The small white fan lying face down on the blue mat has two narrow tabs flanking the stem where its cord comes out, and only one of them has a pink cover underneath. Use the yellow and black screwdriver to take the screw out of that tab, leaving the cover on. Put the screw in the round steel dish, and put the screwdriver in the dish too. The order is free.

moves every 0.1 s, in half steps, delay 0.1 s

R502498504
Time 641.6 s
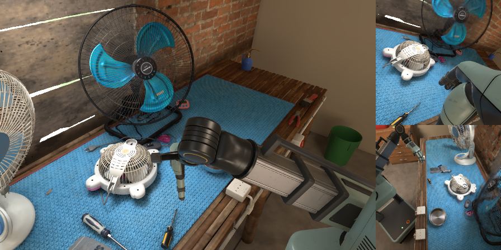C534 R505632385500600500483500598096t515488623i521606624m504606625r487607622e536592360

hold
Ri501500500r500489501
Ri502500500m501500500r500458494
Rm502500500r502436467
Rm502500500r503448447
Ri501500500r502477457
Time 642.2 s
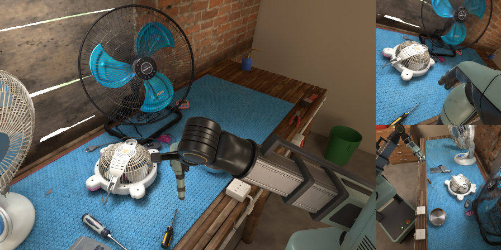C534 R505632385500600500483500598096t515488623i523605624m505606625r488564614e536592360

Rr501496478
Rr500499493
Rr500500495
hold
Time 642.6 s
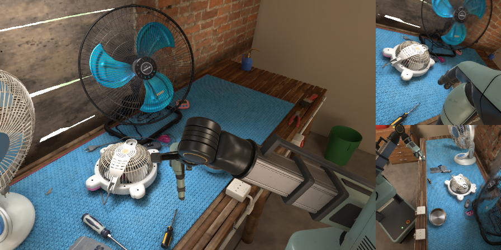C534 R505632385500600500483500598096t515488623i524605624m506606625r490539570e536592360

Rr500501498
Re501498502
Re500498500
R503500501
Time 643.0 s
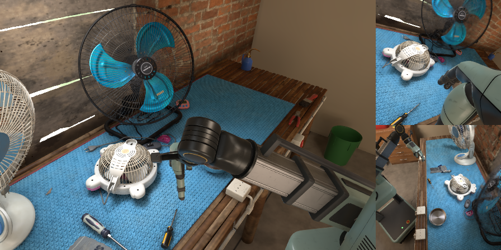C534 R505632385500600500483500598096t515488623i524605624m506606625r490540566e536592360

Re502498499
Re503498501
Re502496499
Re504494503
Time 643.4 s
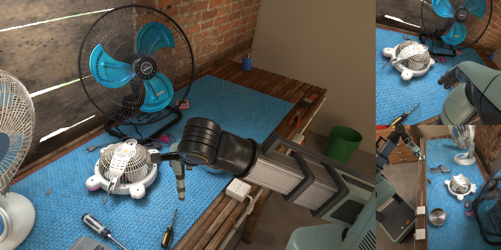C534 R505632384500600500483500598096t515488623i524605624m506606625r490540566e536591360

Re503494501
Re504492503
Re503492501
Re503492501
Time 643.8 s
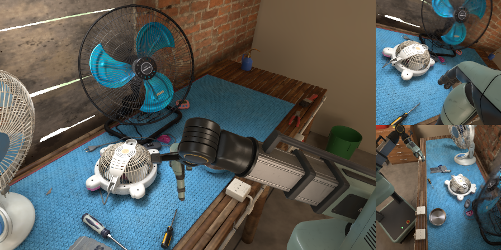C534 R505632384500600500483500598096t515488623i524605624m506606625r490540566e536590360

Re503492501
Re503492501
Re503492501
R502498504e503492501
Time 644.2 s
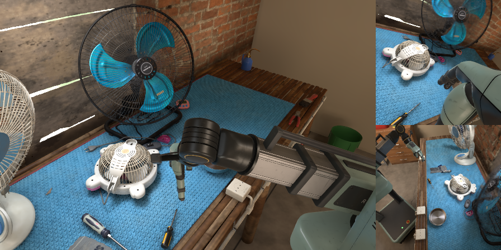C534 R505632384500600500483500598096t515488623i524605624m506606625r490540566e537589360

Re503492501
Re503492501
Re503492501
Re503490501
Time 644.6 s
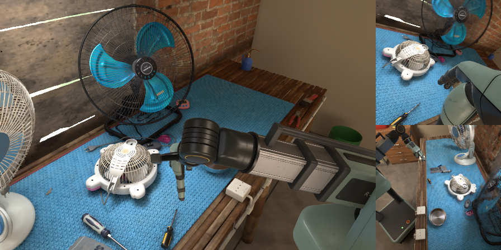C534 R505632385500600500483500598096t515488623i524605624m506606625r490540566e537588360

Re503490501
Re503490501
Re503490501
Re503490501
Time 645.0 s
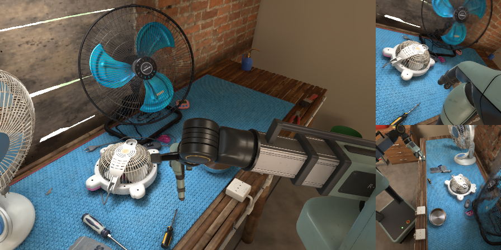C534 R505632385500600500483500598096t515488623i524605624m506606625r490540566e538586360

Re502490499
Re502488499
Re502488499
Re502490499
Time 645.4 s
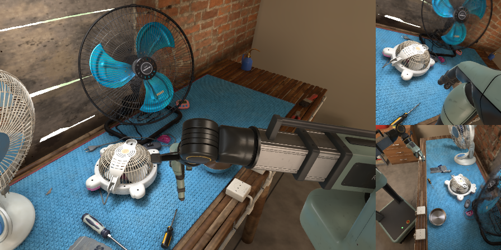C534 R505632385500600500483500598096t515488623i524605624m506606625r490540566e538585360

R501496502e502490499
Re500492500
hold
Re503494501
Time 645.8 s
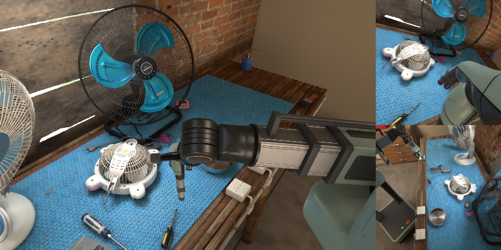C534 R505632384500600500483500598096t515488623i524605624m506606625r490540566e538583360

hold
R504496503
hold
hold
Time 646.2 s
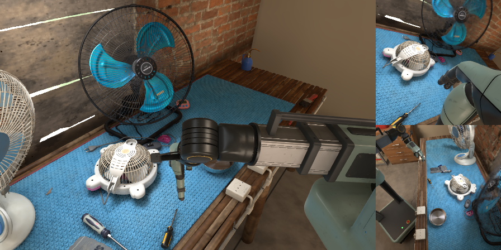C534 R505632384500600500483500598096t515488623i524605624m506606625r490540566e538583360

hold
R500506504500488491500t500502501i500495501m500498500
R498514508499474480500t500505501i500492501m500495500
R493526513498458467500t500508501i500490501m500492500
R491534514495446457500t500510501i500490500m500490500
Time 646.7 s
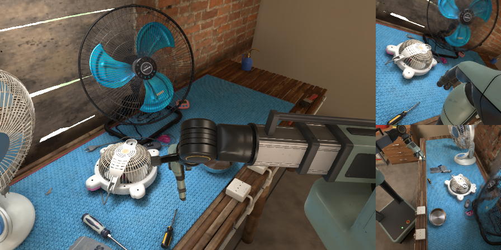C534 R505633385506600500475501597095t515491624i524599625m506603625r490540566e538583361

R491540514495438453500t500510500i500490500m500489500
R491540514494434451500t500511500i500489500m500489500
R491542514495432453500t500511500i500489500m500489500
R491542514494432454500t500511500i500489500m500489500
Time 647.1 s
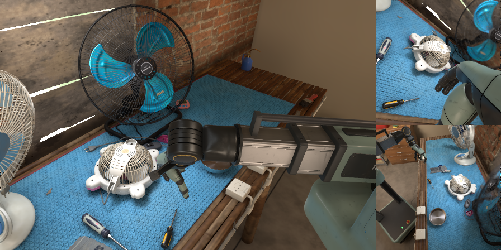C534 R504640387532595505445514583068t515504624i524586626m506590625r490540566e532587364

R493542513494432454500t500511500i500489500m500489500
R494542510492430455500t500511500i500489500m500489500
R494542510492430455500t500510500i500495500m500489500
R494542510490430455500t500508500i500496500m500495500
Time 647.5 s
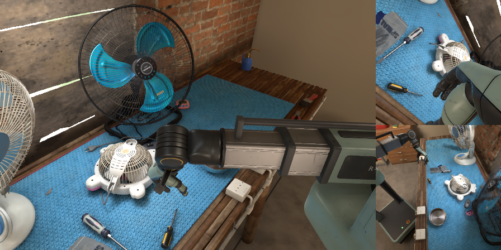C534 R503647389551584518425534556041t515517624i524572626m506576625r490540566e526592367

R497544511490430455500t500503500m500496500
R497544511488430456500t500499500m500499500
R498542510488430456500t500505499i500497499m500495499r500500499
R498542510486430457500t500502500i500500499m500499500r501500500
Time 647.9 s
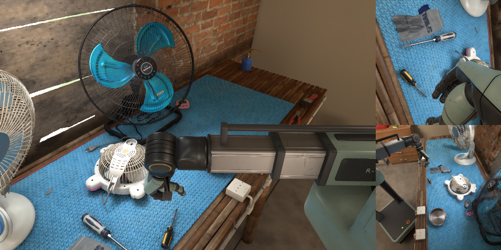C534 R503654391560571536420556522033t515522624i524569626m506571625r490540566e520598370

R498542510485430458500i500501500r501500500
R498542510485430458500r500500501
R500542509483430459500r499500500
R500540509481430460500
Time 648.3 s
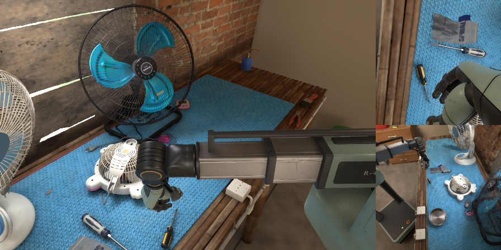C534 R502661393558560555435575488031t515524624i524570625m506570625r490540566e515604371

R501540511478430459500
R501540511477430460500
R501540511474430459500
R502540512472432460500
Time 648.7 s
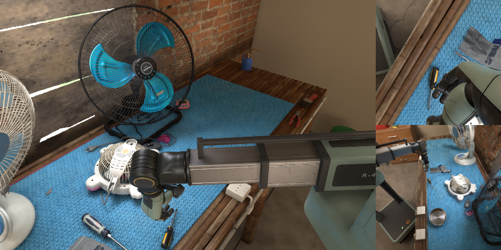C534 R502667395546555569464583458031t515524624i524570625m506570625r490540566e510611373

R502538512472432460500
R502538512469432462500
R504538512467434463500
R503536514465434464500
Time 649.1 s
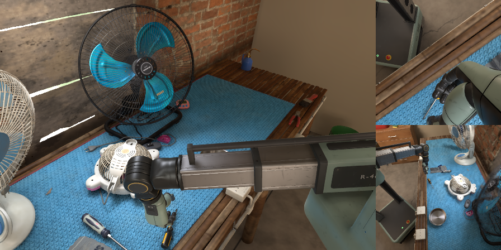C534 R501674397531558575503579438031t515524624i524570625m506570625r490540566e506617375

R503536514461436464500
R501536515459436465500
R501536515455438467500
R501536515454438468500
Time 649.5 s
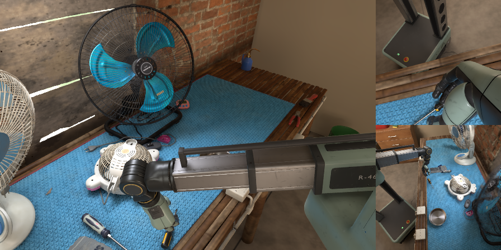C534 R501681399517569570542560431031t515524624i524570625m506570625r490540566e503623379

R502538517452440469500
R500538518448442471500
R499536519445444473500
R499536519441444475500
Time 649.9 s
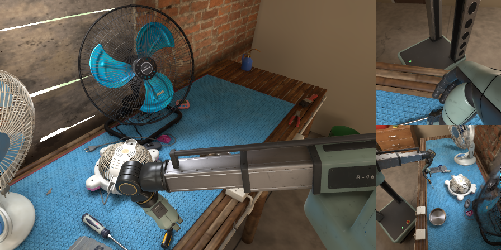C534 R501688400509584553572531438031t515524624i524570625m506570625r490540566e498630385

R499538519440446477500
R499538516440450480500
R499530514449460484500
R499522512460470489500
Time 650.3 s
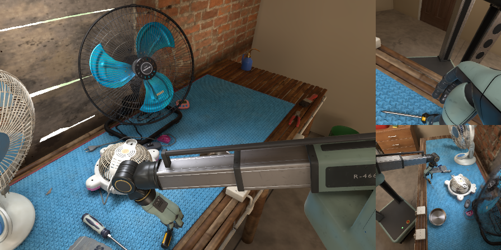C534 R500695402509596525590503457031t515524624i524570625m506570625r490540566e494637393

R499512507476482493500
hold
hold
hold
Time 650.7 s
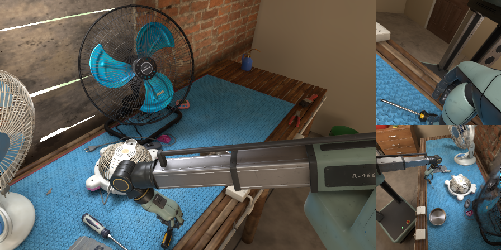C534 R500697402511599512594494467031t515524624i524570625m506570625r490540566e491641397

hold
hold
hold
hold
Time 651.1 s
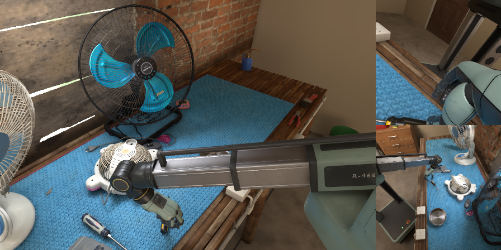C534 R500697402511599512594494467031t515524624i524570625m506570625r490540566e491641397

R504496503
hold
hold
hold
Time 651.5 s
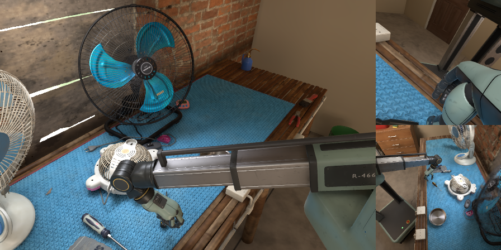C534 R500697403511599512594494467031t515524624i524570625m506570625r490540566e491641398

hold
R495500525503502501500t500497500i500503500m500503500
R488502549504504500500t500496500m500504500
R482506573506506499500
R480510585506506499500
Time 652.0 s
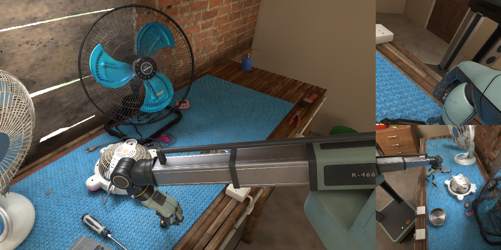C534 R499697407511598513594494466036t515521624i524573625m506573625r490540566e490641400

R481516585506506499500
R482522573505504497500
R488528554
R493534533504502498500
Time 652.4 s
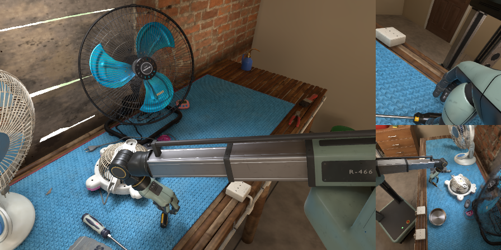C534 R496700420513598516593494463038t515520624i524573625m506573625r490540566e486644411

R498534517
R499534507
R501532502
R501528502
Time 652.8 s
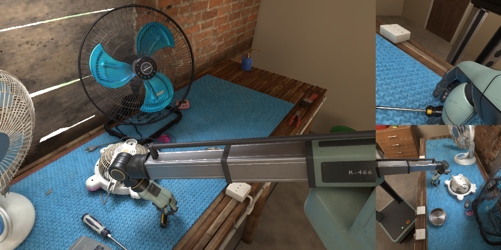C534 R495706423514598517592494462038t515520624i524573625m506574625r490540566e484649415

R501520502
R501514502
hold
hold
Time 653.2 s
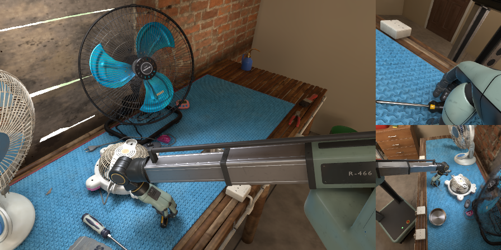C534 R495709423514598517592494462038t515520624i524573625m506574625r490540566e484653415

hold
R503500501
R503496501t500503500i500498500m500498500
Rt500506500i500495500m500495500
R501496502i500495500
Rt500505500i500495500m500495500
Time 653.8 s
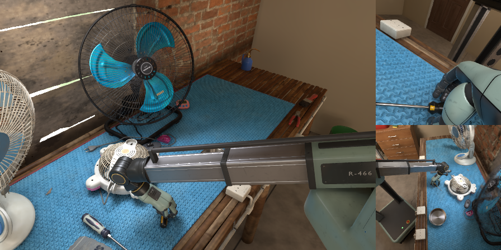C534 R495709423513598517592494462032t515524624i524570625m506571625r490540566e484653415

Rt500504500i500495500m500495500
Rt500504500i500495500m500495500
Rt500502500i500495500m500500499
Rt499499500i500495500
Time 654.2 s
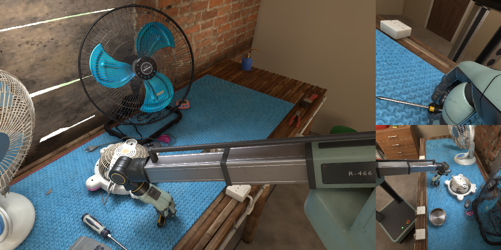C534 R495709423514598517592494462022t516528625i524564625m506566626r490540566e484653415

Ri500495500m500502500
Ri500494500
Ri500494500
Rt500502500i500499500m500499500
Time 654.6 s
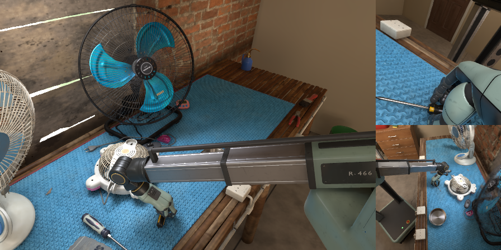C534 R495709423514598517592494462022t515526625i524558626m506568626r490540566e484653415

Rt501509499i499498499m500497499r500500499
Rt502514497i499496498m500494498r500500497
Rt502516496i498492497m500494498
Rt501514496r500500497
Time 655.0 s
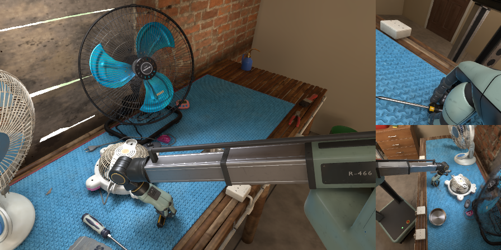C534 R495709423514598517592494462018t515529625i524559626m506566625r490540564e484653415

Rt501515496i498490497m500493498r500500497
hold
Rm500494498r500500497
Rr500501497
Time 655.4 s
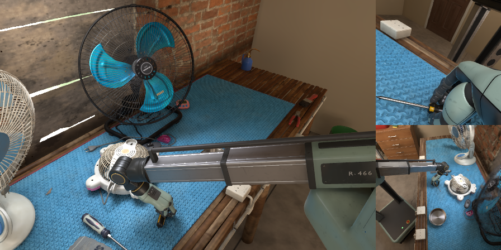C534 R495709423514598517592494462017t515529625i524558626m506565625r490540561e484653415

hold
R501498502500506500500r500501497
R501496502500516500500
R501496502500528500500
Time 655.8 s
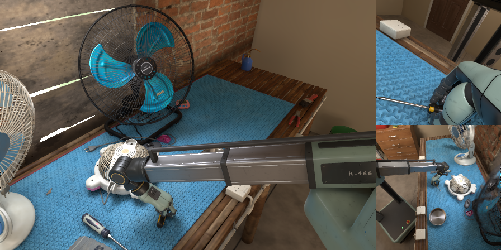C534 R495709423514598517592494460017t515529625i524558626m506565625r490541557e484653415

R500496500498536501500r500502499
R501498502498540501500
R501498502498538501500
R501498502500532500500t501508498i499495498m500497499r500499500
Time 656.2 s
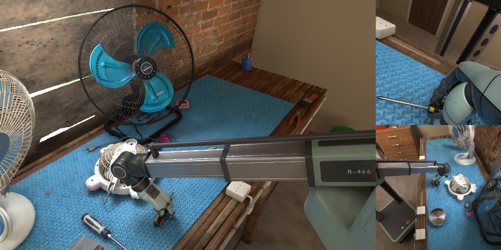C534 R495709423517598514582494443017t514529625i524558626m506565625r490543556e484653420

Rt499500500i500499500m500499500
Rt500499500i500501500m500501500
hold
Rt501500500i500501500m500502500
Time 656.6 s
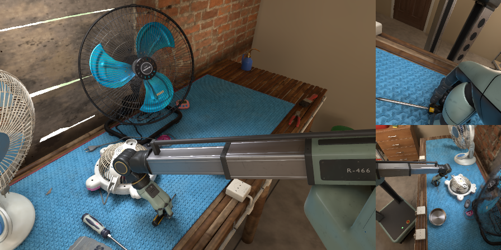C534 R495709422518598512576494435020t514527625i524559626m506566625r490542556e485653424

Rt500499500i500502500
Rt500496500i500506500m500505500r500500501
Rt500495499i500510499m500506500r500499505
Rt501497499i500509499m500504500r500498506
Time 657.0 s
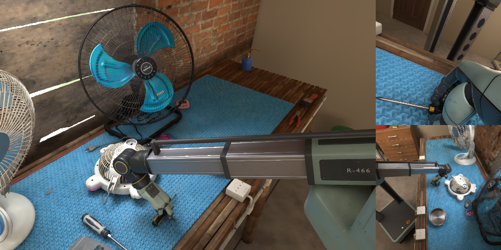C534 R495709422518598512575494435026t514525625i524563626m507569625r490542556e485653424

R501498502m500501500r500498506
Rt501501500m500499500r500499505
Rm500498500r500500504
R501498502498492501500
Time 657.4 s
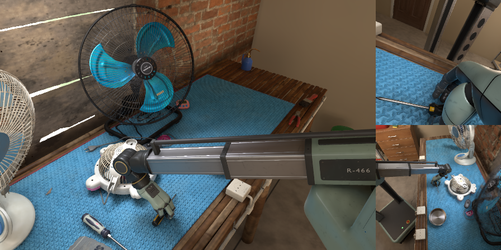C534 R495709423518598512575494435032t515523624i524570625m507572625r490540564e485653424

R501498502496480502500
R501498502494466506500
R498498501494458506500
R498498501494464506500
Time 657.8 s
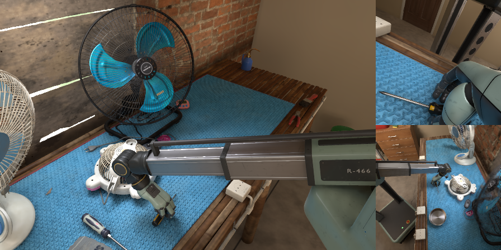C534 R495709423515598512583494444031t515524624i524570625m507570625r490540566e485652422

R498498501496476502500
hold
hold
hold
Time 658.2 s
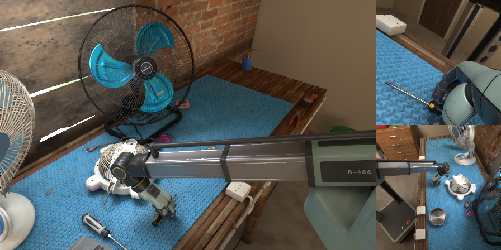C534 R494709423512599512590494456031t515524624i524570625m507570625r490540566e484652419

hold
R503500501
R504502503t500501500i500499500m500499500
Rt500504500i500496500m500495500
Rt500504500
Rt500504500i500496500m500495500
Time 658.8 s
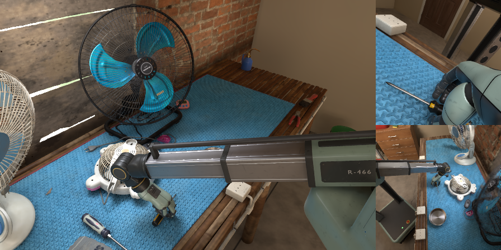C534 R495709423512599512590494456029t515525624i524569625m507569625r490540566e484652419

Rt500504500i500496500m500495500
Rt500504500i500496500m500495500
Ri500496500m499500500
Rt500498500i500495500m500502500
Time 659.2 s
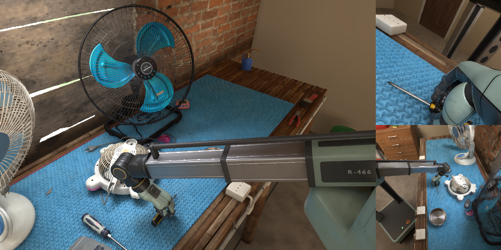C534 R495710423512599512590494456019t515530624i524564625m507563625r490540566e485652419

Rt500503499i500499499m500498499
Rt500509497i499497498m500494498r500500498
Rt501514496i499497498m500492497r500500497
Ri499496499m500495498
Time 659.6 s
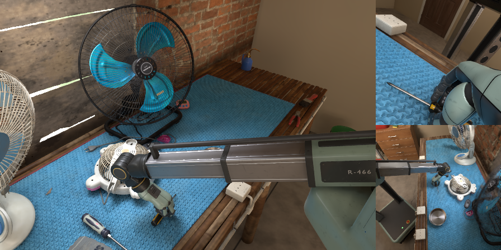C534 R495710423512599512590494456017t515530624i524562625m506562625r490540565e485652419

Ri499495499r500500497
Ri499494499r500500497
hold
Rm499495499r500501497
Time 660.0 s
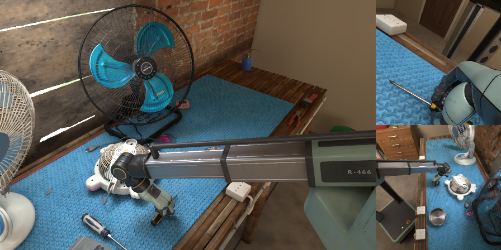C534 R495710423512599512590494456015t515532624i523563625m507561624r490540561e485652419

Rt502512497
Ri499493498m499495498r500501497
Rt502513497m500494498
Rt501507498i500496499m500497499r500500499
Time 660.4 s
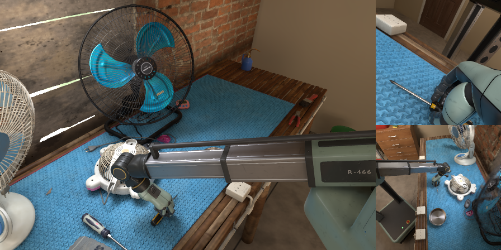C534 R495710423512598512590494456015t515532624i523562625m506560625r490541558e485652419

Rt500500499i501500500m500501500r500500501
Rt500499500i500501500
Rm500501500
Rt500499500i499501500m500501500
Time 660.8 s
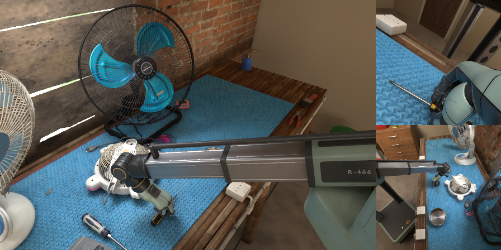C534 R495710423512599512590494456017t515530624i524563625m506561625r490541558e485652419

Ri500502500m500502500
Rt500498500i500503500m500503500
Ri500502500
Rt500499500m500501500
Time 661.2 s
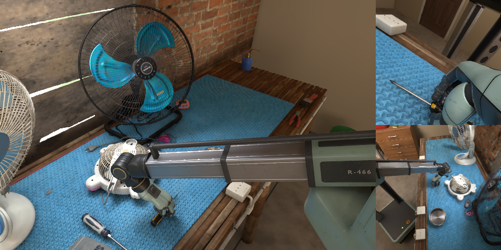C534 R495710423512599512590494456020t515529624i523565625m506563625r490541558e485652419

Rm500502500r500499504
R500498500500502500500t500499500m500502500r500499505
R498498496500506500500m500502500r500499506
R497496495498508501500
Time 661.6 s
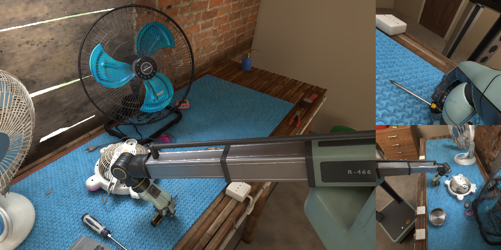C534 R495710423512598512589494456023t515528624i523566625m506566625r490540562e485652419

Rr500500503
hold
R501498502
hold
Rt500502500i501497500m500497500
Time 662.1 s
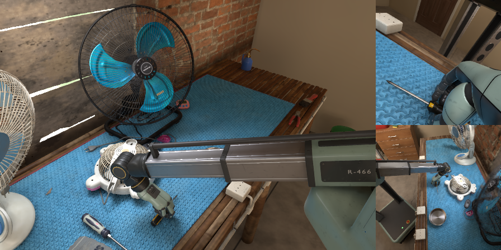C534 R494709422513599511588494453024t515527624i523566625m506567625r490540566e484652419

Rt500504500i501495500m500495500
Ri500495500m500495500
Rt500503500i500495500m500498500
Rt500498500i500494500m500501500
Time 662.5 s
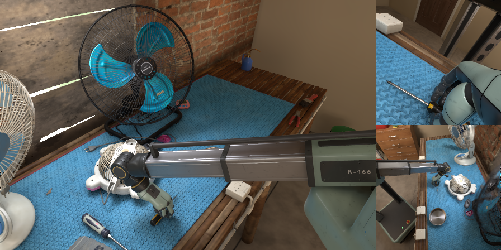C534 R494709422513599511588494453018t515530624i524562626m506563626r490540566e484652419

Rt500503499i500498499m500497499
Rt501509498i499497498m500494498r500500498
Rt502516496i498496498m499492497r500500497
Ri499495498m499494498
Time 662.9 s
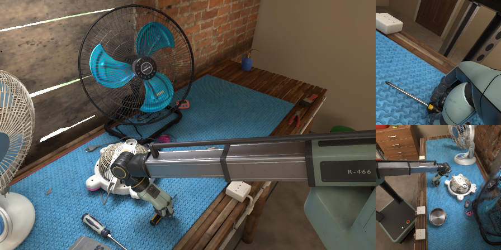C534 R494709422512599511588494453016t515530624i524560625m507562625r490540565e484652419

Ri499493498r500500497
Rm500494498r500500497
hold
Rr500501497
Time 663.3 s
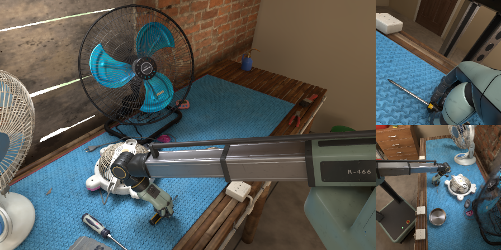C534 R494709422512599511588494453015t515531624i524560625m506561625r490540561e484652419

hold
R501498502502500499500
R500498500511500494500t501514496r500501497
R499498498519498490500
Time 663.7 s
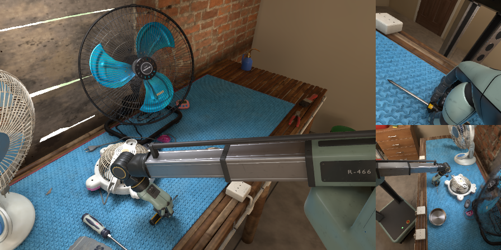C534 R494709422513599511588494453015t515531624i524560625m506561625r490541559e484652419

R498498496527498486500
R500498496525498487500
hold
hold
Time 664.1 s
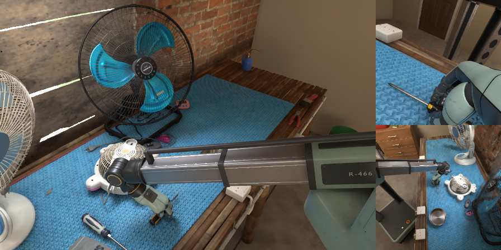C534 R494709422519595524588494453014t515531624i524561625m506560625r490542556e481654414

hold
hold
R497486499512504505500
R493474499523506510500
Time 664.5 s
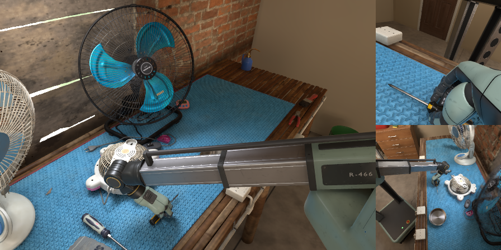C534 R494709422520594526588494453014t515531624i524561625m506560625r490542556e481654413

R488456499537512519500
R485446501547516525500
R481438503552518529500
R478438505554520533500
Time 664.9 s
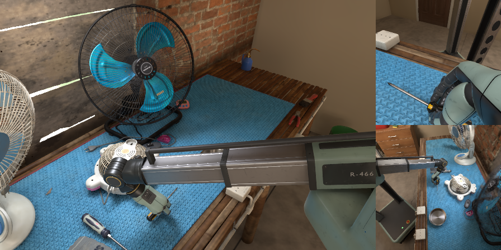C534 R492702423513589544584514448014t515531624i524560625m506561625r490542556e482648408

R473436505553522535500
R470438507549524537500
R468438508548524540500
R465440507547524541500
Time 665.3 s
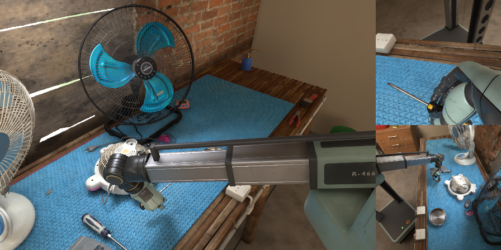C534 R487692424505574567572544446014t515531624i524560625m506561625r490542556e486638400

R464440510545524542500
R461440512542526546500
R459440513539526547500
R457440514537526548500
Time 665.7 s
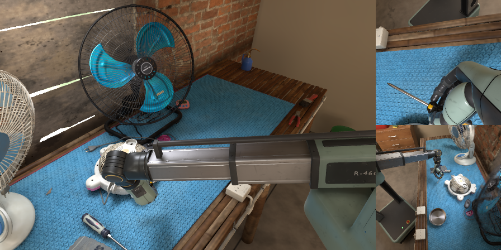C534 R480682426500555583550572452014t515531624i524560625m506561625r490542556e487630393

R456440514535528549500
R454440515533528550500
R452440516530528552500
R452440516528526553500
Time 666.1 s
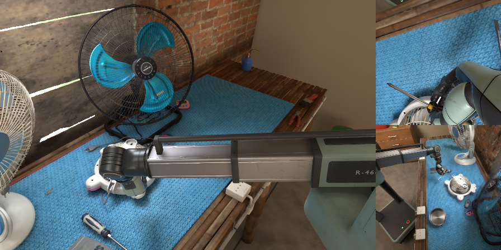C534 R473672429502538593520591463014t514531624i524560625m506561625r490542556e487623389

R450438517527526556500
R449438518525526557500
R447438519524526558500
R445438520521526557500
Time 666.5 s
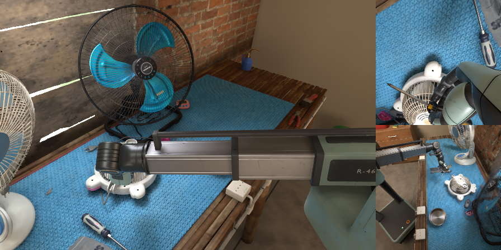C534 R465661432507524597486596477014t514531624i524560625m506561625r490542556e486618387

R443436521519526558500
R441436522517526559500
R439434521516524560500
R439434521514524561500
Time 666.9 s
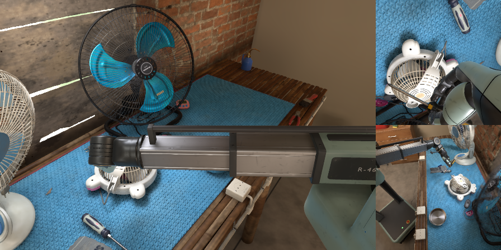C534 R455651435515518597454588491014t514531624i524560625m506561625r490542556e483613386

R439434521512522561500
R438434524510522562500
R436432525510520562500
R436432525509520563500
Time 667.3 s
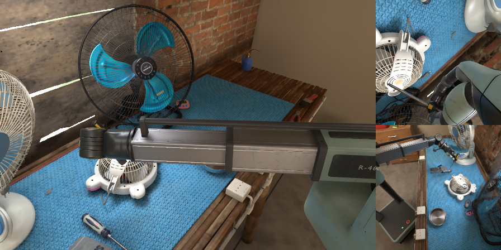C534 R445641439522518596426567505014t514531624i524560625m506561625r490542556e478608387

R434432526507518564500
R434432526507516564500
R433432527505514565500
R433434527504514563500
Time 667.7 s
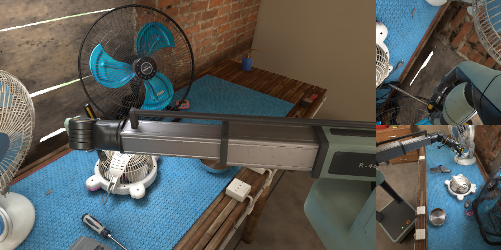C534 R434630442525522594408537516014t515531624i524560625m506561625r490542556e472603388

R444446523501510554500
R457460518501506540500
R475476513
R489488508501502511500
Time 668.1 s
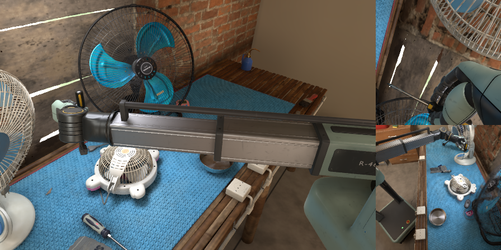C534 R425622445523529593403509522014t515531624i524560625m506561625r490542556e466600390

hold
R501496502501500502500
hold
hold
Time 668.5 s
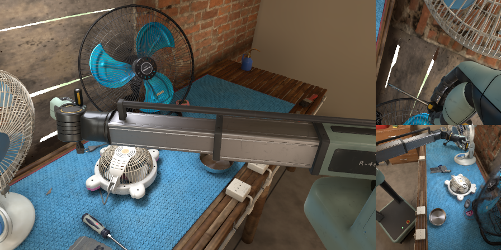C534 R424621446523529593403506522014t515531624i524560625m506561625r490542556e464599391

R501500502
R501510502e497512499
R501522502e497524499
R503536501e500538500
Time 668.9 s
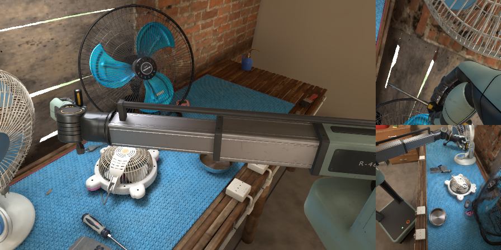C534 R424622446523529593403506522014t515531624i524560625m506561625r490542556e464600391

R504548503e500550500
R504558503e500560500
R502560504e498562501
R501556502e498558501
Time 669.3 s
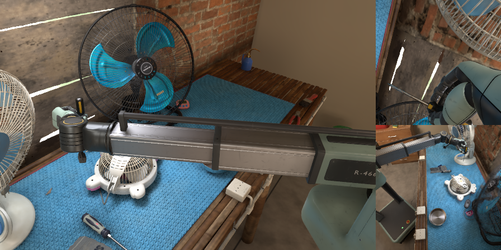C534 R424631446523529593403506522014t515531624i524560625m506561625r490542556e465607391

R501546502e497550499
R503546501e499550498
R503552501e500556500
R501556502e499560498
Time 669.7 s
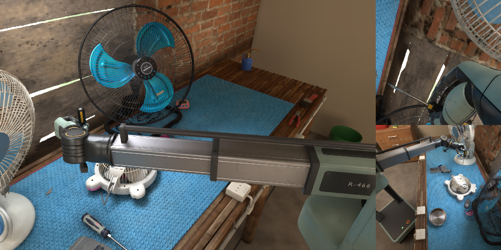C534 R424639446523529593403506522014t515531624i524560625m506561625r490542556e465616391

R501556502e498560501
R501556502e499560498
R501556502e497558499
R501548502e500552500
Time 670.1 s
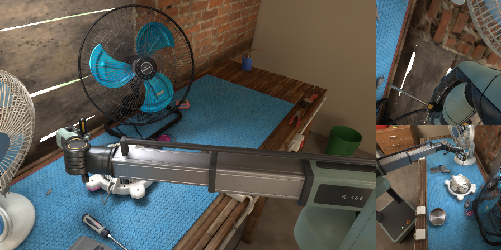C534 R424649446523529593403506522014t515531624i524560625m506561625r490542556e465626391

R501544502e499548498
R503544501e500548500
R503550501e500554500
R503554501e498556501
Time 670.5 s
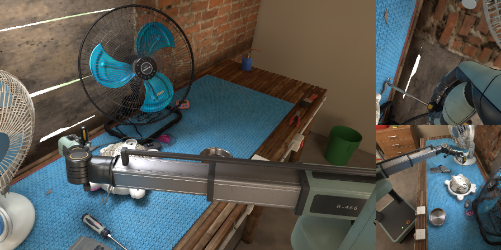C534 R424657446523529593403506522014t515531624i524560625m506561625r490542556e464634391

R501554502e500558500
R502552504e500556500
R502544504e498548501
R501534502e498538501
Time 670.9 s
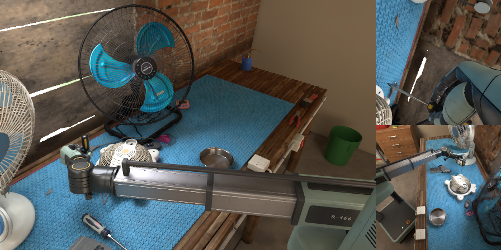C534 R424666446523529593403506522014t515531624i524560625m506561625r490542556e464643391

R503518501
hold
hold
hold
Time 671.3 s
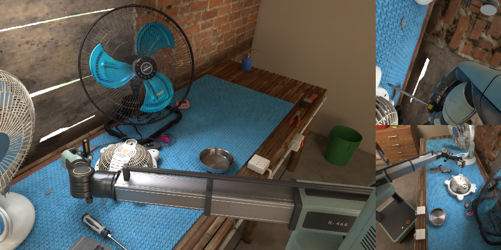C534 R424669446523529593403506522014t515531624i524560625m506561625r490542556e465647391

R504508500503500501500
R506518499505500502500
R507524496507498501500
R509526495508498502500
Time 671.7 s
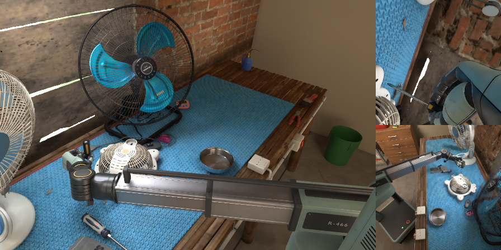C534 R425671446523527593403505522014t515531624i524560625m506561625r490542556e465649391

R507522496
R506518499503500501500
hold
hold
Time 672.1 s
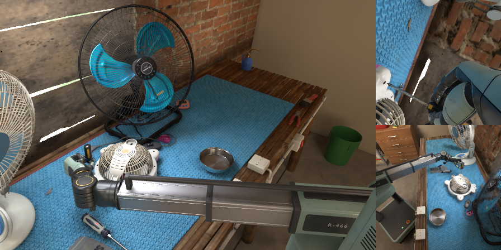C534 R425675445522525594402504521014t515531624i524560625m506561625r490542556e466654389

hold
R501498502
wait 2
R502498504
R501500506501500502500
hold
R500502504
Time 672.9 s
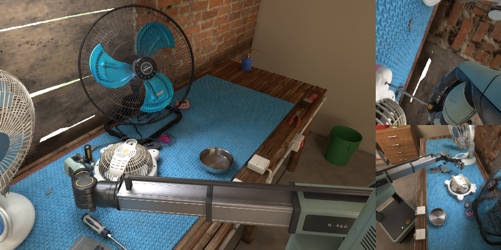C534 R425675445522525594402504522014t515531624i524560625m506561625r490542556e466655390

R501504502
R501508502
R503510501
R503510501
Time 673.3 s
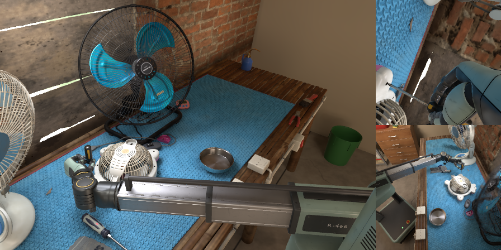C534 R425676446522524595402504522014t515531624i524560625m506561625r490542556e466656390

R503508501
hold
R501502502
hold
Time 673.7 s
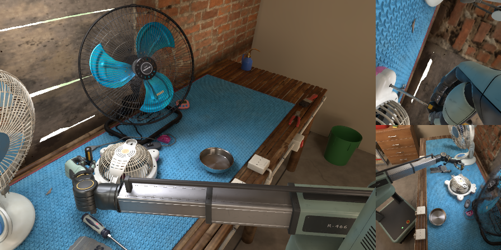C534 R426678446522524595402503522014t514531624i524560625m506561625r490542556e466657390

hold
R500498504488506502500
R499498507474510507500
R498496510465514512500
R500496509465516514500t504514495i499494498m500496498r500501499
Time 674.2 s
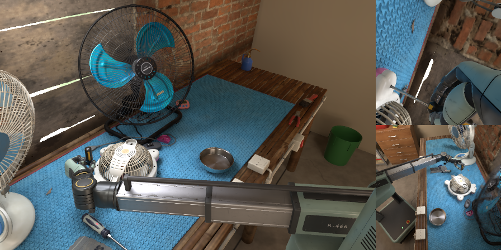C534 R425678446524529593403503524014t513531624i524560625m506560625r490542556e465655391

R502496508465518516500
R501496506470518516500
R500498504477514512500
hold
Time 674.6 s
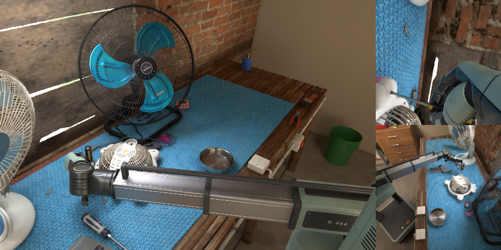C534 R426678447529548583405501532013t513533623i524561625m506560625r490543555e463648394

hold
Rt506512497i499492498
hold
hold
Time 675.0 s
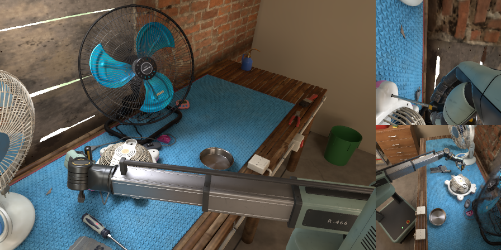C534 R426678447530553579407500536013t512533623i524561625m506560624r490543555e462646395

R494502494508502494500t507513496
R488504486514502488500t506510497i499494498m500497499
R488504486512502489500t502503499i500498499m500499499
R491502491t500499500i500501500m500501500
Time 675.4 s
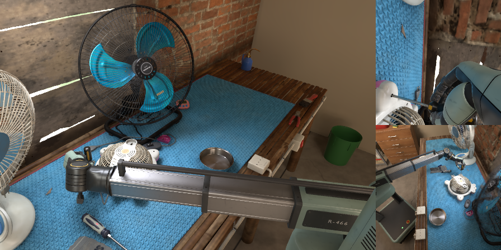C534 R425678446532550580407501536013t513533623i524561626m507560625r490543555e460647394

R499500498503500496500
R501500502t500499500i500501500m500501500
Ri500501500m500501500
Rt501497500i500503500m500503500
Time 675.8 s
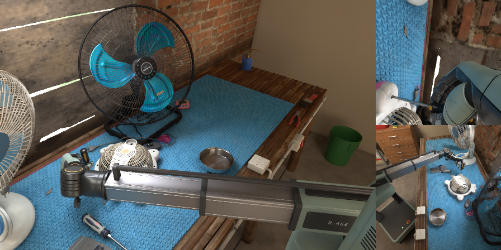C534 R424678445534547582407503537016t512530623i524562626m507561624r490543555e458648392

R501498502t501497500i500503500m500503500
Rm500503500r500500501
Rt501499501i500502500m500503501r500498505
Rt502500501r500499505
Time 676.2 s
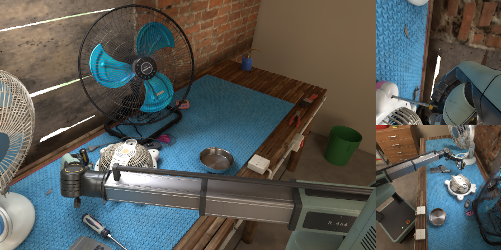C534 R424678445534547582407503536022t512528623i524565626m507565624r490543556e458648392

Rt502500501r500499505
Rr500499505
R503496501502500499500r500499505
R503492501504500498500
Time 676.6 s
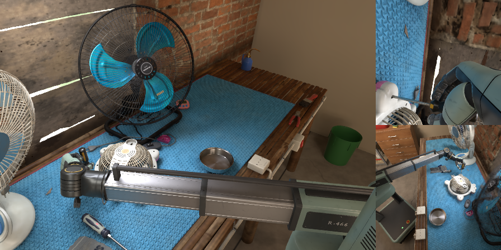C534 R424678445534547582407503536024t514527624i524567626m507566625r490541563e458648392

Rr500500502
hold
hold
Rt501502500i500497500m500498500
Rt501506500i500494500m500495500
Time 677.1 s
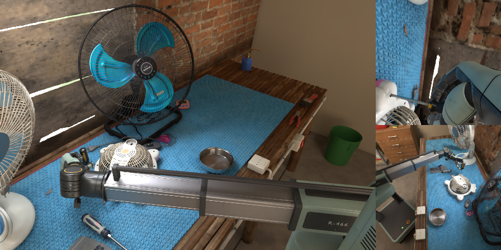C534 R424678445534545583407504537024t514527624i524567626m507566625r490541566e458648391

Rm500495500
Rt500505500i500494500m500495500
Rt500500499i500499500m500494500
Rt500504499i499497499m500498499
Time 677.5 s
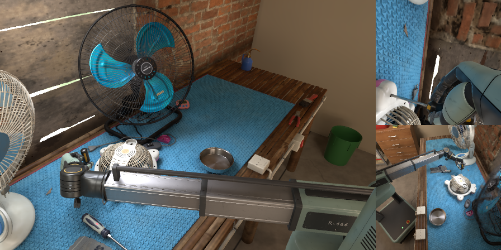C534 R424677445534545583407504537016t515531625i524562626m507561626r490541566e458648391

Rt501511497i499495498m499497498r500500499
Rt502517495i499493497m499496497r500500497
Rm499495497
Ri499492497m500494497r500500497
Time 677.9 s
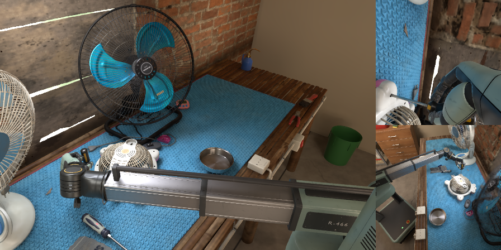C534 R424678445534545583407504537013t514532624i524561625m506560625r490541564e458648391

Rr500500497
hold
Ri498492498r500501497
hold
hold
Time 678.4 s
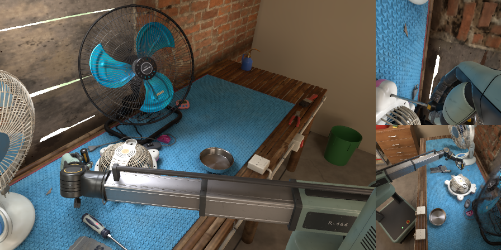C534 R424678445534545583407504537013t514533624i524561625m507560625r490541560e458648391

R508496511489500510500r500501497
R515496519479500516500
R515496519481500515500
R508496511487500509500
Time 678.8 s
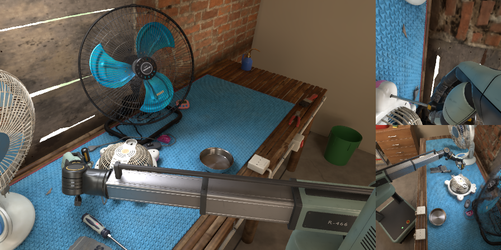C534 R425678446532550580407502536013t514533624i524561626m507560625r490542557e460647393

R503498505
hold
hold
hold
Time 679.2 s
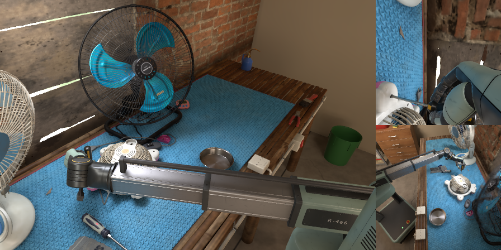C534 R425677447530555577407500536013t514533624i524561626m507560625r490542556e461644396

R500504500502506499500t505523492i498487496m499490496
R497510499504512498500t507534484i497481492m499484492
R490516494508510494500t507535483
R485522490510506488500t508535483i497481492r500501500
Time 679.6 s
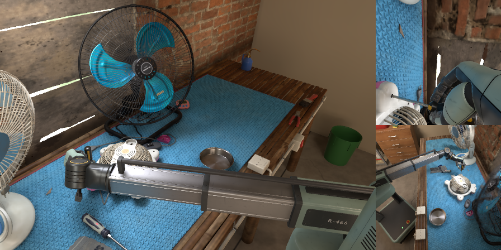C534 R425678447533554577408500540011t513533624i524560625m507558624r490542556e460645395

R482528487512502485500
R482532487511500483500t510535483
R486530491510500485500
R493526495
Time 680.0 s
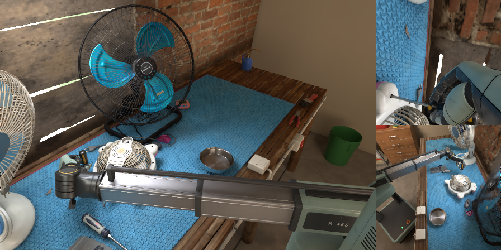C534 R422681444538547580409505541010t513534624i525560625m508558624r490543556e454649392

hold
hold
Rt507535484i496482493
hold
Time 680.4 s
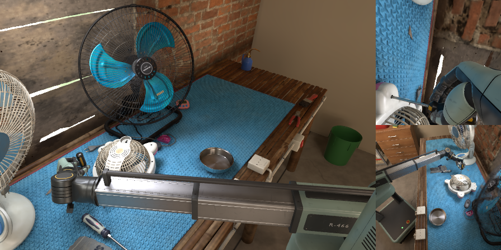C534 R421681443539544581409506541010t512534624i525560625m508558624r490543556e452652390

hold
R507514505495478496500
R511514503494454492500
R516512505491436491500
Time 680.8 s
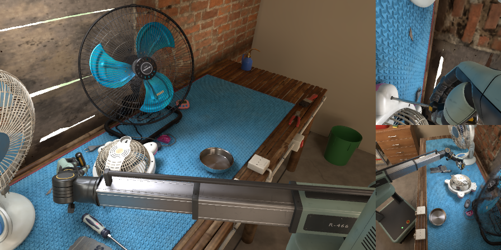C534 R421682443535544583407506536010t510534624i525559625m508558624r490543556e452652390

R516512505491428491500
R517514507489426492500
R516514505491426491500
R517514507489426492500
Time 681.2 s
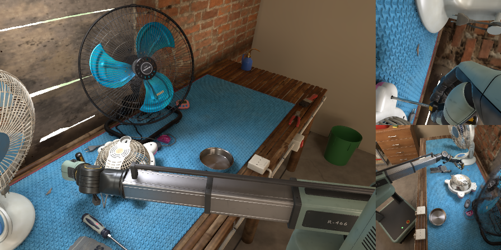C534 R421682443504547588401512498010t511534624i524560625m508558624r490543556e469650396

R516514509489426492500
R516512514489426492500
R515512515491426491500
R513512516492426493500
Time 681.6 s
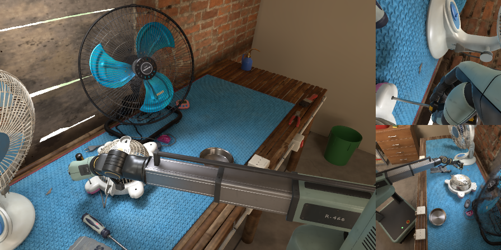C534 R422682442471552580410515458010t510534624i524560625m508558624r490543556e483647407

R511514517492424493500
R509514518490424494500
R507512517490422494500
R506512515489422492500
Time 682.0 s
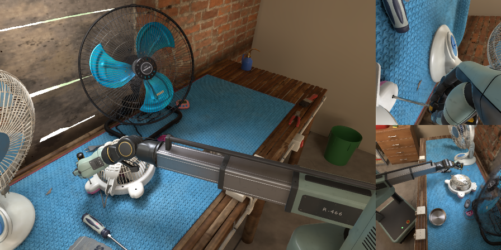C534 R423682443444557561435515426010t510534624i524560625m508558624r490543556e490645423

R504512516492422493500
R504512516492422493500
R502512517492422493500
R500512518491422491500
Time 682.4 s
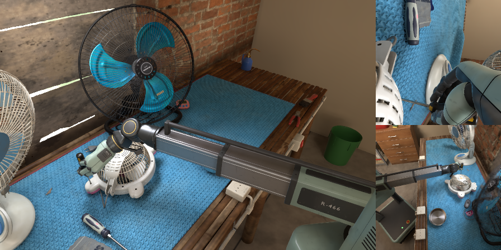C534 R423681443427561530471512405010t511534624i525560625m508558624r490543556e489643442

R500514518491426491500
R501514515494446494500
R501514511
hold
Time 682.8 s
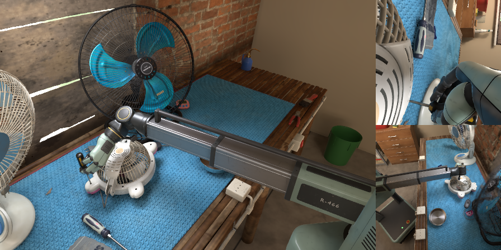C534 R423681444423564500507508401010t511534624i525560625m508558624r490543556e480643458

hold
hold
hold
R501510506500498500500
R504504507498498501500
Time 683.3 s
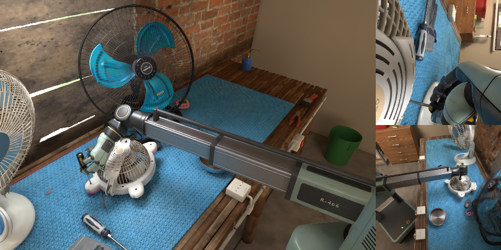C534 R423681444424564498510508401010t511534624i525560625m508558624r490543556e478643460

R509498513495498507500
R516494517490500512500
R521490518490500515500
R522490520488500515500
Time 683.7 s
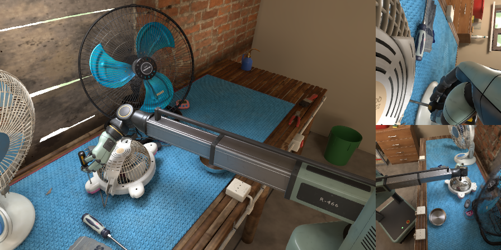C534 R424680445422562496510505401010t512534624i525560625m508558624r490543556e480643462

R518492517491500514500
R511498512494504510500
R506500503498524505500
R503500496499550503500
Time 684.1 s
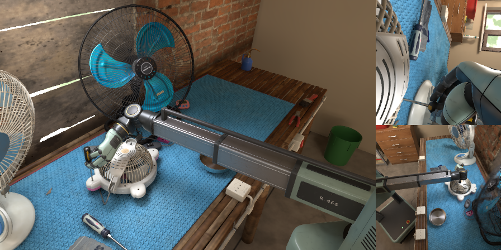C534 R427678447417556493509500400010t512534624i525560625m508559624r490543556e485645465

R502502490500568500500
R499502489500578500500
R498502492501582502500
R498502492501584502500
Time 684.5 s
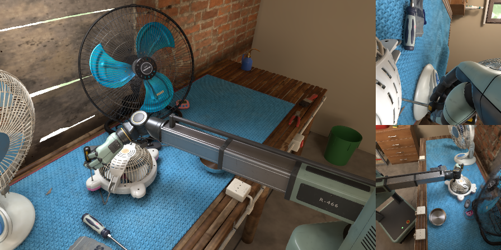C534 R426678447419556519477500403010t512534624i525560625m508559624r490543556e493645453

R499502494503586501500
R497502495503584501500
R495502496503580501500
R493502495504574503500
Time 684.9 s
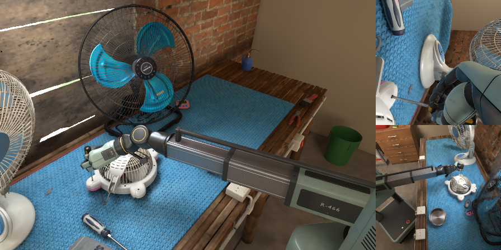C534 R427678447437557553436500423010t511534624i525559625m508558624r490543556e498645433

R493500495504570503500
R491500496504568503500
R492500498503568501500
R491500500503572501500
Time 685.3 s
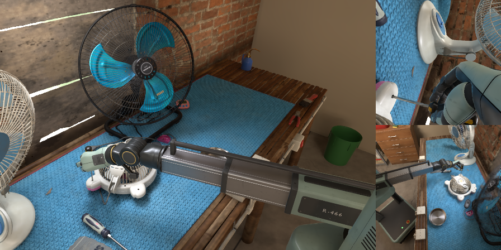C534 R426678447462556573411500454010t510533624i525559625m508557623r490543556e493645416

R490500503503580501500
R489500506504584503500
R490498507504586503500
R492498506504586500500
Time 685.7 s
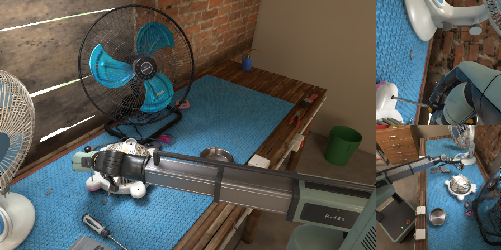C534 R426678446494557582400500493010t510533624i525559625m508557623r490543556e481645404

R493498504504582500500
R495498503504560498500
R498500501502536499500t509536482i496484493m497487494
hold
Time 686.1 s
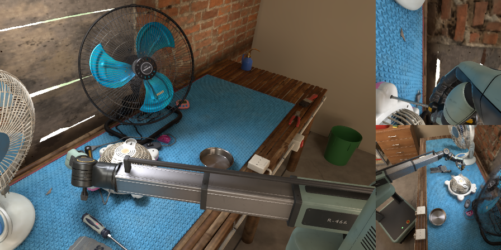C534 R425678447529556578406499535010t511533624i525559625m508558624r490543556e462645396

hold
hold
R501498502t509532485i496483494m500487493
R500500500502500499500t508525490i497487495m501490495r500500499
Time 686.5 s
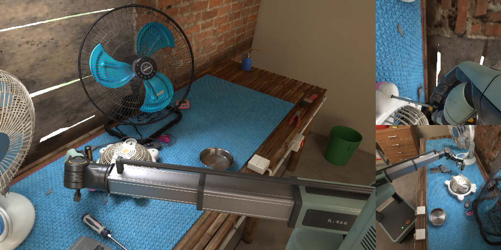C534 R426678447534556576409499542010t510535624i524560625m505559625r490543556e459645395

R499504498503502496500
R495510496505502493500i498486495
R489518492510502488500t508528488i498484495m499488495
R485524488510502485500t508531486i497483494m499487494
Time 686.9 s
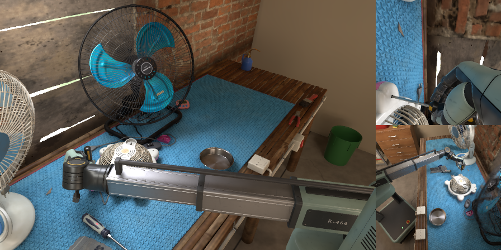C534 R425678446535554576409500542010t511534624i524561625m507559625r490543555e458646395

R481528485511500483500t509534483i497481492m499485492
R485530488509500484500
R490528494507500487500
R496522497505500493500i496482493
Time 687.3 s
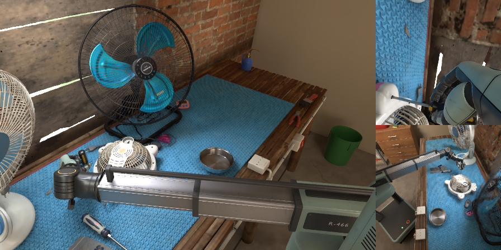C534 R422680444540546580410505542010t511534624i525560625m508558624r490543555e453650391

hold
hold
hold
hold
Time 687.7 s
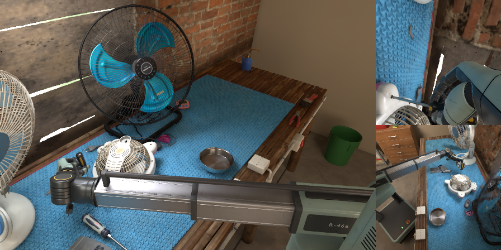C534 R421682443541543581410506542010t510534623i524560625m508558624r490543555e451652389

R506512503495478496500
R511512503492454493500
R515510503491436491500
R518510504491430491500
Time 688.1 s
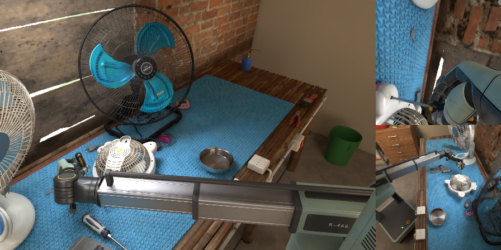C534 R421682443533543584406507533009t510535623i524560625m508558624r490543555e455652390

R516510505489426492500
R516512505488426490500
R515512508488424490500
R516512509489424492500
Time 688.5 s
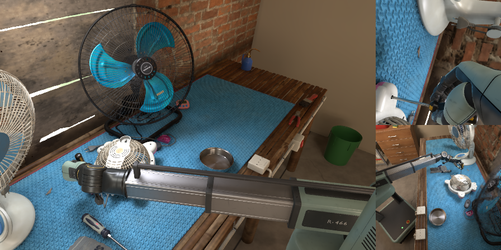C534 R422682442501547588401513494010t510535623i524561625m508559624r490543555e473649397

R515512512489424492500
R515510515489426492500
R513510516489426492500
R511510517490424494500
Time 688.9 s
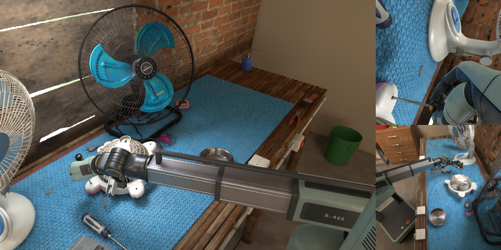C534 R422682442468552579413516454009t510535623i524561625m508558624r490543555e485646410

R508512516490424494500
R507512517490422494500
R506510515490422494500
R504510516489422492500
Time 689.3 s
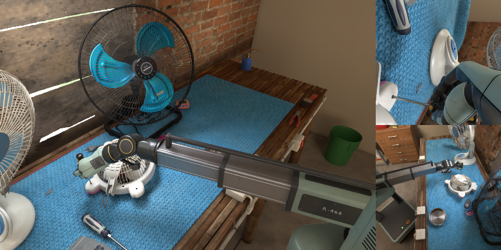C534 R423682443442557558439516423010t510535623i524561625m508558624r490543555e490644427

R504510516489422492500
R503510519491422491500
R503510519491422491500
R500512518492426493500
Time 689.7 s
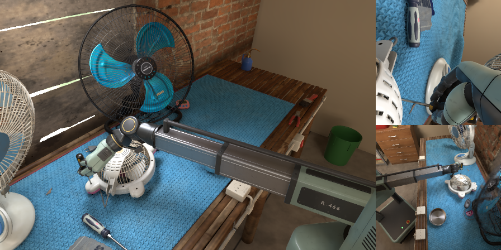C534 R423681443426562526476512404010t511535623i524561625m508559625r490543555e487642446

R501512515493446495500
hold
hold
hold
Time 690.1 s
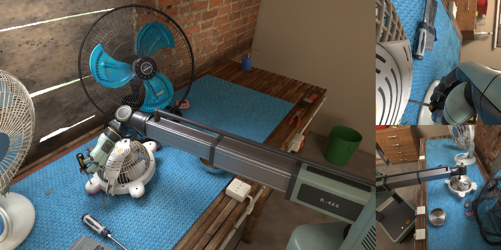C534 R423681443424565499508509401010t511535623i524561625m508559625r490543555e479642459

hold
hold
R501508506500498500500
R503504510498498501500
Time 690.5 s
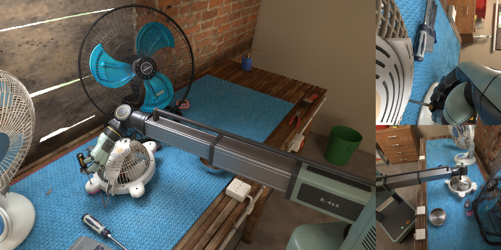C534 R423681443424565498510508401010t511535623i524561625m508559625r490543555e478642460

R509498513495498507500
R516494517492500511500
R519490519490500515500
R522490520488500515500
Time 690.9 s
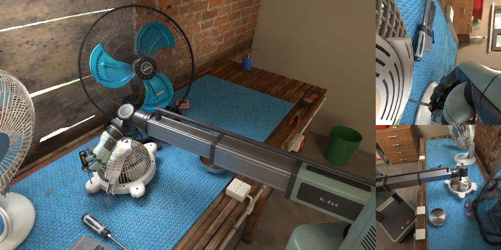C534 R424680445422562495510505401010t512535623i525561626m508559625r490543555e480643462

R518492517490500512500
R512498514493504508500
R505500504498526505500
R501502497499550503500
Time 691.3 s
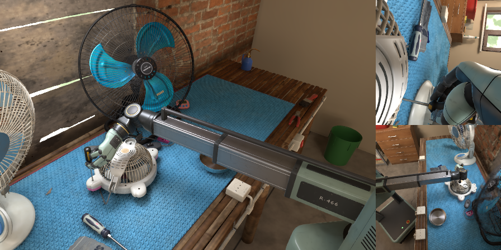C534 R427678447418556494508500400010t512535623i525561626m508559625r490543555e485644465

R502502490501570502500
R500502491501580502500t506533484r500500501
R500502491501584502500
R498502492503584501500
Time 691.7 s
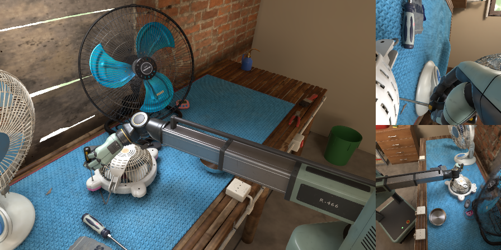C534 R427678447421556524471500404010t511535623i525561625m509559625r490543555e493644452

R497502495503584501500
R495502496503584501500
R495502496504580503500
R493502495504576503500t509534484m497487494
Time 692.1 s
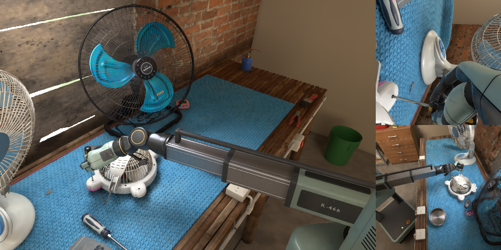C534 R427678447441557557432501427010t510534623i524560625m508558624r490543556e497644432

R493502495504570503500
R492500498504568503500
R491500500504568503500
R489500501504574503500
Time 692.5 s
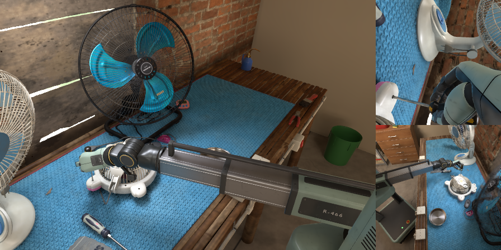C534 R426678446466557575409501458009t509534623i524560625m506558624r490543556e493644416

R490500503504580503500
R491500505505586502500
R491498505505588502500
R491498505505588502500
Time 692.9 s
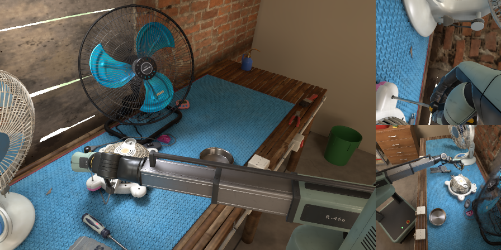C534 R426678446500556583400501500009t509534623i524560625m506558624r490543556e480645403

R491498505504582500500
R496498505503560501500
R499498503502536499500t510535483
R501498502502516499500
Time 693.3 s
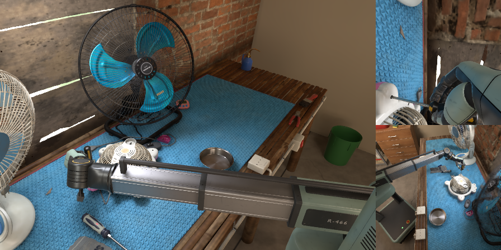C534 R426678447532555577408500539010t510534623i524560625m506558624r490543556e462645396

hold
hold
hold
R503504501501500497500
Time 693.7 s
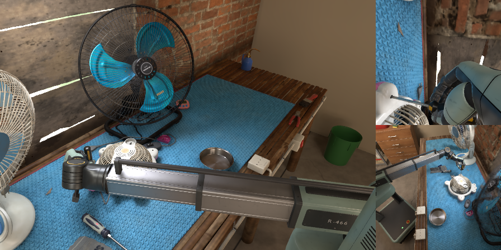C534 R426678447536555576410500543010t510535623i524560625m507558625r490543556e458645395

R502508499502500495500
R495514496504500491500
R488520490508500489500
R484526486510500485500
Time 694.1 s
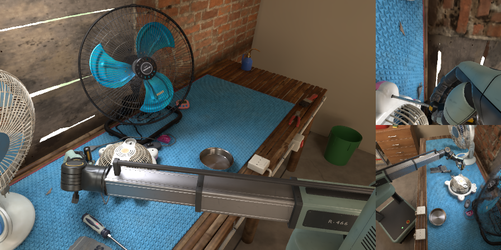C534 R425678446537552577410501543010t510535623i524560625m506558625r490543556e458646394

R484530486512500485500
R488530490509500486500
R494526497506500490500
hold
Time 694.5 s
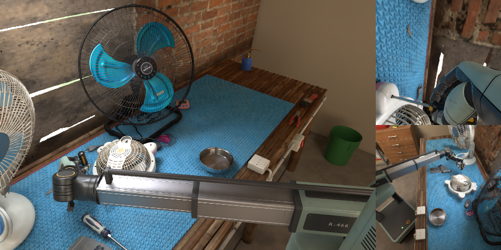C534 R422681443540545580410505543010t510535623i524560625m506558625r490543556e453651390

hold
hold
hold
R506510503497478495500
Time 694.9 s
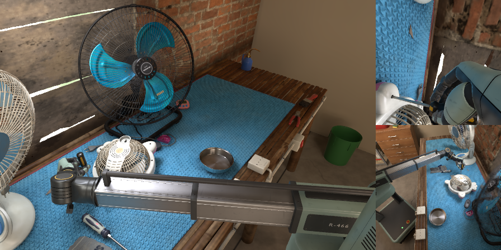C534 R422682443541543580410506543009t509535623i524560625m506558625r490543556e452652390

R510510502494454492500
R514510501491436491500
R515510503489428492500
R516510505489426492500
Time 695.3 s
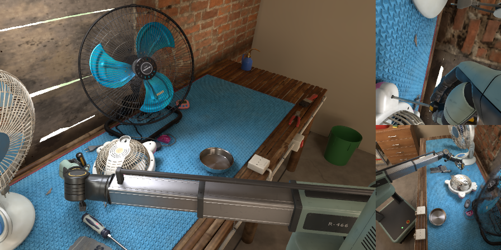C534 R422682443522545587402510520009t509535623i524560625m506558625r490543556e460651391

R515510508489426492500t510533484m499485492
R515510508489424492500
R516510509489424492500
R515510512489424492500
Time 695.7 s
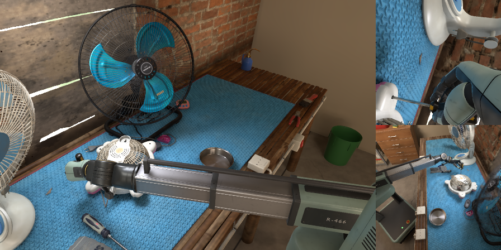C534 R422682442488549586403514478009t509535623i524561625m506558625r490543556e477648400

R515510515490426494500
R513510516490426494500
R511510517490424494500
R508510516489424492500
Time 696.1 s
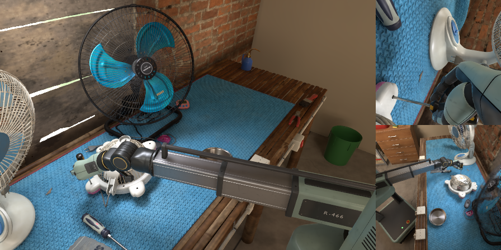C534 R423682443457554572421516441009t509535623i524561626m506558625r490543556e488645414

R507510517489422492500
R506508515490422494500
R504508516490422494500
R504510516490422494500
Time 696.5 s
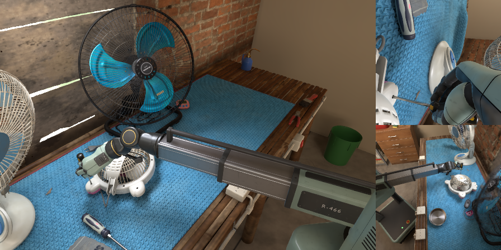C534 R423682443434560546452514414009t509535623i524561626m506558625r490543556e491643432

R503510519490422494500
R503510519491422491500
R500510518491426491500
R501510515494446494500
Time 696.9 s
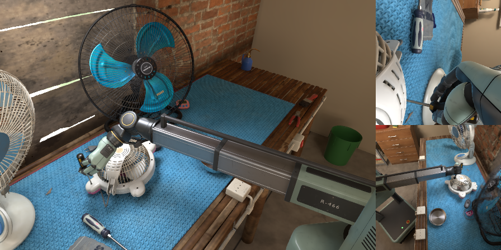C534 R423681443424564513492510401009t510535623i524561626m506559625r490543556e485643450

hold
hold
hold
R499512507499498498500
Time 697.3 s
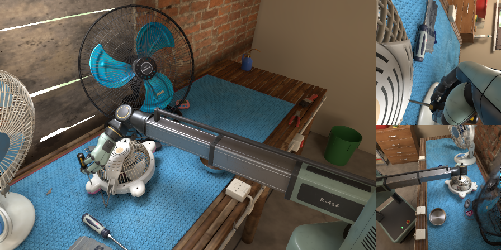C534 R424681443424565498510508401009t510535623i524561626m506559625r490543556e479642459

hold
hold
R501508506500498500500
R504504507499498503500
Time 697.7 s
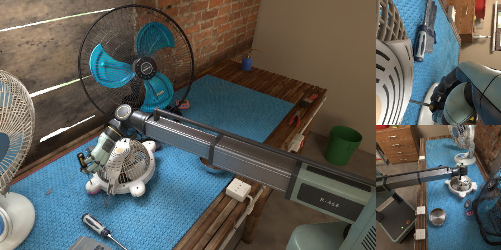C534 R423681444424565497510507401009t510535623i524561626m506559625r490543556e479642460

R509498513495500507500
R516494517492500511500
R519490519490500515500
R522490520490500515500
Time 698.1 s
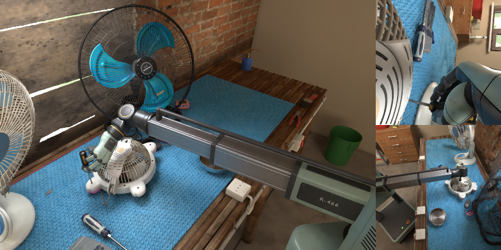C534 R425680445421562495510505401010t511535623i524561626m506558625r490543556e481643462

R517494518490500512500
R512498514493504508500
R505500504496526505500
R503500496499552503500
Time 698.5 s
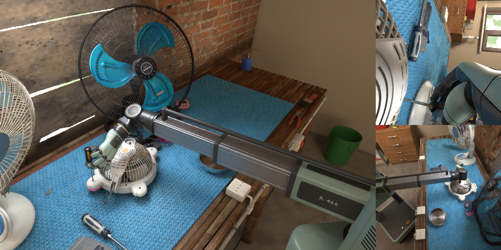C534 R427678447418556493508500400010t511535623i524561626m506558625r490543556e485645465

R501502493501570502500
R500502491503580501500
R498502492503584501500
R498502492503584501500
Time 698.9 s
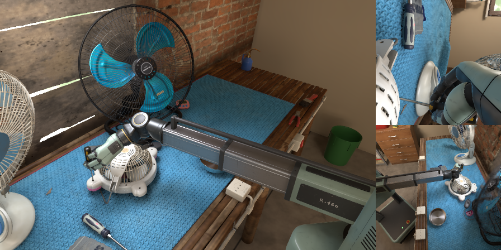C534 R427678447421557524471500404009t510535623i524561626m506558625r490543556e494645452

R497502495503584501500
R497502495503584501500
R495502496504580503500
R494502497502576504500
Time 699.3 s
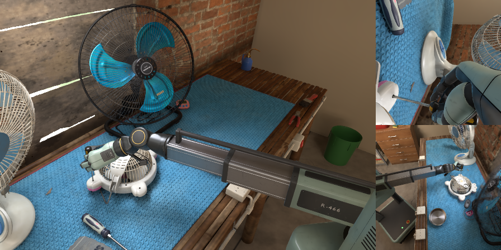C534 R427678447441557557432501427009t509534623i524560625m506558624r490543556e498644432

R492502498502572504500t509534484m499487493
R490502498504570503500
R490500498504572503500
R489500501505576502500
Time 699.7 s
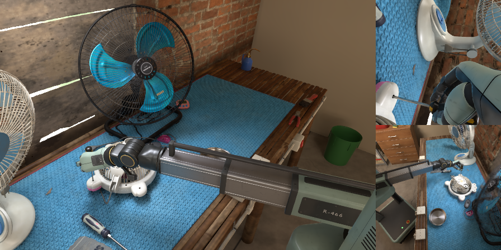C534 R427678446467557575409501459009t509534623i524560625m506557624r490543556e493644416

R488500504505582502500
R489500506505586502500
R490498507505588502500
R492498506503588501500
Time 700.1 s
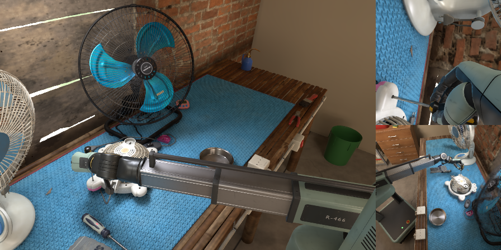C534 R426678446501556583400501501009t509534623i524560625m506557624r490543556e480645403

R491498505503580501500
R495498503503558501500
hold
Rt510535483i496483494m499487494
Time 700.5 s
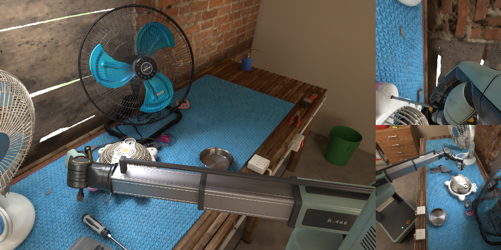C534 R426678447533556576408500540009t509534623i524560625m506558624r490543556e462645396

hold
R504500503501502497500
hold
Ri498480492m500486492
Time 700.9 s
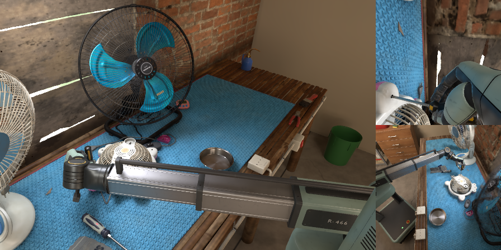C534 R426678447536555575410500543010t510535623i523561626m506559625r490543556e459645395

R501502502501502497500
R500506500503504496500
R495512496505504493500
R491520491508502489500
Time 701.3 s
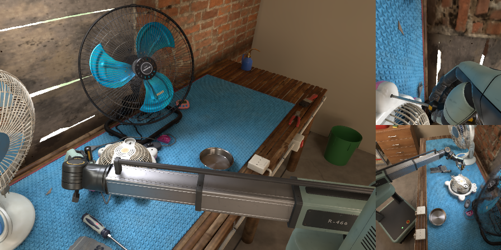C534 R426678446537554576410500544009t511535623i526560625m508558625r490543556e458645395

R486526487510500485500
R484530486511500483500
R487530489510500485500
R492526493508500489500
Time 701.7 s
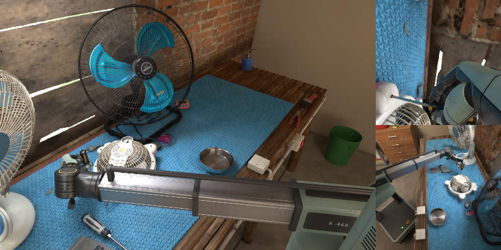C534 R423680444541547579410504544009t510535623i526560625m508558624r490543556e454649391

R499520498
hold
R502514504498500496500
hold
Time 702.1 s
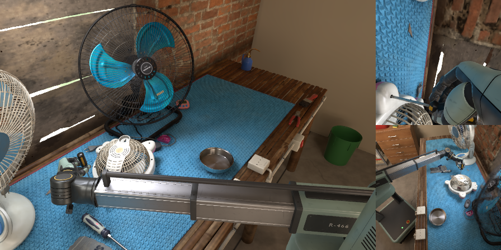C534 R422681443542543580410505544009t510535623i526560625m508558624r490543556e451652389

hold
hold
R509512504495478496500
R513512502494454492500
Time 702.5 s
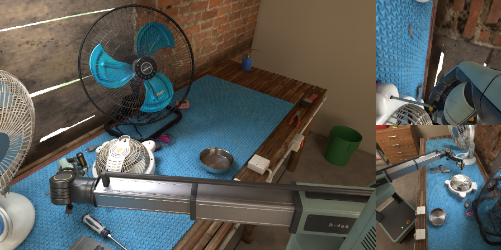C534 R422682443541543580410505544009t509535623i526560625m508558624r490543556e451652389

R517510502491436491500t510533484i494482493m498486492
R517510502491428491500
R516510505489426492500
R516510505489424492500
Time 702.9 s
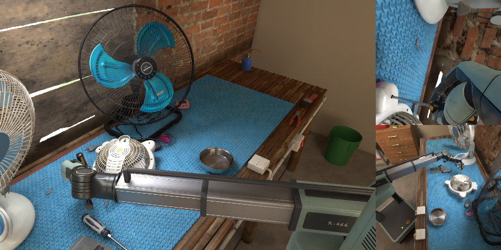C534 R422682443515545588401510511010t509535623i523561626m507559624r490543556e465651393

R515510508489424492500
R516510509489424492500
R515510512489424492500
R514510513489424492500
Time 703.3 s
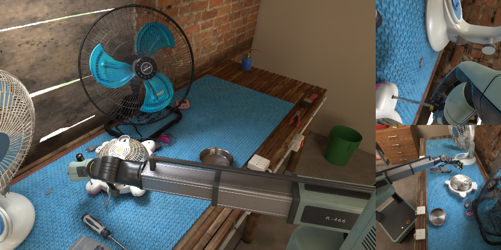C534 R423682442480550584406515469009t509536623i522561626m507559625r490543556e480648403

R513510516490424494500
R511510517490424494500
R508510516490424494500
R506510515490422494500
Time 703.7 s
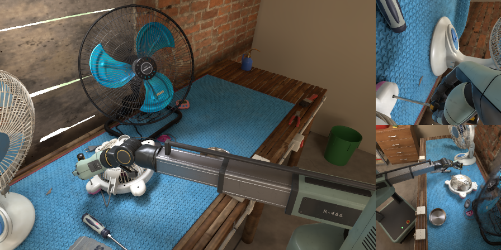C534 R424682443451555567427516434010t509536623i522562626m507559625r490543556e490645418

R506510515490420494500
R504510516490420494500
R504510516490422494500
R502510517489422492500
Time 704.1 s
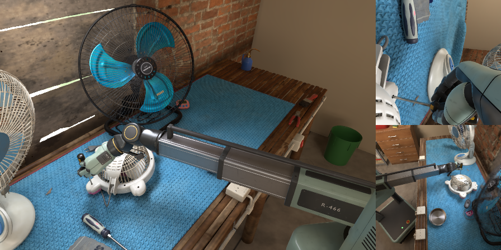C534 R424682443430560539461514409010t509536623i522562626m507559625r490543556e491643436

R501510520491422491500
R500510518491426491500
R499510516493446495500
hold
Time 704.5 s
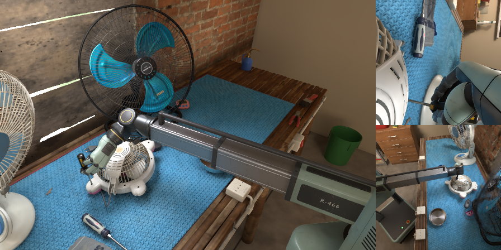C534 R424681443423564505501510400010t509536623i523562626m507559625r490543556e483642454

hold
hold
hold
hold
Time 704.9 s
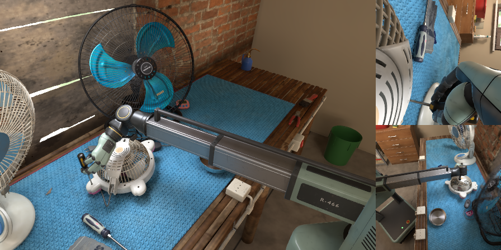C534 R424681443424565498510508401010t510536623i523562626m507559625r490543556e479643459

R501508506500498500500
R504504507498498501500
R509500513495498507500
R516494517492500511500
R519490519490500515500
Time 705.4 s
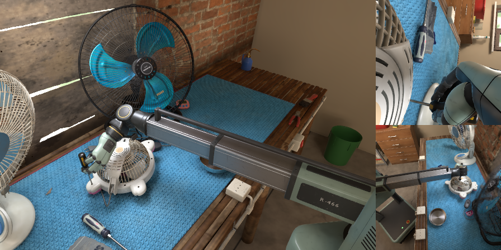C534 R424681444423564496510507401010t510536623i523562626m507559625r490543556e480643461

R520488521490500515500
R517492518490500512500
R511498512493504508500
R505502504496526505500
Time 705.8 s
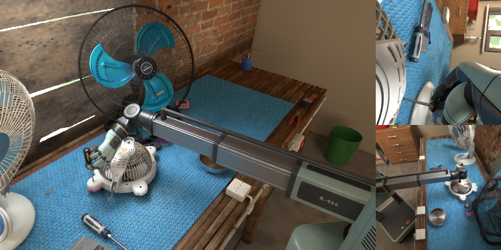C534 R427678446419558493510502400010t510536623i523562626m507559625r490543556e485644464

R501502497499552503500
R500502491501572502500
R500502491501580502500
R498502492503584501500
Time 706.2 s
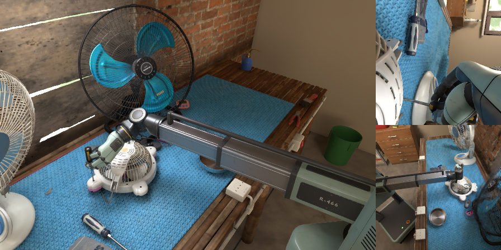C534 R427678447418556510488500401010t510536623i523562626m507559625r490543556e492645457

R498502492503584501500
R496504493503586501500
R495504496503586501500
R494502497502582504500
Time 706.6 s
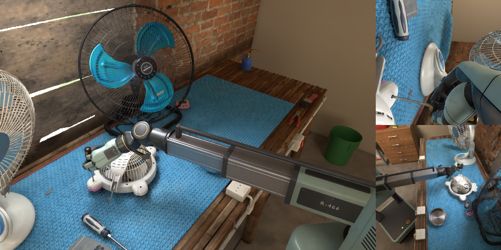C534 R428678446432557546445501417010t509535623i523561626m507559624r490543556e498644437

R494502497502576504500
R491500496504572503500t509534484m498487494
R491502496504570503500
R489500497503572501500
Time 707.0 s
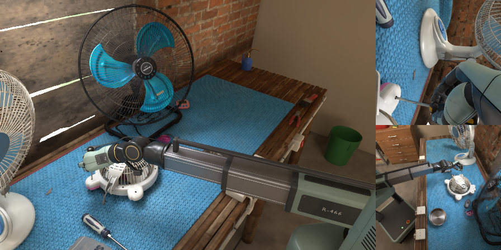C534 R428678447457557570415501447010t509534623i522560625m507557623r490544555e495644419

R491500500503576501500
R490500503503582501500
R489500506504586503500
R489498506505588502500
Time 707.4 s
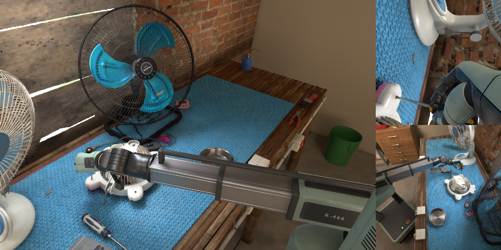C534 R427678446488557582401502484010t509534623i522560625m506557623r490544556e484644406

R490498507504588500500
R492500506504582500500
R496500505502560499500t508535483m500489495
R499500503502534499500
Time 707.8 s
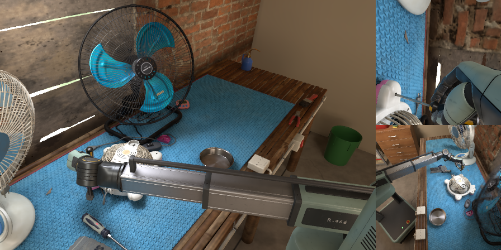C534 R426678447526556579405501531010t510534624i522561625m506557624r490543556e465645396

hold
hold
hold
hold
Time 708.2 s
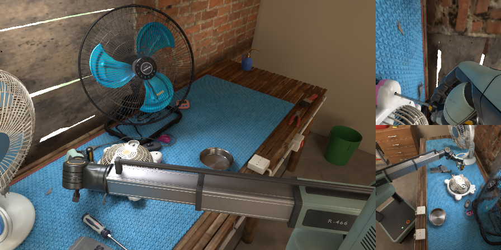C534 R426678447537555575410500544010t511534624i523561626m507557624r490543556e459645395

R498500505
R496500509
R493500513499502498500
R493500513t506536482i498482493
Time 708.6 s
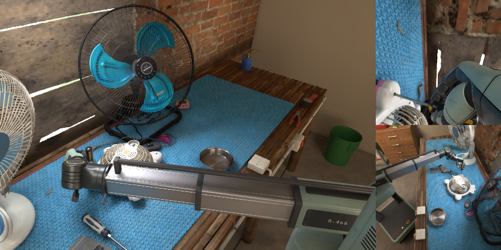C534 R426678447537555575410500544010t511534624i523561626m507557624r490543556e458645395

hold
hold
hold
hold
R501504502501492497500
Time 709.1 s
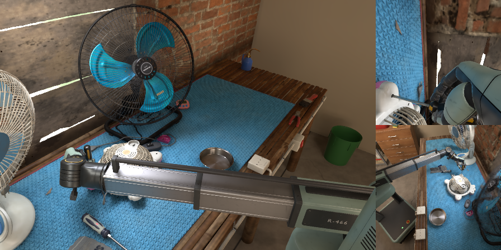C534 R425678448538555574411500545010t510535623i524561626m507558625r490543556e456645396

R498508501503486496500
R494514497506486490500
R487520493509492486500
R483526489509496482500
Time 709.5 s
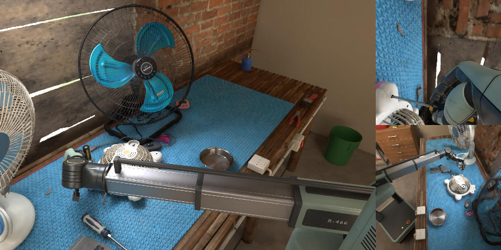C534 R424678448534553577408501540009t509535623i524560625m507558625r490543556e458646396

R480530488509498482500
R486530491508498485500
R492526498505500488500
R498520501t510535483
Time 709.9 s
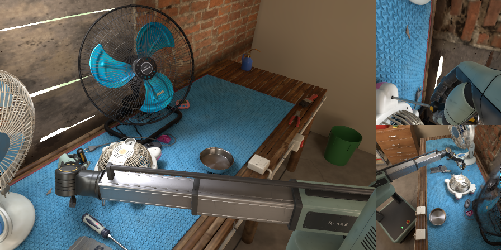C534 R421681446537546581408507538009t508535623i523560625m507558625r490543556e453650393

hold
hold
hold
hold
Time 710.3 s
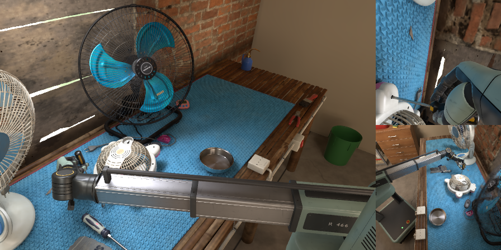C534 R420682445538544582408508538009t508535623i523560625m507558625r490543556e451652392

R509510504495478496500
R512510505493456495500
R516510505489438492500
R516510505489430492500
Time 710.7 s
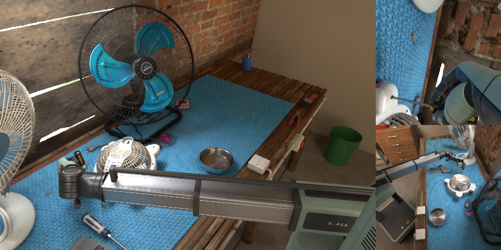C534 R420682445527545585404510525009t508535623i523560625m507558625r490543556e456651393

R516510505489428492500t511533484i497481492m498485492
R516512505489426492500
R515512508489426492500
R516512509487426493500
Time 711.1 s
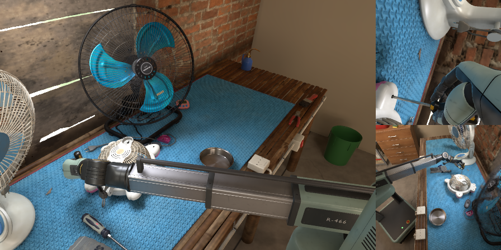C534 R420682444494549587402515485009t509536623i523561626m506558625r490543556e472648400

R515510512488428495500
R515510515488428495500
R513510516490428494500
R510510515490426494500
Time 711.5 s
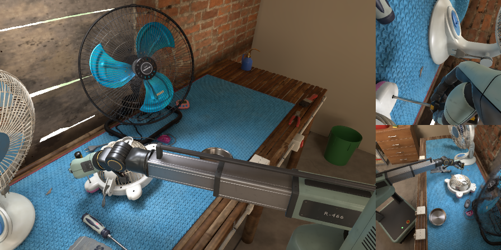C534 R421682444463554575416516448009t508536623i523561626m506558625r490543556e484645413

R508510516488424495500
R506510515488424495500
R506510515488424495500
R504510516490424494500
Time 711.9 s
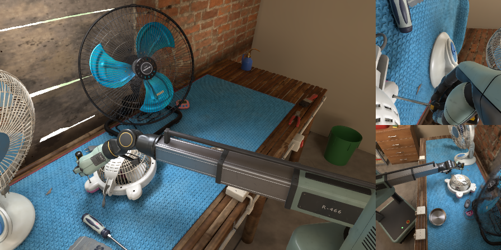C534 R422682445439560553444515419009t509536623i523562626m506559625r490543556e489643430

R504510516489424492500
R502510517489424492500
R503510519489424492500
R503510519490428494500
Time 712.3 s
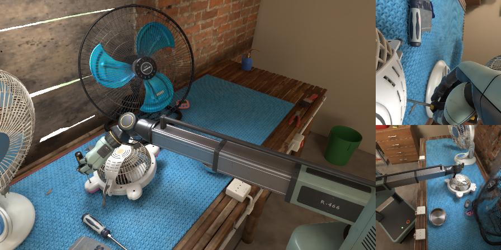C534 R422682445426564521482511402009t509536623i523562626m506559625r490543556e485642448

R501510515493448495500
hold
hold
R500512504499494498500
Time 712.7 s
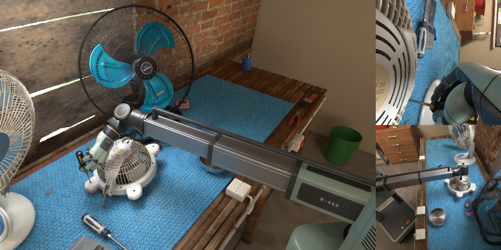C534 R422681446425566498508507401009t509536623i523562626m506559625r490543556e477642461

hold
hold
hold
R503508505500500500500
R504504507499500503500
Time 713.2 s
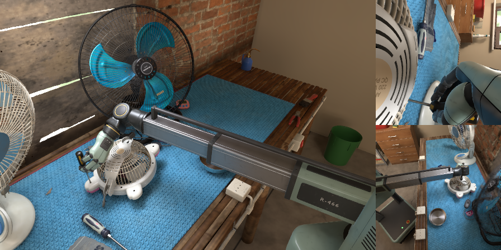C534 R422681446425566497510506401009t509536623i523562626m506559625r490543556e476642462

R511500512497500506500
R517494516493500513500
R523490517491500516500
R524488519491500516500
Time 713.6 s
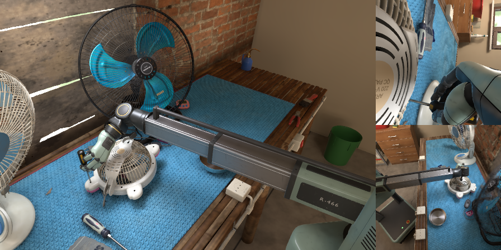C534 R423680447423563496509505401009t510536623i523562626m506558625r490543556e479643463

R519492515491500514500
R513496511494504510500
R506500503498524505500
R501500497499550503500
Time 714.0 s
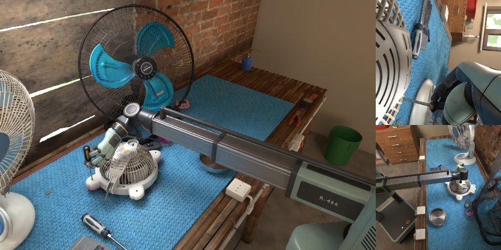C534 R426678448418557493508500400009t510536623i524562626m506558625r490543556e484645466

R501500493501568502500t508532484
R500500491501578502500
R500500491503582501500
R498500492503582501500
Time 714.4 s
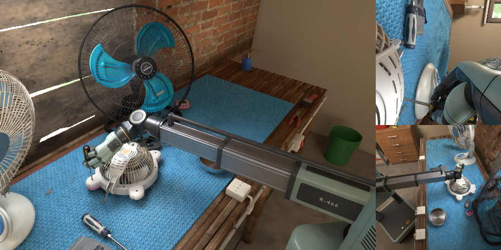C534 R426678448420556519477500403009t510536623i524561626m506558625r490543556e492645454

R497502495503582501500
R495502496503582501500
R495500496504580503500
R494500497504576503500i497482493m499487493
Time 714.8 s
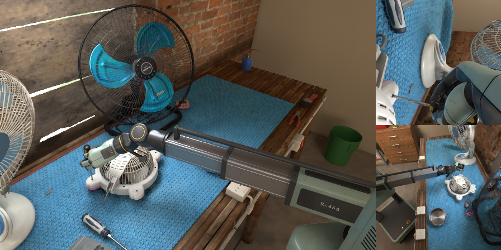C534 R426678448437557552437501422009t509535623i524560625m506558624r490543556e496644435

R494500497504572503500
R492500498504570503500
R490500498504570503500
R488500499504574503500
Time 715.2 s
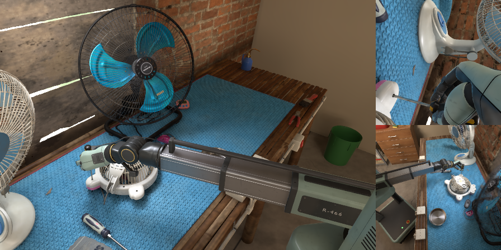C534 R426678448463557573412502453009t509534623i523560625m506557624r490543556e492644418

R490500503504580503500
R491498505504584503500
R489498506505586502500
R489498506505584502500
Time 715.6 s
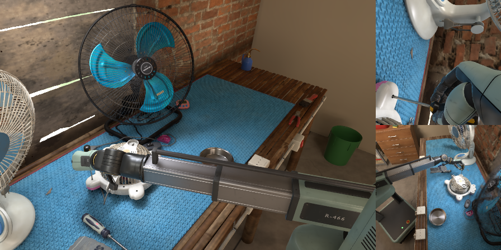C534 R425678448495557582400502493009t508534623i523560625m506557624r490543556e480644405

R491498505505576502500
R496498505503554501500
Rt510534484i497483494m499487494
hold
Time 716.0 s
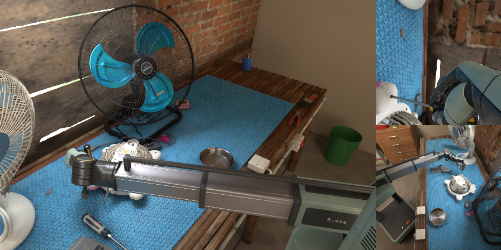C534 R425678448528555578406500533009t509535623i523560625m506558624r490543556e462645398

hold
R503498501502502499500
hold
Ri498481493
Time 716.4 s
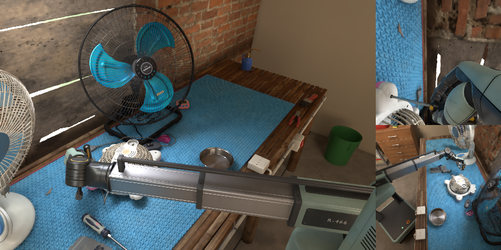C534 R425678448532555577408500538009t509535623i523561626m506558625r490543556e460645397

hold
R501502502502502499500
R502508499501504497500
R495514496503504494500
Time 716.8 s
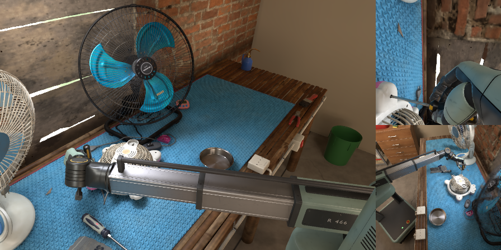C534 R425678448532555577408500539009t510535623i525561626m507558625r490543556e460645397

R489520492507502487500
R485526488509500484500
R482530487510500481500
R485530488508500485500
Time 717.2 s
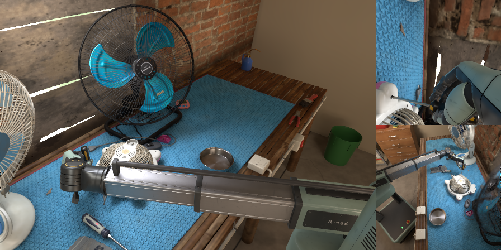C534 R423679447536550579408503540009t509536623i525561626m506558625r490543556e456648394

R490526494505500488500
hold
R501514502
hold
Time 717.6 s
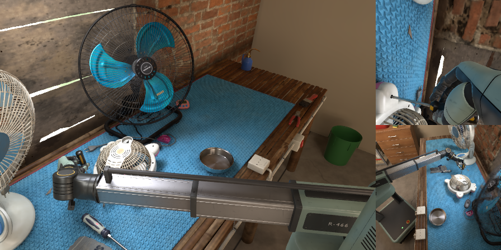C534 R421681445538544581408507540009t509536623i525561626m506558625r490543556e452651392

hold
Rt511534483i495481492m499486492
hold
R506510503498494496500
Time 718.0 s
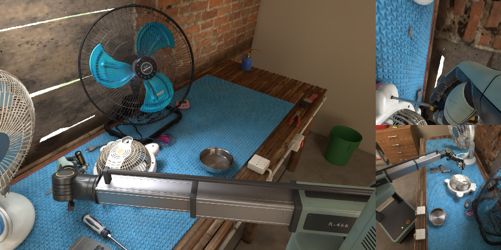C534 R421682445538544581408507540009t508536623i523561625m506558625r490543556e452652391

R509510504495474496500
R511510503493452495500
R515508503492438493500
R515508503489430492500
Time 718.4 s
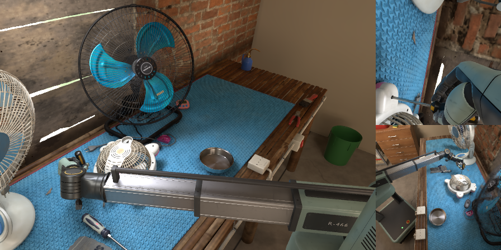C534 R421682445526545585404509525009t508536623i522561625m506559625r490543556e457651393

R515510503489428492500
R514510506489426492500t513533484
R515510508490426494500t511532485m499485492
R516510509490426494500
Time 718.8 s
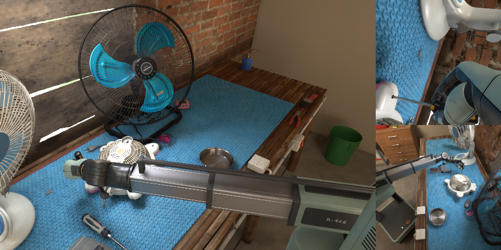C534 R421682444494549587402514485009t508536623i522562626m506559625r490543556e473648400

R515510510490426494500
R514510513490426494500
R513510516488426495500
R510510515488426495500
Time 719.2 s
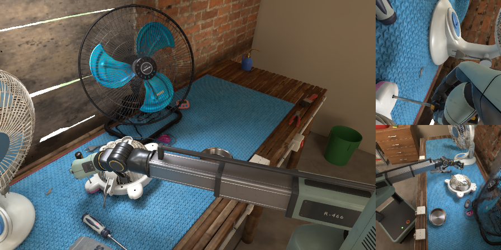C534 R422682444462554575417516447009t508536622i522562626m506559625r490543556e485646413

R507510514487424493500
R505510513490424494500
R503510514490422494500
R504508516490422494500
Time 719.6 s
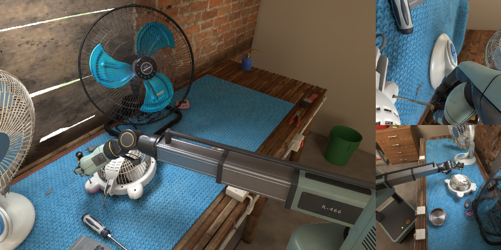C534 R422682445438559552445514418009t508536622i522562626m506559625r490543556e490644430

R504508516490422494500
R502510517489424492500
R502510517489424492500
R502508517490432494500
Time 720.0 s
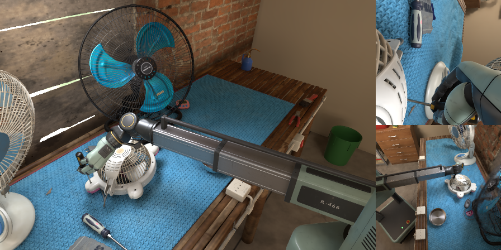C534 R422682445425563520483511402009t508536623i522562626m506559625r490543556e486643448

R502510512494452497500
R500510509496472497500
hold
R500510504
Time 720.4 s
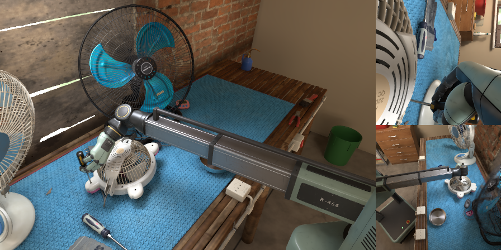C534 R422681445424565498509507401009t509536623i522562626m506559625r490543556e478643461

hold
hold
R500508504500500500500
R503506505
R506500508496500505500
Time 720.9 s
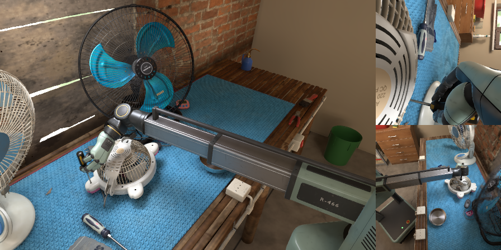C534 R422681445424565497510507401009t509536623i522562626m506559625r490543556e478643462

R514496513494500510500
R520492517490500515500
R524490519491500516500
R520490517491500514500
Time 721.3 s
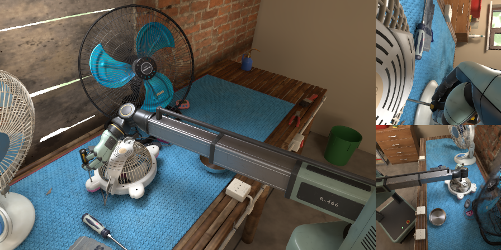C534 R424680447421561495509503400009t509536623i522562626m506559625r490543556e481643463

R514494513494500510500
R507498505497518506500
R504500498497542504500
R501500493499564503500
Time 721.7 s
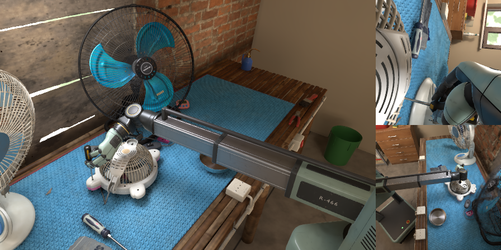C534 R426678449417556497504500400010t510536623i522562626m507559625r490543556e486645465

R499500489501576502500
R499500489501580502500
R498500492503582501500
R498502492503584501500
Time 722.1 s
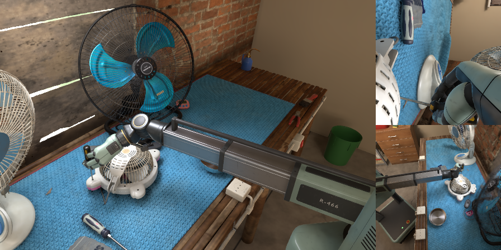C534 R426678448423556530464500407009t509536623i522562625m507559625r490543556e494645450

R496502493503584501500
R494500494501582502500
R493500495502576504500
R493500495502572504500
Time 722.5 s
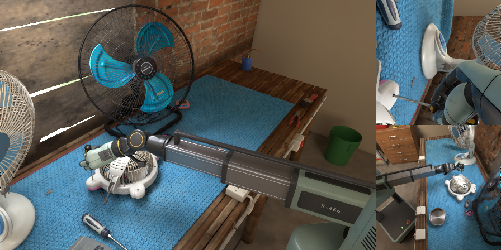C534 R426678448445557561427501432010t508535623i522561625m506558624r490543556e497644431

R491500496504570503500
R491500496504570503500t510534484i499482494m499487494
R488500499504574503500
R489500501504580503500
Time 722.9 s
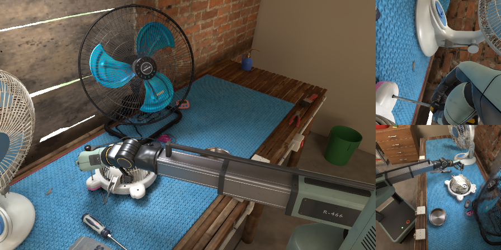C534 R426678447471557577407501464009t508535623i523561625m507558624r490543556e491644415

R489500506505584502500
R491498505505586502500
R491498505505586502500
R492498506504584500500t511535483
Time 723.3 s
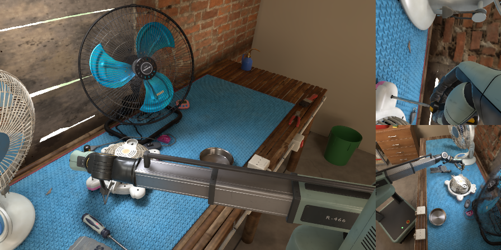C534 R425678448507556583400501508009t508535623i524560625m507558624r490543556e477645402

R496500505503562501500
R498500501502538499500
hold
hold
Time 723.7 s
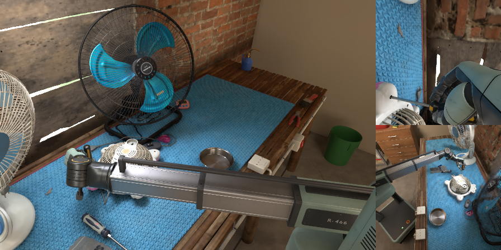C534 R425678448532555577408500539009t509535623i525561625m507558625r490543556e461645397

R502500504t510534483i496481492
hold
R504502503
R503506501501502497500
R500512496503502494500
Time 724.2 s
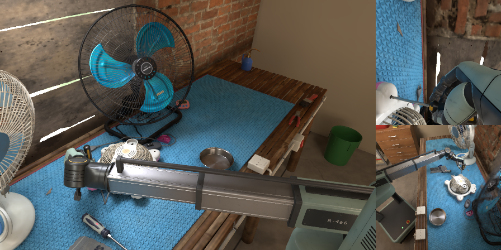C534 R425678448534555576409500540009t509535623i525560625m507558625r490543556e459645396

R493518490505502488500
R486524487508502485500
R484530486511500483500
R485532488511500483500
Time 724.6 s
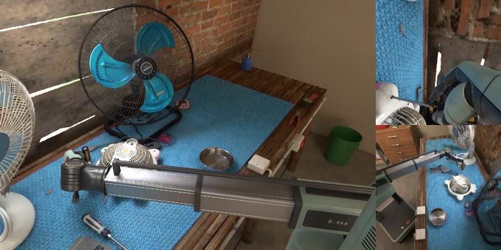C534 R424679446536551578409502541009t508535623i525560625m507558625r490543556e456647394

R489528492
R496520497504500491500
hold
R504512503t512534483
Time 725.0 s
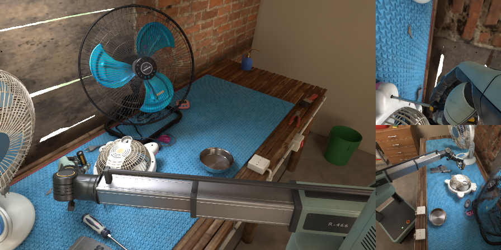C534 R421681444539544581409506541009t508535623i525560625m507558625r490543556e452651391

hold
hold
R507512505495478496500
R511512503492456493500
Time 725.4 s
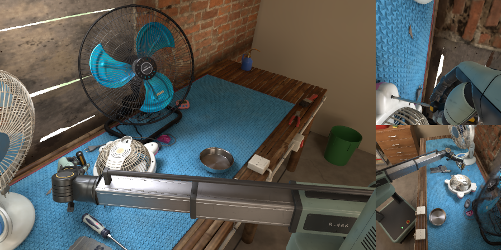C534 R421682444539544581409506541009t508535623i525560625m507558625r490543556e452652391

R515510503491438491500
R518510504489430492500t511533484m498486492
R516510505489426492500
R516512505489426492500
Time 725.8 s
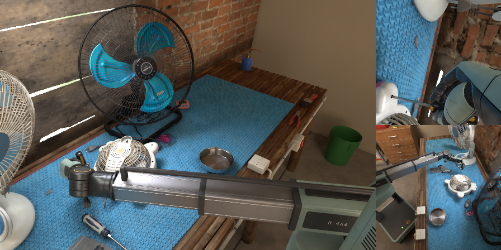C534 R421682444517546587401511513009t508535623i525561625m506558625r490543556e465650395

R515510508489426492500
R515510508489426492500
R515510510490426494500
R514510513490426494500
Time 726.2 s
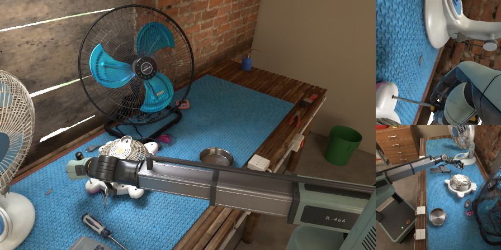C534 R422682443483551585405515472009t507536623i524561625m504558624r490543556e480647405

R513510516490426494500
R511510517490424494500
R510510515490424494500
R507508514490422494500
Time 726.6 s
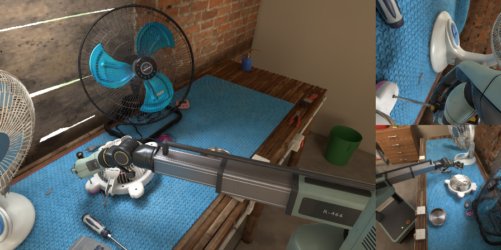C534 R423682444454555569424516437009t507536623i524561625m504558624r490543556e489645420

R505508513490422494500
R504508516489422492500
R504508516489422492500
R502508517489422492500
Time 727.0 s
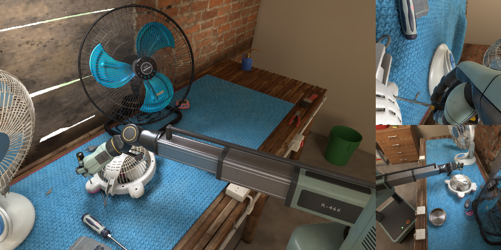C534 R423682444432560542457513411009t507536623i524561625m504558624r490543556e490643438

R502510517490424494500
R502508517490428494500
R502508512493446495500
R501508511
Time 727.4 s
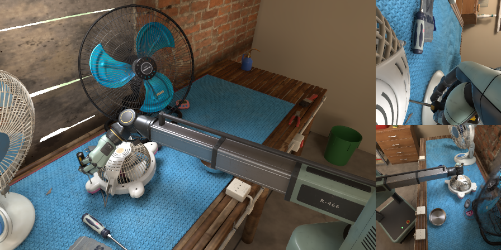C534 R423682444424564508497509400009t508536623i525561625m504558624r490543556e482643456

hold
hold
R500510504
hold
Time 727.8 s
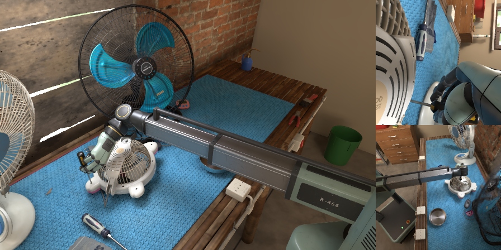C534 R423681445424565497510507401009t508536623i525561625m504558624r490543556e478643461

R500508504
R501506506501500502500
R506502508497500504500
R512496514494500510500
R518492517491500514500
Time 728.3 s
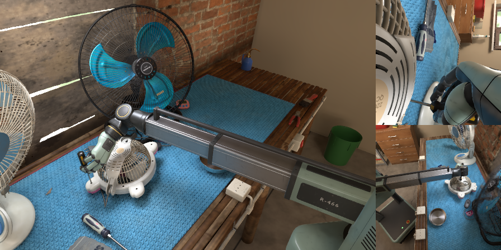C534 R423681445424564497510506401009t508536623i525561626m504558624r490543556e479643461

R522488520490500515500
R519490519491500514500
R515494515492500511500
R508498507495512507500
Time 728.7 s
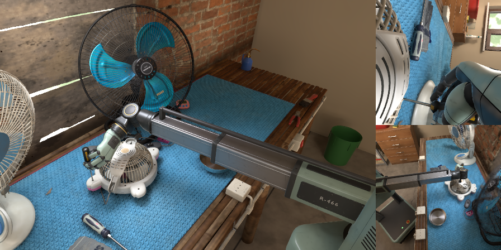C534 R426678447419558494509502400009t508536623i525561625m504558624r490543556e484644465

R504498498497538504500
R501498493501560502500t509532484
R500498491503576501500
R500498491503582501500
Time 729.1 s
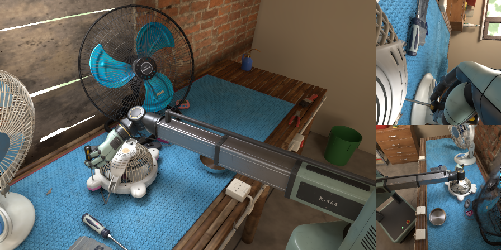C534 R427678448418556505493500400009t509536623i525561625m504558624r490543556e490645460

R499500494503584501500
R498500492503584501500
R496500493503584501500
R496500493503582501500
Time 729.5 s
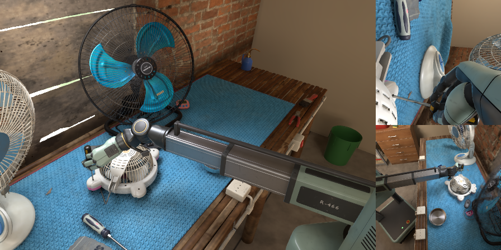C534 R427678448429557541450501413009t508535623i525561625m504558624r490543556e497644441

R495500496504578503500
R493500495504574503500
R491500496504570503500
R489500497504570503500
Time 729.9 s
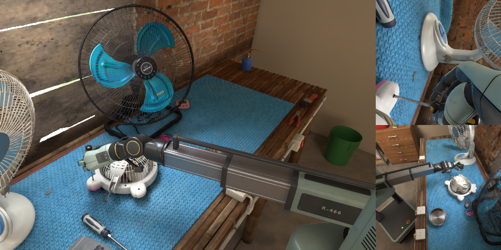C534 R427678448454557568418502443009t508535623i525560625m504557623r490543556e495644422

R491500500504574503500
R490498503505580502500i496482493m501487494
R489498506505584502500
R489496506505586502500
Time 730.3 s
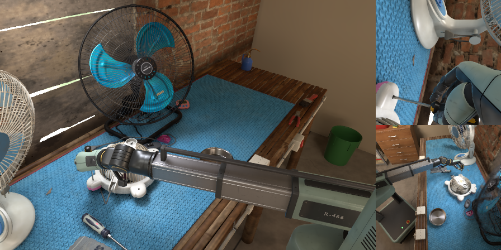C534 R426678447483557580402502478009t507535623i525560625m504557624r490543556e486644408

R491498505505586502500
R491498505504586500500t511534484
R495498503504568500500
R496498502
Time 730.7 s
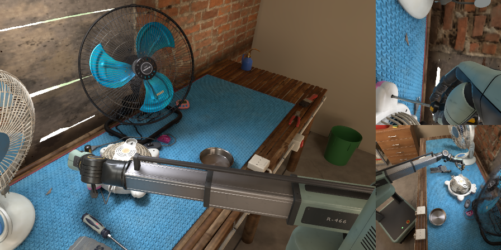C534 R426678448521556580403501524009t508535623i525560625m505557624r490543556e468645398

hold
hold
hold
hold
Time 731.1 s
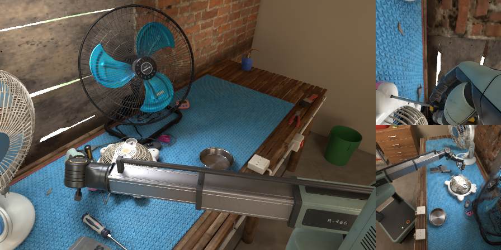C534 R426678448534555576409500541009t508535623i525560625m506558624r490543556e460645396

R495502491509502491500t510531486i496484494m500488494
R489504483517502484500t507522492i497489496m500492496
R489504483515502485500t502508498i499496499m500497499
Rt499500500i501500500m499500500
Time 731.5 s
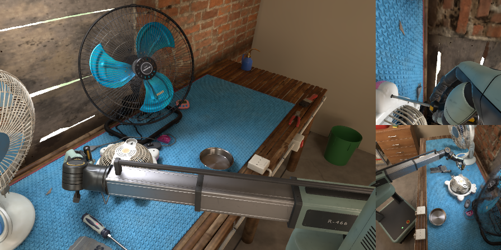C534 R425678446537551578409502542009t509535623i525561625m506558624r490543556e457646394

R499500498504500495500t500500499i500501500m499501500
Rt500500499i500501500
Ri500501500m500501500
Rt501498500i500503500m500503500
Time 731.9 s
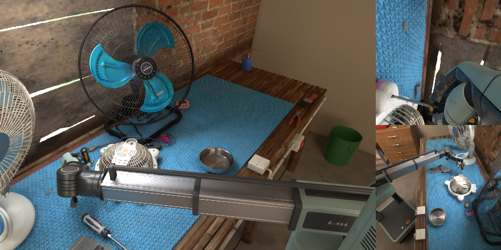C534 R424678445539546580409503542013t508532623i525562625m505559625r490543556e455648392

Rt503494501i500507500m501507500r500499503
Rt506493501i499507500r500498506
Rt505496501i499503500r500497507
Ri499499500r500498506
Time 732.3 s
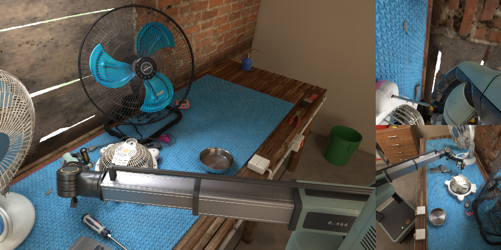C534 R424678445539546580409504542024t511528624i525568625m506565625r490542559e455648392

Rt502500501i499497500r500499504
hold
R503494501502500499500
R503490501504500498500r500500501
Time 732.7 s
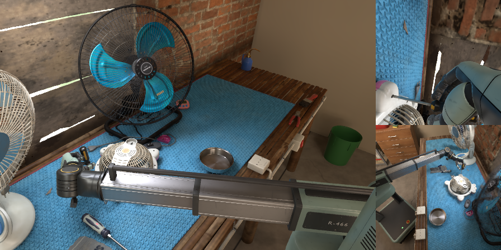C534 R424678445539546580409504542025t515526625i524567625m506566625r490540565e455648392

R503490501
R503492501
hold
Rt500504500i500498500m500499501
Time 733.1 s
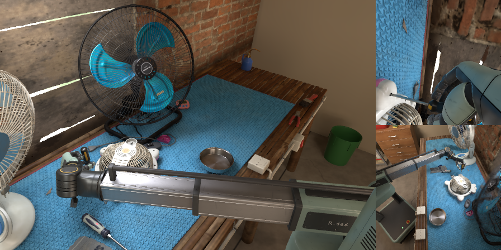C534 R425677445539544581409504542025t515526625i524567625m506566625r490540566e455648391

Rt500507500i500495500m500496501
Ri500495500
Rt500506500i500495500m500494500
Rt500501500i500499500m500494500
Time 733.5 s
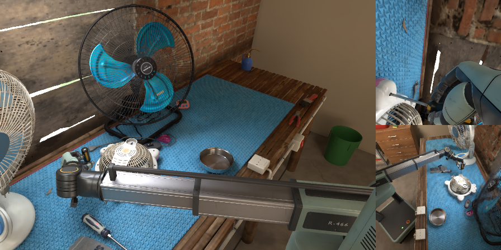C534 R425677445539544581409504542017t515531625i524563626m506563626r490540566e455648391

Rt501504499i500498499m500498499
Rt501510497i499496499m500497498r500500499
Rt502516495i499494498m500496497r500500497
Rt502517494i499492498m500493497
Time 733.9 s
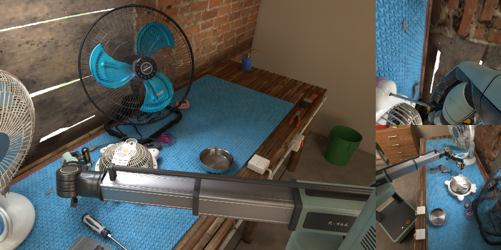C534 R425677445539544581409504542015t515532625i524562626m506562626r490540565e455648391

Rt502516495r500500497
Ri499491497r500500497
hold
Ri498491497r500501497
hold
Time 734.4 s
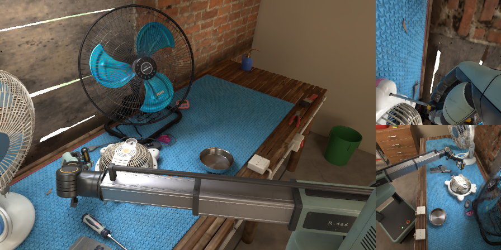C534 R425677445539544581409504542013t514534624i524562625m507561625r490540561e455648391

Rm499493497r500501497
R506496506494500506500
R513496516484500513500
R515494519480500517500t503515495r500501498
hold
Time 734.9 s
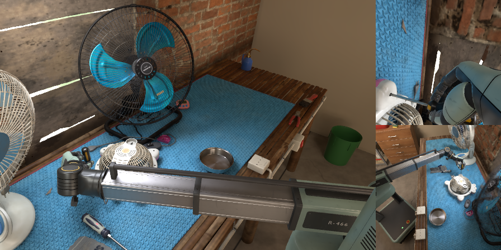C534 R425677446538548579409503542013t514534624i524562625m506561625r490541558e457647393

hold
hold
hold
hold
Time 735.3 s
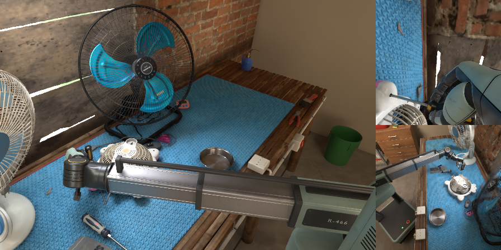C534 R426677447535555576409501542013t514533624i524562625m506561625r490542556e459644395

hold
R501504502500502500500t505524491i498487496m499489495r500500501
R498510501502504499500t506535484i497482493m499483492
R493516495504502495500t507536483i497481492m499483491r500501500
R486522491509502491500
R482526487510500488500m499485492
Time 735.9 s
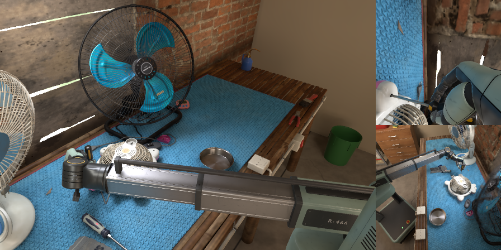C534 R426678447537554576410501543011t511535624i523561625m506559625r490543557e458645395

R482530487510500485500t511535483
R486530491509500486500
R494526497
R498518501
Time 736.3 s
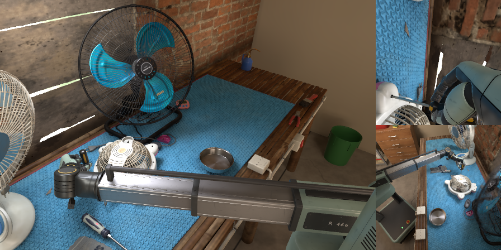C534 R423680444540547579410505543010t511535624i523561625m505559625r490543556e453650391

R501514502501500497500
R502512504
Rt513535483
hold
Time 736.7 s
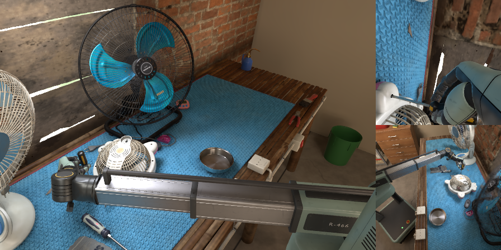C534 R422681444541544580410506543010t510535624i523561625m505559625r490543556e452652391

hold
R506512503496478497500
R511512503494454497500
R515510503493436495500t514535482i498481492
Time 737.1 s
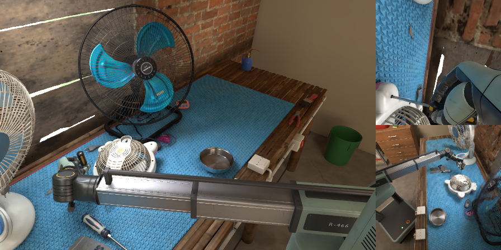C534 R422681444537544582408507538010t510535624i523561625m505559625r490543556e452651391

R516510505490428494500t509535483i498482493
R514510506490424494500
R514512506490424494500
R515512508490424494500
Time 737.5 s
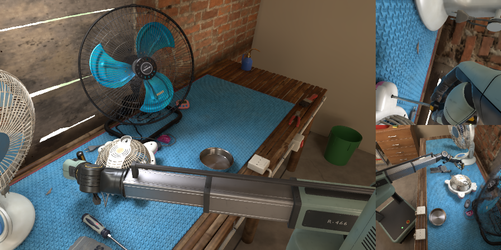C534 R422681444505547588401511499010t510536623i524562625m505559625r490543556e469649396

R515510508490424494500
R515510510490424494500
R514510513490424494500
R512510514490424494500
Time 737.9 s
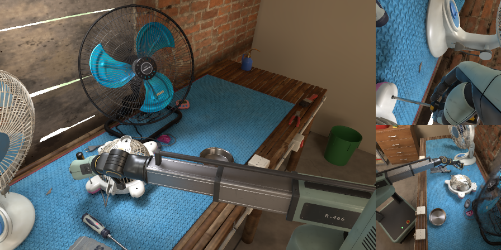C534 R423681443471552580410514459010t509536623i524562625m504559625r490543556e484647408

R510510515490424494500
R508510516490424494500
R506510515491422496500
R506510515491422496500
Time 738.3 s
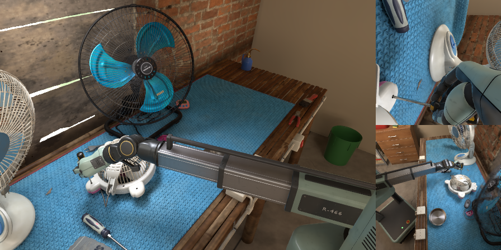C534 R424681444444557560434514426010t509536623i524562625m504559625r490543556e491644424

R506510515491422496500
R504508516492422493500
R502510517492422493500
R502510517492422493500
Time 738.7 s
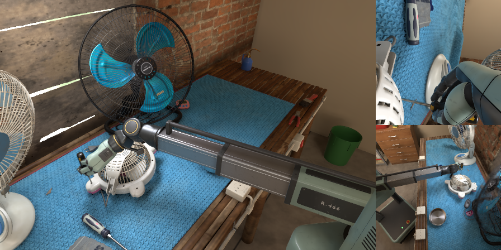C534 R424681444427561530471512405010t509536623i524562625m504560625r490543556e490643442

R502510517492426493500
R500510513493446495500
R501510511495468496500
hold
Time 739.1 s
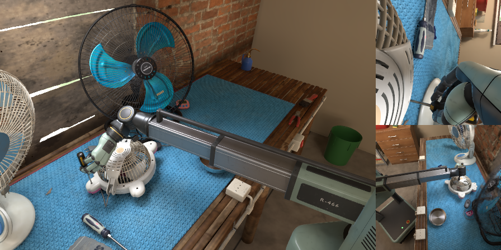C534 R424681444423563500506508400010t510536623i524562625m504560625r490543556e481643458

hold
hold
hold
R500508504500498500500
R503504505499498503500
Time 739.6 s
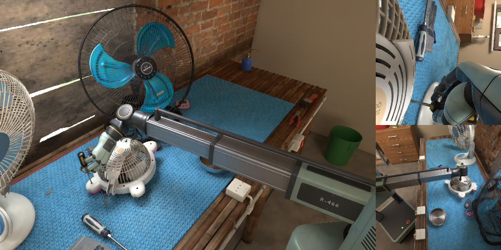C534 R424681445423564497510507401010t510536623i524562625m504560625r490543556e479643461

R507498510495500507500
R515494515492500511500
R518490517489500513500
R521488518490500515500
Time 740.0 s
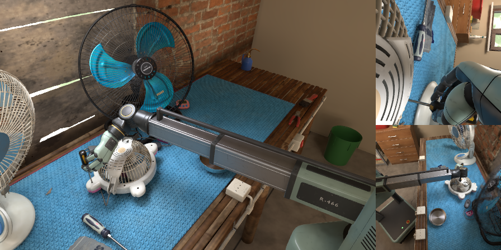C534 R425680446421561495509504401010t510536623i524562625m505560625r490543556e481643462

R517492516490500512500
R513494511493504508500
R506498503496526505500
R503498496499550503500
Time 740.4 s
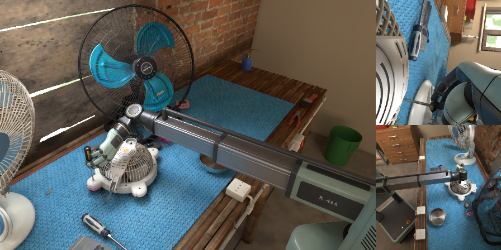C534 R427678448417556494508500400010t510536623i524562625m505560625r490543556e486645465

R502498490501570502500
R499498489501580502500
R497498490500584500500
R498500492500584500500
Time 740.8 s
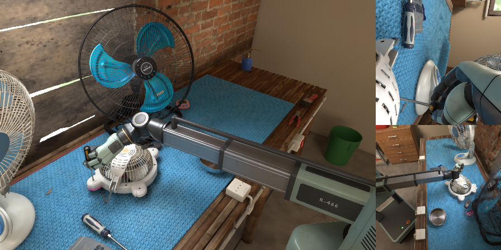C534 R427678448421556524471500404010t510536623i524562625m505560625r490543556e494645453

R498500492501584502500
R498500492501584502500
R496500493501580502500
R494500494502574504500
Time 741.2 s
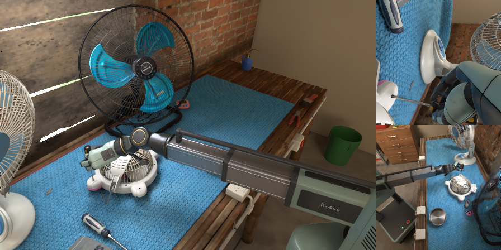C534 R427678447441557557431500427010t509536623i524561625m505559625r490543556e498644433

R493500495504570503500
R491500496504568503500
R490498498503570501500
R489498501503574501500
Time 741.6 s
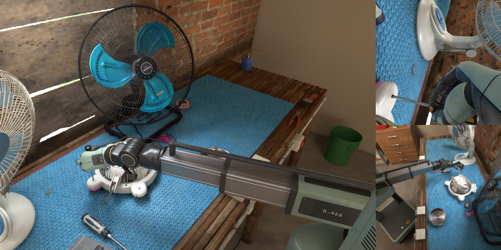C534 R427678447466557575409500459009t509536623i524561625m505559624r490543556e493644417

R490498503503580501500
R490498503504584503500
R491496505504588503500
R491496505504588503500
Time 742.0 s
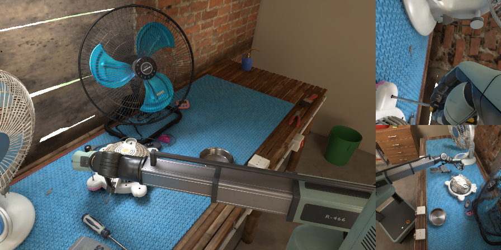C534 R426678447500557582400501500009t509536623i524561625m505559624r490543556e481644404

R491496505503582501500
R495496503503560501500
hold
R501498502502516499500
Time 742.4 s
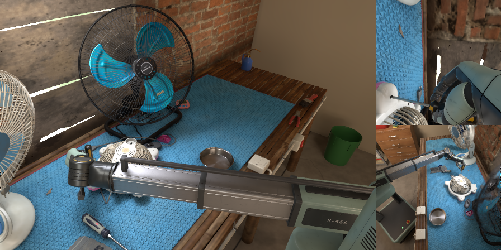C534 R426678447532556576408499540009t509536623i524561625m505559625r490543556e462644397

Rt509528488i497486495m501489494r500500499
Rt509525490i498488496m501490495
hold
R501502502501500497500t508527489i498486496m499489495
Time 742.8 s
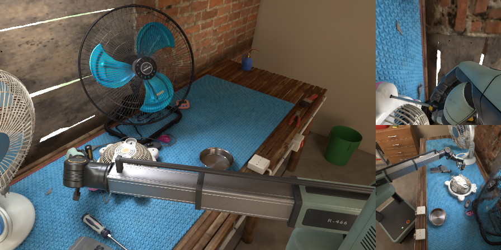C534 R426677447536556575410500543010t510535624i524561625m507559625r490543555e459644396

R500506500503502496500t508530487i497484495m499487494
R495512496505502493500t509533484i496483494m498486493
R491520491508502489500t509535483i496481493m499485492
R485526488510500485500
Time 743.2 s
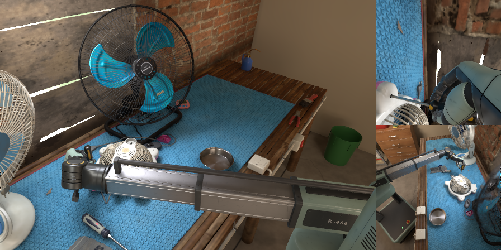C534 R426678447538554576410501544010t510536623i524562626m506560625r490543555e458645395

R484530486512500485500
R485530488510500485500
R492526493508500489500
R496518497
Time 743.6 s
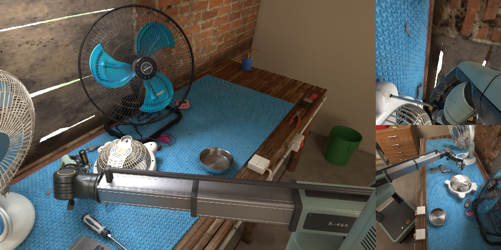C534 R423681444541546579410504544010t510536623i525562626m508559625r490543555e453650391

hold
hold
hold
R505512504
Rt511534483i496482493m497484492
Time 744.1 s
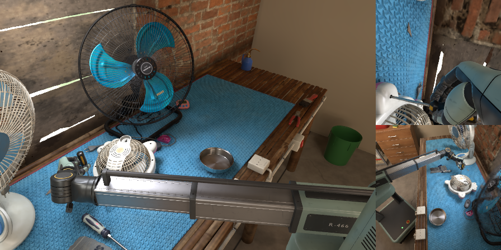C534 R422681444542544580410505544009t510536623i525561626m508559625r490543555e451652390

R505512504498498496500
R506512503497478495500
R510510502494454494500t513534483m501485493
R514508501492436493500
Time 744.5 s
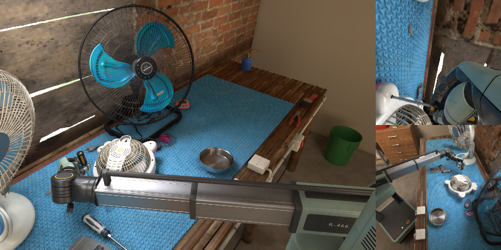C534 R422682444540543581409506542009t508536623i523562625m503559625r490543555e452652390

R515508503489428492500
R516508505489426492500
R514510506489424492500
R515510508490424494500t510532484i498480492m500484491
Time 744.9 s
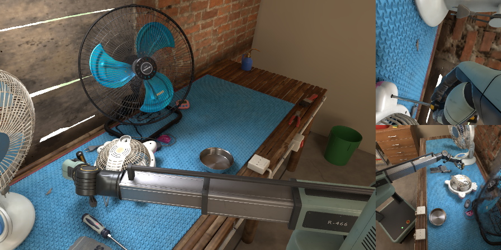C534 R422681443510546588401511506009t509537623i523563626m505560626r490543555e469649395

R515510508490424494500
R515510510490424494500
R514510513490424494500
R512510514490424494500
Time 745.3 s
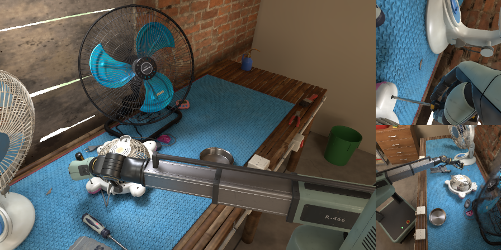C534 R423681443476551583408514464009t509538623i524563626m504560625r490543555e484647407

R512510514490424494500
R510508515490424494500
R508508516490422494500
R506508515490420494500
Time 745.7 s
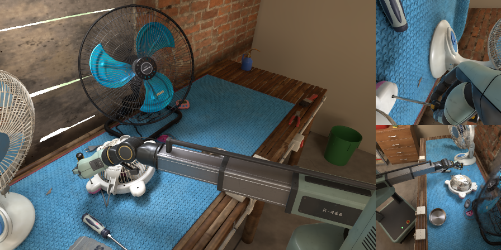C534 R424681443448556564430515430009t508538623i524563626m504560625r490543555e491645423

R504508516492420493500
R504508516492422493500
R502508517491422491500
R502508517491422491500
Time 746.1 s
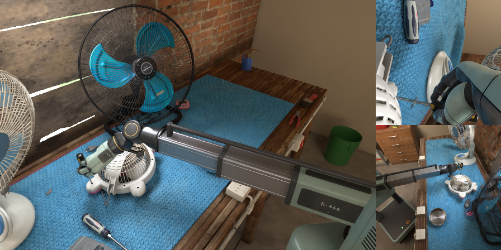C534 R424681443428560535466513407009t509538623i525563626m504560625r490543555e490643441

R500508518491426491500
R501508515493446495500
hold
hold
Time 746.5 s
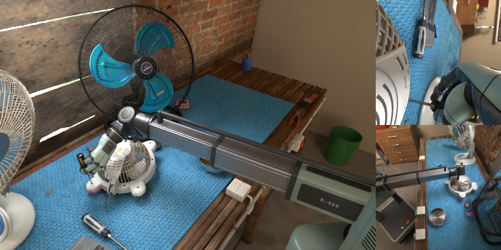C534 R424681444423564502504509400009t509538623i525563626m504560625r490543555e481642458

hold
hold
hold
R500508504500498500500
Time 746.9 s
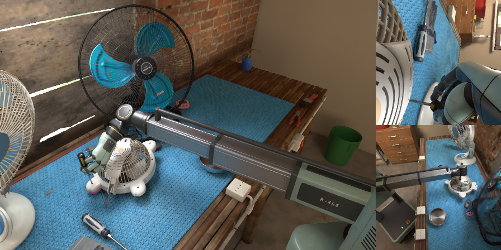C534 R424681444423564498510508401009t509538623i525563626m504560625r490543555e480642460

R504504507499498503500
R508498511497498506500
R514494518492500511500
R517490520489500513500
R519490519489500513500
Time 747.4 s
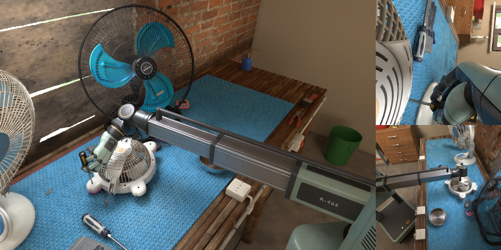C534 R425680445422562496510506401009t509538623i525563626m504560625r490543555e481643462

R516492517490500512500
R511494512495504507500
R505498504498526505500
R503498496499552503500
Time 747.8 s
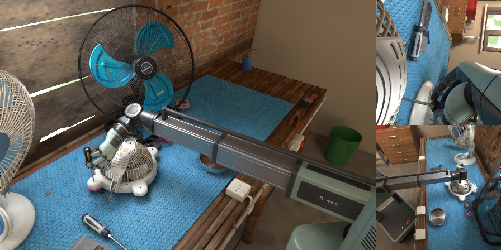C534 R427678447418557493509501400009t510537623i525563626m504560625r490543555e486644465

R502498490501570502500
R499498489501580502500
R498500492501584502500
R498500492501586502500
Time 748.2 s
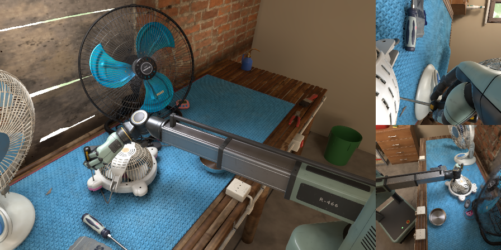C534 R427678447420557519477501403009t509537623i525563626m504560625r490543555e494644452

R499500494503586501500
R496500493504586503500
R494500494504580503500t510533484i496482494
R493500495503576505500
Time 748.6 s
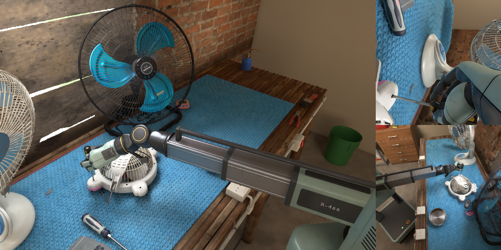C534 R427678447438557554435502424009t509536623i525562625m504559624r490543555e498644432

R491498496505572504500i496483494m501486494
R491498496504570503500
R490498498504572503500
R489498501504576503500
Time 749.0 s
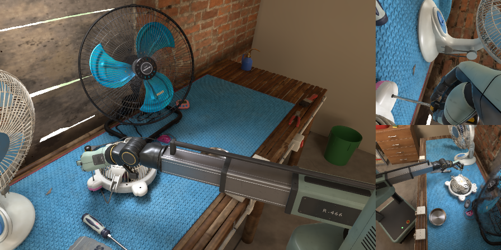C534 R427678447464557574410502456009t508536623i524562625m505559625r490543555e493644416

R490498503504582503500
R489498506504586503500
R491498505505588502500t511534483m500485493
R491498505505588502500
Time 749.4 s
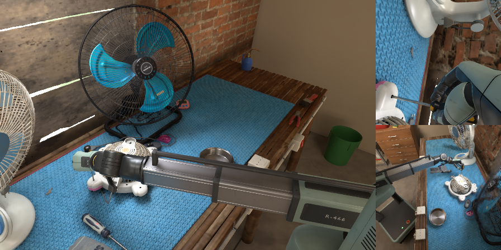C534 R427678447498556583400502497009t508536623i524562625m505559625r490543555e480644403

R491498505505582502500
R495498503503558501500
hold
R501498502502514499500
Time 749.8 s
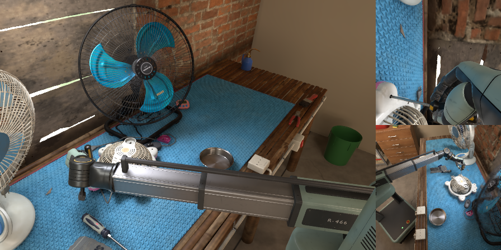C534 R426678447533555577408500539009t509536623i524562625m507560625r490543555e461645396

hold
hold
hold
R502504499501500497500
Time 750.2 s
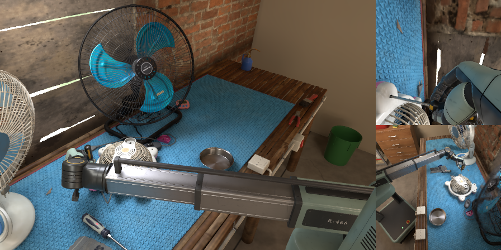C534 R426677447537555575411500545009t510537623i524562626m507560625r490543555e458645395

R501508497
R496514493505500493500
R490520489508498489500
R485526485510498485500
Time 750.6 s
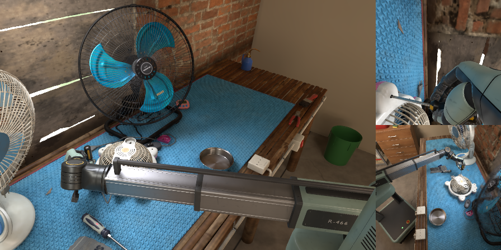C534 R426678446538553575411501545009t509537623i524562626m507560625r490543555e457646394

R484530486510500485500
R488530490510500488500
R494524497
hold
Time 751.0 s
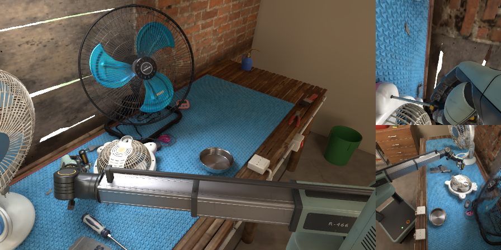C534 R423681444541546579410504544009t509537623i524562626m507560625r490543555e453651391

R503512501501500497500
hold
hold
hold
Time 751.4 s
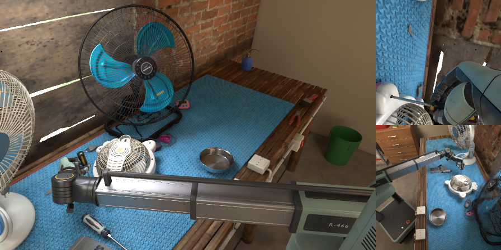C534 R423681443541544580410504544009t509537623i524562626m507560625r490543555e452652390

R506510503495478496500t511534483i498483494m499484491
R511510503494454492500
R515508503491436491500
R515510503491428491500t510533484i495481493
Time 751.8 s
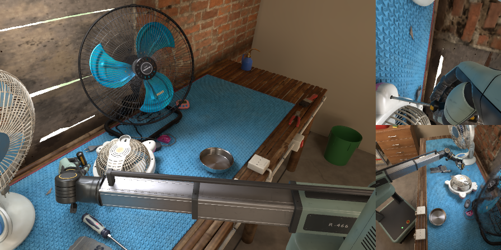C534 R423681443534544583407506535009t509537623i526562625m507560625r490543555e456651390

R516510505489426492500
R516512505489424492500
R517510507489424492500
R515510508490424494500
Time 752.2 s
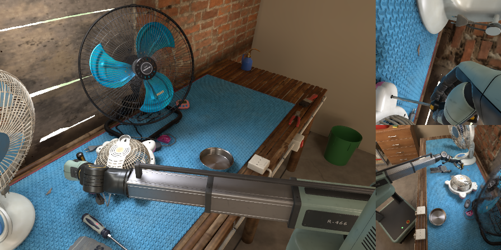C534 R423681443502547588401512495009t509537623i524562626m508560625r490543555e474649397

R515510510490424494500
R514510513490424494500
R513510516490424494500
R511510517490424494500
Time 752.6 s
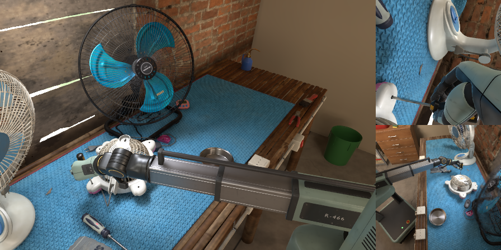C534 R424681442468552579412514455009t509537623i523562626m507560625r490543555e487646410

R508510516490422494500
R506510515490422494500
R506510515490420494500
R504508516492420493500
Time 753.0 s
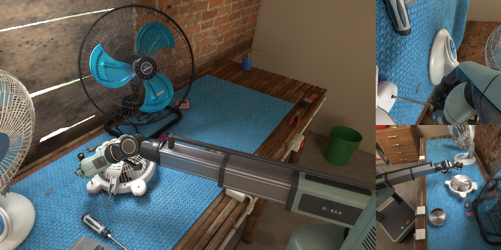C534 R424681443441557558438514423009t509537623i523562626m507560625r490543555e492644427

R504508516492422493500
R502510517492422493500
R503510519492422493500
R500510518492426493500
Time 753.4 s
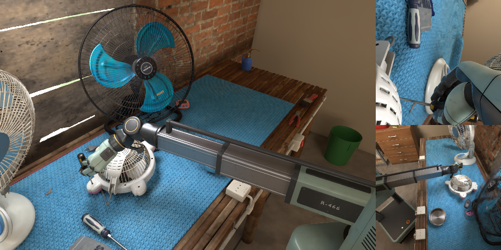C534 R424681443425561526476512404009t509537623i524562626m508560625r490543555e489643446

R501510515493446495500
R499510512495468496500
hold
hold
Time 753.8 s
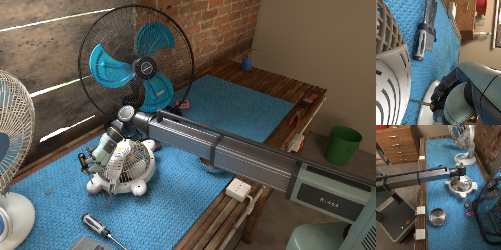C534 R424681444423563499508508401009t509537623i524563626m508560625r490543555e481643459

hold
hold
R501508506500500500500
R504504507498500501500
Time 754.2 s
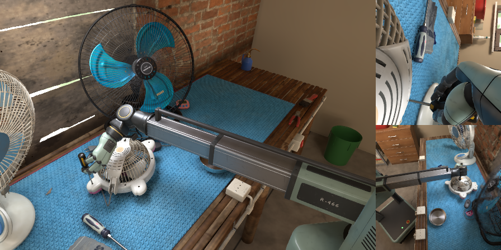C534 R424681444423564497510508401009t509537623i524563626m508560625r490543555e480643460

R509498513496500505500
R514494518492500511500
R517490520489500513500
R519488519490500515500
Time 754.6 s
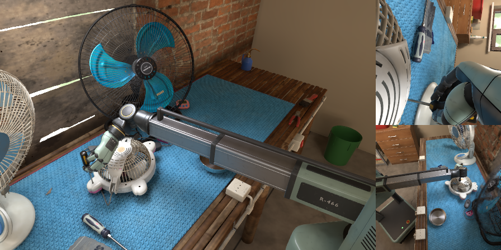C534 R426679445421561495510505401009t510537623i524563626m508560625r490543555e482643462

R516490517492500511500
R511494512495504507500
R505498504496526505500
R501498497499550503500
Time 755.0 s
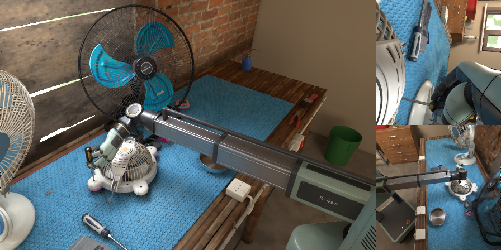C534 R428677447418556494508501400009t510537623i524563626m508560625r490543555e486644465

R500500491501570502500
R500500491501580502500
R500500491501584502500
R498500492501586502500
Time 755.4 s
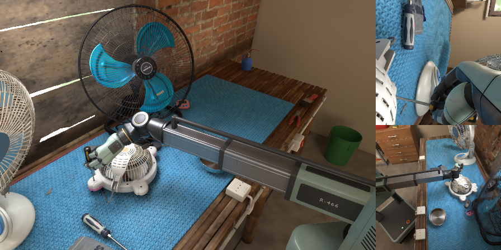C534 R427678447421557524471500404009t510537623i524562626m508560625r490543555e494644452

R499500494503586501500
R497500495503586501500
R495500496504582503500
R493500495504576503500
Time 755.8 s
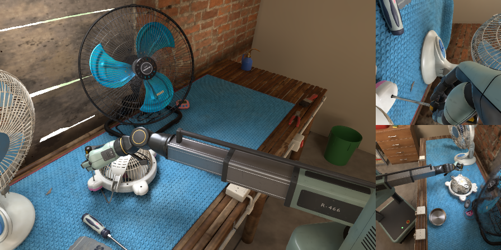C534 R428678447442557557431502428009t509536623i524562626m508559625r490543555e498644432

R491500496505572504500i497482493m497486493
R491500496504570503500
R490500498504572503500
R489498501504576503500
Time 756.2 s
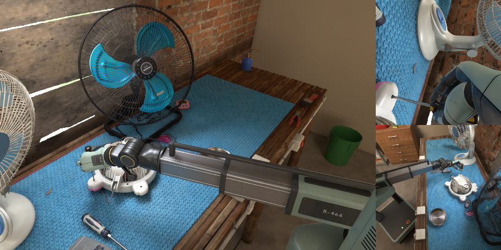C534 R428678446468557576408502460009t508536623i524561625m505559624r490543555e493644416

R488496504504582503500
R489496506505586502500
R489496506505588502500
R492496506505588502500
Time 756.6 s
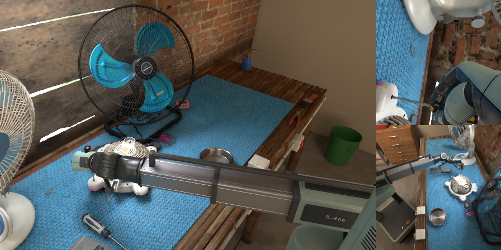C534 R427678447503556582400502503009t508536623i524561625m504559624r490543555e480644403

R491496505505582502500
R495496503504558500500
hold
hold
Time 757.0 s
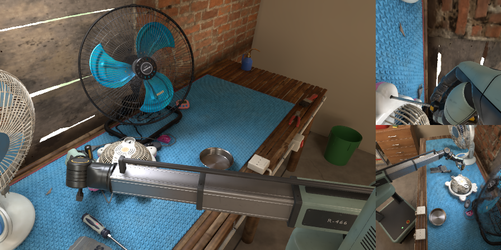C534 R427678447535555576409500542009t508536623i524561625m505559625r490543555e461645396

hold
Rt510534483
R501498502500500500500
hold
R501502502
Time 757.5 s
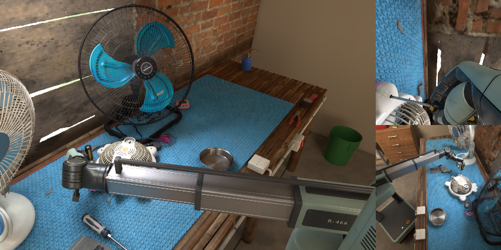C534 R427677447537555575410500544009t508536623i524561625m505559625r490543555e459645395

hold
hold
R501502502501500497500
R495502496509500491500t509529487i497484494m501488494
R491502487517502484500t506520492i498489496m501492496
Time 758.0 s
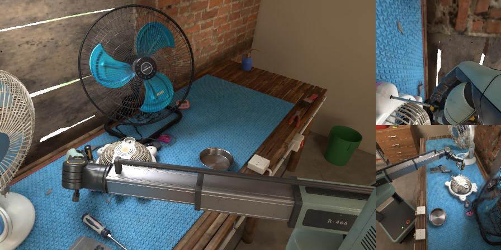C534 R427678447537554575410500544009t508536623i524561625m505559625r490543555e458645395

R491502487515502485500t502507498i499496499m500497499
Rt499500500i501500500m499500500
Rt499500500i500501500m499500500
Rt500500499m499501500
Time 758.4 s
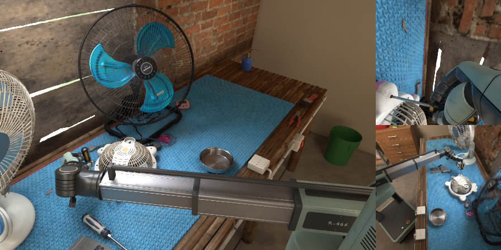C534 R425678445541546578411503545012t508534624i524563626m505560625r490543555e455648392

Ri499501500
Rt501498500i500503500m500503500
Rt503492500i500506499m500507499r500499503
Rt506491501m501508499r500499505
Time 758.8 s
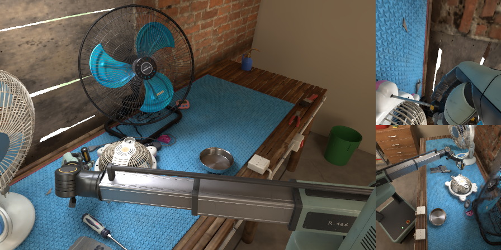C534 R425678445542546578411504545016t508533623i524565626m504563625r490543555e455648391

Rt505495501i500502500m502504500r500499505
Rt504499501i500499501m502500501r500499505
Ri500497501r500499505
Rr500499504
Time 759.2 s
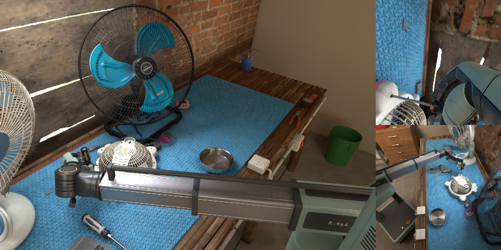C534 R425678445542546578411504545027t514526624i524568626m506568625r490542562e454648391

R503494501502498499500r500499503
R503490501504498498500r500499502
R503490501
R503492501
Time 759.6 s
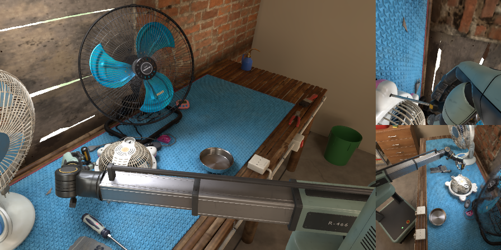C534 R425677445541545579411504545025t514527624i524566626m506567626r490540566e455648391

R503494501502500499500
Rt501502500i500497500m500498500
Rt501505500i500493500m500494500
hold
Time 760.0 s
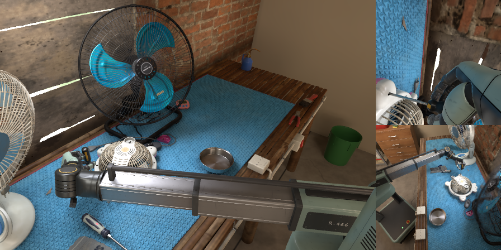C534 R426676445542544580411504545023t515527624i524565626m506566626r490540566e455648391

Rt500504500i500493499m500494499
Rt500499500i499498499m500494499
Rm500495500
Rt500504499i499497499m499500500
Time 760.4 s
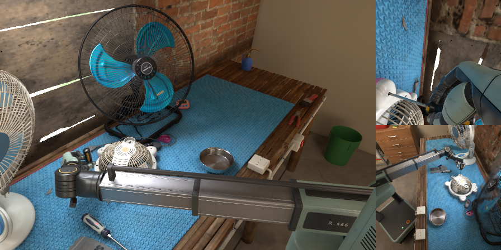C534 R426676445542544580411504545016t515528625i524560626m507559625r490540566e455648391

Rt501511498i499495499m500499499r500500499
Rt501516496i499493499m500497498r500500497
Rt501516495i499492497m500494497
Ri499490497m499493497r500500497
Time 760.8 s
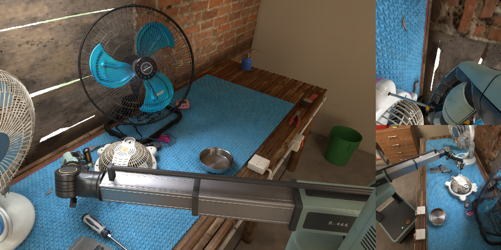C534 R425676445542544580411504545014t515531624i524560626m507560625r490540564e455648391

Rr500500497
hold
Rt501515496r500501497
hold
Rr500501497
hold
R506498506494500506500
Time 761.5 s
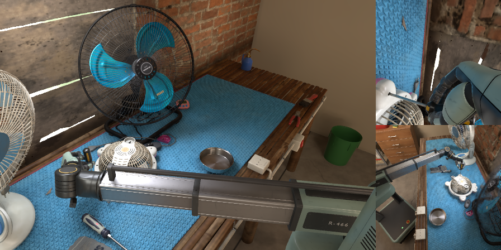C534 R425676445542544580411504545013t515531624i524559626m506559625r490541559e455648391

R513496516483500516500r500501498
R517496518480502517500
R513496516484502513500
hold
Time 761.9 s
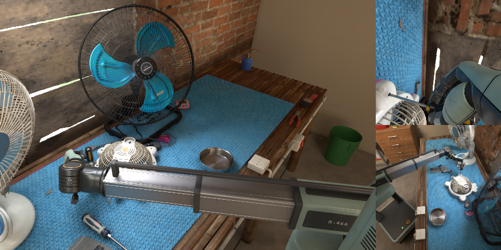C534 R427676446539551577411501545013t515531624i524559626m506559625r490542556e458645394

hold
R503500501
hold
Rt503519494i497489496m500493497
R500506500500498500500t505530488i496483493m500487494r500500501
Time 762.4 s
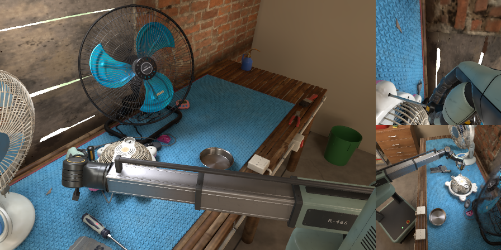C534 R427676447538555575411500545013t514531624i524559626m506559625r490542556e459644395

R498510496502498499500t506536484i496480491m499485492
R494516492504498495500t506536483i497479491m499484492r500501500
R489522488509498491500m499485492
R485528485511498487500
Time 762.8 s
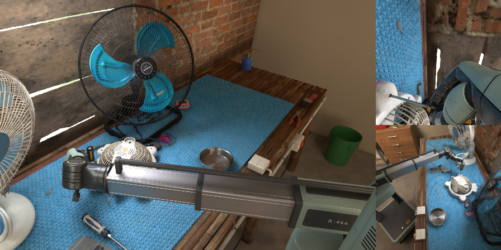C534 R427677446537554575410500544011t513532624i524558625m505558625r490543556e458645394

R485530485513500486500t511535483i492479490m499488493
R488530490510500488500
R494526497506500490500
Rt512535483i493478489
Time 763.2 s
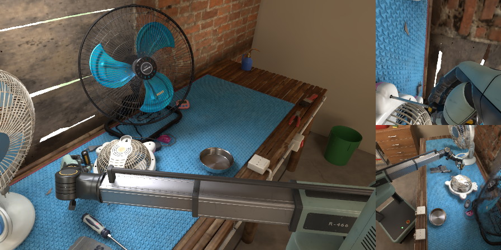C534 R424680443540546579410503544010t511533624i526558626m507556624r490543556e454650390

hold
Rt514535484i494477489m499487493
hold
hold
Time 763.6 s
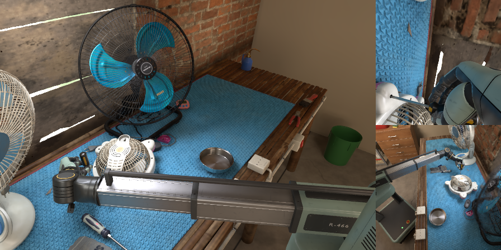C534 R424681443541545580410504544010t510533623i525558625m507557624r490543556e453651390

hold
R506510503496476497500t515536483i499478490
R508510502495454496500
R513510502493434495500
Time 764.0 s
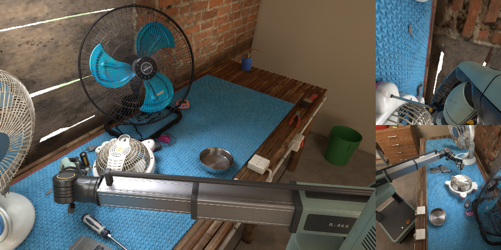C534 R423681443539544580409505542010t511533623i522559625m507557624r490543556e454651390

R515512503492428493500t508535484i496481492m498486492
R516512505492424493500
R516514505492424493500
R515512508492424493500
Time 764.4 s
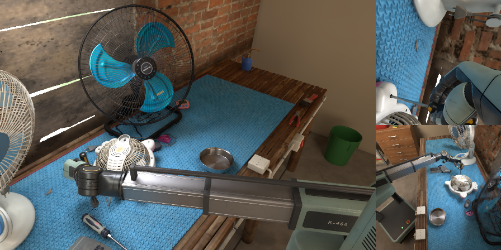C534 R424681443509547588401509505010t511533624i526558625m509556624r490543556e471649395

R516512509492424493500
R515512512492424493500
R515512515492424493500
R513512516492424493500
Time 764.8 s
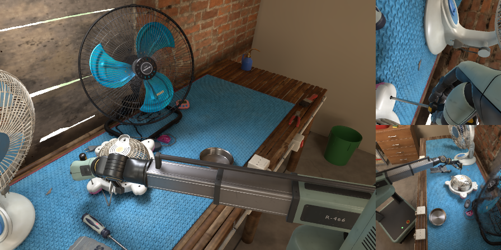C534 R424681442475551582408512464010t511533623i526558625m509556624r490543556e486647406

R511512517492424493500
R508512516492422493500
R506512515492420493500
R504512516492420493500
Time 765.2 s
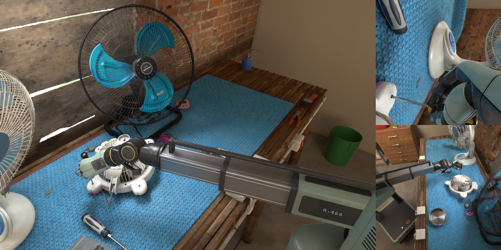C534 R425681443447555564430513430010t511532624i526558625m509556624r490543556e493645422

R502512517492420493500
R502512517492420493500
R502512517492422493500
R503512519494422492500
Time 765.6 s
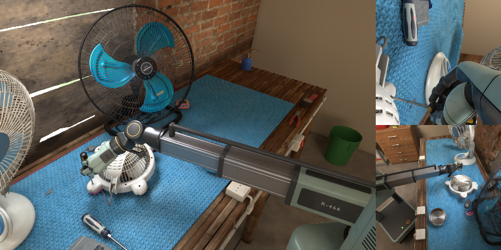C534 R425681443427560534466511407010t511533624i526558625m509556624r490543556e492643441

R500512518494426492500
R499512516494446494500
R499512512498468496500
hold
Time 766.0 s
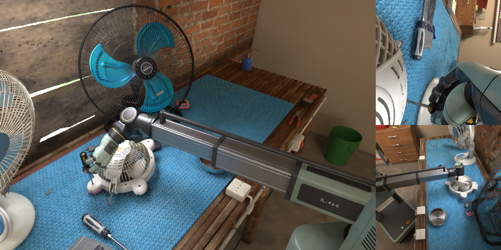C534 R425680443422562502504508400010t511533624i526558625m509556624r490543556e483643458

hold
hold
hold
R501508506500498500500
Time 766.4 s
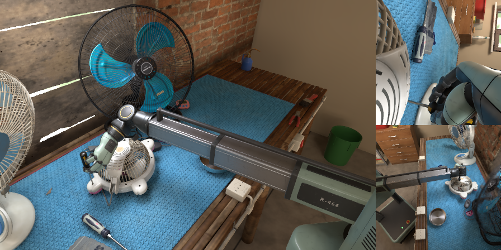C534 R425680443422563497510508401010t512533624i526558625m509556624r490543556e481643460

R502504508498498501500
R507498512496498505500
R513494516493500508500
R517490520490500512500
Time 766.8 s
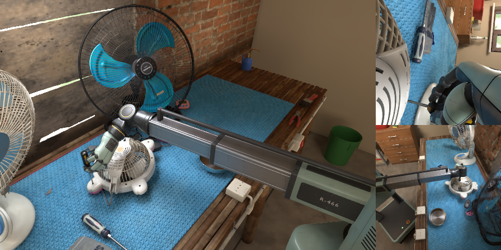C534 R426680444421562495510506401010t512532624i527558625m509556624r490543556e482643461

R520490521489500513500
R515492519490500512500
R509496513495504507500
R505498504497526504500
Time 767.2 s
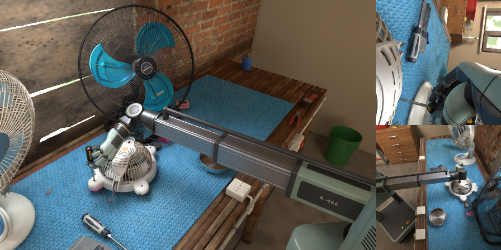C534 R428677447417556492509500400010t512532624i527558625m509556624r490543556e486644464

R503500496499550503500
R502500490501570502500
R500500491501580502500
R498500492502584499500
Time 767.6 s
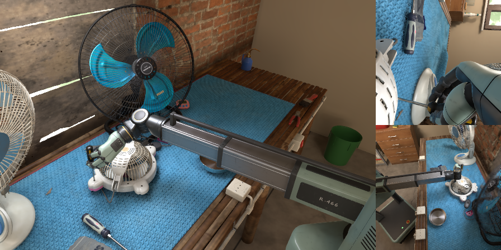C534 R428677447418556514483499402010t512532624i527558625m509556624r490543556e493644457

R498500492502586499500
R498500492503586501500
R496500493503584501500
R495500496504580503500
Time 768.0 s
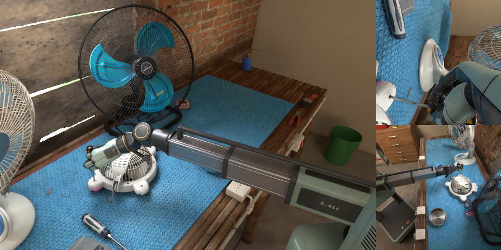C534 R428677446434557550440500420010t511532624i527558625m509556624r490543556e499644437

R494500497504574503500
R494500497504570503500
R492500498504570503500
R490500498503570501500
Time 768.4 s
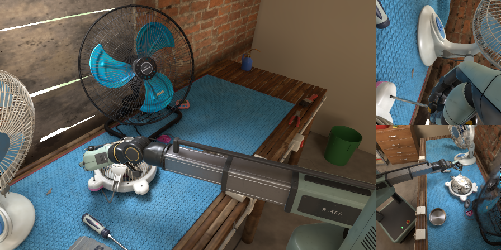C534 R428677446460557572413500451010t511532624i527558625m509556623r490543556e496644419

R489500501503576501500m496487494
R490498503503580501500
R491498505504586500500
R491496505504588500500
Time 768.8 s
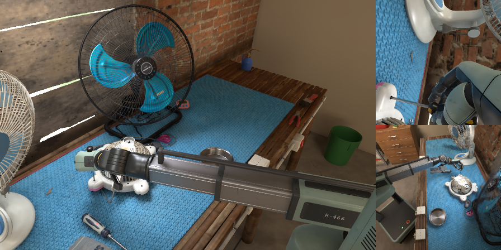C534 R428677446491557582401500489009t510532624i527558625m506556624r490543556e486644406

R491496505504588500500
R491496505504582500500
R495496503504560500500
hold
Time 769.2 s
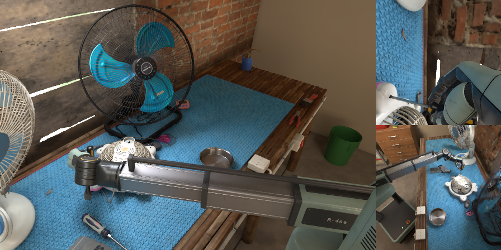C534 R427677447528557577406500535009t511532624i526558625m506556624r490543556e467644397

R501496502502516499500
hold
hold
hold
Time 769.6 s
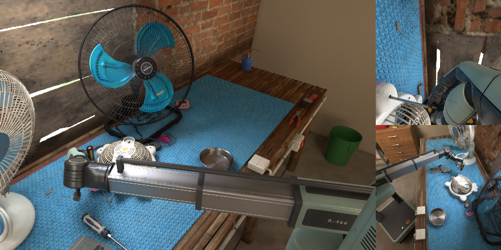C534 R427677447536556574410499544009t511533624i527558625m506556625r490543556e460644395

R503502501503500496500
R502508499503500494500
R496514493506500490500
R490520489510500488500
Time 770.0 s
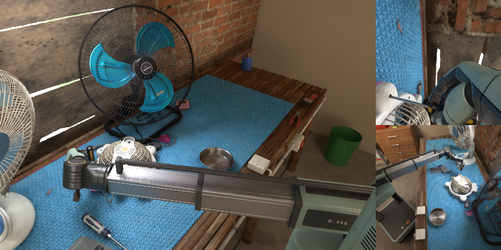C534 R427677446537554575410500544009t510533624i526558625m506556624r490543556e459644395

R485526485510500485500
R485528485512500485500
R490530489510500488500
R495526496t509535484i494481492m500487492
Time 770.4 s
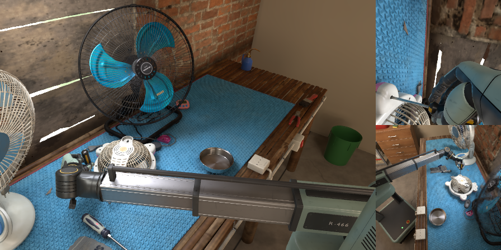C534 R425679444540547579410503544009t510533623i526558625m505555624r490543556e455648391

R500520500502500495500
hold
Rt508535484m497489494
hold
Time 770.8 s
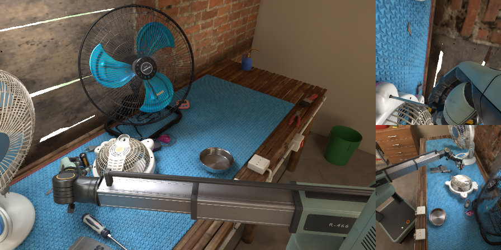C534 R424681443541544580410504544009t511532624i527557625m508555624r490543556e453651389

hold
Ri493480492m500487493
R507508505498488496500
R511508503497466495500
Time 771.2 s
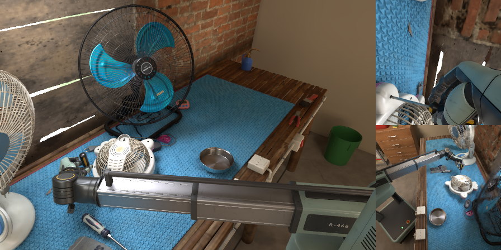C534 R424681443541544580410504544009t509533623i526558625m507555624r490543556e453652389

R514508504494444492500m497489494
R515508503491432491500
R516508505491426491500
R516508505491424491500
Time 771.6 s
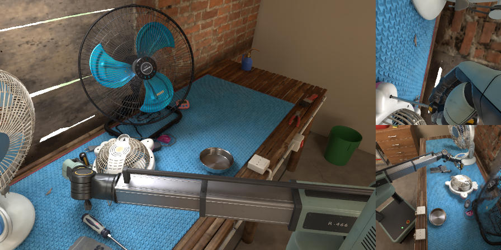C534 R424681443518545587402508516009t510533623i526558626m506555624r490543556e464650392

R516510505491424491500i494479490m499487493
R515510508491424491500
R516510509492424493500i494481492m499487492
R515508512492424493500
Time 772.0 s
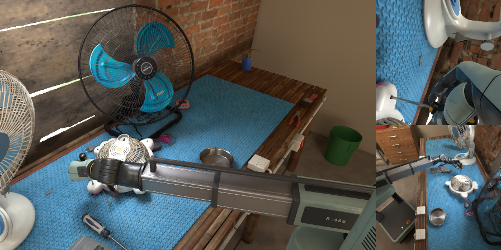C534 R424681442484550585404513474008t508533623i528558626m505555624r490543556e481648401

R514504513492424493500
R512502514490424494500t514531486i494480491m501484491
R509502513491424496500
R507500512491422496500
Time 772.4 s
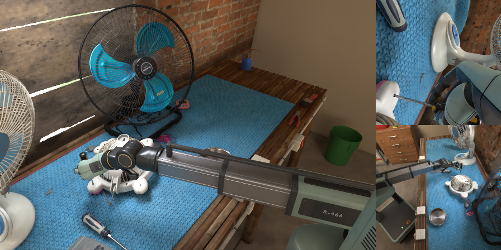C534 R426682443454554570423516438005t505536622i528555625m500557625r490543556e491645416

R503500510489420497500i492488495m505481490
R503498510489420497500
R502498512488422495500t515529487i493488494m504480488
R504498512490422494500t514526489i493481491m501480488
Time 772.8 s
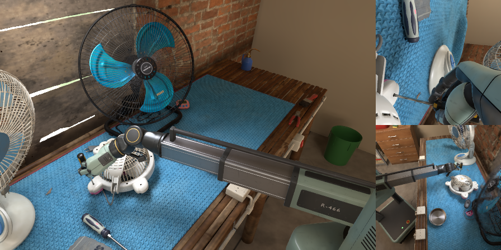C534 R425682443431559543456514411005t506539621i527558626m504561627r490543556e493644434

R503500514490422494500
R503502514490422494500
R502502512490436494500t517528488i497483493m496474484
R502496508494458497500t517531486i500487495m495477487
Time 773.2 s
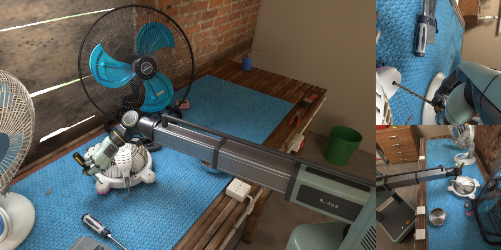C534 R425682443423563509497511401007t504535623i521554624m510560625r490543556e486643452

hold
hold
hold
hold
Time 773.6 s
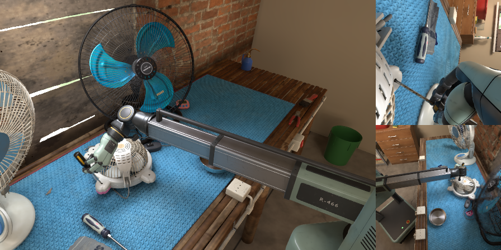C534 R425682444423564497511509401007t507535623i525555625m506558625r490543556e481643460

R509498500501504502500t514529487i496489495m499483490
R515496499502508504500t514525490i497491496m500486492
R522492495503514505500t513521493i498493497m500487493
R528490492504520507500t513519494i498494498m500488494
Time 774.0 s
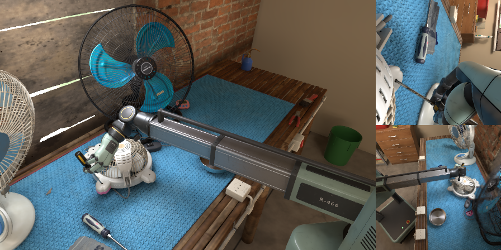C534 R426681444422563500508510401007t507535623i524555625m506558625r490543556e482643459

R534494491503524510500t511517495i499496499
R536496490501526511500t511515496i499497499
R536496490499526512500t511514496
R532496492499526512500t504513496m501491496
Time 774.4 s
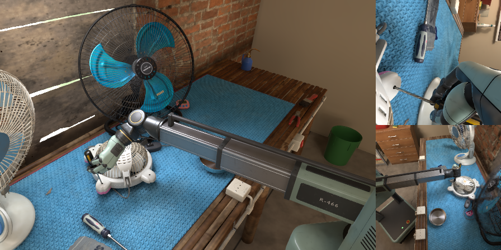C534 R431680443420559511495511401004t514536623i524555625m505554623r490544556e491643453

R528496492497522511500t502512496i498494498m501497499
R524496494496518509500t502513496i498493498
R516496496496512505500
hold
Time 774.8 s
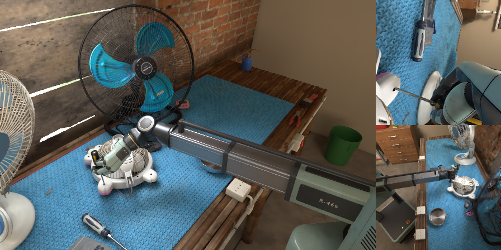C534 R435680442418554519483510402004t513536624i524554625m506554624r490544555e500645448

Rt503513496
hold
hold
R503494501
R503490501500502500500
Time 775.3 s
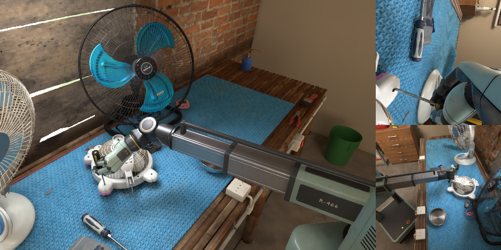C534 R435680442418554521481509402004t513535624i524554625m506554624r490544555e502645446

R503488501500506500500
R503488501501514502500
R503492501502532504500t501502500i500497499m500500501
R503494501503550505500t501500500i500498500
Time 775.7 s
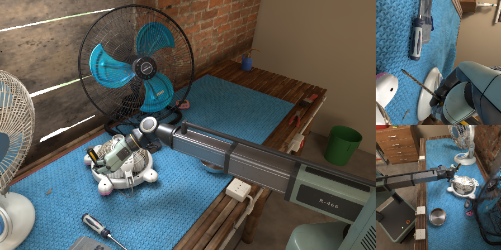C534 R435678442419553525477509403000t515542622i523552624m506552623r490543556e503644445

R504496498504564507500t501503499m500499500
R505496497505574509500t501505498i499498499
R506498499506578511500t501506498i499497498m500498499
R506496499504578512500t501507498i499496498m500497499
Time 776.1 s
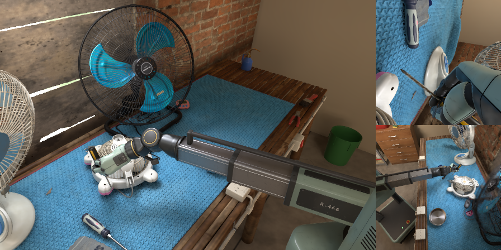C534 R436678443431551552444510418000t515542622i523552625m506552623r490543556e507645432

R504494498504572512500
R501492497503566510500t501507498
R501494497503560510500i499495499
R501494497501562511500m500497499
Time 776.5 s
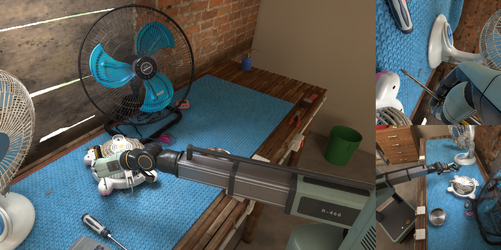C534 R438678444456547576416508446000t515543622i523552624m506552623r490543556e507647415

R500494500500566509500t501508497
R498492501502572508500i499494498m500496499
R496490502503578505500
R496490502505582504500t501509497m499496498
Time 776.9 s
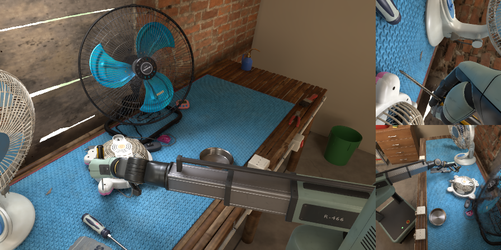C534 R439679444484547587402505479000t515542622i524551625m507551624r490543556e499648403

R496490500504584503500
R496492500504576503500
R497494499503560501500t502510497
R498496501503540501500
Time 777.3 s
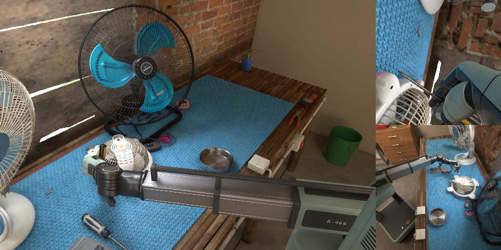C534 R439678444521546586402504522000t515542623i524551625m506551624r490543556e483648393

R500496500
Rt501508497m500497499
Rt501505498i498496499m500498500
Rm500498499
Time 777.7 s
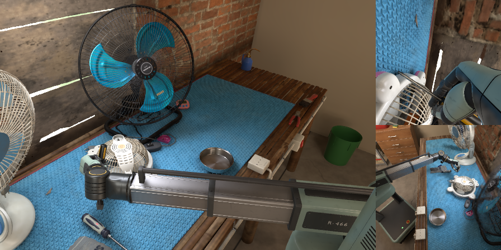C534 R439678444532545583406503534000t515543623i524551625m506551624r490543556e475648391

Rt501506498
R504496500498500501500t501503499i500497499m500499500
R513488495491498505500r500499501
R526480489484498508500
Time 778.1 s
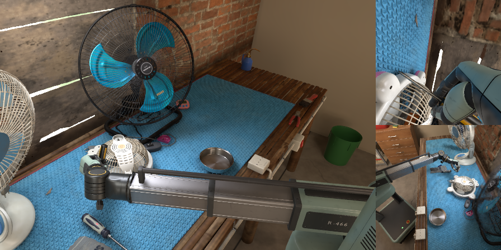C534 R439677444532545583406503534000t515541623i524551626m506551624r490543556e475648390

R546480480473496514500t501504499i499497499r500499502
R562484472466494518500
R571492467462492518500
R573502463460492519500
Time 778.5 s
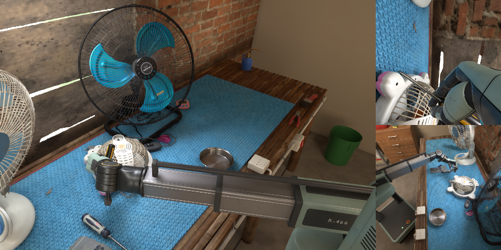C534 R446675440526559576405501532000t515541623i524551625m506551625r490542558e483642391

R574510465458492520500t501506498i499496499m500498499
R574516465457494518500t501508497r500500499
R575522467457496518500t502509497i498495498m500497498r500501498
R573526466457496518500t502510496i498494497
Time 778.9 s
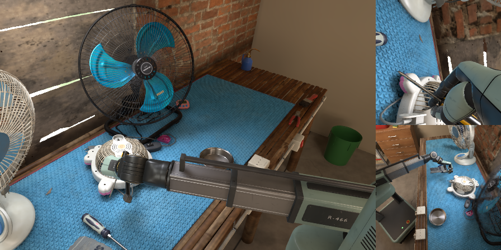C534 R458678433516577562404498528000t515541623i524552626m506550625r490542557e500637393

R571532467457498518500t502511496i498493497m500496498
R570536470457500518500t502512496
R568542471457502518500t502511496
R566546472457502516500
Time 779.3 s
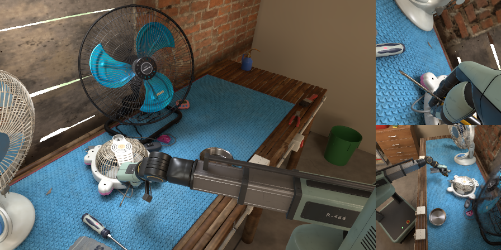C534 R469684427507590542404495528000t515542623i524551625m506550624r490543556e516637395

R563550473457504516500
R559554475457506516500
R553562481456508514500
R545562483459510513500
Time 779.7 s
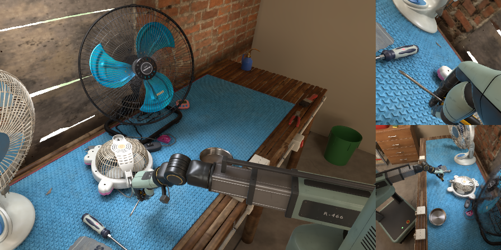C534 R478693421499598519405493531000t515542623i524551625m506550624r490543556e529642399

R533556489466510509500
R522544495472508508500
R513538500472504511500t501507498i499495499m499497499
R509536504466500513500
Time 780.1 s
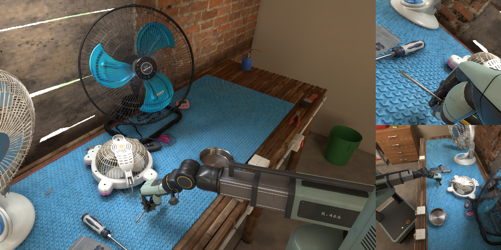C534 R483703419494600500407494537000t515542623i524551625m506550624r490543556e537650403

R506534506465498514500
R504528507466498513500t501506498i498495498m500499499
R503518505476498510500t501502499i499499499m501500500
R502506504t500501500i500501500m500501500
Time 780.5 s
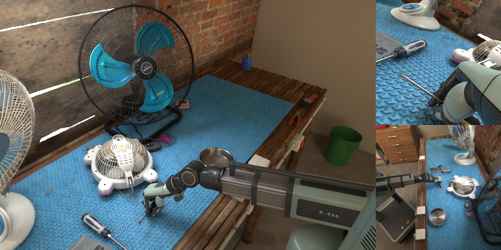C534 R484708418487597482408494538000t515541624i524551626m506550624r490543556e540656410

R502500504t500499500m500501500
Ri500502501m500501500
Rt500499500m500502500
Rt500496500i500504500m500504500
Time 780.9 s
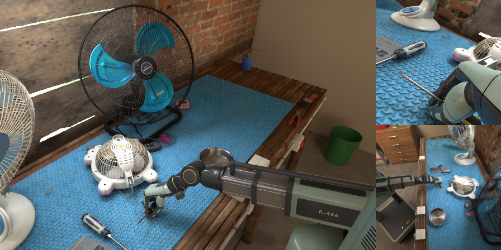C534 R484709419485596478408494538000t515540624i525554627m506551625r490543556e541658413

Rt500491500i500509499m500509500r500499503
Rt500487501i500514499m500511501r500498506
Rt500487501i499513499m500513501r500497507
Rt500488500i499510499m500511500r500498506
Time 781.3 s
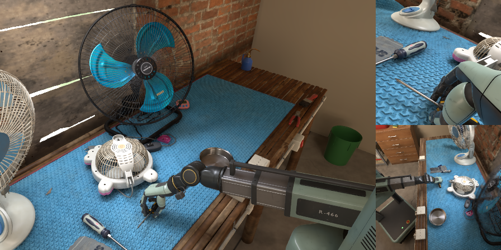C534 R484709419485596478408494538018t515530624i524564626m506562625r490542560e541658413

Rm500508500r500499504
Rt500496500
Rt500500501
Rt500502500r500500501
Rt500502500
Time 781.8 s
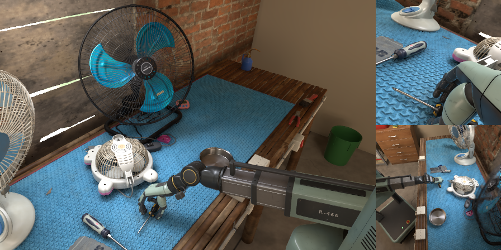C534 R484709419485596478408494538036t515521625i523572625m506571625r490540565e541658413

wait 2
R501484502
R501470502
R497450504505498502500
R491436505512496501500t500502500m500498500
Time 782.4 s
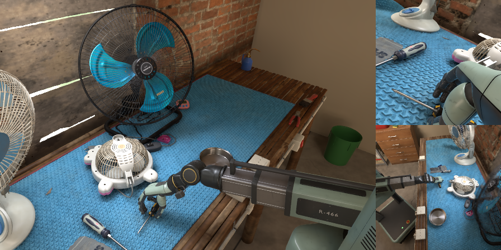C534 R484707419485596478408494538034t515522624i523572625m506571625r490540566e541656413

R481418510519494501500t500505500i500496501m500495500
R465404516524494503500t500505500
R450402524526494502500t500505500i500496500m500495500
R435406532528496501500t500505500i500494500m500495500
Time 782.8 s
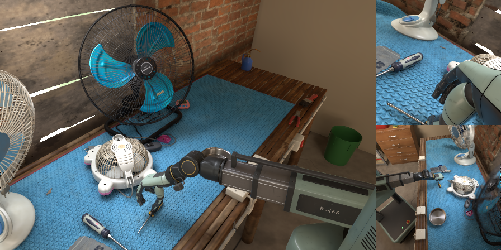C534 R481695420485598486407490534027t515526624i523569626m506567625r490540566e539647412

R421422539526496498500t500504500i500494500m500495500
R411436545525498496500t500504500i500494500m500495500
R403458551523498492500t500504500i500494500m500495500
R397478554524498490500t500504500i500494500m500495500
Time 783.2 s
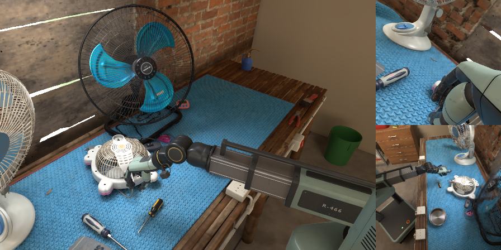C534 R469682426486599500406486530016t515531624i523562626m506562625r490540566e527636412

R395500553522498486500t500505500i500494500m500495500
R397520553520500483500t500505500i500493500m500495500
R405546548521500480500t500505500i500493500m500495500
R416564542520500478500t500505500m500495500
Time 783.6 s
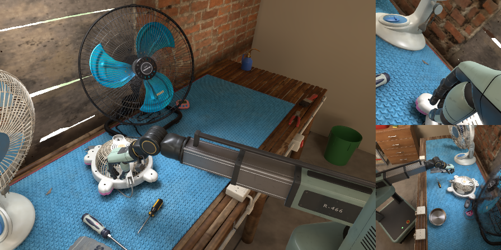C534 R452681435493599513405490528004t515537625i524555626m506556626r490540566e507633416

R439566530517500480500t500505500
R460558519512500485500t500505499i499497499m500497499
R482546509506500490500t501509497i499495498m500495498r500501498
R494538506t500508497i499496498m500496498r500500497
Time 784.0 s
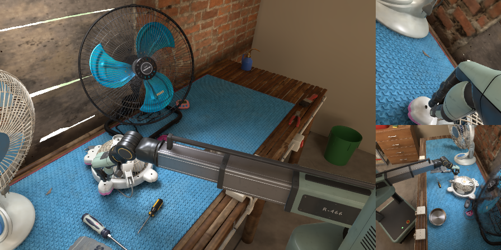C534 R441691441505597522404498527000t515541625i524551626m506551626r490540566e490640418

R499532503t500503499i500498499m500498499
R500524500r500500497
R500520496t500503499
R501520493r500501498
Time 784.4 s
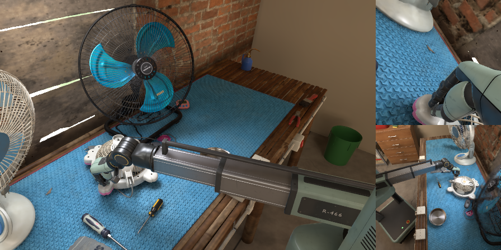C534 R440697442507597523404500527000t515542624i524550625m506550625r490540563e488645418

R501522493
R501520497
R502514499
hold
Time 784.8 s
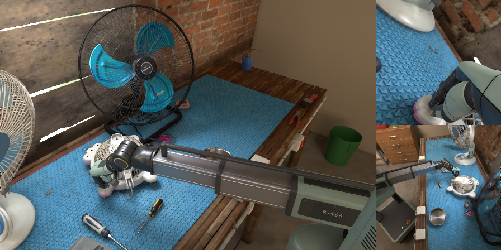C534 R440699441506597523404500527000t515541624i524549625m506550625r490541561e488647417

Rt501510497i499496499m500496498
Rt502516494i498493497m499493496r500500499
Rt502515494i498494497r500501497
Rt501512496i498495498m499495498
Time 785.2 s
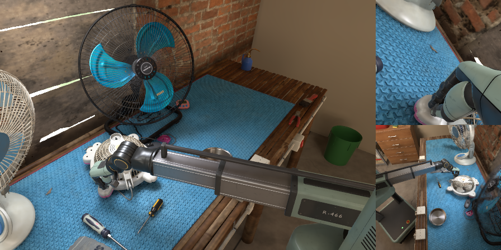C534 R440700440507597523404500527000t515542624i524549625m506550625r490541561e488647417

R500506504500504500500t502514494i497494497m500494496
R496504505500512500500t502515494m500493496r500501498
R489506508500522500500t502513495i498495498m500494497
R479506511502532499500t502516493i499494497m499493496
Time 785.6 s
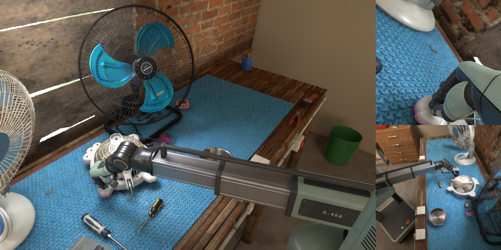C534 R439700440507597523404500529000t514543624i523548624m507549624r490542558e487647417

R473508514502538499500
R471508518502542499500t502515494i499495498m499494497
R472506519500544500500t502516494i498494498m499493497
R473506521500544500500r500500499
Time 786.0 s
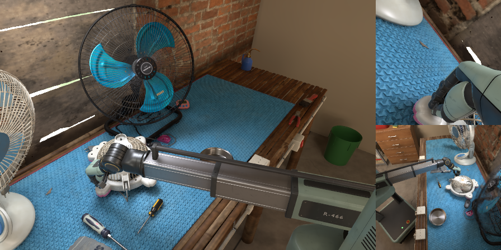C534 R436700442511597521412500547000t515543624i524548624m506549624r490543557e480648414

R474506523500544500500m499493496
R476508524502544499500t502512495i498496498m499495497
R476508524502542499500i498497498r500500501
R479508525502540499500t502513495i498496498
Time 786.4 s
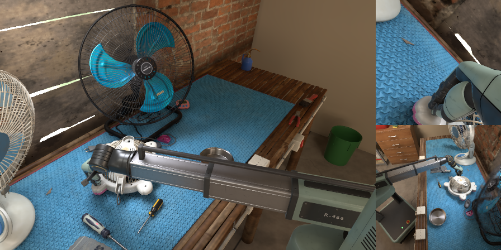C534 R431699444516597518426500567000t515543624i524547624m506549625r490543556e470647413

R484508525500536500500t503516494i498495498m500494497
R489508522500530500500
R493506517500522500500r500500499
R499502512
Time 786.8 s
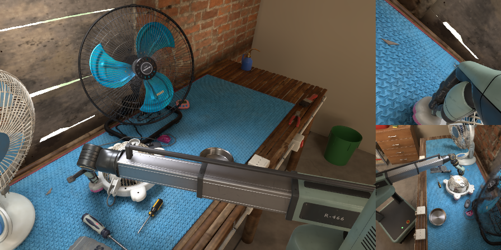C534 R428699447519597514441500581000t514543624i523548624m506549625r490543557e462647414

R503498510
R506496508t502514495i499495498
R508492507m499495497
R508490507i499496498r500500501
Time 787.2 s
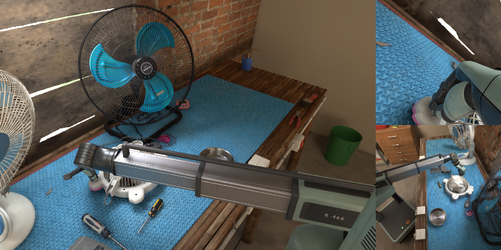C534 R428698448520597513445500584000t514542624i523547624m507549625r490543556e460647415

R506484506t502514495
R504478503t502514494m499494497
R502474504t502515494i498494498
Ri498493497m500493496
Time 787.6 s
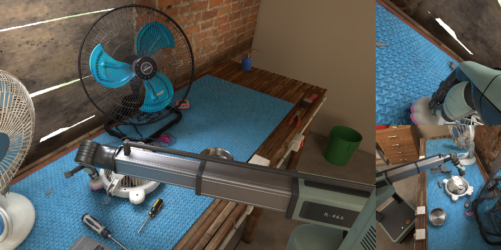C534 R428696449520597513445500584000t515544624i524549625m506549625r490543557e461645415

Rm500493496r500500499
Rt501506498i499497499m500497499r500501498
Rt501501499i499500500m499500500r500500499
Rt501501499r500499502
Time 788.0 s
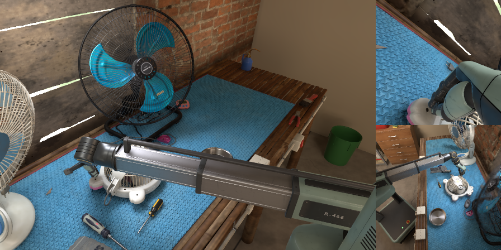C534 R428694449520597513445500584000t515544624i524549625m506549625r490543556e461643415

R503498501t501501499r500498504
Rt501502499
R509484495496496502500t501500500i500501500m500502500r500499503
R516460487494490506500t501493501i501508501m500509501r500499504
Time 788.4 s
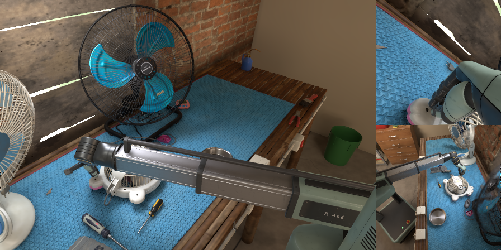C534 R429694449520597513445500584000t515542623i524550625m506550625r490542559e461643415

R536436474490482512500t500485500i501511500m500517501r500499506
R556418461489474517500t500484500i501515500m500516500r500499505
R579416452488470520500i500512500
R598426446486468521500r500500502
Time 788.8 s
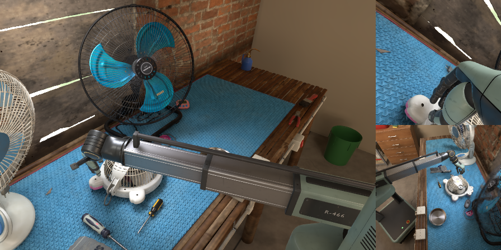C534 R433686445514598511439500579017t515530624i525561626m506565626r490540565e470635414

R610444442486468521500t500499501m501501500
R617462443488468520500i499500500
R619482444490470519500
R621502447491472516500
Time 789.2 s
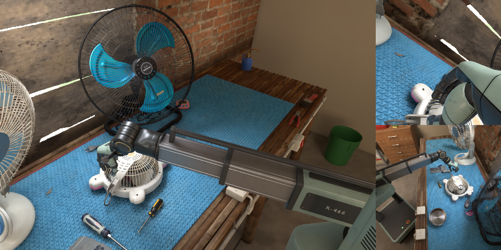C534 R449676436501600505425498566028t515525624i524568626m506568625r490540566e495627411

R619522451490472515500
R616538454490474512500
R607558464489476510500
R598574471489478508500
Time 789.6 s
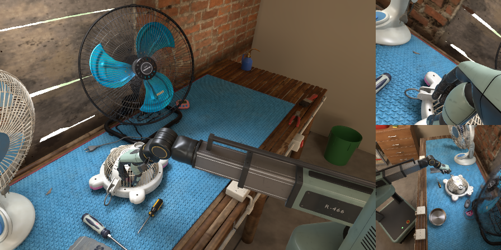C534 R467678427492600500416494554027t515526625i523568626m507568625r490540566e520631408

R584592478488480507500
R570604488488482504500
R551598493490486503500
R535582497492490502500
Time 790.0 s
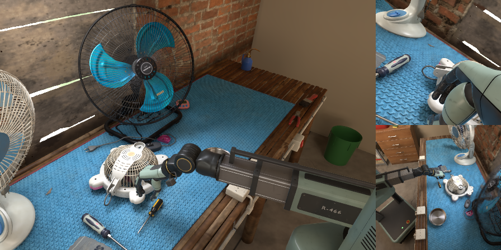C534 R482692422489599492410493544027t515526625i523568626m507568625r490540566e537643409

R520562499494494501500
R511548499
R504538500
R503530501
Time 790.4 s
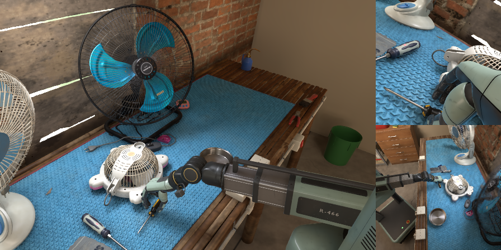C534 R486705422488599488409494540027t515526625i523568626m507568625r490540566e541653410

R501522502
hold
hold
hold
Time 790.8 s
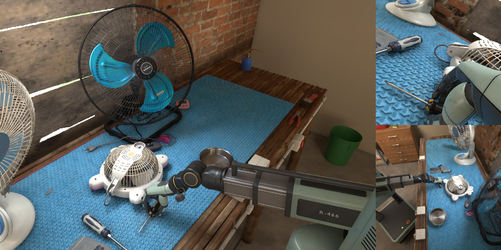C534 R486709422488599488409494540027t515526625i523568626m507567625r490540566e541656410

Rt500499500i500501500m499502501
Ri500502500m499503501
hold
Rm499504500
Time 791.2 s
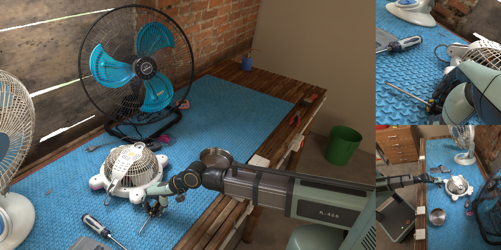C534 R486709421488599489409493540028t515525625i523569626m506568626r490540566e542656410

hold
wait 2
R497502504
Rm500504501
hold
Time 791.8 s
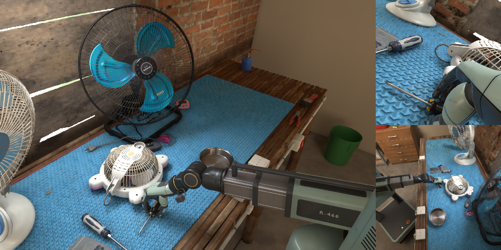C534 R486709421488599489409493540029t515525625i523570626m506569625r490540566e542657410

R499502503
Rm500503500
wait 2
R500500504t500501500i500498500m500499500
R500498504t500505499i500497499r500500499
Rt500509498i500495499m500496499r500500498
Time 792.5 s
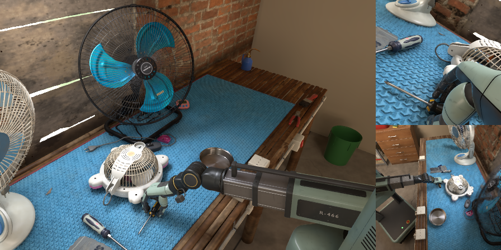C534 R486709421488599489409493540030t515525625i523569626m506570625r490540566e541657410

Rt501514496i499493498m500494498r500500497
Rt501513497i499494499m500494498r500500497
R503498501t500507498r500500497
Rt500503499i500498499m500497499r500500497
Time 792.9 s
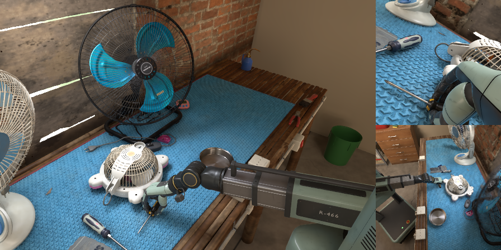C534 R486709422488599488409494540016t516534623i523564625m507566624r490540564e541657411

Rt500504499i500497499m499496499r500500497
Rr500501497
Rr500501497
Rm500497499r500501497
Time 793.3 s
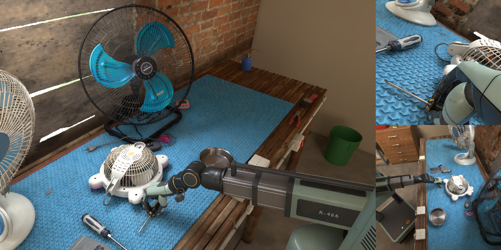C534 R486709422488599488409494540016t516533623i523563624m506566624r490541560e541657411

Rt500506499
Rr500501498
hold
hold
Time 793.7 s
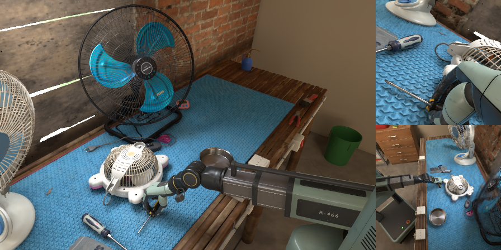C534 R486709422488599488409494540016t515533623i523563624m506566624r490542557e541656411

hold
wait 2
R505500502487500505500
R511500503476498510500
R515500503467498515500
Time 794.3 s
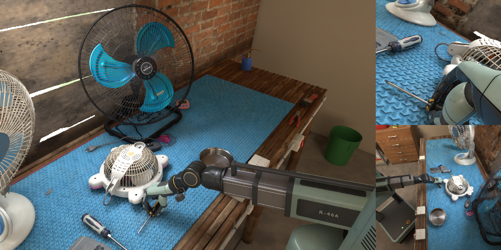C534 R486709422487598485409494540016t515534624i523563624m506566624r490542556e541657411

R515498503464498517500t500507498i500496500m500495499r500501500
R514498504462498518500t500508498
R510498506461498516500t500510497i500495499m500494499
R507498505461498516500m500494498
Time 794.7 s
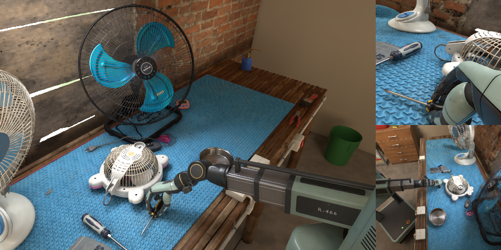C534 R488709421479592466409494540016t515534624i524563625m506566625r490543556e546660418

R504498507463498515500t501512496i499494498m500492498
R503490505473498512500
R503482505
hold
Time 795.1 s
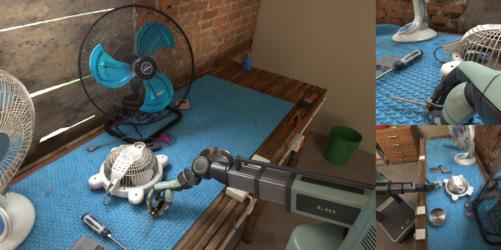C534 R488708421473582449409494540014t515534623i523562625m507565625r490543556e549664425

R503488501
hold
hold
hold
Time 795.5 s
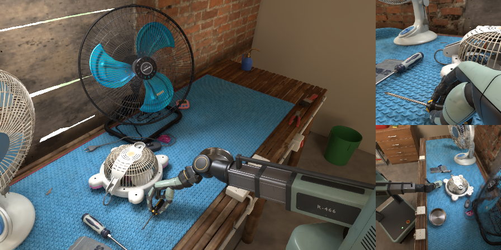C534 R488707421472581448409494540014t515534623i523562625m507565625r490543556e549663426

R501498502
R499484503502500504500
R496460505504500507500t503511496
R489432506510498506500
R481414508522494502500
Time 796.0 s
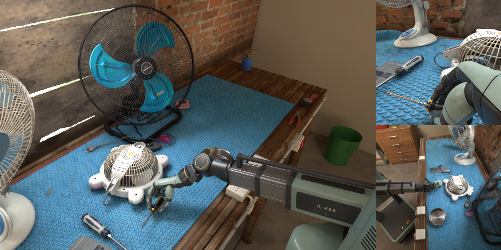C534 R488703422471581449409492540014t515534623i523562625m507565625r490543556e550662426

R475404509534490496500
R469404510545488490500
R464406510549488485500
R459410513552490484500
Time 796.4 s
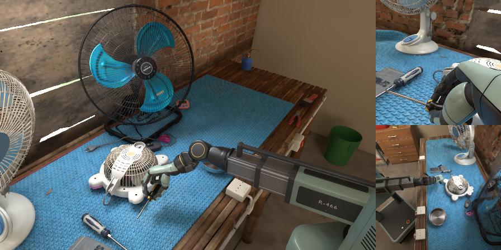C534 R484689423476590464406488533014t516534623i523562625m507564625r490543556e546648424

R451414515554492483500
R448418516556494482500
R442422519555498480500
R437426522555502480500
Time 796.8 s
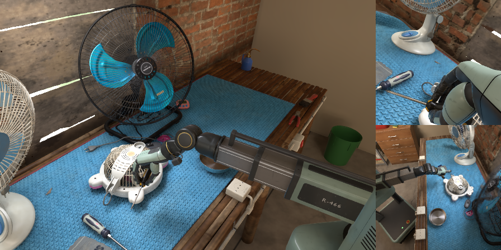C534 R476676427487599492404489525014t516534623i523562625m507564625r490543556e535632418

R432432525553504481500
R428438527553506481500t500512497
R425446529554508483500
R421452530556510482500
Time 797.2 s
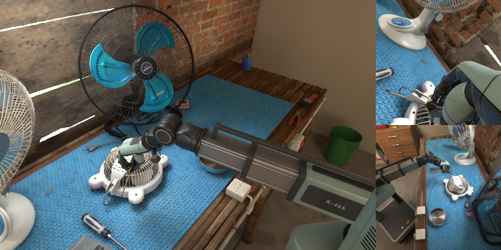C534 R465665432498598522403493524014t516534623i523562625m507564625r490543556e520621411

R417460531556512482500
R412470531554514483500
R413480532554514483500
R413492532554514483500
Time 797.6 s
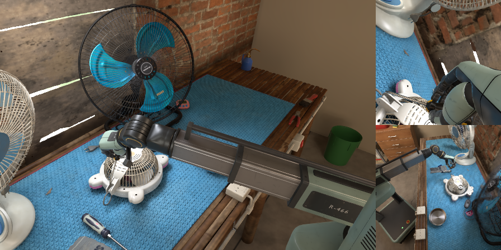C534 R452659438510586550404495529014t515534624i523562625m507564625r490543556e501617403

R416504533554514483500
R416516533554514483500
R420532533554512483500
R426546530554510483500
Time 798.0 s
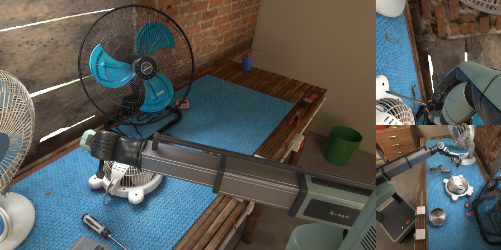C534 R439659444523566572406495535014t515534624i523562625m507564625r490543556e481624397

R439556526546508485500
R456556519530506489500
R473552512514502493500
R488546507
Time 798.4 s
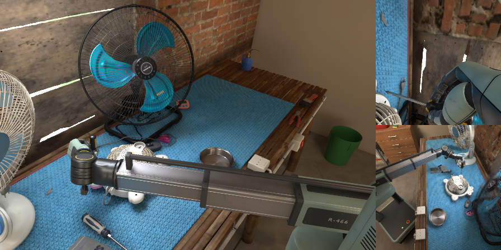C534 R429667448531546583408494538014t515534624i523562625m507564625r490543556e466639394

R496536505
R499522503
R501508502
hold
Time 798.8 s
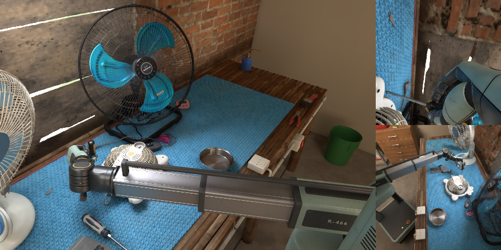C534 R428672449532544584408494538014t515534624i523562625m507564625r490543556e463646394

hold
R501504502496500497500
R501508502494498494500
R501510502494498494500
R501508502
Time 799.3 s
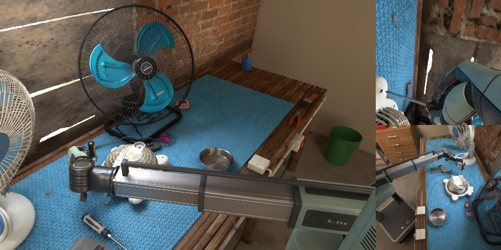C534 R428674449532545583407497537014t515534624i523562625m507564625r490543556e463646394

R501506502497500499500
hold
hold
hold
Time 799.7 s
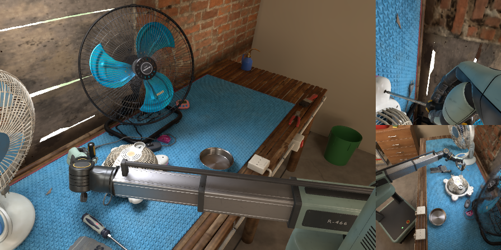C534 R428675449532546583407498537014t515534624i523562625m507564625r490543556e463647395

hold
R503498501
R504500503
R504502503
R503504501
R501504502
R501504502
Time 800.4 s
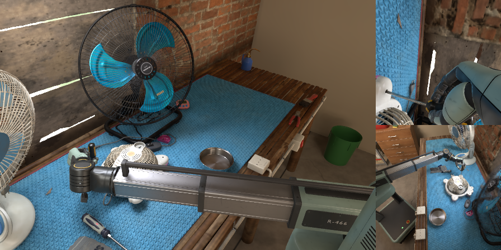C534 R428675449532546583407498537014t515534624i523562625m507564625r490543556e463647395

R501502502
hold
Rt502512496i499495499m499494497
hold
hold
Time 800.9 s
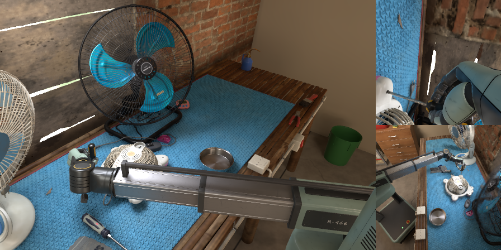C534 R428676449532546583407498537014t515534624i523562625m506564625r490543556e463648395

R500500504490502503500
R499500507481504503500
hold
R501500506489502501500
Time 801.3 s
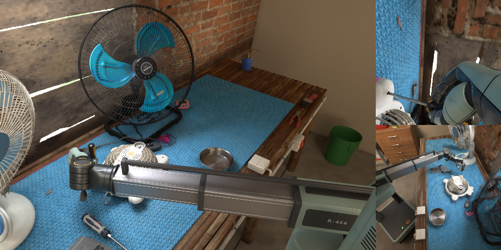C534 R428676449533551580408499538014t515534624i523562625m506564625r490543556e463646396

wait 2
R501502502498500501500
hold
R499504503498502501500t504521492i499490497m500490496
R496508502496504500500t506532485i498484494m500484493
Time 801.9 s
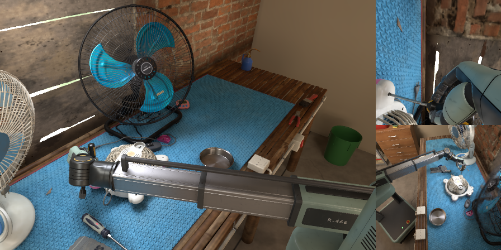C534 R428676449533553578408500539014t515534624i523562625m506564624r490543556e462644397

R491514500497504495500t506532484
R485520497501504488500t506532484i498483494m500484493
R478526493507502483500m499484493
R476530493509500479500t508531485
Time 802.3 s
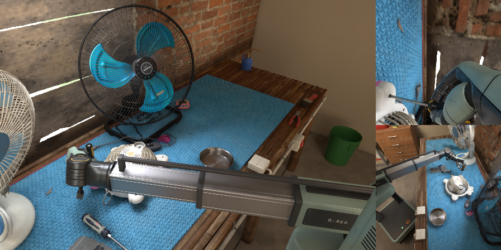C534 R426677449535553577408502540012t513536623i523562625m507563624r490543556e459645397

R480530492508500480500
R486526496506500486500t511530485i497481492
R493520499
R498514501502500495500
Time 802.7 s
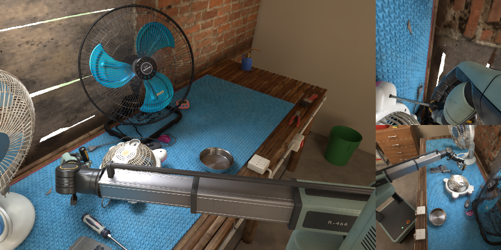C534 R423680447540546579409509541011t511537622i523563625m506563625r490543556e453649394

hold
Rt513530485i499481493
hold
hold
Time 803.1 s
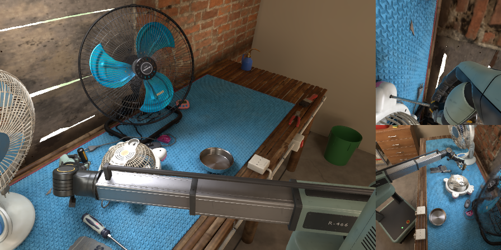C534 R422681447541544580409510541011t510537622i522563625m506563625r490543556e452650394

R506510503495478498500
R511510503491456496500
R515508503488438495500t514530485m499484492
R516510505488430495500
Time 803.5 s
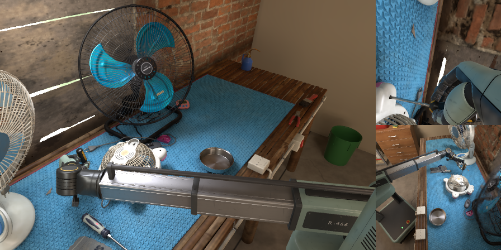C534 R422681447534545583406512532011t511537622i523563625m506563625r490543556e456649394

R516510505488428495500
R517510507488426495500t508529486i498482493m500485493
R514510506488426495500
R515510510486426496500
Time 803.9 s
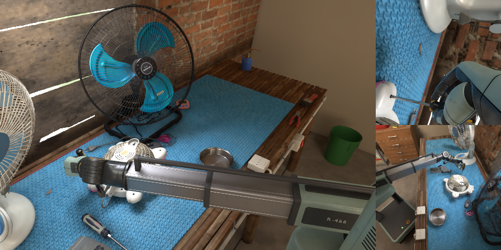C534 R422681446502550587402516493011t511537622i523563625m505563625r490543556e472646402

R515508510486426496500
R515508515486426496500
R513508516488426495500
R511508517488426495500
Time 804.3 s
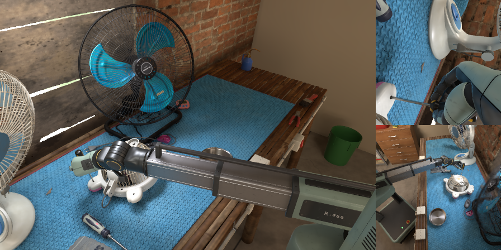C534 R423681446469555577413517453011t510538622i524563625m506563625r490543556e485644414

R510508515488426495500
R509508513488424495500
R507508514486424496500
R506508515486422496500
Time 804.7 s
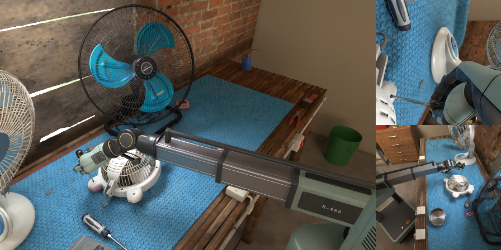C534 R423681447444561556439515423011t510538622i524563625m506563625r490543556e490642431

R504508516488424495500
R504508516488424495500
R504508516488424495500
R503508519488428495500
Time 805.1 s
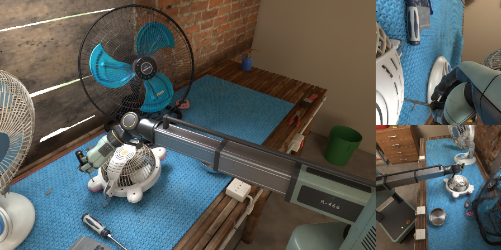C534 R423681447428565525475510404011t510538622i524563625m506564625r490543556e486641449

R503508514491446496500
hold
hold
R501510506501494497500
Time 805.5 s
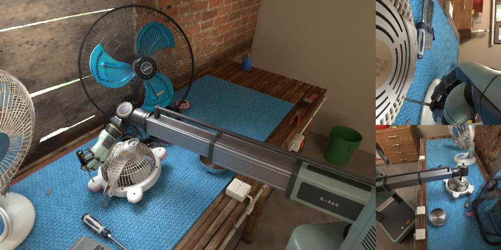C534 R423681447425567499507505400011t511538622i524564625m506564625r490543556e479642463

hold
hold
R503506505500498500500
R506502506499498503500
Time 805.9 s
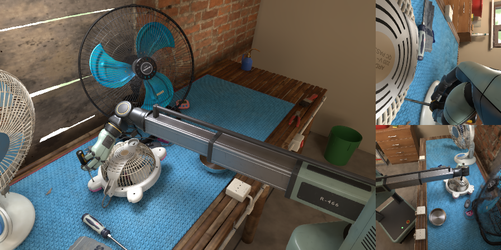C534 R423681447426567497509505400011t511538622i524564625m506563625r490543556e478641464

R514498509496500509500
R520492512494500514500
R526490515491500518500
R527490517491500521500
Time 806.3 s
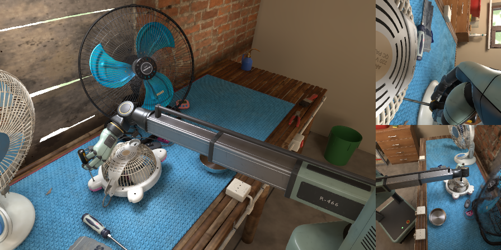C534 R425679448423564496508503400011t511538622i524563625m506564625r490543556e480642465

R524494515493500517500
R516498509495504512500
R509498504498524505500
R504498498499550503500
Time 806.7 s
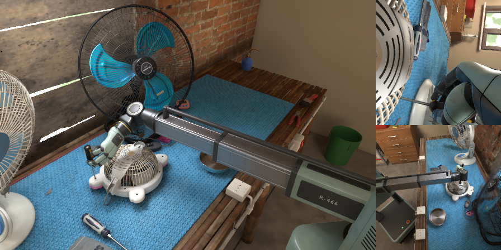C534 R428677450418556494507500400011t511538622i524563625m506564625r490543556e487644467

R502498492501568502500
R502500490501578502500
R500500491500582500500
R498500492500584500500
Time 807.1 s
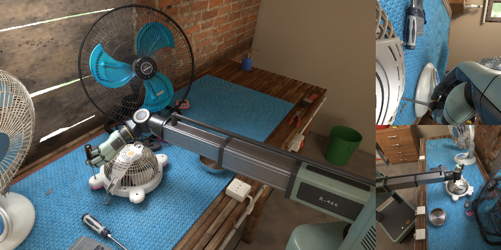C534 R428677450419556519476499403011t511537622i524563625m506563625r490543556e495644455

R498500492502584499500
R497500495503582501500t508530486i497483494
R495500496503580501500
R494500497504574503500
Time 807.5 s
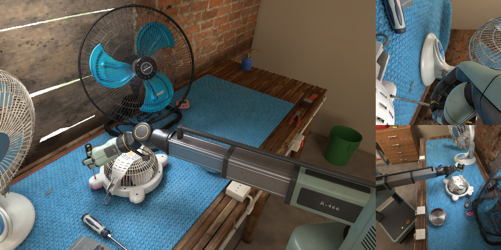C534 R428677450437557553436500424011t510536623i524562625m506562624r490543556e499644435

R493498495504572503500t509532484i497485495
R490498494504570503500
R491498496501570502500
R490498498503576501500
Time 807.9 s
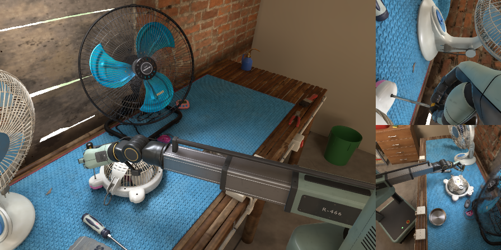C534 R428677449463557574411501455010t509536623i523559624m506562624r490543556e494644419

R490496503503580501500
R489496506504584503500t511533484i498488496m500487495
R489496506504586503500
R491496505505586502500
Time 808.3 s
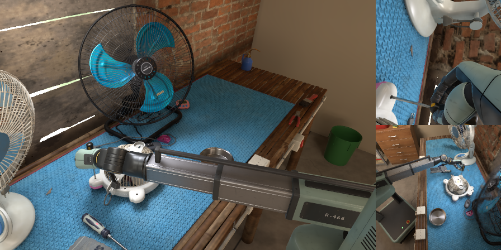C534 R428677449496557582400501495010t509536623i523559624m506562624r490543556e482644406

R493496504504578500500
R495496503504554500500
R499496503502530499500
Rm499485493
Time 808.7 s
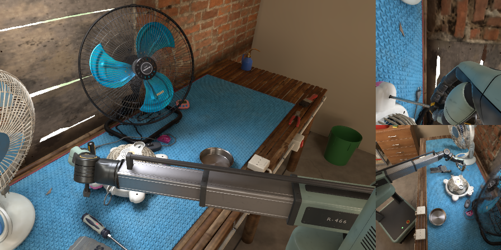C534 R427677450530556577407500536010t510537623i523560625m507563625r490543556e464644399

Rt509527487i499489496m499487494
R501498502t508522490i499491497m499490495r500500499
Rt507521491i499492497
R498500496507500496500t506517493i498494498m499492496
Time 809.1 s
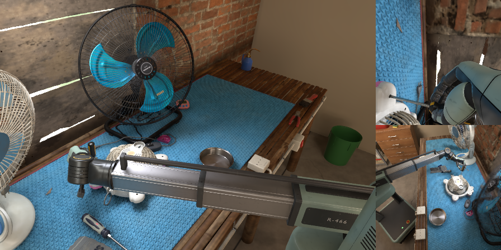C534 R428677449534556576409500541010t511537623i524561625m507563625r490543556e461644398

R494502492513500491500t506514495i499495499m499493497
R490504485518500486500t506511496i499496499m499494497
R488504481521500484500t505510497m499495498
R490502485519500488500t502504499i499498500m500497499
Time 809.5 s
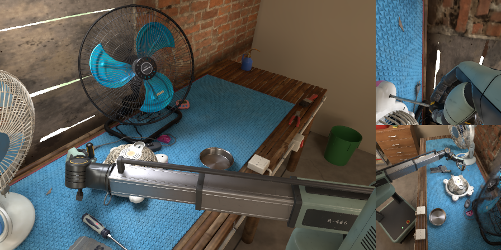C534 R427677448536550578409502541011t511537623i524562625m506564625r490543555e459646395

R495502491t500501500i499500500m501500500
Rt500500499i500501500m500501500
Rt500500499
Rt501500500i500501500m500501500
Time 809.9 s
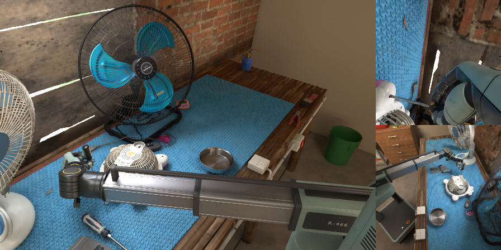C534 R425677446538542582409503541014t510535623i524563625m507565626r490543555e457649392

Rt501499500i500502500m500502500
Rt501497500i500504499m500504499
Rt501497500i500504500
Rt501496501i500502500m500501500r500499502
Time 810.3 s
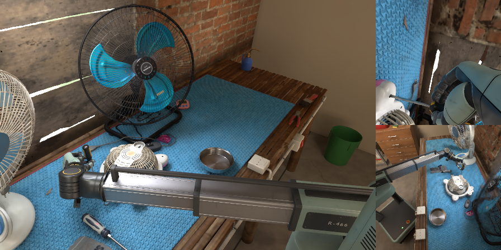C534 R425677446539542582409503541017t511534623i524565625m506567625r490543555e457650392

Rt501496501r500498504
Rt501497501i500499500m500498500r500498505
Rm500498500
R502494504498500501500t501499500
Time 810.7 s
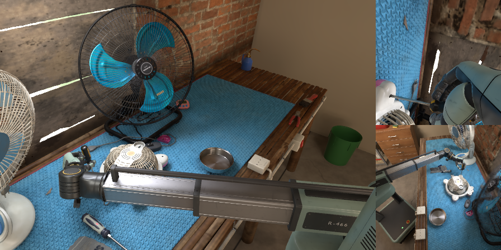C534 R425677446538542582409503541024t512529624i524567625m506568625r490541559e457650392

R506490508496500500500
R506490508
R506492506496500502500
Rt501499500r500500502
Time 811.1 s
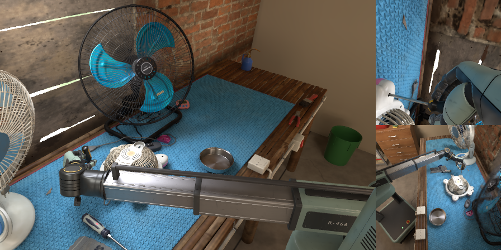C534 R426677447538543582409504541023t513529624i524567625m506567625r490541560e457648393

Rr500499504
Rt502499501r500499504
Rt502500501i500498500m500497500r500499504
Rt501503501i500496500m500495500
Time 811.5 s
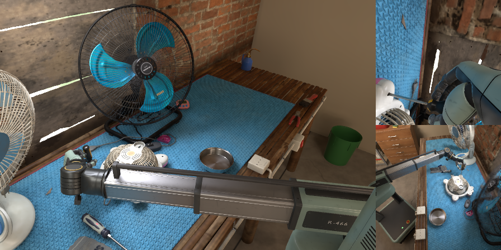C534 R426676447538544581409503541024t514528624i524567625m506567625r490540564e458648393

Rt500505500i500496500m500495500
Rt500505500i500496500m500495500
Rt500506500i500496500m500495500
Rt500500499i500498500m500499500
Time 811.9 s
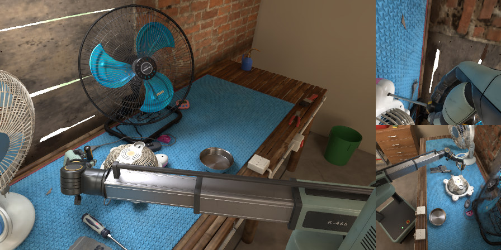C534 R426676447538544581409503541017t515530625i524563625m506562626r490540566e458648393

Rt501506498m500498498
Rt501512496i499497498m499495497r500500497
Rt502517495i499494498m499493497
Rt502515496
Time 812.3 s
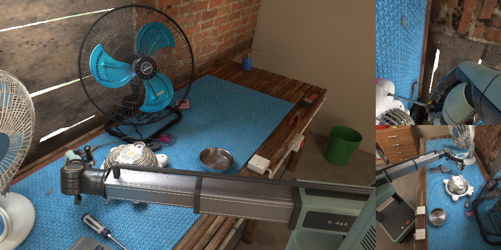C534 R426676447538544581409503541016t515531624i524562625m506561625r490540565e458648393

Rr500500497
Rt501512496i499493498
Rr500500497
Rr500501497
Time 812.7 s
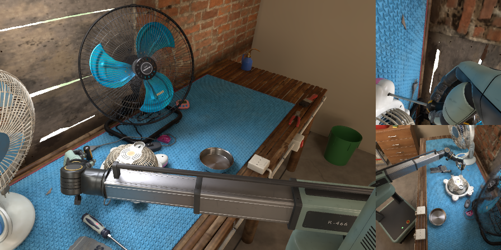C534 R426676447538544581409503541014t515533624i524562625m506561625r490540561e458648393

hold
Rm500493497r500501497
hold
R506498508492500506500
R514496518481500515500r500501499
R515496519480500517500
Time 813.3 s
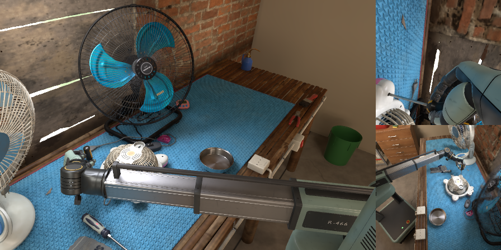C534 R426676447538545581409503541014t515533624i524562625m506561625r490541557e458647393

hold
R506498506r500501499
hold
hold
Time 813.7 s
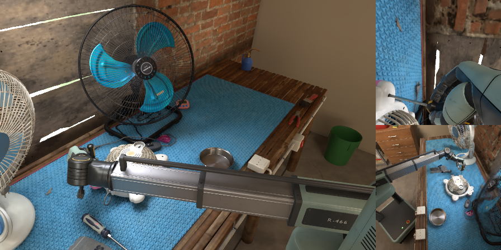C534 R428676449534554577409500541013t514533624i524562625m506561625r490542556e461644397

R501504502499502498500t503516495i498491497m500491496
R498510501498504496500t504526489i497486494m499486493r500500501
R489516497502504492500t505533485i497483493m499483491
R483522493506502486500i498483493
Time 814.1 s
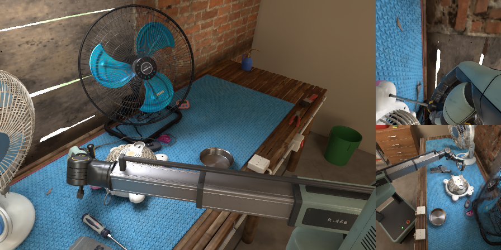C534 R428677449536555576409501542011t513534623i523561625m506559625r490543556e461644397

R479526491509500482500t508532485i498482493m499485492
R479530491509500482500r500500499
R483528493508500485500t509532485
R489524497505500488500
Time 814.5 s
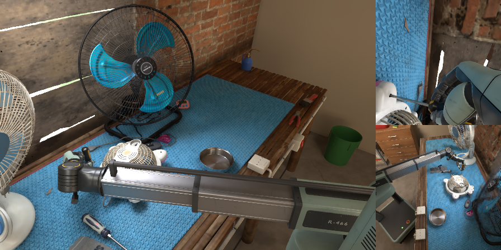C534 R424679447540548578410507542011t512535623i523561625m507559624r490543556e455648395

hold
hold
hold
hold
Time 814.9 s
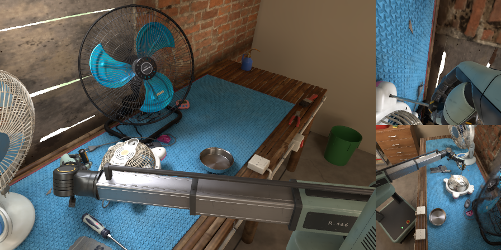C534 R423681447542545579410509542010t512535623i523561625m507559624r490543555e452650393

R508510502496478497500t511532485
R511510503493454495500
R515510503490436494500
R515510503488428495500
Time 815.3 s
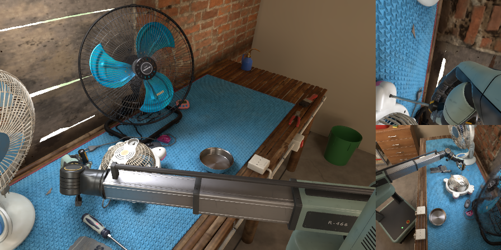C534 R423680447531545583405511529010t512535623i523561625m507559624r490543555e456649394

R515512503488426495500t507532485i498483494
R516512505488426495500
R514512506488426495500
R514512509488426495500
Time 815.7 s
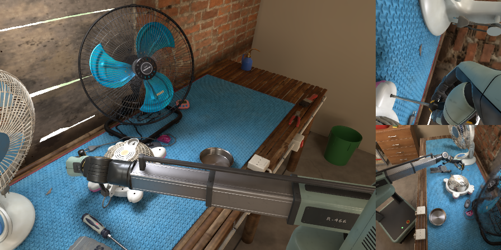C534 R423681446498550587402515489010t512536623i522562625m507559625r490543555e473646401

R515510510486426496500
R514510513486426496500
R512510514487426498500
R509510513489424497500
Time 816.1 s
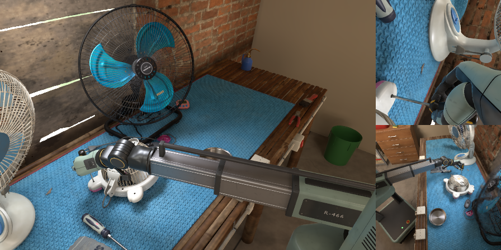C534 R424681446466556576415516450010t511536623i522562625m507559625r490543555e486644414

R509510513488424495500
R507510512488422495500
R505510513488422495500
R505510513486422496500
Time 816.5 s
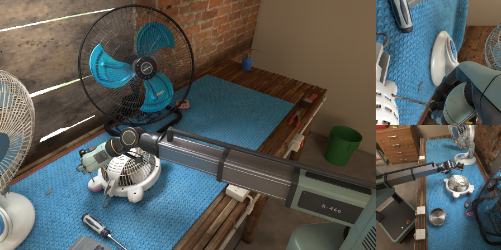C534 R424680447441560553442514420010t511536623i522562625m507559625r490543555e491642431

R503510514488422495500
R503510514488422495500
R503510514488422495500
R503510514488428495500
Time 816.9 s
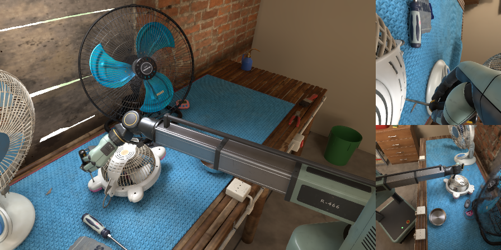C534 R424680447426564521480510402010t512536623i522563625m507559625r490543555e488641449

R502510512491446496500
hold
hold
hold
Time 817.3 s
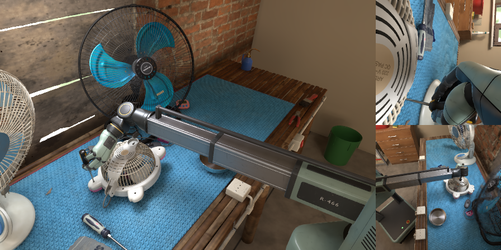C534 R424680447425566498507506400010t512536623i522563625m507559625r490543555e480642462

hold
hold
R502508504500498500500
R506502506498498501500
R512498510495498507500
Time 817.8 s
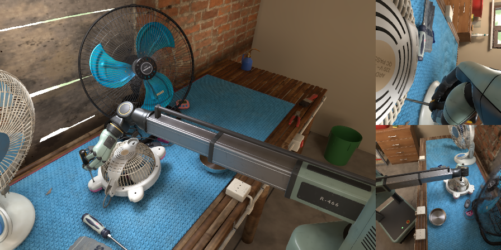C534 R424680447425566497509505401010t512536623i522563625m507559625r490543555e479642463

R520492512493500513500
R525490514491500516500
R526490515491500518500
R520494512492500515500
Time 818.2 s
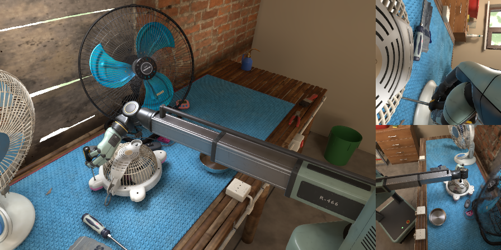C534 R427678449420560495508502400010t512536623i522563625m507560625r490543555e484642465

R514498509494504510500
R507498501497524506500
R504498495499550503500
R502498490500568500500
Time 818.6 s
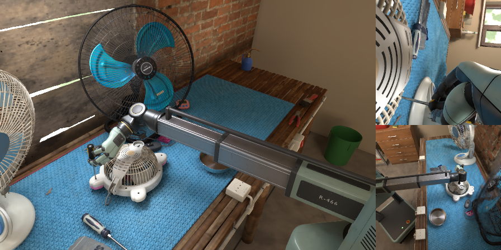C534 R429677450417555499501499400010t513536623i522563625m507559625r490543555e489644466

R502498490500578500500
R499500489500582500500
R497500490500584500500
R497500490502584499500
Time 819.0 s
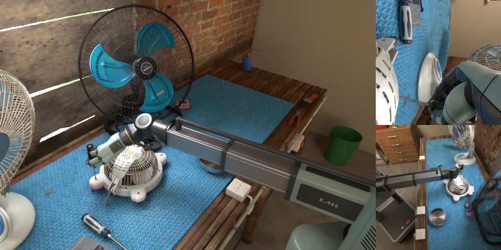C534 R429677450424556533460499408010t512536623i523563625m507560625r490543555e498644450

R496500493503584501500
R494500494503580501500
R494500494502574504500
R493500495502570504500
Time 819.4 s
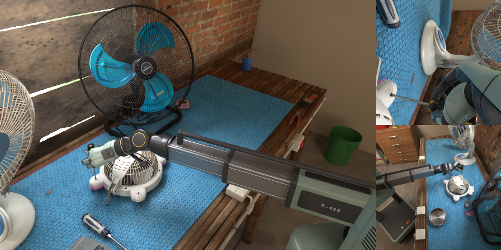C534 R429677450447557563424501435010t512535623i522562625m507559624r490543555e499643430

R493500495502568504500
R489500497503570501500
R490500498503576501500
R489498501503582501500
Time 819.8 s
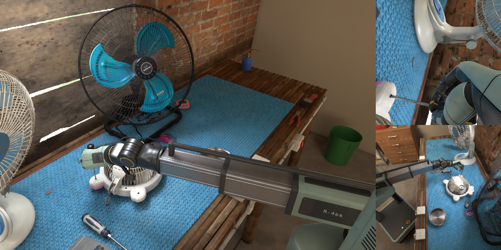C534 R429677449474557578405500468010t511535623i522562625m507559624r490543555e493643415

R488498504503586501500
R489496506504586500500
R489498506504586500500
R493498504504580500500
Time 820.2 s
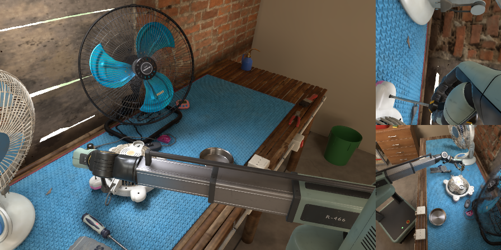C534 R428677449511557581401501513010t511535623i523562625m507559624r490543555e477643403

R494498501503558501500
R498498501
hold
hold
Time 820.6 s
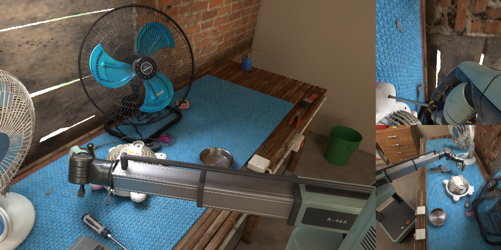C534 R428677449534556575409500541010t511535623i523562625m507559624r490543555e462644398

R501498502
hold
R500500500502502499500
R501504497504504495500
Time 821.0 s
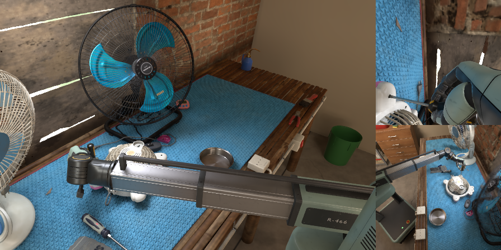C534 R428677449535556575409500542010t511535623i523562625m507559624r490543555e461644398

R494510494507504492500
R488518490509502486500
R481524490509500484500i498484494
R478528489509500482500t509532485
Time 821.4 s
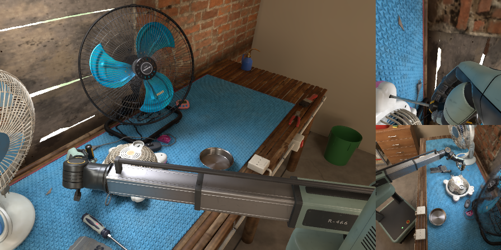C534 R427677448539551577410502544010t511535623i522562625m507559624r490543555e458645396

R481528490508500485500
R487526493505500488500
R495520498504500491500
hold
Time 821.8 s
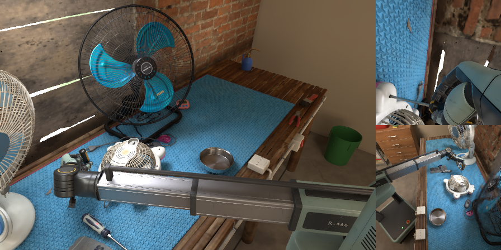C534 R424680446542545579410507544010t511535623i522562625m507559624r490543555e453650393

hold
hold
R505510504497498499500t510533484
R508510502495478498500
R511508503493456495500
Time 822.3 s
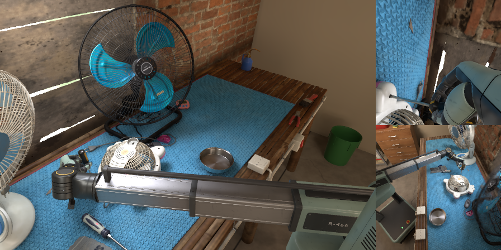C534 R423681446543543580410508544010t510535623i522562625m507559624r490543555e452651392

R515508503490438494500
R515508503490428494500
R515508503487426493500
R516510505487424493500
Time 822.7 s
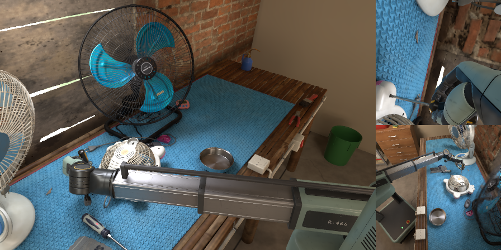C534 R423681446520546587402512516010t511536623i522562625m507559625r490543555e465649396

R514510506487424493500
R515510508488424495500t508531485i499482493
R514510509488426495500
R514510513488426495500
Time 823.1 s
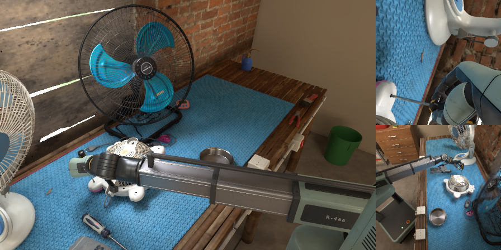C534 R424681445486551585405516474010t511536623i522562625m507559625r490543555e481646406

R512510514488426495500
R512510514486424496500
R509508513486424494500
R507508514487422493500
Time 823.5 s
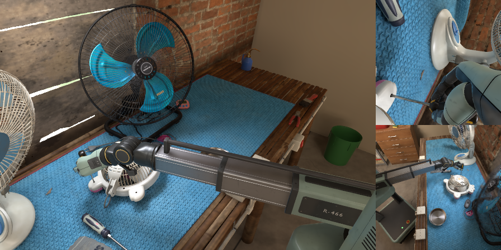C534 R424681446456556570423517438010t511536622i523562625m507559625r490543555e490643421

R505508513488422495500
R506508515488422495500
R506508515488422495500
R504510516487422493500
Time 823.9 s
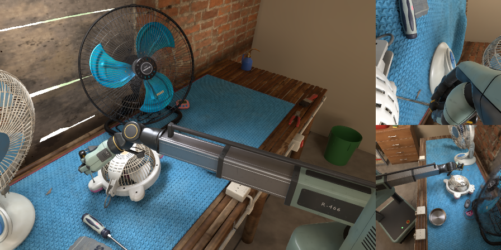C534 R425680446434561543455514412010t511536622i523562625m507559625r490543555e491642439

R503510514487422493500
R502510517489426492500
R502510512493446495500
R501510511495468496500
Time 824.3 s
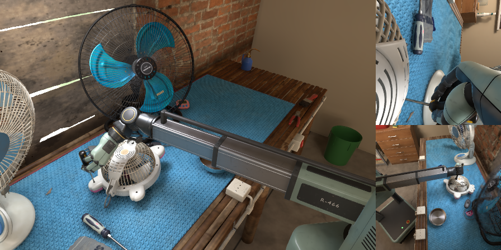C534 R425680446425565509495509401010t511536622i523562625m507559625r490543555e484641457

hold
hold
hold
hold
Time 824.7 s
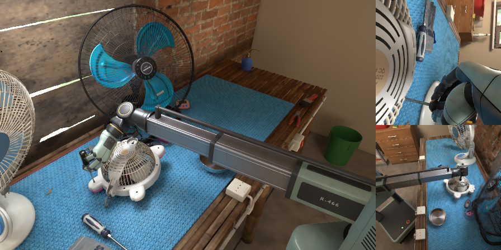C534 R425680446425566498509507401010t511536622i523563625m507559625r490543555e480641462

R505506504500498500500
R506502506499498503500
R512498510495500507500
R518494513493500513500
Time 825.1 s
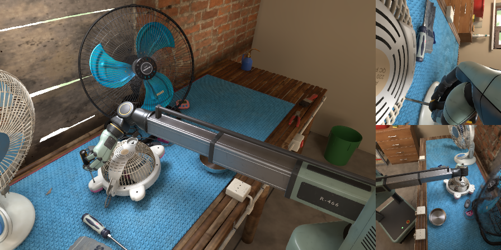C534 R425680447424565497509506401010t512536623i523563625m507559625r490543555e480641462

R525490516491500516500
R525488518491500516500
R521492514491500514500
R514496509494504510500
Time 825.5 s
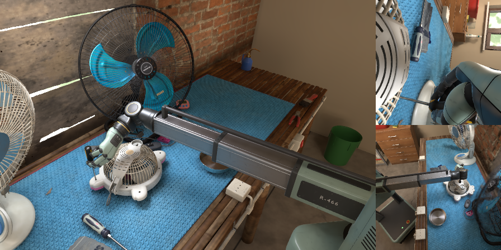C534 R428677449419558495508502400010t512536623i523563625m507559625r490543555e485643465

R508500502498524505500
R504500498499550503500
R502500492501570502500
R500500491501580502500
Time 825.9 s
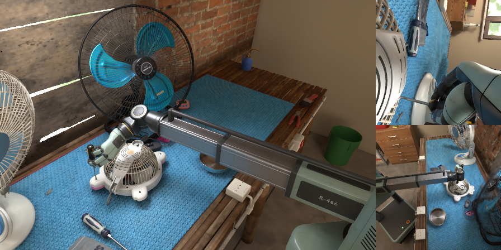C534 R429677449418556507492500400010t512536623i524563625m507559625r490543555e491644462

R499500489501584502500
R498500492503584501500
R498502492503584501500
R497502495503584501500
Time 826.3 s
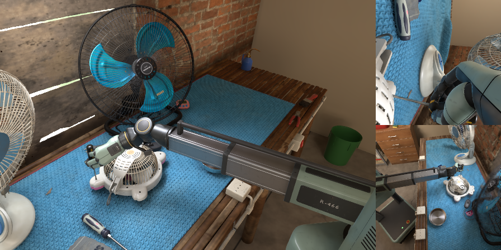C534 R429677449429557542449501414010t511536623i524562625m507559625r490543555e499644443

R495500496502580504500
R493500495502576504500i498484494m498486493
R493500495504572503500
R491500496504570503500
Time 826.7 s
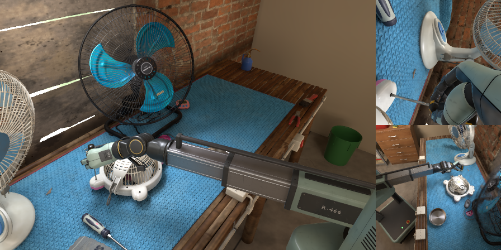C534 R429677449454557568417501444010t511535623i524562625m506559624r490543555e498643425

R490500498504570503500
R491500500504576503500
R490498503504582503500
R490498503504586503500
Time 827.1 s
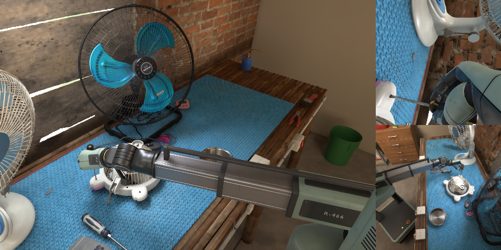C534 R429677448484556581402501479010t510535623i524561625m506559624r490543555e489644411

R489496506505586502500
R491496505504586500500
R491496505503580501500
R495496503503558501500
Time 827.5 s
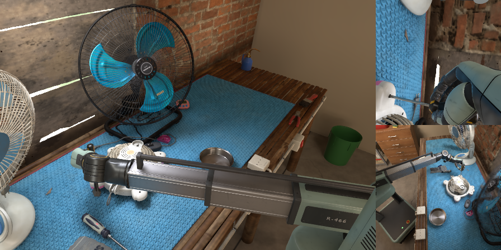C534 R428677449522556580403501525010t510535623i524561625m506559624r490543555e472644400

hold
R500498500502514499500
Rt508525490i497488496m500489495r500501500
R501498502t508523491i497489497m500490496
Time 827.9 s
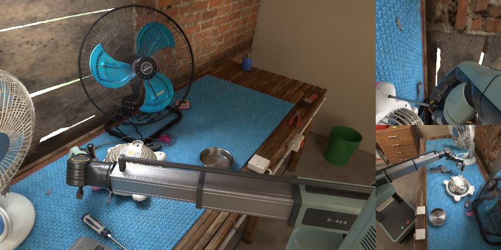C534 R428677449536555575410500544010t510535623i524561625m506559625r490543555e461644397

Rm500490495
R503500501500502500500
R502504499502504499500
R497510495504504495500
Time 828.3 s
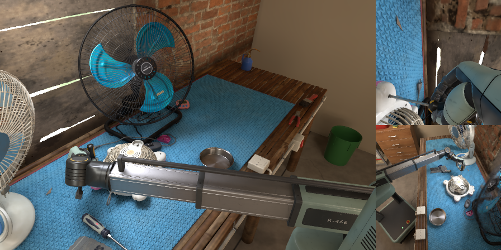C534 R428677449537555575410500544010t511535623i523562625m507559625r490544555e460644397

R488518490506502490500t507526489i498486495m499488494
R483524489508500485500t508529487i498485494m498487493
R480528488509500482500t509532484i498483493m498486492r500499500
R483528489508500485500t510533484
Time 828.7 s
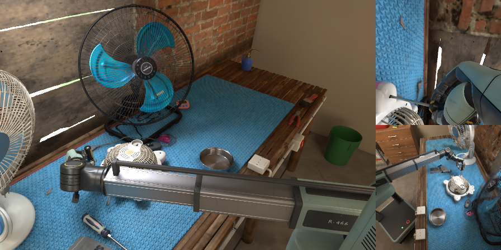C534 R426678447541549577411503545010t510535623i523562625m506559625r490544555e457646395

R487526493507500487500i498484494m500486493
R495520498
hold
hold
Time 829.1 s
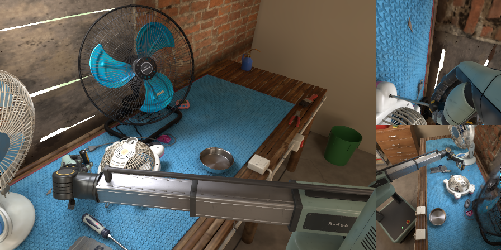C534 R424681445544544579411507545010t510536623i523562625m506559625r490543555e452651392

hold
R506510503496478497500
R510508502493454495500
R514508501490436494500
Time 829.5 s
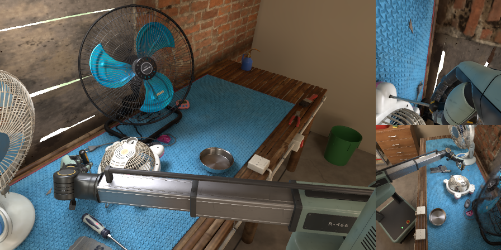C534 R424681445540544581409508540010t510536623i523561625m507559625r490543555e453651392

R514508501489428492500
R514508501489424492500
R515510503487424493500
R516510505488424495500
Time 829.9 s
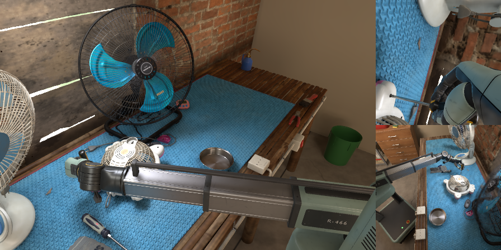C534 R424681445508547588401513502009t510536623i523562625m507559625r490543555e469648397

R514510506488424495500t508531486m499485492
R514510509488424495500
R515508510488424495500
R514508513488424495500
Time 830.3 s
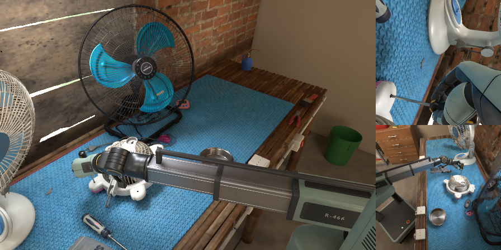C534 R425681445474552581409516461010t510536623i523562625m507559625r490543555e484645408

R512508514488424495500
R509508513487422493500
R507508514487422493500
R507508512488420495500
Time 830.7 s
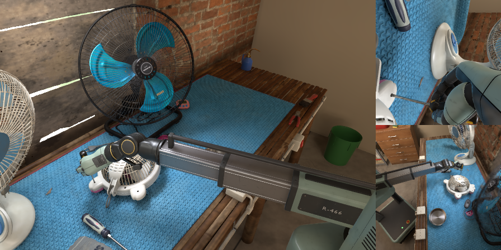C534 R425680445446558562433516427010t510536623i523562625m507559625r490543555e492643424

R505508513488422495500
R505508513488422495500
R504508516487422493500
R504508516489422492500
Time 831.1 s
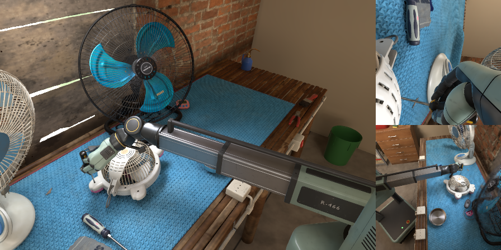C534 R425680445428562531469512406010t511536623i523562625m507559625r490543555e491642443

R502510517490426494500
R502510512493444495500
hold
hold
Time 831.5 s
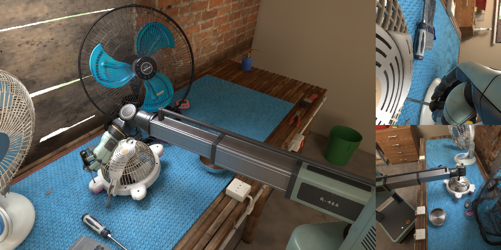C534 R425680446424565501505508400009t511536623i523563625m507559625r490543555e483642459

hold
hold
hold
R503506505500498500500
R506502506498500501500
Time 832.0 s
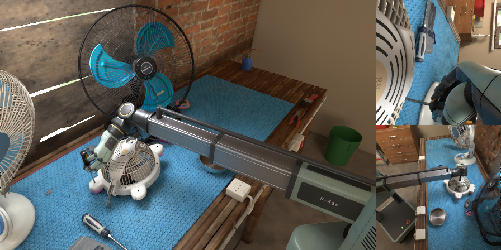C534 R425680446424565498509507401009t511536623i523563625m507559625r490543555e481642462

R510498511495500507500
R516492514492500511500
R523490517491500516500
R525490518491500516500
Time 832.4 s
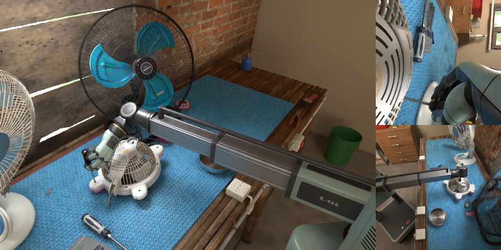C534 R427679447422563497508505400010t512536623i523563625m507559625r490543555e483642463

R521494514491500514500
R515498510494504510500
R506500503498526505500
R504500498499550503500
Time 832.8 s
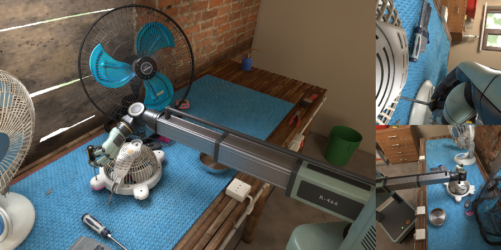C534 R430677449417556494507500400010t512536623i523563625m507559625r490543555e489644466

R502500492500570500500
R500500491500580500500
R499500489500584500500
R498502492501586502500
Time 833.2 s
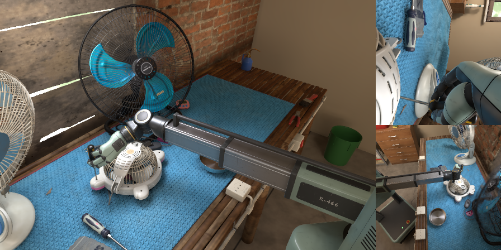C534 R430677449420556520475500403010t511536623i524562625m508559625r490543555e497644453

R498502492503586501500
R496502493503586501500
R494500494503580501500
R493500495502574504500
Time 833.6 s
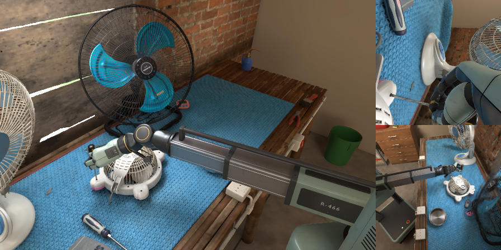C534 R430677449439557555434501425010t510535623i523562625m507558624r490543555e500644433

R493500495504570503500
R491500496504570503500t508532484m498486493
R490500498504572503500
R489500501504578503500
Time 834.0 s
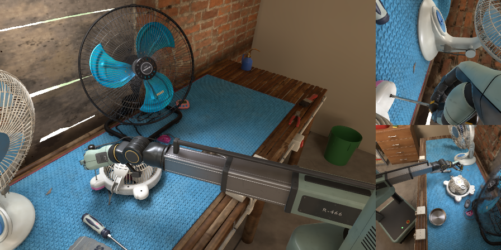C534 R430677448465557574410501456010t510535623i523561625m507558624r490543555e495643417

R490498503504582503500
R490498503504586503500
R491496505504588503500
R491498505503588501500
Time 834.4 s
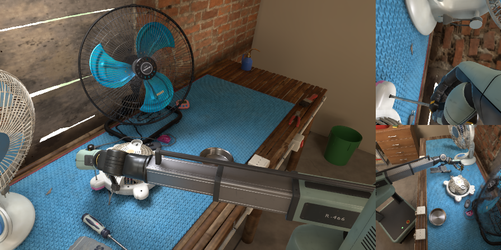C534 R429677448498556583400501498009t510536623i523561625m507559624r490543555e482644404

R491498505503582501500
R495498503503558501500t510532484
hold
R500498500502514499500
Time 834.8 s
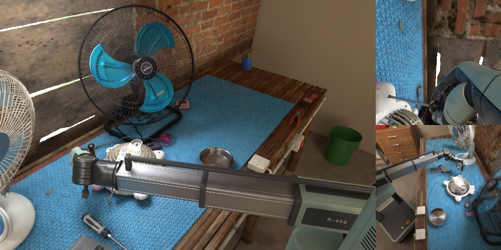C534 R429677449533556576409500540009t510536623i524561625m507559624r490543555e463644397

hold
hold
hold
R501502497499500498500
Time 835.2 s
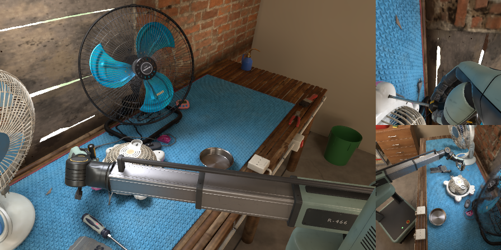C534 R429677448538555574411500546009t510536623i524561625m507559625r490543555e460644396

R500506496501500497500
R494512489504500491500
R488518486507500487500
R481524485509498484500
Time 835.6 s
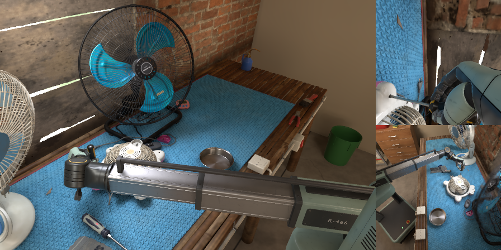C534 R429677448539553575411501546009t510536623i523562625m507559625r490543555e459645395

R479528486509498484500
R485528488507500487500
R490522494504500491500
R497516499
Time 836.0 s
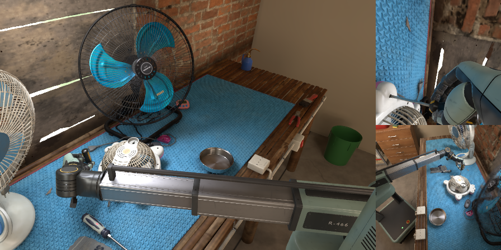C534 R425680445543545578411506545009t510536623i523562625m507559625r490543555e454650392

R501510502501500497500
hold
hold
hold
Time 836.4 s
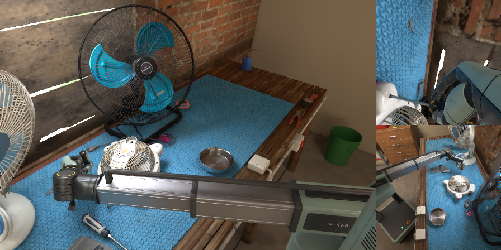C534 R425681445543543579411507545009t510536623i523562625m507559624r490543555e453651391

R506508503495478498500
R510508502493454495500
R514508501490436494500
R514508501490428494500
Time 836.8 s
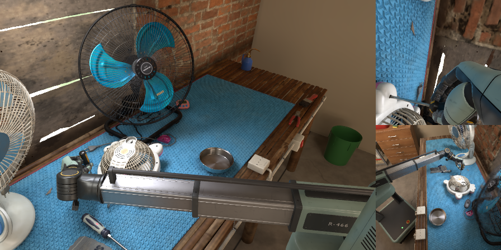C534 R424681445536544582407508536009t509536623i523562625m507559624r490543555e457650392

R515508503488424495500
R515508503487424493500t511532484
R514508506487424493500
R514508506488424495500
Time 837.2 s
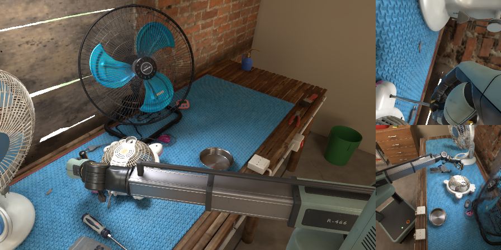C534 R425681444503548588401513497009t510536623i523562625m507559625r490543556e475648398

R514508509488424495500t509531485
R515508510488424495500
R513508511488424495500
R511508512488424495500
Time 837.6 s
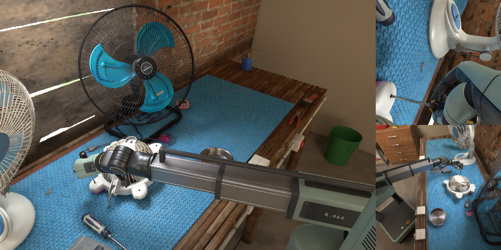C534 R425681444470553579412516456009t510536623i523562625m507559625r490543555e488645411

R509508513488422495500
R507508512488422495500
R505506513488422495500
R505506513488422495500
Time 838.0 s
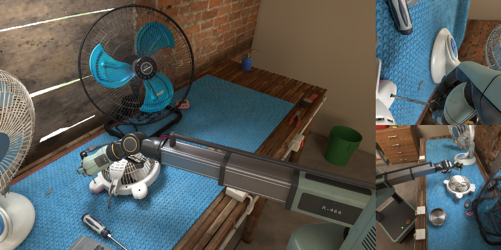C534 R426681444443558558437515424009t510536623i523562625m507559625r490543555e493643428

R506506515487422493500
R506508515489420492500
R504508516489422492500
R502508517490426494500
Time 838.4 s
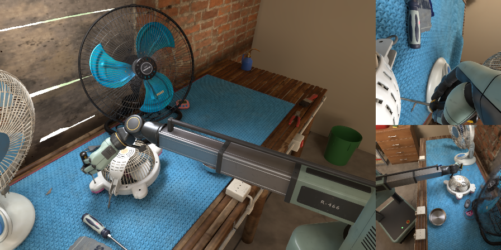C534 R426680445427562527475512404009t510537623i523562625m507559625r490543555e490642446

R502508512493446495500
R501508511495468496500
hold
hold
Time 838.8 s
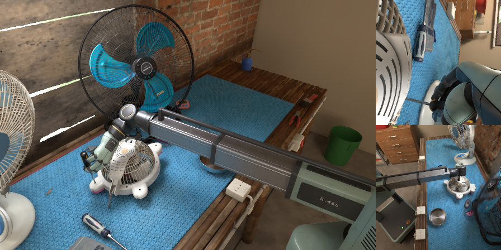C534 R426680445424565500507508401009t511537622i523563625m507559625r490543555e482642460

Rt508530486i498481493m499484491
hold
hold
R505506504500498500500
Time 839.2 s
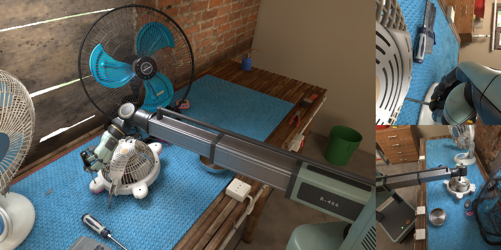C534 R426680445424565498509507401009t511537623i524563625m509559625r490543555e481641461

R506504508498498501500
R513498511495500507500
R517494516492500511500
R524490519490500515500
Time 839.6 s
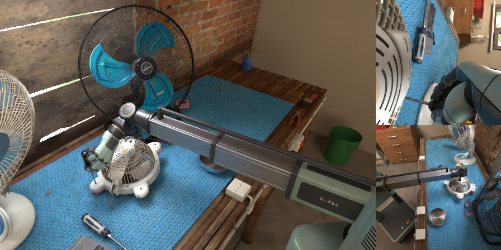C534 R426680445423564497509506401009t513536623i525563625m509559625r490543555e482642462

R524490519490500515500
R520494517491500514500
R513498511496504509500
R506502503498526505500
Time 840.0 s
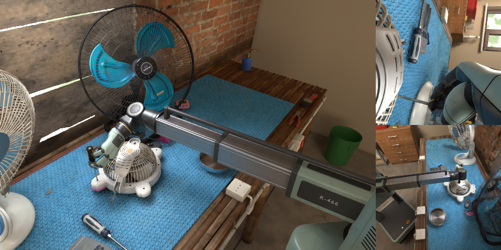C534 R430677448418557494508501400009t512536623i525562625m509559625r490543555e488643465

R504502498498552501500
R502502492500570500500
R500502491500580500500
R500502491502584499500
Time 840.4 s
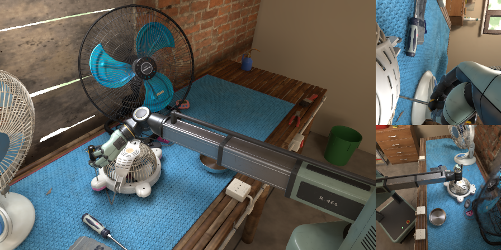C534 R430677448418556511487500401009t512536623i525562625m510559625r490543555e495644457

R499502494503586501500t506531485i496483494m496485492
R498502492503586501500
R496502493503584501500
R495502496504580503500
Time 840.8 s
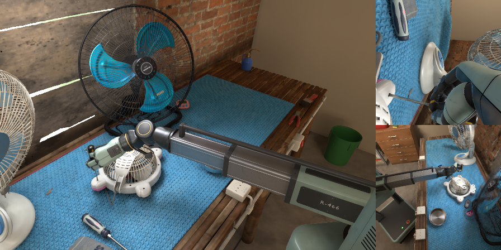C534 R430677448432557547443500418009t510536623i524562625m508559624r490543555e501644437

R494500497504576503500
R492500498504572503500
R491500496504570503500t509532484i497484494
R490500498504572503500
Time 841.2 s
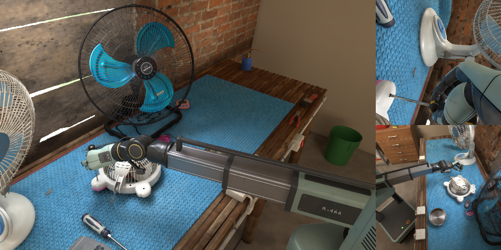C534 R430677448458557571414501448009t509536623i524561625m508558624r490543555e497643420

R491500500504576503500
R490498503504582503500
R488498504504586503500
R489498506504588503500
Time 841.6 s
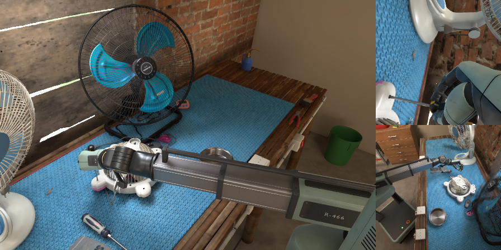C534 R430677447489556582401501486009t509535623i523561625m508558624r490543555e487644406

R491496505503588501500t511532484i498485495m497486493
R493496504503582501500
R495496503503558501500
hold
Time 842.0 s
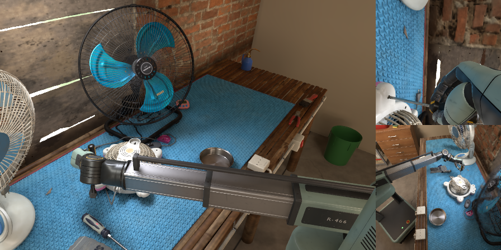C534 R429677448527556578405500532009t509536623i523561625m505558624r490543555e467644398

R500496500502514499500
hold
R500498500500502500500
hold
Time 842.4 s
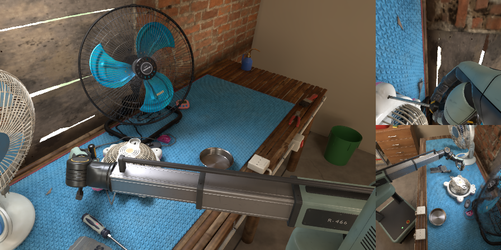C534 R429677448538555574411500545009t509536623i523561625m504558625r490543555e461644396

hold
R504498503
R504500503
hold
R504502503
hold
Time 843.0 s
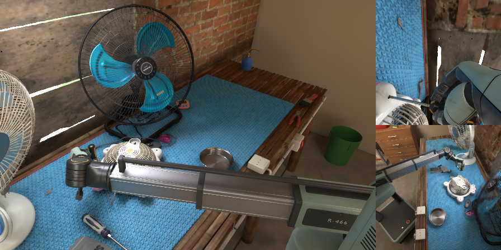C534 R430677448538555574411500546009t509536623i523561625m504558625r490543555e461644396

hold
R500500500502500499500
R495500491509500491500t510527488i498487495m501489494
R491502482515500485500t508519493i499491497m501493496
R491502482513500486500t502507498i500497499m500497499
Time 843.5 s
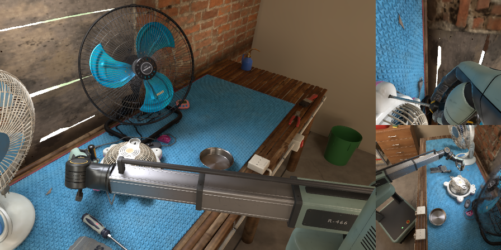C534 R429677447539552576411501546009t509536623i523562625m505558625r490543555e460645395

Rt499500500i500499500m499500500
R500500496t499500500i499500500m499500500
R502498499502500499500t500500499i500501500m499501500
Rt500500499
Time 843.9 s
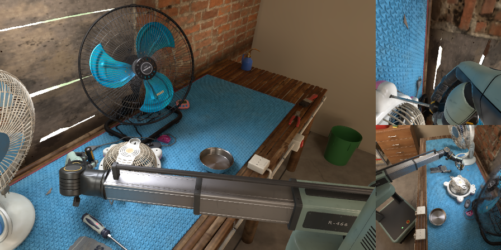C534 R428677445542547578411503546013t508533623i523563625m504560625r490543555e457647392

Rt500498499i500503499m500503499
Rt502494501i500506500m500506500r500498502
Rt505493501m501506500r500498507
Rt505495501i501502500m502504500r500498508
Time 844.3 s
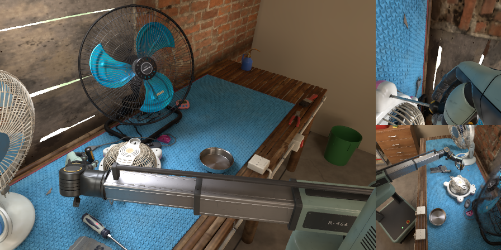C534 R428677445542546578411503546021t510530623i523567625m504564625r490542556e458647392

Rt504498501i500499500r500500507
Rt502500501i500498500r500500504
hold
R503494501502500499500r500499502
R503490501504498498500
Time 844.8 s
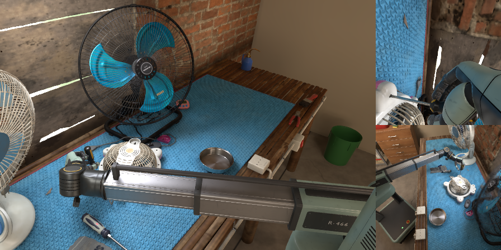C534 R428677445542546578411503546026t514526624i523567625m506567625r490541565e458647392

R503490501
hold
hold
hold
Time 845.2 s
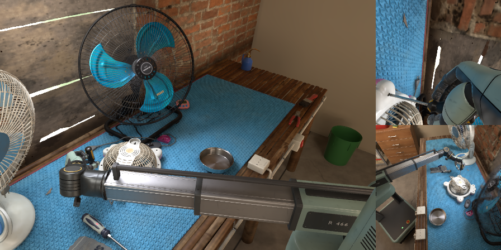C534 R428676445541545579411503545025t514527625i523567625m506567625r490540566e458647391

Rt501504500i500497500m500498501
Rt501506500i500496500m500496501
Ri500496500m500496500
Rt500505500i500495500m500494500
Rt499500500i500495500m500494500
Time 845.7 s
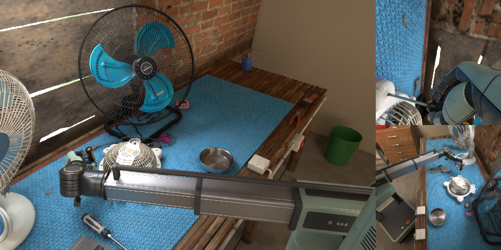C534 R428676445541545579411503545017t515531625i523563625m506563626r490540566e458647391

Rt500502499i500499500m500499499
Rt501508497i500499499m500499498r500501499
Rt502514496i500498499m500498498r500500497
Rt501514496i499495498m500495498
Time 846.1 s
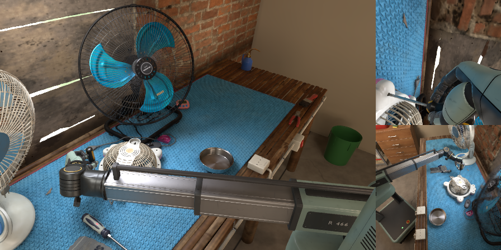C534 R428676445541545579411503545015t515532624i524562625m506562625r490540566e458647391

Ri499494498m500494498r500500497
Rr500500497
hold
Rr500500497
hold
Rt502512496i499494498r500501497
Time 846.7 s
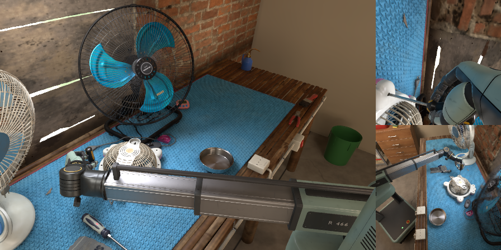C534 R428676445542545579411503545013t515534624i524562625m507562625r490540560e458647391

hold
R504498503498500501500
R510496511489502510500r500501498
R516494517482502517500
R516494517482502517500
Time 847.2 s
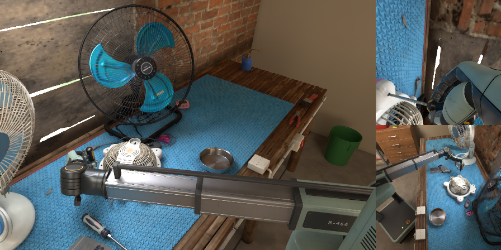C534 R429676446541548578411502545013t515534624i524562625m507562625r490542557e458646392

Rt502511497r500501499
R503498505
hold
hold
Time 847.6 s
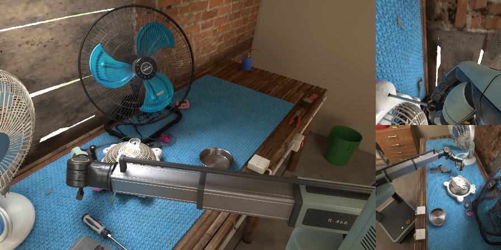C534 R430676447538555574411500546013t515533624i524562625m507561625r490543556e462643395

hold
Rt503512496m499494497
hold
R504500503
Rt503513496i499493498
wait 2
R498506501500498500500t504517495i499491498m500492497
R496510500504498498500t505527489i498486495m500487494r500500501
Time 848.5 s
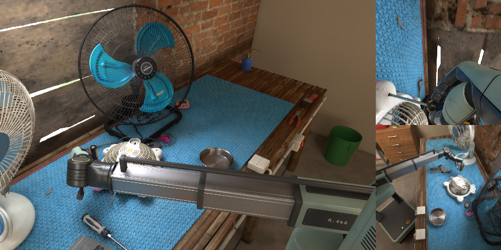C534 R431676447538555574411500546013t515534624i524562625m506561625r490543556e462643395

R490518494506498494500t506533484i497483493m499484492
R485524490511498490500t507534484i497482493m499484492
R482528487511500487500t509533484
R482530487512500485500r500500499
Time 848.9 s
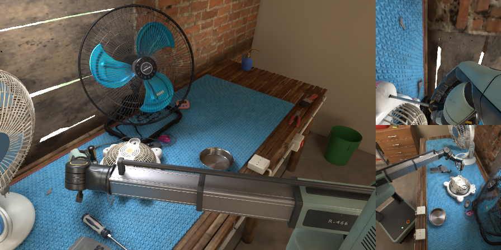C534 R429677446539552576411501545010t511535623i522561625m506560624r490543556e460646394

R485528490510500488500t511533485i498482493
R493524495507500492500
hold
R501514502501500497500
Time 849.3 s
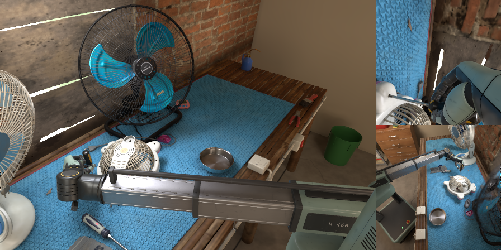C534 R426680444542544579411504545010t512535623i523562625m507560625r490543556e455651390

hold
Rt507533484i498483493
hold
hold
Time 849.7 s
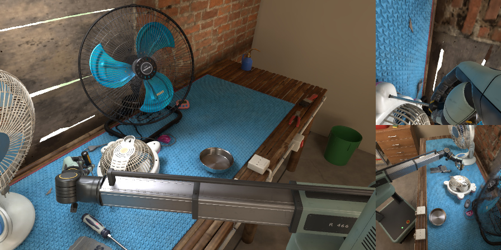C534 R426680443542543580411505545010t511536623i523562625m507560624r490543556e455651390

R507512505495476496500
R511512503494454494500
R515510503492436493500
R515510503491428491500
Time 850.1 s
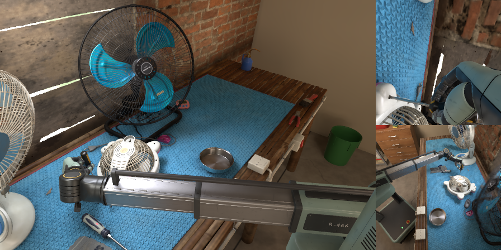C534 R426680443535543583407506536010t510536623i523562625m507560624r490543556e459651390

R516510505489424492500
R516512505489424492500
R517512507489424492500
R516512509489424492500
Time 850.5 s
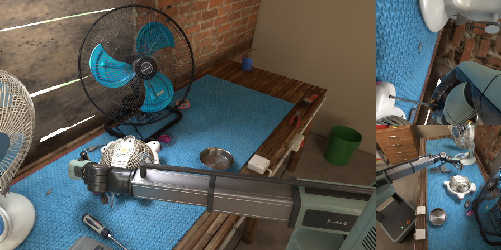C534 R426680443502547588401511496010t510536623i523562625m507560625r490543556e477648397

R515510512491424491500
R515510515492424493500
R513510516490424494500
R511510517490424494500
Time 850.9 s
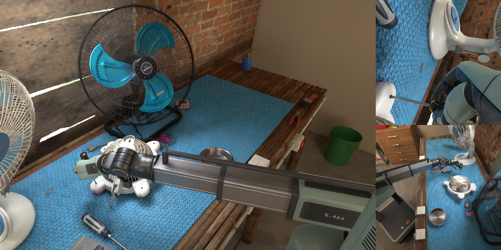C534 R427680443468552580412515455010t510536623i523562625m507560625r490543555e490645410

R508510516490422494500
R506510515492422493500
R505510513492420493500
R504510516492420493500
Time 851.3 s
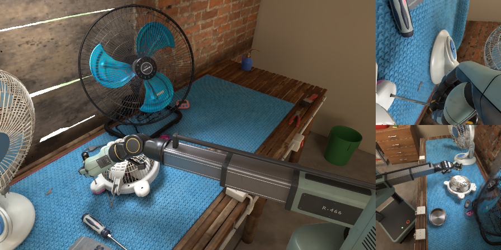C534 R428680443442557558438515423010t510536623i523562625m507560625r490543555e495643427

R504510516490420494500
R502510517491422491500
R502510517491422491500
R502510517491426491500
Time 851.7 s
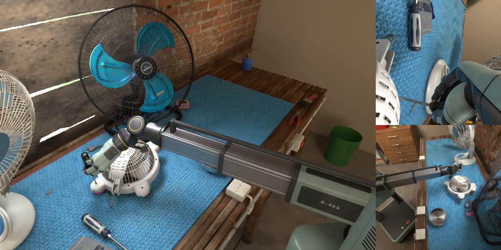C534 R427680443425561526476512404010t511536623i523562625m507560625r490543555e492642446

R501510515494446494500
hold
R499512507499486498500
hold
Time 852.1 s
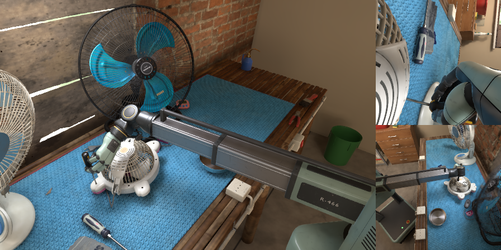C534 R428680444423564500508509401010t511536623i523562625m507560625r490543555e484642459

hold
hold
R503508505
R504504507498498501500
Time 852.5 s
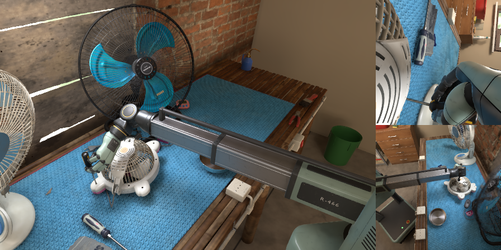C534 R428680444423564498510508401010t511536623i523562625m507560625r490543555e483642460

R508498511494500506500
R514494518490500512500
R519490519490500515500
R522488520490500515500
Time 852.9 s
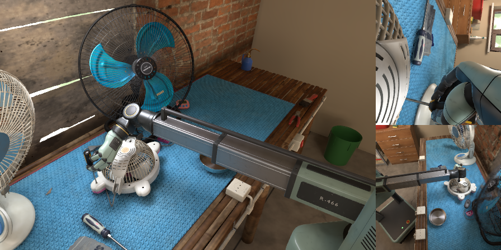C534 R429679445421561496509505401010t512536623i523562625m507560625r490543555e485642462

R517492516490500512500
R513496511493504508500
R506500503496524505500
R504500495499550503500
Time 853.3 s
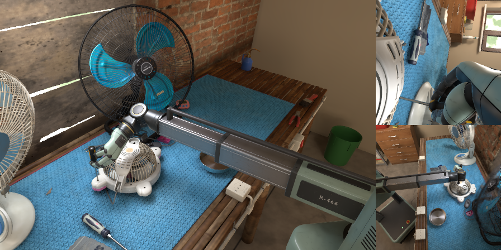C534 R431677447417555494507500400010t512536623i523562625m507560625r490543555e490644465

R503500489500570500500
R502500490501580502500
R499502489501584502500
R498502492501586502500
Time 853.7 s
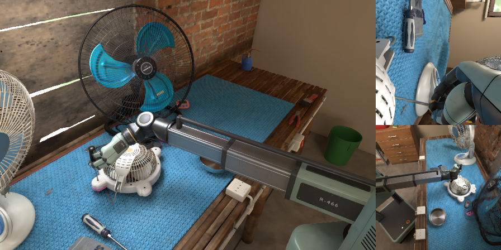C534 R431677447420556524471500404010t511536623i523562625m507560625r490543555e498644452

R498502492501586502500
R497502495501586502500
R495500496501580502500
R493500495501574502500i498484495m498486494
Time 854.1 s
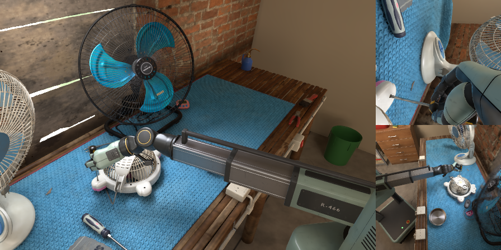C534 R432677447441556558430500428010t510535623i523561624m507559624r490543555e502644432

R491500496502568504500
R491500496504568503500
R492500498503568501500
R491500500503574501500
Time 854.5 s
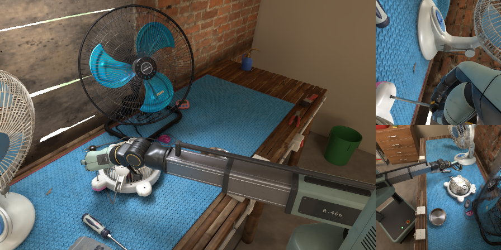C534 R431677446466556575409500459010t509536623i523561625m505559624r490543555e498644416

R490498503503580501500
R489498506504586503500
R489498506504588503500
R489498506504588503500
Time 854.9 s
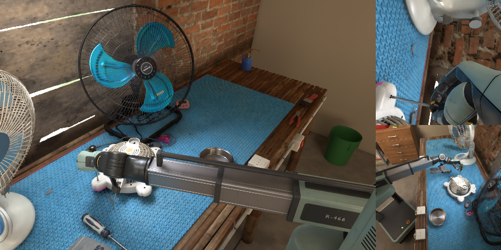C534 R431677447500556583400500500010t509536623i523561625m505559624r490543555e485644403

R491498505503584501500t510534483
R495498503503564501500
R498498501502538499500
R501498502
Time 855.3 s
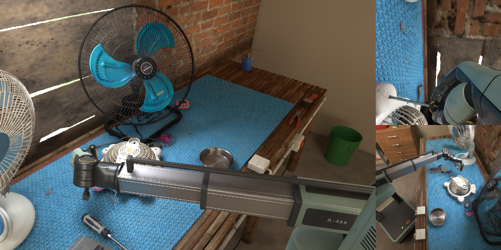C534 R430677447533556576409499541010t509536623i524561625m505560625r490543555e466644396

hold
hold
Rt510533484i497483493m501485492
R501500502502500499500t509531486i497484494m501486493
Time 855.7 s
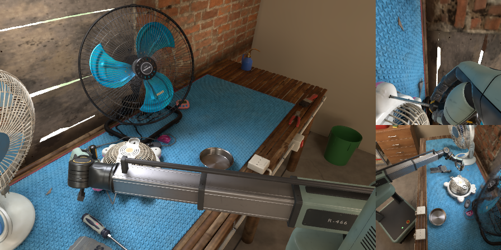C534 R430677447537556575411499545010t510536623i524562625m505560625r490543555e463644395

R501504502503502496500t508525490i498487496m500490495r500501500
R497512499505502493500t508529487i498485495m498488494
R492518493508502489500t508532485i498483494m498487493
R486524487510500485500t509533483i497482493m499486492
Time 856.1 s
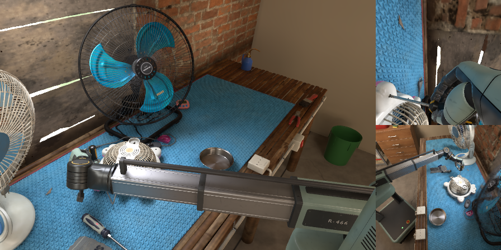C534 R430677447538553575411500545010t510536623i524562625m506560625r490544555e462645395

R483528484512500485500
R484530486510500485500t510533484
R489526492508500489500m499486493
R496522497
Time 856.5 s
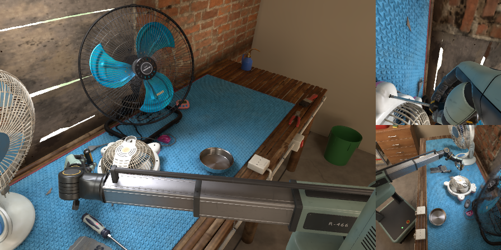C534 R427680444542545579411504545010t510536623i523562625m506560625r490544555e457649391

hold
R502512504501500497500
hold
hold
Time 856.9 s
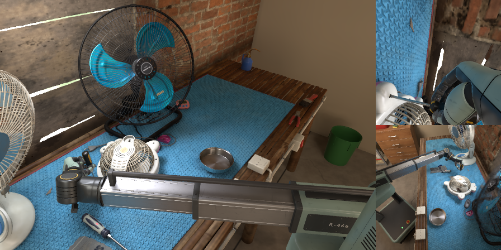C534 R427681443542543580411504545010t509536623i522562625m505560625r490544555e455652390

hold
R508510502495478496500
R510510502493454495500
R514510501491436491500
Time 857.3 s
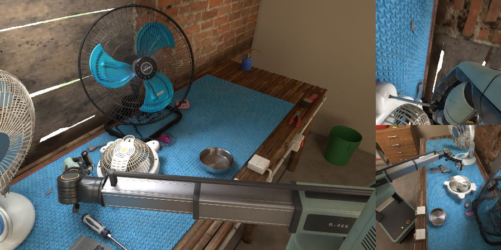C534 R426681443538543582408506540010t509536623i522562625m505560625r490544555e456652390

R515510503491428491500
R516510505491426491500t510532484m500485492
R516510505489424492500
R517510507489424492500
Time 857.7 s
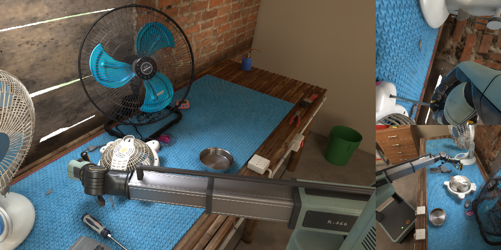C534 R427681443507546589401511502009t509537623i522562625m506560625r490544555e473649394

R516510509489424492500
R515510512489424492500
R514510513490424494500
R512510514490424494500
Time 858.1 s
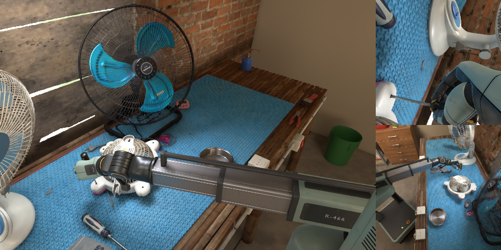C534 R427681443473551582409515460009t509537622i522563625m506560625r490544555e488646406

R510510515492424493500
R510510515491424491500
R507510514489422492500
R506510515489420492500
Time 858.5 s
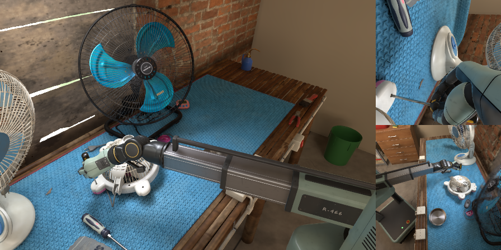C534 R428680443445556562433516427010t510537622i522563625m506560625r490544555e495644422

R504510516490420494500
R504510516490422494500
R502510517491422491500
R502510517491422491500
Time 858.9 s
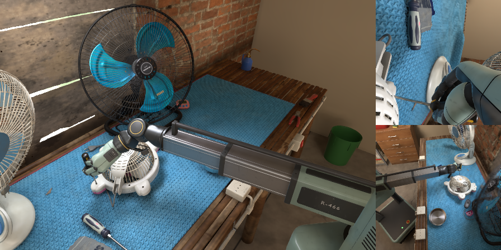C534 R428680443427560532470513406009t510537622i522563625m506560625r490544556e494642440

R500510518491426491500
R501510515493446495500
R499510512495468496500
R501512506
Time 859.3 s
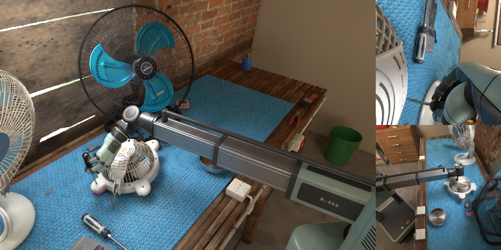C534 R428680444423564502505509401009t510537622i522563625m506560625r490544556e486642457

R500512504
hold
hold
R501508506
R504504507498500501500
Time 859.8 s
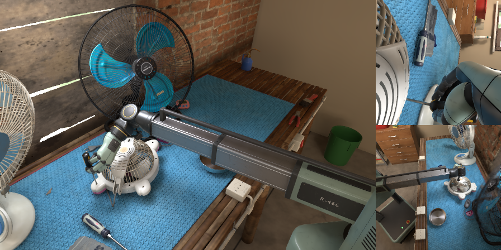C534 R428680444423564498509508401009t510537622i522563625m506560625r490544555e484642459

R509500513494500506500
R516494517492500511500
R520490521489500513500
R520488521488500515500
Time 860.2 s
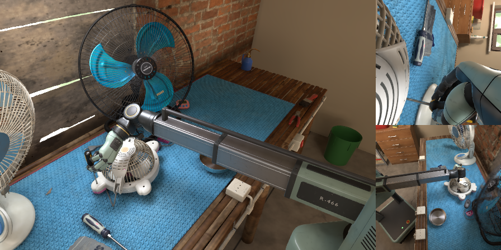C534 R430679445421561497509506401010t511537623i523563625m506560625r490544555e486642461

R516492517490500512500
R510496511493504508500
R506502503497526504500t507530486
R504502495499550503500
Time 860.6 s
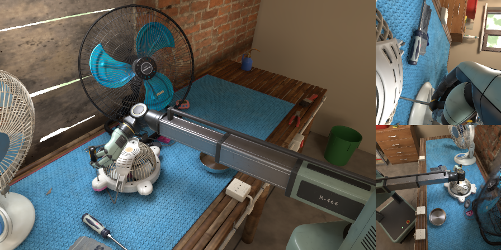C534 R432677447417556495507501400010t511537623i523563625m506560625r490544555e490644464

R503502489501570502500
R502502490501580502500
R500502491500584500500
R499502494500586500500t508531485i498482493
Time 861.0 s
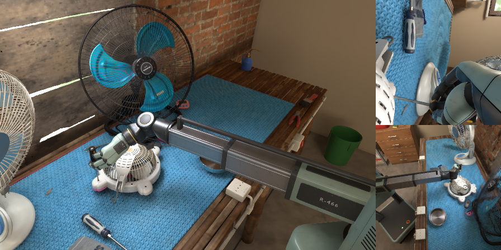C534 R432677447421556525470501405010t510537623i523563625m506560625r490544555e499644451

R496502493501586502500
R494502494503584501500
R494502494504580503500
R494502497504576503500i498484495m499487494
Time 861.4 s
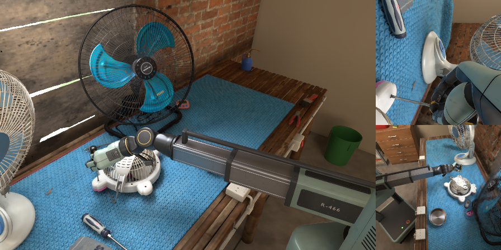C534 R432677447442557558430501428010t509536623i523561624m506559624r490544555e502643431

R492502498504572503500
R490500498504570503500
R490500498504572503500t510533483i498484494
R489500501504576503500
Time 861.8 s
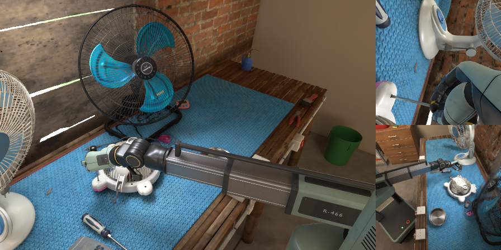C534 R432677446468557576408501460010t509536623i523562625m506559624r490544555e497643415

R490500503504582503500
R489500506504586503500
R489500506504588503500
R489500506504588500500
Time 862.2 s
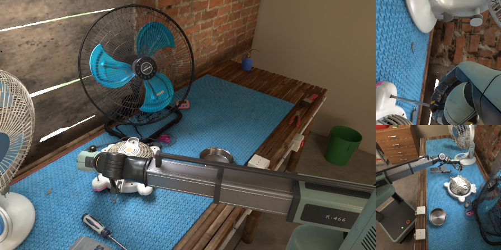C534 R431677447503556583400501503010t509536623i523562625m506559624r490544555e484644402

R491498505504582500500
R495498503503560501500
hold
R503500501502514499500
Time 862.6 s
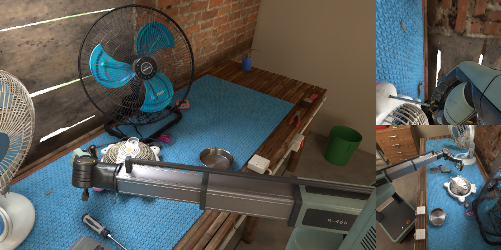C534 R431677447535555576409500542010t509536623i523562625m506560624r490544555e465644395

hold
hold
hold
R501504502
R498508501500500496500
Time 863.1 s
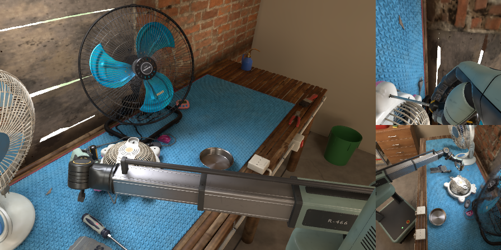C534 R431677447538555575411500545010t510536623i523562625m506560625r490544555e463644395

R494514497504500491500
R488520490508500489500
R485526485510500485500
R484530483512500485500
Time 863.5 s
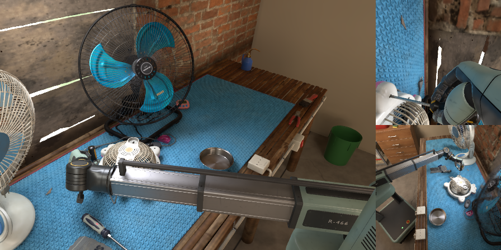C534 R430677446539552576411501545009t509537623i523562625m506560625r490544555e461646393

R487528489510500488500t511533483i498483494
R493524495507500492500
hold
hold
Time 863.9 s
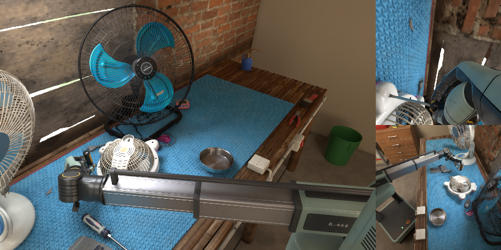C534 R427680443542544579411504545009t509537623i523562625m506560625r490544555e456651390

hold
hold
R508510502495478496500
R510510502494454492500
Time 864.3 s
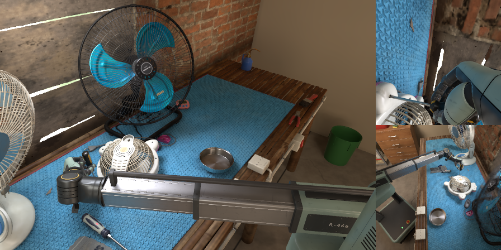C534 R427681443542543580411504545009t509537623i523562625m506560625r490544555e456652389

R514510501491436491500
R515510503491428491500
R516510505491426491500t510531485m500485492
R516510505489424492500
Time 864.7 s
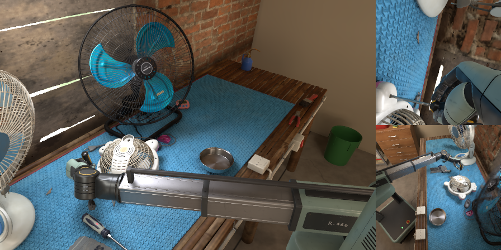C534 R427681443519545587402509517009t509537622i523563625m505560625r490544555e469650393

R517512507489424492500
R515512508489424492500
R515512510490424494500
R514512513490424494500
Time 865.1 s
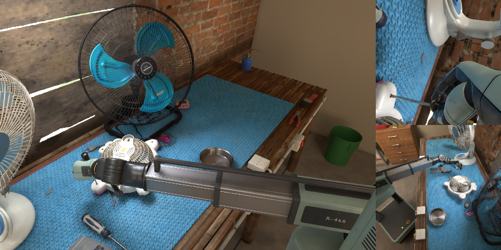C534 R428681442485549586404514475009t509537622i523563625m506560625r490544555e485647403

R514510513490426494500
R512510514489424492500
R510510515489424492500
R507510514489422492500
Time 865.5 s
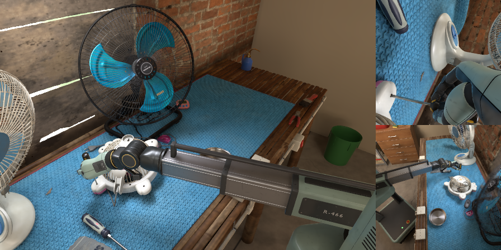C534 R428680443454554571423515439009t509537622i523563625m506560625r490544555e495644417

R506510515490422494500
R503510514490420494500
R504510516489420492500
R502510517491422491500
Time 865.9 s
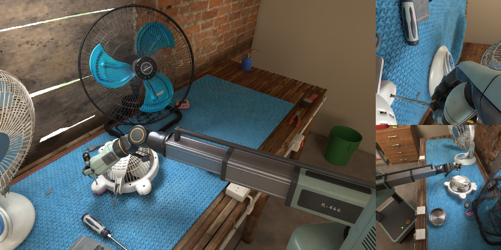C534 R429680443432559544455514412009t510537622i523563625m507560625r490544556e496643436

R502510517491422491500
R502510517491426491500
R500512513494446492500
R501512511495468496500
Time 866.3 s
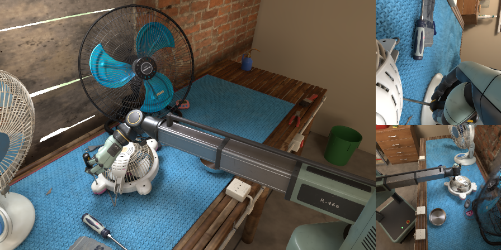C534 R429680443423563510496510401009t510537622i523563625m507560625r490544556e488642453

R501512506
hold
hold
hold
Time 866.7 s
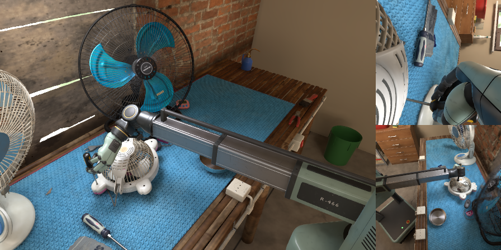C534 R429680443423564498509508401009t510537622i523563625m507560625r490544556e485642459

R501508506
R504504507498500501500
R509500513494500506500
R514494518491500509500
R518490522489500513500
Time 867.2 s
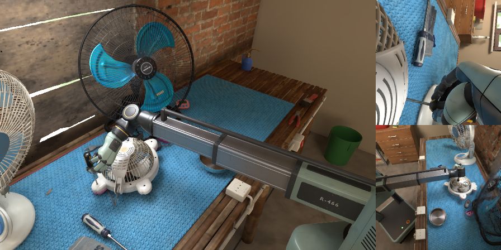C534 R429680444422563497509507401010t511537623i523563625m507560625r490544555e485642460

R520488521489500513500
R517492518489500510500
R511496512493504508500
R506502503497526504500
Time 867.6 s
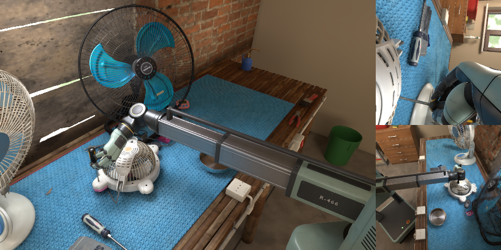C534 R432677447418557494508501400010t511537623i523563625m507560625r490544555e490643464

R504502495499550503500
R503502489500570500500
R502502490500580500500
R500502491500584500500
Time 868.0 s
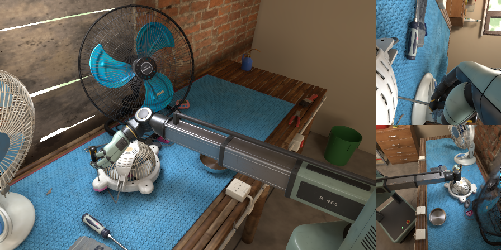C534 R432677447418556511487500401010t511537623i523563625m507560625r490544555e497644456

R500504491502586499500
R498504492502586499500
R496504493503584501500
R495502496503580501500
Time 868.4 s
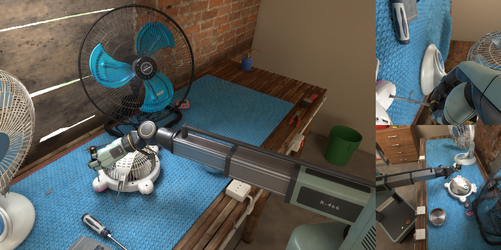C534 R432677447432557547444500417010t509536623i523562625m507560624r490544555e503643436

R494502497504576503500
R491500496504572503500
R491500496504570503500m498487494
R490502498503572501500
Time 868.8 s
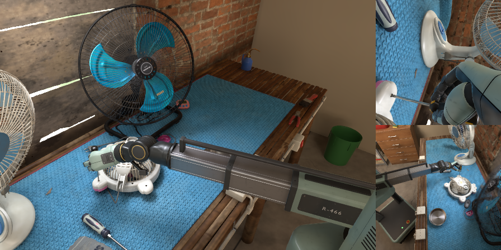C534 R433677446458557571414501448010t509536623i523562625m507559624r490544555e500643419

R489502501503578501500
R488500504503582501500
R489500506504586503500
R489498506505588502500
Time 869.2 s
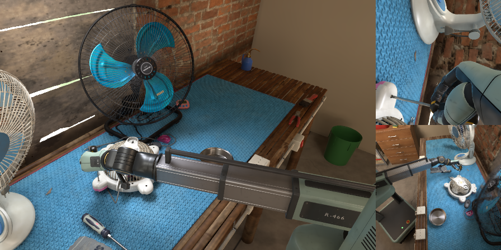C534 R432677446489557581401502486009t508536623i523562625m505559624r490544555e489643405

R491498505504588500500t511533484
R491498505504582500500
R495498503503558501500
R498500501502534499500
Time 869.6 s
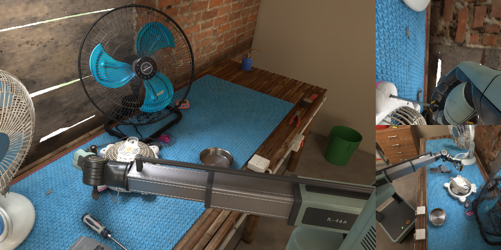C534 R431677447527556578405501532009t509536623i523562625m505559624r490544555e470644396

hold
hold
hold
R501500502502500499500
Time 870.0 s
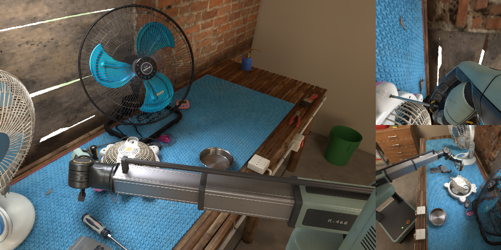C534 R431677446538555574411501545010t509536623i523562625m505559624r490544555e463644395

R496502497508500494500t509528488i498486496m501489495
R494502492512500489500t507520493i499490497m501493497
R494502492512500489500t502507498i500496499m500497499
Rt499500500i500500499m499500500
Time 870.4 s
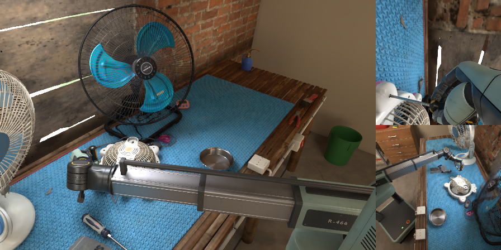C534 R431677446539552576411501545010t510536623i523562625m506560625r490544555e461645393

Rt499500500i499501500
R501500502t500500499m499501499
Rt501500499i500501500m499501499
Rt501498500i500503500m499503500
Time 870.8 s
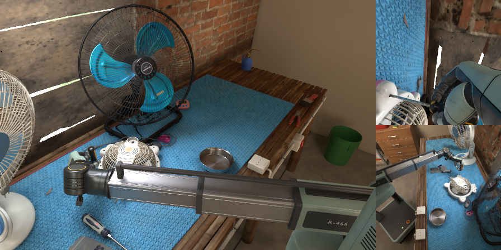C534 R430677445541548578411502545014t508533624i523564625m505561625r490544555e460647392

Rt503493500i500506500m500506500r500499503
Rt505492501i500506500m501506501r500499505
Rt505495501i500503501m502503501r500499505
Rt503499501i501500501r500499505
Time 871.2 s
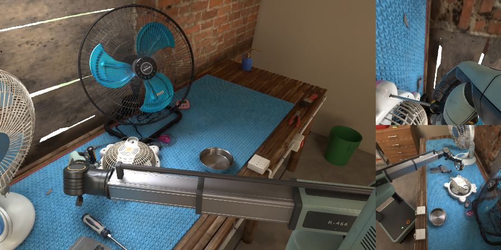C534 R430677445541548578411502545025t511528623i523569625m505566625r490543558e460647392

Ri500498500r500499504
Rt501501500i500497499r500498504
R503494501502500499500r500498503
R503490501504500498500i500499500
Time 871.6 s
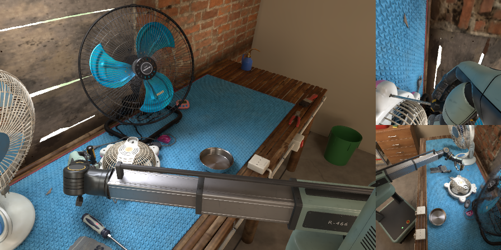C534 R430677445541548578411502545026t514527624i523568625m506567626r490541564e460647392

hold
hold
hold
Rt500501500i500499500m500498500
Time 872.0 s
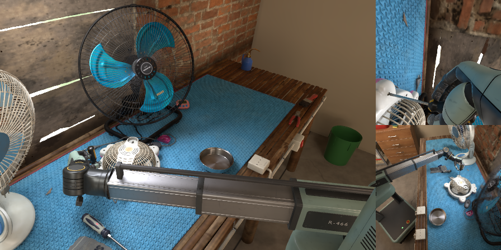C534 R430676445541547578411502545025t515527624i523567625m506567626r490540565e460646392

Rt500504500i500495500m500494500
hold
Rt500504500i500495500m500494500
Rt500504500i500495500m500494500
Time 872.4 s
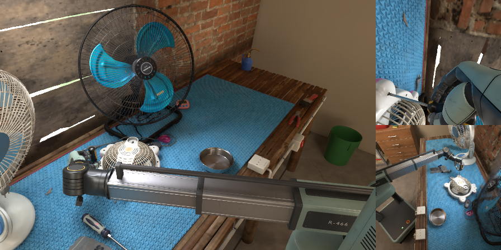C534 R430676445541546578411503545018t515530624i523563625m506562626r490540565e460646392

Rt500499500i501500500m500497500
Rt501505498i500498499m500498498
Rt502512496i499496498m500496497r500501498
Rt502516496i499494498m500495497r500500497
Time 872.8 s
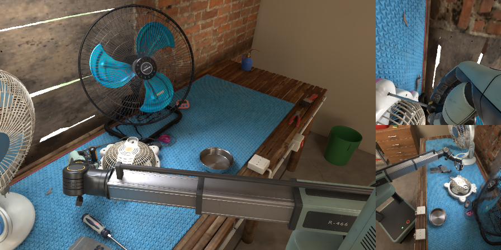C534 R430676445541546578411503545015t515530624i524561625m506560626r490540565e460646392

Rt502514496i499494498m500494497
Ri499493498r500500497
Rr500500497
hold
Rr500501497
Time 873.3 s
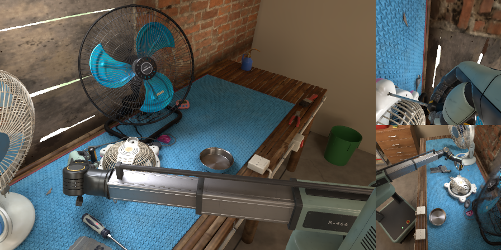C534 R430676445541547578411503545013t515532624i524561625m507559625r490540561e460646392

hold
R506496506496500505500
R511496512488500511500r500501498
R512496514485500515500
R510496511
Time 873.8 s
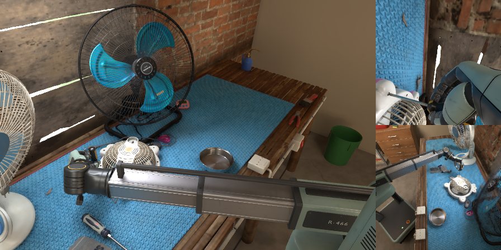C534 R431676446540549577411502545013t514532624i524561625m507559625r490542558e461645393

R505498504494500506500r500501499
hold
hold
hold
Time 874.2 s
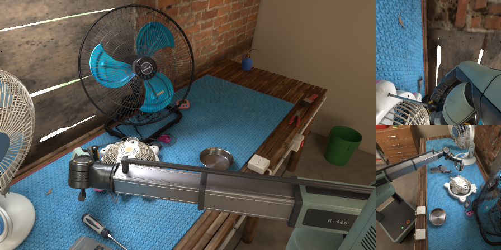C534 R432676447538555575411500545013t514532624i524561625m507559625r490543556e463644395

R502498504
hold
R502496504
R501496502
hold
R501496502
hold
R501496502
hold
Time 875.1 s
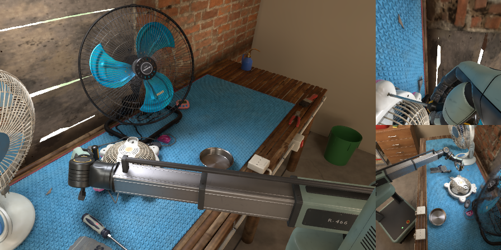C534 R432676447538555575411500545013t514532624i524561625m507559625r490543556e463643395

hold
hold
hold
R503496501
hold
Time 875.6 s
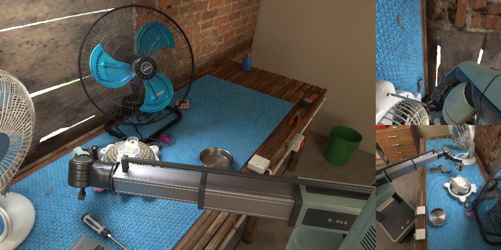C534 R432676447538555575411500545013t515532624i524562625m507559625r490543556e463643395

hold
hold
R501494502
R501494502495498498500
R501494502492498498500
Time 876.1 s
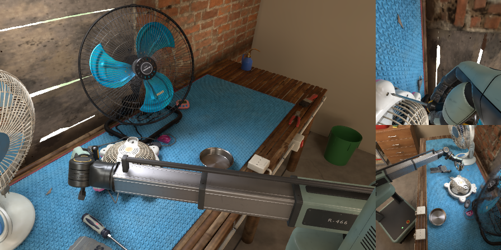C534 R432675447538555575411500545013t515532624i524562625m507559625r490543556e463643395

R501496502488496495500
R499496503488496495500
R500496504491498496500
hold
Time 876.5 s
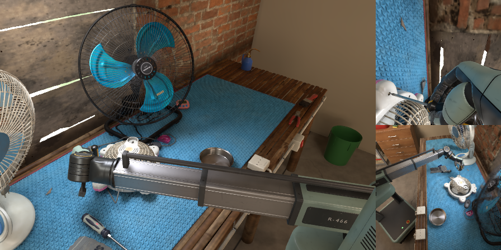C534 R432675447538558572410505543013t515532624i524562625m507559625r490543556e463640396

hold
hold
R503498501
R503500501m499495499
R503502501
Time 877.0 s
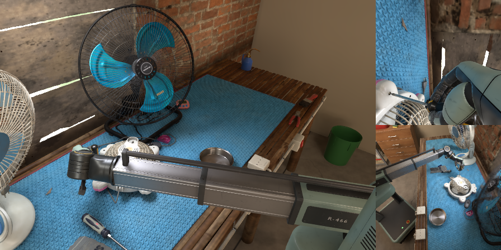C534 R432675447539559571410506543013t515532624i524562625m507559625r490543556e463639397

R503504501
hold
R501502502
R501502502
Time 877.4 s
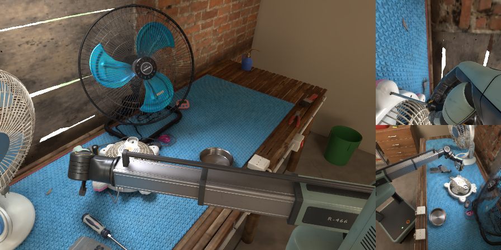C534 R432676447538559571410506543013t515532624i524562625m506558625r490543556e463640397

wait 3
R501498502
R501496502
hold
R504496503
hold
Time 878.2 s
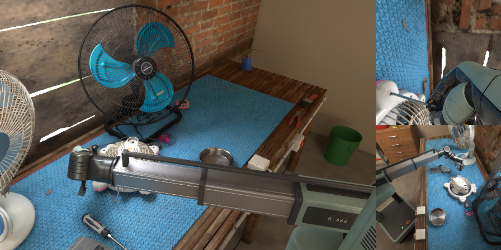C534 R432676447538559571410506543012t515533624i524562625m506558625r490543556e463640397

hold
Rt501511497i499492497
hold
hold
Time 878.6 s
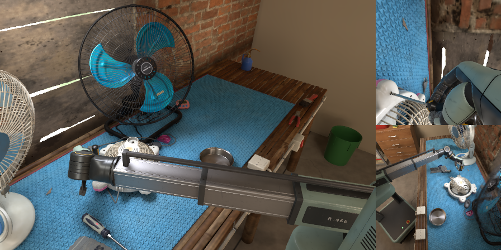C534 R432675447538559571410506543012t515532624i524562625m506558625r490543556e463640397

hold
R501498502
hold
R501500502
hold
R501500502
R501500502
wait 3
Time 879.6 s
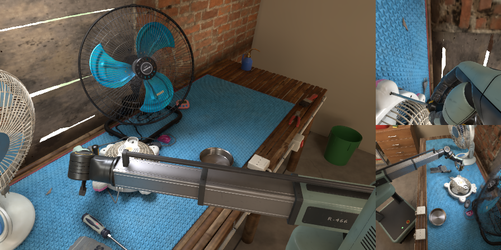C534 R432676447538559571410506543012t515532624i524561625m506558625r490543556e463640397

R503496501500492500500
R503494501500488500500
R501492502500502500500
R499494503500522500500
R497496504498538501500
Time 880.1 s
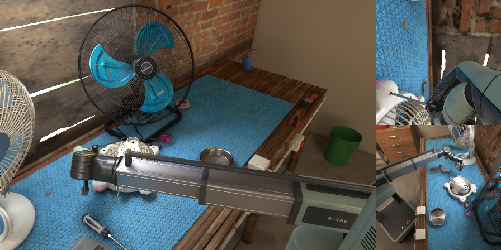C534 R432675447536559572409507540012t515532624i524561625m506558625r490543556e464640397

R496496505500544500500
R497496504500534500500
hold
hold
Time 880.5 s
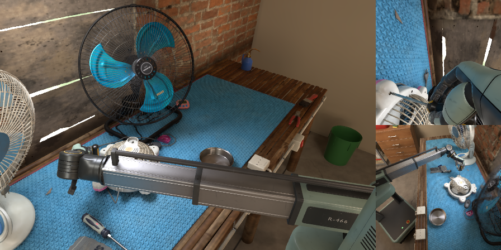C534 R432675447550559563419506558012t515532624i524561625m506558625r490543556e455639397

hold
hold
R502498504
R505500504t500512497i499493498m500496498
hold
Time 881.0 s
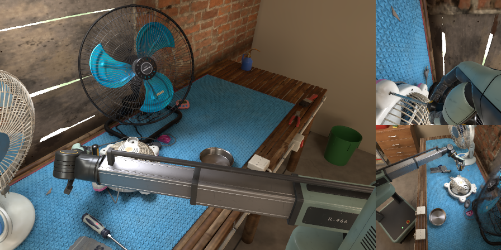C534 R432675447553559561421506561012t515532624i524561625m506558625r490543556e453639397

hold
R501498502
hold
hold
hold
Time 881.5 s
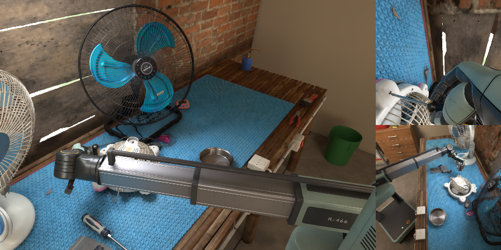C534 R432675447553559562421507561012t514532624i524562625m507558625r490543556e453640398

R498498501
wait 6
R503500501
hold
R501500502
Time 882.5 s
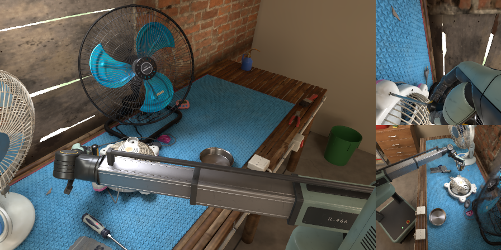C534 R432675447553559562421507561012t514532624i524562625m507558625r490543556e453640397

R501500502
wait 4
R501496502
Rt502512496
hold
R503494501
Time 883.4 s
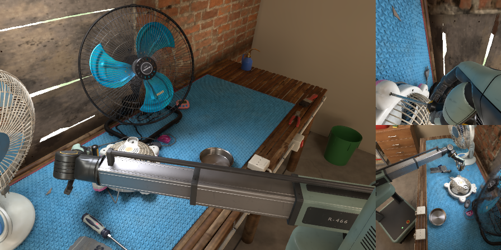C534 R431676447553559562421507561012t514532624i524562625m507558625r490543556e453640398

hold
hold
hold
hold
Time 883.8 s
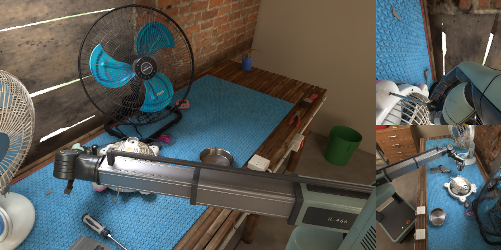C534 R432675447553559562421507561012t515533624i524562625m507558625r490543556e453640397

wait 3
R501500502
R501502502
hold
R501502502
hold
hold
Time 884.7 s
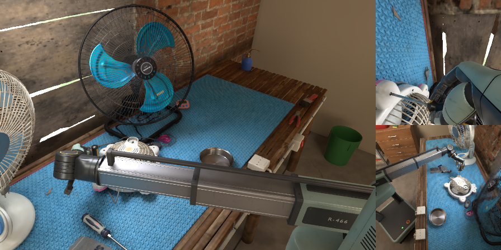C534 R432676447553559562421507561012t515533624i524562625m507558625r490543556e453640397

hold
R504500498500480500500
R505500497500460500500
R509500495500444500500
R510500497498438501500
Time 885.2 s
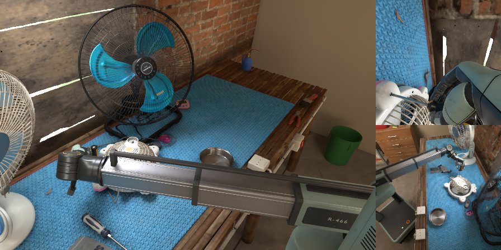C534 R431676447547559566416507554012t515533624i524562625m507558625r490543556e457640397

R510500497499436503500
R511500499499434503500
R511500499501434502500
R509502500500434500500
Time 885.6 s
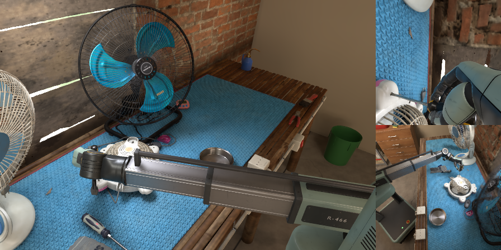C534 R432676447522559578403507522012t515533624i524562625m507558625r490543556e472640399

R510502502500434500500
R510502502498438501500
R508500502499454503500
hold
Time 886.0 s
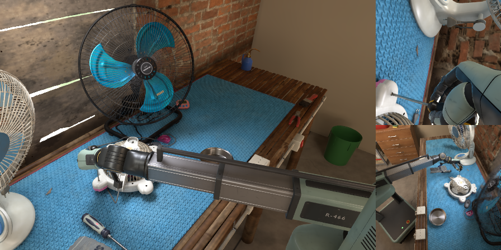C534 R432676447493559581401507487012t515533623i524562625m507558625r490543556e486640406

R502500504
hold
hold
hold
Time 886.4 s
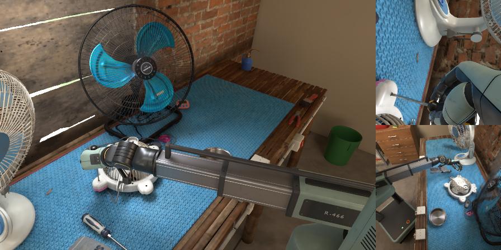C534 R432676447484559579403506476012t515533623i524562625m507558625r490543556e490640409

Rt502510497
R501498502
R501496502
hold
R501496502
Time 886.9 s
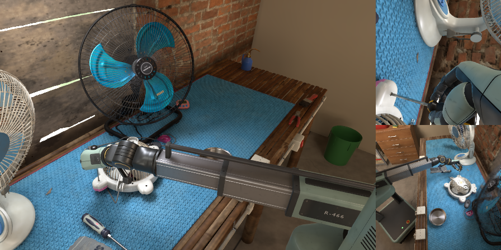C534 R432676447484559579403506475012t515533624i524562625m507558625r490543556e491640409

hold
hold
R501496502
R501494502
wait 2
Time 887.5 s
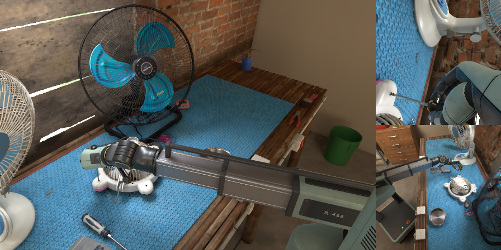C534 R432676447484559579403506475012t515533624i524562625m507558625r490543556e490640409

hold
R504498500
hold
R504498500
hold
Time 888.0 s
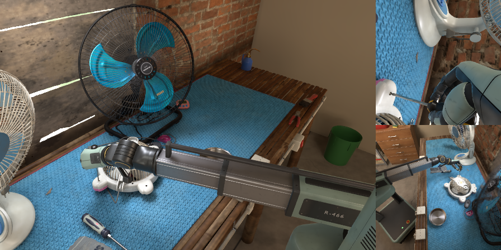C534 R432675447484559579403506475012t515533624i524562625m507558625r490543556e491640409

hold
R503500501
R503502501
hold
R501502502
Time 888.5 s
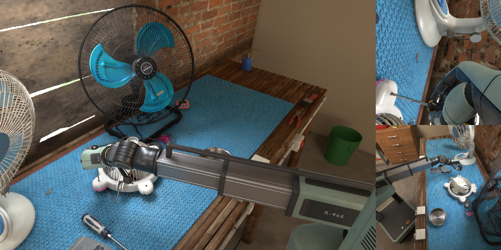C534 R432676447484559579403506475012t515533624i524562625m507558625r490543556e491640409

hold
hold
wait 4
R498502501500516500500
R496502502501532502500
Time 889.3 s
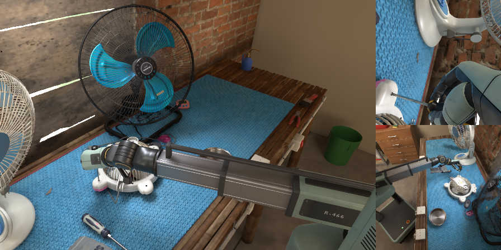C534 R432676447484559579403506475012t515533624i524562625m507558625r490543556e491640409

R494502501502552504500
R492502502506566506500
R492500502506574508500
R492500502508576507500
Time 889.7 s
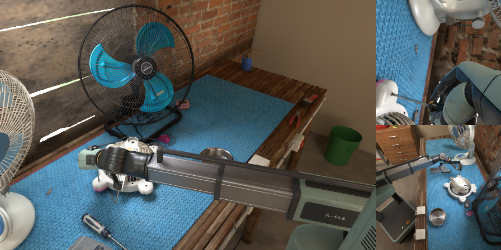C534 R432676447501558581400505498012t513532624i524561625m507558625r490543556e483641403

R493500504507570505500
R493498504506560503500
R496498502504542503500t505512497m499496498
hold
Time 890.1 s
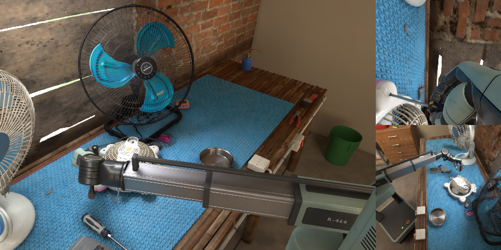C534 R432676447531556577407502536012t513532624i524561625m507558625r490543556e468643396

R501498502503510501500
hold
hold
hold
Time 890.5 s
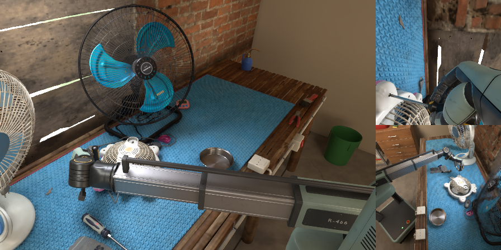C534 R432676447538555574411500545012t513532624i524561625m506558625r490543556e463643395

R501504502502500499500t506521493i498489497m500492496
R497510499504500498500t508532486i497484493m499486492
R492518493506500494500i497483493m499485492
R487524489511500490500t509533485i497481493m499484492
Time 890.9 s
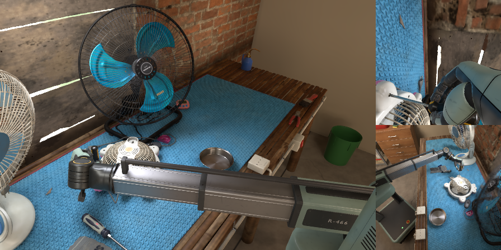C534 R431677446538554575411500545011t512533623i524560625m505557625r490543556e463644394

R484528486511498487500i497482493m500485493
R484532486513498486500t511533485m500486493
R488528490511500490500
R493524495507500492500
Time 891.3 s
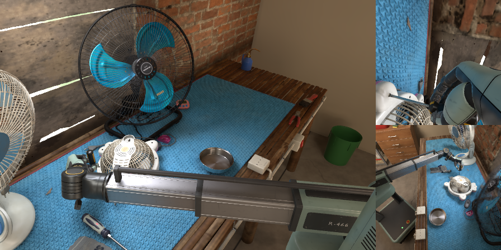C534 R429680444541546579411503545010t511533624i524560625m505557625r490543556e459649391

hold
R501516502501500497500
Rt508534484i497483493m500484491
hold
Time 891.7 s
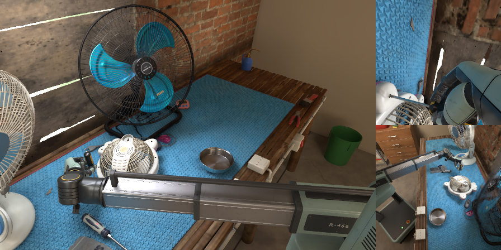C534 R428680443542543580411504545010t510533623i523560625m505557625r490543556e457652389

hold
hold
R506510503496480497500
R508510502495460496500
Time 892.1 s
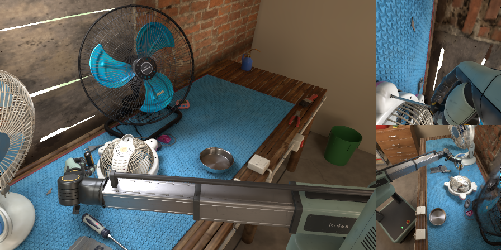C534 R428681443542543580411504544009t508534623i522560625m502557625r490543556e457652389

R513508502494444494500
R514508504492438493500
R514508504492436493500
R514510506492434493500
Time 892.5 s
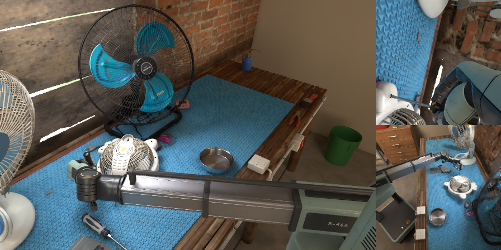C534 R428681442519544588402509517009t508534623i522560625m502557625r490543556e468651391

R513510507492434493500
R513510507492438493500
R509508509494454497500
hold
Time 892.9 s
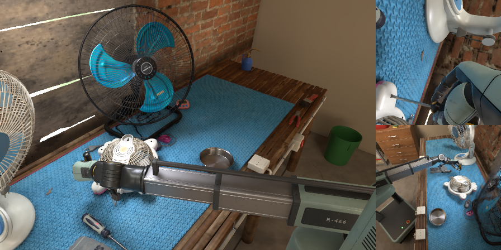C534 R428681442490547587403513482009t508534623i522561625m501557625r490543556e483648399

hold
hold
hold
hold
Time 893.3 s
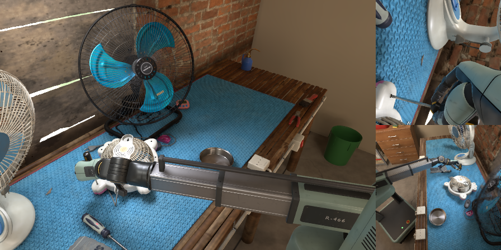C534 R428681442483548586404512474009t508535623i522561625m501557625r490543556e487648402

R504508507498500501500
R505504509496500502500
R510498515492500506500
R515492519489500510500
R519486524487500514500
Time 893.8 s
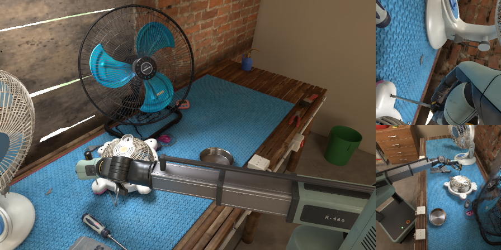C534 R429680443483550585404510474009t509534623i522561625m502557625r490543556e488647403

R521484523487500514500
R517488518488500511500
R512492514
R506498511
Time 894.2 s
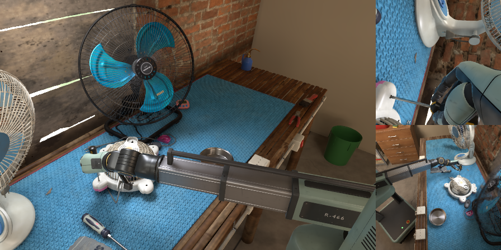C534 R432677446479554582403502474009t508534623i522560625m502557625r490543556e492645407

hold
hold
hold
R502502492510498502500t509529487i499484494m503486492
R502504483522498502500t507521492i499489496m503489494
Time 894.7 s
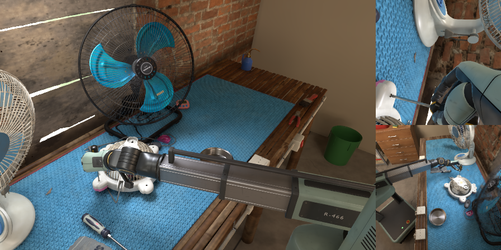C534 R432677446479555581403501474009t509534623i522561625m502557625r490543556e493644408

R501504481t502507498i499496499m501497498
Rt499500500i499500500m498500500
Rt499499500i499500500m498500500
R503502501503498501500i500501500m499500500
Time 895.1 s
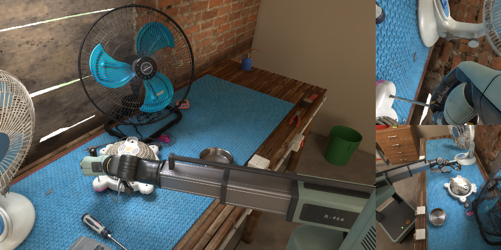C534 R432677444478547585403502474012t509533623i522562625m503558626r490543556e494647404

Rt501500500m500501500
Rt501498500i500503500m499503500
R501498502500500500500t503494500i500506499m500508499r500499503
Rt506494500i501507499m502508499r500498506
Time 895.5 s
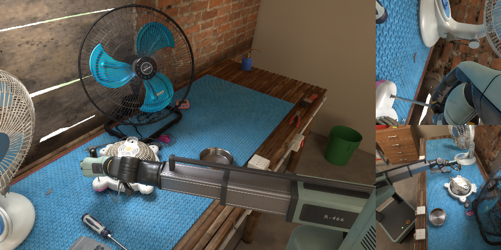C534 R432678444477546586404503473015t508531623i522564625m502560626r490543556e494648404

Rt505496501i501503500m503505500r500497507
Rt504499501i501500501r500499506
Ri501497501m503500500
Rr500500503
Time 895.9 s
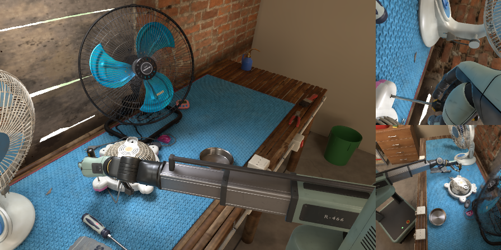C534 R432678444478546586404503473027t514526624i523569625m504567626r490540563e494648404

R503492501503500501500
R503488501
R503488501504500500500
R503492501503500501500
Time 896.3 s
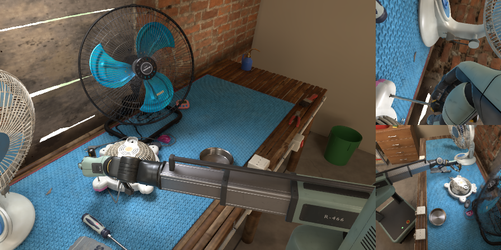C534 R432677444478546586404503473025t515526624i524567626m506567625r490540566e494647404

hold
hold
hold
Rt500501500i500497500m500499500
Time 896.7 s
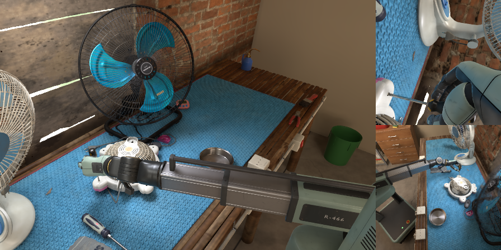C534 R432676444477545587404503473025t515526624i524567626m506567625r490540566e494647403

Rt500504500i500494500m500495500
Ri500494500
Rt500504500i500494499m500495500
Rt500504500i500493499m500495500
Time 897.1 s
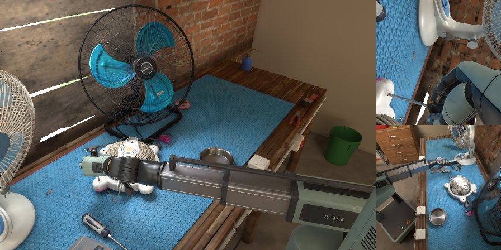C534 R432676444477544587404503473018t515529624i524561626m506562625r490540566e494647403

Rt500499500i499499500m500495500
Rm500495500
Rm500497500
Rt501509499i500495499m500499499r500500499
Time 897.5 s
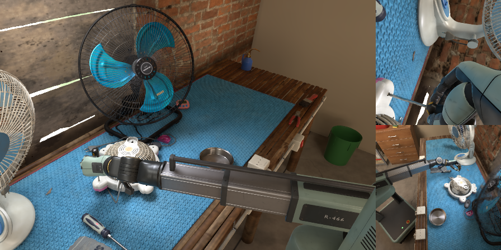C534 R432676444477545587404503473016t514527625i523560626m506558626r490540566e494647403

Rt502515497i499493498m500497498r500500497
Rt502518495i499491497m500495497
Rt502515495r500500497
Rt502515496i498490497m499493497r500500497
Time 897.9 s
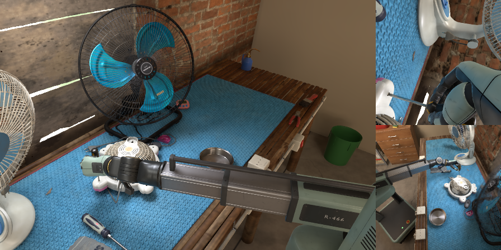C534 R432676444477545587404503473013t514531624i524559626m507558625r490540563e494647403

Rt502515496
Rr500500497
hold
Rt503516495r500501497
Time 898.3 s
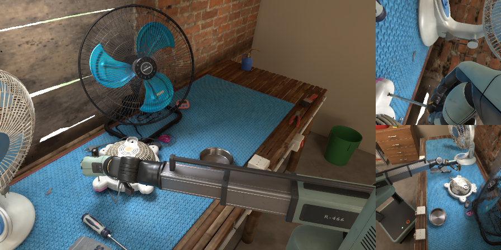C534 R432676444477545587404503473013t514530624i523559626m506557625r490540560e494647403

hold
hold
R501496502r500501498
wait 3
R501498515485500501500
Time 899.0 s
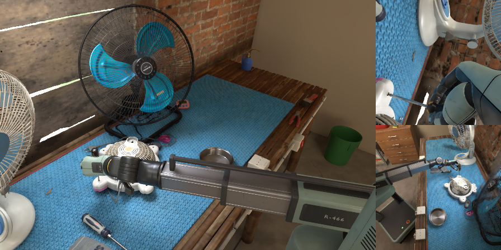C534 R432676444477545587404503473012t514531624i523559626m506557625r490542556e494647403

R501496524473500501500r500501500
R501496524473500501500
hold
hold
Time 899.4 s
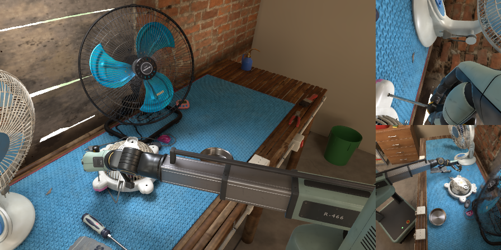C534 R432676446477554581404500473012t514531624i523559626m506557625r490543556e494644408

hold
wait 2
R500504500502500499500t505524491i498485494m500490494
R496508497504500495500t507535484i497480491m499484491
R493516490508500494500t507536484i496479491
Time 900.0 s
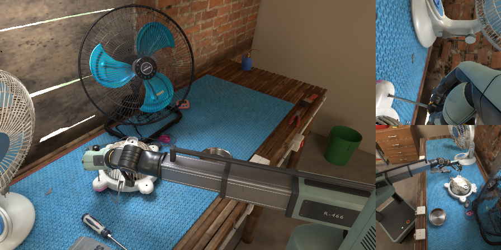C534 R432676447477555580404499473012t513531624i524559626m506557625r490543556e494643409

R487522489512500489500t508536483
R485526485513500486500
R484526486513500486500t513536483
R487526489511500490500
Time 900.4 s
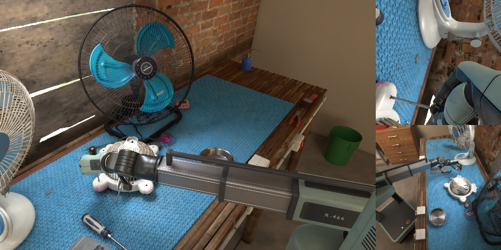C534 R431678444480552583404506473010t508532623i517559625m501556625r490543556e491645406

R490524494508500494500
hold
hold
hold
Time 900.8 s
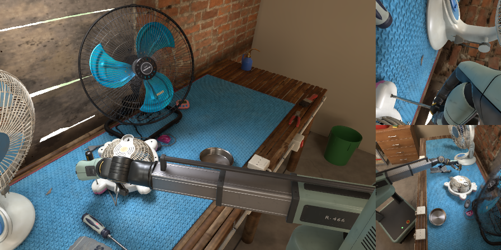C534 R429681442483548586404512474010t508532623i516559626m501556625r490543556e488647403

hold
R504508507496478497500
R508510507494456494500t514535484i503478490
R510508511494440492500
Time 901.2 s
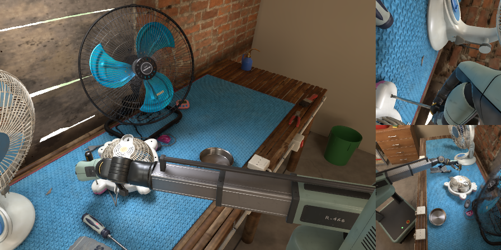C534 R429681442481549585405513471010t508532623i516559626m501556625r490543556e488647403

R511508512492434493500
R510508515493432495500t510535484i494481492
R508506511491430496500t512532485i492487494m504482490
R506504511491428496500t512531486m505480489
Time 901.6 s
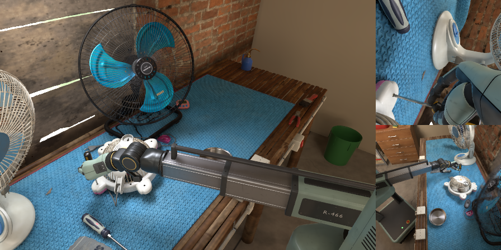C534 R429681443457553573421516441005t507535622i528553624m500558625r490543556e496645416

R503502510491430496500i493485493m503478487
R502502508494448497500t513527489i493481492m501479489
hold
hold
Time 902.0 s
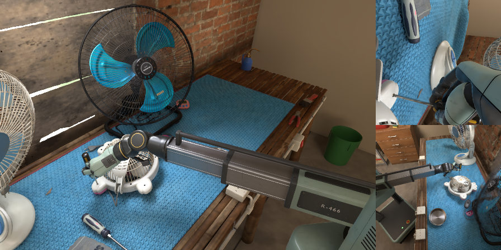C534 R429681443436557551447515417007t506538621i525558626m503561627r490543556e498644431

R503504501t515526489m502477487
Rt514527488m502475486
Rt514530486i499485493m500472483
hold
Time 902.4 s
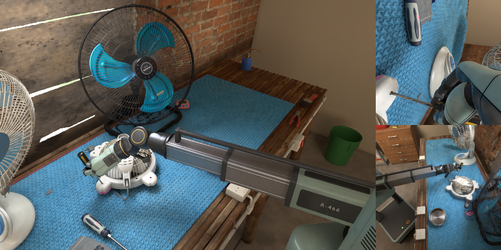C534 R429682443433557547451515414008t507535623i521555625m504562627r490543556e497644433

R501500502498500501500i499487495m501474484
R505500502498500505500
R511500503498500510500t513533485i497489496
R517500502499498519500
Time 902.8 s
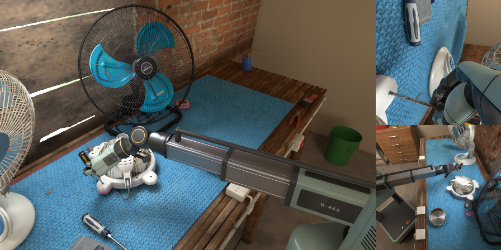C534 R429681443433557547451514414008t508534623i523553624m505560627r490543556e498644433

R522500504498498526500
R527500504498498530500
R530500505497500533500t514533485m499475484
R528502506497500533500
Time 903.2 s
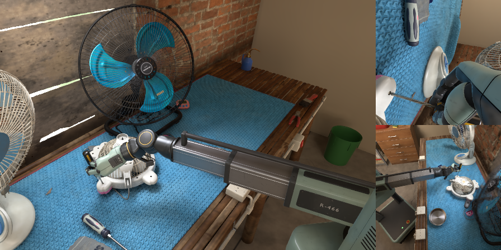C534 R432681443426549546451507413008t508534623i523553625m506560627r490543556e504648434

R526502507498500530500i498490496m499474483
R522502507498500526500
R519502506498500522500
hold
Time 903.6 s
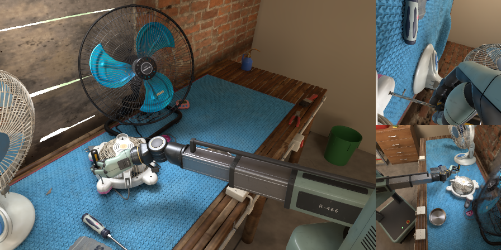C534 R436680443419537545451498413008t508534623i524553625m506560626r490543556e511655434

Rt514533485i498491496
hold
hold
Ri498492497
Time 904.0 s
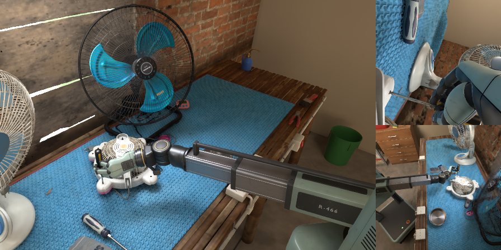C534 R437680444417532545451494413008t509534623i524553624m506559626r490543556e514658434

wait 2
Rt514533484i497493497
R500500500
R500498500
hold
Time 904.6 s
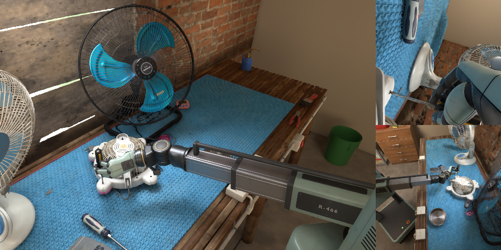C534 R437680444417532545451494413008t509534623i524554625m506560626r490543556e514658434

hold
R500496500
R501494502
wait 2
Rt514532485i498493497
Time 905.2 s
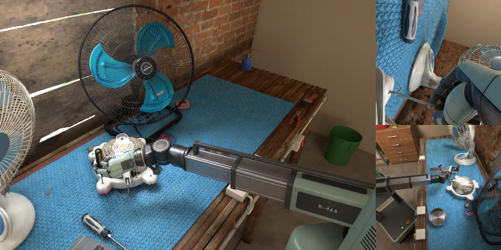C534 R437680444417532545451495413008t510534623i524554625m506560626r490543556e514657434

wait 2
R500492500i498494498
R500488500
R502480499
R503474501t501525490m499485491r500501499
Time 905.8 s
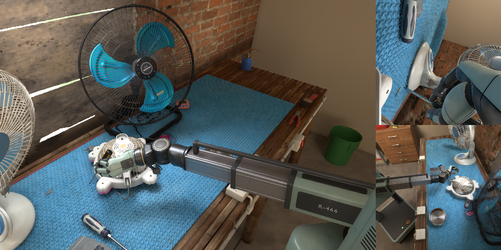C534 R437679444417532545451495413006t523535624i525559626m505552622r490543556e514657434

R503470501t491513495i497486495m500501502
R501472502t490504499i497485494
R501478502t491506498i497486495m500502503
Rm500498500
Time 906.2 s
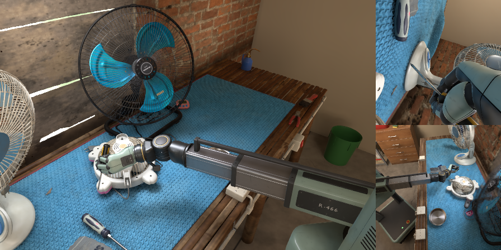C534 R437674444417532545451494413000t517548620i524555625m505544619r490544555e514653434

Ri498489497m500497499
Rt495507497i498489496
Ri498488496m500497498
Rt494508497i497489496r500499501
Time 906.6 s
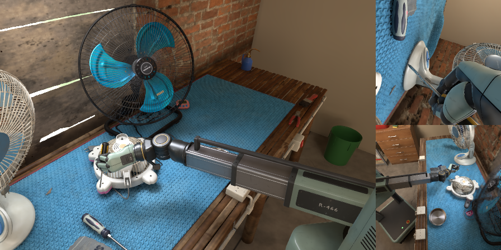C534 R437673444417532545451494413000t517546620i524553625m505543619r490544555e514652434

R512498496t493508497i497490496
R527498488m499497498
R545502478495500496500t492509497
R557506472487502489500
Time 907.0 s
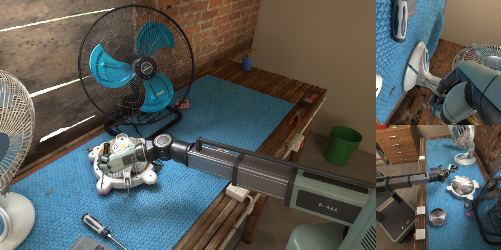C534 R439673442417532545451494413000t517546621i525553625m506543619r490543556e515652434

R561510470480506479500m499496497
R562512472474510473500t492509496i497489496
R557514472470512468500
R556516473469514467500t491512494i496487495m499494496
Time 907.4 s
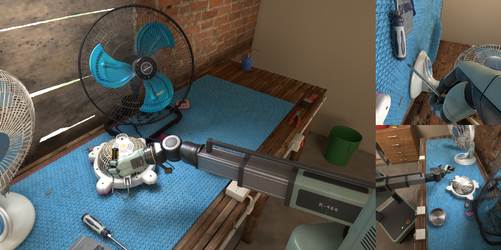C534 R449676437422546543447490416000t517547621i526554626m506543619r490543556e523650429

R554516474469518467500t491514493i495486495m499493495
R552516475472520468500t492518491i495485494m499491494
R550518476472524469500t492515492i495487495
R549520474472524469500t493509495i496490496m500495496r500500499
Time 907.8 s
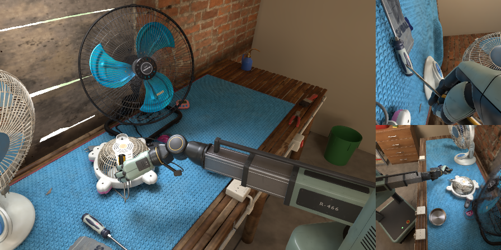C534 R458680433437566540437487423000t516547621i526552626m505542619r490543556e527645425

R548520475475528470500t493510495
R548520475475530470500t492513494i496487495m499494496
R548522475478532471500t492516492i496486494m499492494
R547522477479532473500t493519490i495484493m499491493
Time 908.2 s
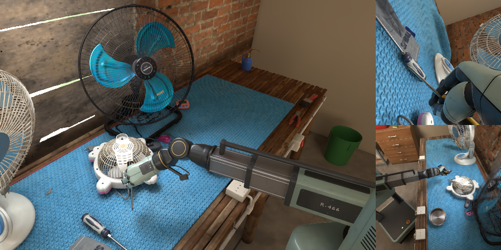C534 R466684428455581538424489436000t516546621i524553626m505541619r490543555e530643420

R546524476481534474500m499492493
R546524476482536475500m499492494
R546526476483538477500i497479490r500500501
R544526477486540478500i498477489
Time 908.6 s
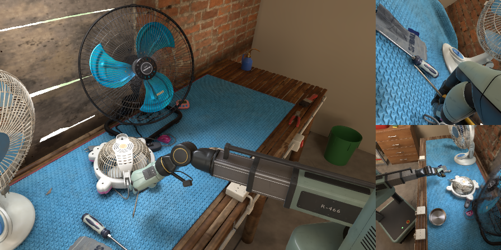C534 R474689424475590536412494452000t516547621i520555626m505540618r490543555e532642414

R544528477487542480500i497479490
R543530479490544481500i496488495m499492494
R543530479492544484500
R543532479493544486500
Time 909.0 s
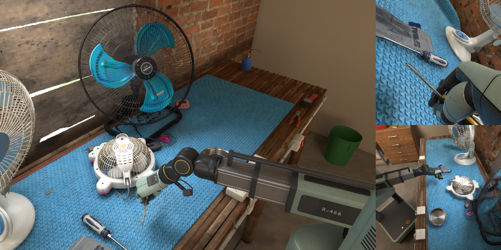C534 R482694420493594533403502474000t516547621i525551625m505540618r490543556e534642407

R542536480495544487500
R539538479496546488500
R534536482498542492500
R525530487499534494500
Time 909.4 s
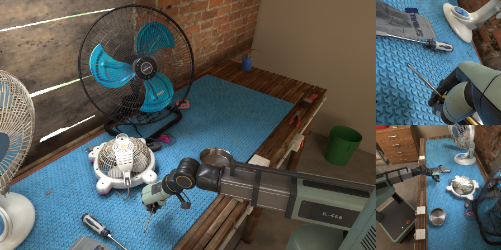C534 R489700416508595530400509499000t516547621i525552625m505540618r490543556e536646400

R518528495496522497500
R511530499492512502500t492519490
R506530503488506504500t492512494i496490496m500496497r500500499
R505526504488502507500t492510496i496491497m500497498
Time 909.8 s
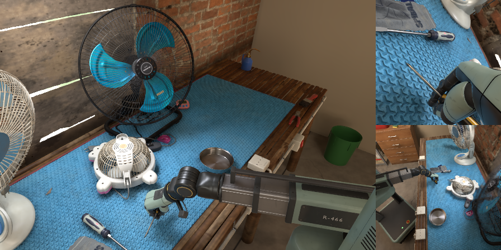C534 R492706415513596526401510511000t516547621i525552625m505540618r490543556e537649396

R504518503i496490496
R502508504495500503500i496488495
hold
R502498504498500501500
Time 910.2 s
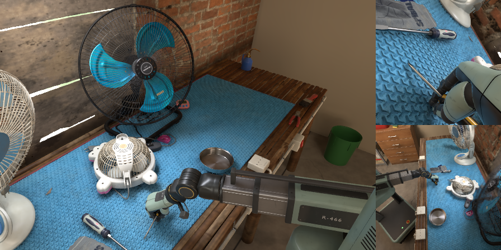C534 R492709415511597521401508511000t515547621i524553626m505540618r490543555e538652398

hold
hold
Rt494508496i498490496
Rt498503499i499497499m500499499
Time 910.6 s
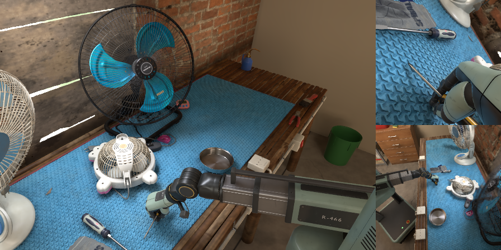C534 R492709415510597521401508511000t515547621i524553626m505540618r490543555e538652399

Rt500499500i500501500m500501500
hold
Rt499499500i499500500m500501500
Rt499499500i499500499m500501500
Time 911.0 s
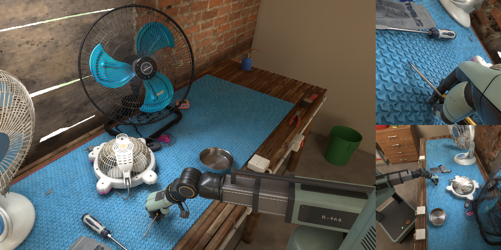C534 R492709415510597521401508511000t517546621i525555626m505541618r490543555e538652399

Rt498496500i499502499m500503500
Rt498488502i500508499m499514503r500499503
Rt498480503i500513499m500522505r500497506
Rt498478504i500512500m500522507r501497507
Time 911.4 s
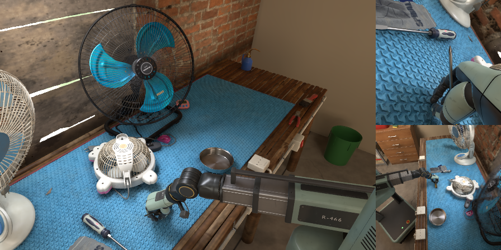C534 R492709415510597521401508511000t516541621i524560625m505548619r490543556e538652399

Rt499484502i500509500m501517504r500498506
Rr500500505
Rt500497500m501505501
Rr500500502
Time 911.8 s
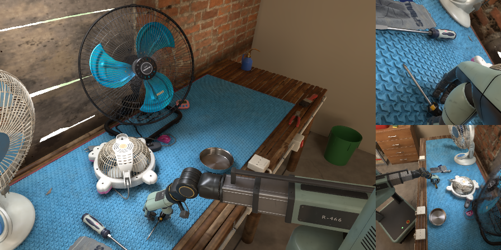C534 R492709415510597521401508511034t515522624i524571625m505570625r490540564e538652399

R503496501t500501500m501501500r500500501
R502484499
R502470499m500501500
R501472502
R501480502
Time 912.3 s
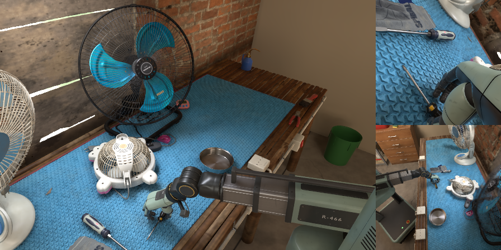C534 R492707415510597521401508511034t515522624i524572625m506571625r490540566e538651398

hold
R501496502
hold
hold
R496474505502502504500
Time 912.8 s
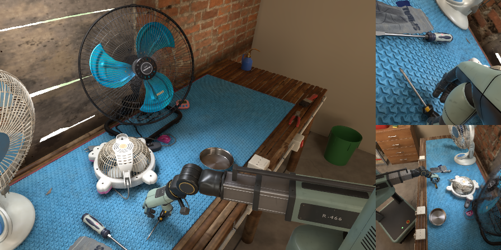C534 R492705415510597521401508511034t515523624i524572625m506571625r490540566e538649398

R487446509502504508500t500502500i500499500m500499500
R471416518505508513500t500505500i500496500m500495500
R453400527504512516500
R432400538505514518500t500505500i500496500m500495500
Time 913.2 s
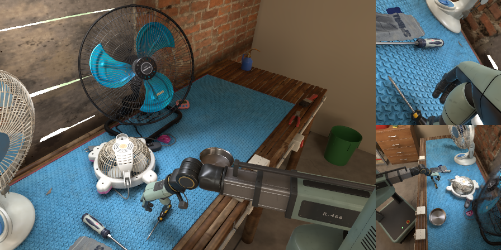C534 R489696417507597522401504514029t515525624i524569625m506569625r490540566e538645398

R416410547506514515500t500504500i500496500m500495500
R401428557504516512500t500504500i500496500m500495500
R391446560502516508500t500504500i500496500m500495500
R384466564501516506500t500504500i500496500m500495500
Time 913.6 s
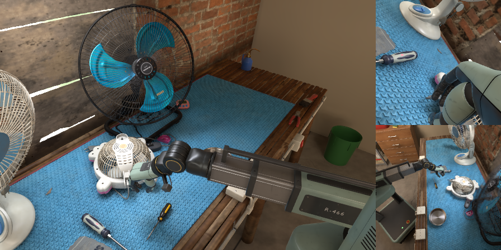C534 R475683424501597524403496522018t515530624i524565625m506562625r490540566e528635402

R381484565501516502500t500504500i500496500m500495500
R381506565500516500500t500504500i500496500m500495500
R383524564501516497500t500504500i500496500m500495500
R389548559500516496500t500504500i500496500m500495500
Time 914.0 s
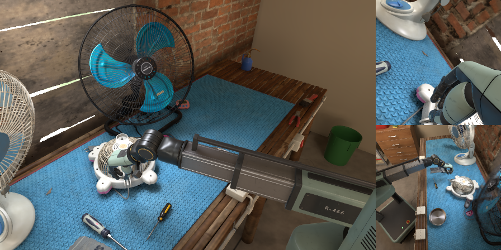C534 R455681435503597524405495531008t515535624i524560625m506556625r490540566e508632409

R399564553499514494500t500504500i500495500m500495500
R424566540499512494500t500504500i500495500
R451560528499508494500t500505500i500495500
R476548515t500502500i500498500
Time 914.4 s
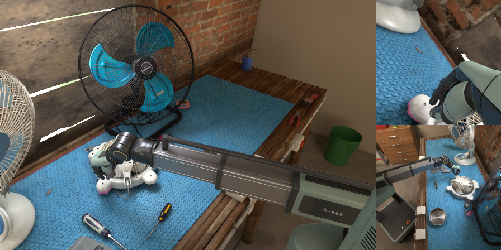C534 R440691443508597523408499538000t515540624i524554625m506551625r490540566e488639416

R491540505499502498500t500506498i499497499m500497498
R498532501t501511496i498495498m500494497r500500497
R499524498t501517493i498492497m499491496
R500518496t500508497i499497499m500496498r500500497
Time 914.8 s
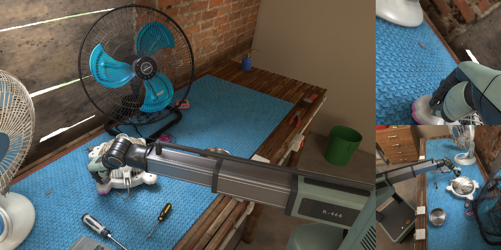C534 R438697444510597522408500540000t516543624i523552625m506550625r490540564e484645417

R500516496t500502499i500499500m500499499r500500497
R500518496i500501500
R500518496r500501498
hold
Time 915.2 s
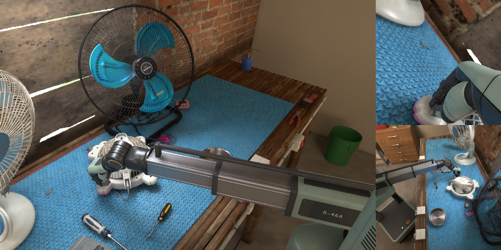C534 R437699443509597522408500540000t515542624i523550624m506550625r490540561e483647417

Rt501509497i499498499m499496498
Rt502515494i499495498m499493497r500501499
Rt502516494i499494498m499492497r500501498
Rr500501497
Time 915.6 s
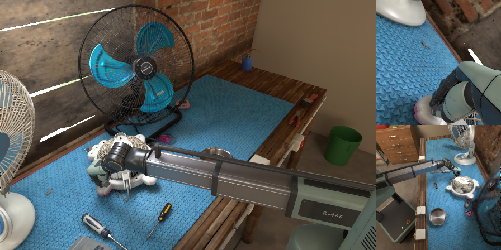C534 R437700442509597522408500540000t515543623i523551624m506549624r490542560e483648416

Rm500493496
R499504503500504500500r500501498
R494504506500512500500
R489504508500522500500
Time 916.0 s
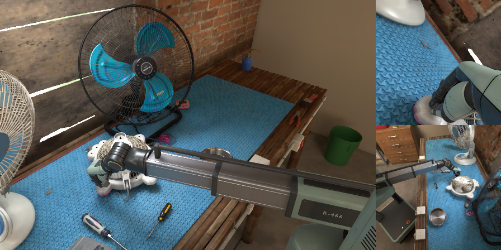C534 R437700443510597522409500541000t515543624i524550624m507549624r490543557e483648417

R481504512500532500500
R476506515500538500500
R474506519500542500500
R475506520500542500500
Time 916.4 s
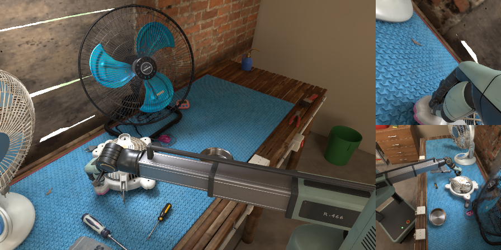C534 R434700444513597520417500556000t516543624i524550624m507548624r490543556e478648415

R477506521501542497500
R480506522501538497500
R483508523502536499500
R486508521500532500500
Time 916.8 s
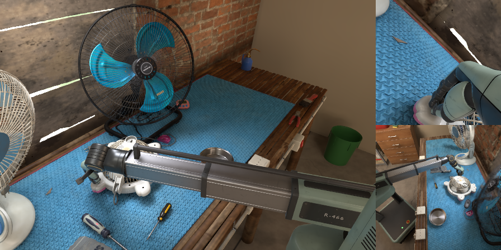C534 R430699446518597517431500573000t516543624i524550624m507548624r490543556e468647414

R490508519500526500500
R495506516500520500500
R499502512
R503498510
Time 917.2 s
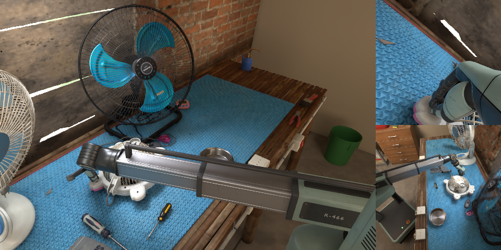C534 R428699448519597514442500582000t516543624i524550624m507548624r490543556e462648415

R506494508
R506492508
R508490507
R506486506
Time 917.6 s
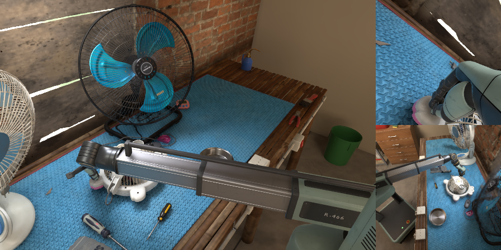C534 R429698449519597514443500582000t516543624i523549624m507548624r490543556e462646415

R505478504
R504474503
hold
R503488501
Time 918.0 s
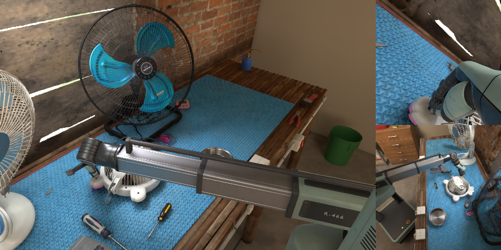C534 R429695450520597514444500583000t516544624i524551625m507548624r490543556e462644416

R501496502
Rt500506497i499498499m499498499r500501498
Rt500501499i500501500m499501500r500500499
R503494501t500500499r500499501
R511476492497494504500t500496500i501505501m500505501r500498504
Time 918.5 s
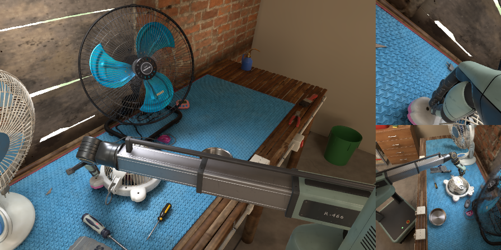C534 R429694450520597514443500582000t516543623i524552625m506549625r490544555e462643416

R522454482493488508500t500487501i502512501m500514501r500497506
R545434469490480512500t500482501i501515501m500518501r500498507
R566422458488476515500t500484501i500513500m500516500r500498507
R586426448487472518500t499491500i498507500m500508500r500500505
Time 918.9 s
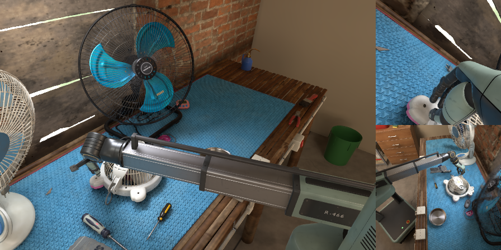C534 R432689447516598512439500579015t516532624i525562626m506562626r490540561e468637415

R599436443487472518500
R607452441490472519500t499500500
R611466441489472517500
R612480443491472516500
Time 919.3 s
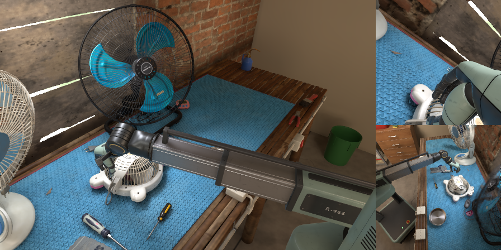C534 R446678438505600507428498569031t515524624i524569626m506570626r490540566e491629411

R616494445490474515500
R615508448491476514500
R614520451491476514500
R612534454490478512500
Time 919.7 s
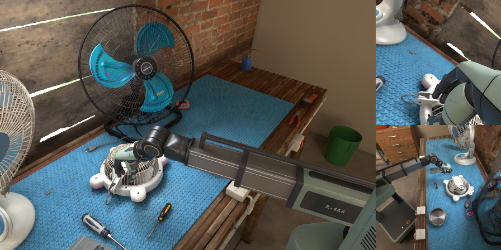C534 R464676428495600502418495557030t515524624i523569626m506570626r490540566e515628407

R607546459489478510500
R599560465490480507500
R591574470489482506500
R577588479490484503500
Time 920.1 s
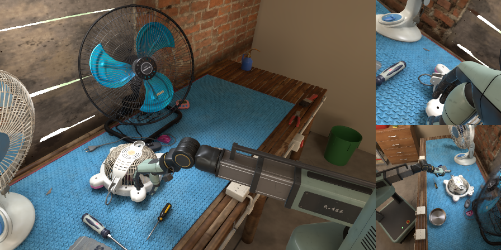C534 R481683421489599496412492547030t515524624i523569626m506570626r490540566e536635405

R565594486489488501500
R547586491491490500500
R531566495493494499500
R517540498
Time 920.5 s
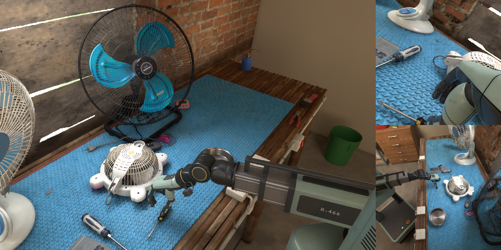C534 R492698418488599490409493540030t515524624i523569626m506570626r490540566e548647406

R506518499497498499500
hold
R501500502
hold
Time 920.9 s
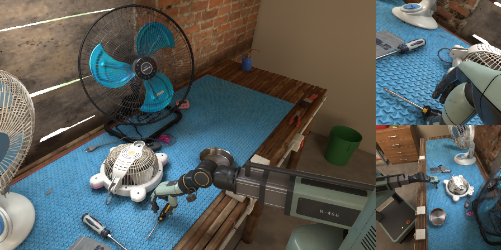C534 R494703417489599488408494539030t515524624i523569626m506570626r490540566e549651406

hold
R503512501m500499500
R502524499
R502530499
R502528499
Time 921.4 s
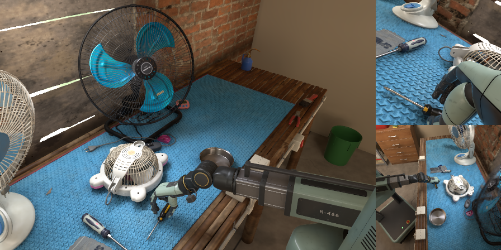C534 R494705417489599488408494539030t515524624i523569626m506569626r490540566e549653406

R501520502
R501514502
R501508502
hold
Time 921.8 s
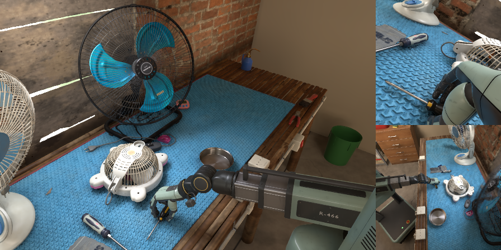C534 R494709417489599488408494539030t515524624i523569626m506569625r490540566e549656406

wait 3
Rt500501500i500498500m500499500
R502498504t501505499i500496499m500497499r500500499
Rt501510498i500493498m500495498r500500497
Rt501515497i499492498m500493498
R503498501r500500497
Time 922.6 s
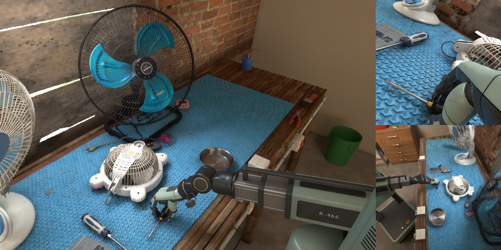C534 R494710417489599488408494539022t515529624i523565625m506566625r490540565e549656406

Ri499495499m500495499r500500497
Rt500509498m500494498
Ri500494499m500493498r500500497
Rt501510497r500501497
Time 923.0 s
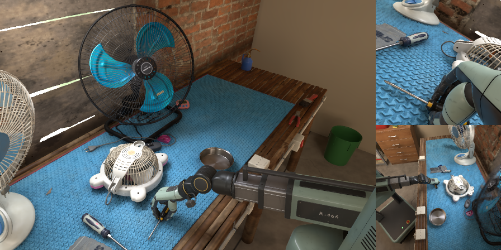C534 R494710417489599488408494539016t516532623i523563625m506564625r490540561e549656406

Rt501511497
Ri499494499m500493498r500501497
hold
R502500504493500504500
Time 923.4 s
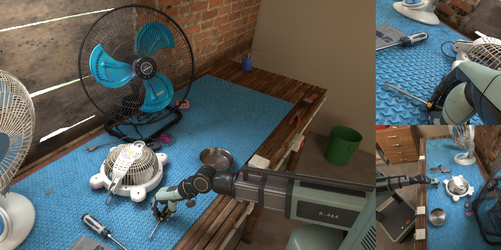C534 R494709417489599488408494539016t516532624i524562625m506564625r490541558e549656406

R505500504481498508500r500501499
R506500506470498511500
R506500506465498514500
R504498507463498515500
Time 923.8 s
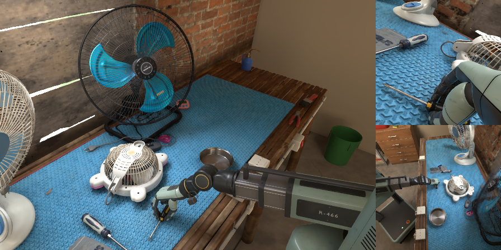C534 R494710417486597480408494539016t516532624i523562625m507563625r490542556e551657410

R504498507462498518500
R504500507462498518500
R504500507461498516500
R504494507466498513500
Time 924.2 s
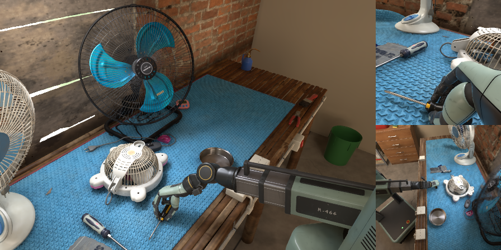C534 R495709417478589461408494539015t516532624i523561625m507563625r490543556e554661418

R501486506478498509500t501513496i499494498m499494498r500501500
R502482504
hold
hold
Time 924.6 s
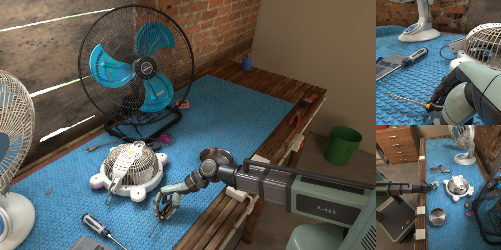C534 R494708417473581448408494539015t516532624i523561625m506562625r490543556e555664423

R501496502
hold
hold
R497472504502500504500
R492446506506500508500
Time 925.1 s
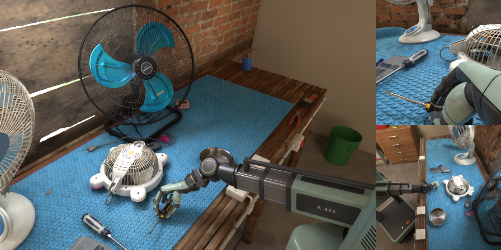C534 R495707417473581448408494539015t515532624i523561625m506562625r490544556e555663423

R484418508517496507500
R476404510529492503500
R467400511540488495500
R461402512546486489500
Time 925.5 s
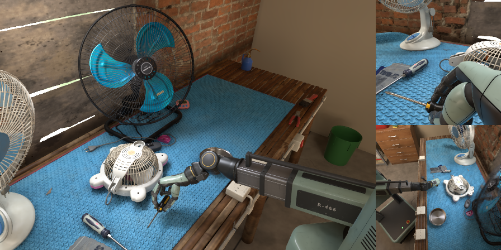C534 R492697419472584454407489536015t515532624i523561625m506562625r490544556e554654422

R454406515551488485500
R449410518554490483500
R443414521554492483500
R437418522556496482500
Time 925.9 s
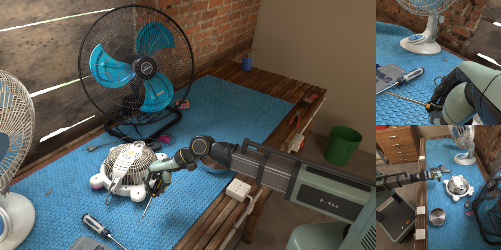C534 R485682422481595477404488526015t515532624i523561625m506562625r490544556e544637418

R432424525556500482500
R426428528555502480500
R422436532555504480500
R418442534555506480500
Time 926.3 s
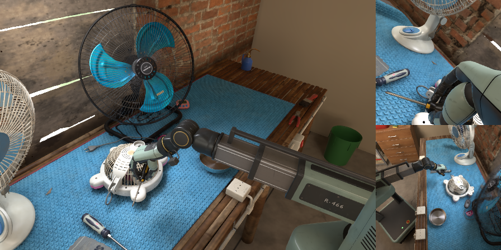C534 R475670427492599507403491521015t515532624i523561625m506562625r490544556e530624412

R414450534555508480500
R412458535553512481500
R409468537553514481500
R409476537554514483500
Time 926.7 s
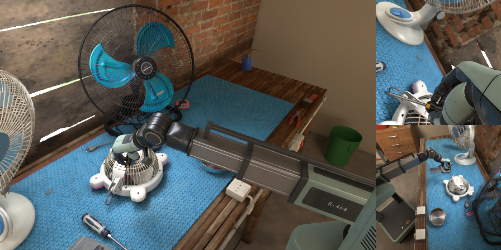C534 R461661433505593536403496523015t515532624i523561625m506562625r490544556e511617405

R407488538556514482500
R409498537556514482500
R410512539556514482500
R411522538554514483500
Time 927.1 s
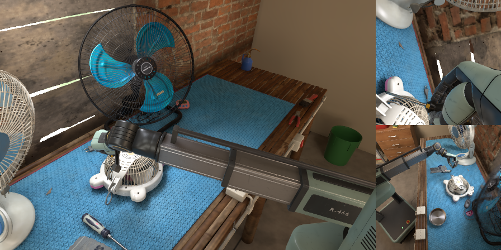C534 R447658440518577562405498530015t515532624i523561625m506562625r490544556e490620399

R418540537554512483500
R426552532550510483500
R443558525535508486500
R460556519519504490500
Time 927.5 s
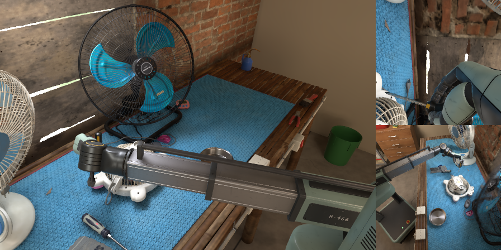C534 R434662447529553579407497536015t515532624i523561625m506562625r490544556e470633395

R479550511508502494500
R492542506
R499530503
hold
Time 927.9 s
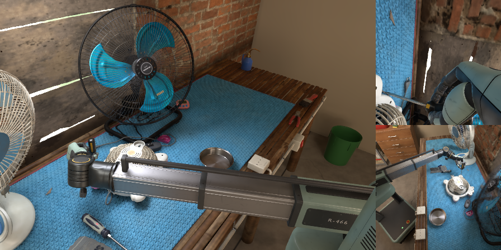C534 R428670449534545583408498538015t515532624i523561625m506562625r490544556e463643395

hold
hold
hold
R501502502498500501500
R500504504496500502500
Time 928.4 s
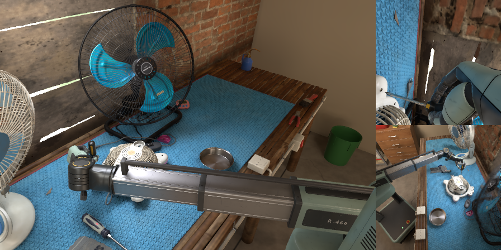C534 R428673449534545583408499538015t515532624i523561625m506562625r490544556e463645395

R500508504
R502508504
hold
hold
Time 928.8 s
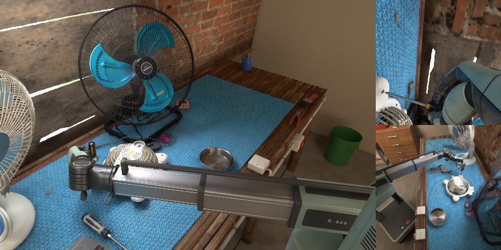C534 R428674449533546582408499538015t515532624i523561625m506562625r490544556e463646395

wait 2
R500498500
hold
R500500500
hold
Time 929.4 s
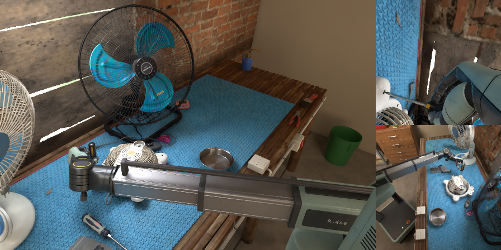C534 R428675449533546582408499538015t515532624i523561625m506562625r490544556e463646395

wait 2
R503498501
R503500501
hold
R503500501
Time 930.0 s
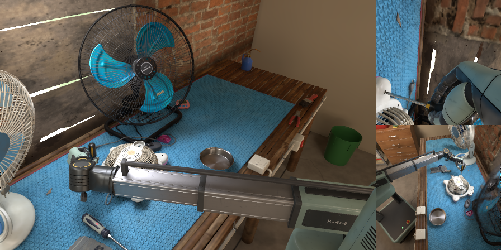C534 R428675449533546582408499538015t515532624i523561625m506562625r490544556e463647395

R503500501
R503502501
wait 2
R501498502
hold
R501496502t503513497i500493498
hold
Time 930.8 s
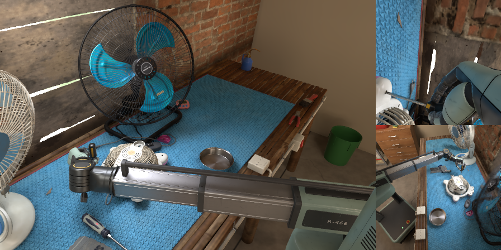C534 R428675449533546582408498538015t515532624i523561625m506562625r490544556e463647395

R501496502
R501496502
hold
hold
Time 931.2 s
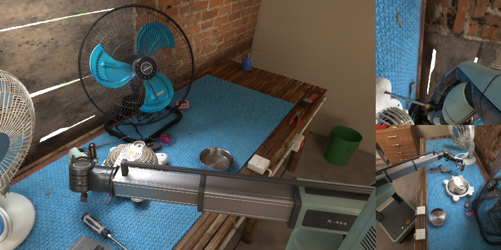C534 R428675449533546582408499538014t516532624i524561625m506562625r490544556e463647395

hold
R501496502
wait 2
R503498501
R503500501
hold
R501502502
hold
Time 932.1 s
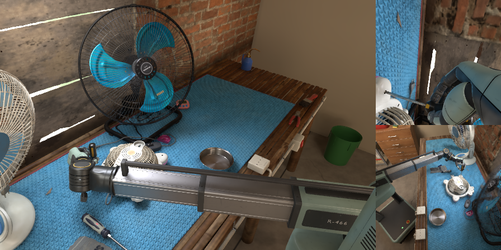C534 R428675449533546582408499538014t516532624i524561625m506562625r490544556e463647395

hold
R502502504490502503500
R501502506480504506500
R502502508482506505500
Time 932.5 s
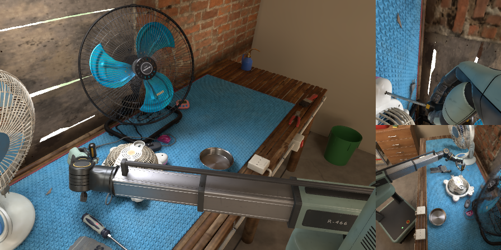C534 R428675449533548581408499539014t515532624i524561625m506562625r490544556e463647395

R501502506488504502500
hold
hold
hold
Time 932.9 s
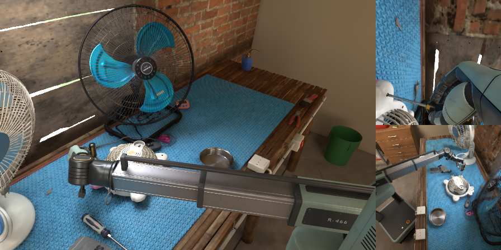C534 R428675449534554577408500540014t515532624i524560625m506562625r490544556e462644397

R494504492511500492500
R486506482521502484500t503510497i499495499m500496499
R485506481519502485500t501503499i500498499m500499499
Rt500499500i500501500m500501500
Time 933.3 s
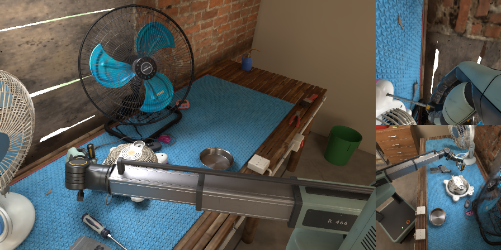C534 R427676448537547580409502541014t515532624i524560625m506562625r490544556e460645395

R498502496504500495500
Ri500501500m500501500
Rt500499500i500501500m500501500
Rt501497500i500504500m500503500
Rt501496500m500503500
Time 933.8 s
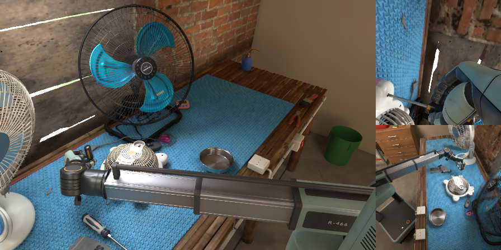C534 R426676447538543582409503541018t514530624i524562625m506564625r490544556e458648392

Ri500504500r500499501
Ri500502500r500498504
Rr500497506
Rr500498506
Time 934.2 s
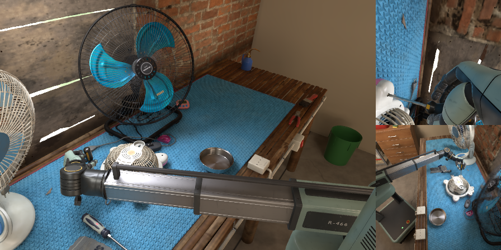C534 R426676447538543582409503541025t515527624i524566625m506567625r490542557e458648392

Rr500499504
R505498504498500501500r500500503
R506496508496500502500r500500502
Rr500500502
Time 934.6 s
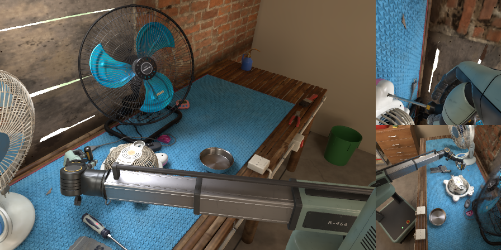C534 R426676447538543582409503541025t515526624i524567625m506567625r490540563e458648393

R504496507
R502496504498500501500
Rr500500501
Rt500503500i500497500m500497500
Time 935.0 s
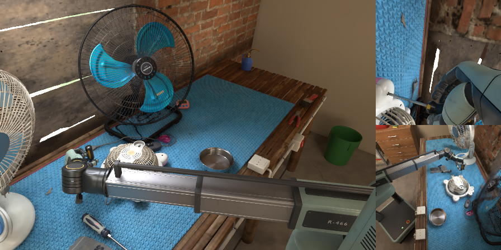C534 R427676448538544581409503541025t515526624i524567625m506567625r490540565e458647394

Rt500505500i500495500m500496500
hold
Rt500504500i500495500m500496500
Rt500499500i499500500m500496500
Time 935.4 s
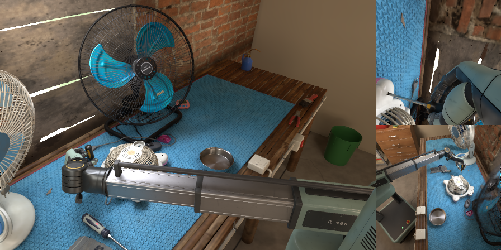C534 R427676448538545581409503541018t515530624i524563625m506563625r490540566e458647394

Rt500499500m500496501
Rt500502499i499499499m500501500
Rt501508498i500496499m500500499r500500499
Rt501511497i500494499m500498498r500500497
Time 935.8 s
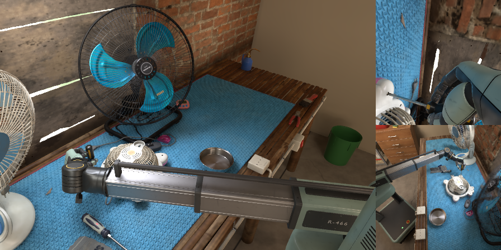C534 R427676448538545581409503541017t515529624i523562625m506561626r490540566e458647394

Rt501510498
Rt501510498i499494499m500496499r500500497
Ri499493498r500500497
Rm500496498
Rt501510497r500500497
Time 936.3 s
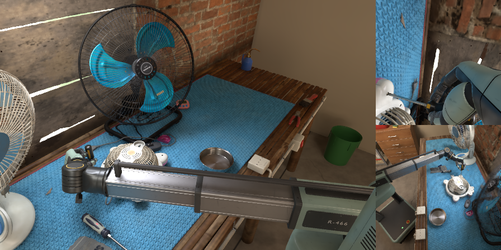C534 R427676448538545581409503541015t515532624i524562626m506561625r490540562e458647394

Rt501511497m500496498r500501497
hold
R504500503498500501500i498493498r500501497
R508498511489500508500t501512497r500501498
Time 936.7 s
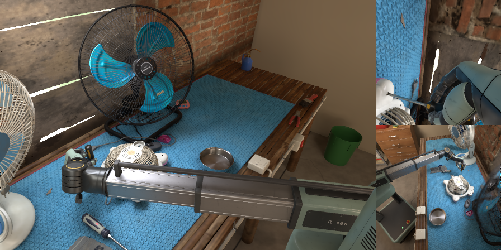C534 R427676448538545581409503541014t515531624i524561626m506561625r490541558e458647394

R515496519479500516500r500501498
R514496518481500515500t502512496r500501499
R511498512488500511500t503514496i499492497m500495498r500501499
Ri499491497
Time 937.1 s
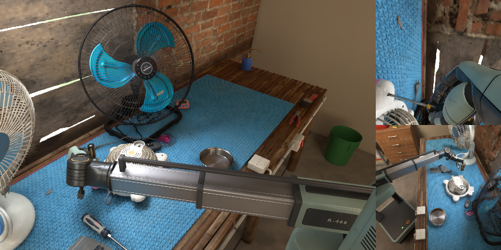C534 R428676449535553577409501541014t514532624i523561626m506561625r490542556e461644397

hold
R501500502
R501500502
R498502501501504497500t504522492i498487496m499491496r500500501
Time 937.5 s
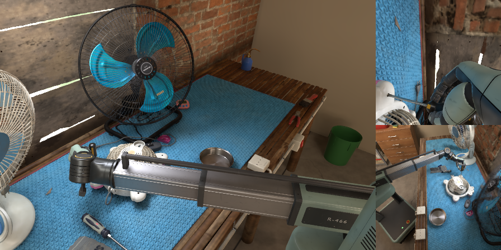C534 R429676450534556576409500541014t514532624i524561625m507561625r490543556e463643398

R497508499503508496500t506533485i497481493m499485493
R492514498505508493500t506534484i497481492
R486520494507506487500t507535484i497480492m499485493
R480526492507502483500r500500499
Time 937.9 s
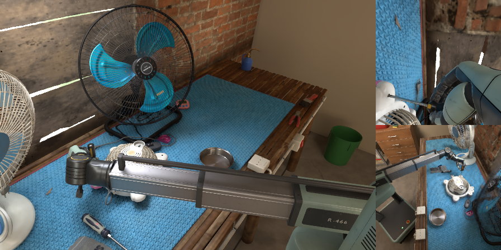C534 R428676449537554576410501544011t513533624i524560625m507559624r490543556e460644397

R477532490508502480500
R482532491509500482500
R488528495509500486500
R495520498504500491500t510535483m499487493
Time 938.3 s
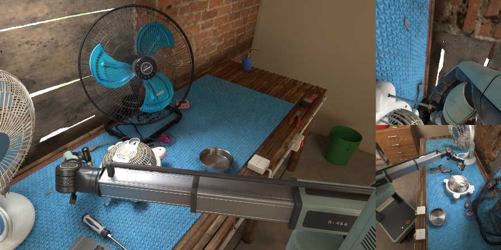C534 R424680447542546578411507544011t512533624i526560625m506558624r490543556e453648395

hold
hold
Rt512534484i494480491
hold
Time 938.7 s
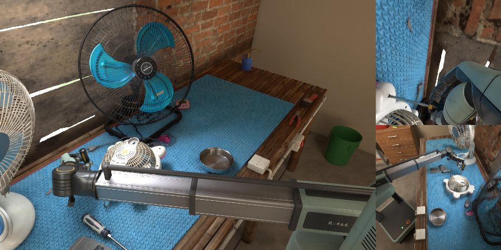C534 R423680447543544579411508544011t511534624i526560625m506558624r490543556e451650393

hold
R506510503496478497500
R511510503493454495500t515534483
R515508503492436493500
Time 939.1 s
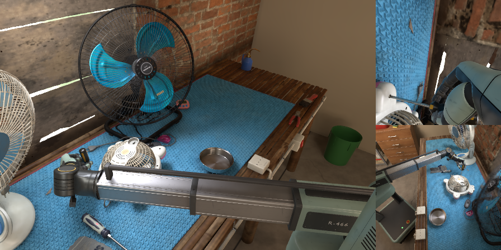C534 R423680447539545581408510539011t510534623i520561625m505558624r490543556e452650394

R515508503490428494500
R514510504488426495500
R514510506488426495500
R514510506488426495500t508532485i500480492m500486492
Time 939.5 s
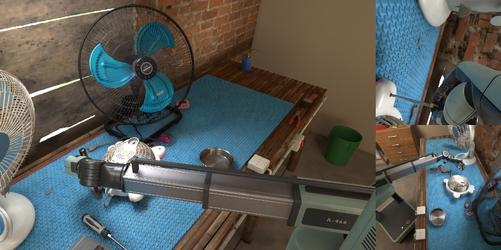C534 R424680447508548587401515501010t511535623i520562625m505559625r490543555e469647399

R514510509489424497500
R512510510489424497500
R514510513489424497500
R512510514488426495500
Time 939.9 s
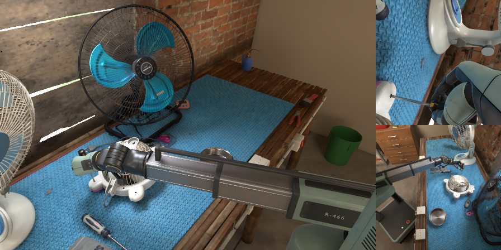C534 R424680446474554580410517460010t511536622i522562626m506559625r490543555e483644410

R512510514488426495500
R509510513488424495500
R507510514488422495500
R505510513486420496500
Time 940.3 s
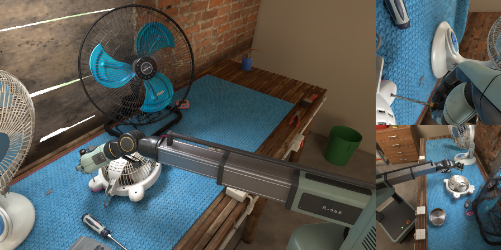C534 R425680447447559561433516427010t511536622i522563626m506559625r490543555e491642426

R503510514486422496500
R504510516488422495500
R504510516488422495500
R504510516490422494500
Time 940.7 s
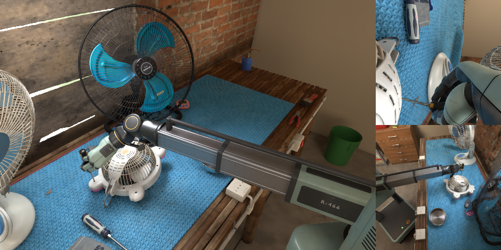C534 R425680447429563530470511405010t510536623i522562625m507559625r490543555e490641445

R501510515490428494500
R500510513493448495500
R500510509495470496500
hold
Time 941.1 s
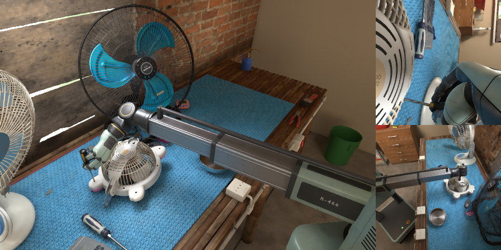C534 R425680447425566501505507400010t511536623i522562625m507559625r490543555e482641461

hold
hold
hold
R503508505500498500500
R504504507499498503500
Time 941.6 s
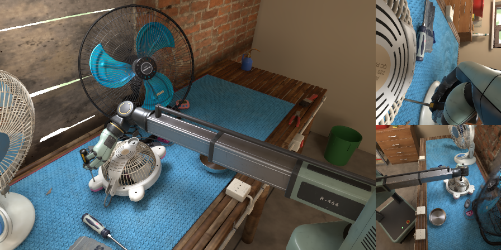C534 R425680447425566498508506401010t511536623i522562625m507559625r490543555e480641463

R512498510495500507500
R518494513493500513500
R525490516491500516500
R526488515491500518500
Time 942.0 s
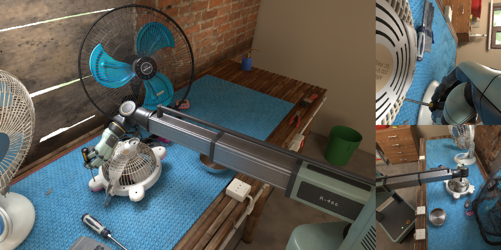C534 R426679448423563496508504400010t511535623i522562625m507559625r490543555e482642465

R520492512492500515500
R514498509494504510500
R507500501497526506500
R505500493499552503500
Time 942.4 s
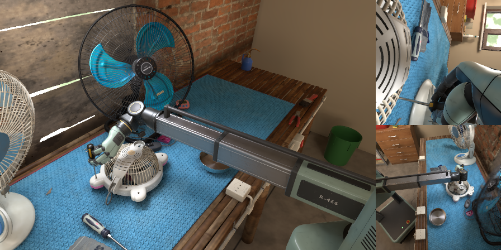C534 R429677450418556494508500400010t512535623i523562625m507559625r490543555e488643467

R502500487501570502500
R502500487501580502500
R499500489500582500500
R500500491500584500500
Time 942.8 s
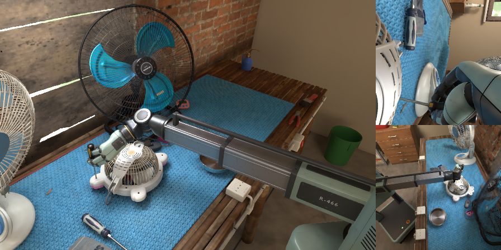C534 R429677450420556520475500403010t511535623i523562625m507559625r490543555e496644454

R497500490502584499500
R498502492503584501500
R495502491503580501500
R494500492501574502500
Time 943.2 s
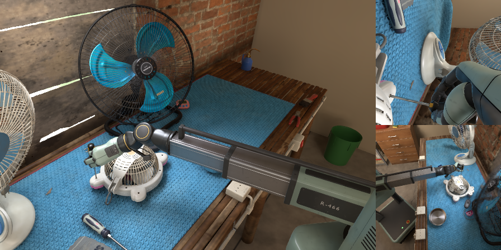C534 R429677450438557555434501425010t511535623i522562625m507559625r490543555e500643434

R492500493501570502500
R490500494501568502500t507532485
R491500496504570503500
R490500498503576501500
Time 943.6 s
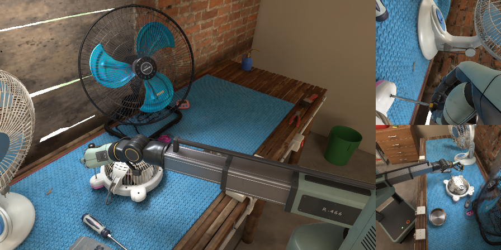C534 R429677449465557574410501456010t511535623i522562625m507559624r490543555e495643418

R489500501503582501500
R488498502504584503500
R488498504504586503500
R490498503504586503500
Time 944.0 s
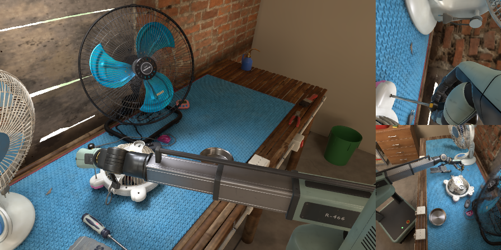C534 R429677449498556583400501497010t511535623i522562625m507559624r490543555e482643405

R491498505503580501500
R495498503502558499500
R498498501502532499500
hold
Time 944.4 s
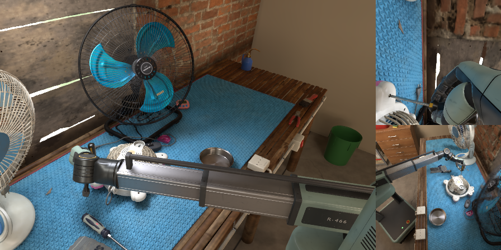C534 R428676450532556576408500539010t511535623i523562625m507559624r490543555e463643398

hold
hold
hold
R500500504503502501500t505529487i498482493m498487493
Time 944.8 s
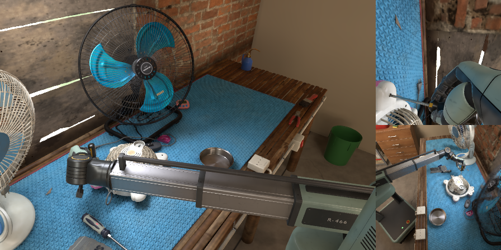C534 R429676449537555575410500544010t512535623i523562625m507559624r490543555e461644397

R499500507504502503500t504524490i499484495m499490495
R499500507504502503500t503521492i499486495m499491496
R500498504t504518494i499487496m500492496
Rt503516495i498489497m499493497
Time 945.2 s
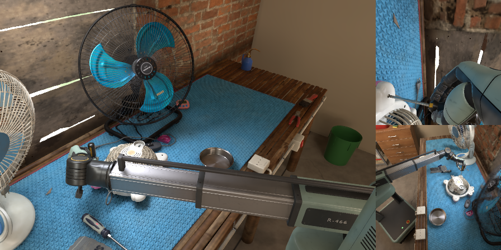C534 R428676450537555575411498545011t511535623i524562626m506560625r490543555e460644397

Rt503515495
Ri498490497m500494497
Rt503514496
Rt503513496i499491497
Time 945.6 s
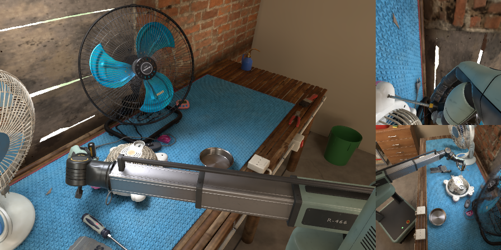C534 R428676450537554575411498545011t511535623i524562626m506560625r490543555e460644397

hold
Rm499495497
R503496501
Rt503513496
R503494501
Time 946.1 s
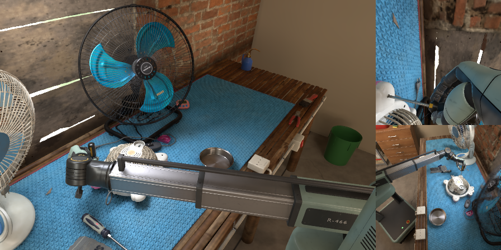C534 R428676450537554575411498545012t511534623i524562626m506560625r490543555e460644397

R501494502
R502492504m500495498
hold
hold
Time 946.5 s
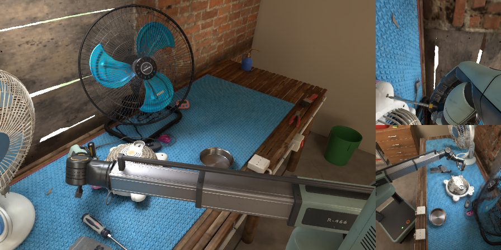C534 R428676450537554575411498545012t511534623i524562626m506560625r490543555e460644397

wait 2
R499498498
R500498496
R500500496
R501500497
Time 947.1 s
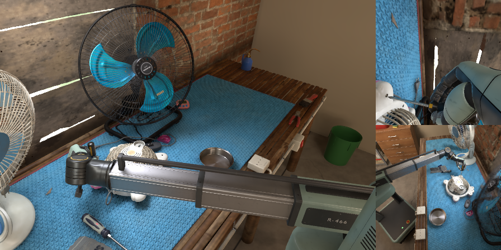C534 R428675450537554575411498545012t511534623i524562626m507560625r490543555e460644397

R500500500
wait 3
R500498500
hold
hold
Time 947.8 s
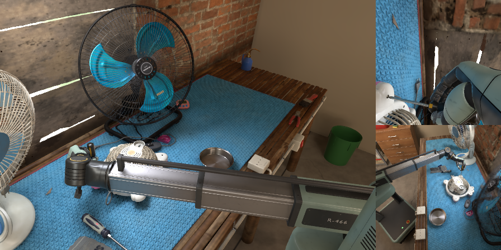C534 R428676449537554575411498545012t511534623i524562626m507560625r490543555e460644397

R501498502
hold
hold
R502498504
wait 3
Rt504513496i498491497
hold
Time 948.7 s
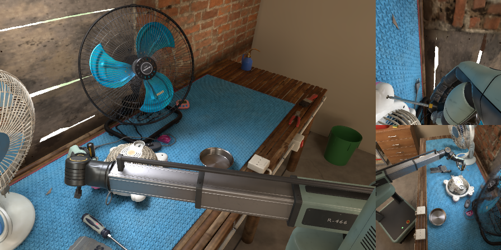C534 R428676449537554575411498545012t511534623i524562626m507560625r490543555e460644397

hold
R503500501
hold
R501502502
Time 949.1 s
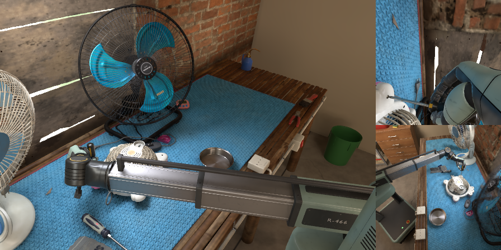C534 R428676449537554575411498545012t511534623i523562626m507560625r490543555e460644397

hold
R501500502
hold
hold
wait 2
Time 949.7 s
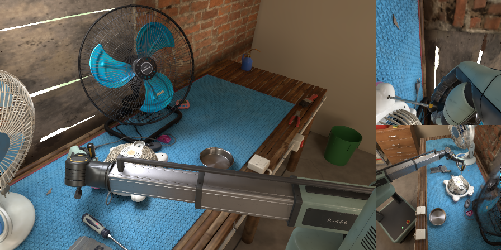C534 R428676449537554575411498545012t511534623i523562626m507560625r490543555e460644397

R501496502
hold
hold
R504494503
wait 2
R501498502
hold
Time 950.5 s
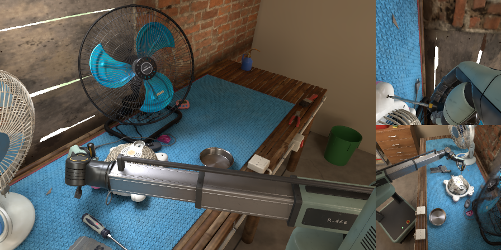C534 R428676449537554575411498545012t511534623i523562626m507560625r490543555e460644397

hold
R502498499
hold
hold
hold
R503498501
hold
hold
hold
R503496501
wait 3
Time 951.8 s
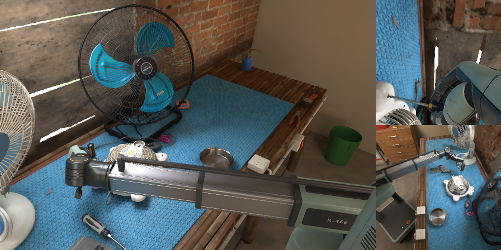C534 R428676449537554575411498545012t512534623i523562626m507560625r490543555e460644397

R502498499
hold
hold
hold
R503500501
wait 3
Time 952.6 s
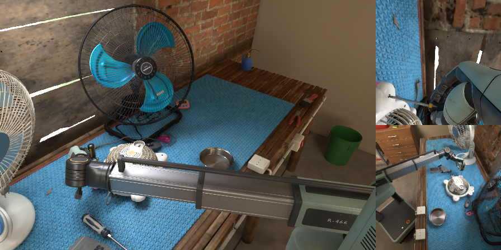C534 R428676449537554575411498545012t512534623i523562626m507560625r490543555e460644396

R501498502
R501500502
hold
R501502502
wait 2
R499504507499500498500t504522492i498486496m499491496r500500501
R498508508497498495500t506533484i497480492m499486492
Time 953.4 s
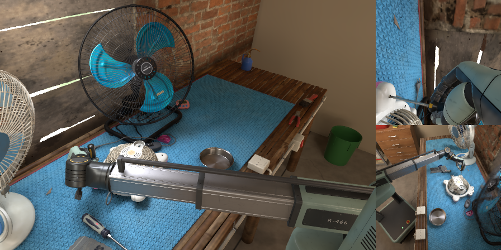C534 R428676449537554575411498545012t511534623i523562626m506560625r490543555e460645396

R491514505502498490500t506534483m499485492
R485518497505498484500i497479492m499485492
R479524491509500482500
R478528489508500480500t508533484r500500499
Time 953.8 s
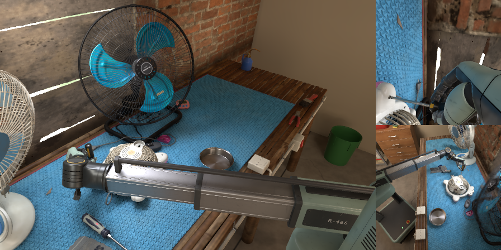C534 R426677449539551577410502544010t509536623i523561626m506559625r490543556e458646396

R485530492505500484500
R491526496503500489500
hold
hold
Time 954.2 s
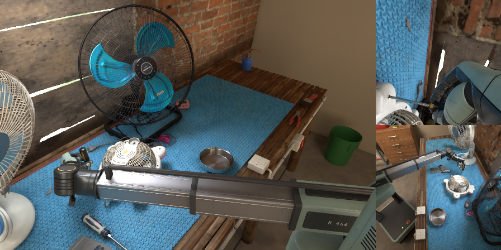C534 R423680447543545579411507544010t509536623i524561626m506559625r490543555e452650394

hold
Rt509533483
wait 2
R508510502495478496500
R512510501494454494500
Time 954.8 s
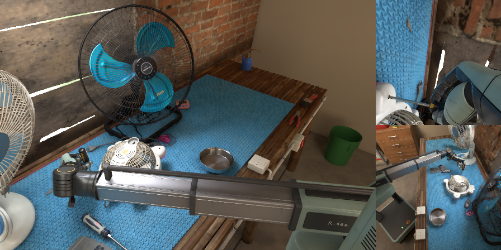C534 R423680447542544579410507544010t509536623i524562626m506559625r490543555e452650393

R516508501492436493500
R516508501489428492500t510533484i497478491
R515508503489426492500
R516510505487426493500
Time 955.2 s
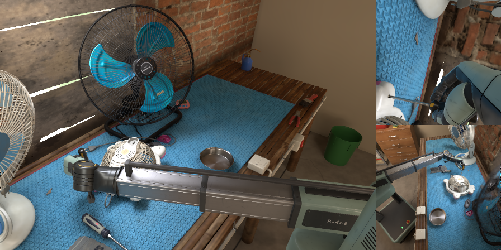C534 R423680447516547587401512511009t510536622i525562626m506559625r490543555e465648396

R516510505487424493500i494477490m499484492
R518510509487424493500t509531485i494480492
R516510509488424495500
R515508512488426495500
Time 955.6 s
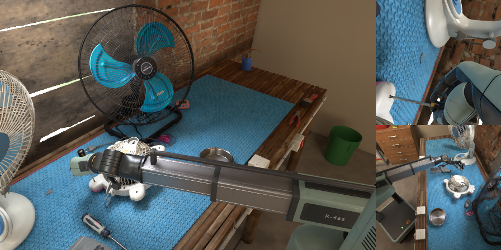C534 R424680446482552583406516470009t509537622i524562626m504560625r490543555e481645407

R512508514488426495500
R510508515490424494500
R509508513488422495500
R507508514488422495500
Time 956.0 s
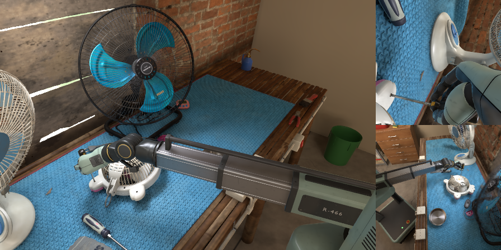C534 R425680447453557567426516435009t510537622i524563626m504560625r490543555e490643422

R507508512488420495500
R505508513488420495500
R505508513488420495500
R504508516488422495500
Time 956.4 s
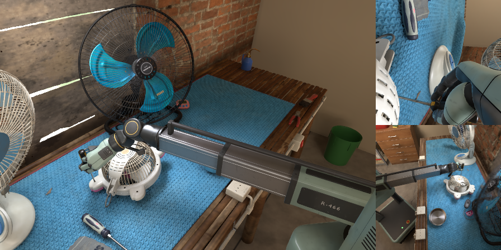C534 R425680447432562539460513409009t510537622i524563626m504560626r490543555e491642440

R504508516488422495500
R501508515490426494500
R502508512493446495500
hold
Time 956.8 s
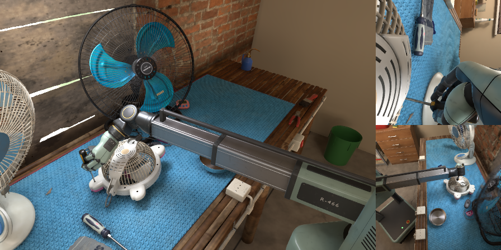C534 R425680447424565506499508400009t510537622i524563626m504560626r490543555e484641458

hold
hold
hold
R500510504500498500500
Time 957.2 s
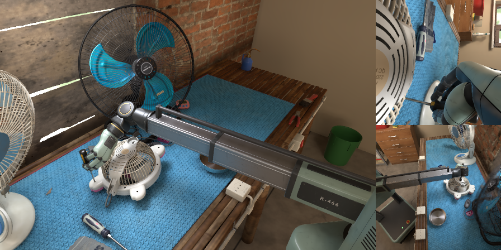C534 R425680447425566498508506400009t510537622i524563626m504560626r490543555e480641463

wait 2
R503506505500498500500
R506504506499498503500
R512498510496498509500
R518494513493500513500
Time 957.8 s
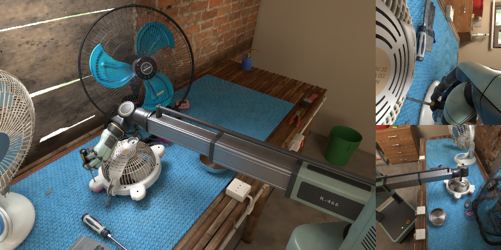C534 R425680448424565498508506400009t511537622i524563626m504560625r490543555e480641463

R524490515491500516500
R526490515491500518500
R520492512492500515500
R515496510494500510500
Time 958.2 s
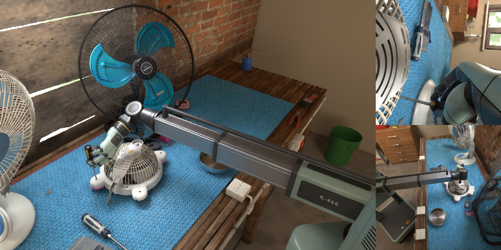C534 R429677449419558495507502400009t510537622i524563626m504560626r490543555e486643466

R506500506497498506500
hold
R501500502
hold
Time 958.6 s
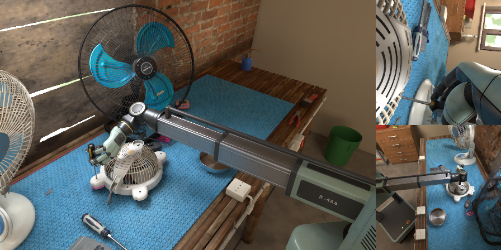C534 R430677450417555493508500400009t511537622i524563626m505560626r490543555e489644467

Rt507530485
hold
R503500501500500500500t506525490i497481493m501487493
R503500501497502499500t505521492i497483494m501489494
R504500500495504498500t505518494i497485495m501490495
R503500501t504517495i497487496m500492496
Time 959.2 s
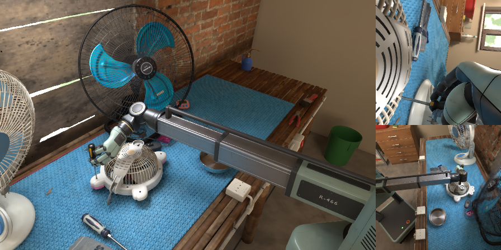C534 R430677450417555493508499400010t511536623i525563626m506560626r490543555e489644468

Rt504516495i498488496
R501498502500500500500t504515495m499493496
Rt504514496i498489497
R501496502i498490497m499493497
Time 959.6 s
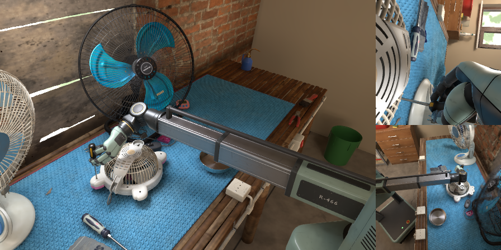C534 R430677450417556494506497400011t511536623i525563626m507560626r490543555e489644468

R501494502t504513496m500494497
R502492499
R502488499
R502486499
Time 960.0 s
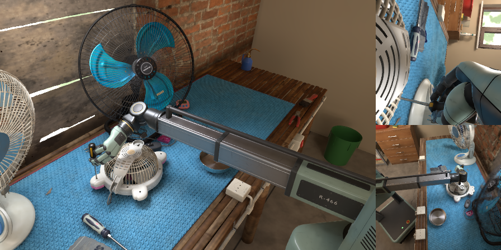C534 R430676450417556494506498400011t511535623i525563626m506560625r490543555e489644468

R501482502i498491497
R501482502t504513496
R503480501
R503480501
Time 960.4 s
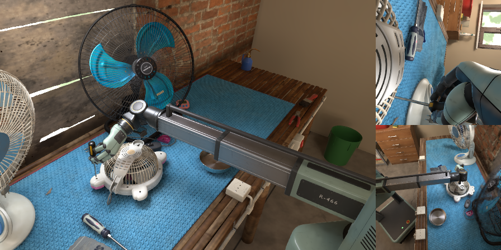C534 R430674450417556494506498400011t511535623i525563626m507560625r490543555e489642468

R503480501
R503480501
R503484501
hold
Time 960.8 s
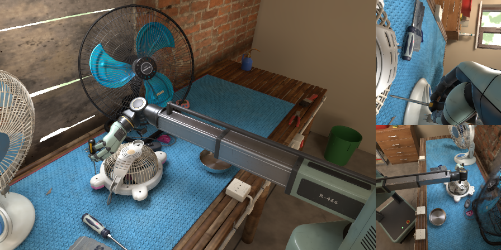C534 R430671450417556494506498400011t511535624i525563626m507560625r490543555e489639468

hold
R501496502
hold
hold
R501496497501512502500
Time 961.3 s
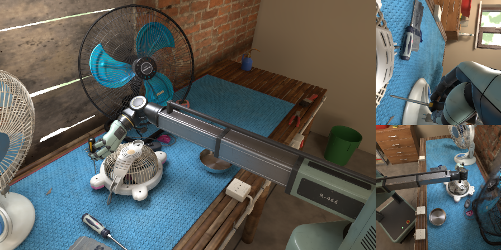C534 R430670450417556494506498400011t511535624i525563626m507560625r490543555e489639468

R501498493501524502500
R502498490503542501500
R502498490503556501500
R502498492501564502500t504514495i498492498m499495498
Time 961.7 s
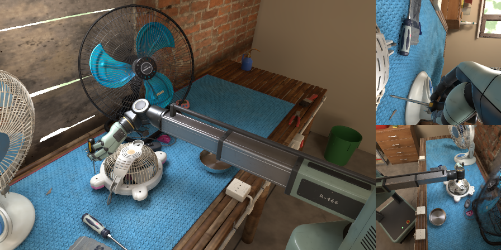C534 R430670450417556506492499400011t511535624i525563626m507560625r490543555e492639463

R500498491501568502500
R500500491500570500500
R499502494500570500500
R499502494501570502500
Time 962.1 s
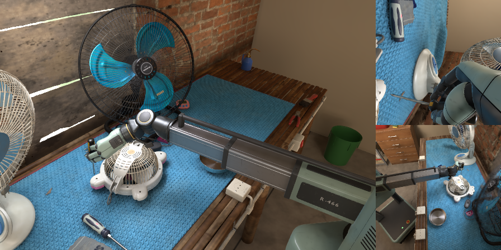C534 R430671449425556536456499410011t512536623i525564627m506560626r490543555e499639447

R499502494501570502500
R497502495501570502500
R496502493501570502500
R494502492501570502500
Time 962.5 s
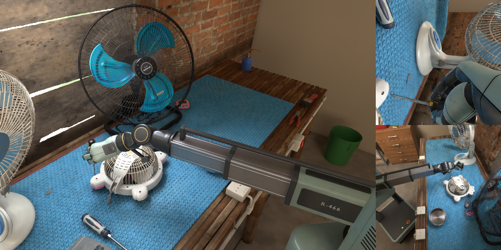C534 R430672450445556562425500434011t512536623i525564627m506560626r490543555e501640431

R492504493501570502500
R490504494502570504500
R492504498502568504500
R493504499504560503500
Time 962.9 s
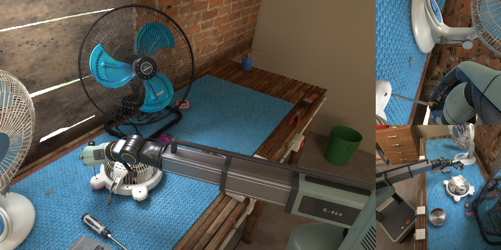C534 R430674449472557578406500467011t512536623i525564627m506560626r490543555e494641416

R494502501504548503500
R496500502504532503500
hold
hold
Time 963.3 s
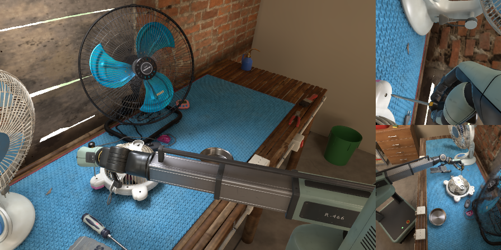C534 R429675449492556583400499491011t512536623i525564627m506560626r490543555e486642406

hold
hold
hold
R503500501496498493500
R503500501493498490500
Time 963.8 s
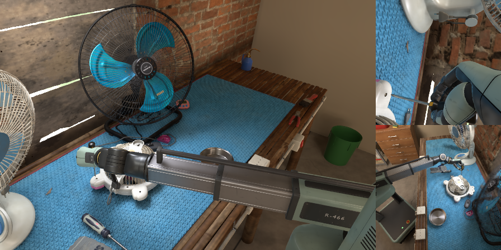C534 R429675449493555583400498493011t512536623i525564627m506560626r490543555e485642405

R501502502493498490500
R501504502
Rt502513496m500495498
hold
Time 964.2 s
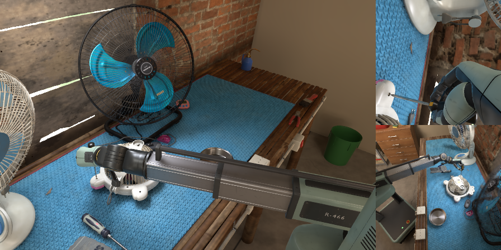C534 R429675449495558581400503492011t512536623i525564627m506560626r490543555e484641407

hold
hold
hold
R501500502
hold
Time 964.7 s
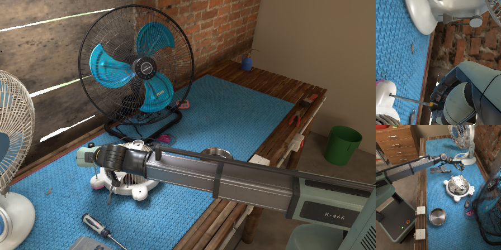C534 R430676449495558581400503492011t511536623i525564627m506560626r490543555e484641407

R503502501
R503502501
hold
R501502502
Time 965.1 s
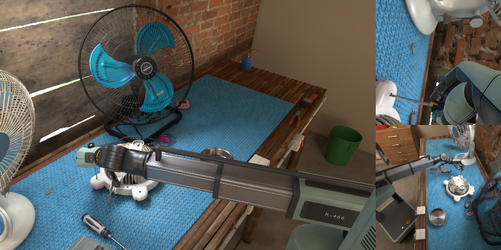C534 R430676449495558581400503492011t511536623i524564627m506560626r490543555e484641407

R501502502
hold
hold
R501500502
R501498502
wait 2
R501500502
hold
R501502502
hold
R501504502
hold
Rt504514496i499491498
hold
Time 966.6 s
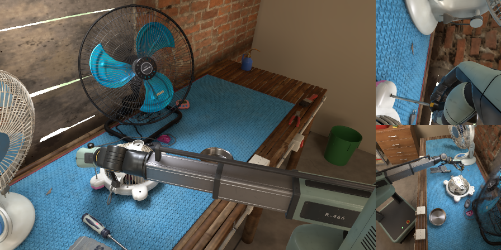C534 R429676449495558581400503492011t510536623i525563627m506560626r490543555e484642407

hold
R501500502
R501498502
R501496502
hold
R504496503t505514495
hold
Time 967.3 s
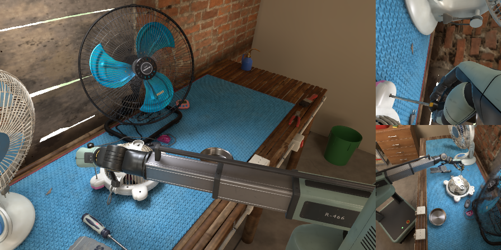C534 R429676449495558581400503492011t511536623i525563627m506561626r490543555e483641407

hold
R501496502
hold
hold
hold
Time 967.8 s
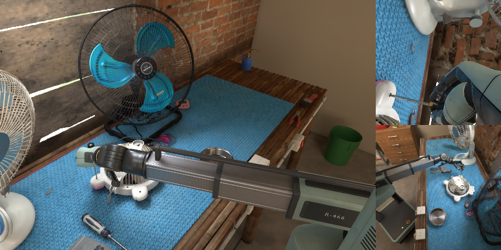C534 R429676449495558581400503492011t512536623i525564627m506561626r490543555e484641407

R501496502
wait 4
R501498502
R501500502
R501502502
hold
hold
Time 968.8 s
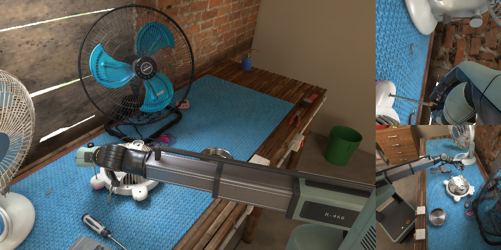C534 R429676449495558581400503492011t512536623i525564627m506561626r490543555e483641407

hold
hold
R501500502
R503502501
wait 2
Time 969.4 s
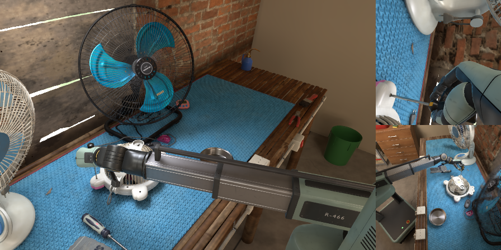C534 R429676449495558581400503492011t512536623i525564627m506561626r490543555e483641407

hold
R501500502
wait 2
R503502501499484498500
R505502502499468498500
R508502502500458500500
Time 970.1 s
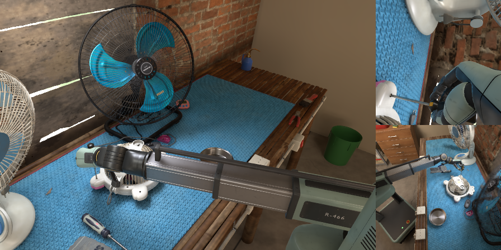C534 R429676449494558581401503490011t511536623i525564627m506561626r490543555e484642407

R509500504498454501500
R509500504498452501500
R507500505498450501500
R507500505498450501500
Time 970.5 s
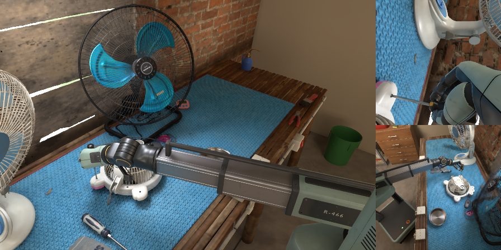C534 R429676449475558577406504466011t511536623i525564627m506560626r490543555e491641414

R506500506498450501500
R506500506498450501500
R506500506498450501500
R506500506498450501500
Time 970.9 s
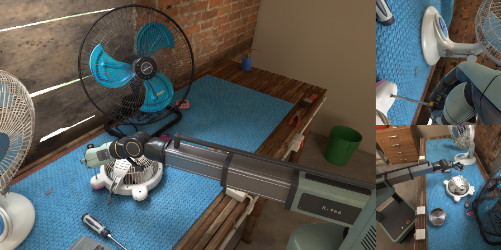C534 R430676449455559568418504442011t511536623i525564627m506560626r490543555e497641424

R506500506499452503500
R505500504499464503500
hold
hold
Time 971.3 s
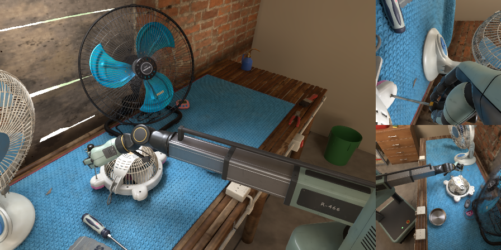C534 R430676449440558554435504424011t511536623i525564627m506561626r490543556e499642434

hold
hold
hold
R502500504
hold
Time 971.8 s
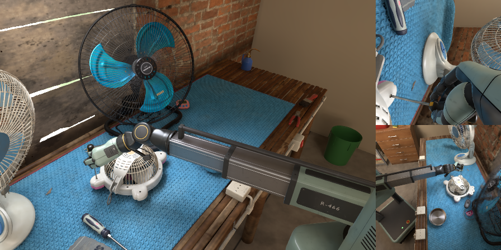C534 R430676449437558552438503422011t511536623i525564627m506561626r490543555e500642435

R502502504
R502502504
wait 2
R502500504
R502498504
hold
R501496502
R501496502
R501494502
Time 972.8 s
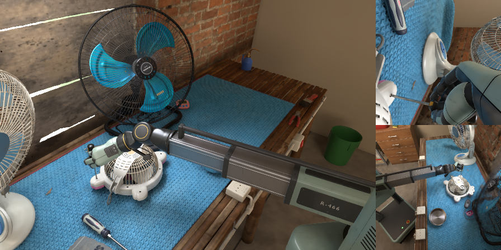C534 R430676449437558552438503421011t512536623i525564627m506561626r490543555e500642436

hold
hold
hold
hold
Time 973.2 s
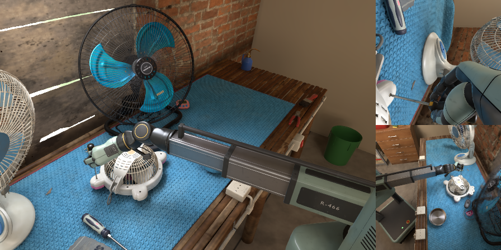C534 R430676449437558552438503421011t512536623i525564627m506561626r490543555e500641436

R501500502
hold
R503502501
R503502501t502513495i498491497
R503504501
hold
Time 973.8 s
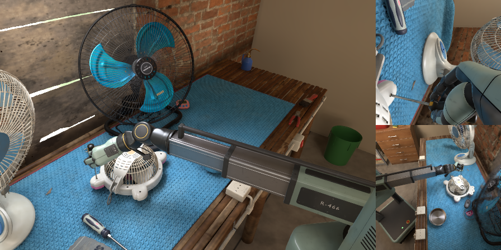C534 R430676449437558552438503421011t512536623i525564627m506561626r490543555e500642436

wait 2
R501500502
R501498502
R501496502
R501494502
R501490502
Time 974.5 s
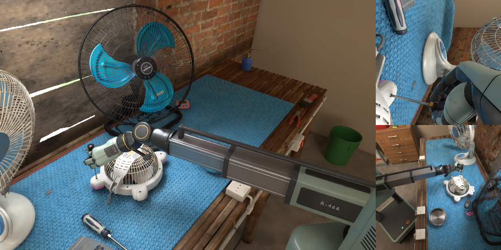C534 R430676449437558552438503421011t511536623i525564627m506560626r490543555e500642436

R503488501
R503484501
R503482501
hold
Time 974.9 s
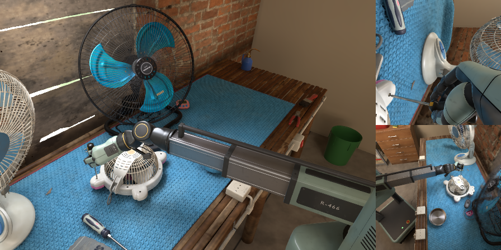C534 R430675449437558552438503421011t511536623i525564627m506560626r490543555e500641436

hold
hold
R501496502
hold
hold
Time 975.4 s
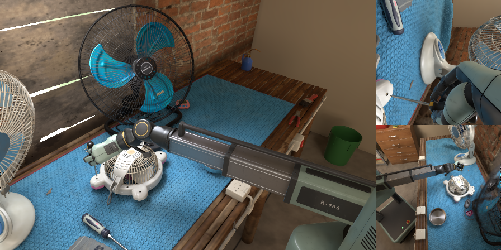C534 R430674449437558552438503421011t511536623i525564627m506560626r490543555e500639436

R503498501497516504500
R503498501495532507500
R502500499497548506500
R498500496497558504500
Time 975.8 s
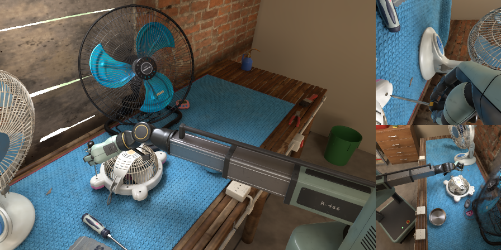C534 R430674450442558557430501428011t511536623i525564627m506560626r490543555e500640433

R496498493499564503500
R494496494501566502500
R494494492502568504500
R493494495502568504500
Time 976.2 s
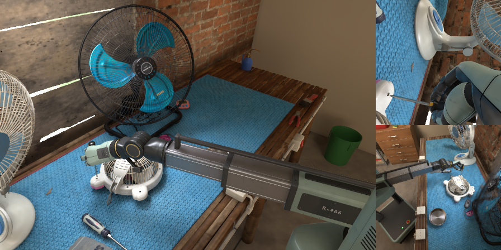C534 R430675450464559573410500456011t511536623i525564627m506560626r490543555e497641421

R491494496504568503500
R493494499503570501500
R491496500503570501500
R491496500503570501500
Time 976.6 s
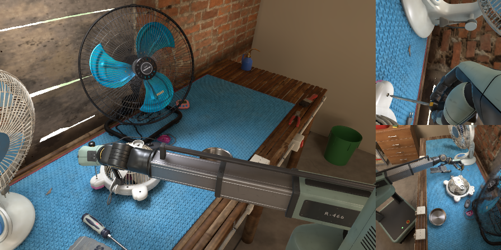C534 R430675449493558581400500492011t511536623i525563627m506560626r490543555e487641408

R491496500503570501500
R494496501503570501500
R494498501503570501500
R495498503502568499500
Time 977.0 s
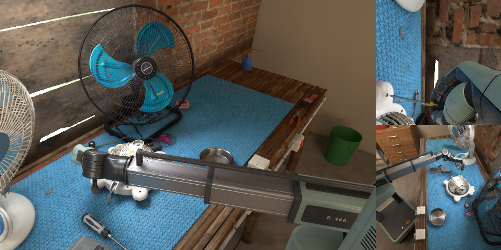C534 R430674449524558578405499530011t511536623i525563627m506560626r490543555e472641400

R494500501502558499500
R495500503500546500500t504513496
R498498501500530500500
R499498503
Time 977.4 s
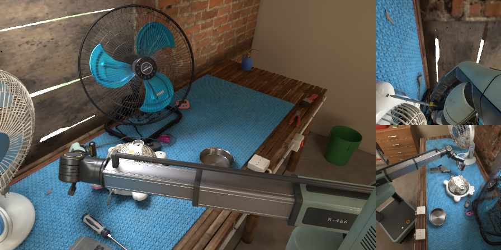C534 R429675449546558567418499557011t511536623i525564627m506560626r490543555e456641397

hold
R501498502
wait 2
R504500503
R504502503
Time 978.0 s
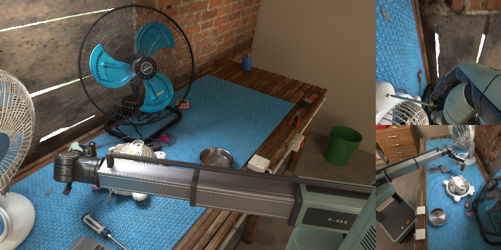C534 R429675449549558565421499561011t511536623i525564627m506560626r490543555e453642397

R504504503
hold
R503502501
hold
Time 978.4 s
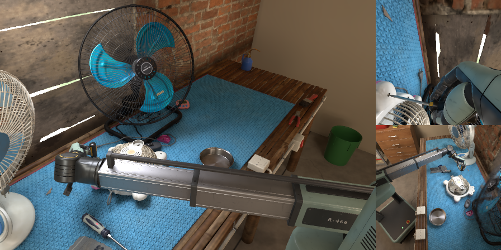C534 R430676449549558565421499561011t511536623i525564627m506560626r490543555e453642397

hold
hold
R501498502
hold
hold
R501500502
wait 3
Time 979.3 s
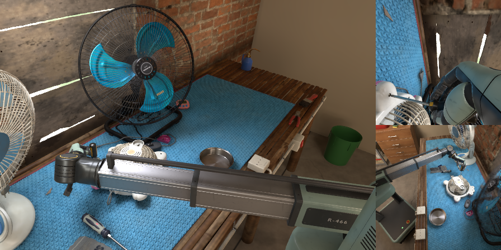C534 R430676449549558565421499561011t511536623i525564627m506560626r490543555e453643397

hold
R501500502
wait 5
R501496502
hold
hold
R503496501
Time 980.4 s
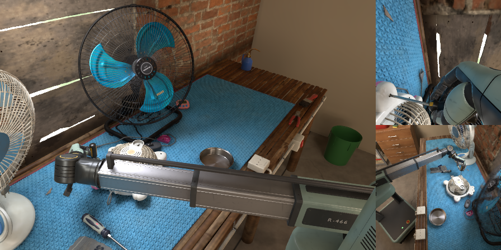C534 R429676449549558565421499561011t511536623i525563627m506560626r490543555e453643397

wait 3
R501498502
R501500502
R501502502
hold
hold
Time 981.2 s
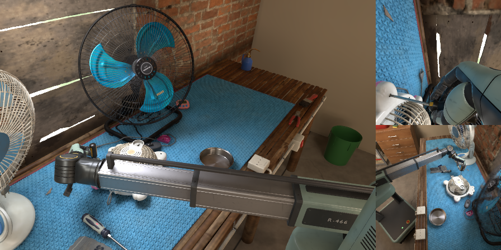C534 R430676449549558565421499561011t511536623i525563627m506560626r490543555e453643397

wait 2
R500500500501490497500
R500500500503478496500
R502500499502468495500
R503500501503464496500
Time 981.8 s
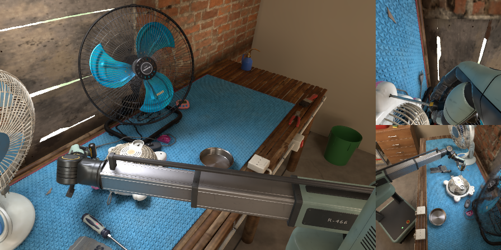C534 R429676449546556569417500556011t511536623i525563627m506560626r490543555e454643397

R503500501501472497500
R504500503502484499500
hold
hold
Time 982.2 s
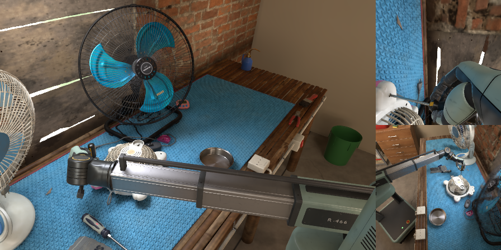C534 R429677449536555575410501543011t511536623i525563627m506560626r490543555e461644397

hold
R496500497506500494500
R491502491513500491500
R487502484518500486500
R487504484518500486500t503510497i499494498m500495498
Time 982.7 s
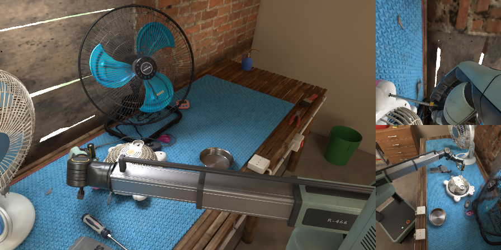C534 R428677449537552577410501543011t511536623i525563627m506561626r490543555e460645396

R490502489515500490500t501503499i500498499m500498499
Rt500499500i500501500m500501500
R499500498504500498500
Rt500499500i500501500m500501500
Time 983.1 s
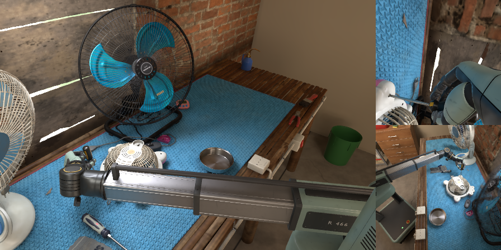C534 R427677447540543581410503543013t511535623i525564626m506561626r490543555e457649392

R501498502i500501500m500501500
Rt501497500i500503500m500503500
Rt502493500i499505499m500506499r500499503
Rt504492501i499502499m500504499r500497506
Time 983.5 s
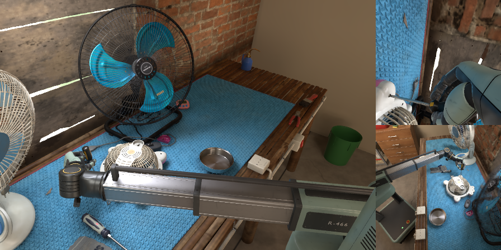C534 R427677446540542581410503543016t510533623i525566626m506563626r490543555e457649392

Rt503495501r500498507
Rt502499501i499498500r500498506
Rr500500505
hold
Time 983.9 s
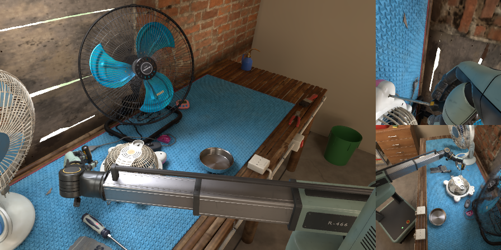C534 R427677447540543581410503543026t514526624i524568626m506567625r490541563e457649392

R505494504498500501500t501500500r500500502
R506490508496498502500
R506490508
R506492506
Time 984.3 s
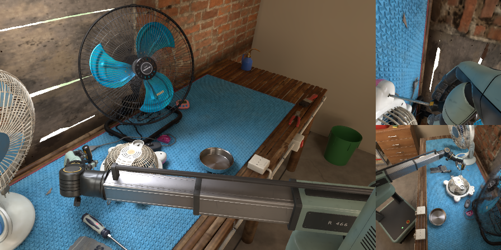C534 R427676447540543581410503543025t515527624i523567626m506567625r490540566e457648393

R504496503498500501500
hold
Rt500501500i500497500m500498500
Rt500504500i500494500m500495500
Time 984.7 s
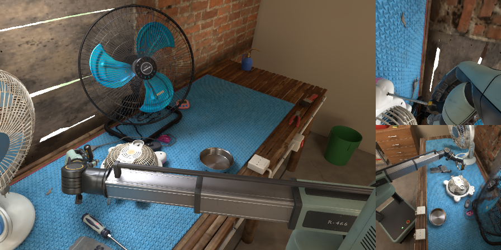C534 R427676447539544581409503542025t515527624i523567626m506567625r490540566e458647393

Rm500495500
Rt500504500i500494500m500495500
Rt500504500i500494500m500495500
Rt500499500i500499499m500495500
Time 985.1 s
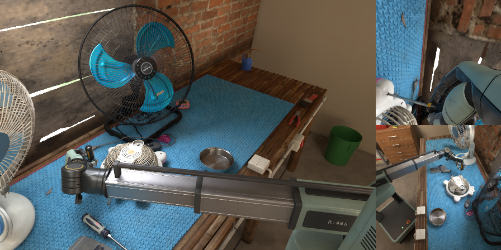C534 R427676447539544581409503542017t515530624i524562626m506562625r490540566e458647393

Ri500500499m500494500
R501498502t501506499i500495499m500499499
Rt501513497i499492499m500498498r500500498
Rt502518495i499490498m500497497r500500497
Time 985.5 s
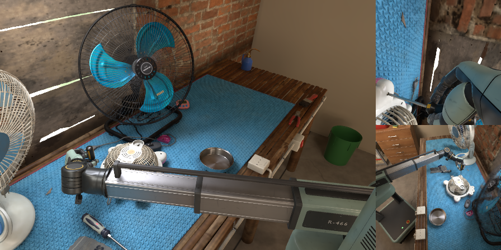C534 R427676447539544581409503542015t515528625i524560625m506558626r490540566e458647393

Rm500494497
Ri498490496r500500497
Rt501514496r500500497
hold
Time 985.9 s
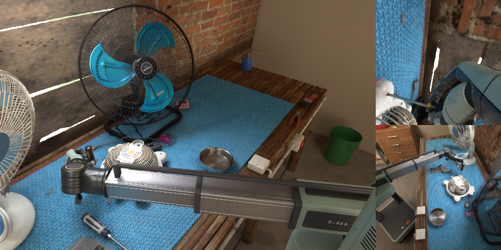C534 R427676447539545581409503542013t515531624i525559626m507558625r490540562e458647393

Rt502515496r500501497
hold
hold
R510496511489500508500m499495498r500501497
R517494518480502517500
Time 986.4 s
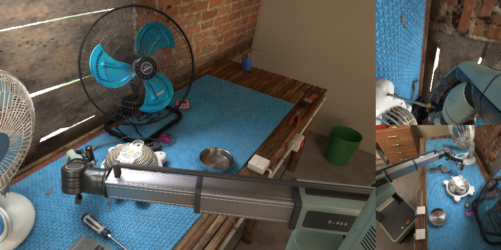C534 R427676447539545580409503542013t515531624i524559626m507558625r490541559e458647393

R517494518480502517500
hold
hold
hold
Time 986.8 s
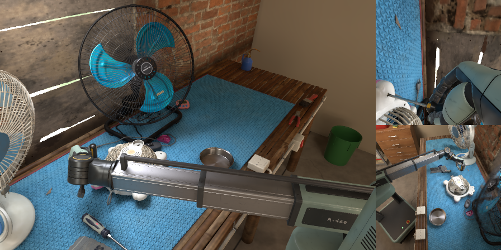C534 R429676449536555576410500543013t515531624i524559626m506558625r490542556e462643397

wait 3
R498504501501498497500t504524491i497485494m499491495r500501500
R496510497503498496500t506535484i496479491m499486492
R490516494504498491500
R484524491509500486500t507536483i494479491m499486493
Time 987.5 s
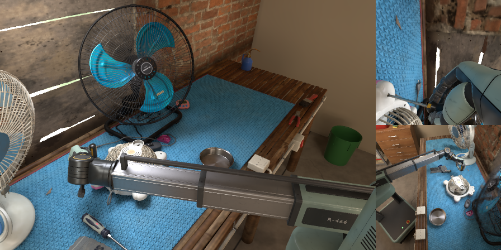C534 R429676449536555576409500542011t514532624i526559626m506557624r490543556e462644397

R480530488509500482500m499487494
R480532488510500481500t510535483i492479490
R485530492508500485500
R492526498505500488500
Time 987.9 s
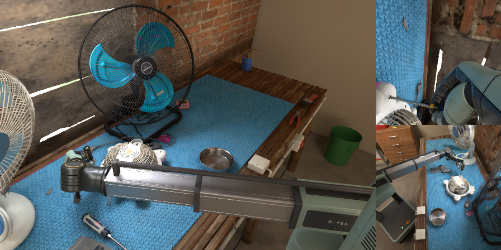C534 R426678447539548579409505542010t509534623i521560626m505557625r490543556e456648394

hold
hold
R502508504t515535484
hold
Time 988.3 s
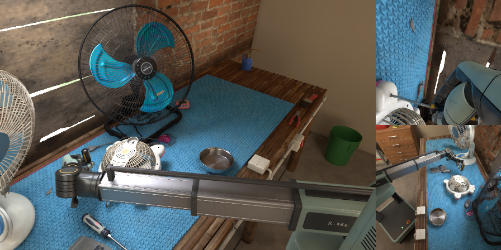C534 R424681446542544580410509542010t509533623i517560625m505556625r490543556e454650393

hold
R503504505499500503500
R506502506497500504500
R513496511496500509500
R519488515491500514500
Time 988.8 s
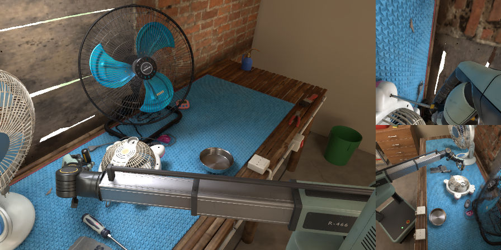C534 R425680446541545579410508542010t509533623i517559625m505556625r490543556e454650393

R524484519489500517500i502476490
R525482518489502517500
R520488517490502515500
R515492512494500510500
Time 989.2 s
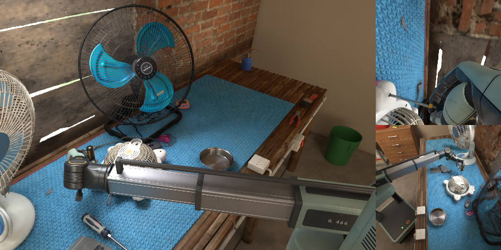C534 R428677448537552577409502542010t513532624i526559626m505555625r490543556e459646396

hold
hold
R505504504498500501500
R502504504
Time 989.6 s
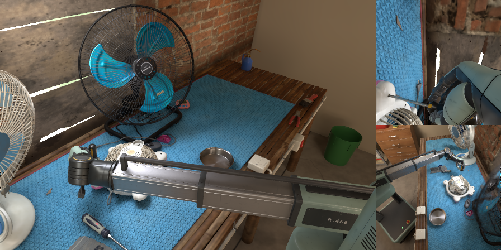C534 R429676449535555576409500542010t513532624i527558626m506555625r490543556e462644397

Rt513535483
hold
R500504500503500496500t513530487i493480491m500492495
R493506495508500489500t512526490i494482493m500494497
R485508490511500483500t513523491i496483493m500495497
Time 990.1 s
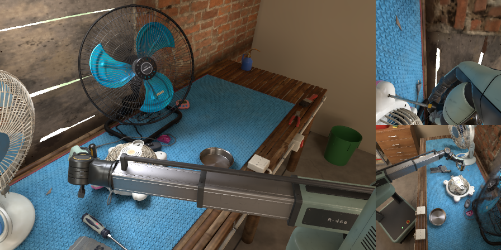C534 R429676449535555576409500542010t513532624i525559626m506556625r490543556e462644397

R482508487515502481500t513521493i500484494m500495498
R485508490513502482500t506511497i498492497m500497498
Rt499500500i498499500m500499500
Rt499500500i497501500m499500500
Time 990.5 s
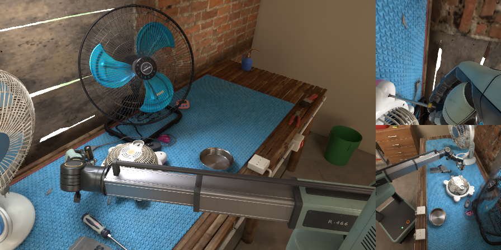C534 R427677447541546579410506543011t514532624i525560626m507556625r490543556e456647394

Rt500499500m500501500
R501500502i499501500
R501500502t502500499i499501499m500502499
Rt502497499i499505499m500506499
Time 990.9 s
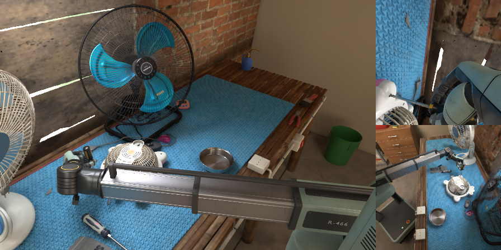C534 R426677447542543580410507543015t511529624i522561626m506558625r490543556e455648393

Rt503494500i500508499m500510500r500498504
Rt503495501i502507500m500507501r500499505
Rt502499501i502502500r500499505
Rr500499506
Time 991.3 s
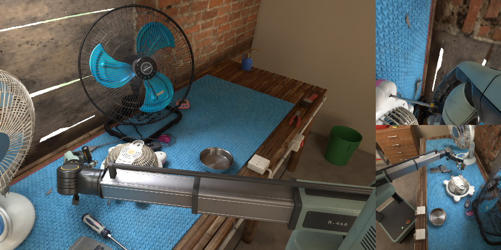C534 R426677447542543580410507543027t514525624i522568625m506566625r490541559e455648393

Rt500502500i501498500
R504494503498500501500r500499504
R506488506496500502500t500501500
R506486506495500503500
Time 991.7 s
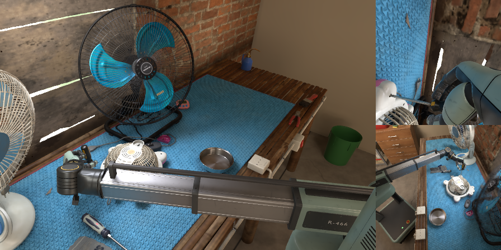C534 R426677447542543580410507543026t515526624i524567625m506567626r490540565e455648393

hold
R502494504
hold
hold
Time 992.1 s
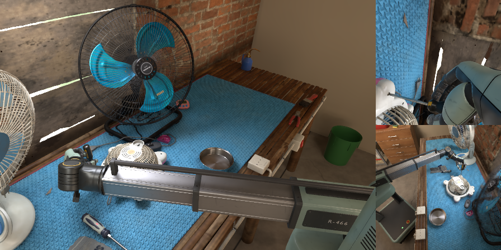C534 R427676448542546579410507543025t515527624i524567625m506567626r490540566e456646394

Rt500503500i500496500m500496500
Rt500505500i500495500m500494500
Ri500495500
Rt500504500i500495500m500494500
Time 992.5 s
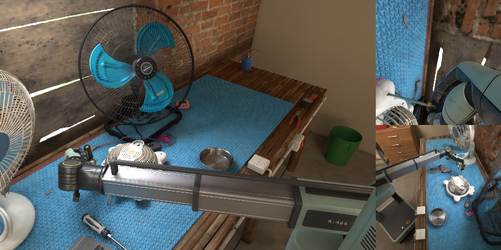C534 R426676448541546579410507543018t515530624i524563625m506562626r490540566e456645394

Rt500499500i500495500m500494500
Rt500502499i500499499m500499499
Rt501508498i499498499m500498498r500500499
Rt501515496i499497499m500497498r500500497
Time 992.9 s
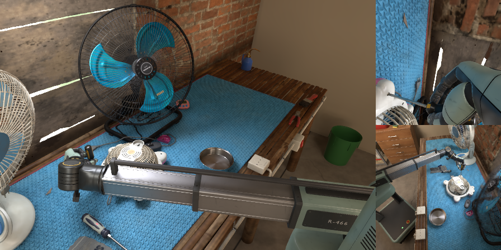C534 R426676448541546579410507543016t515529625i524560625m506559626r490540566e456645394

Ri499495498m500495497
Ri499493498r500500497
Rm499493497r500500497
Rm499494498
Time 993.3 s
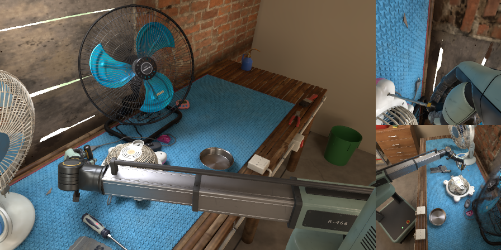C534 R426676448541546579410507543013t515532624i524561625m507560625r490540562e456645394

Rr500500497
hold
Rt502512497r500501497
hold
R504498503499500503500t502513496r500501498
R514496509491500514500i499493498m500494497r500501498
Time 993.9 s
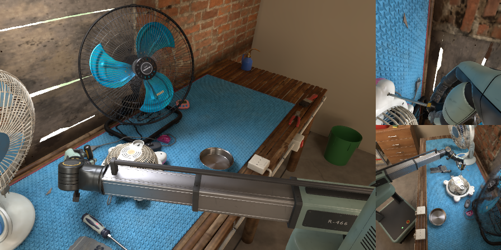C534 R426676448541546579410507543013t515532624i524561625m506559625r490541558e456645394

R522494516485500524500t502514496i499492498
R521496514486500521500m500493497r500501499
hold
hold
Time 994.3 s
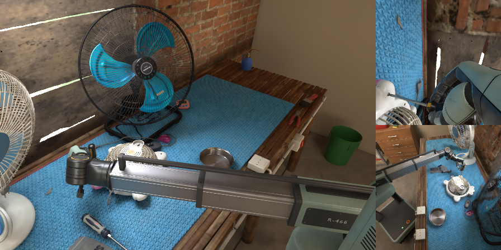C534 R429676449537555575410501543013t515532624i524561626m506559625r490542556e461643397

hold
hold
R499504503502500499500t503523491i498488495m499490495
R496510502504500498500t505534484i497482492m499484492
R491516496505500493500t506535484
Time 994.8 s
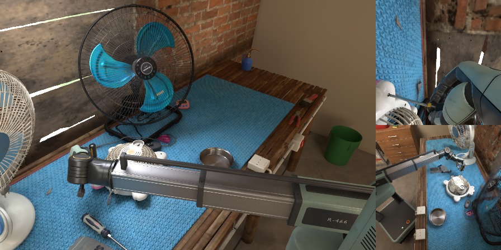C534 R429676449536555575410501543012t514533624i524560625m506559625r490543556e462643397

R485522492510498488500t507534484i497481492
R481528490511498483500r500501500
R478532489510500481500t509534484
R485530492508500485500
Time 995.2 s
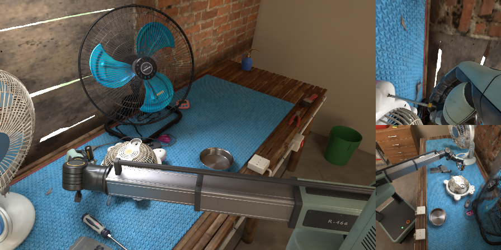C534 R426678448539549578409504542010t513534624i525560625m508557625r490543556e458646395

R491524496505500488500
R497518499
hold
Rt507534484i495483493m497485492
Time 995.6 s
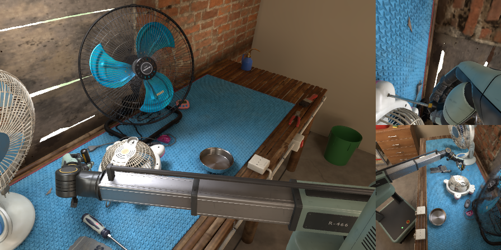C534 R424680447541544580410507542010t512534624i525560625m508557625r490543556e454650393

hold
hold
hold
R506510503496480497500
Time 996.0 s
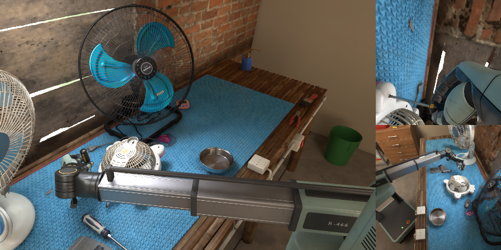C534 R424680446541543580410508542010t510534623i522560625m504557625r490543556e453651393

R511508503494460497500
R514508504493444495500
R515508503490438494500
R513510502490436494500
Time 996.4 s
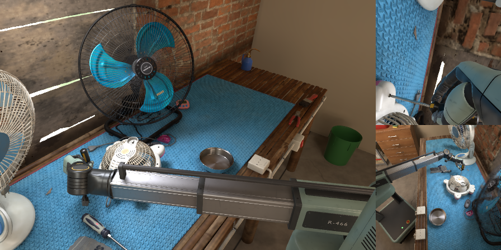C534 R424680446525545586403511523010t510534623i522560625m504557625r490543556e461649395

R514510504490436494500
R514510506490436494500
R513510507490434494500
R514512509491434496500
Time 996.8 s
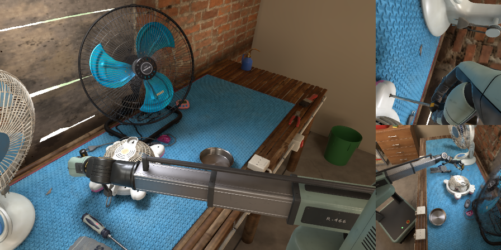C534 R425680446496549587402515487009t510535623i522561625m504558625r490543556e476647401

R512512510491438496500
R510510511495456498500
hold
R502512508497488499500
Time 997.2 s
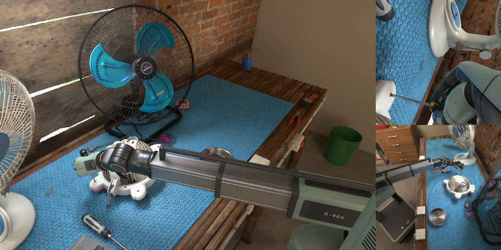C534 R425680446472552580410515458009t510536623i522562625m504558625r490543556e486645411

hold
hold
hold
hold
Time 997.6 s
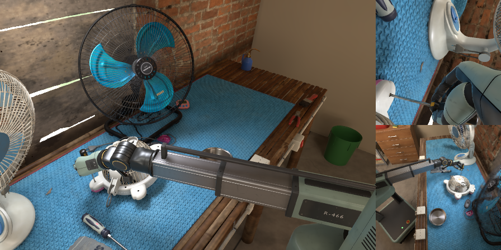C534 R425680446469553579412515456009t510536623i522562625m504558625r490543556e488645413

R506512506495478496500
R509512509494456494500
R510512511492440493500
R510512511490434494500
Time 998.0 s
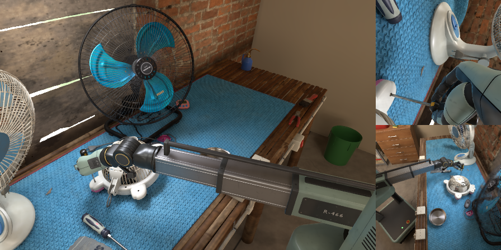C534 R425680446461555574418516445009t510536623i522562625m504558625r490543556e489644417

R507512510490432494500
R506512511491434496500
R503512510492440498500
R503512510494450497500
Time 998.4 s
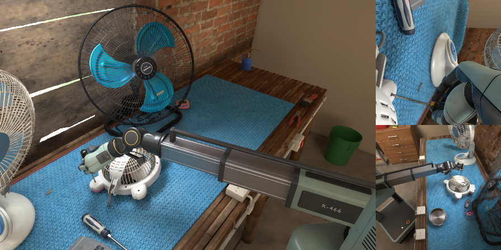C534 R426680446440559554443515420009t510536623i522562626m504558625r490543556e493642431

R502512508495466498500
hold
hold
R500512504
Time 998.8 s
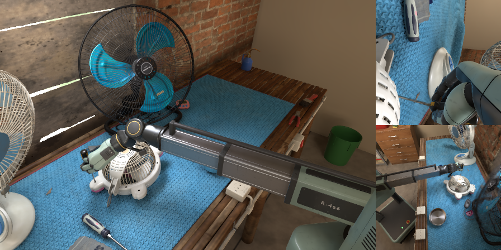C534 R426680446432560541457513411009t510536623i522562626m504558625r490543556e492642440

hold
hold
R501512506497476495500
R502512508494456494500
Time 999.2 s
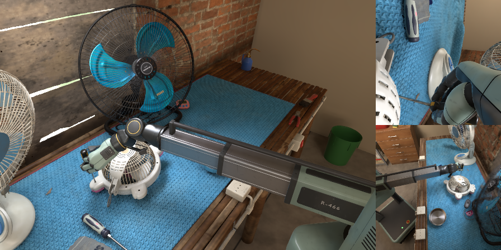C534 R426680446432561540458513410009t510536623i522562626m504558625r490543556e492642441

R502512512492440493500
R501512515492432493500
R501512515490430494500
R501512515490432494500
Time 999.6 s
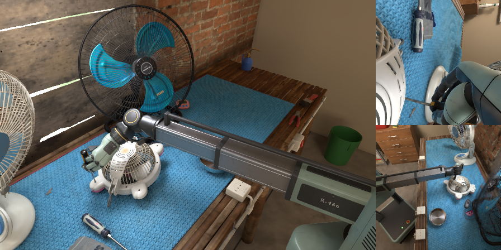C534 R426680446425564516488510401009t510536623i522562626m504558625r490543556e488641452

R502512512493450495500
R500512509
hold
hold
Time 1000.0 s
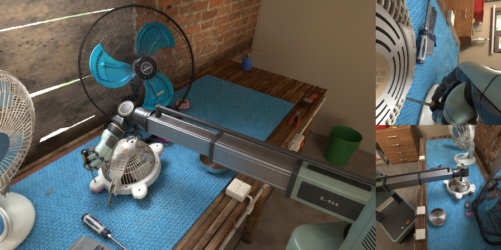C534 R426680447425566495513507401009t511536623i522562626m504558625r490543556e480641464

hold
hold
R499510503
hold
R499506503500498500500
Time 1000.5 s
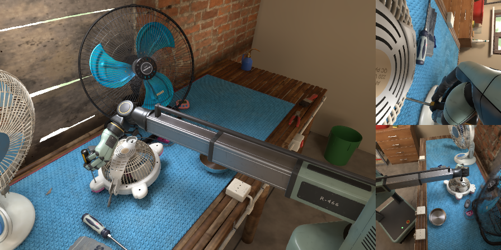C534 R426680447425566494514506401009t511536623i522562626m504558625r490543556e479641464

R503502505497498504500
R511498508496500509500
R518492513491500514500
R525488516491500516500
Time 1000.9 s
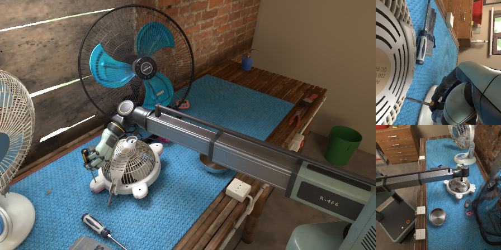C534 R426680447424565493514505401009t511536623i522562626m504558625r490543556e480641465

R525488516489500517500
R518492513492500515500
R512498510494504510500
R506498503497524506500
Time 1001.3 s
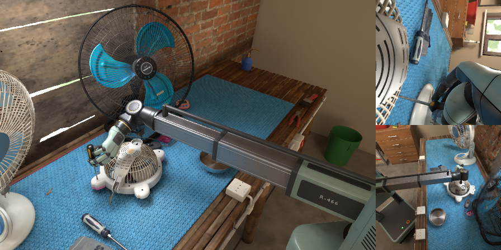C534 R430677449419557490513501401009t511536623i522562626m504558625r490543556e486643468

R504498495497550504500t507532485i498480492
R502500490499570503500
R501500488501582502500
R499498489501586502500
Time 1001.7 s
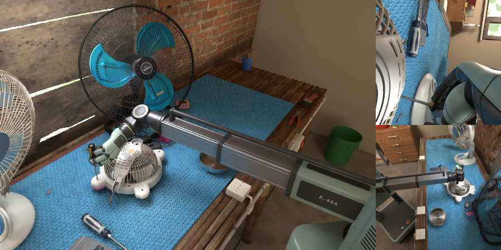C534 R430677450417556507492500400009t511535623i523562625m504558625r490543556e494644461

R499500489501586502500
R498500492501586502500
R498500492501586502500
R496500493501582502500
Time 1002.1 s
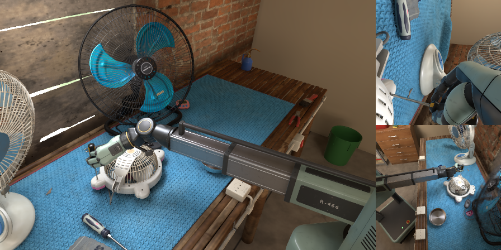C534 R430677450430556544447500415009t510535623i523561625m504557625r490543556e501644441

R494498494502576504500t509533484i498482494
R493498495502570504500
R490498494504568503500
R491500496504568503500
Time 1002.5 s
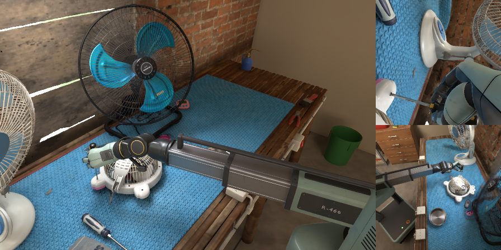C534 R430677449455557569417500445009t510534623i523561625m504557625r490543556e498644423

R490500498503572501500
R489498501503580501500
R488498504504584503500
R488496504504588503500
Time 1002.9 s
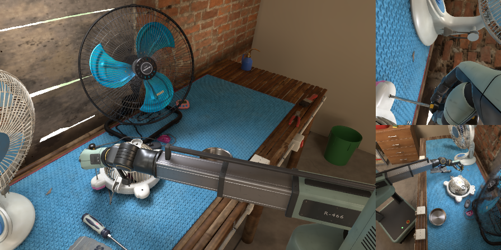C534 R430677449484557581402501480009t509534623i523560625m504557625r490543556e489643409

R489496506504588503500
R491496505503586501500t511534484i498483494m501486493
R493496504504564500500
R496496502504538500500
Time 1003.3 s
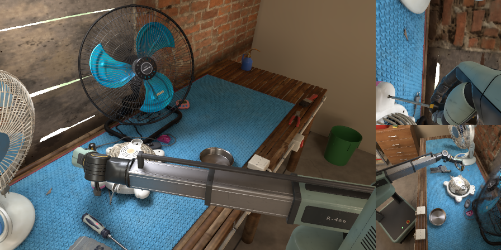C534 R429677449522556580404500527009t510534623i523560625m504557625r490543556e470644399

hold
R503498501
hold
hold
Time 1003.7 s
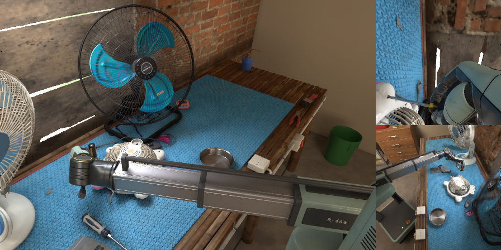C534 R429677449535555576409499542009t511535623i524561626m505558626r490543556e462644397

Rt510534483i497482493m501485491
hold
R502500504
hold
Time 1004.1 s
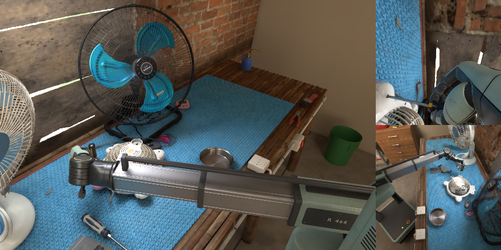C534 R429676449535555576409499542009t513535623i525560626m509557625r490543556e462644397

R502504504
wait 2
R495504496503506494500t508531485i496484494m496486492
R488504490509512486500t508527489i496487495m496488494
R483504484513518482500t508523491i497488496m497490495
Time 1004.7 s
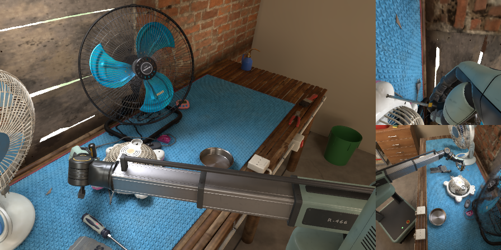C534 R429676449537553576410500544009t512535623i525561626m507558625r490544556e462644397

R483502484515518481500t507517494i498491497m500493496
R489502488510514485500t503506498i500497499m501497498
R494500494t501500500i501500500m501500500
Rt500499500m500501500
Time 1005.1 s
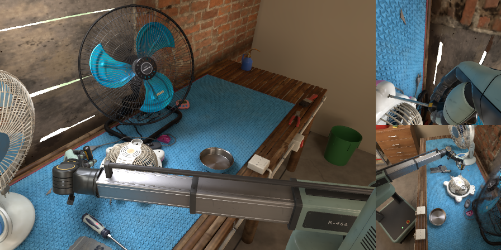C534 R427677447548544576414505551011t512534623i524562626m507558626r490544556e453647393

Ri500501500
R501498502502500499500m500501500
Rt500498500i500503500m500503500
Rt501494500i500506500m500509500r500499503
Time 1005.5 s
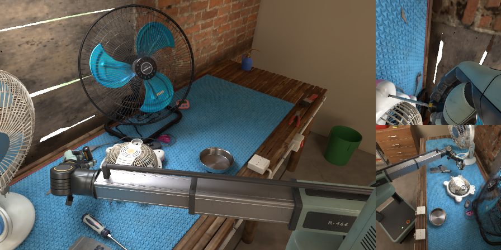C534 R427677446549543576415506552014t512532624i525563626m507560626r490544556e451648392

Rt503493500i499506499m500508499r500498506
Rt503496500i499502499m500505499r500497507
Ri499499500m500501500r500498506
Rr500499504
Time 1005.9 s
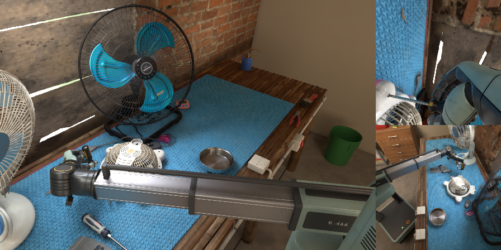C534 R427677446549543576415505552027t514526624i524568625m507568625r490541562e451648392

R503498501
R505496504496500502500t500501501r500500502
R506492506493500504500
hold
hold
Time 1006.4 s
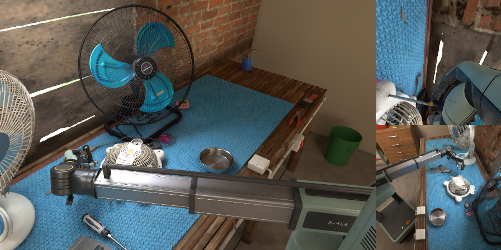C534 R427676447549544575415506552026t515526624i524567626m507567626r490540566e452647393

R502496504
hold
Rt500503500i500498500m500498500
Rt500506500i500494500m500494500
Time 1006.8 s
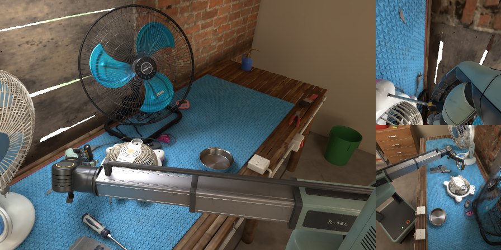C534 R427676447549546575415506552025t515527625i524567626m507567626r490540566e452646393

hold
Rt500506500i500494500m500494500
Rt500501500i500499500m500494500
Rt501504499i500497499m499498499
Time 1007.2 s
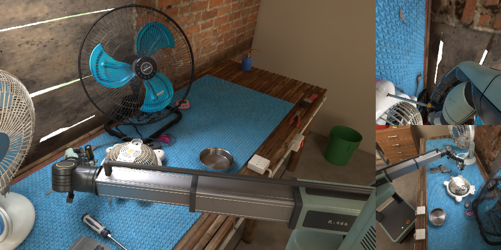C534 R427676447549546575415506552016t515531625i524562626m507562626r490540566e452646394

Rt501510497i499495498m499497498r500500498
Rt502516495i499493498m499495497r500500497
Rt502516495i499492498m500494497
Rt502516495m500493497r500500497
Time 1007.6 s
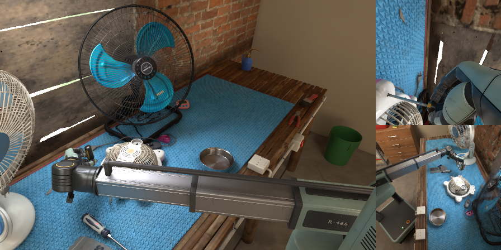C534 R427676447549546574415506552014t514532625i524561626m506561626r490540565e452646393

Rt502515495i498491497r500500497
Ri498491497
Rr500500497
hold
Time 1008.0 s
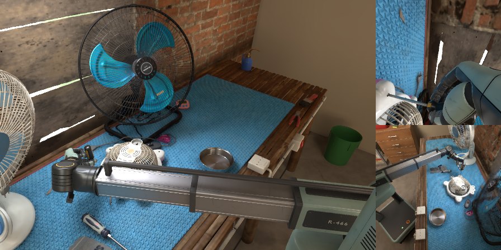C534 R427676447549546574415506552013t514533624i524561626m507561625r490540560e452646393

Rr500501497
hold
hold
R502496499r500501498
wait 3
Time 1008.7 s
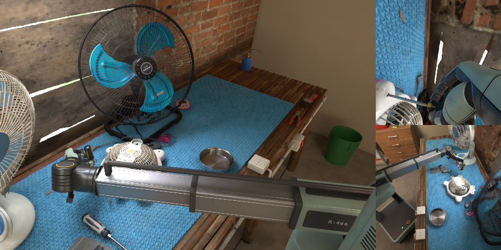C534 R427676447548546574415506552013t514533624i524561626m507560625r490542556e452646393

R512496510492500511500
R522496516486500521500
R522496516486500521500
hold
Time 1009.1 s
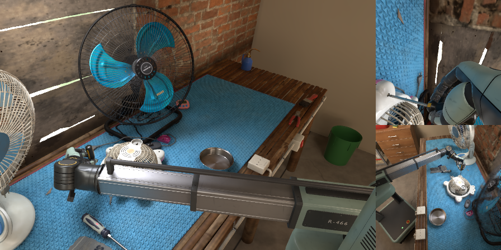C534 R428676448546550573415504552013t514533624i524561626m507560625r490542556e454644395

R505498504
hold
hold
hold
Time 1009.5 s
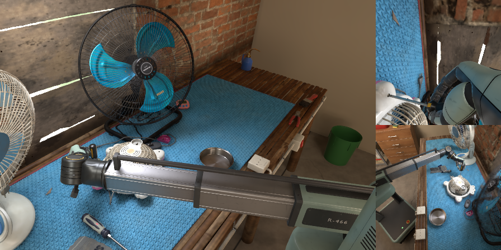C534 R430676449543556571414501552013t514533624i524561626m507560625r490542556e457643396

R501504502t503518494i498489496m499492496r500501500
R500510500504500498500t504529488i497484494m499487494r500501501
R493516495508500494500t505535484i497481492m499484492r500501500
R485522490510500488500t507535483i497481492
R481526485512500485500i498480492
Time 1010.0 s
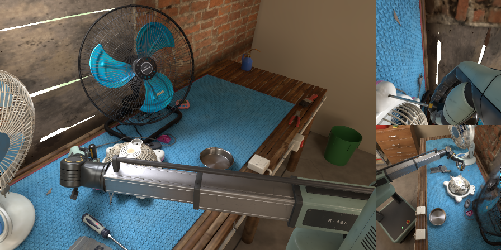C534 R429677448544553572414501552010t512534624i523561625m507558625r490543556e457644396

R479532486511500483500
R485530490510500485500
R495526496506500490500
hold
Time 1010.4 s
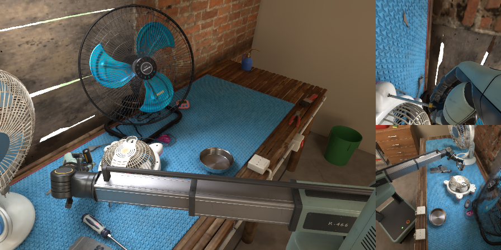C534 R426680446548544576415504552010t512534624i524560625m507558625r490543556e451650392

R504514503500500496500
Rt510534484
hold
Rt508534483i496482492m498485492
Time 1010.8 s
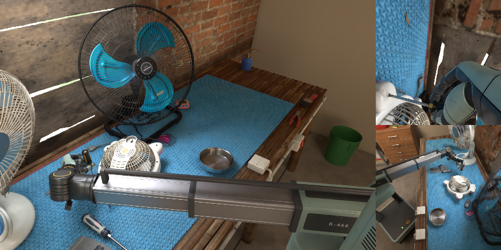C534 R425680445549543576415505552010t512534624i524560625m507558625r490543556e450651391

hold
R505512504497494499500
R505510504496484497500
R506510503495474496500
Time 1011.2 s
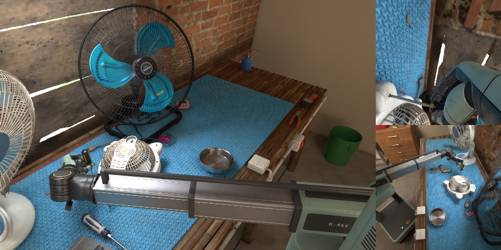C534 R425680445548543577414505550010t510535623i523561625m505559625r490543556e450651391

R508510502495466496500
R508508502495470496500
R506508503496480497500
hold
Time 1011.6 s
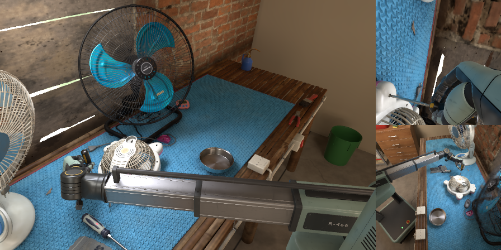C534 R425680445535543583407508536010t510535623i523561625m505559625r490543556e458651392

hold
hold
hold
R506506506498500501500
R508500507495500503500
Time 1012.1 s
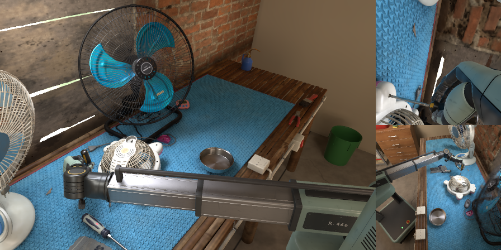C534 R425680445533544584406508533010t510535623i523561625m505559625r490543556e459650392

R514494513493500508500
R520488517489500513500
R524484519488500515500t508533484m500484491
R525484518486500516500
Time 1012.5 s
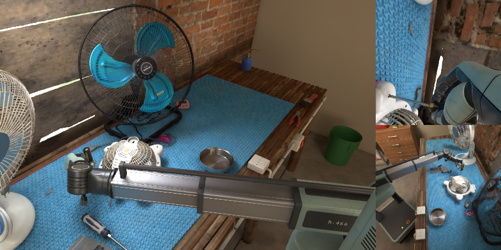C534 R427678446532548582406505533010t510535623i523561625m505559625r490543556e462648394

R520488517490500515500
R515492512
R509496509
hold
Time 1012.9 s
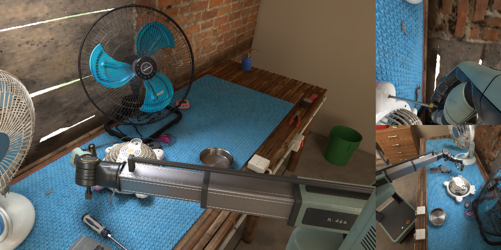C534 R430677448528555579406500533010t511535623i523561625m505559625r490543556e467644397

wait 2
Rt507530487i498483494m500485492
Rt506522492i499487496m500489494r500501499
Rt504515495i500490497m501493496
R502496504t504513496i499491498m500494497r500500499
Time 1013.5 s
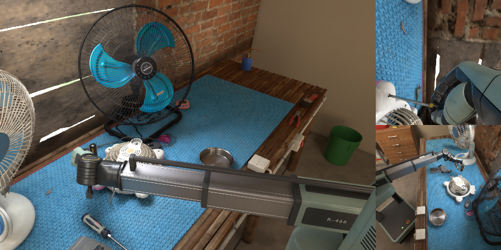C534 R430676449528555579406500533010t511535623i523561625m505559625r490544556e468644397

Rt503512497i499492498m500494497
R501496502t503513496r500499500
Rt503511497i499493498m500495497
R501494502
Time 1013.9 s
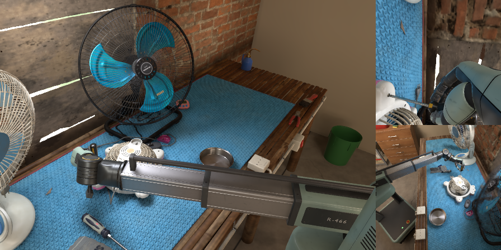C534 R430676449528555579406500533012t512533624i524561626m506559625r490544555e468644398

Rt502511497
R503496501498500501500t502510497
R503498501i499494498m499496498
hold
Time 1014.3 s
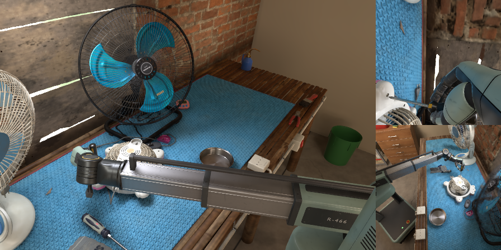C534 R430676449528555579406500533012t512533624i524561626m507559625r490543555e468643398

hold
R501494502
R501492502
R502486504496506502500
R503482505493514504500
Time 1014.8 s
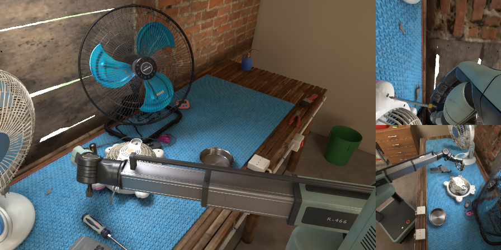C534 R430675449527556578406500533012t511533624i524561625m506559625r490543555e468643398

R500482504493524504500
R496486502495530503500
R496494500498532501500
R496500500500530500500
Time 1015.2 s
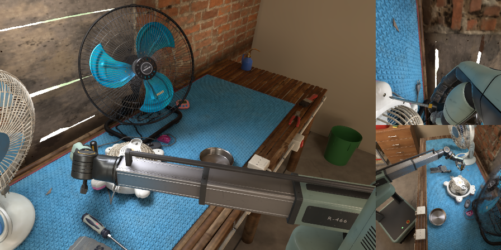C534 R430673449535559573410499543012t511533624i524561625m506559625r490543555e464640398

R498502501500522500500
hold
hold
hold
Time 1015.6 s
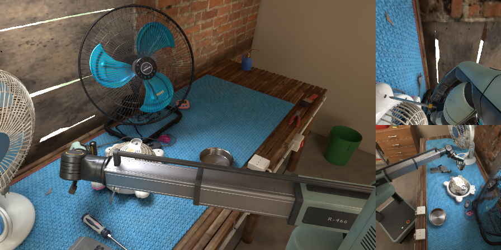C534 R430674449544559568416499555012t511533624i524561625m506559625r490543555e457640397

hold
R501502502
R503506501
R503508501
R503508501t501510498r500500501
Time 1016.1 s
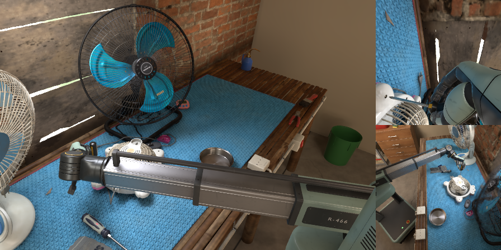C534 R430674449544559567417499555012t511533624i524561625m506559625r490543555e457640397

hold
hold
hold
hold
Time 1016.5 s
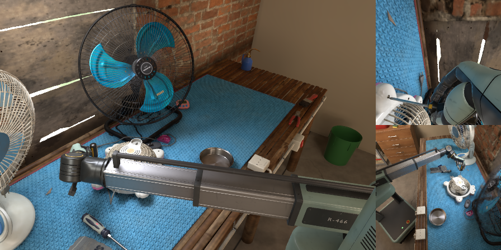C534 R430675448544559567417499555012t511533624i523561625m506559625r490543556e457641397

R499498503
R497498504
hold
hold
hold
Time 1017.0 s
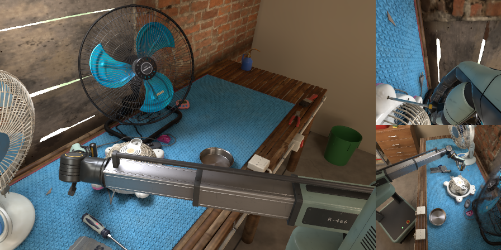C534 R430676449544559567417499555012t510533624i523561625m506559625r490543556e456642397

hold
R501500502
hold
R501502502
R503502501
R503502501
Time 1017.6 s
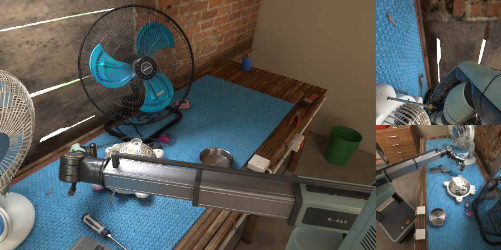C534 R429676449544559567417499555012t510533624i523561625m506559625r490543556e456642397

R503502501
R501502502
R501504502
hold
Rt504512496m500495498
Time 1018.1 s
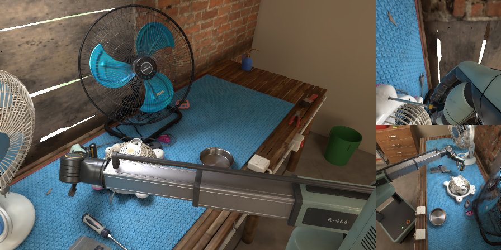C534 R429677449544559568417499555012t510533624i523561625m506559625r490543556e456642397

Rt504514496
Rt504515495i499493498m500494497
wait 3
R501504502
hold
hold
R503502501
R503498501t505514495
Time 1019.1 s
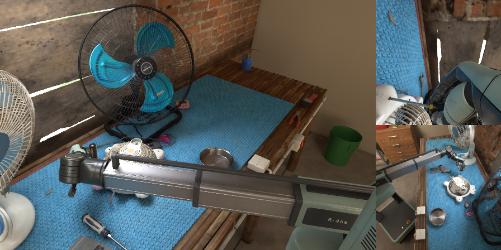C534 R429677449544559568417499555011t510534624i523561625m506559625r490543556e456643397

R503496501
R501494502
R501492502
R501490502
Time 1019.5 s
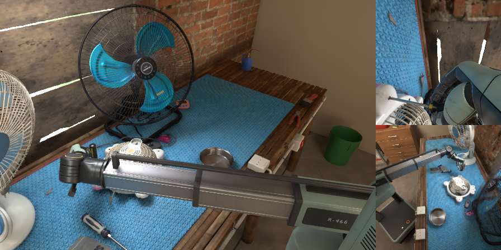C534 R429676449544559568417499555012t511533624i523561625m506559625r490543556e456642397

R501486502t504510498i500495499m500496498
R503484501
hold
hold
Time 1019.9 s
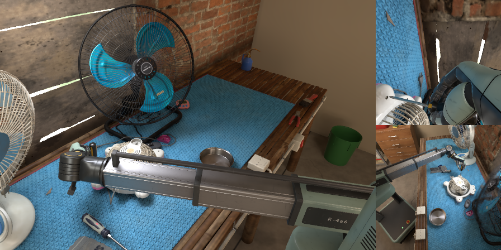C534 R429675449544559567417499555012t512533624i524561626m507559625r490543556e456641397

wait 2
R504500503
R505502502
R505504502
R505504502
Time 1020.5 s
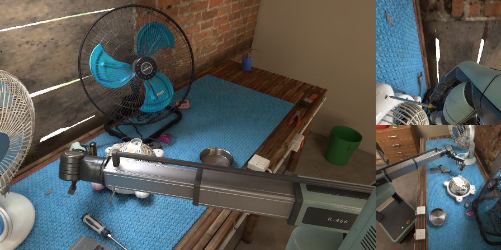C534 R430674449544559567417499555012t512533624i524561626m507559625r490543556e457641397

R503502501
hold
hold
hold
R500500500
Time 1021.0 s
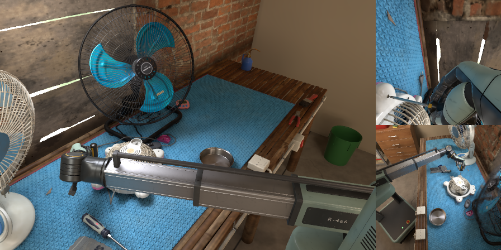C534 R430675449544559567417499555012t512533624i524561626m507559625r490543556e457641397

hold
hold
R503502501
Rt502511497
R503502501
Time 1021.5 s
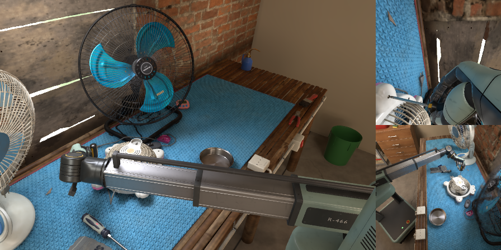C534 R430676448544559567417499555012t512533624i524561626m507559625r490543556e457642397

R501502502
hold
hold
hold
hold
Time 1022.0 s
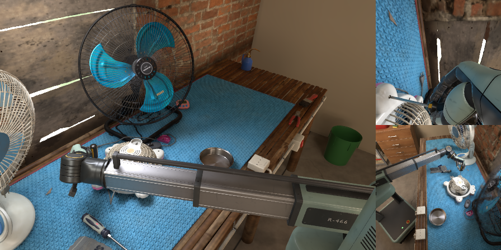C534 R430676448544559567417499555012t512533624i524561626m507559625r490543556e457642397

hold
R503498501
R503496501
hold
R501496502
hold
hold
R501496502
hold
hold
R503496501
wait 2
R501496502
hold
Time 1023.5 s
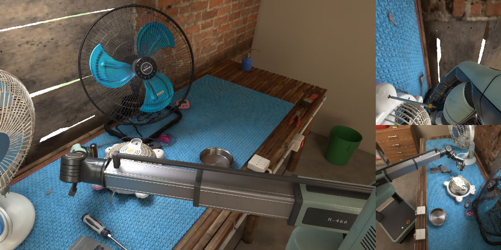C534 R430676448544559567417499555012t512533624i524561626m507559625r490543556e457642397

hold
R501496502
Rt502511497m499497499
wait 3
R501500502
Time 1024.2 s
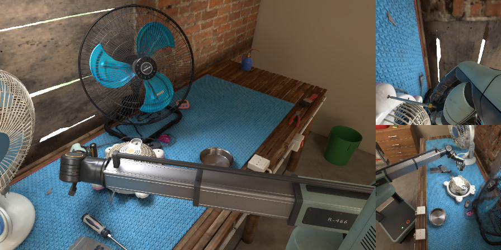C534 R430675448544559567417499555012t512533624i524562626m506560625r490543556e457641397

R501502502
hold
R503502501
R503502501
hold
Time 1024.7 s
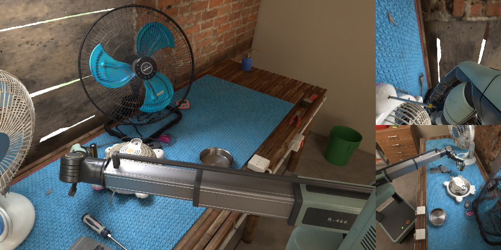C534 R430676448544559567417499555012t512533624i524562626m506560625r490543556e457642397

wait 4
R503502501
hold
hold
Rt502511497i499493498m500495498
Rt502513496
Rt503514495i498492497m500494497
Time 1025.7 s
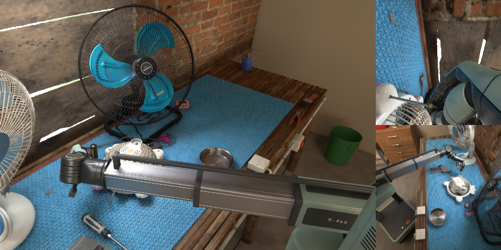C534 R430676448544559568417499555012t511534624i524561626m506559625r490543556e457642397

hold
R501500502501498497500
R499500503503492496500t503514496
R501500502504486495500
R504500503504482495500
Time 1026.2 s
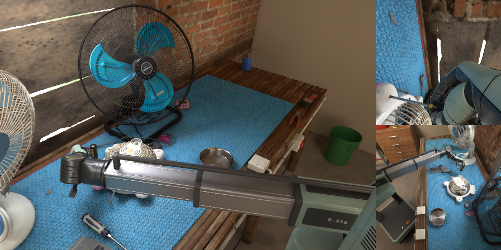C534 R430676448544558568416500554011t511534624i524561625m506559625r490543556e457643397

R505500502504482495500
R504500503504488498500
hold
hold
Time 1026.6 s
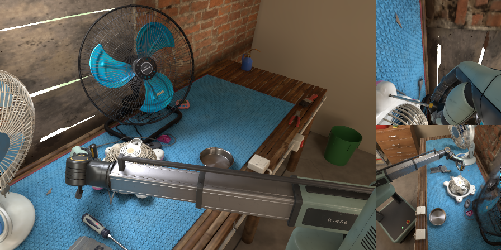C534 R430676448539555574412500547011t511534624i524561625m506559625r490543556e461644396

hold
R495502498505500493500
R489502492510500485500
R483504489514498479500
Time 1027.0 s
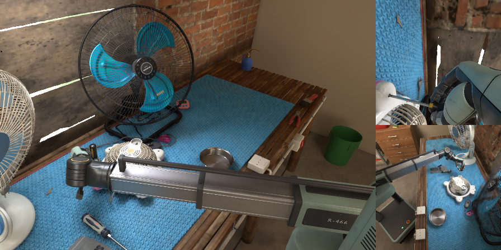C534 R430677448539554575411501546011t511534624i524561625m506559625r490543556e461644396

R483504489514498479500t502511497i499494498m500496498
R486504491t501504499i500498499m500499499
R494502497507500492500t500499500i500501500m500501500
R500500500503500496500
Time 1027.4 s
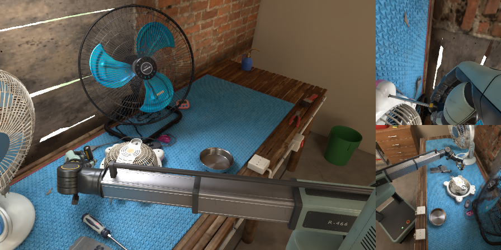C534 R427677446543544578411506546013t511534624i524562625m507560625r490543556e455647393

Rt500499500
Rt500499500i500501500m500501500
R501498502t500497500i500503500m500503500
Rt502494500i500505500m500506500r500499503
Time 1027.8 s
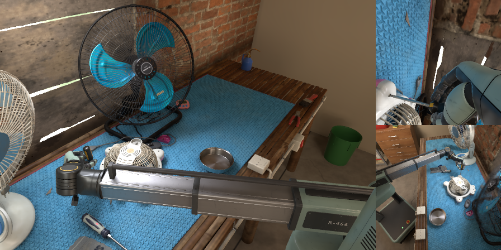C534 R427677446544543579411507546016t510532624i524564625m507561625r490543556e455648392

Rt503495500r500499505
Rt504497500i500501500r500499505
Rr500499505
Rr500499505
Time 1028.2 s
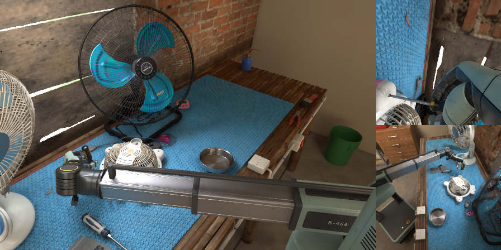C534 R427677446544543579411507546026t514527624i524568625m507567625r490542561e455648392

Rr500499504
R505494504496500502500
R506490506495500503500t500500501r500499501
R506490506
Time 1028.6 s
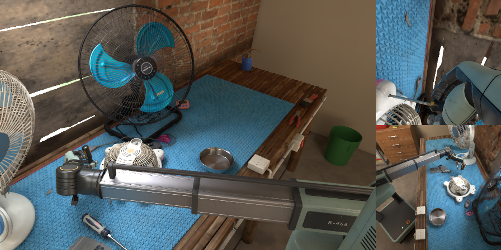C534 R427677447544544578411507546025t515527624i524567625m507567625r490541565e455647393

R505492504496500502500
hold
hold
hold
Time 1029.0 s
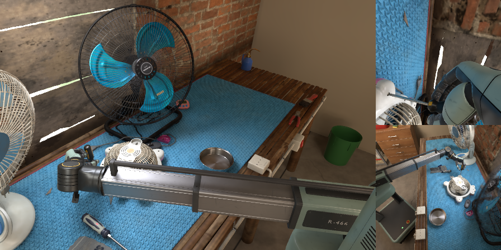C534 R428676447543546578411507546025t514527625i524567625m507567625r490540566e456646394

Rt501505500i500496500m500497500
Rt501506500i500495500m500495500
Rt500506500i500495500
R501498502t500506500i500495500m500495500
Rt500501500i500499500m500495500
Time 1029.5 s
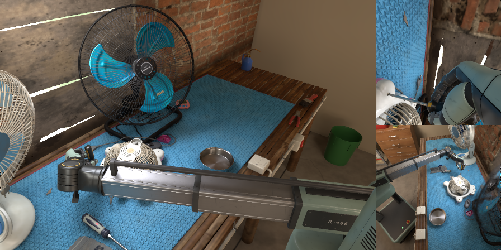C534 R428676447543546578411507546017t515531625i524563626m507563625r490540566e456646394

Rt501505498i499498499m500498499
Rt501511496i499496498m499497498r500500498
Rt502517495i499493498m499496497r500500497
Ri499492498m499494497
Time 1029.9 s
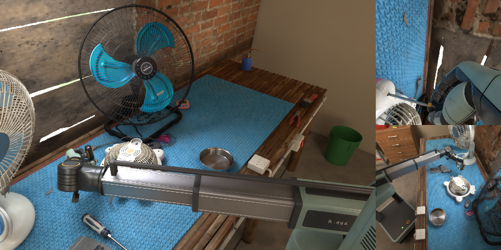C534 R428676447543546577411507546015t515532624i524562625m507561625r490540565e456646394

Rt502514496r500500497
Rr500500497
hold
Rr500501497
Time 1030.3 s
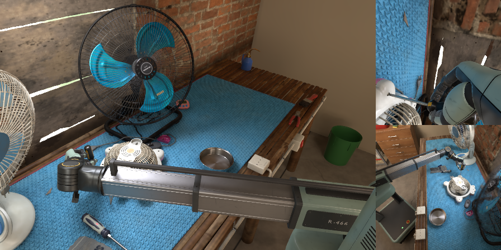C534 R427676447543546577411507546013t514534624i524562626m506561625r490540561e456646394

hold
R504498503499500503500
R511496508493500513500r500501498
R521496514487500523500
R521496514488500520500
R515496510491500514500i499492497r500501498
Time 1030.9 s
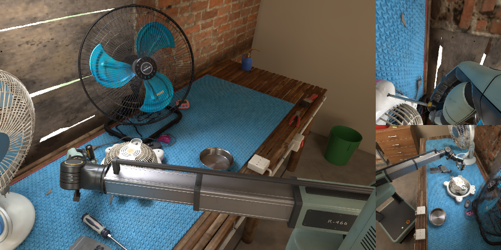C534 R429676448541550576411504545013t514534624i524562626m506561625r490542557e458644395

hold
hold
hold
hold
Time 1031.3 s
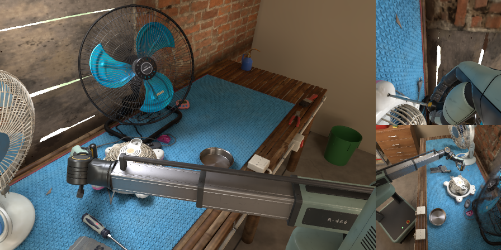C534 R430676449538556574411500545013t514534624i524562625m506561625r490543556e461643397

hold
R506500499502474499500t504517494i498490497m500492497r500500501
R510500497503450501500t505528488i497485494m500487494
R513500495503430501500t506534484i497481493m499484492
R512500498500422500500i497480492
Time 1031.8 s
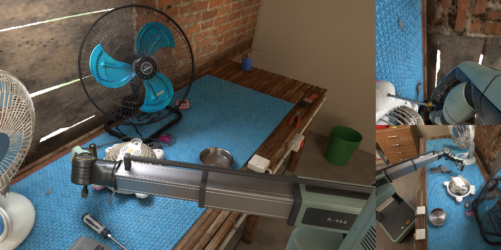C534 R430676449530555578407501535012t514534624i523562625m507561625r490543556e466643397

R512500498500418500500t507533484
R513500502498418501500r500500499
R513500502498420501500
R512500505499424503500
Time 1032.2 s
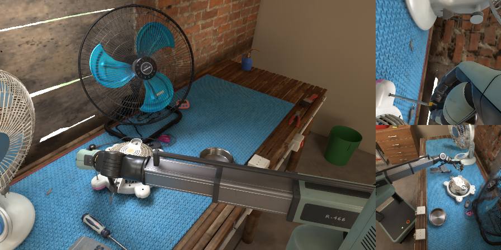C534 R430676448494555583400502492010t513535624i523562625m505560625r490543556e485643405

R511500508499426503500
R511500508499430503500
R510500511499430503500
R507500510499424503500
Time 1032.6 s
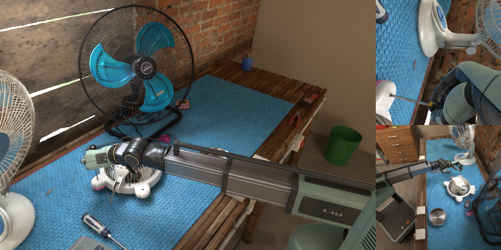C534 R431676448462556574412502453010t513535624i523562625m505559624r490543556e497643417

R506500511497420504500
R504498512497416504500
R503500510497424504500
R498502505499446503500t509533484i497479492
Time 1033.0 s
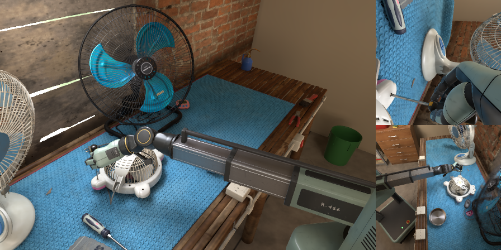C534 R432676448436556552438502422010t513535624i523562625m505559624r490543555e502643434

R495508498501470497500
R486514491507488492500
R482520487509494486500
R478526484511498483500
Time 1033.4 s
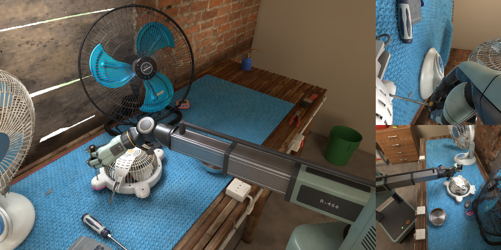C534 R431677448426556537457503410010t512536624i522562625m505559625r490543555e500643443

R479526486511498483500
R484524491509498486500
R490518494
hold
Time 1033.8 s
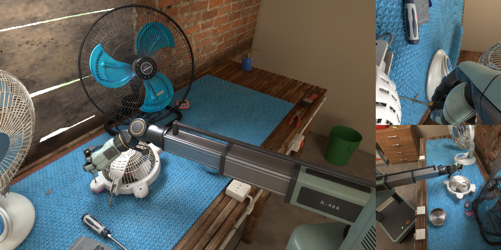C534 R428680446431560540458512410010t512536624i522562626m505559624r490543555e495642440

R498514501501500497500
R499514503t512532484i498478491
hold
hold
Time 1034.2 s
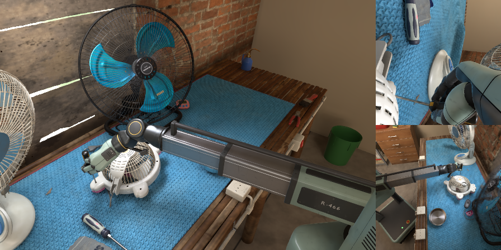C534 R427680445431560541458514410010t511536623i522562626m505559624r490543555e494642439

R498516501503520501500t508533484i499481493
R496516497505542502500
R495516496508558502500
R495516496509566504500
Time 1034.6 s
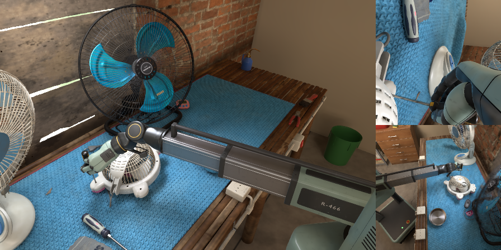C534 R427680445435559548450515415010t510536623i524562626m505559624r490543555e494642435

R495516498510568506500
R494514497510568506500
R492514498510568506500
R493512499510566506500
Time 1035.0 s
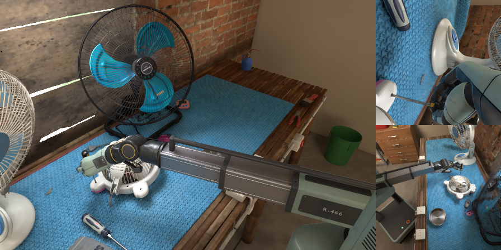C534 R427680445456555571422516439009t509536623i524562625m505559624r490543555e492644419

R495512503507548505500
R497510504505528504500
R501510506
R504510507502506499500
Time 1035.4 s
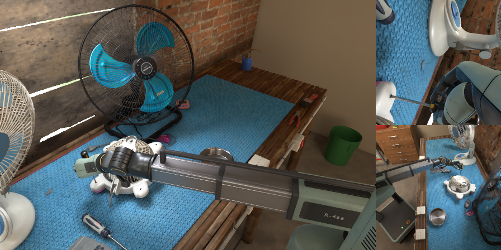C534 R426680444476551583408515464009t509535623i525561625m505558623r490543555e487646408

R504510507
hold
hold
R501512506502520499500
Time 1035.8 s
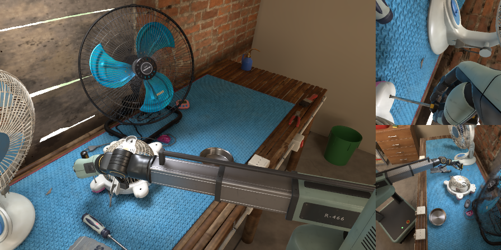C534 R426680444477550583407514465009t509535623i525561625m505558623r490543555e487646408

R498512505504536500500
R497512506506550503500
R497512506507556505500
R497510506507558505500
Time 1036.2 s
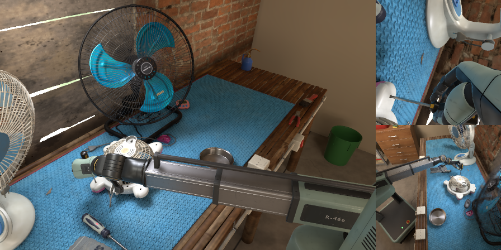C534 R426681444488549586403514479009t508535623i525561625m505558623r490543555e482647403

R497510506509556504500
R498510505506542503500
hold
hold
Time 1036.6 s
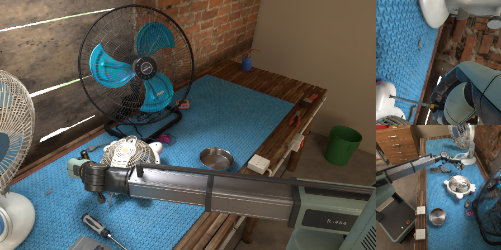C534 R426681445512546588401511507009t508535623i525561625m505558623r490543555e471649396

hold
hold
R506508506
hold
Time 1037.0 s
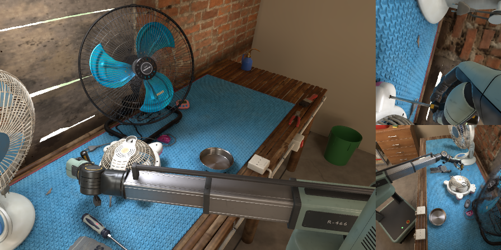C534 R426681444515545588401510512009t508535623i525561625m505558623r490543555e470649395

R506504508497502499500
R511500512495502503500
R517494516490502507500
R524488519489502513500
R527484522488502515500
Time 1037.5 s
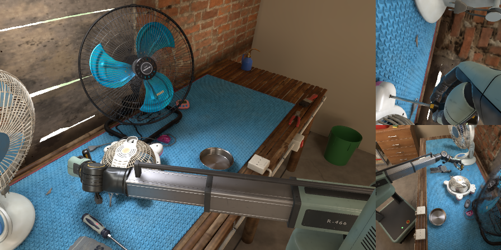C534 R427679446514548587401508511009t509535623i525561625m505558623r490543555e471648396

R524486519487502514500
R519492515489502510500
R510498511494514506500
R503500510497536504500
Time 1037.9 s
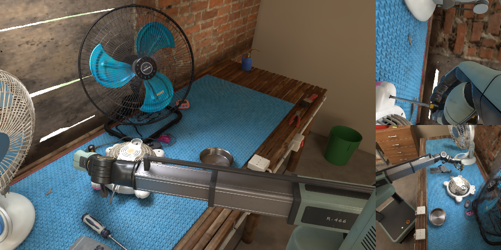C534 R430677448510554584401501512009t509535623i525561625m505558623r490543555e477645400

R498500508498558501500
R492500506500570500500
R493500504500562500500t509534484
R496500502500542500500
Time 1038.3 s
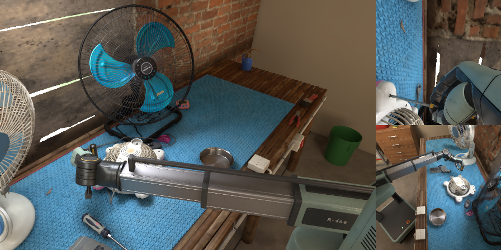C534 R430677449533555577408499540009t509535623i525561625m505558624r490543555e467644397

hold
hold
hold
hold
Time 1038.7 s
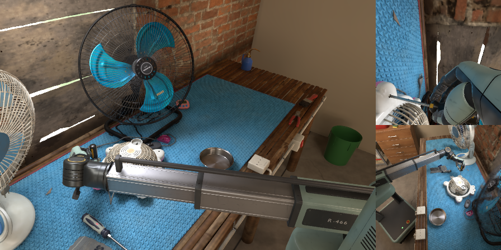C534 R430677448542555572414499551009t509535623i525561625m505558624r490543555e459644396

R495502498504502491500t508531486i496484494m500488494
R488504495509502482500t507526489i497487495m500490496
R483506489512502476500t507522491i497488496m500492496
R483506489512502476500t505516495i498492498m500494498
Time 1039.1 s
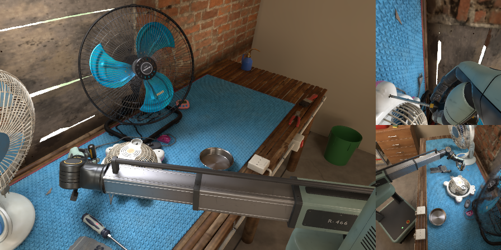C534 R429677448545551573414502552010t509535623i524561625m505559624r490543555e456645395

R486504491509500482500t502506499i499497499m500498499
Rt499500500i500499500m500500499
Rt500500499i501500500m500501500
Rt500500499i500501500
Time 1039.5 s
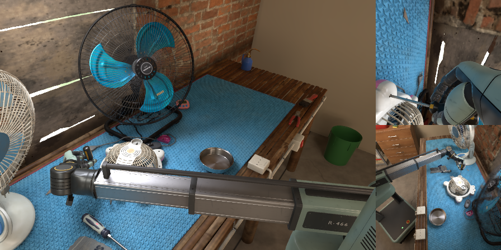C534 R427677447550543575415507552013t509533624i524562625m505559624r490543555e451648393

Ri500501500m500501500
Rt501498500i500503500m500503500
Rt503493500i500506499m500506500r500499503
Rt505493501i499507500m501506501r500499505
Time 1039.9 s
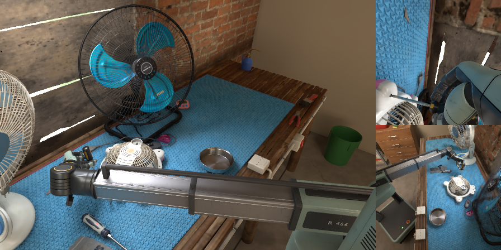C534 R427677447550543575415508552017t509531623i524564625m505562624r490543555e451648393

Rt505496501i499503500r500499505
Ri500499501r500499506
Rt502501500i500497500r500499505
Rr500499505
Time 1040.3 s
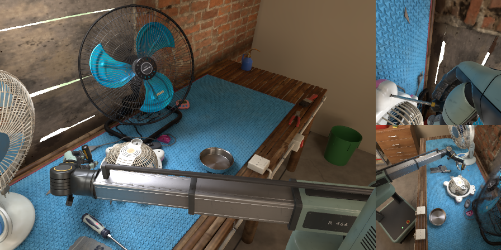C534 R427677447550543575415508552026t514526624i524568626m506567625r490541562e451648393

R505492504498502501500
R506486506495502503500
R506486506
R505492504
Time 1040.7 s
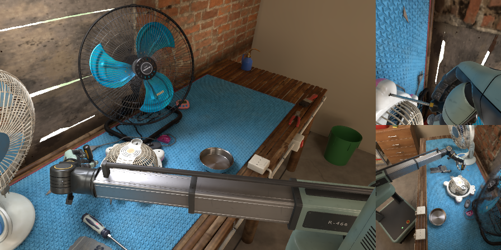C534 R427676447550544574415508553025t515527624i524567625m506567625r490540566e451647393

hold
hold
Rt500503500i500497500m500497500
Rt500504500i500495500m500496500
Rt500504500m500496500
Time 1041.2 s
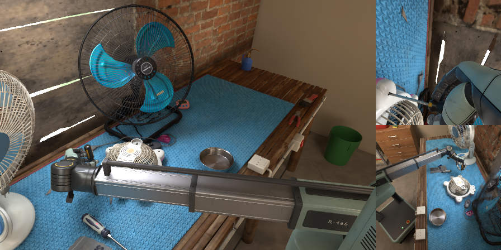C534 R427676447550545574415508553024t515527624i524566625m506566625r490540566e451646394

Rt500504500i500495500m500496500
Rt500499500i500499500m500496500
Rm500495500
Rt500501500i500498500m500501500
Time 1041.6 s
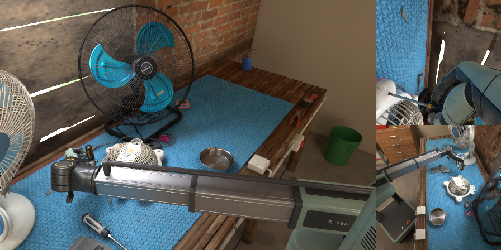C534 R427676447550545574415508553017t515530624i524562626m506561625r490540566e451646394

Rt501508498i500496499m500500499r500500499
Rt501511498i499495499m500499499r500500497
Rm500496498
Rt501510497i499494498r500500497
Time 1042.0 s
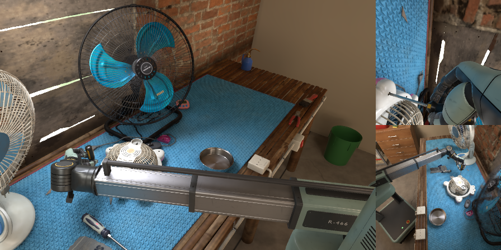C534 R427676447550545574415508553015t515531624i524561626m506561625r490540565e451646394

Rm500495498r500500497
Ri499493498
Rr500500497
Rt502510498r500501497
hold
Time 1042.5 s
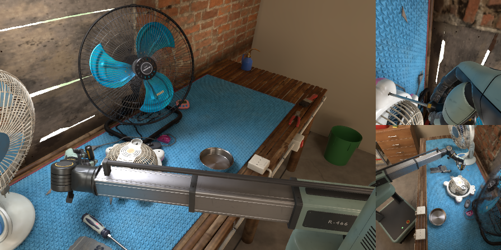C534 R427676447550545574415508553014t515531624i524561626m507560625r490540560e451646394

R504496503499500503500t502511497r500501497
R514496509494500514500r500501498
R523494513488500524500i499493498r500501498
R523496513489500522500t502511497r500501499
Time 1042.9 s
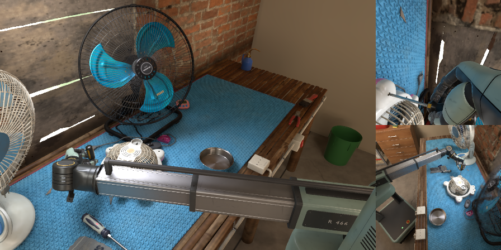C534 R428676448548548573415506553014t515532624i524561626m507560625r490542557e452645394

Rt502512497i499492497m499495498r500501499
hold
R501498502499500503500
R501498502t503513496
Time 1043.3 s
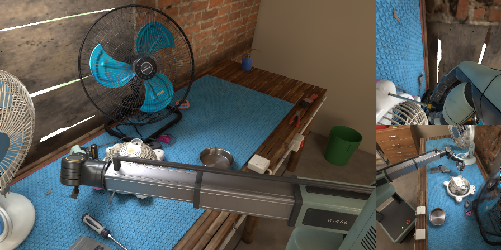C534 R430676449544554571415501552014t514531624i524560625m506560625r490543556e457643396

hold
R501502502t504522492i498488496m500491496r500500501
R498506501502498499500t505533485i497482493m499486493
R494512497504498498500t506533485m499485493
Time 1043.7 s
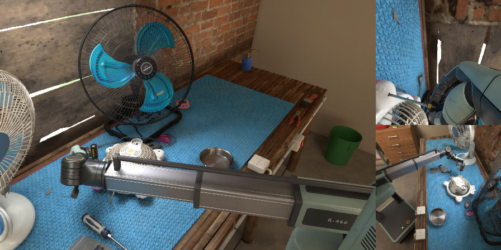C534 R430676449544555571415501552013t514532624i524560625m507559625r490543556e457643396

R486520491507498492500t506534484i496481492m499485492
R483526489511498487500t508533485i495480492r500500499
R479530486511500483500
R483532489511500483500
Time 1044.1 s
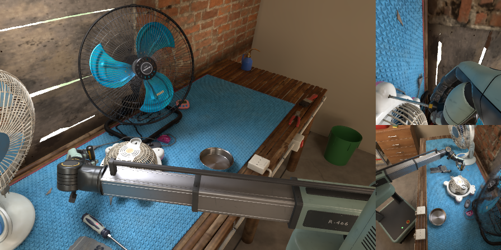C534 R428678447545549574414502551011t512534623i523560625m507558624r490543556e455646394

R489526492
R496520497505500493500
R501514502
R505514504501500497500t511533485m498486493
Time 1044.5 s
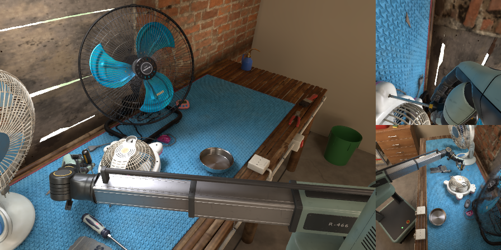C534 R426680445548543576414505551011t512534623i523560625m507558624r490543556e450651391

hold
R505512504
hold
R503512505497496499500
R505512504496480497500
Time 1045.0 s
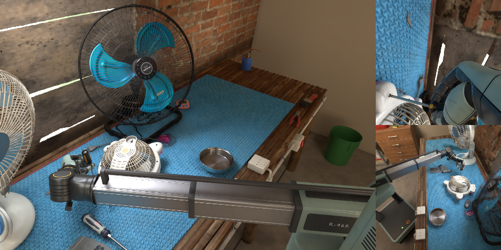C534 R425680445548542577414505551011t511534623i522560625m506558624r490543556e450652391

R509512504494460497500
R513510502492444493500t508533484i498481492
R514510504492440493500
R512510505494454497500
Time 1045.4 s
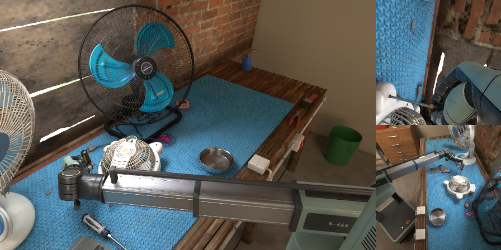C534 R425680445536543583407508536010t511534623i523560625m506558624r490543556e458650392

R509510504
R506510503497488499500
hold
hold
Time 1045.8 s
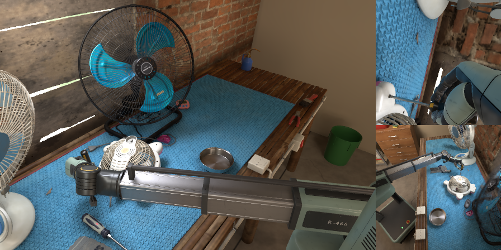C534 R425680445520545587402510517010t511535623i523561625m506559625r490543556e467649394

hold
R508512507495474496500
R511512508492450493500
R515512508489430492500
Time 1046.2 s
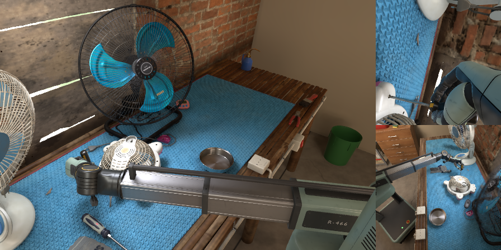C534 R425680445517545588401511513010t511535622i523561626m506559625r490543556e469649395

R515510508489426492500
R513510507493444495500
hold
hold
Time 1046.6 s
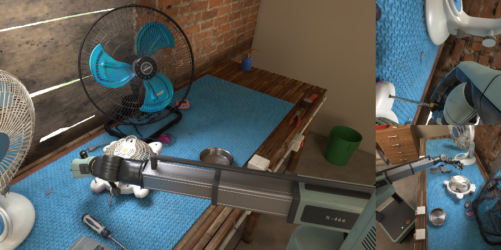C534 R426680444487549586404514477010t511535622i523561626m506559625r490543556e482646404

hold
hold
hold
R508512507495474496500
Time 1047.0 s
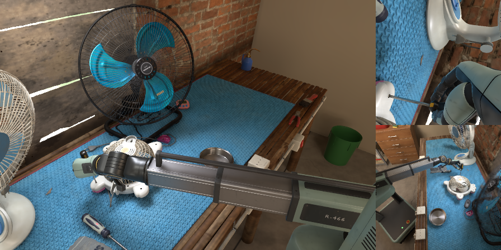C534 R426680445482550585405514472010t511535622i523561626m506559625r490543556e484646406

R511512508492450493500
R515512512491430491500
R515512515489424492500
R510510515491438496500
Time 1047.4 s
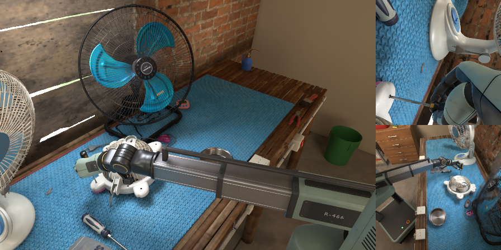C534 R426680444467553578414516452010t510535622i523561625m505559625r490543555e490645413

R504510512495460498500
hold
hold
hold
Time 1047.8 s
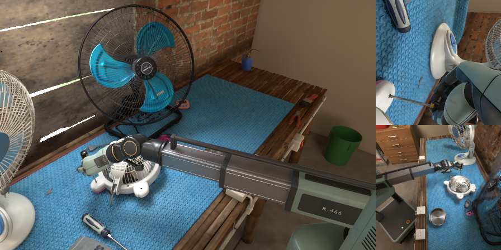C534 R426680445448556565429515431010t510535622i523561625m505559625r490543555e494643424

hold
hold
R504508507
R506504508498500501500
R511498512494500506500
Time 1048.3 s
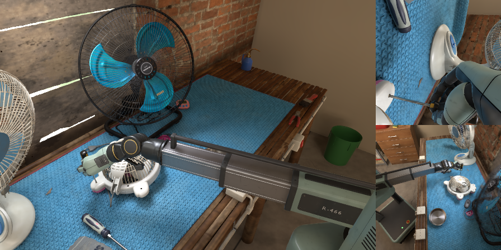C534 R426680445447556564430515430010t510535622i523561625m505559625r490543555e494643424

R518492517490500512500
R522488520488500515500
R525486521488500515500
R520490517490500512500
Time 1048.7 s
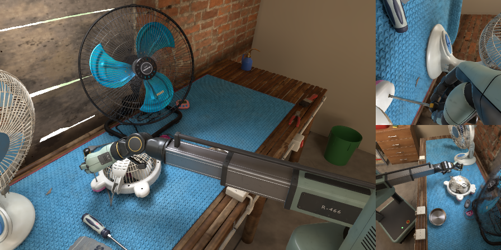C534 R428678446445556562429508430010t511535622i524561625m506559625r490543555e498643427

R514494513493500508500
hold
R504500507499500503500
R503500505
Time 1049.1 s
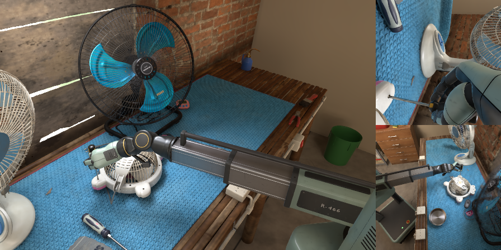C534 R431677448441556559429500430010t511535623i524561625m506559625r490543555e502644429

hold
hold
hold
hold
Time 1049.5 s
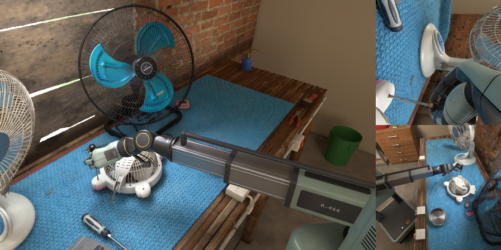C534 R431677448441555559429500430010t511535623i524561625m506559625r490543555e502644430

Rt507531486m499485492
R501500502500500500500t506526489i497483494m500488493
R502500504499500498500t505522492i498486495m500490495
R502498504496502497500t505519494i498487496m500491496
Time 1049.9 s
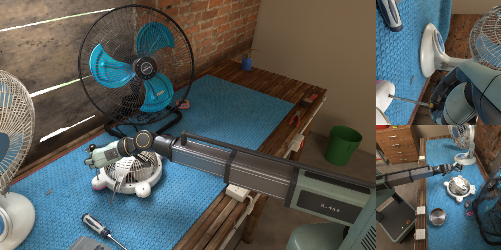C534 R431677448441555559429500430010t511535623i524561625m505559625r490543555e502644430

R502498504495502496500t504517494i498488496m499492496
R502500504496502497500t504516495i498490497m500493497
Rt504515495m500494497
R503500501t503514496
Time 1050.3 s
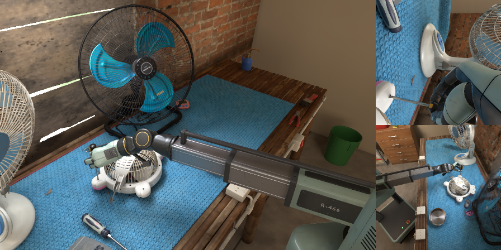C534 R431676449443558558428499430011t511534623i524561626m506559625r490543555e502643430

Ri499491497m499495497
Rt503513496
R501500502m500495498
Ri499492498
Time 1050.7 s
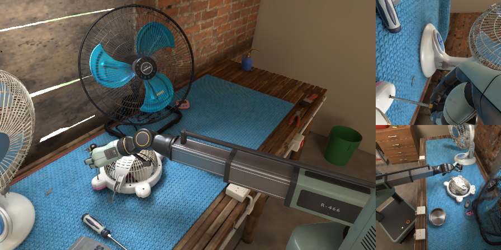C534 R431676449443558558428499430012t511533623i524561626m506559625r490543555e502643430

hold
hold
hold
R503500501
Rt502513496
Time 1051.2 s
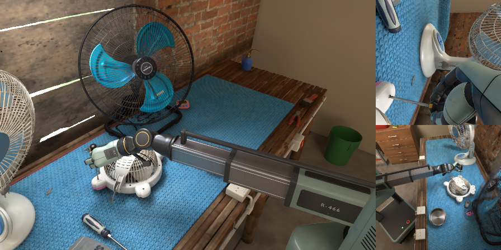C534 R431676449443558558428499430012t511534623i525561626m507559625r490543555e502643430

hold
R501498502
hold
hold
R501496502
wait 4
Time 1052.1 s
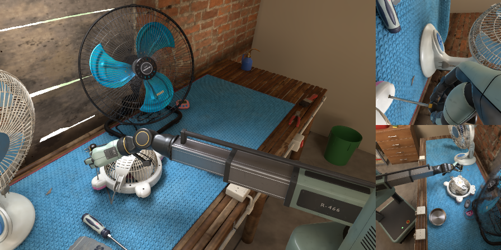C534 R431676449443558558428499430012t512534623i525561626m507559625r490543555e502642430

R503496501
hold
hold
hold
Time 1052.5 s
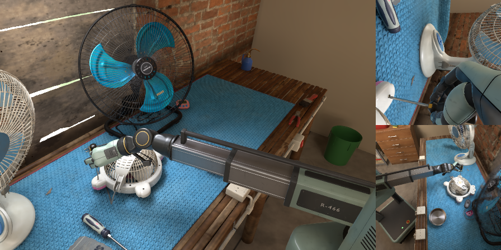C534 R431676449443558558428499430012t512533623i525561626m507559625r490543555e502642430

hold
hold
R501494502
R501490502500502500500
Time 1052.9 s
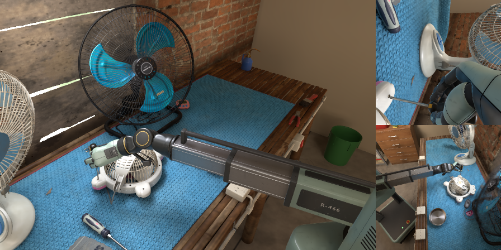C534 R431676449443558558428499430012t512533623i525561626m507559625r490543555e502642430

R500486500498512501500
R499484498498524501500
R498484496499538503500
R496486497499548503500
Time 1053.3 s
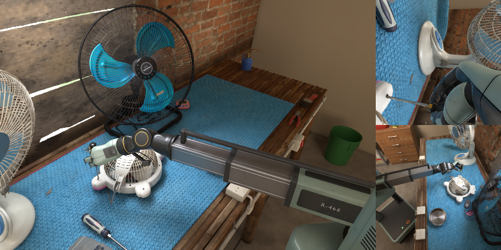C534 R431674449446558561425499434012t511533623i525561626m507559625r490543555e501641428

R495490496501552502500
R494490497501554502500
R494492497501556502500
R492494498501558502500
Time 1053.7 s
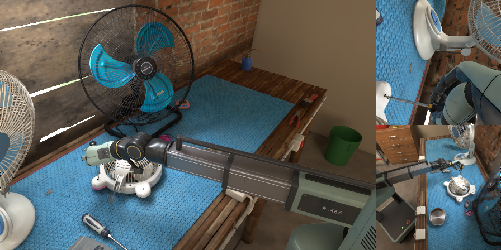C534 R431673449464558573410499457012t511534623i525561626m507559625r490543555e497640417

R493496499501558502500
R493498499501558502500
R494500501503558501500
R494502501503556501500
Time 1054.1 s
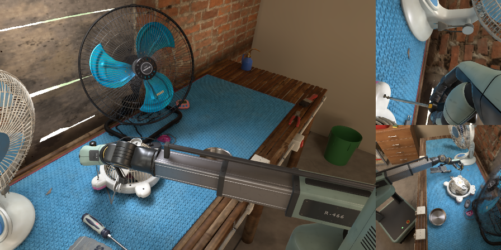C534 R431673448488559580401498487012t511534623i525561626m507559625r490543555e488640407

R496504500503548501500
R496502502503538501500
R498502501500524500500
R501500502500514500500
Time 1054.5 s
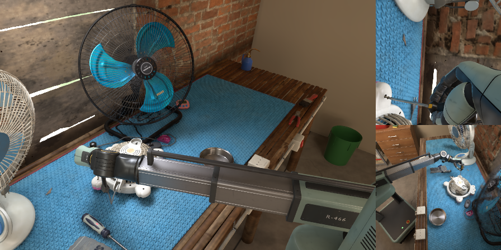C534 R431674448510558581401498514012t511534623i525561626m507559625r490543555e478641401

Ri498493498m499496498
hold
R501498502
hold
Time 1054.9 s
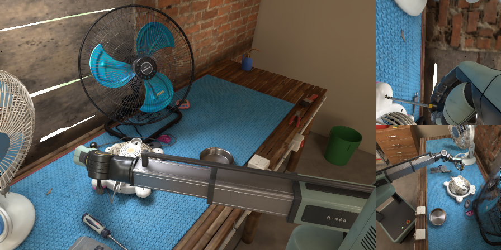C534 R431675448515558580402498520012t511534623i524561626m506559625r490543555e475641400

hold
hold
hold
hold
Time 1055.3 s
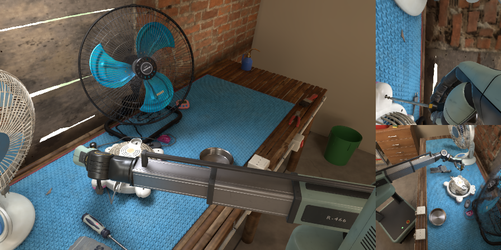C534 R431675448515558580402498520012t511534623i524561626m506560625r490543555e475641400

hold
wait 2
R503496501t501513496
R502494499
R502492499
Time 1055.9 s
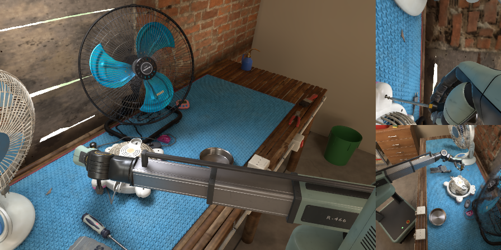C534 R431674448515558580402498520012t511534623i524561626m506560625r490543555e475641400

R500490500
R501488502
R501486502
R501484502
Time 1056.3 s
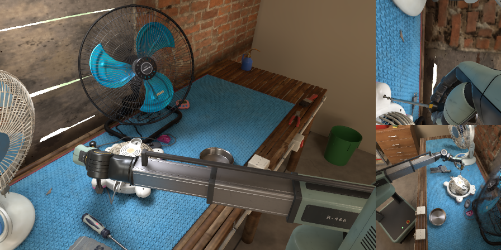C534 R431673448515558580402498520012t510534623i524561626m506560625r490543555e475641400

R501482502
R501482502
R503482501
R503482501
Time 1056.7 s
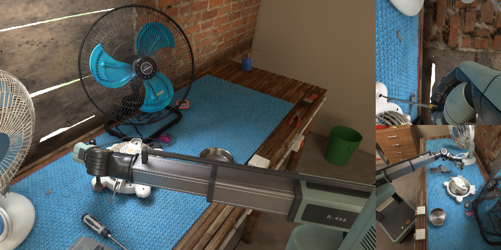C534 R430671448515558580402498520012t510534623i524561626m506560625r490543555e475639400

R503482501
hold
hold
hold
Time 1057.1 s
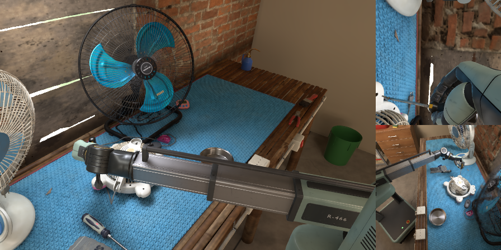C534 R431669448515558580402498520012t510534623i524561626m506560625r490543555e475636400

hold
R501486502
R501472502
R501454502
R503440501
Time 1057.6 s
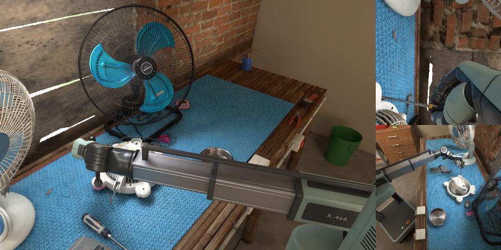C534 R431666448515558580402498520012t510534623i524561626m506560625r490543555e475635400

R512430505498506501500
R523428510496512505500
R543422518494518506500
R565418524492520506500
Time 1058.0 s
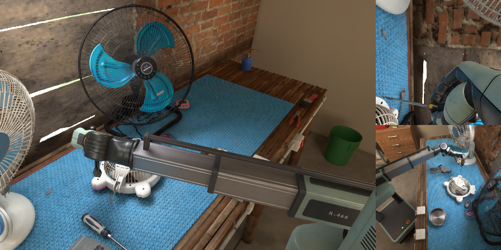C534 R433656449518559579403497524012t510534623i524561626m506560625r490543555e476626400

R585422532492522506500
R597430534492522506500
R606442537492522506500
R609452540492522506500
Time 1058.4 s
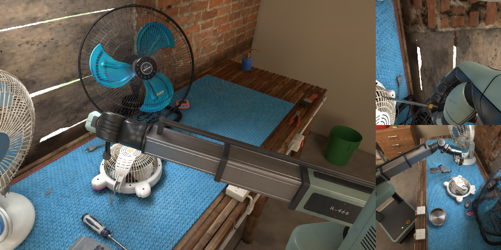C534 R446644453524563574407495535012t510534623i524561626m506560625r490543555e484615403

R613460542492522506500
R615468541492520506500
R617476542492520506500
R620484543492522506500
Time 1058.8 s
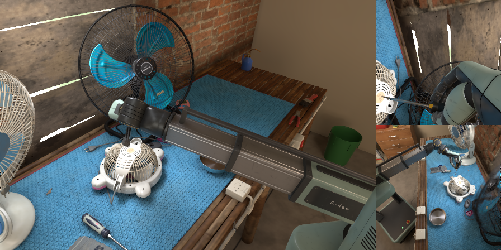C534 R464638460530568567412493546012t510534623i524561626m506560625r490543555e497608408

R620490543492522506500
R620494543492522506500
R618502544492522506500
R618506544492522506500
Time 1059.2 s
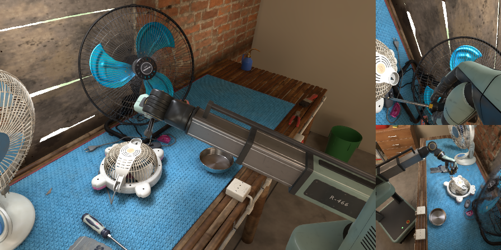C534 R484637466535572560418492557012t510534623i524561626m506560625r490543555e512605413

R618510544492522506500
R617514542492520506500
R617520542492520506500
R617526542492520506500
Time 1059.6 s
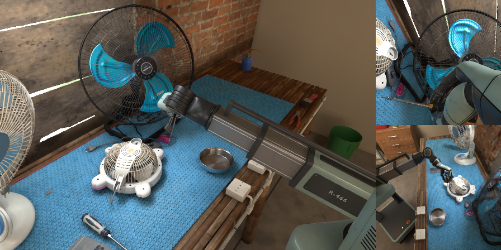C534 R503639473538576552426492566012t510534623i524561626m506560625r490543555e527606419

R615532541492522506500
R614538539491522505500
R612544540491522505500
R609548540492522506500
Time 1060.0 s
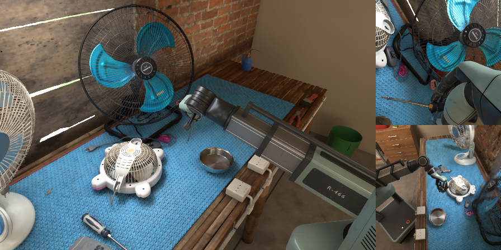C534 R522645479541580544434493575012t510534623i524561626m506560625r490543555e541609425

R606556539492520506500
R601564537492520506500
R596572535492520506500
R588580533492522506500
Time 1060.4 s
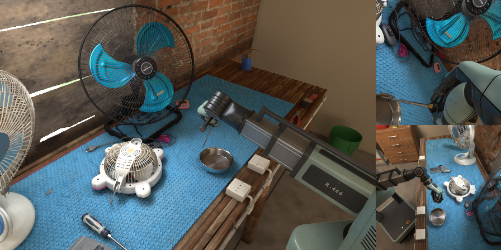C534 R539655485543583535444494582012t510534623i524561626m506560625r490543555e554615431

R579588529492522506500
R569594524492522506500t503514496
R551582520492520506500
R534564514492520506500
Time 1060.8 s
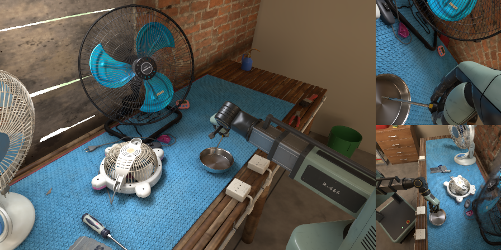C534 R551669489544586526454496589012t510534623i524561626m506560625r490543555e563625436

R518538509
R509518504
hold
hold
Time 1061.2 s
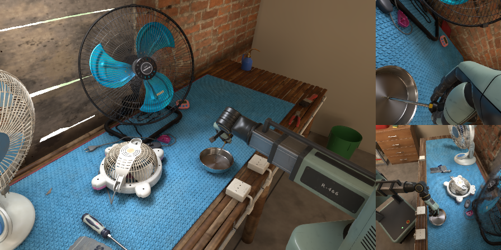C534 R554676490543588521461498592012t510534623i524562626m506560625r490543555e565631438

hold
R501510502
R501520502
R501530502
R503532501
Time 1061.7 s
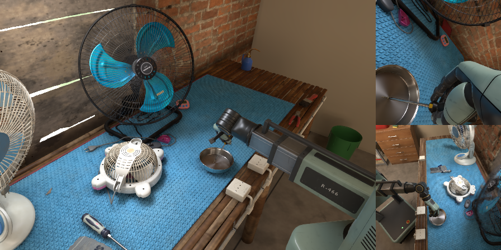C534 R554678490543588521461498592012t510534623i524562626m506560625r490543555e565632439

R503528501
R503522501
R505518502
R509514504
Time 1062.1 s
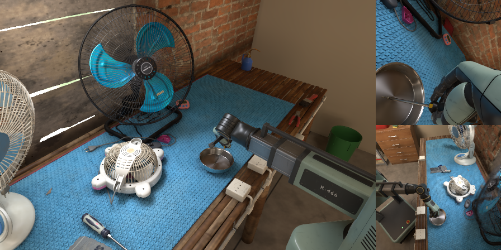C534 R554683490543588521461498592012t510534623i524562626m506560625r490543555e565636438

R512512505
R512510505
R512508505
R510506506
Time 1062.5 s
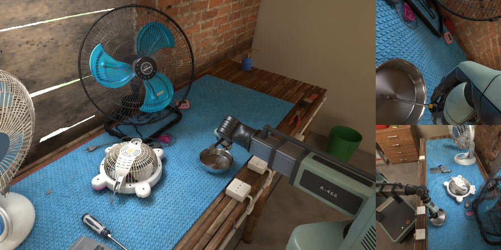C534 R556685490543588521461498592012t510534623i524562626m506560625r490543555e566638439

R510506506
R507504505
R506502503
hold
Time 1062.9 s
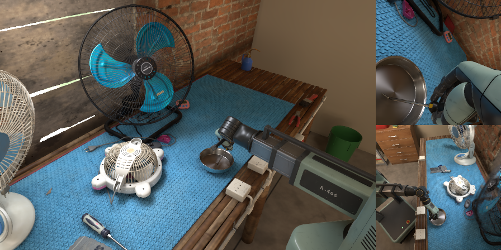C534 R557686491543588521461498592012t510534623i524562626m506560625r490543555e567639439

hold
hold
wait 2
R500500500
hold
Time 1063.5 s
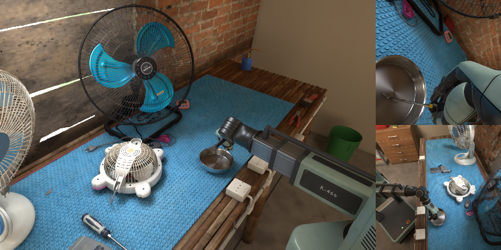C534 R557686491543588521461498592012t510534623i524562626m506560625r490543555e567639439

hold
hold
R491498496505500488500
R479494491510500477500
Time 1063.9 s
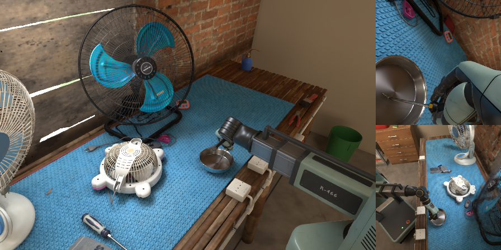C534 R557686491543588521461498592012t510534623i524562626m506560625r490543555e567640439

R470494486516500467500
R465494485518502461500
R462496484519502458500
R460496485519500458500
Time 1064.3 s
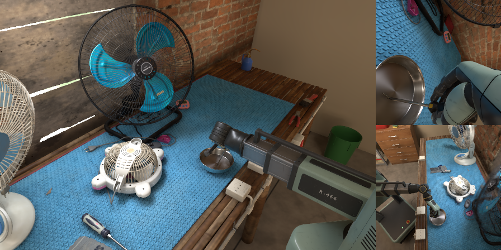C534 R554685489556578526461497592012t510534623i524562626m506560625r490543555e558642436

R466498486517500464500
R474500489514500470500
R485500492509500482500
hold
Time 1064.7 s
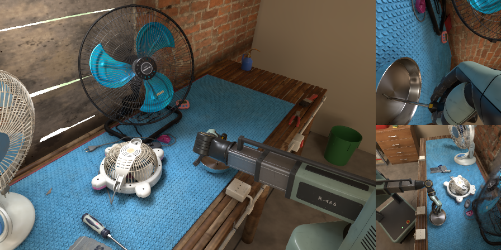C534 R549685487571562533460497592012t510534623i524562626m506560625r490543555e546648432

hold
hold
hold
R505498509499500503500
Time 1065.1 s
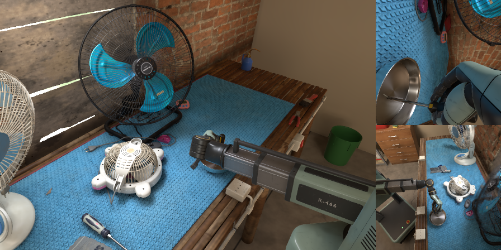C534 R548684487574558534460496592012t510534623i524562626m506560625r490543555e544650431

R508498516498502508500
R515498528493502517500
R520496534488502524500
R523498535484500533500
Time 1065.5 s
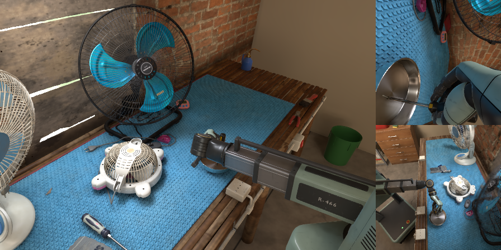C534 R548685489572561533461496592012t510534623i524562626m506560625r490543555e546649433

R522500533482500539500
R521502527481500542500
R521504523481500542500
R520506517481500542500
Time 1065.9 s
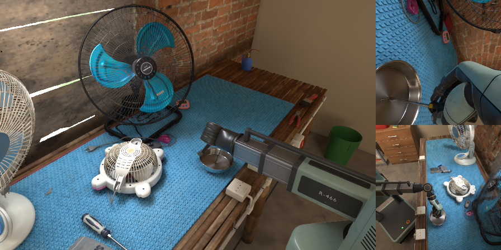C534 R551685494558577526462497592012t510534623i524562626m506560625r490543555e554643440

R520508512481500542500
R521512509482500543500
R520514508482500543500
R520514508483500541500
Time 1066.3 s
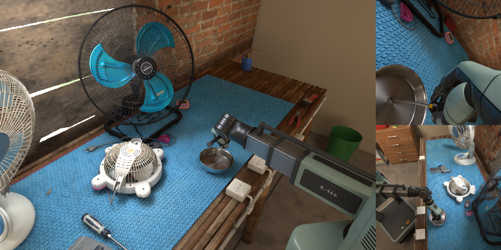C534 R554688496539591517462499593012t510534623i524562626m506560625r490543555e565639445

R519512506483500536500
R514508504488500524500
R508504502494500514500
hold
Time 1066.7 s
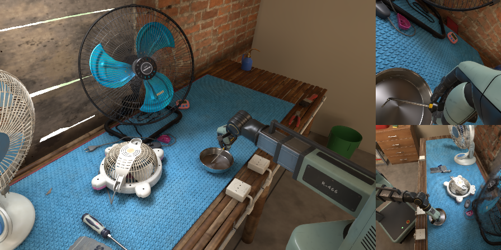C534 R556690496519598508463499593012t510534623i524562626m506560625r490543555e576639448

hold
hold
hold
R501500502
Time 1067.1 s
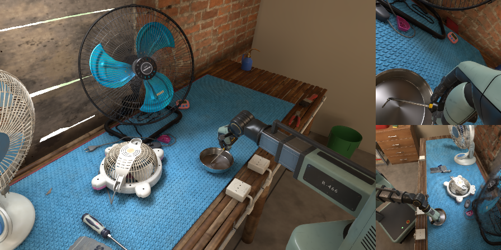C534 R556690496517598508463499593012t510534623i524562626m506560625r490543555e577639449

R501506502496500509500
R504514503491500518500
R505522502485500528500
R505526502484500533500
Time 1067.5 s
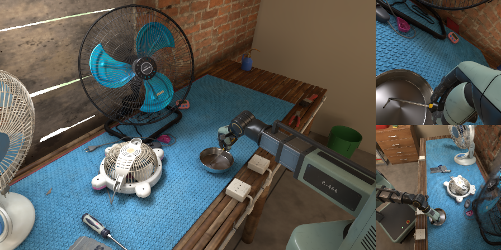C534 R556692496513599506463499593012t510534623i524562626m506560625r490543555e578640449

R504528503483500536500
R504528503484500538500
R504528503485500535500
R504526503486500533500
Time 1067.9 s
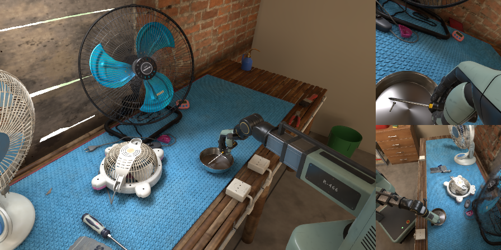C534 R555696496494600497463501593012t510534623i524562626m506560626r490543555e586644453

R504522503487500527500
R505518502491500521500
R505514502492500515500
R505510502
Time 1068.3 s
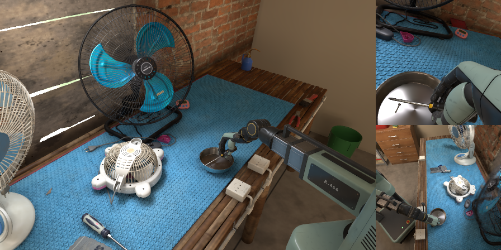C534 R555700496478597489462502593012t510534623i524562626m506560626r490543555e592648456

R504506503497500506500
hold
hold
R501498502
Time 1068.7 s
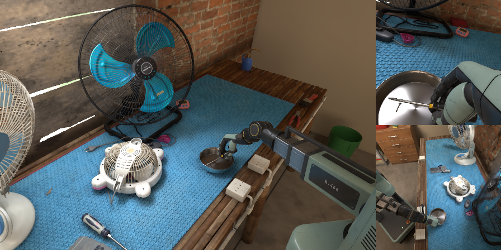C534 R556702496473596487462502593012t510534623i524562626m506560626r490543555e595650456

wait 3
R500500500t503510497i499494499m500497499
Rt501503499i500498499m500499499
Rt500499500i500500499m500501500
Ri500501500
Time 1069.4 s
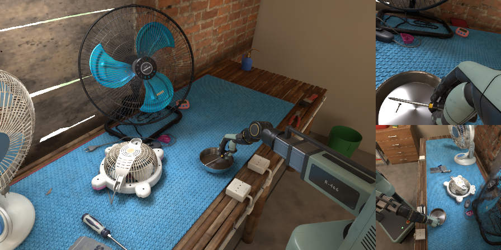C534 R556702496473595487462502593012t511534623i524562626m506561626r490543555e595650457

Rt500499500m500501500
Ri500501500m500501500
Rt500497500i500503500m500503500
Rt502492500i499507499m500507499r500499503
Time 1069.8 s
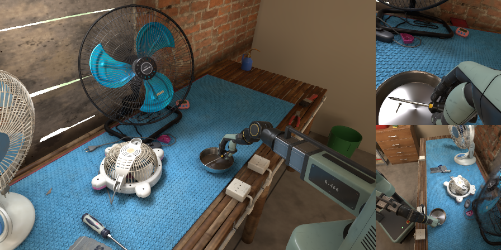C534 R555702496473595487462502593016t510532623i524564626m506562626r490543555e594650457

Rt503489500i499509499m500509499r500499505
Rt504493501i500506500m500507500r500499506
Ri500502500r500499505
Rr500499505
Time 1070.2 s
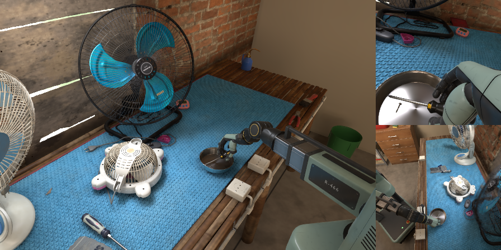C534 R555702496473595487462502593033t513523624i523572625m506571625r490542560e594650457

Rt501500500r500499504
Rr500499503
Rt501499500i500501500m500501500
R501492502
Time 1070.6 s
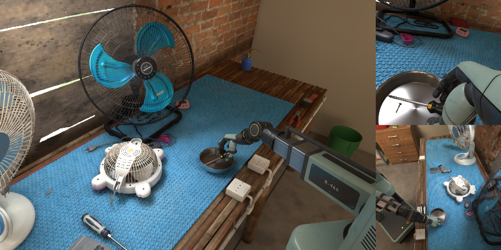C534 R555702496473595487462502593034t515522624i523572626m506572626r490540566e594650457

R501482502t500498500m500501500
R503462501t500497500i500502500m500502500
R502442499t500498500i500501500m500501500
R505418493t500496500i500504500m500504500
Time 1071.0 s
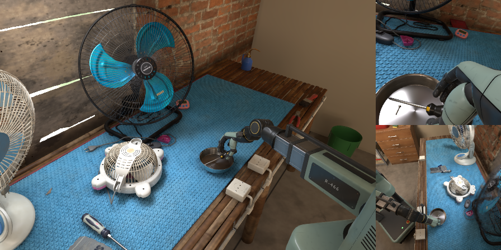C534 R556698496473596487462502593038t515520624i523573626m506573626r490540566e595648457

R509398486t500499500i500501500m500501500
R514386479t500496500i500504500m500504500
R517386477t500499500i500501500m500501500
R516400478t500496500i500504500m500504500
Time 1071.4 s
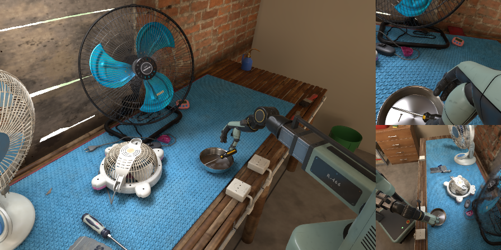C534 R557682494473596487462502593044t515517624i524576626m506576626r490540566e596636454

R513420482500500500500t500495500i500505500m500505500
R510450488
hold
hold
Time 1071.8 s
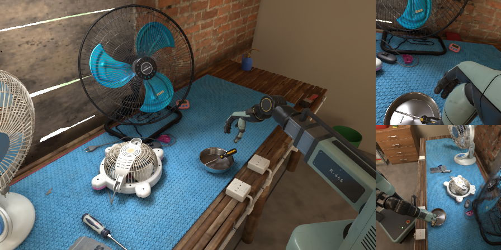C534 R559670491473596488462502593054t515513624i524581626m506581626r490540566e598625451

hold
hold
hold
hold
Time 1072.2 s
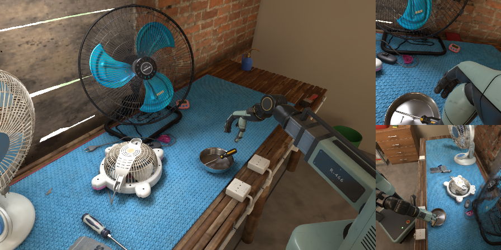C534 R559669491473596487462502593055t515512624i524582626m506582626r490540566e598624451

hold
hold
hold
hold
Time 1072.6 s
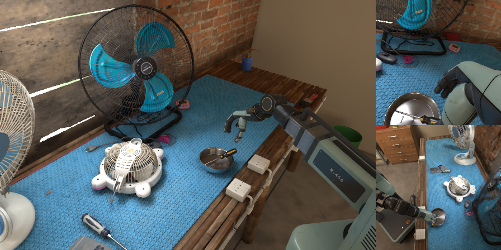C534 R559669491473596487462502593055t515512624i524582626m506582626r490540566e598624451

done
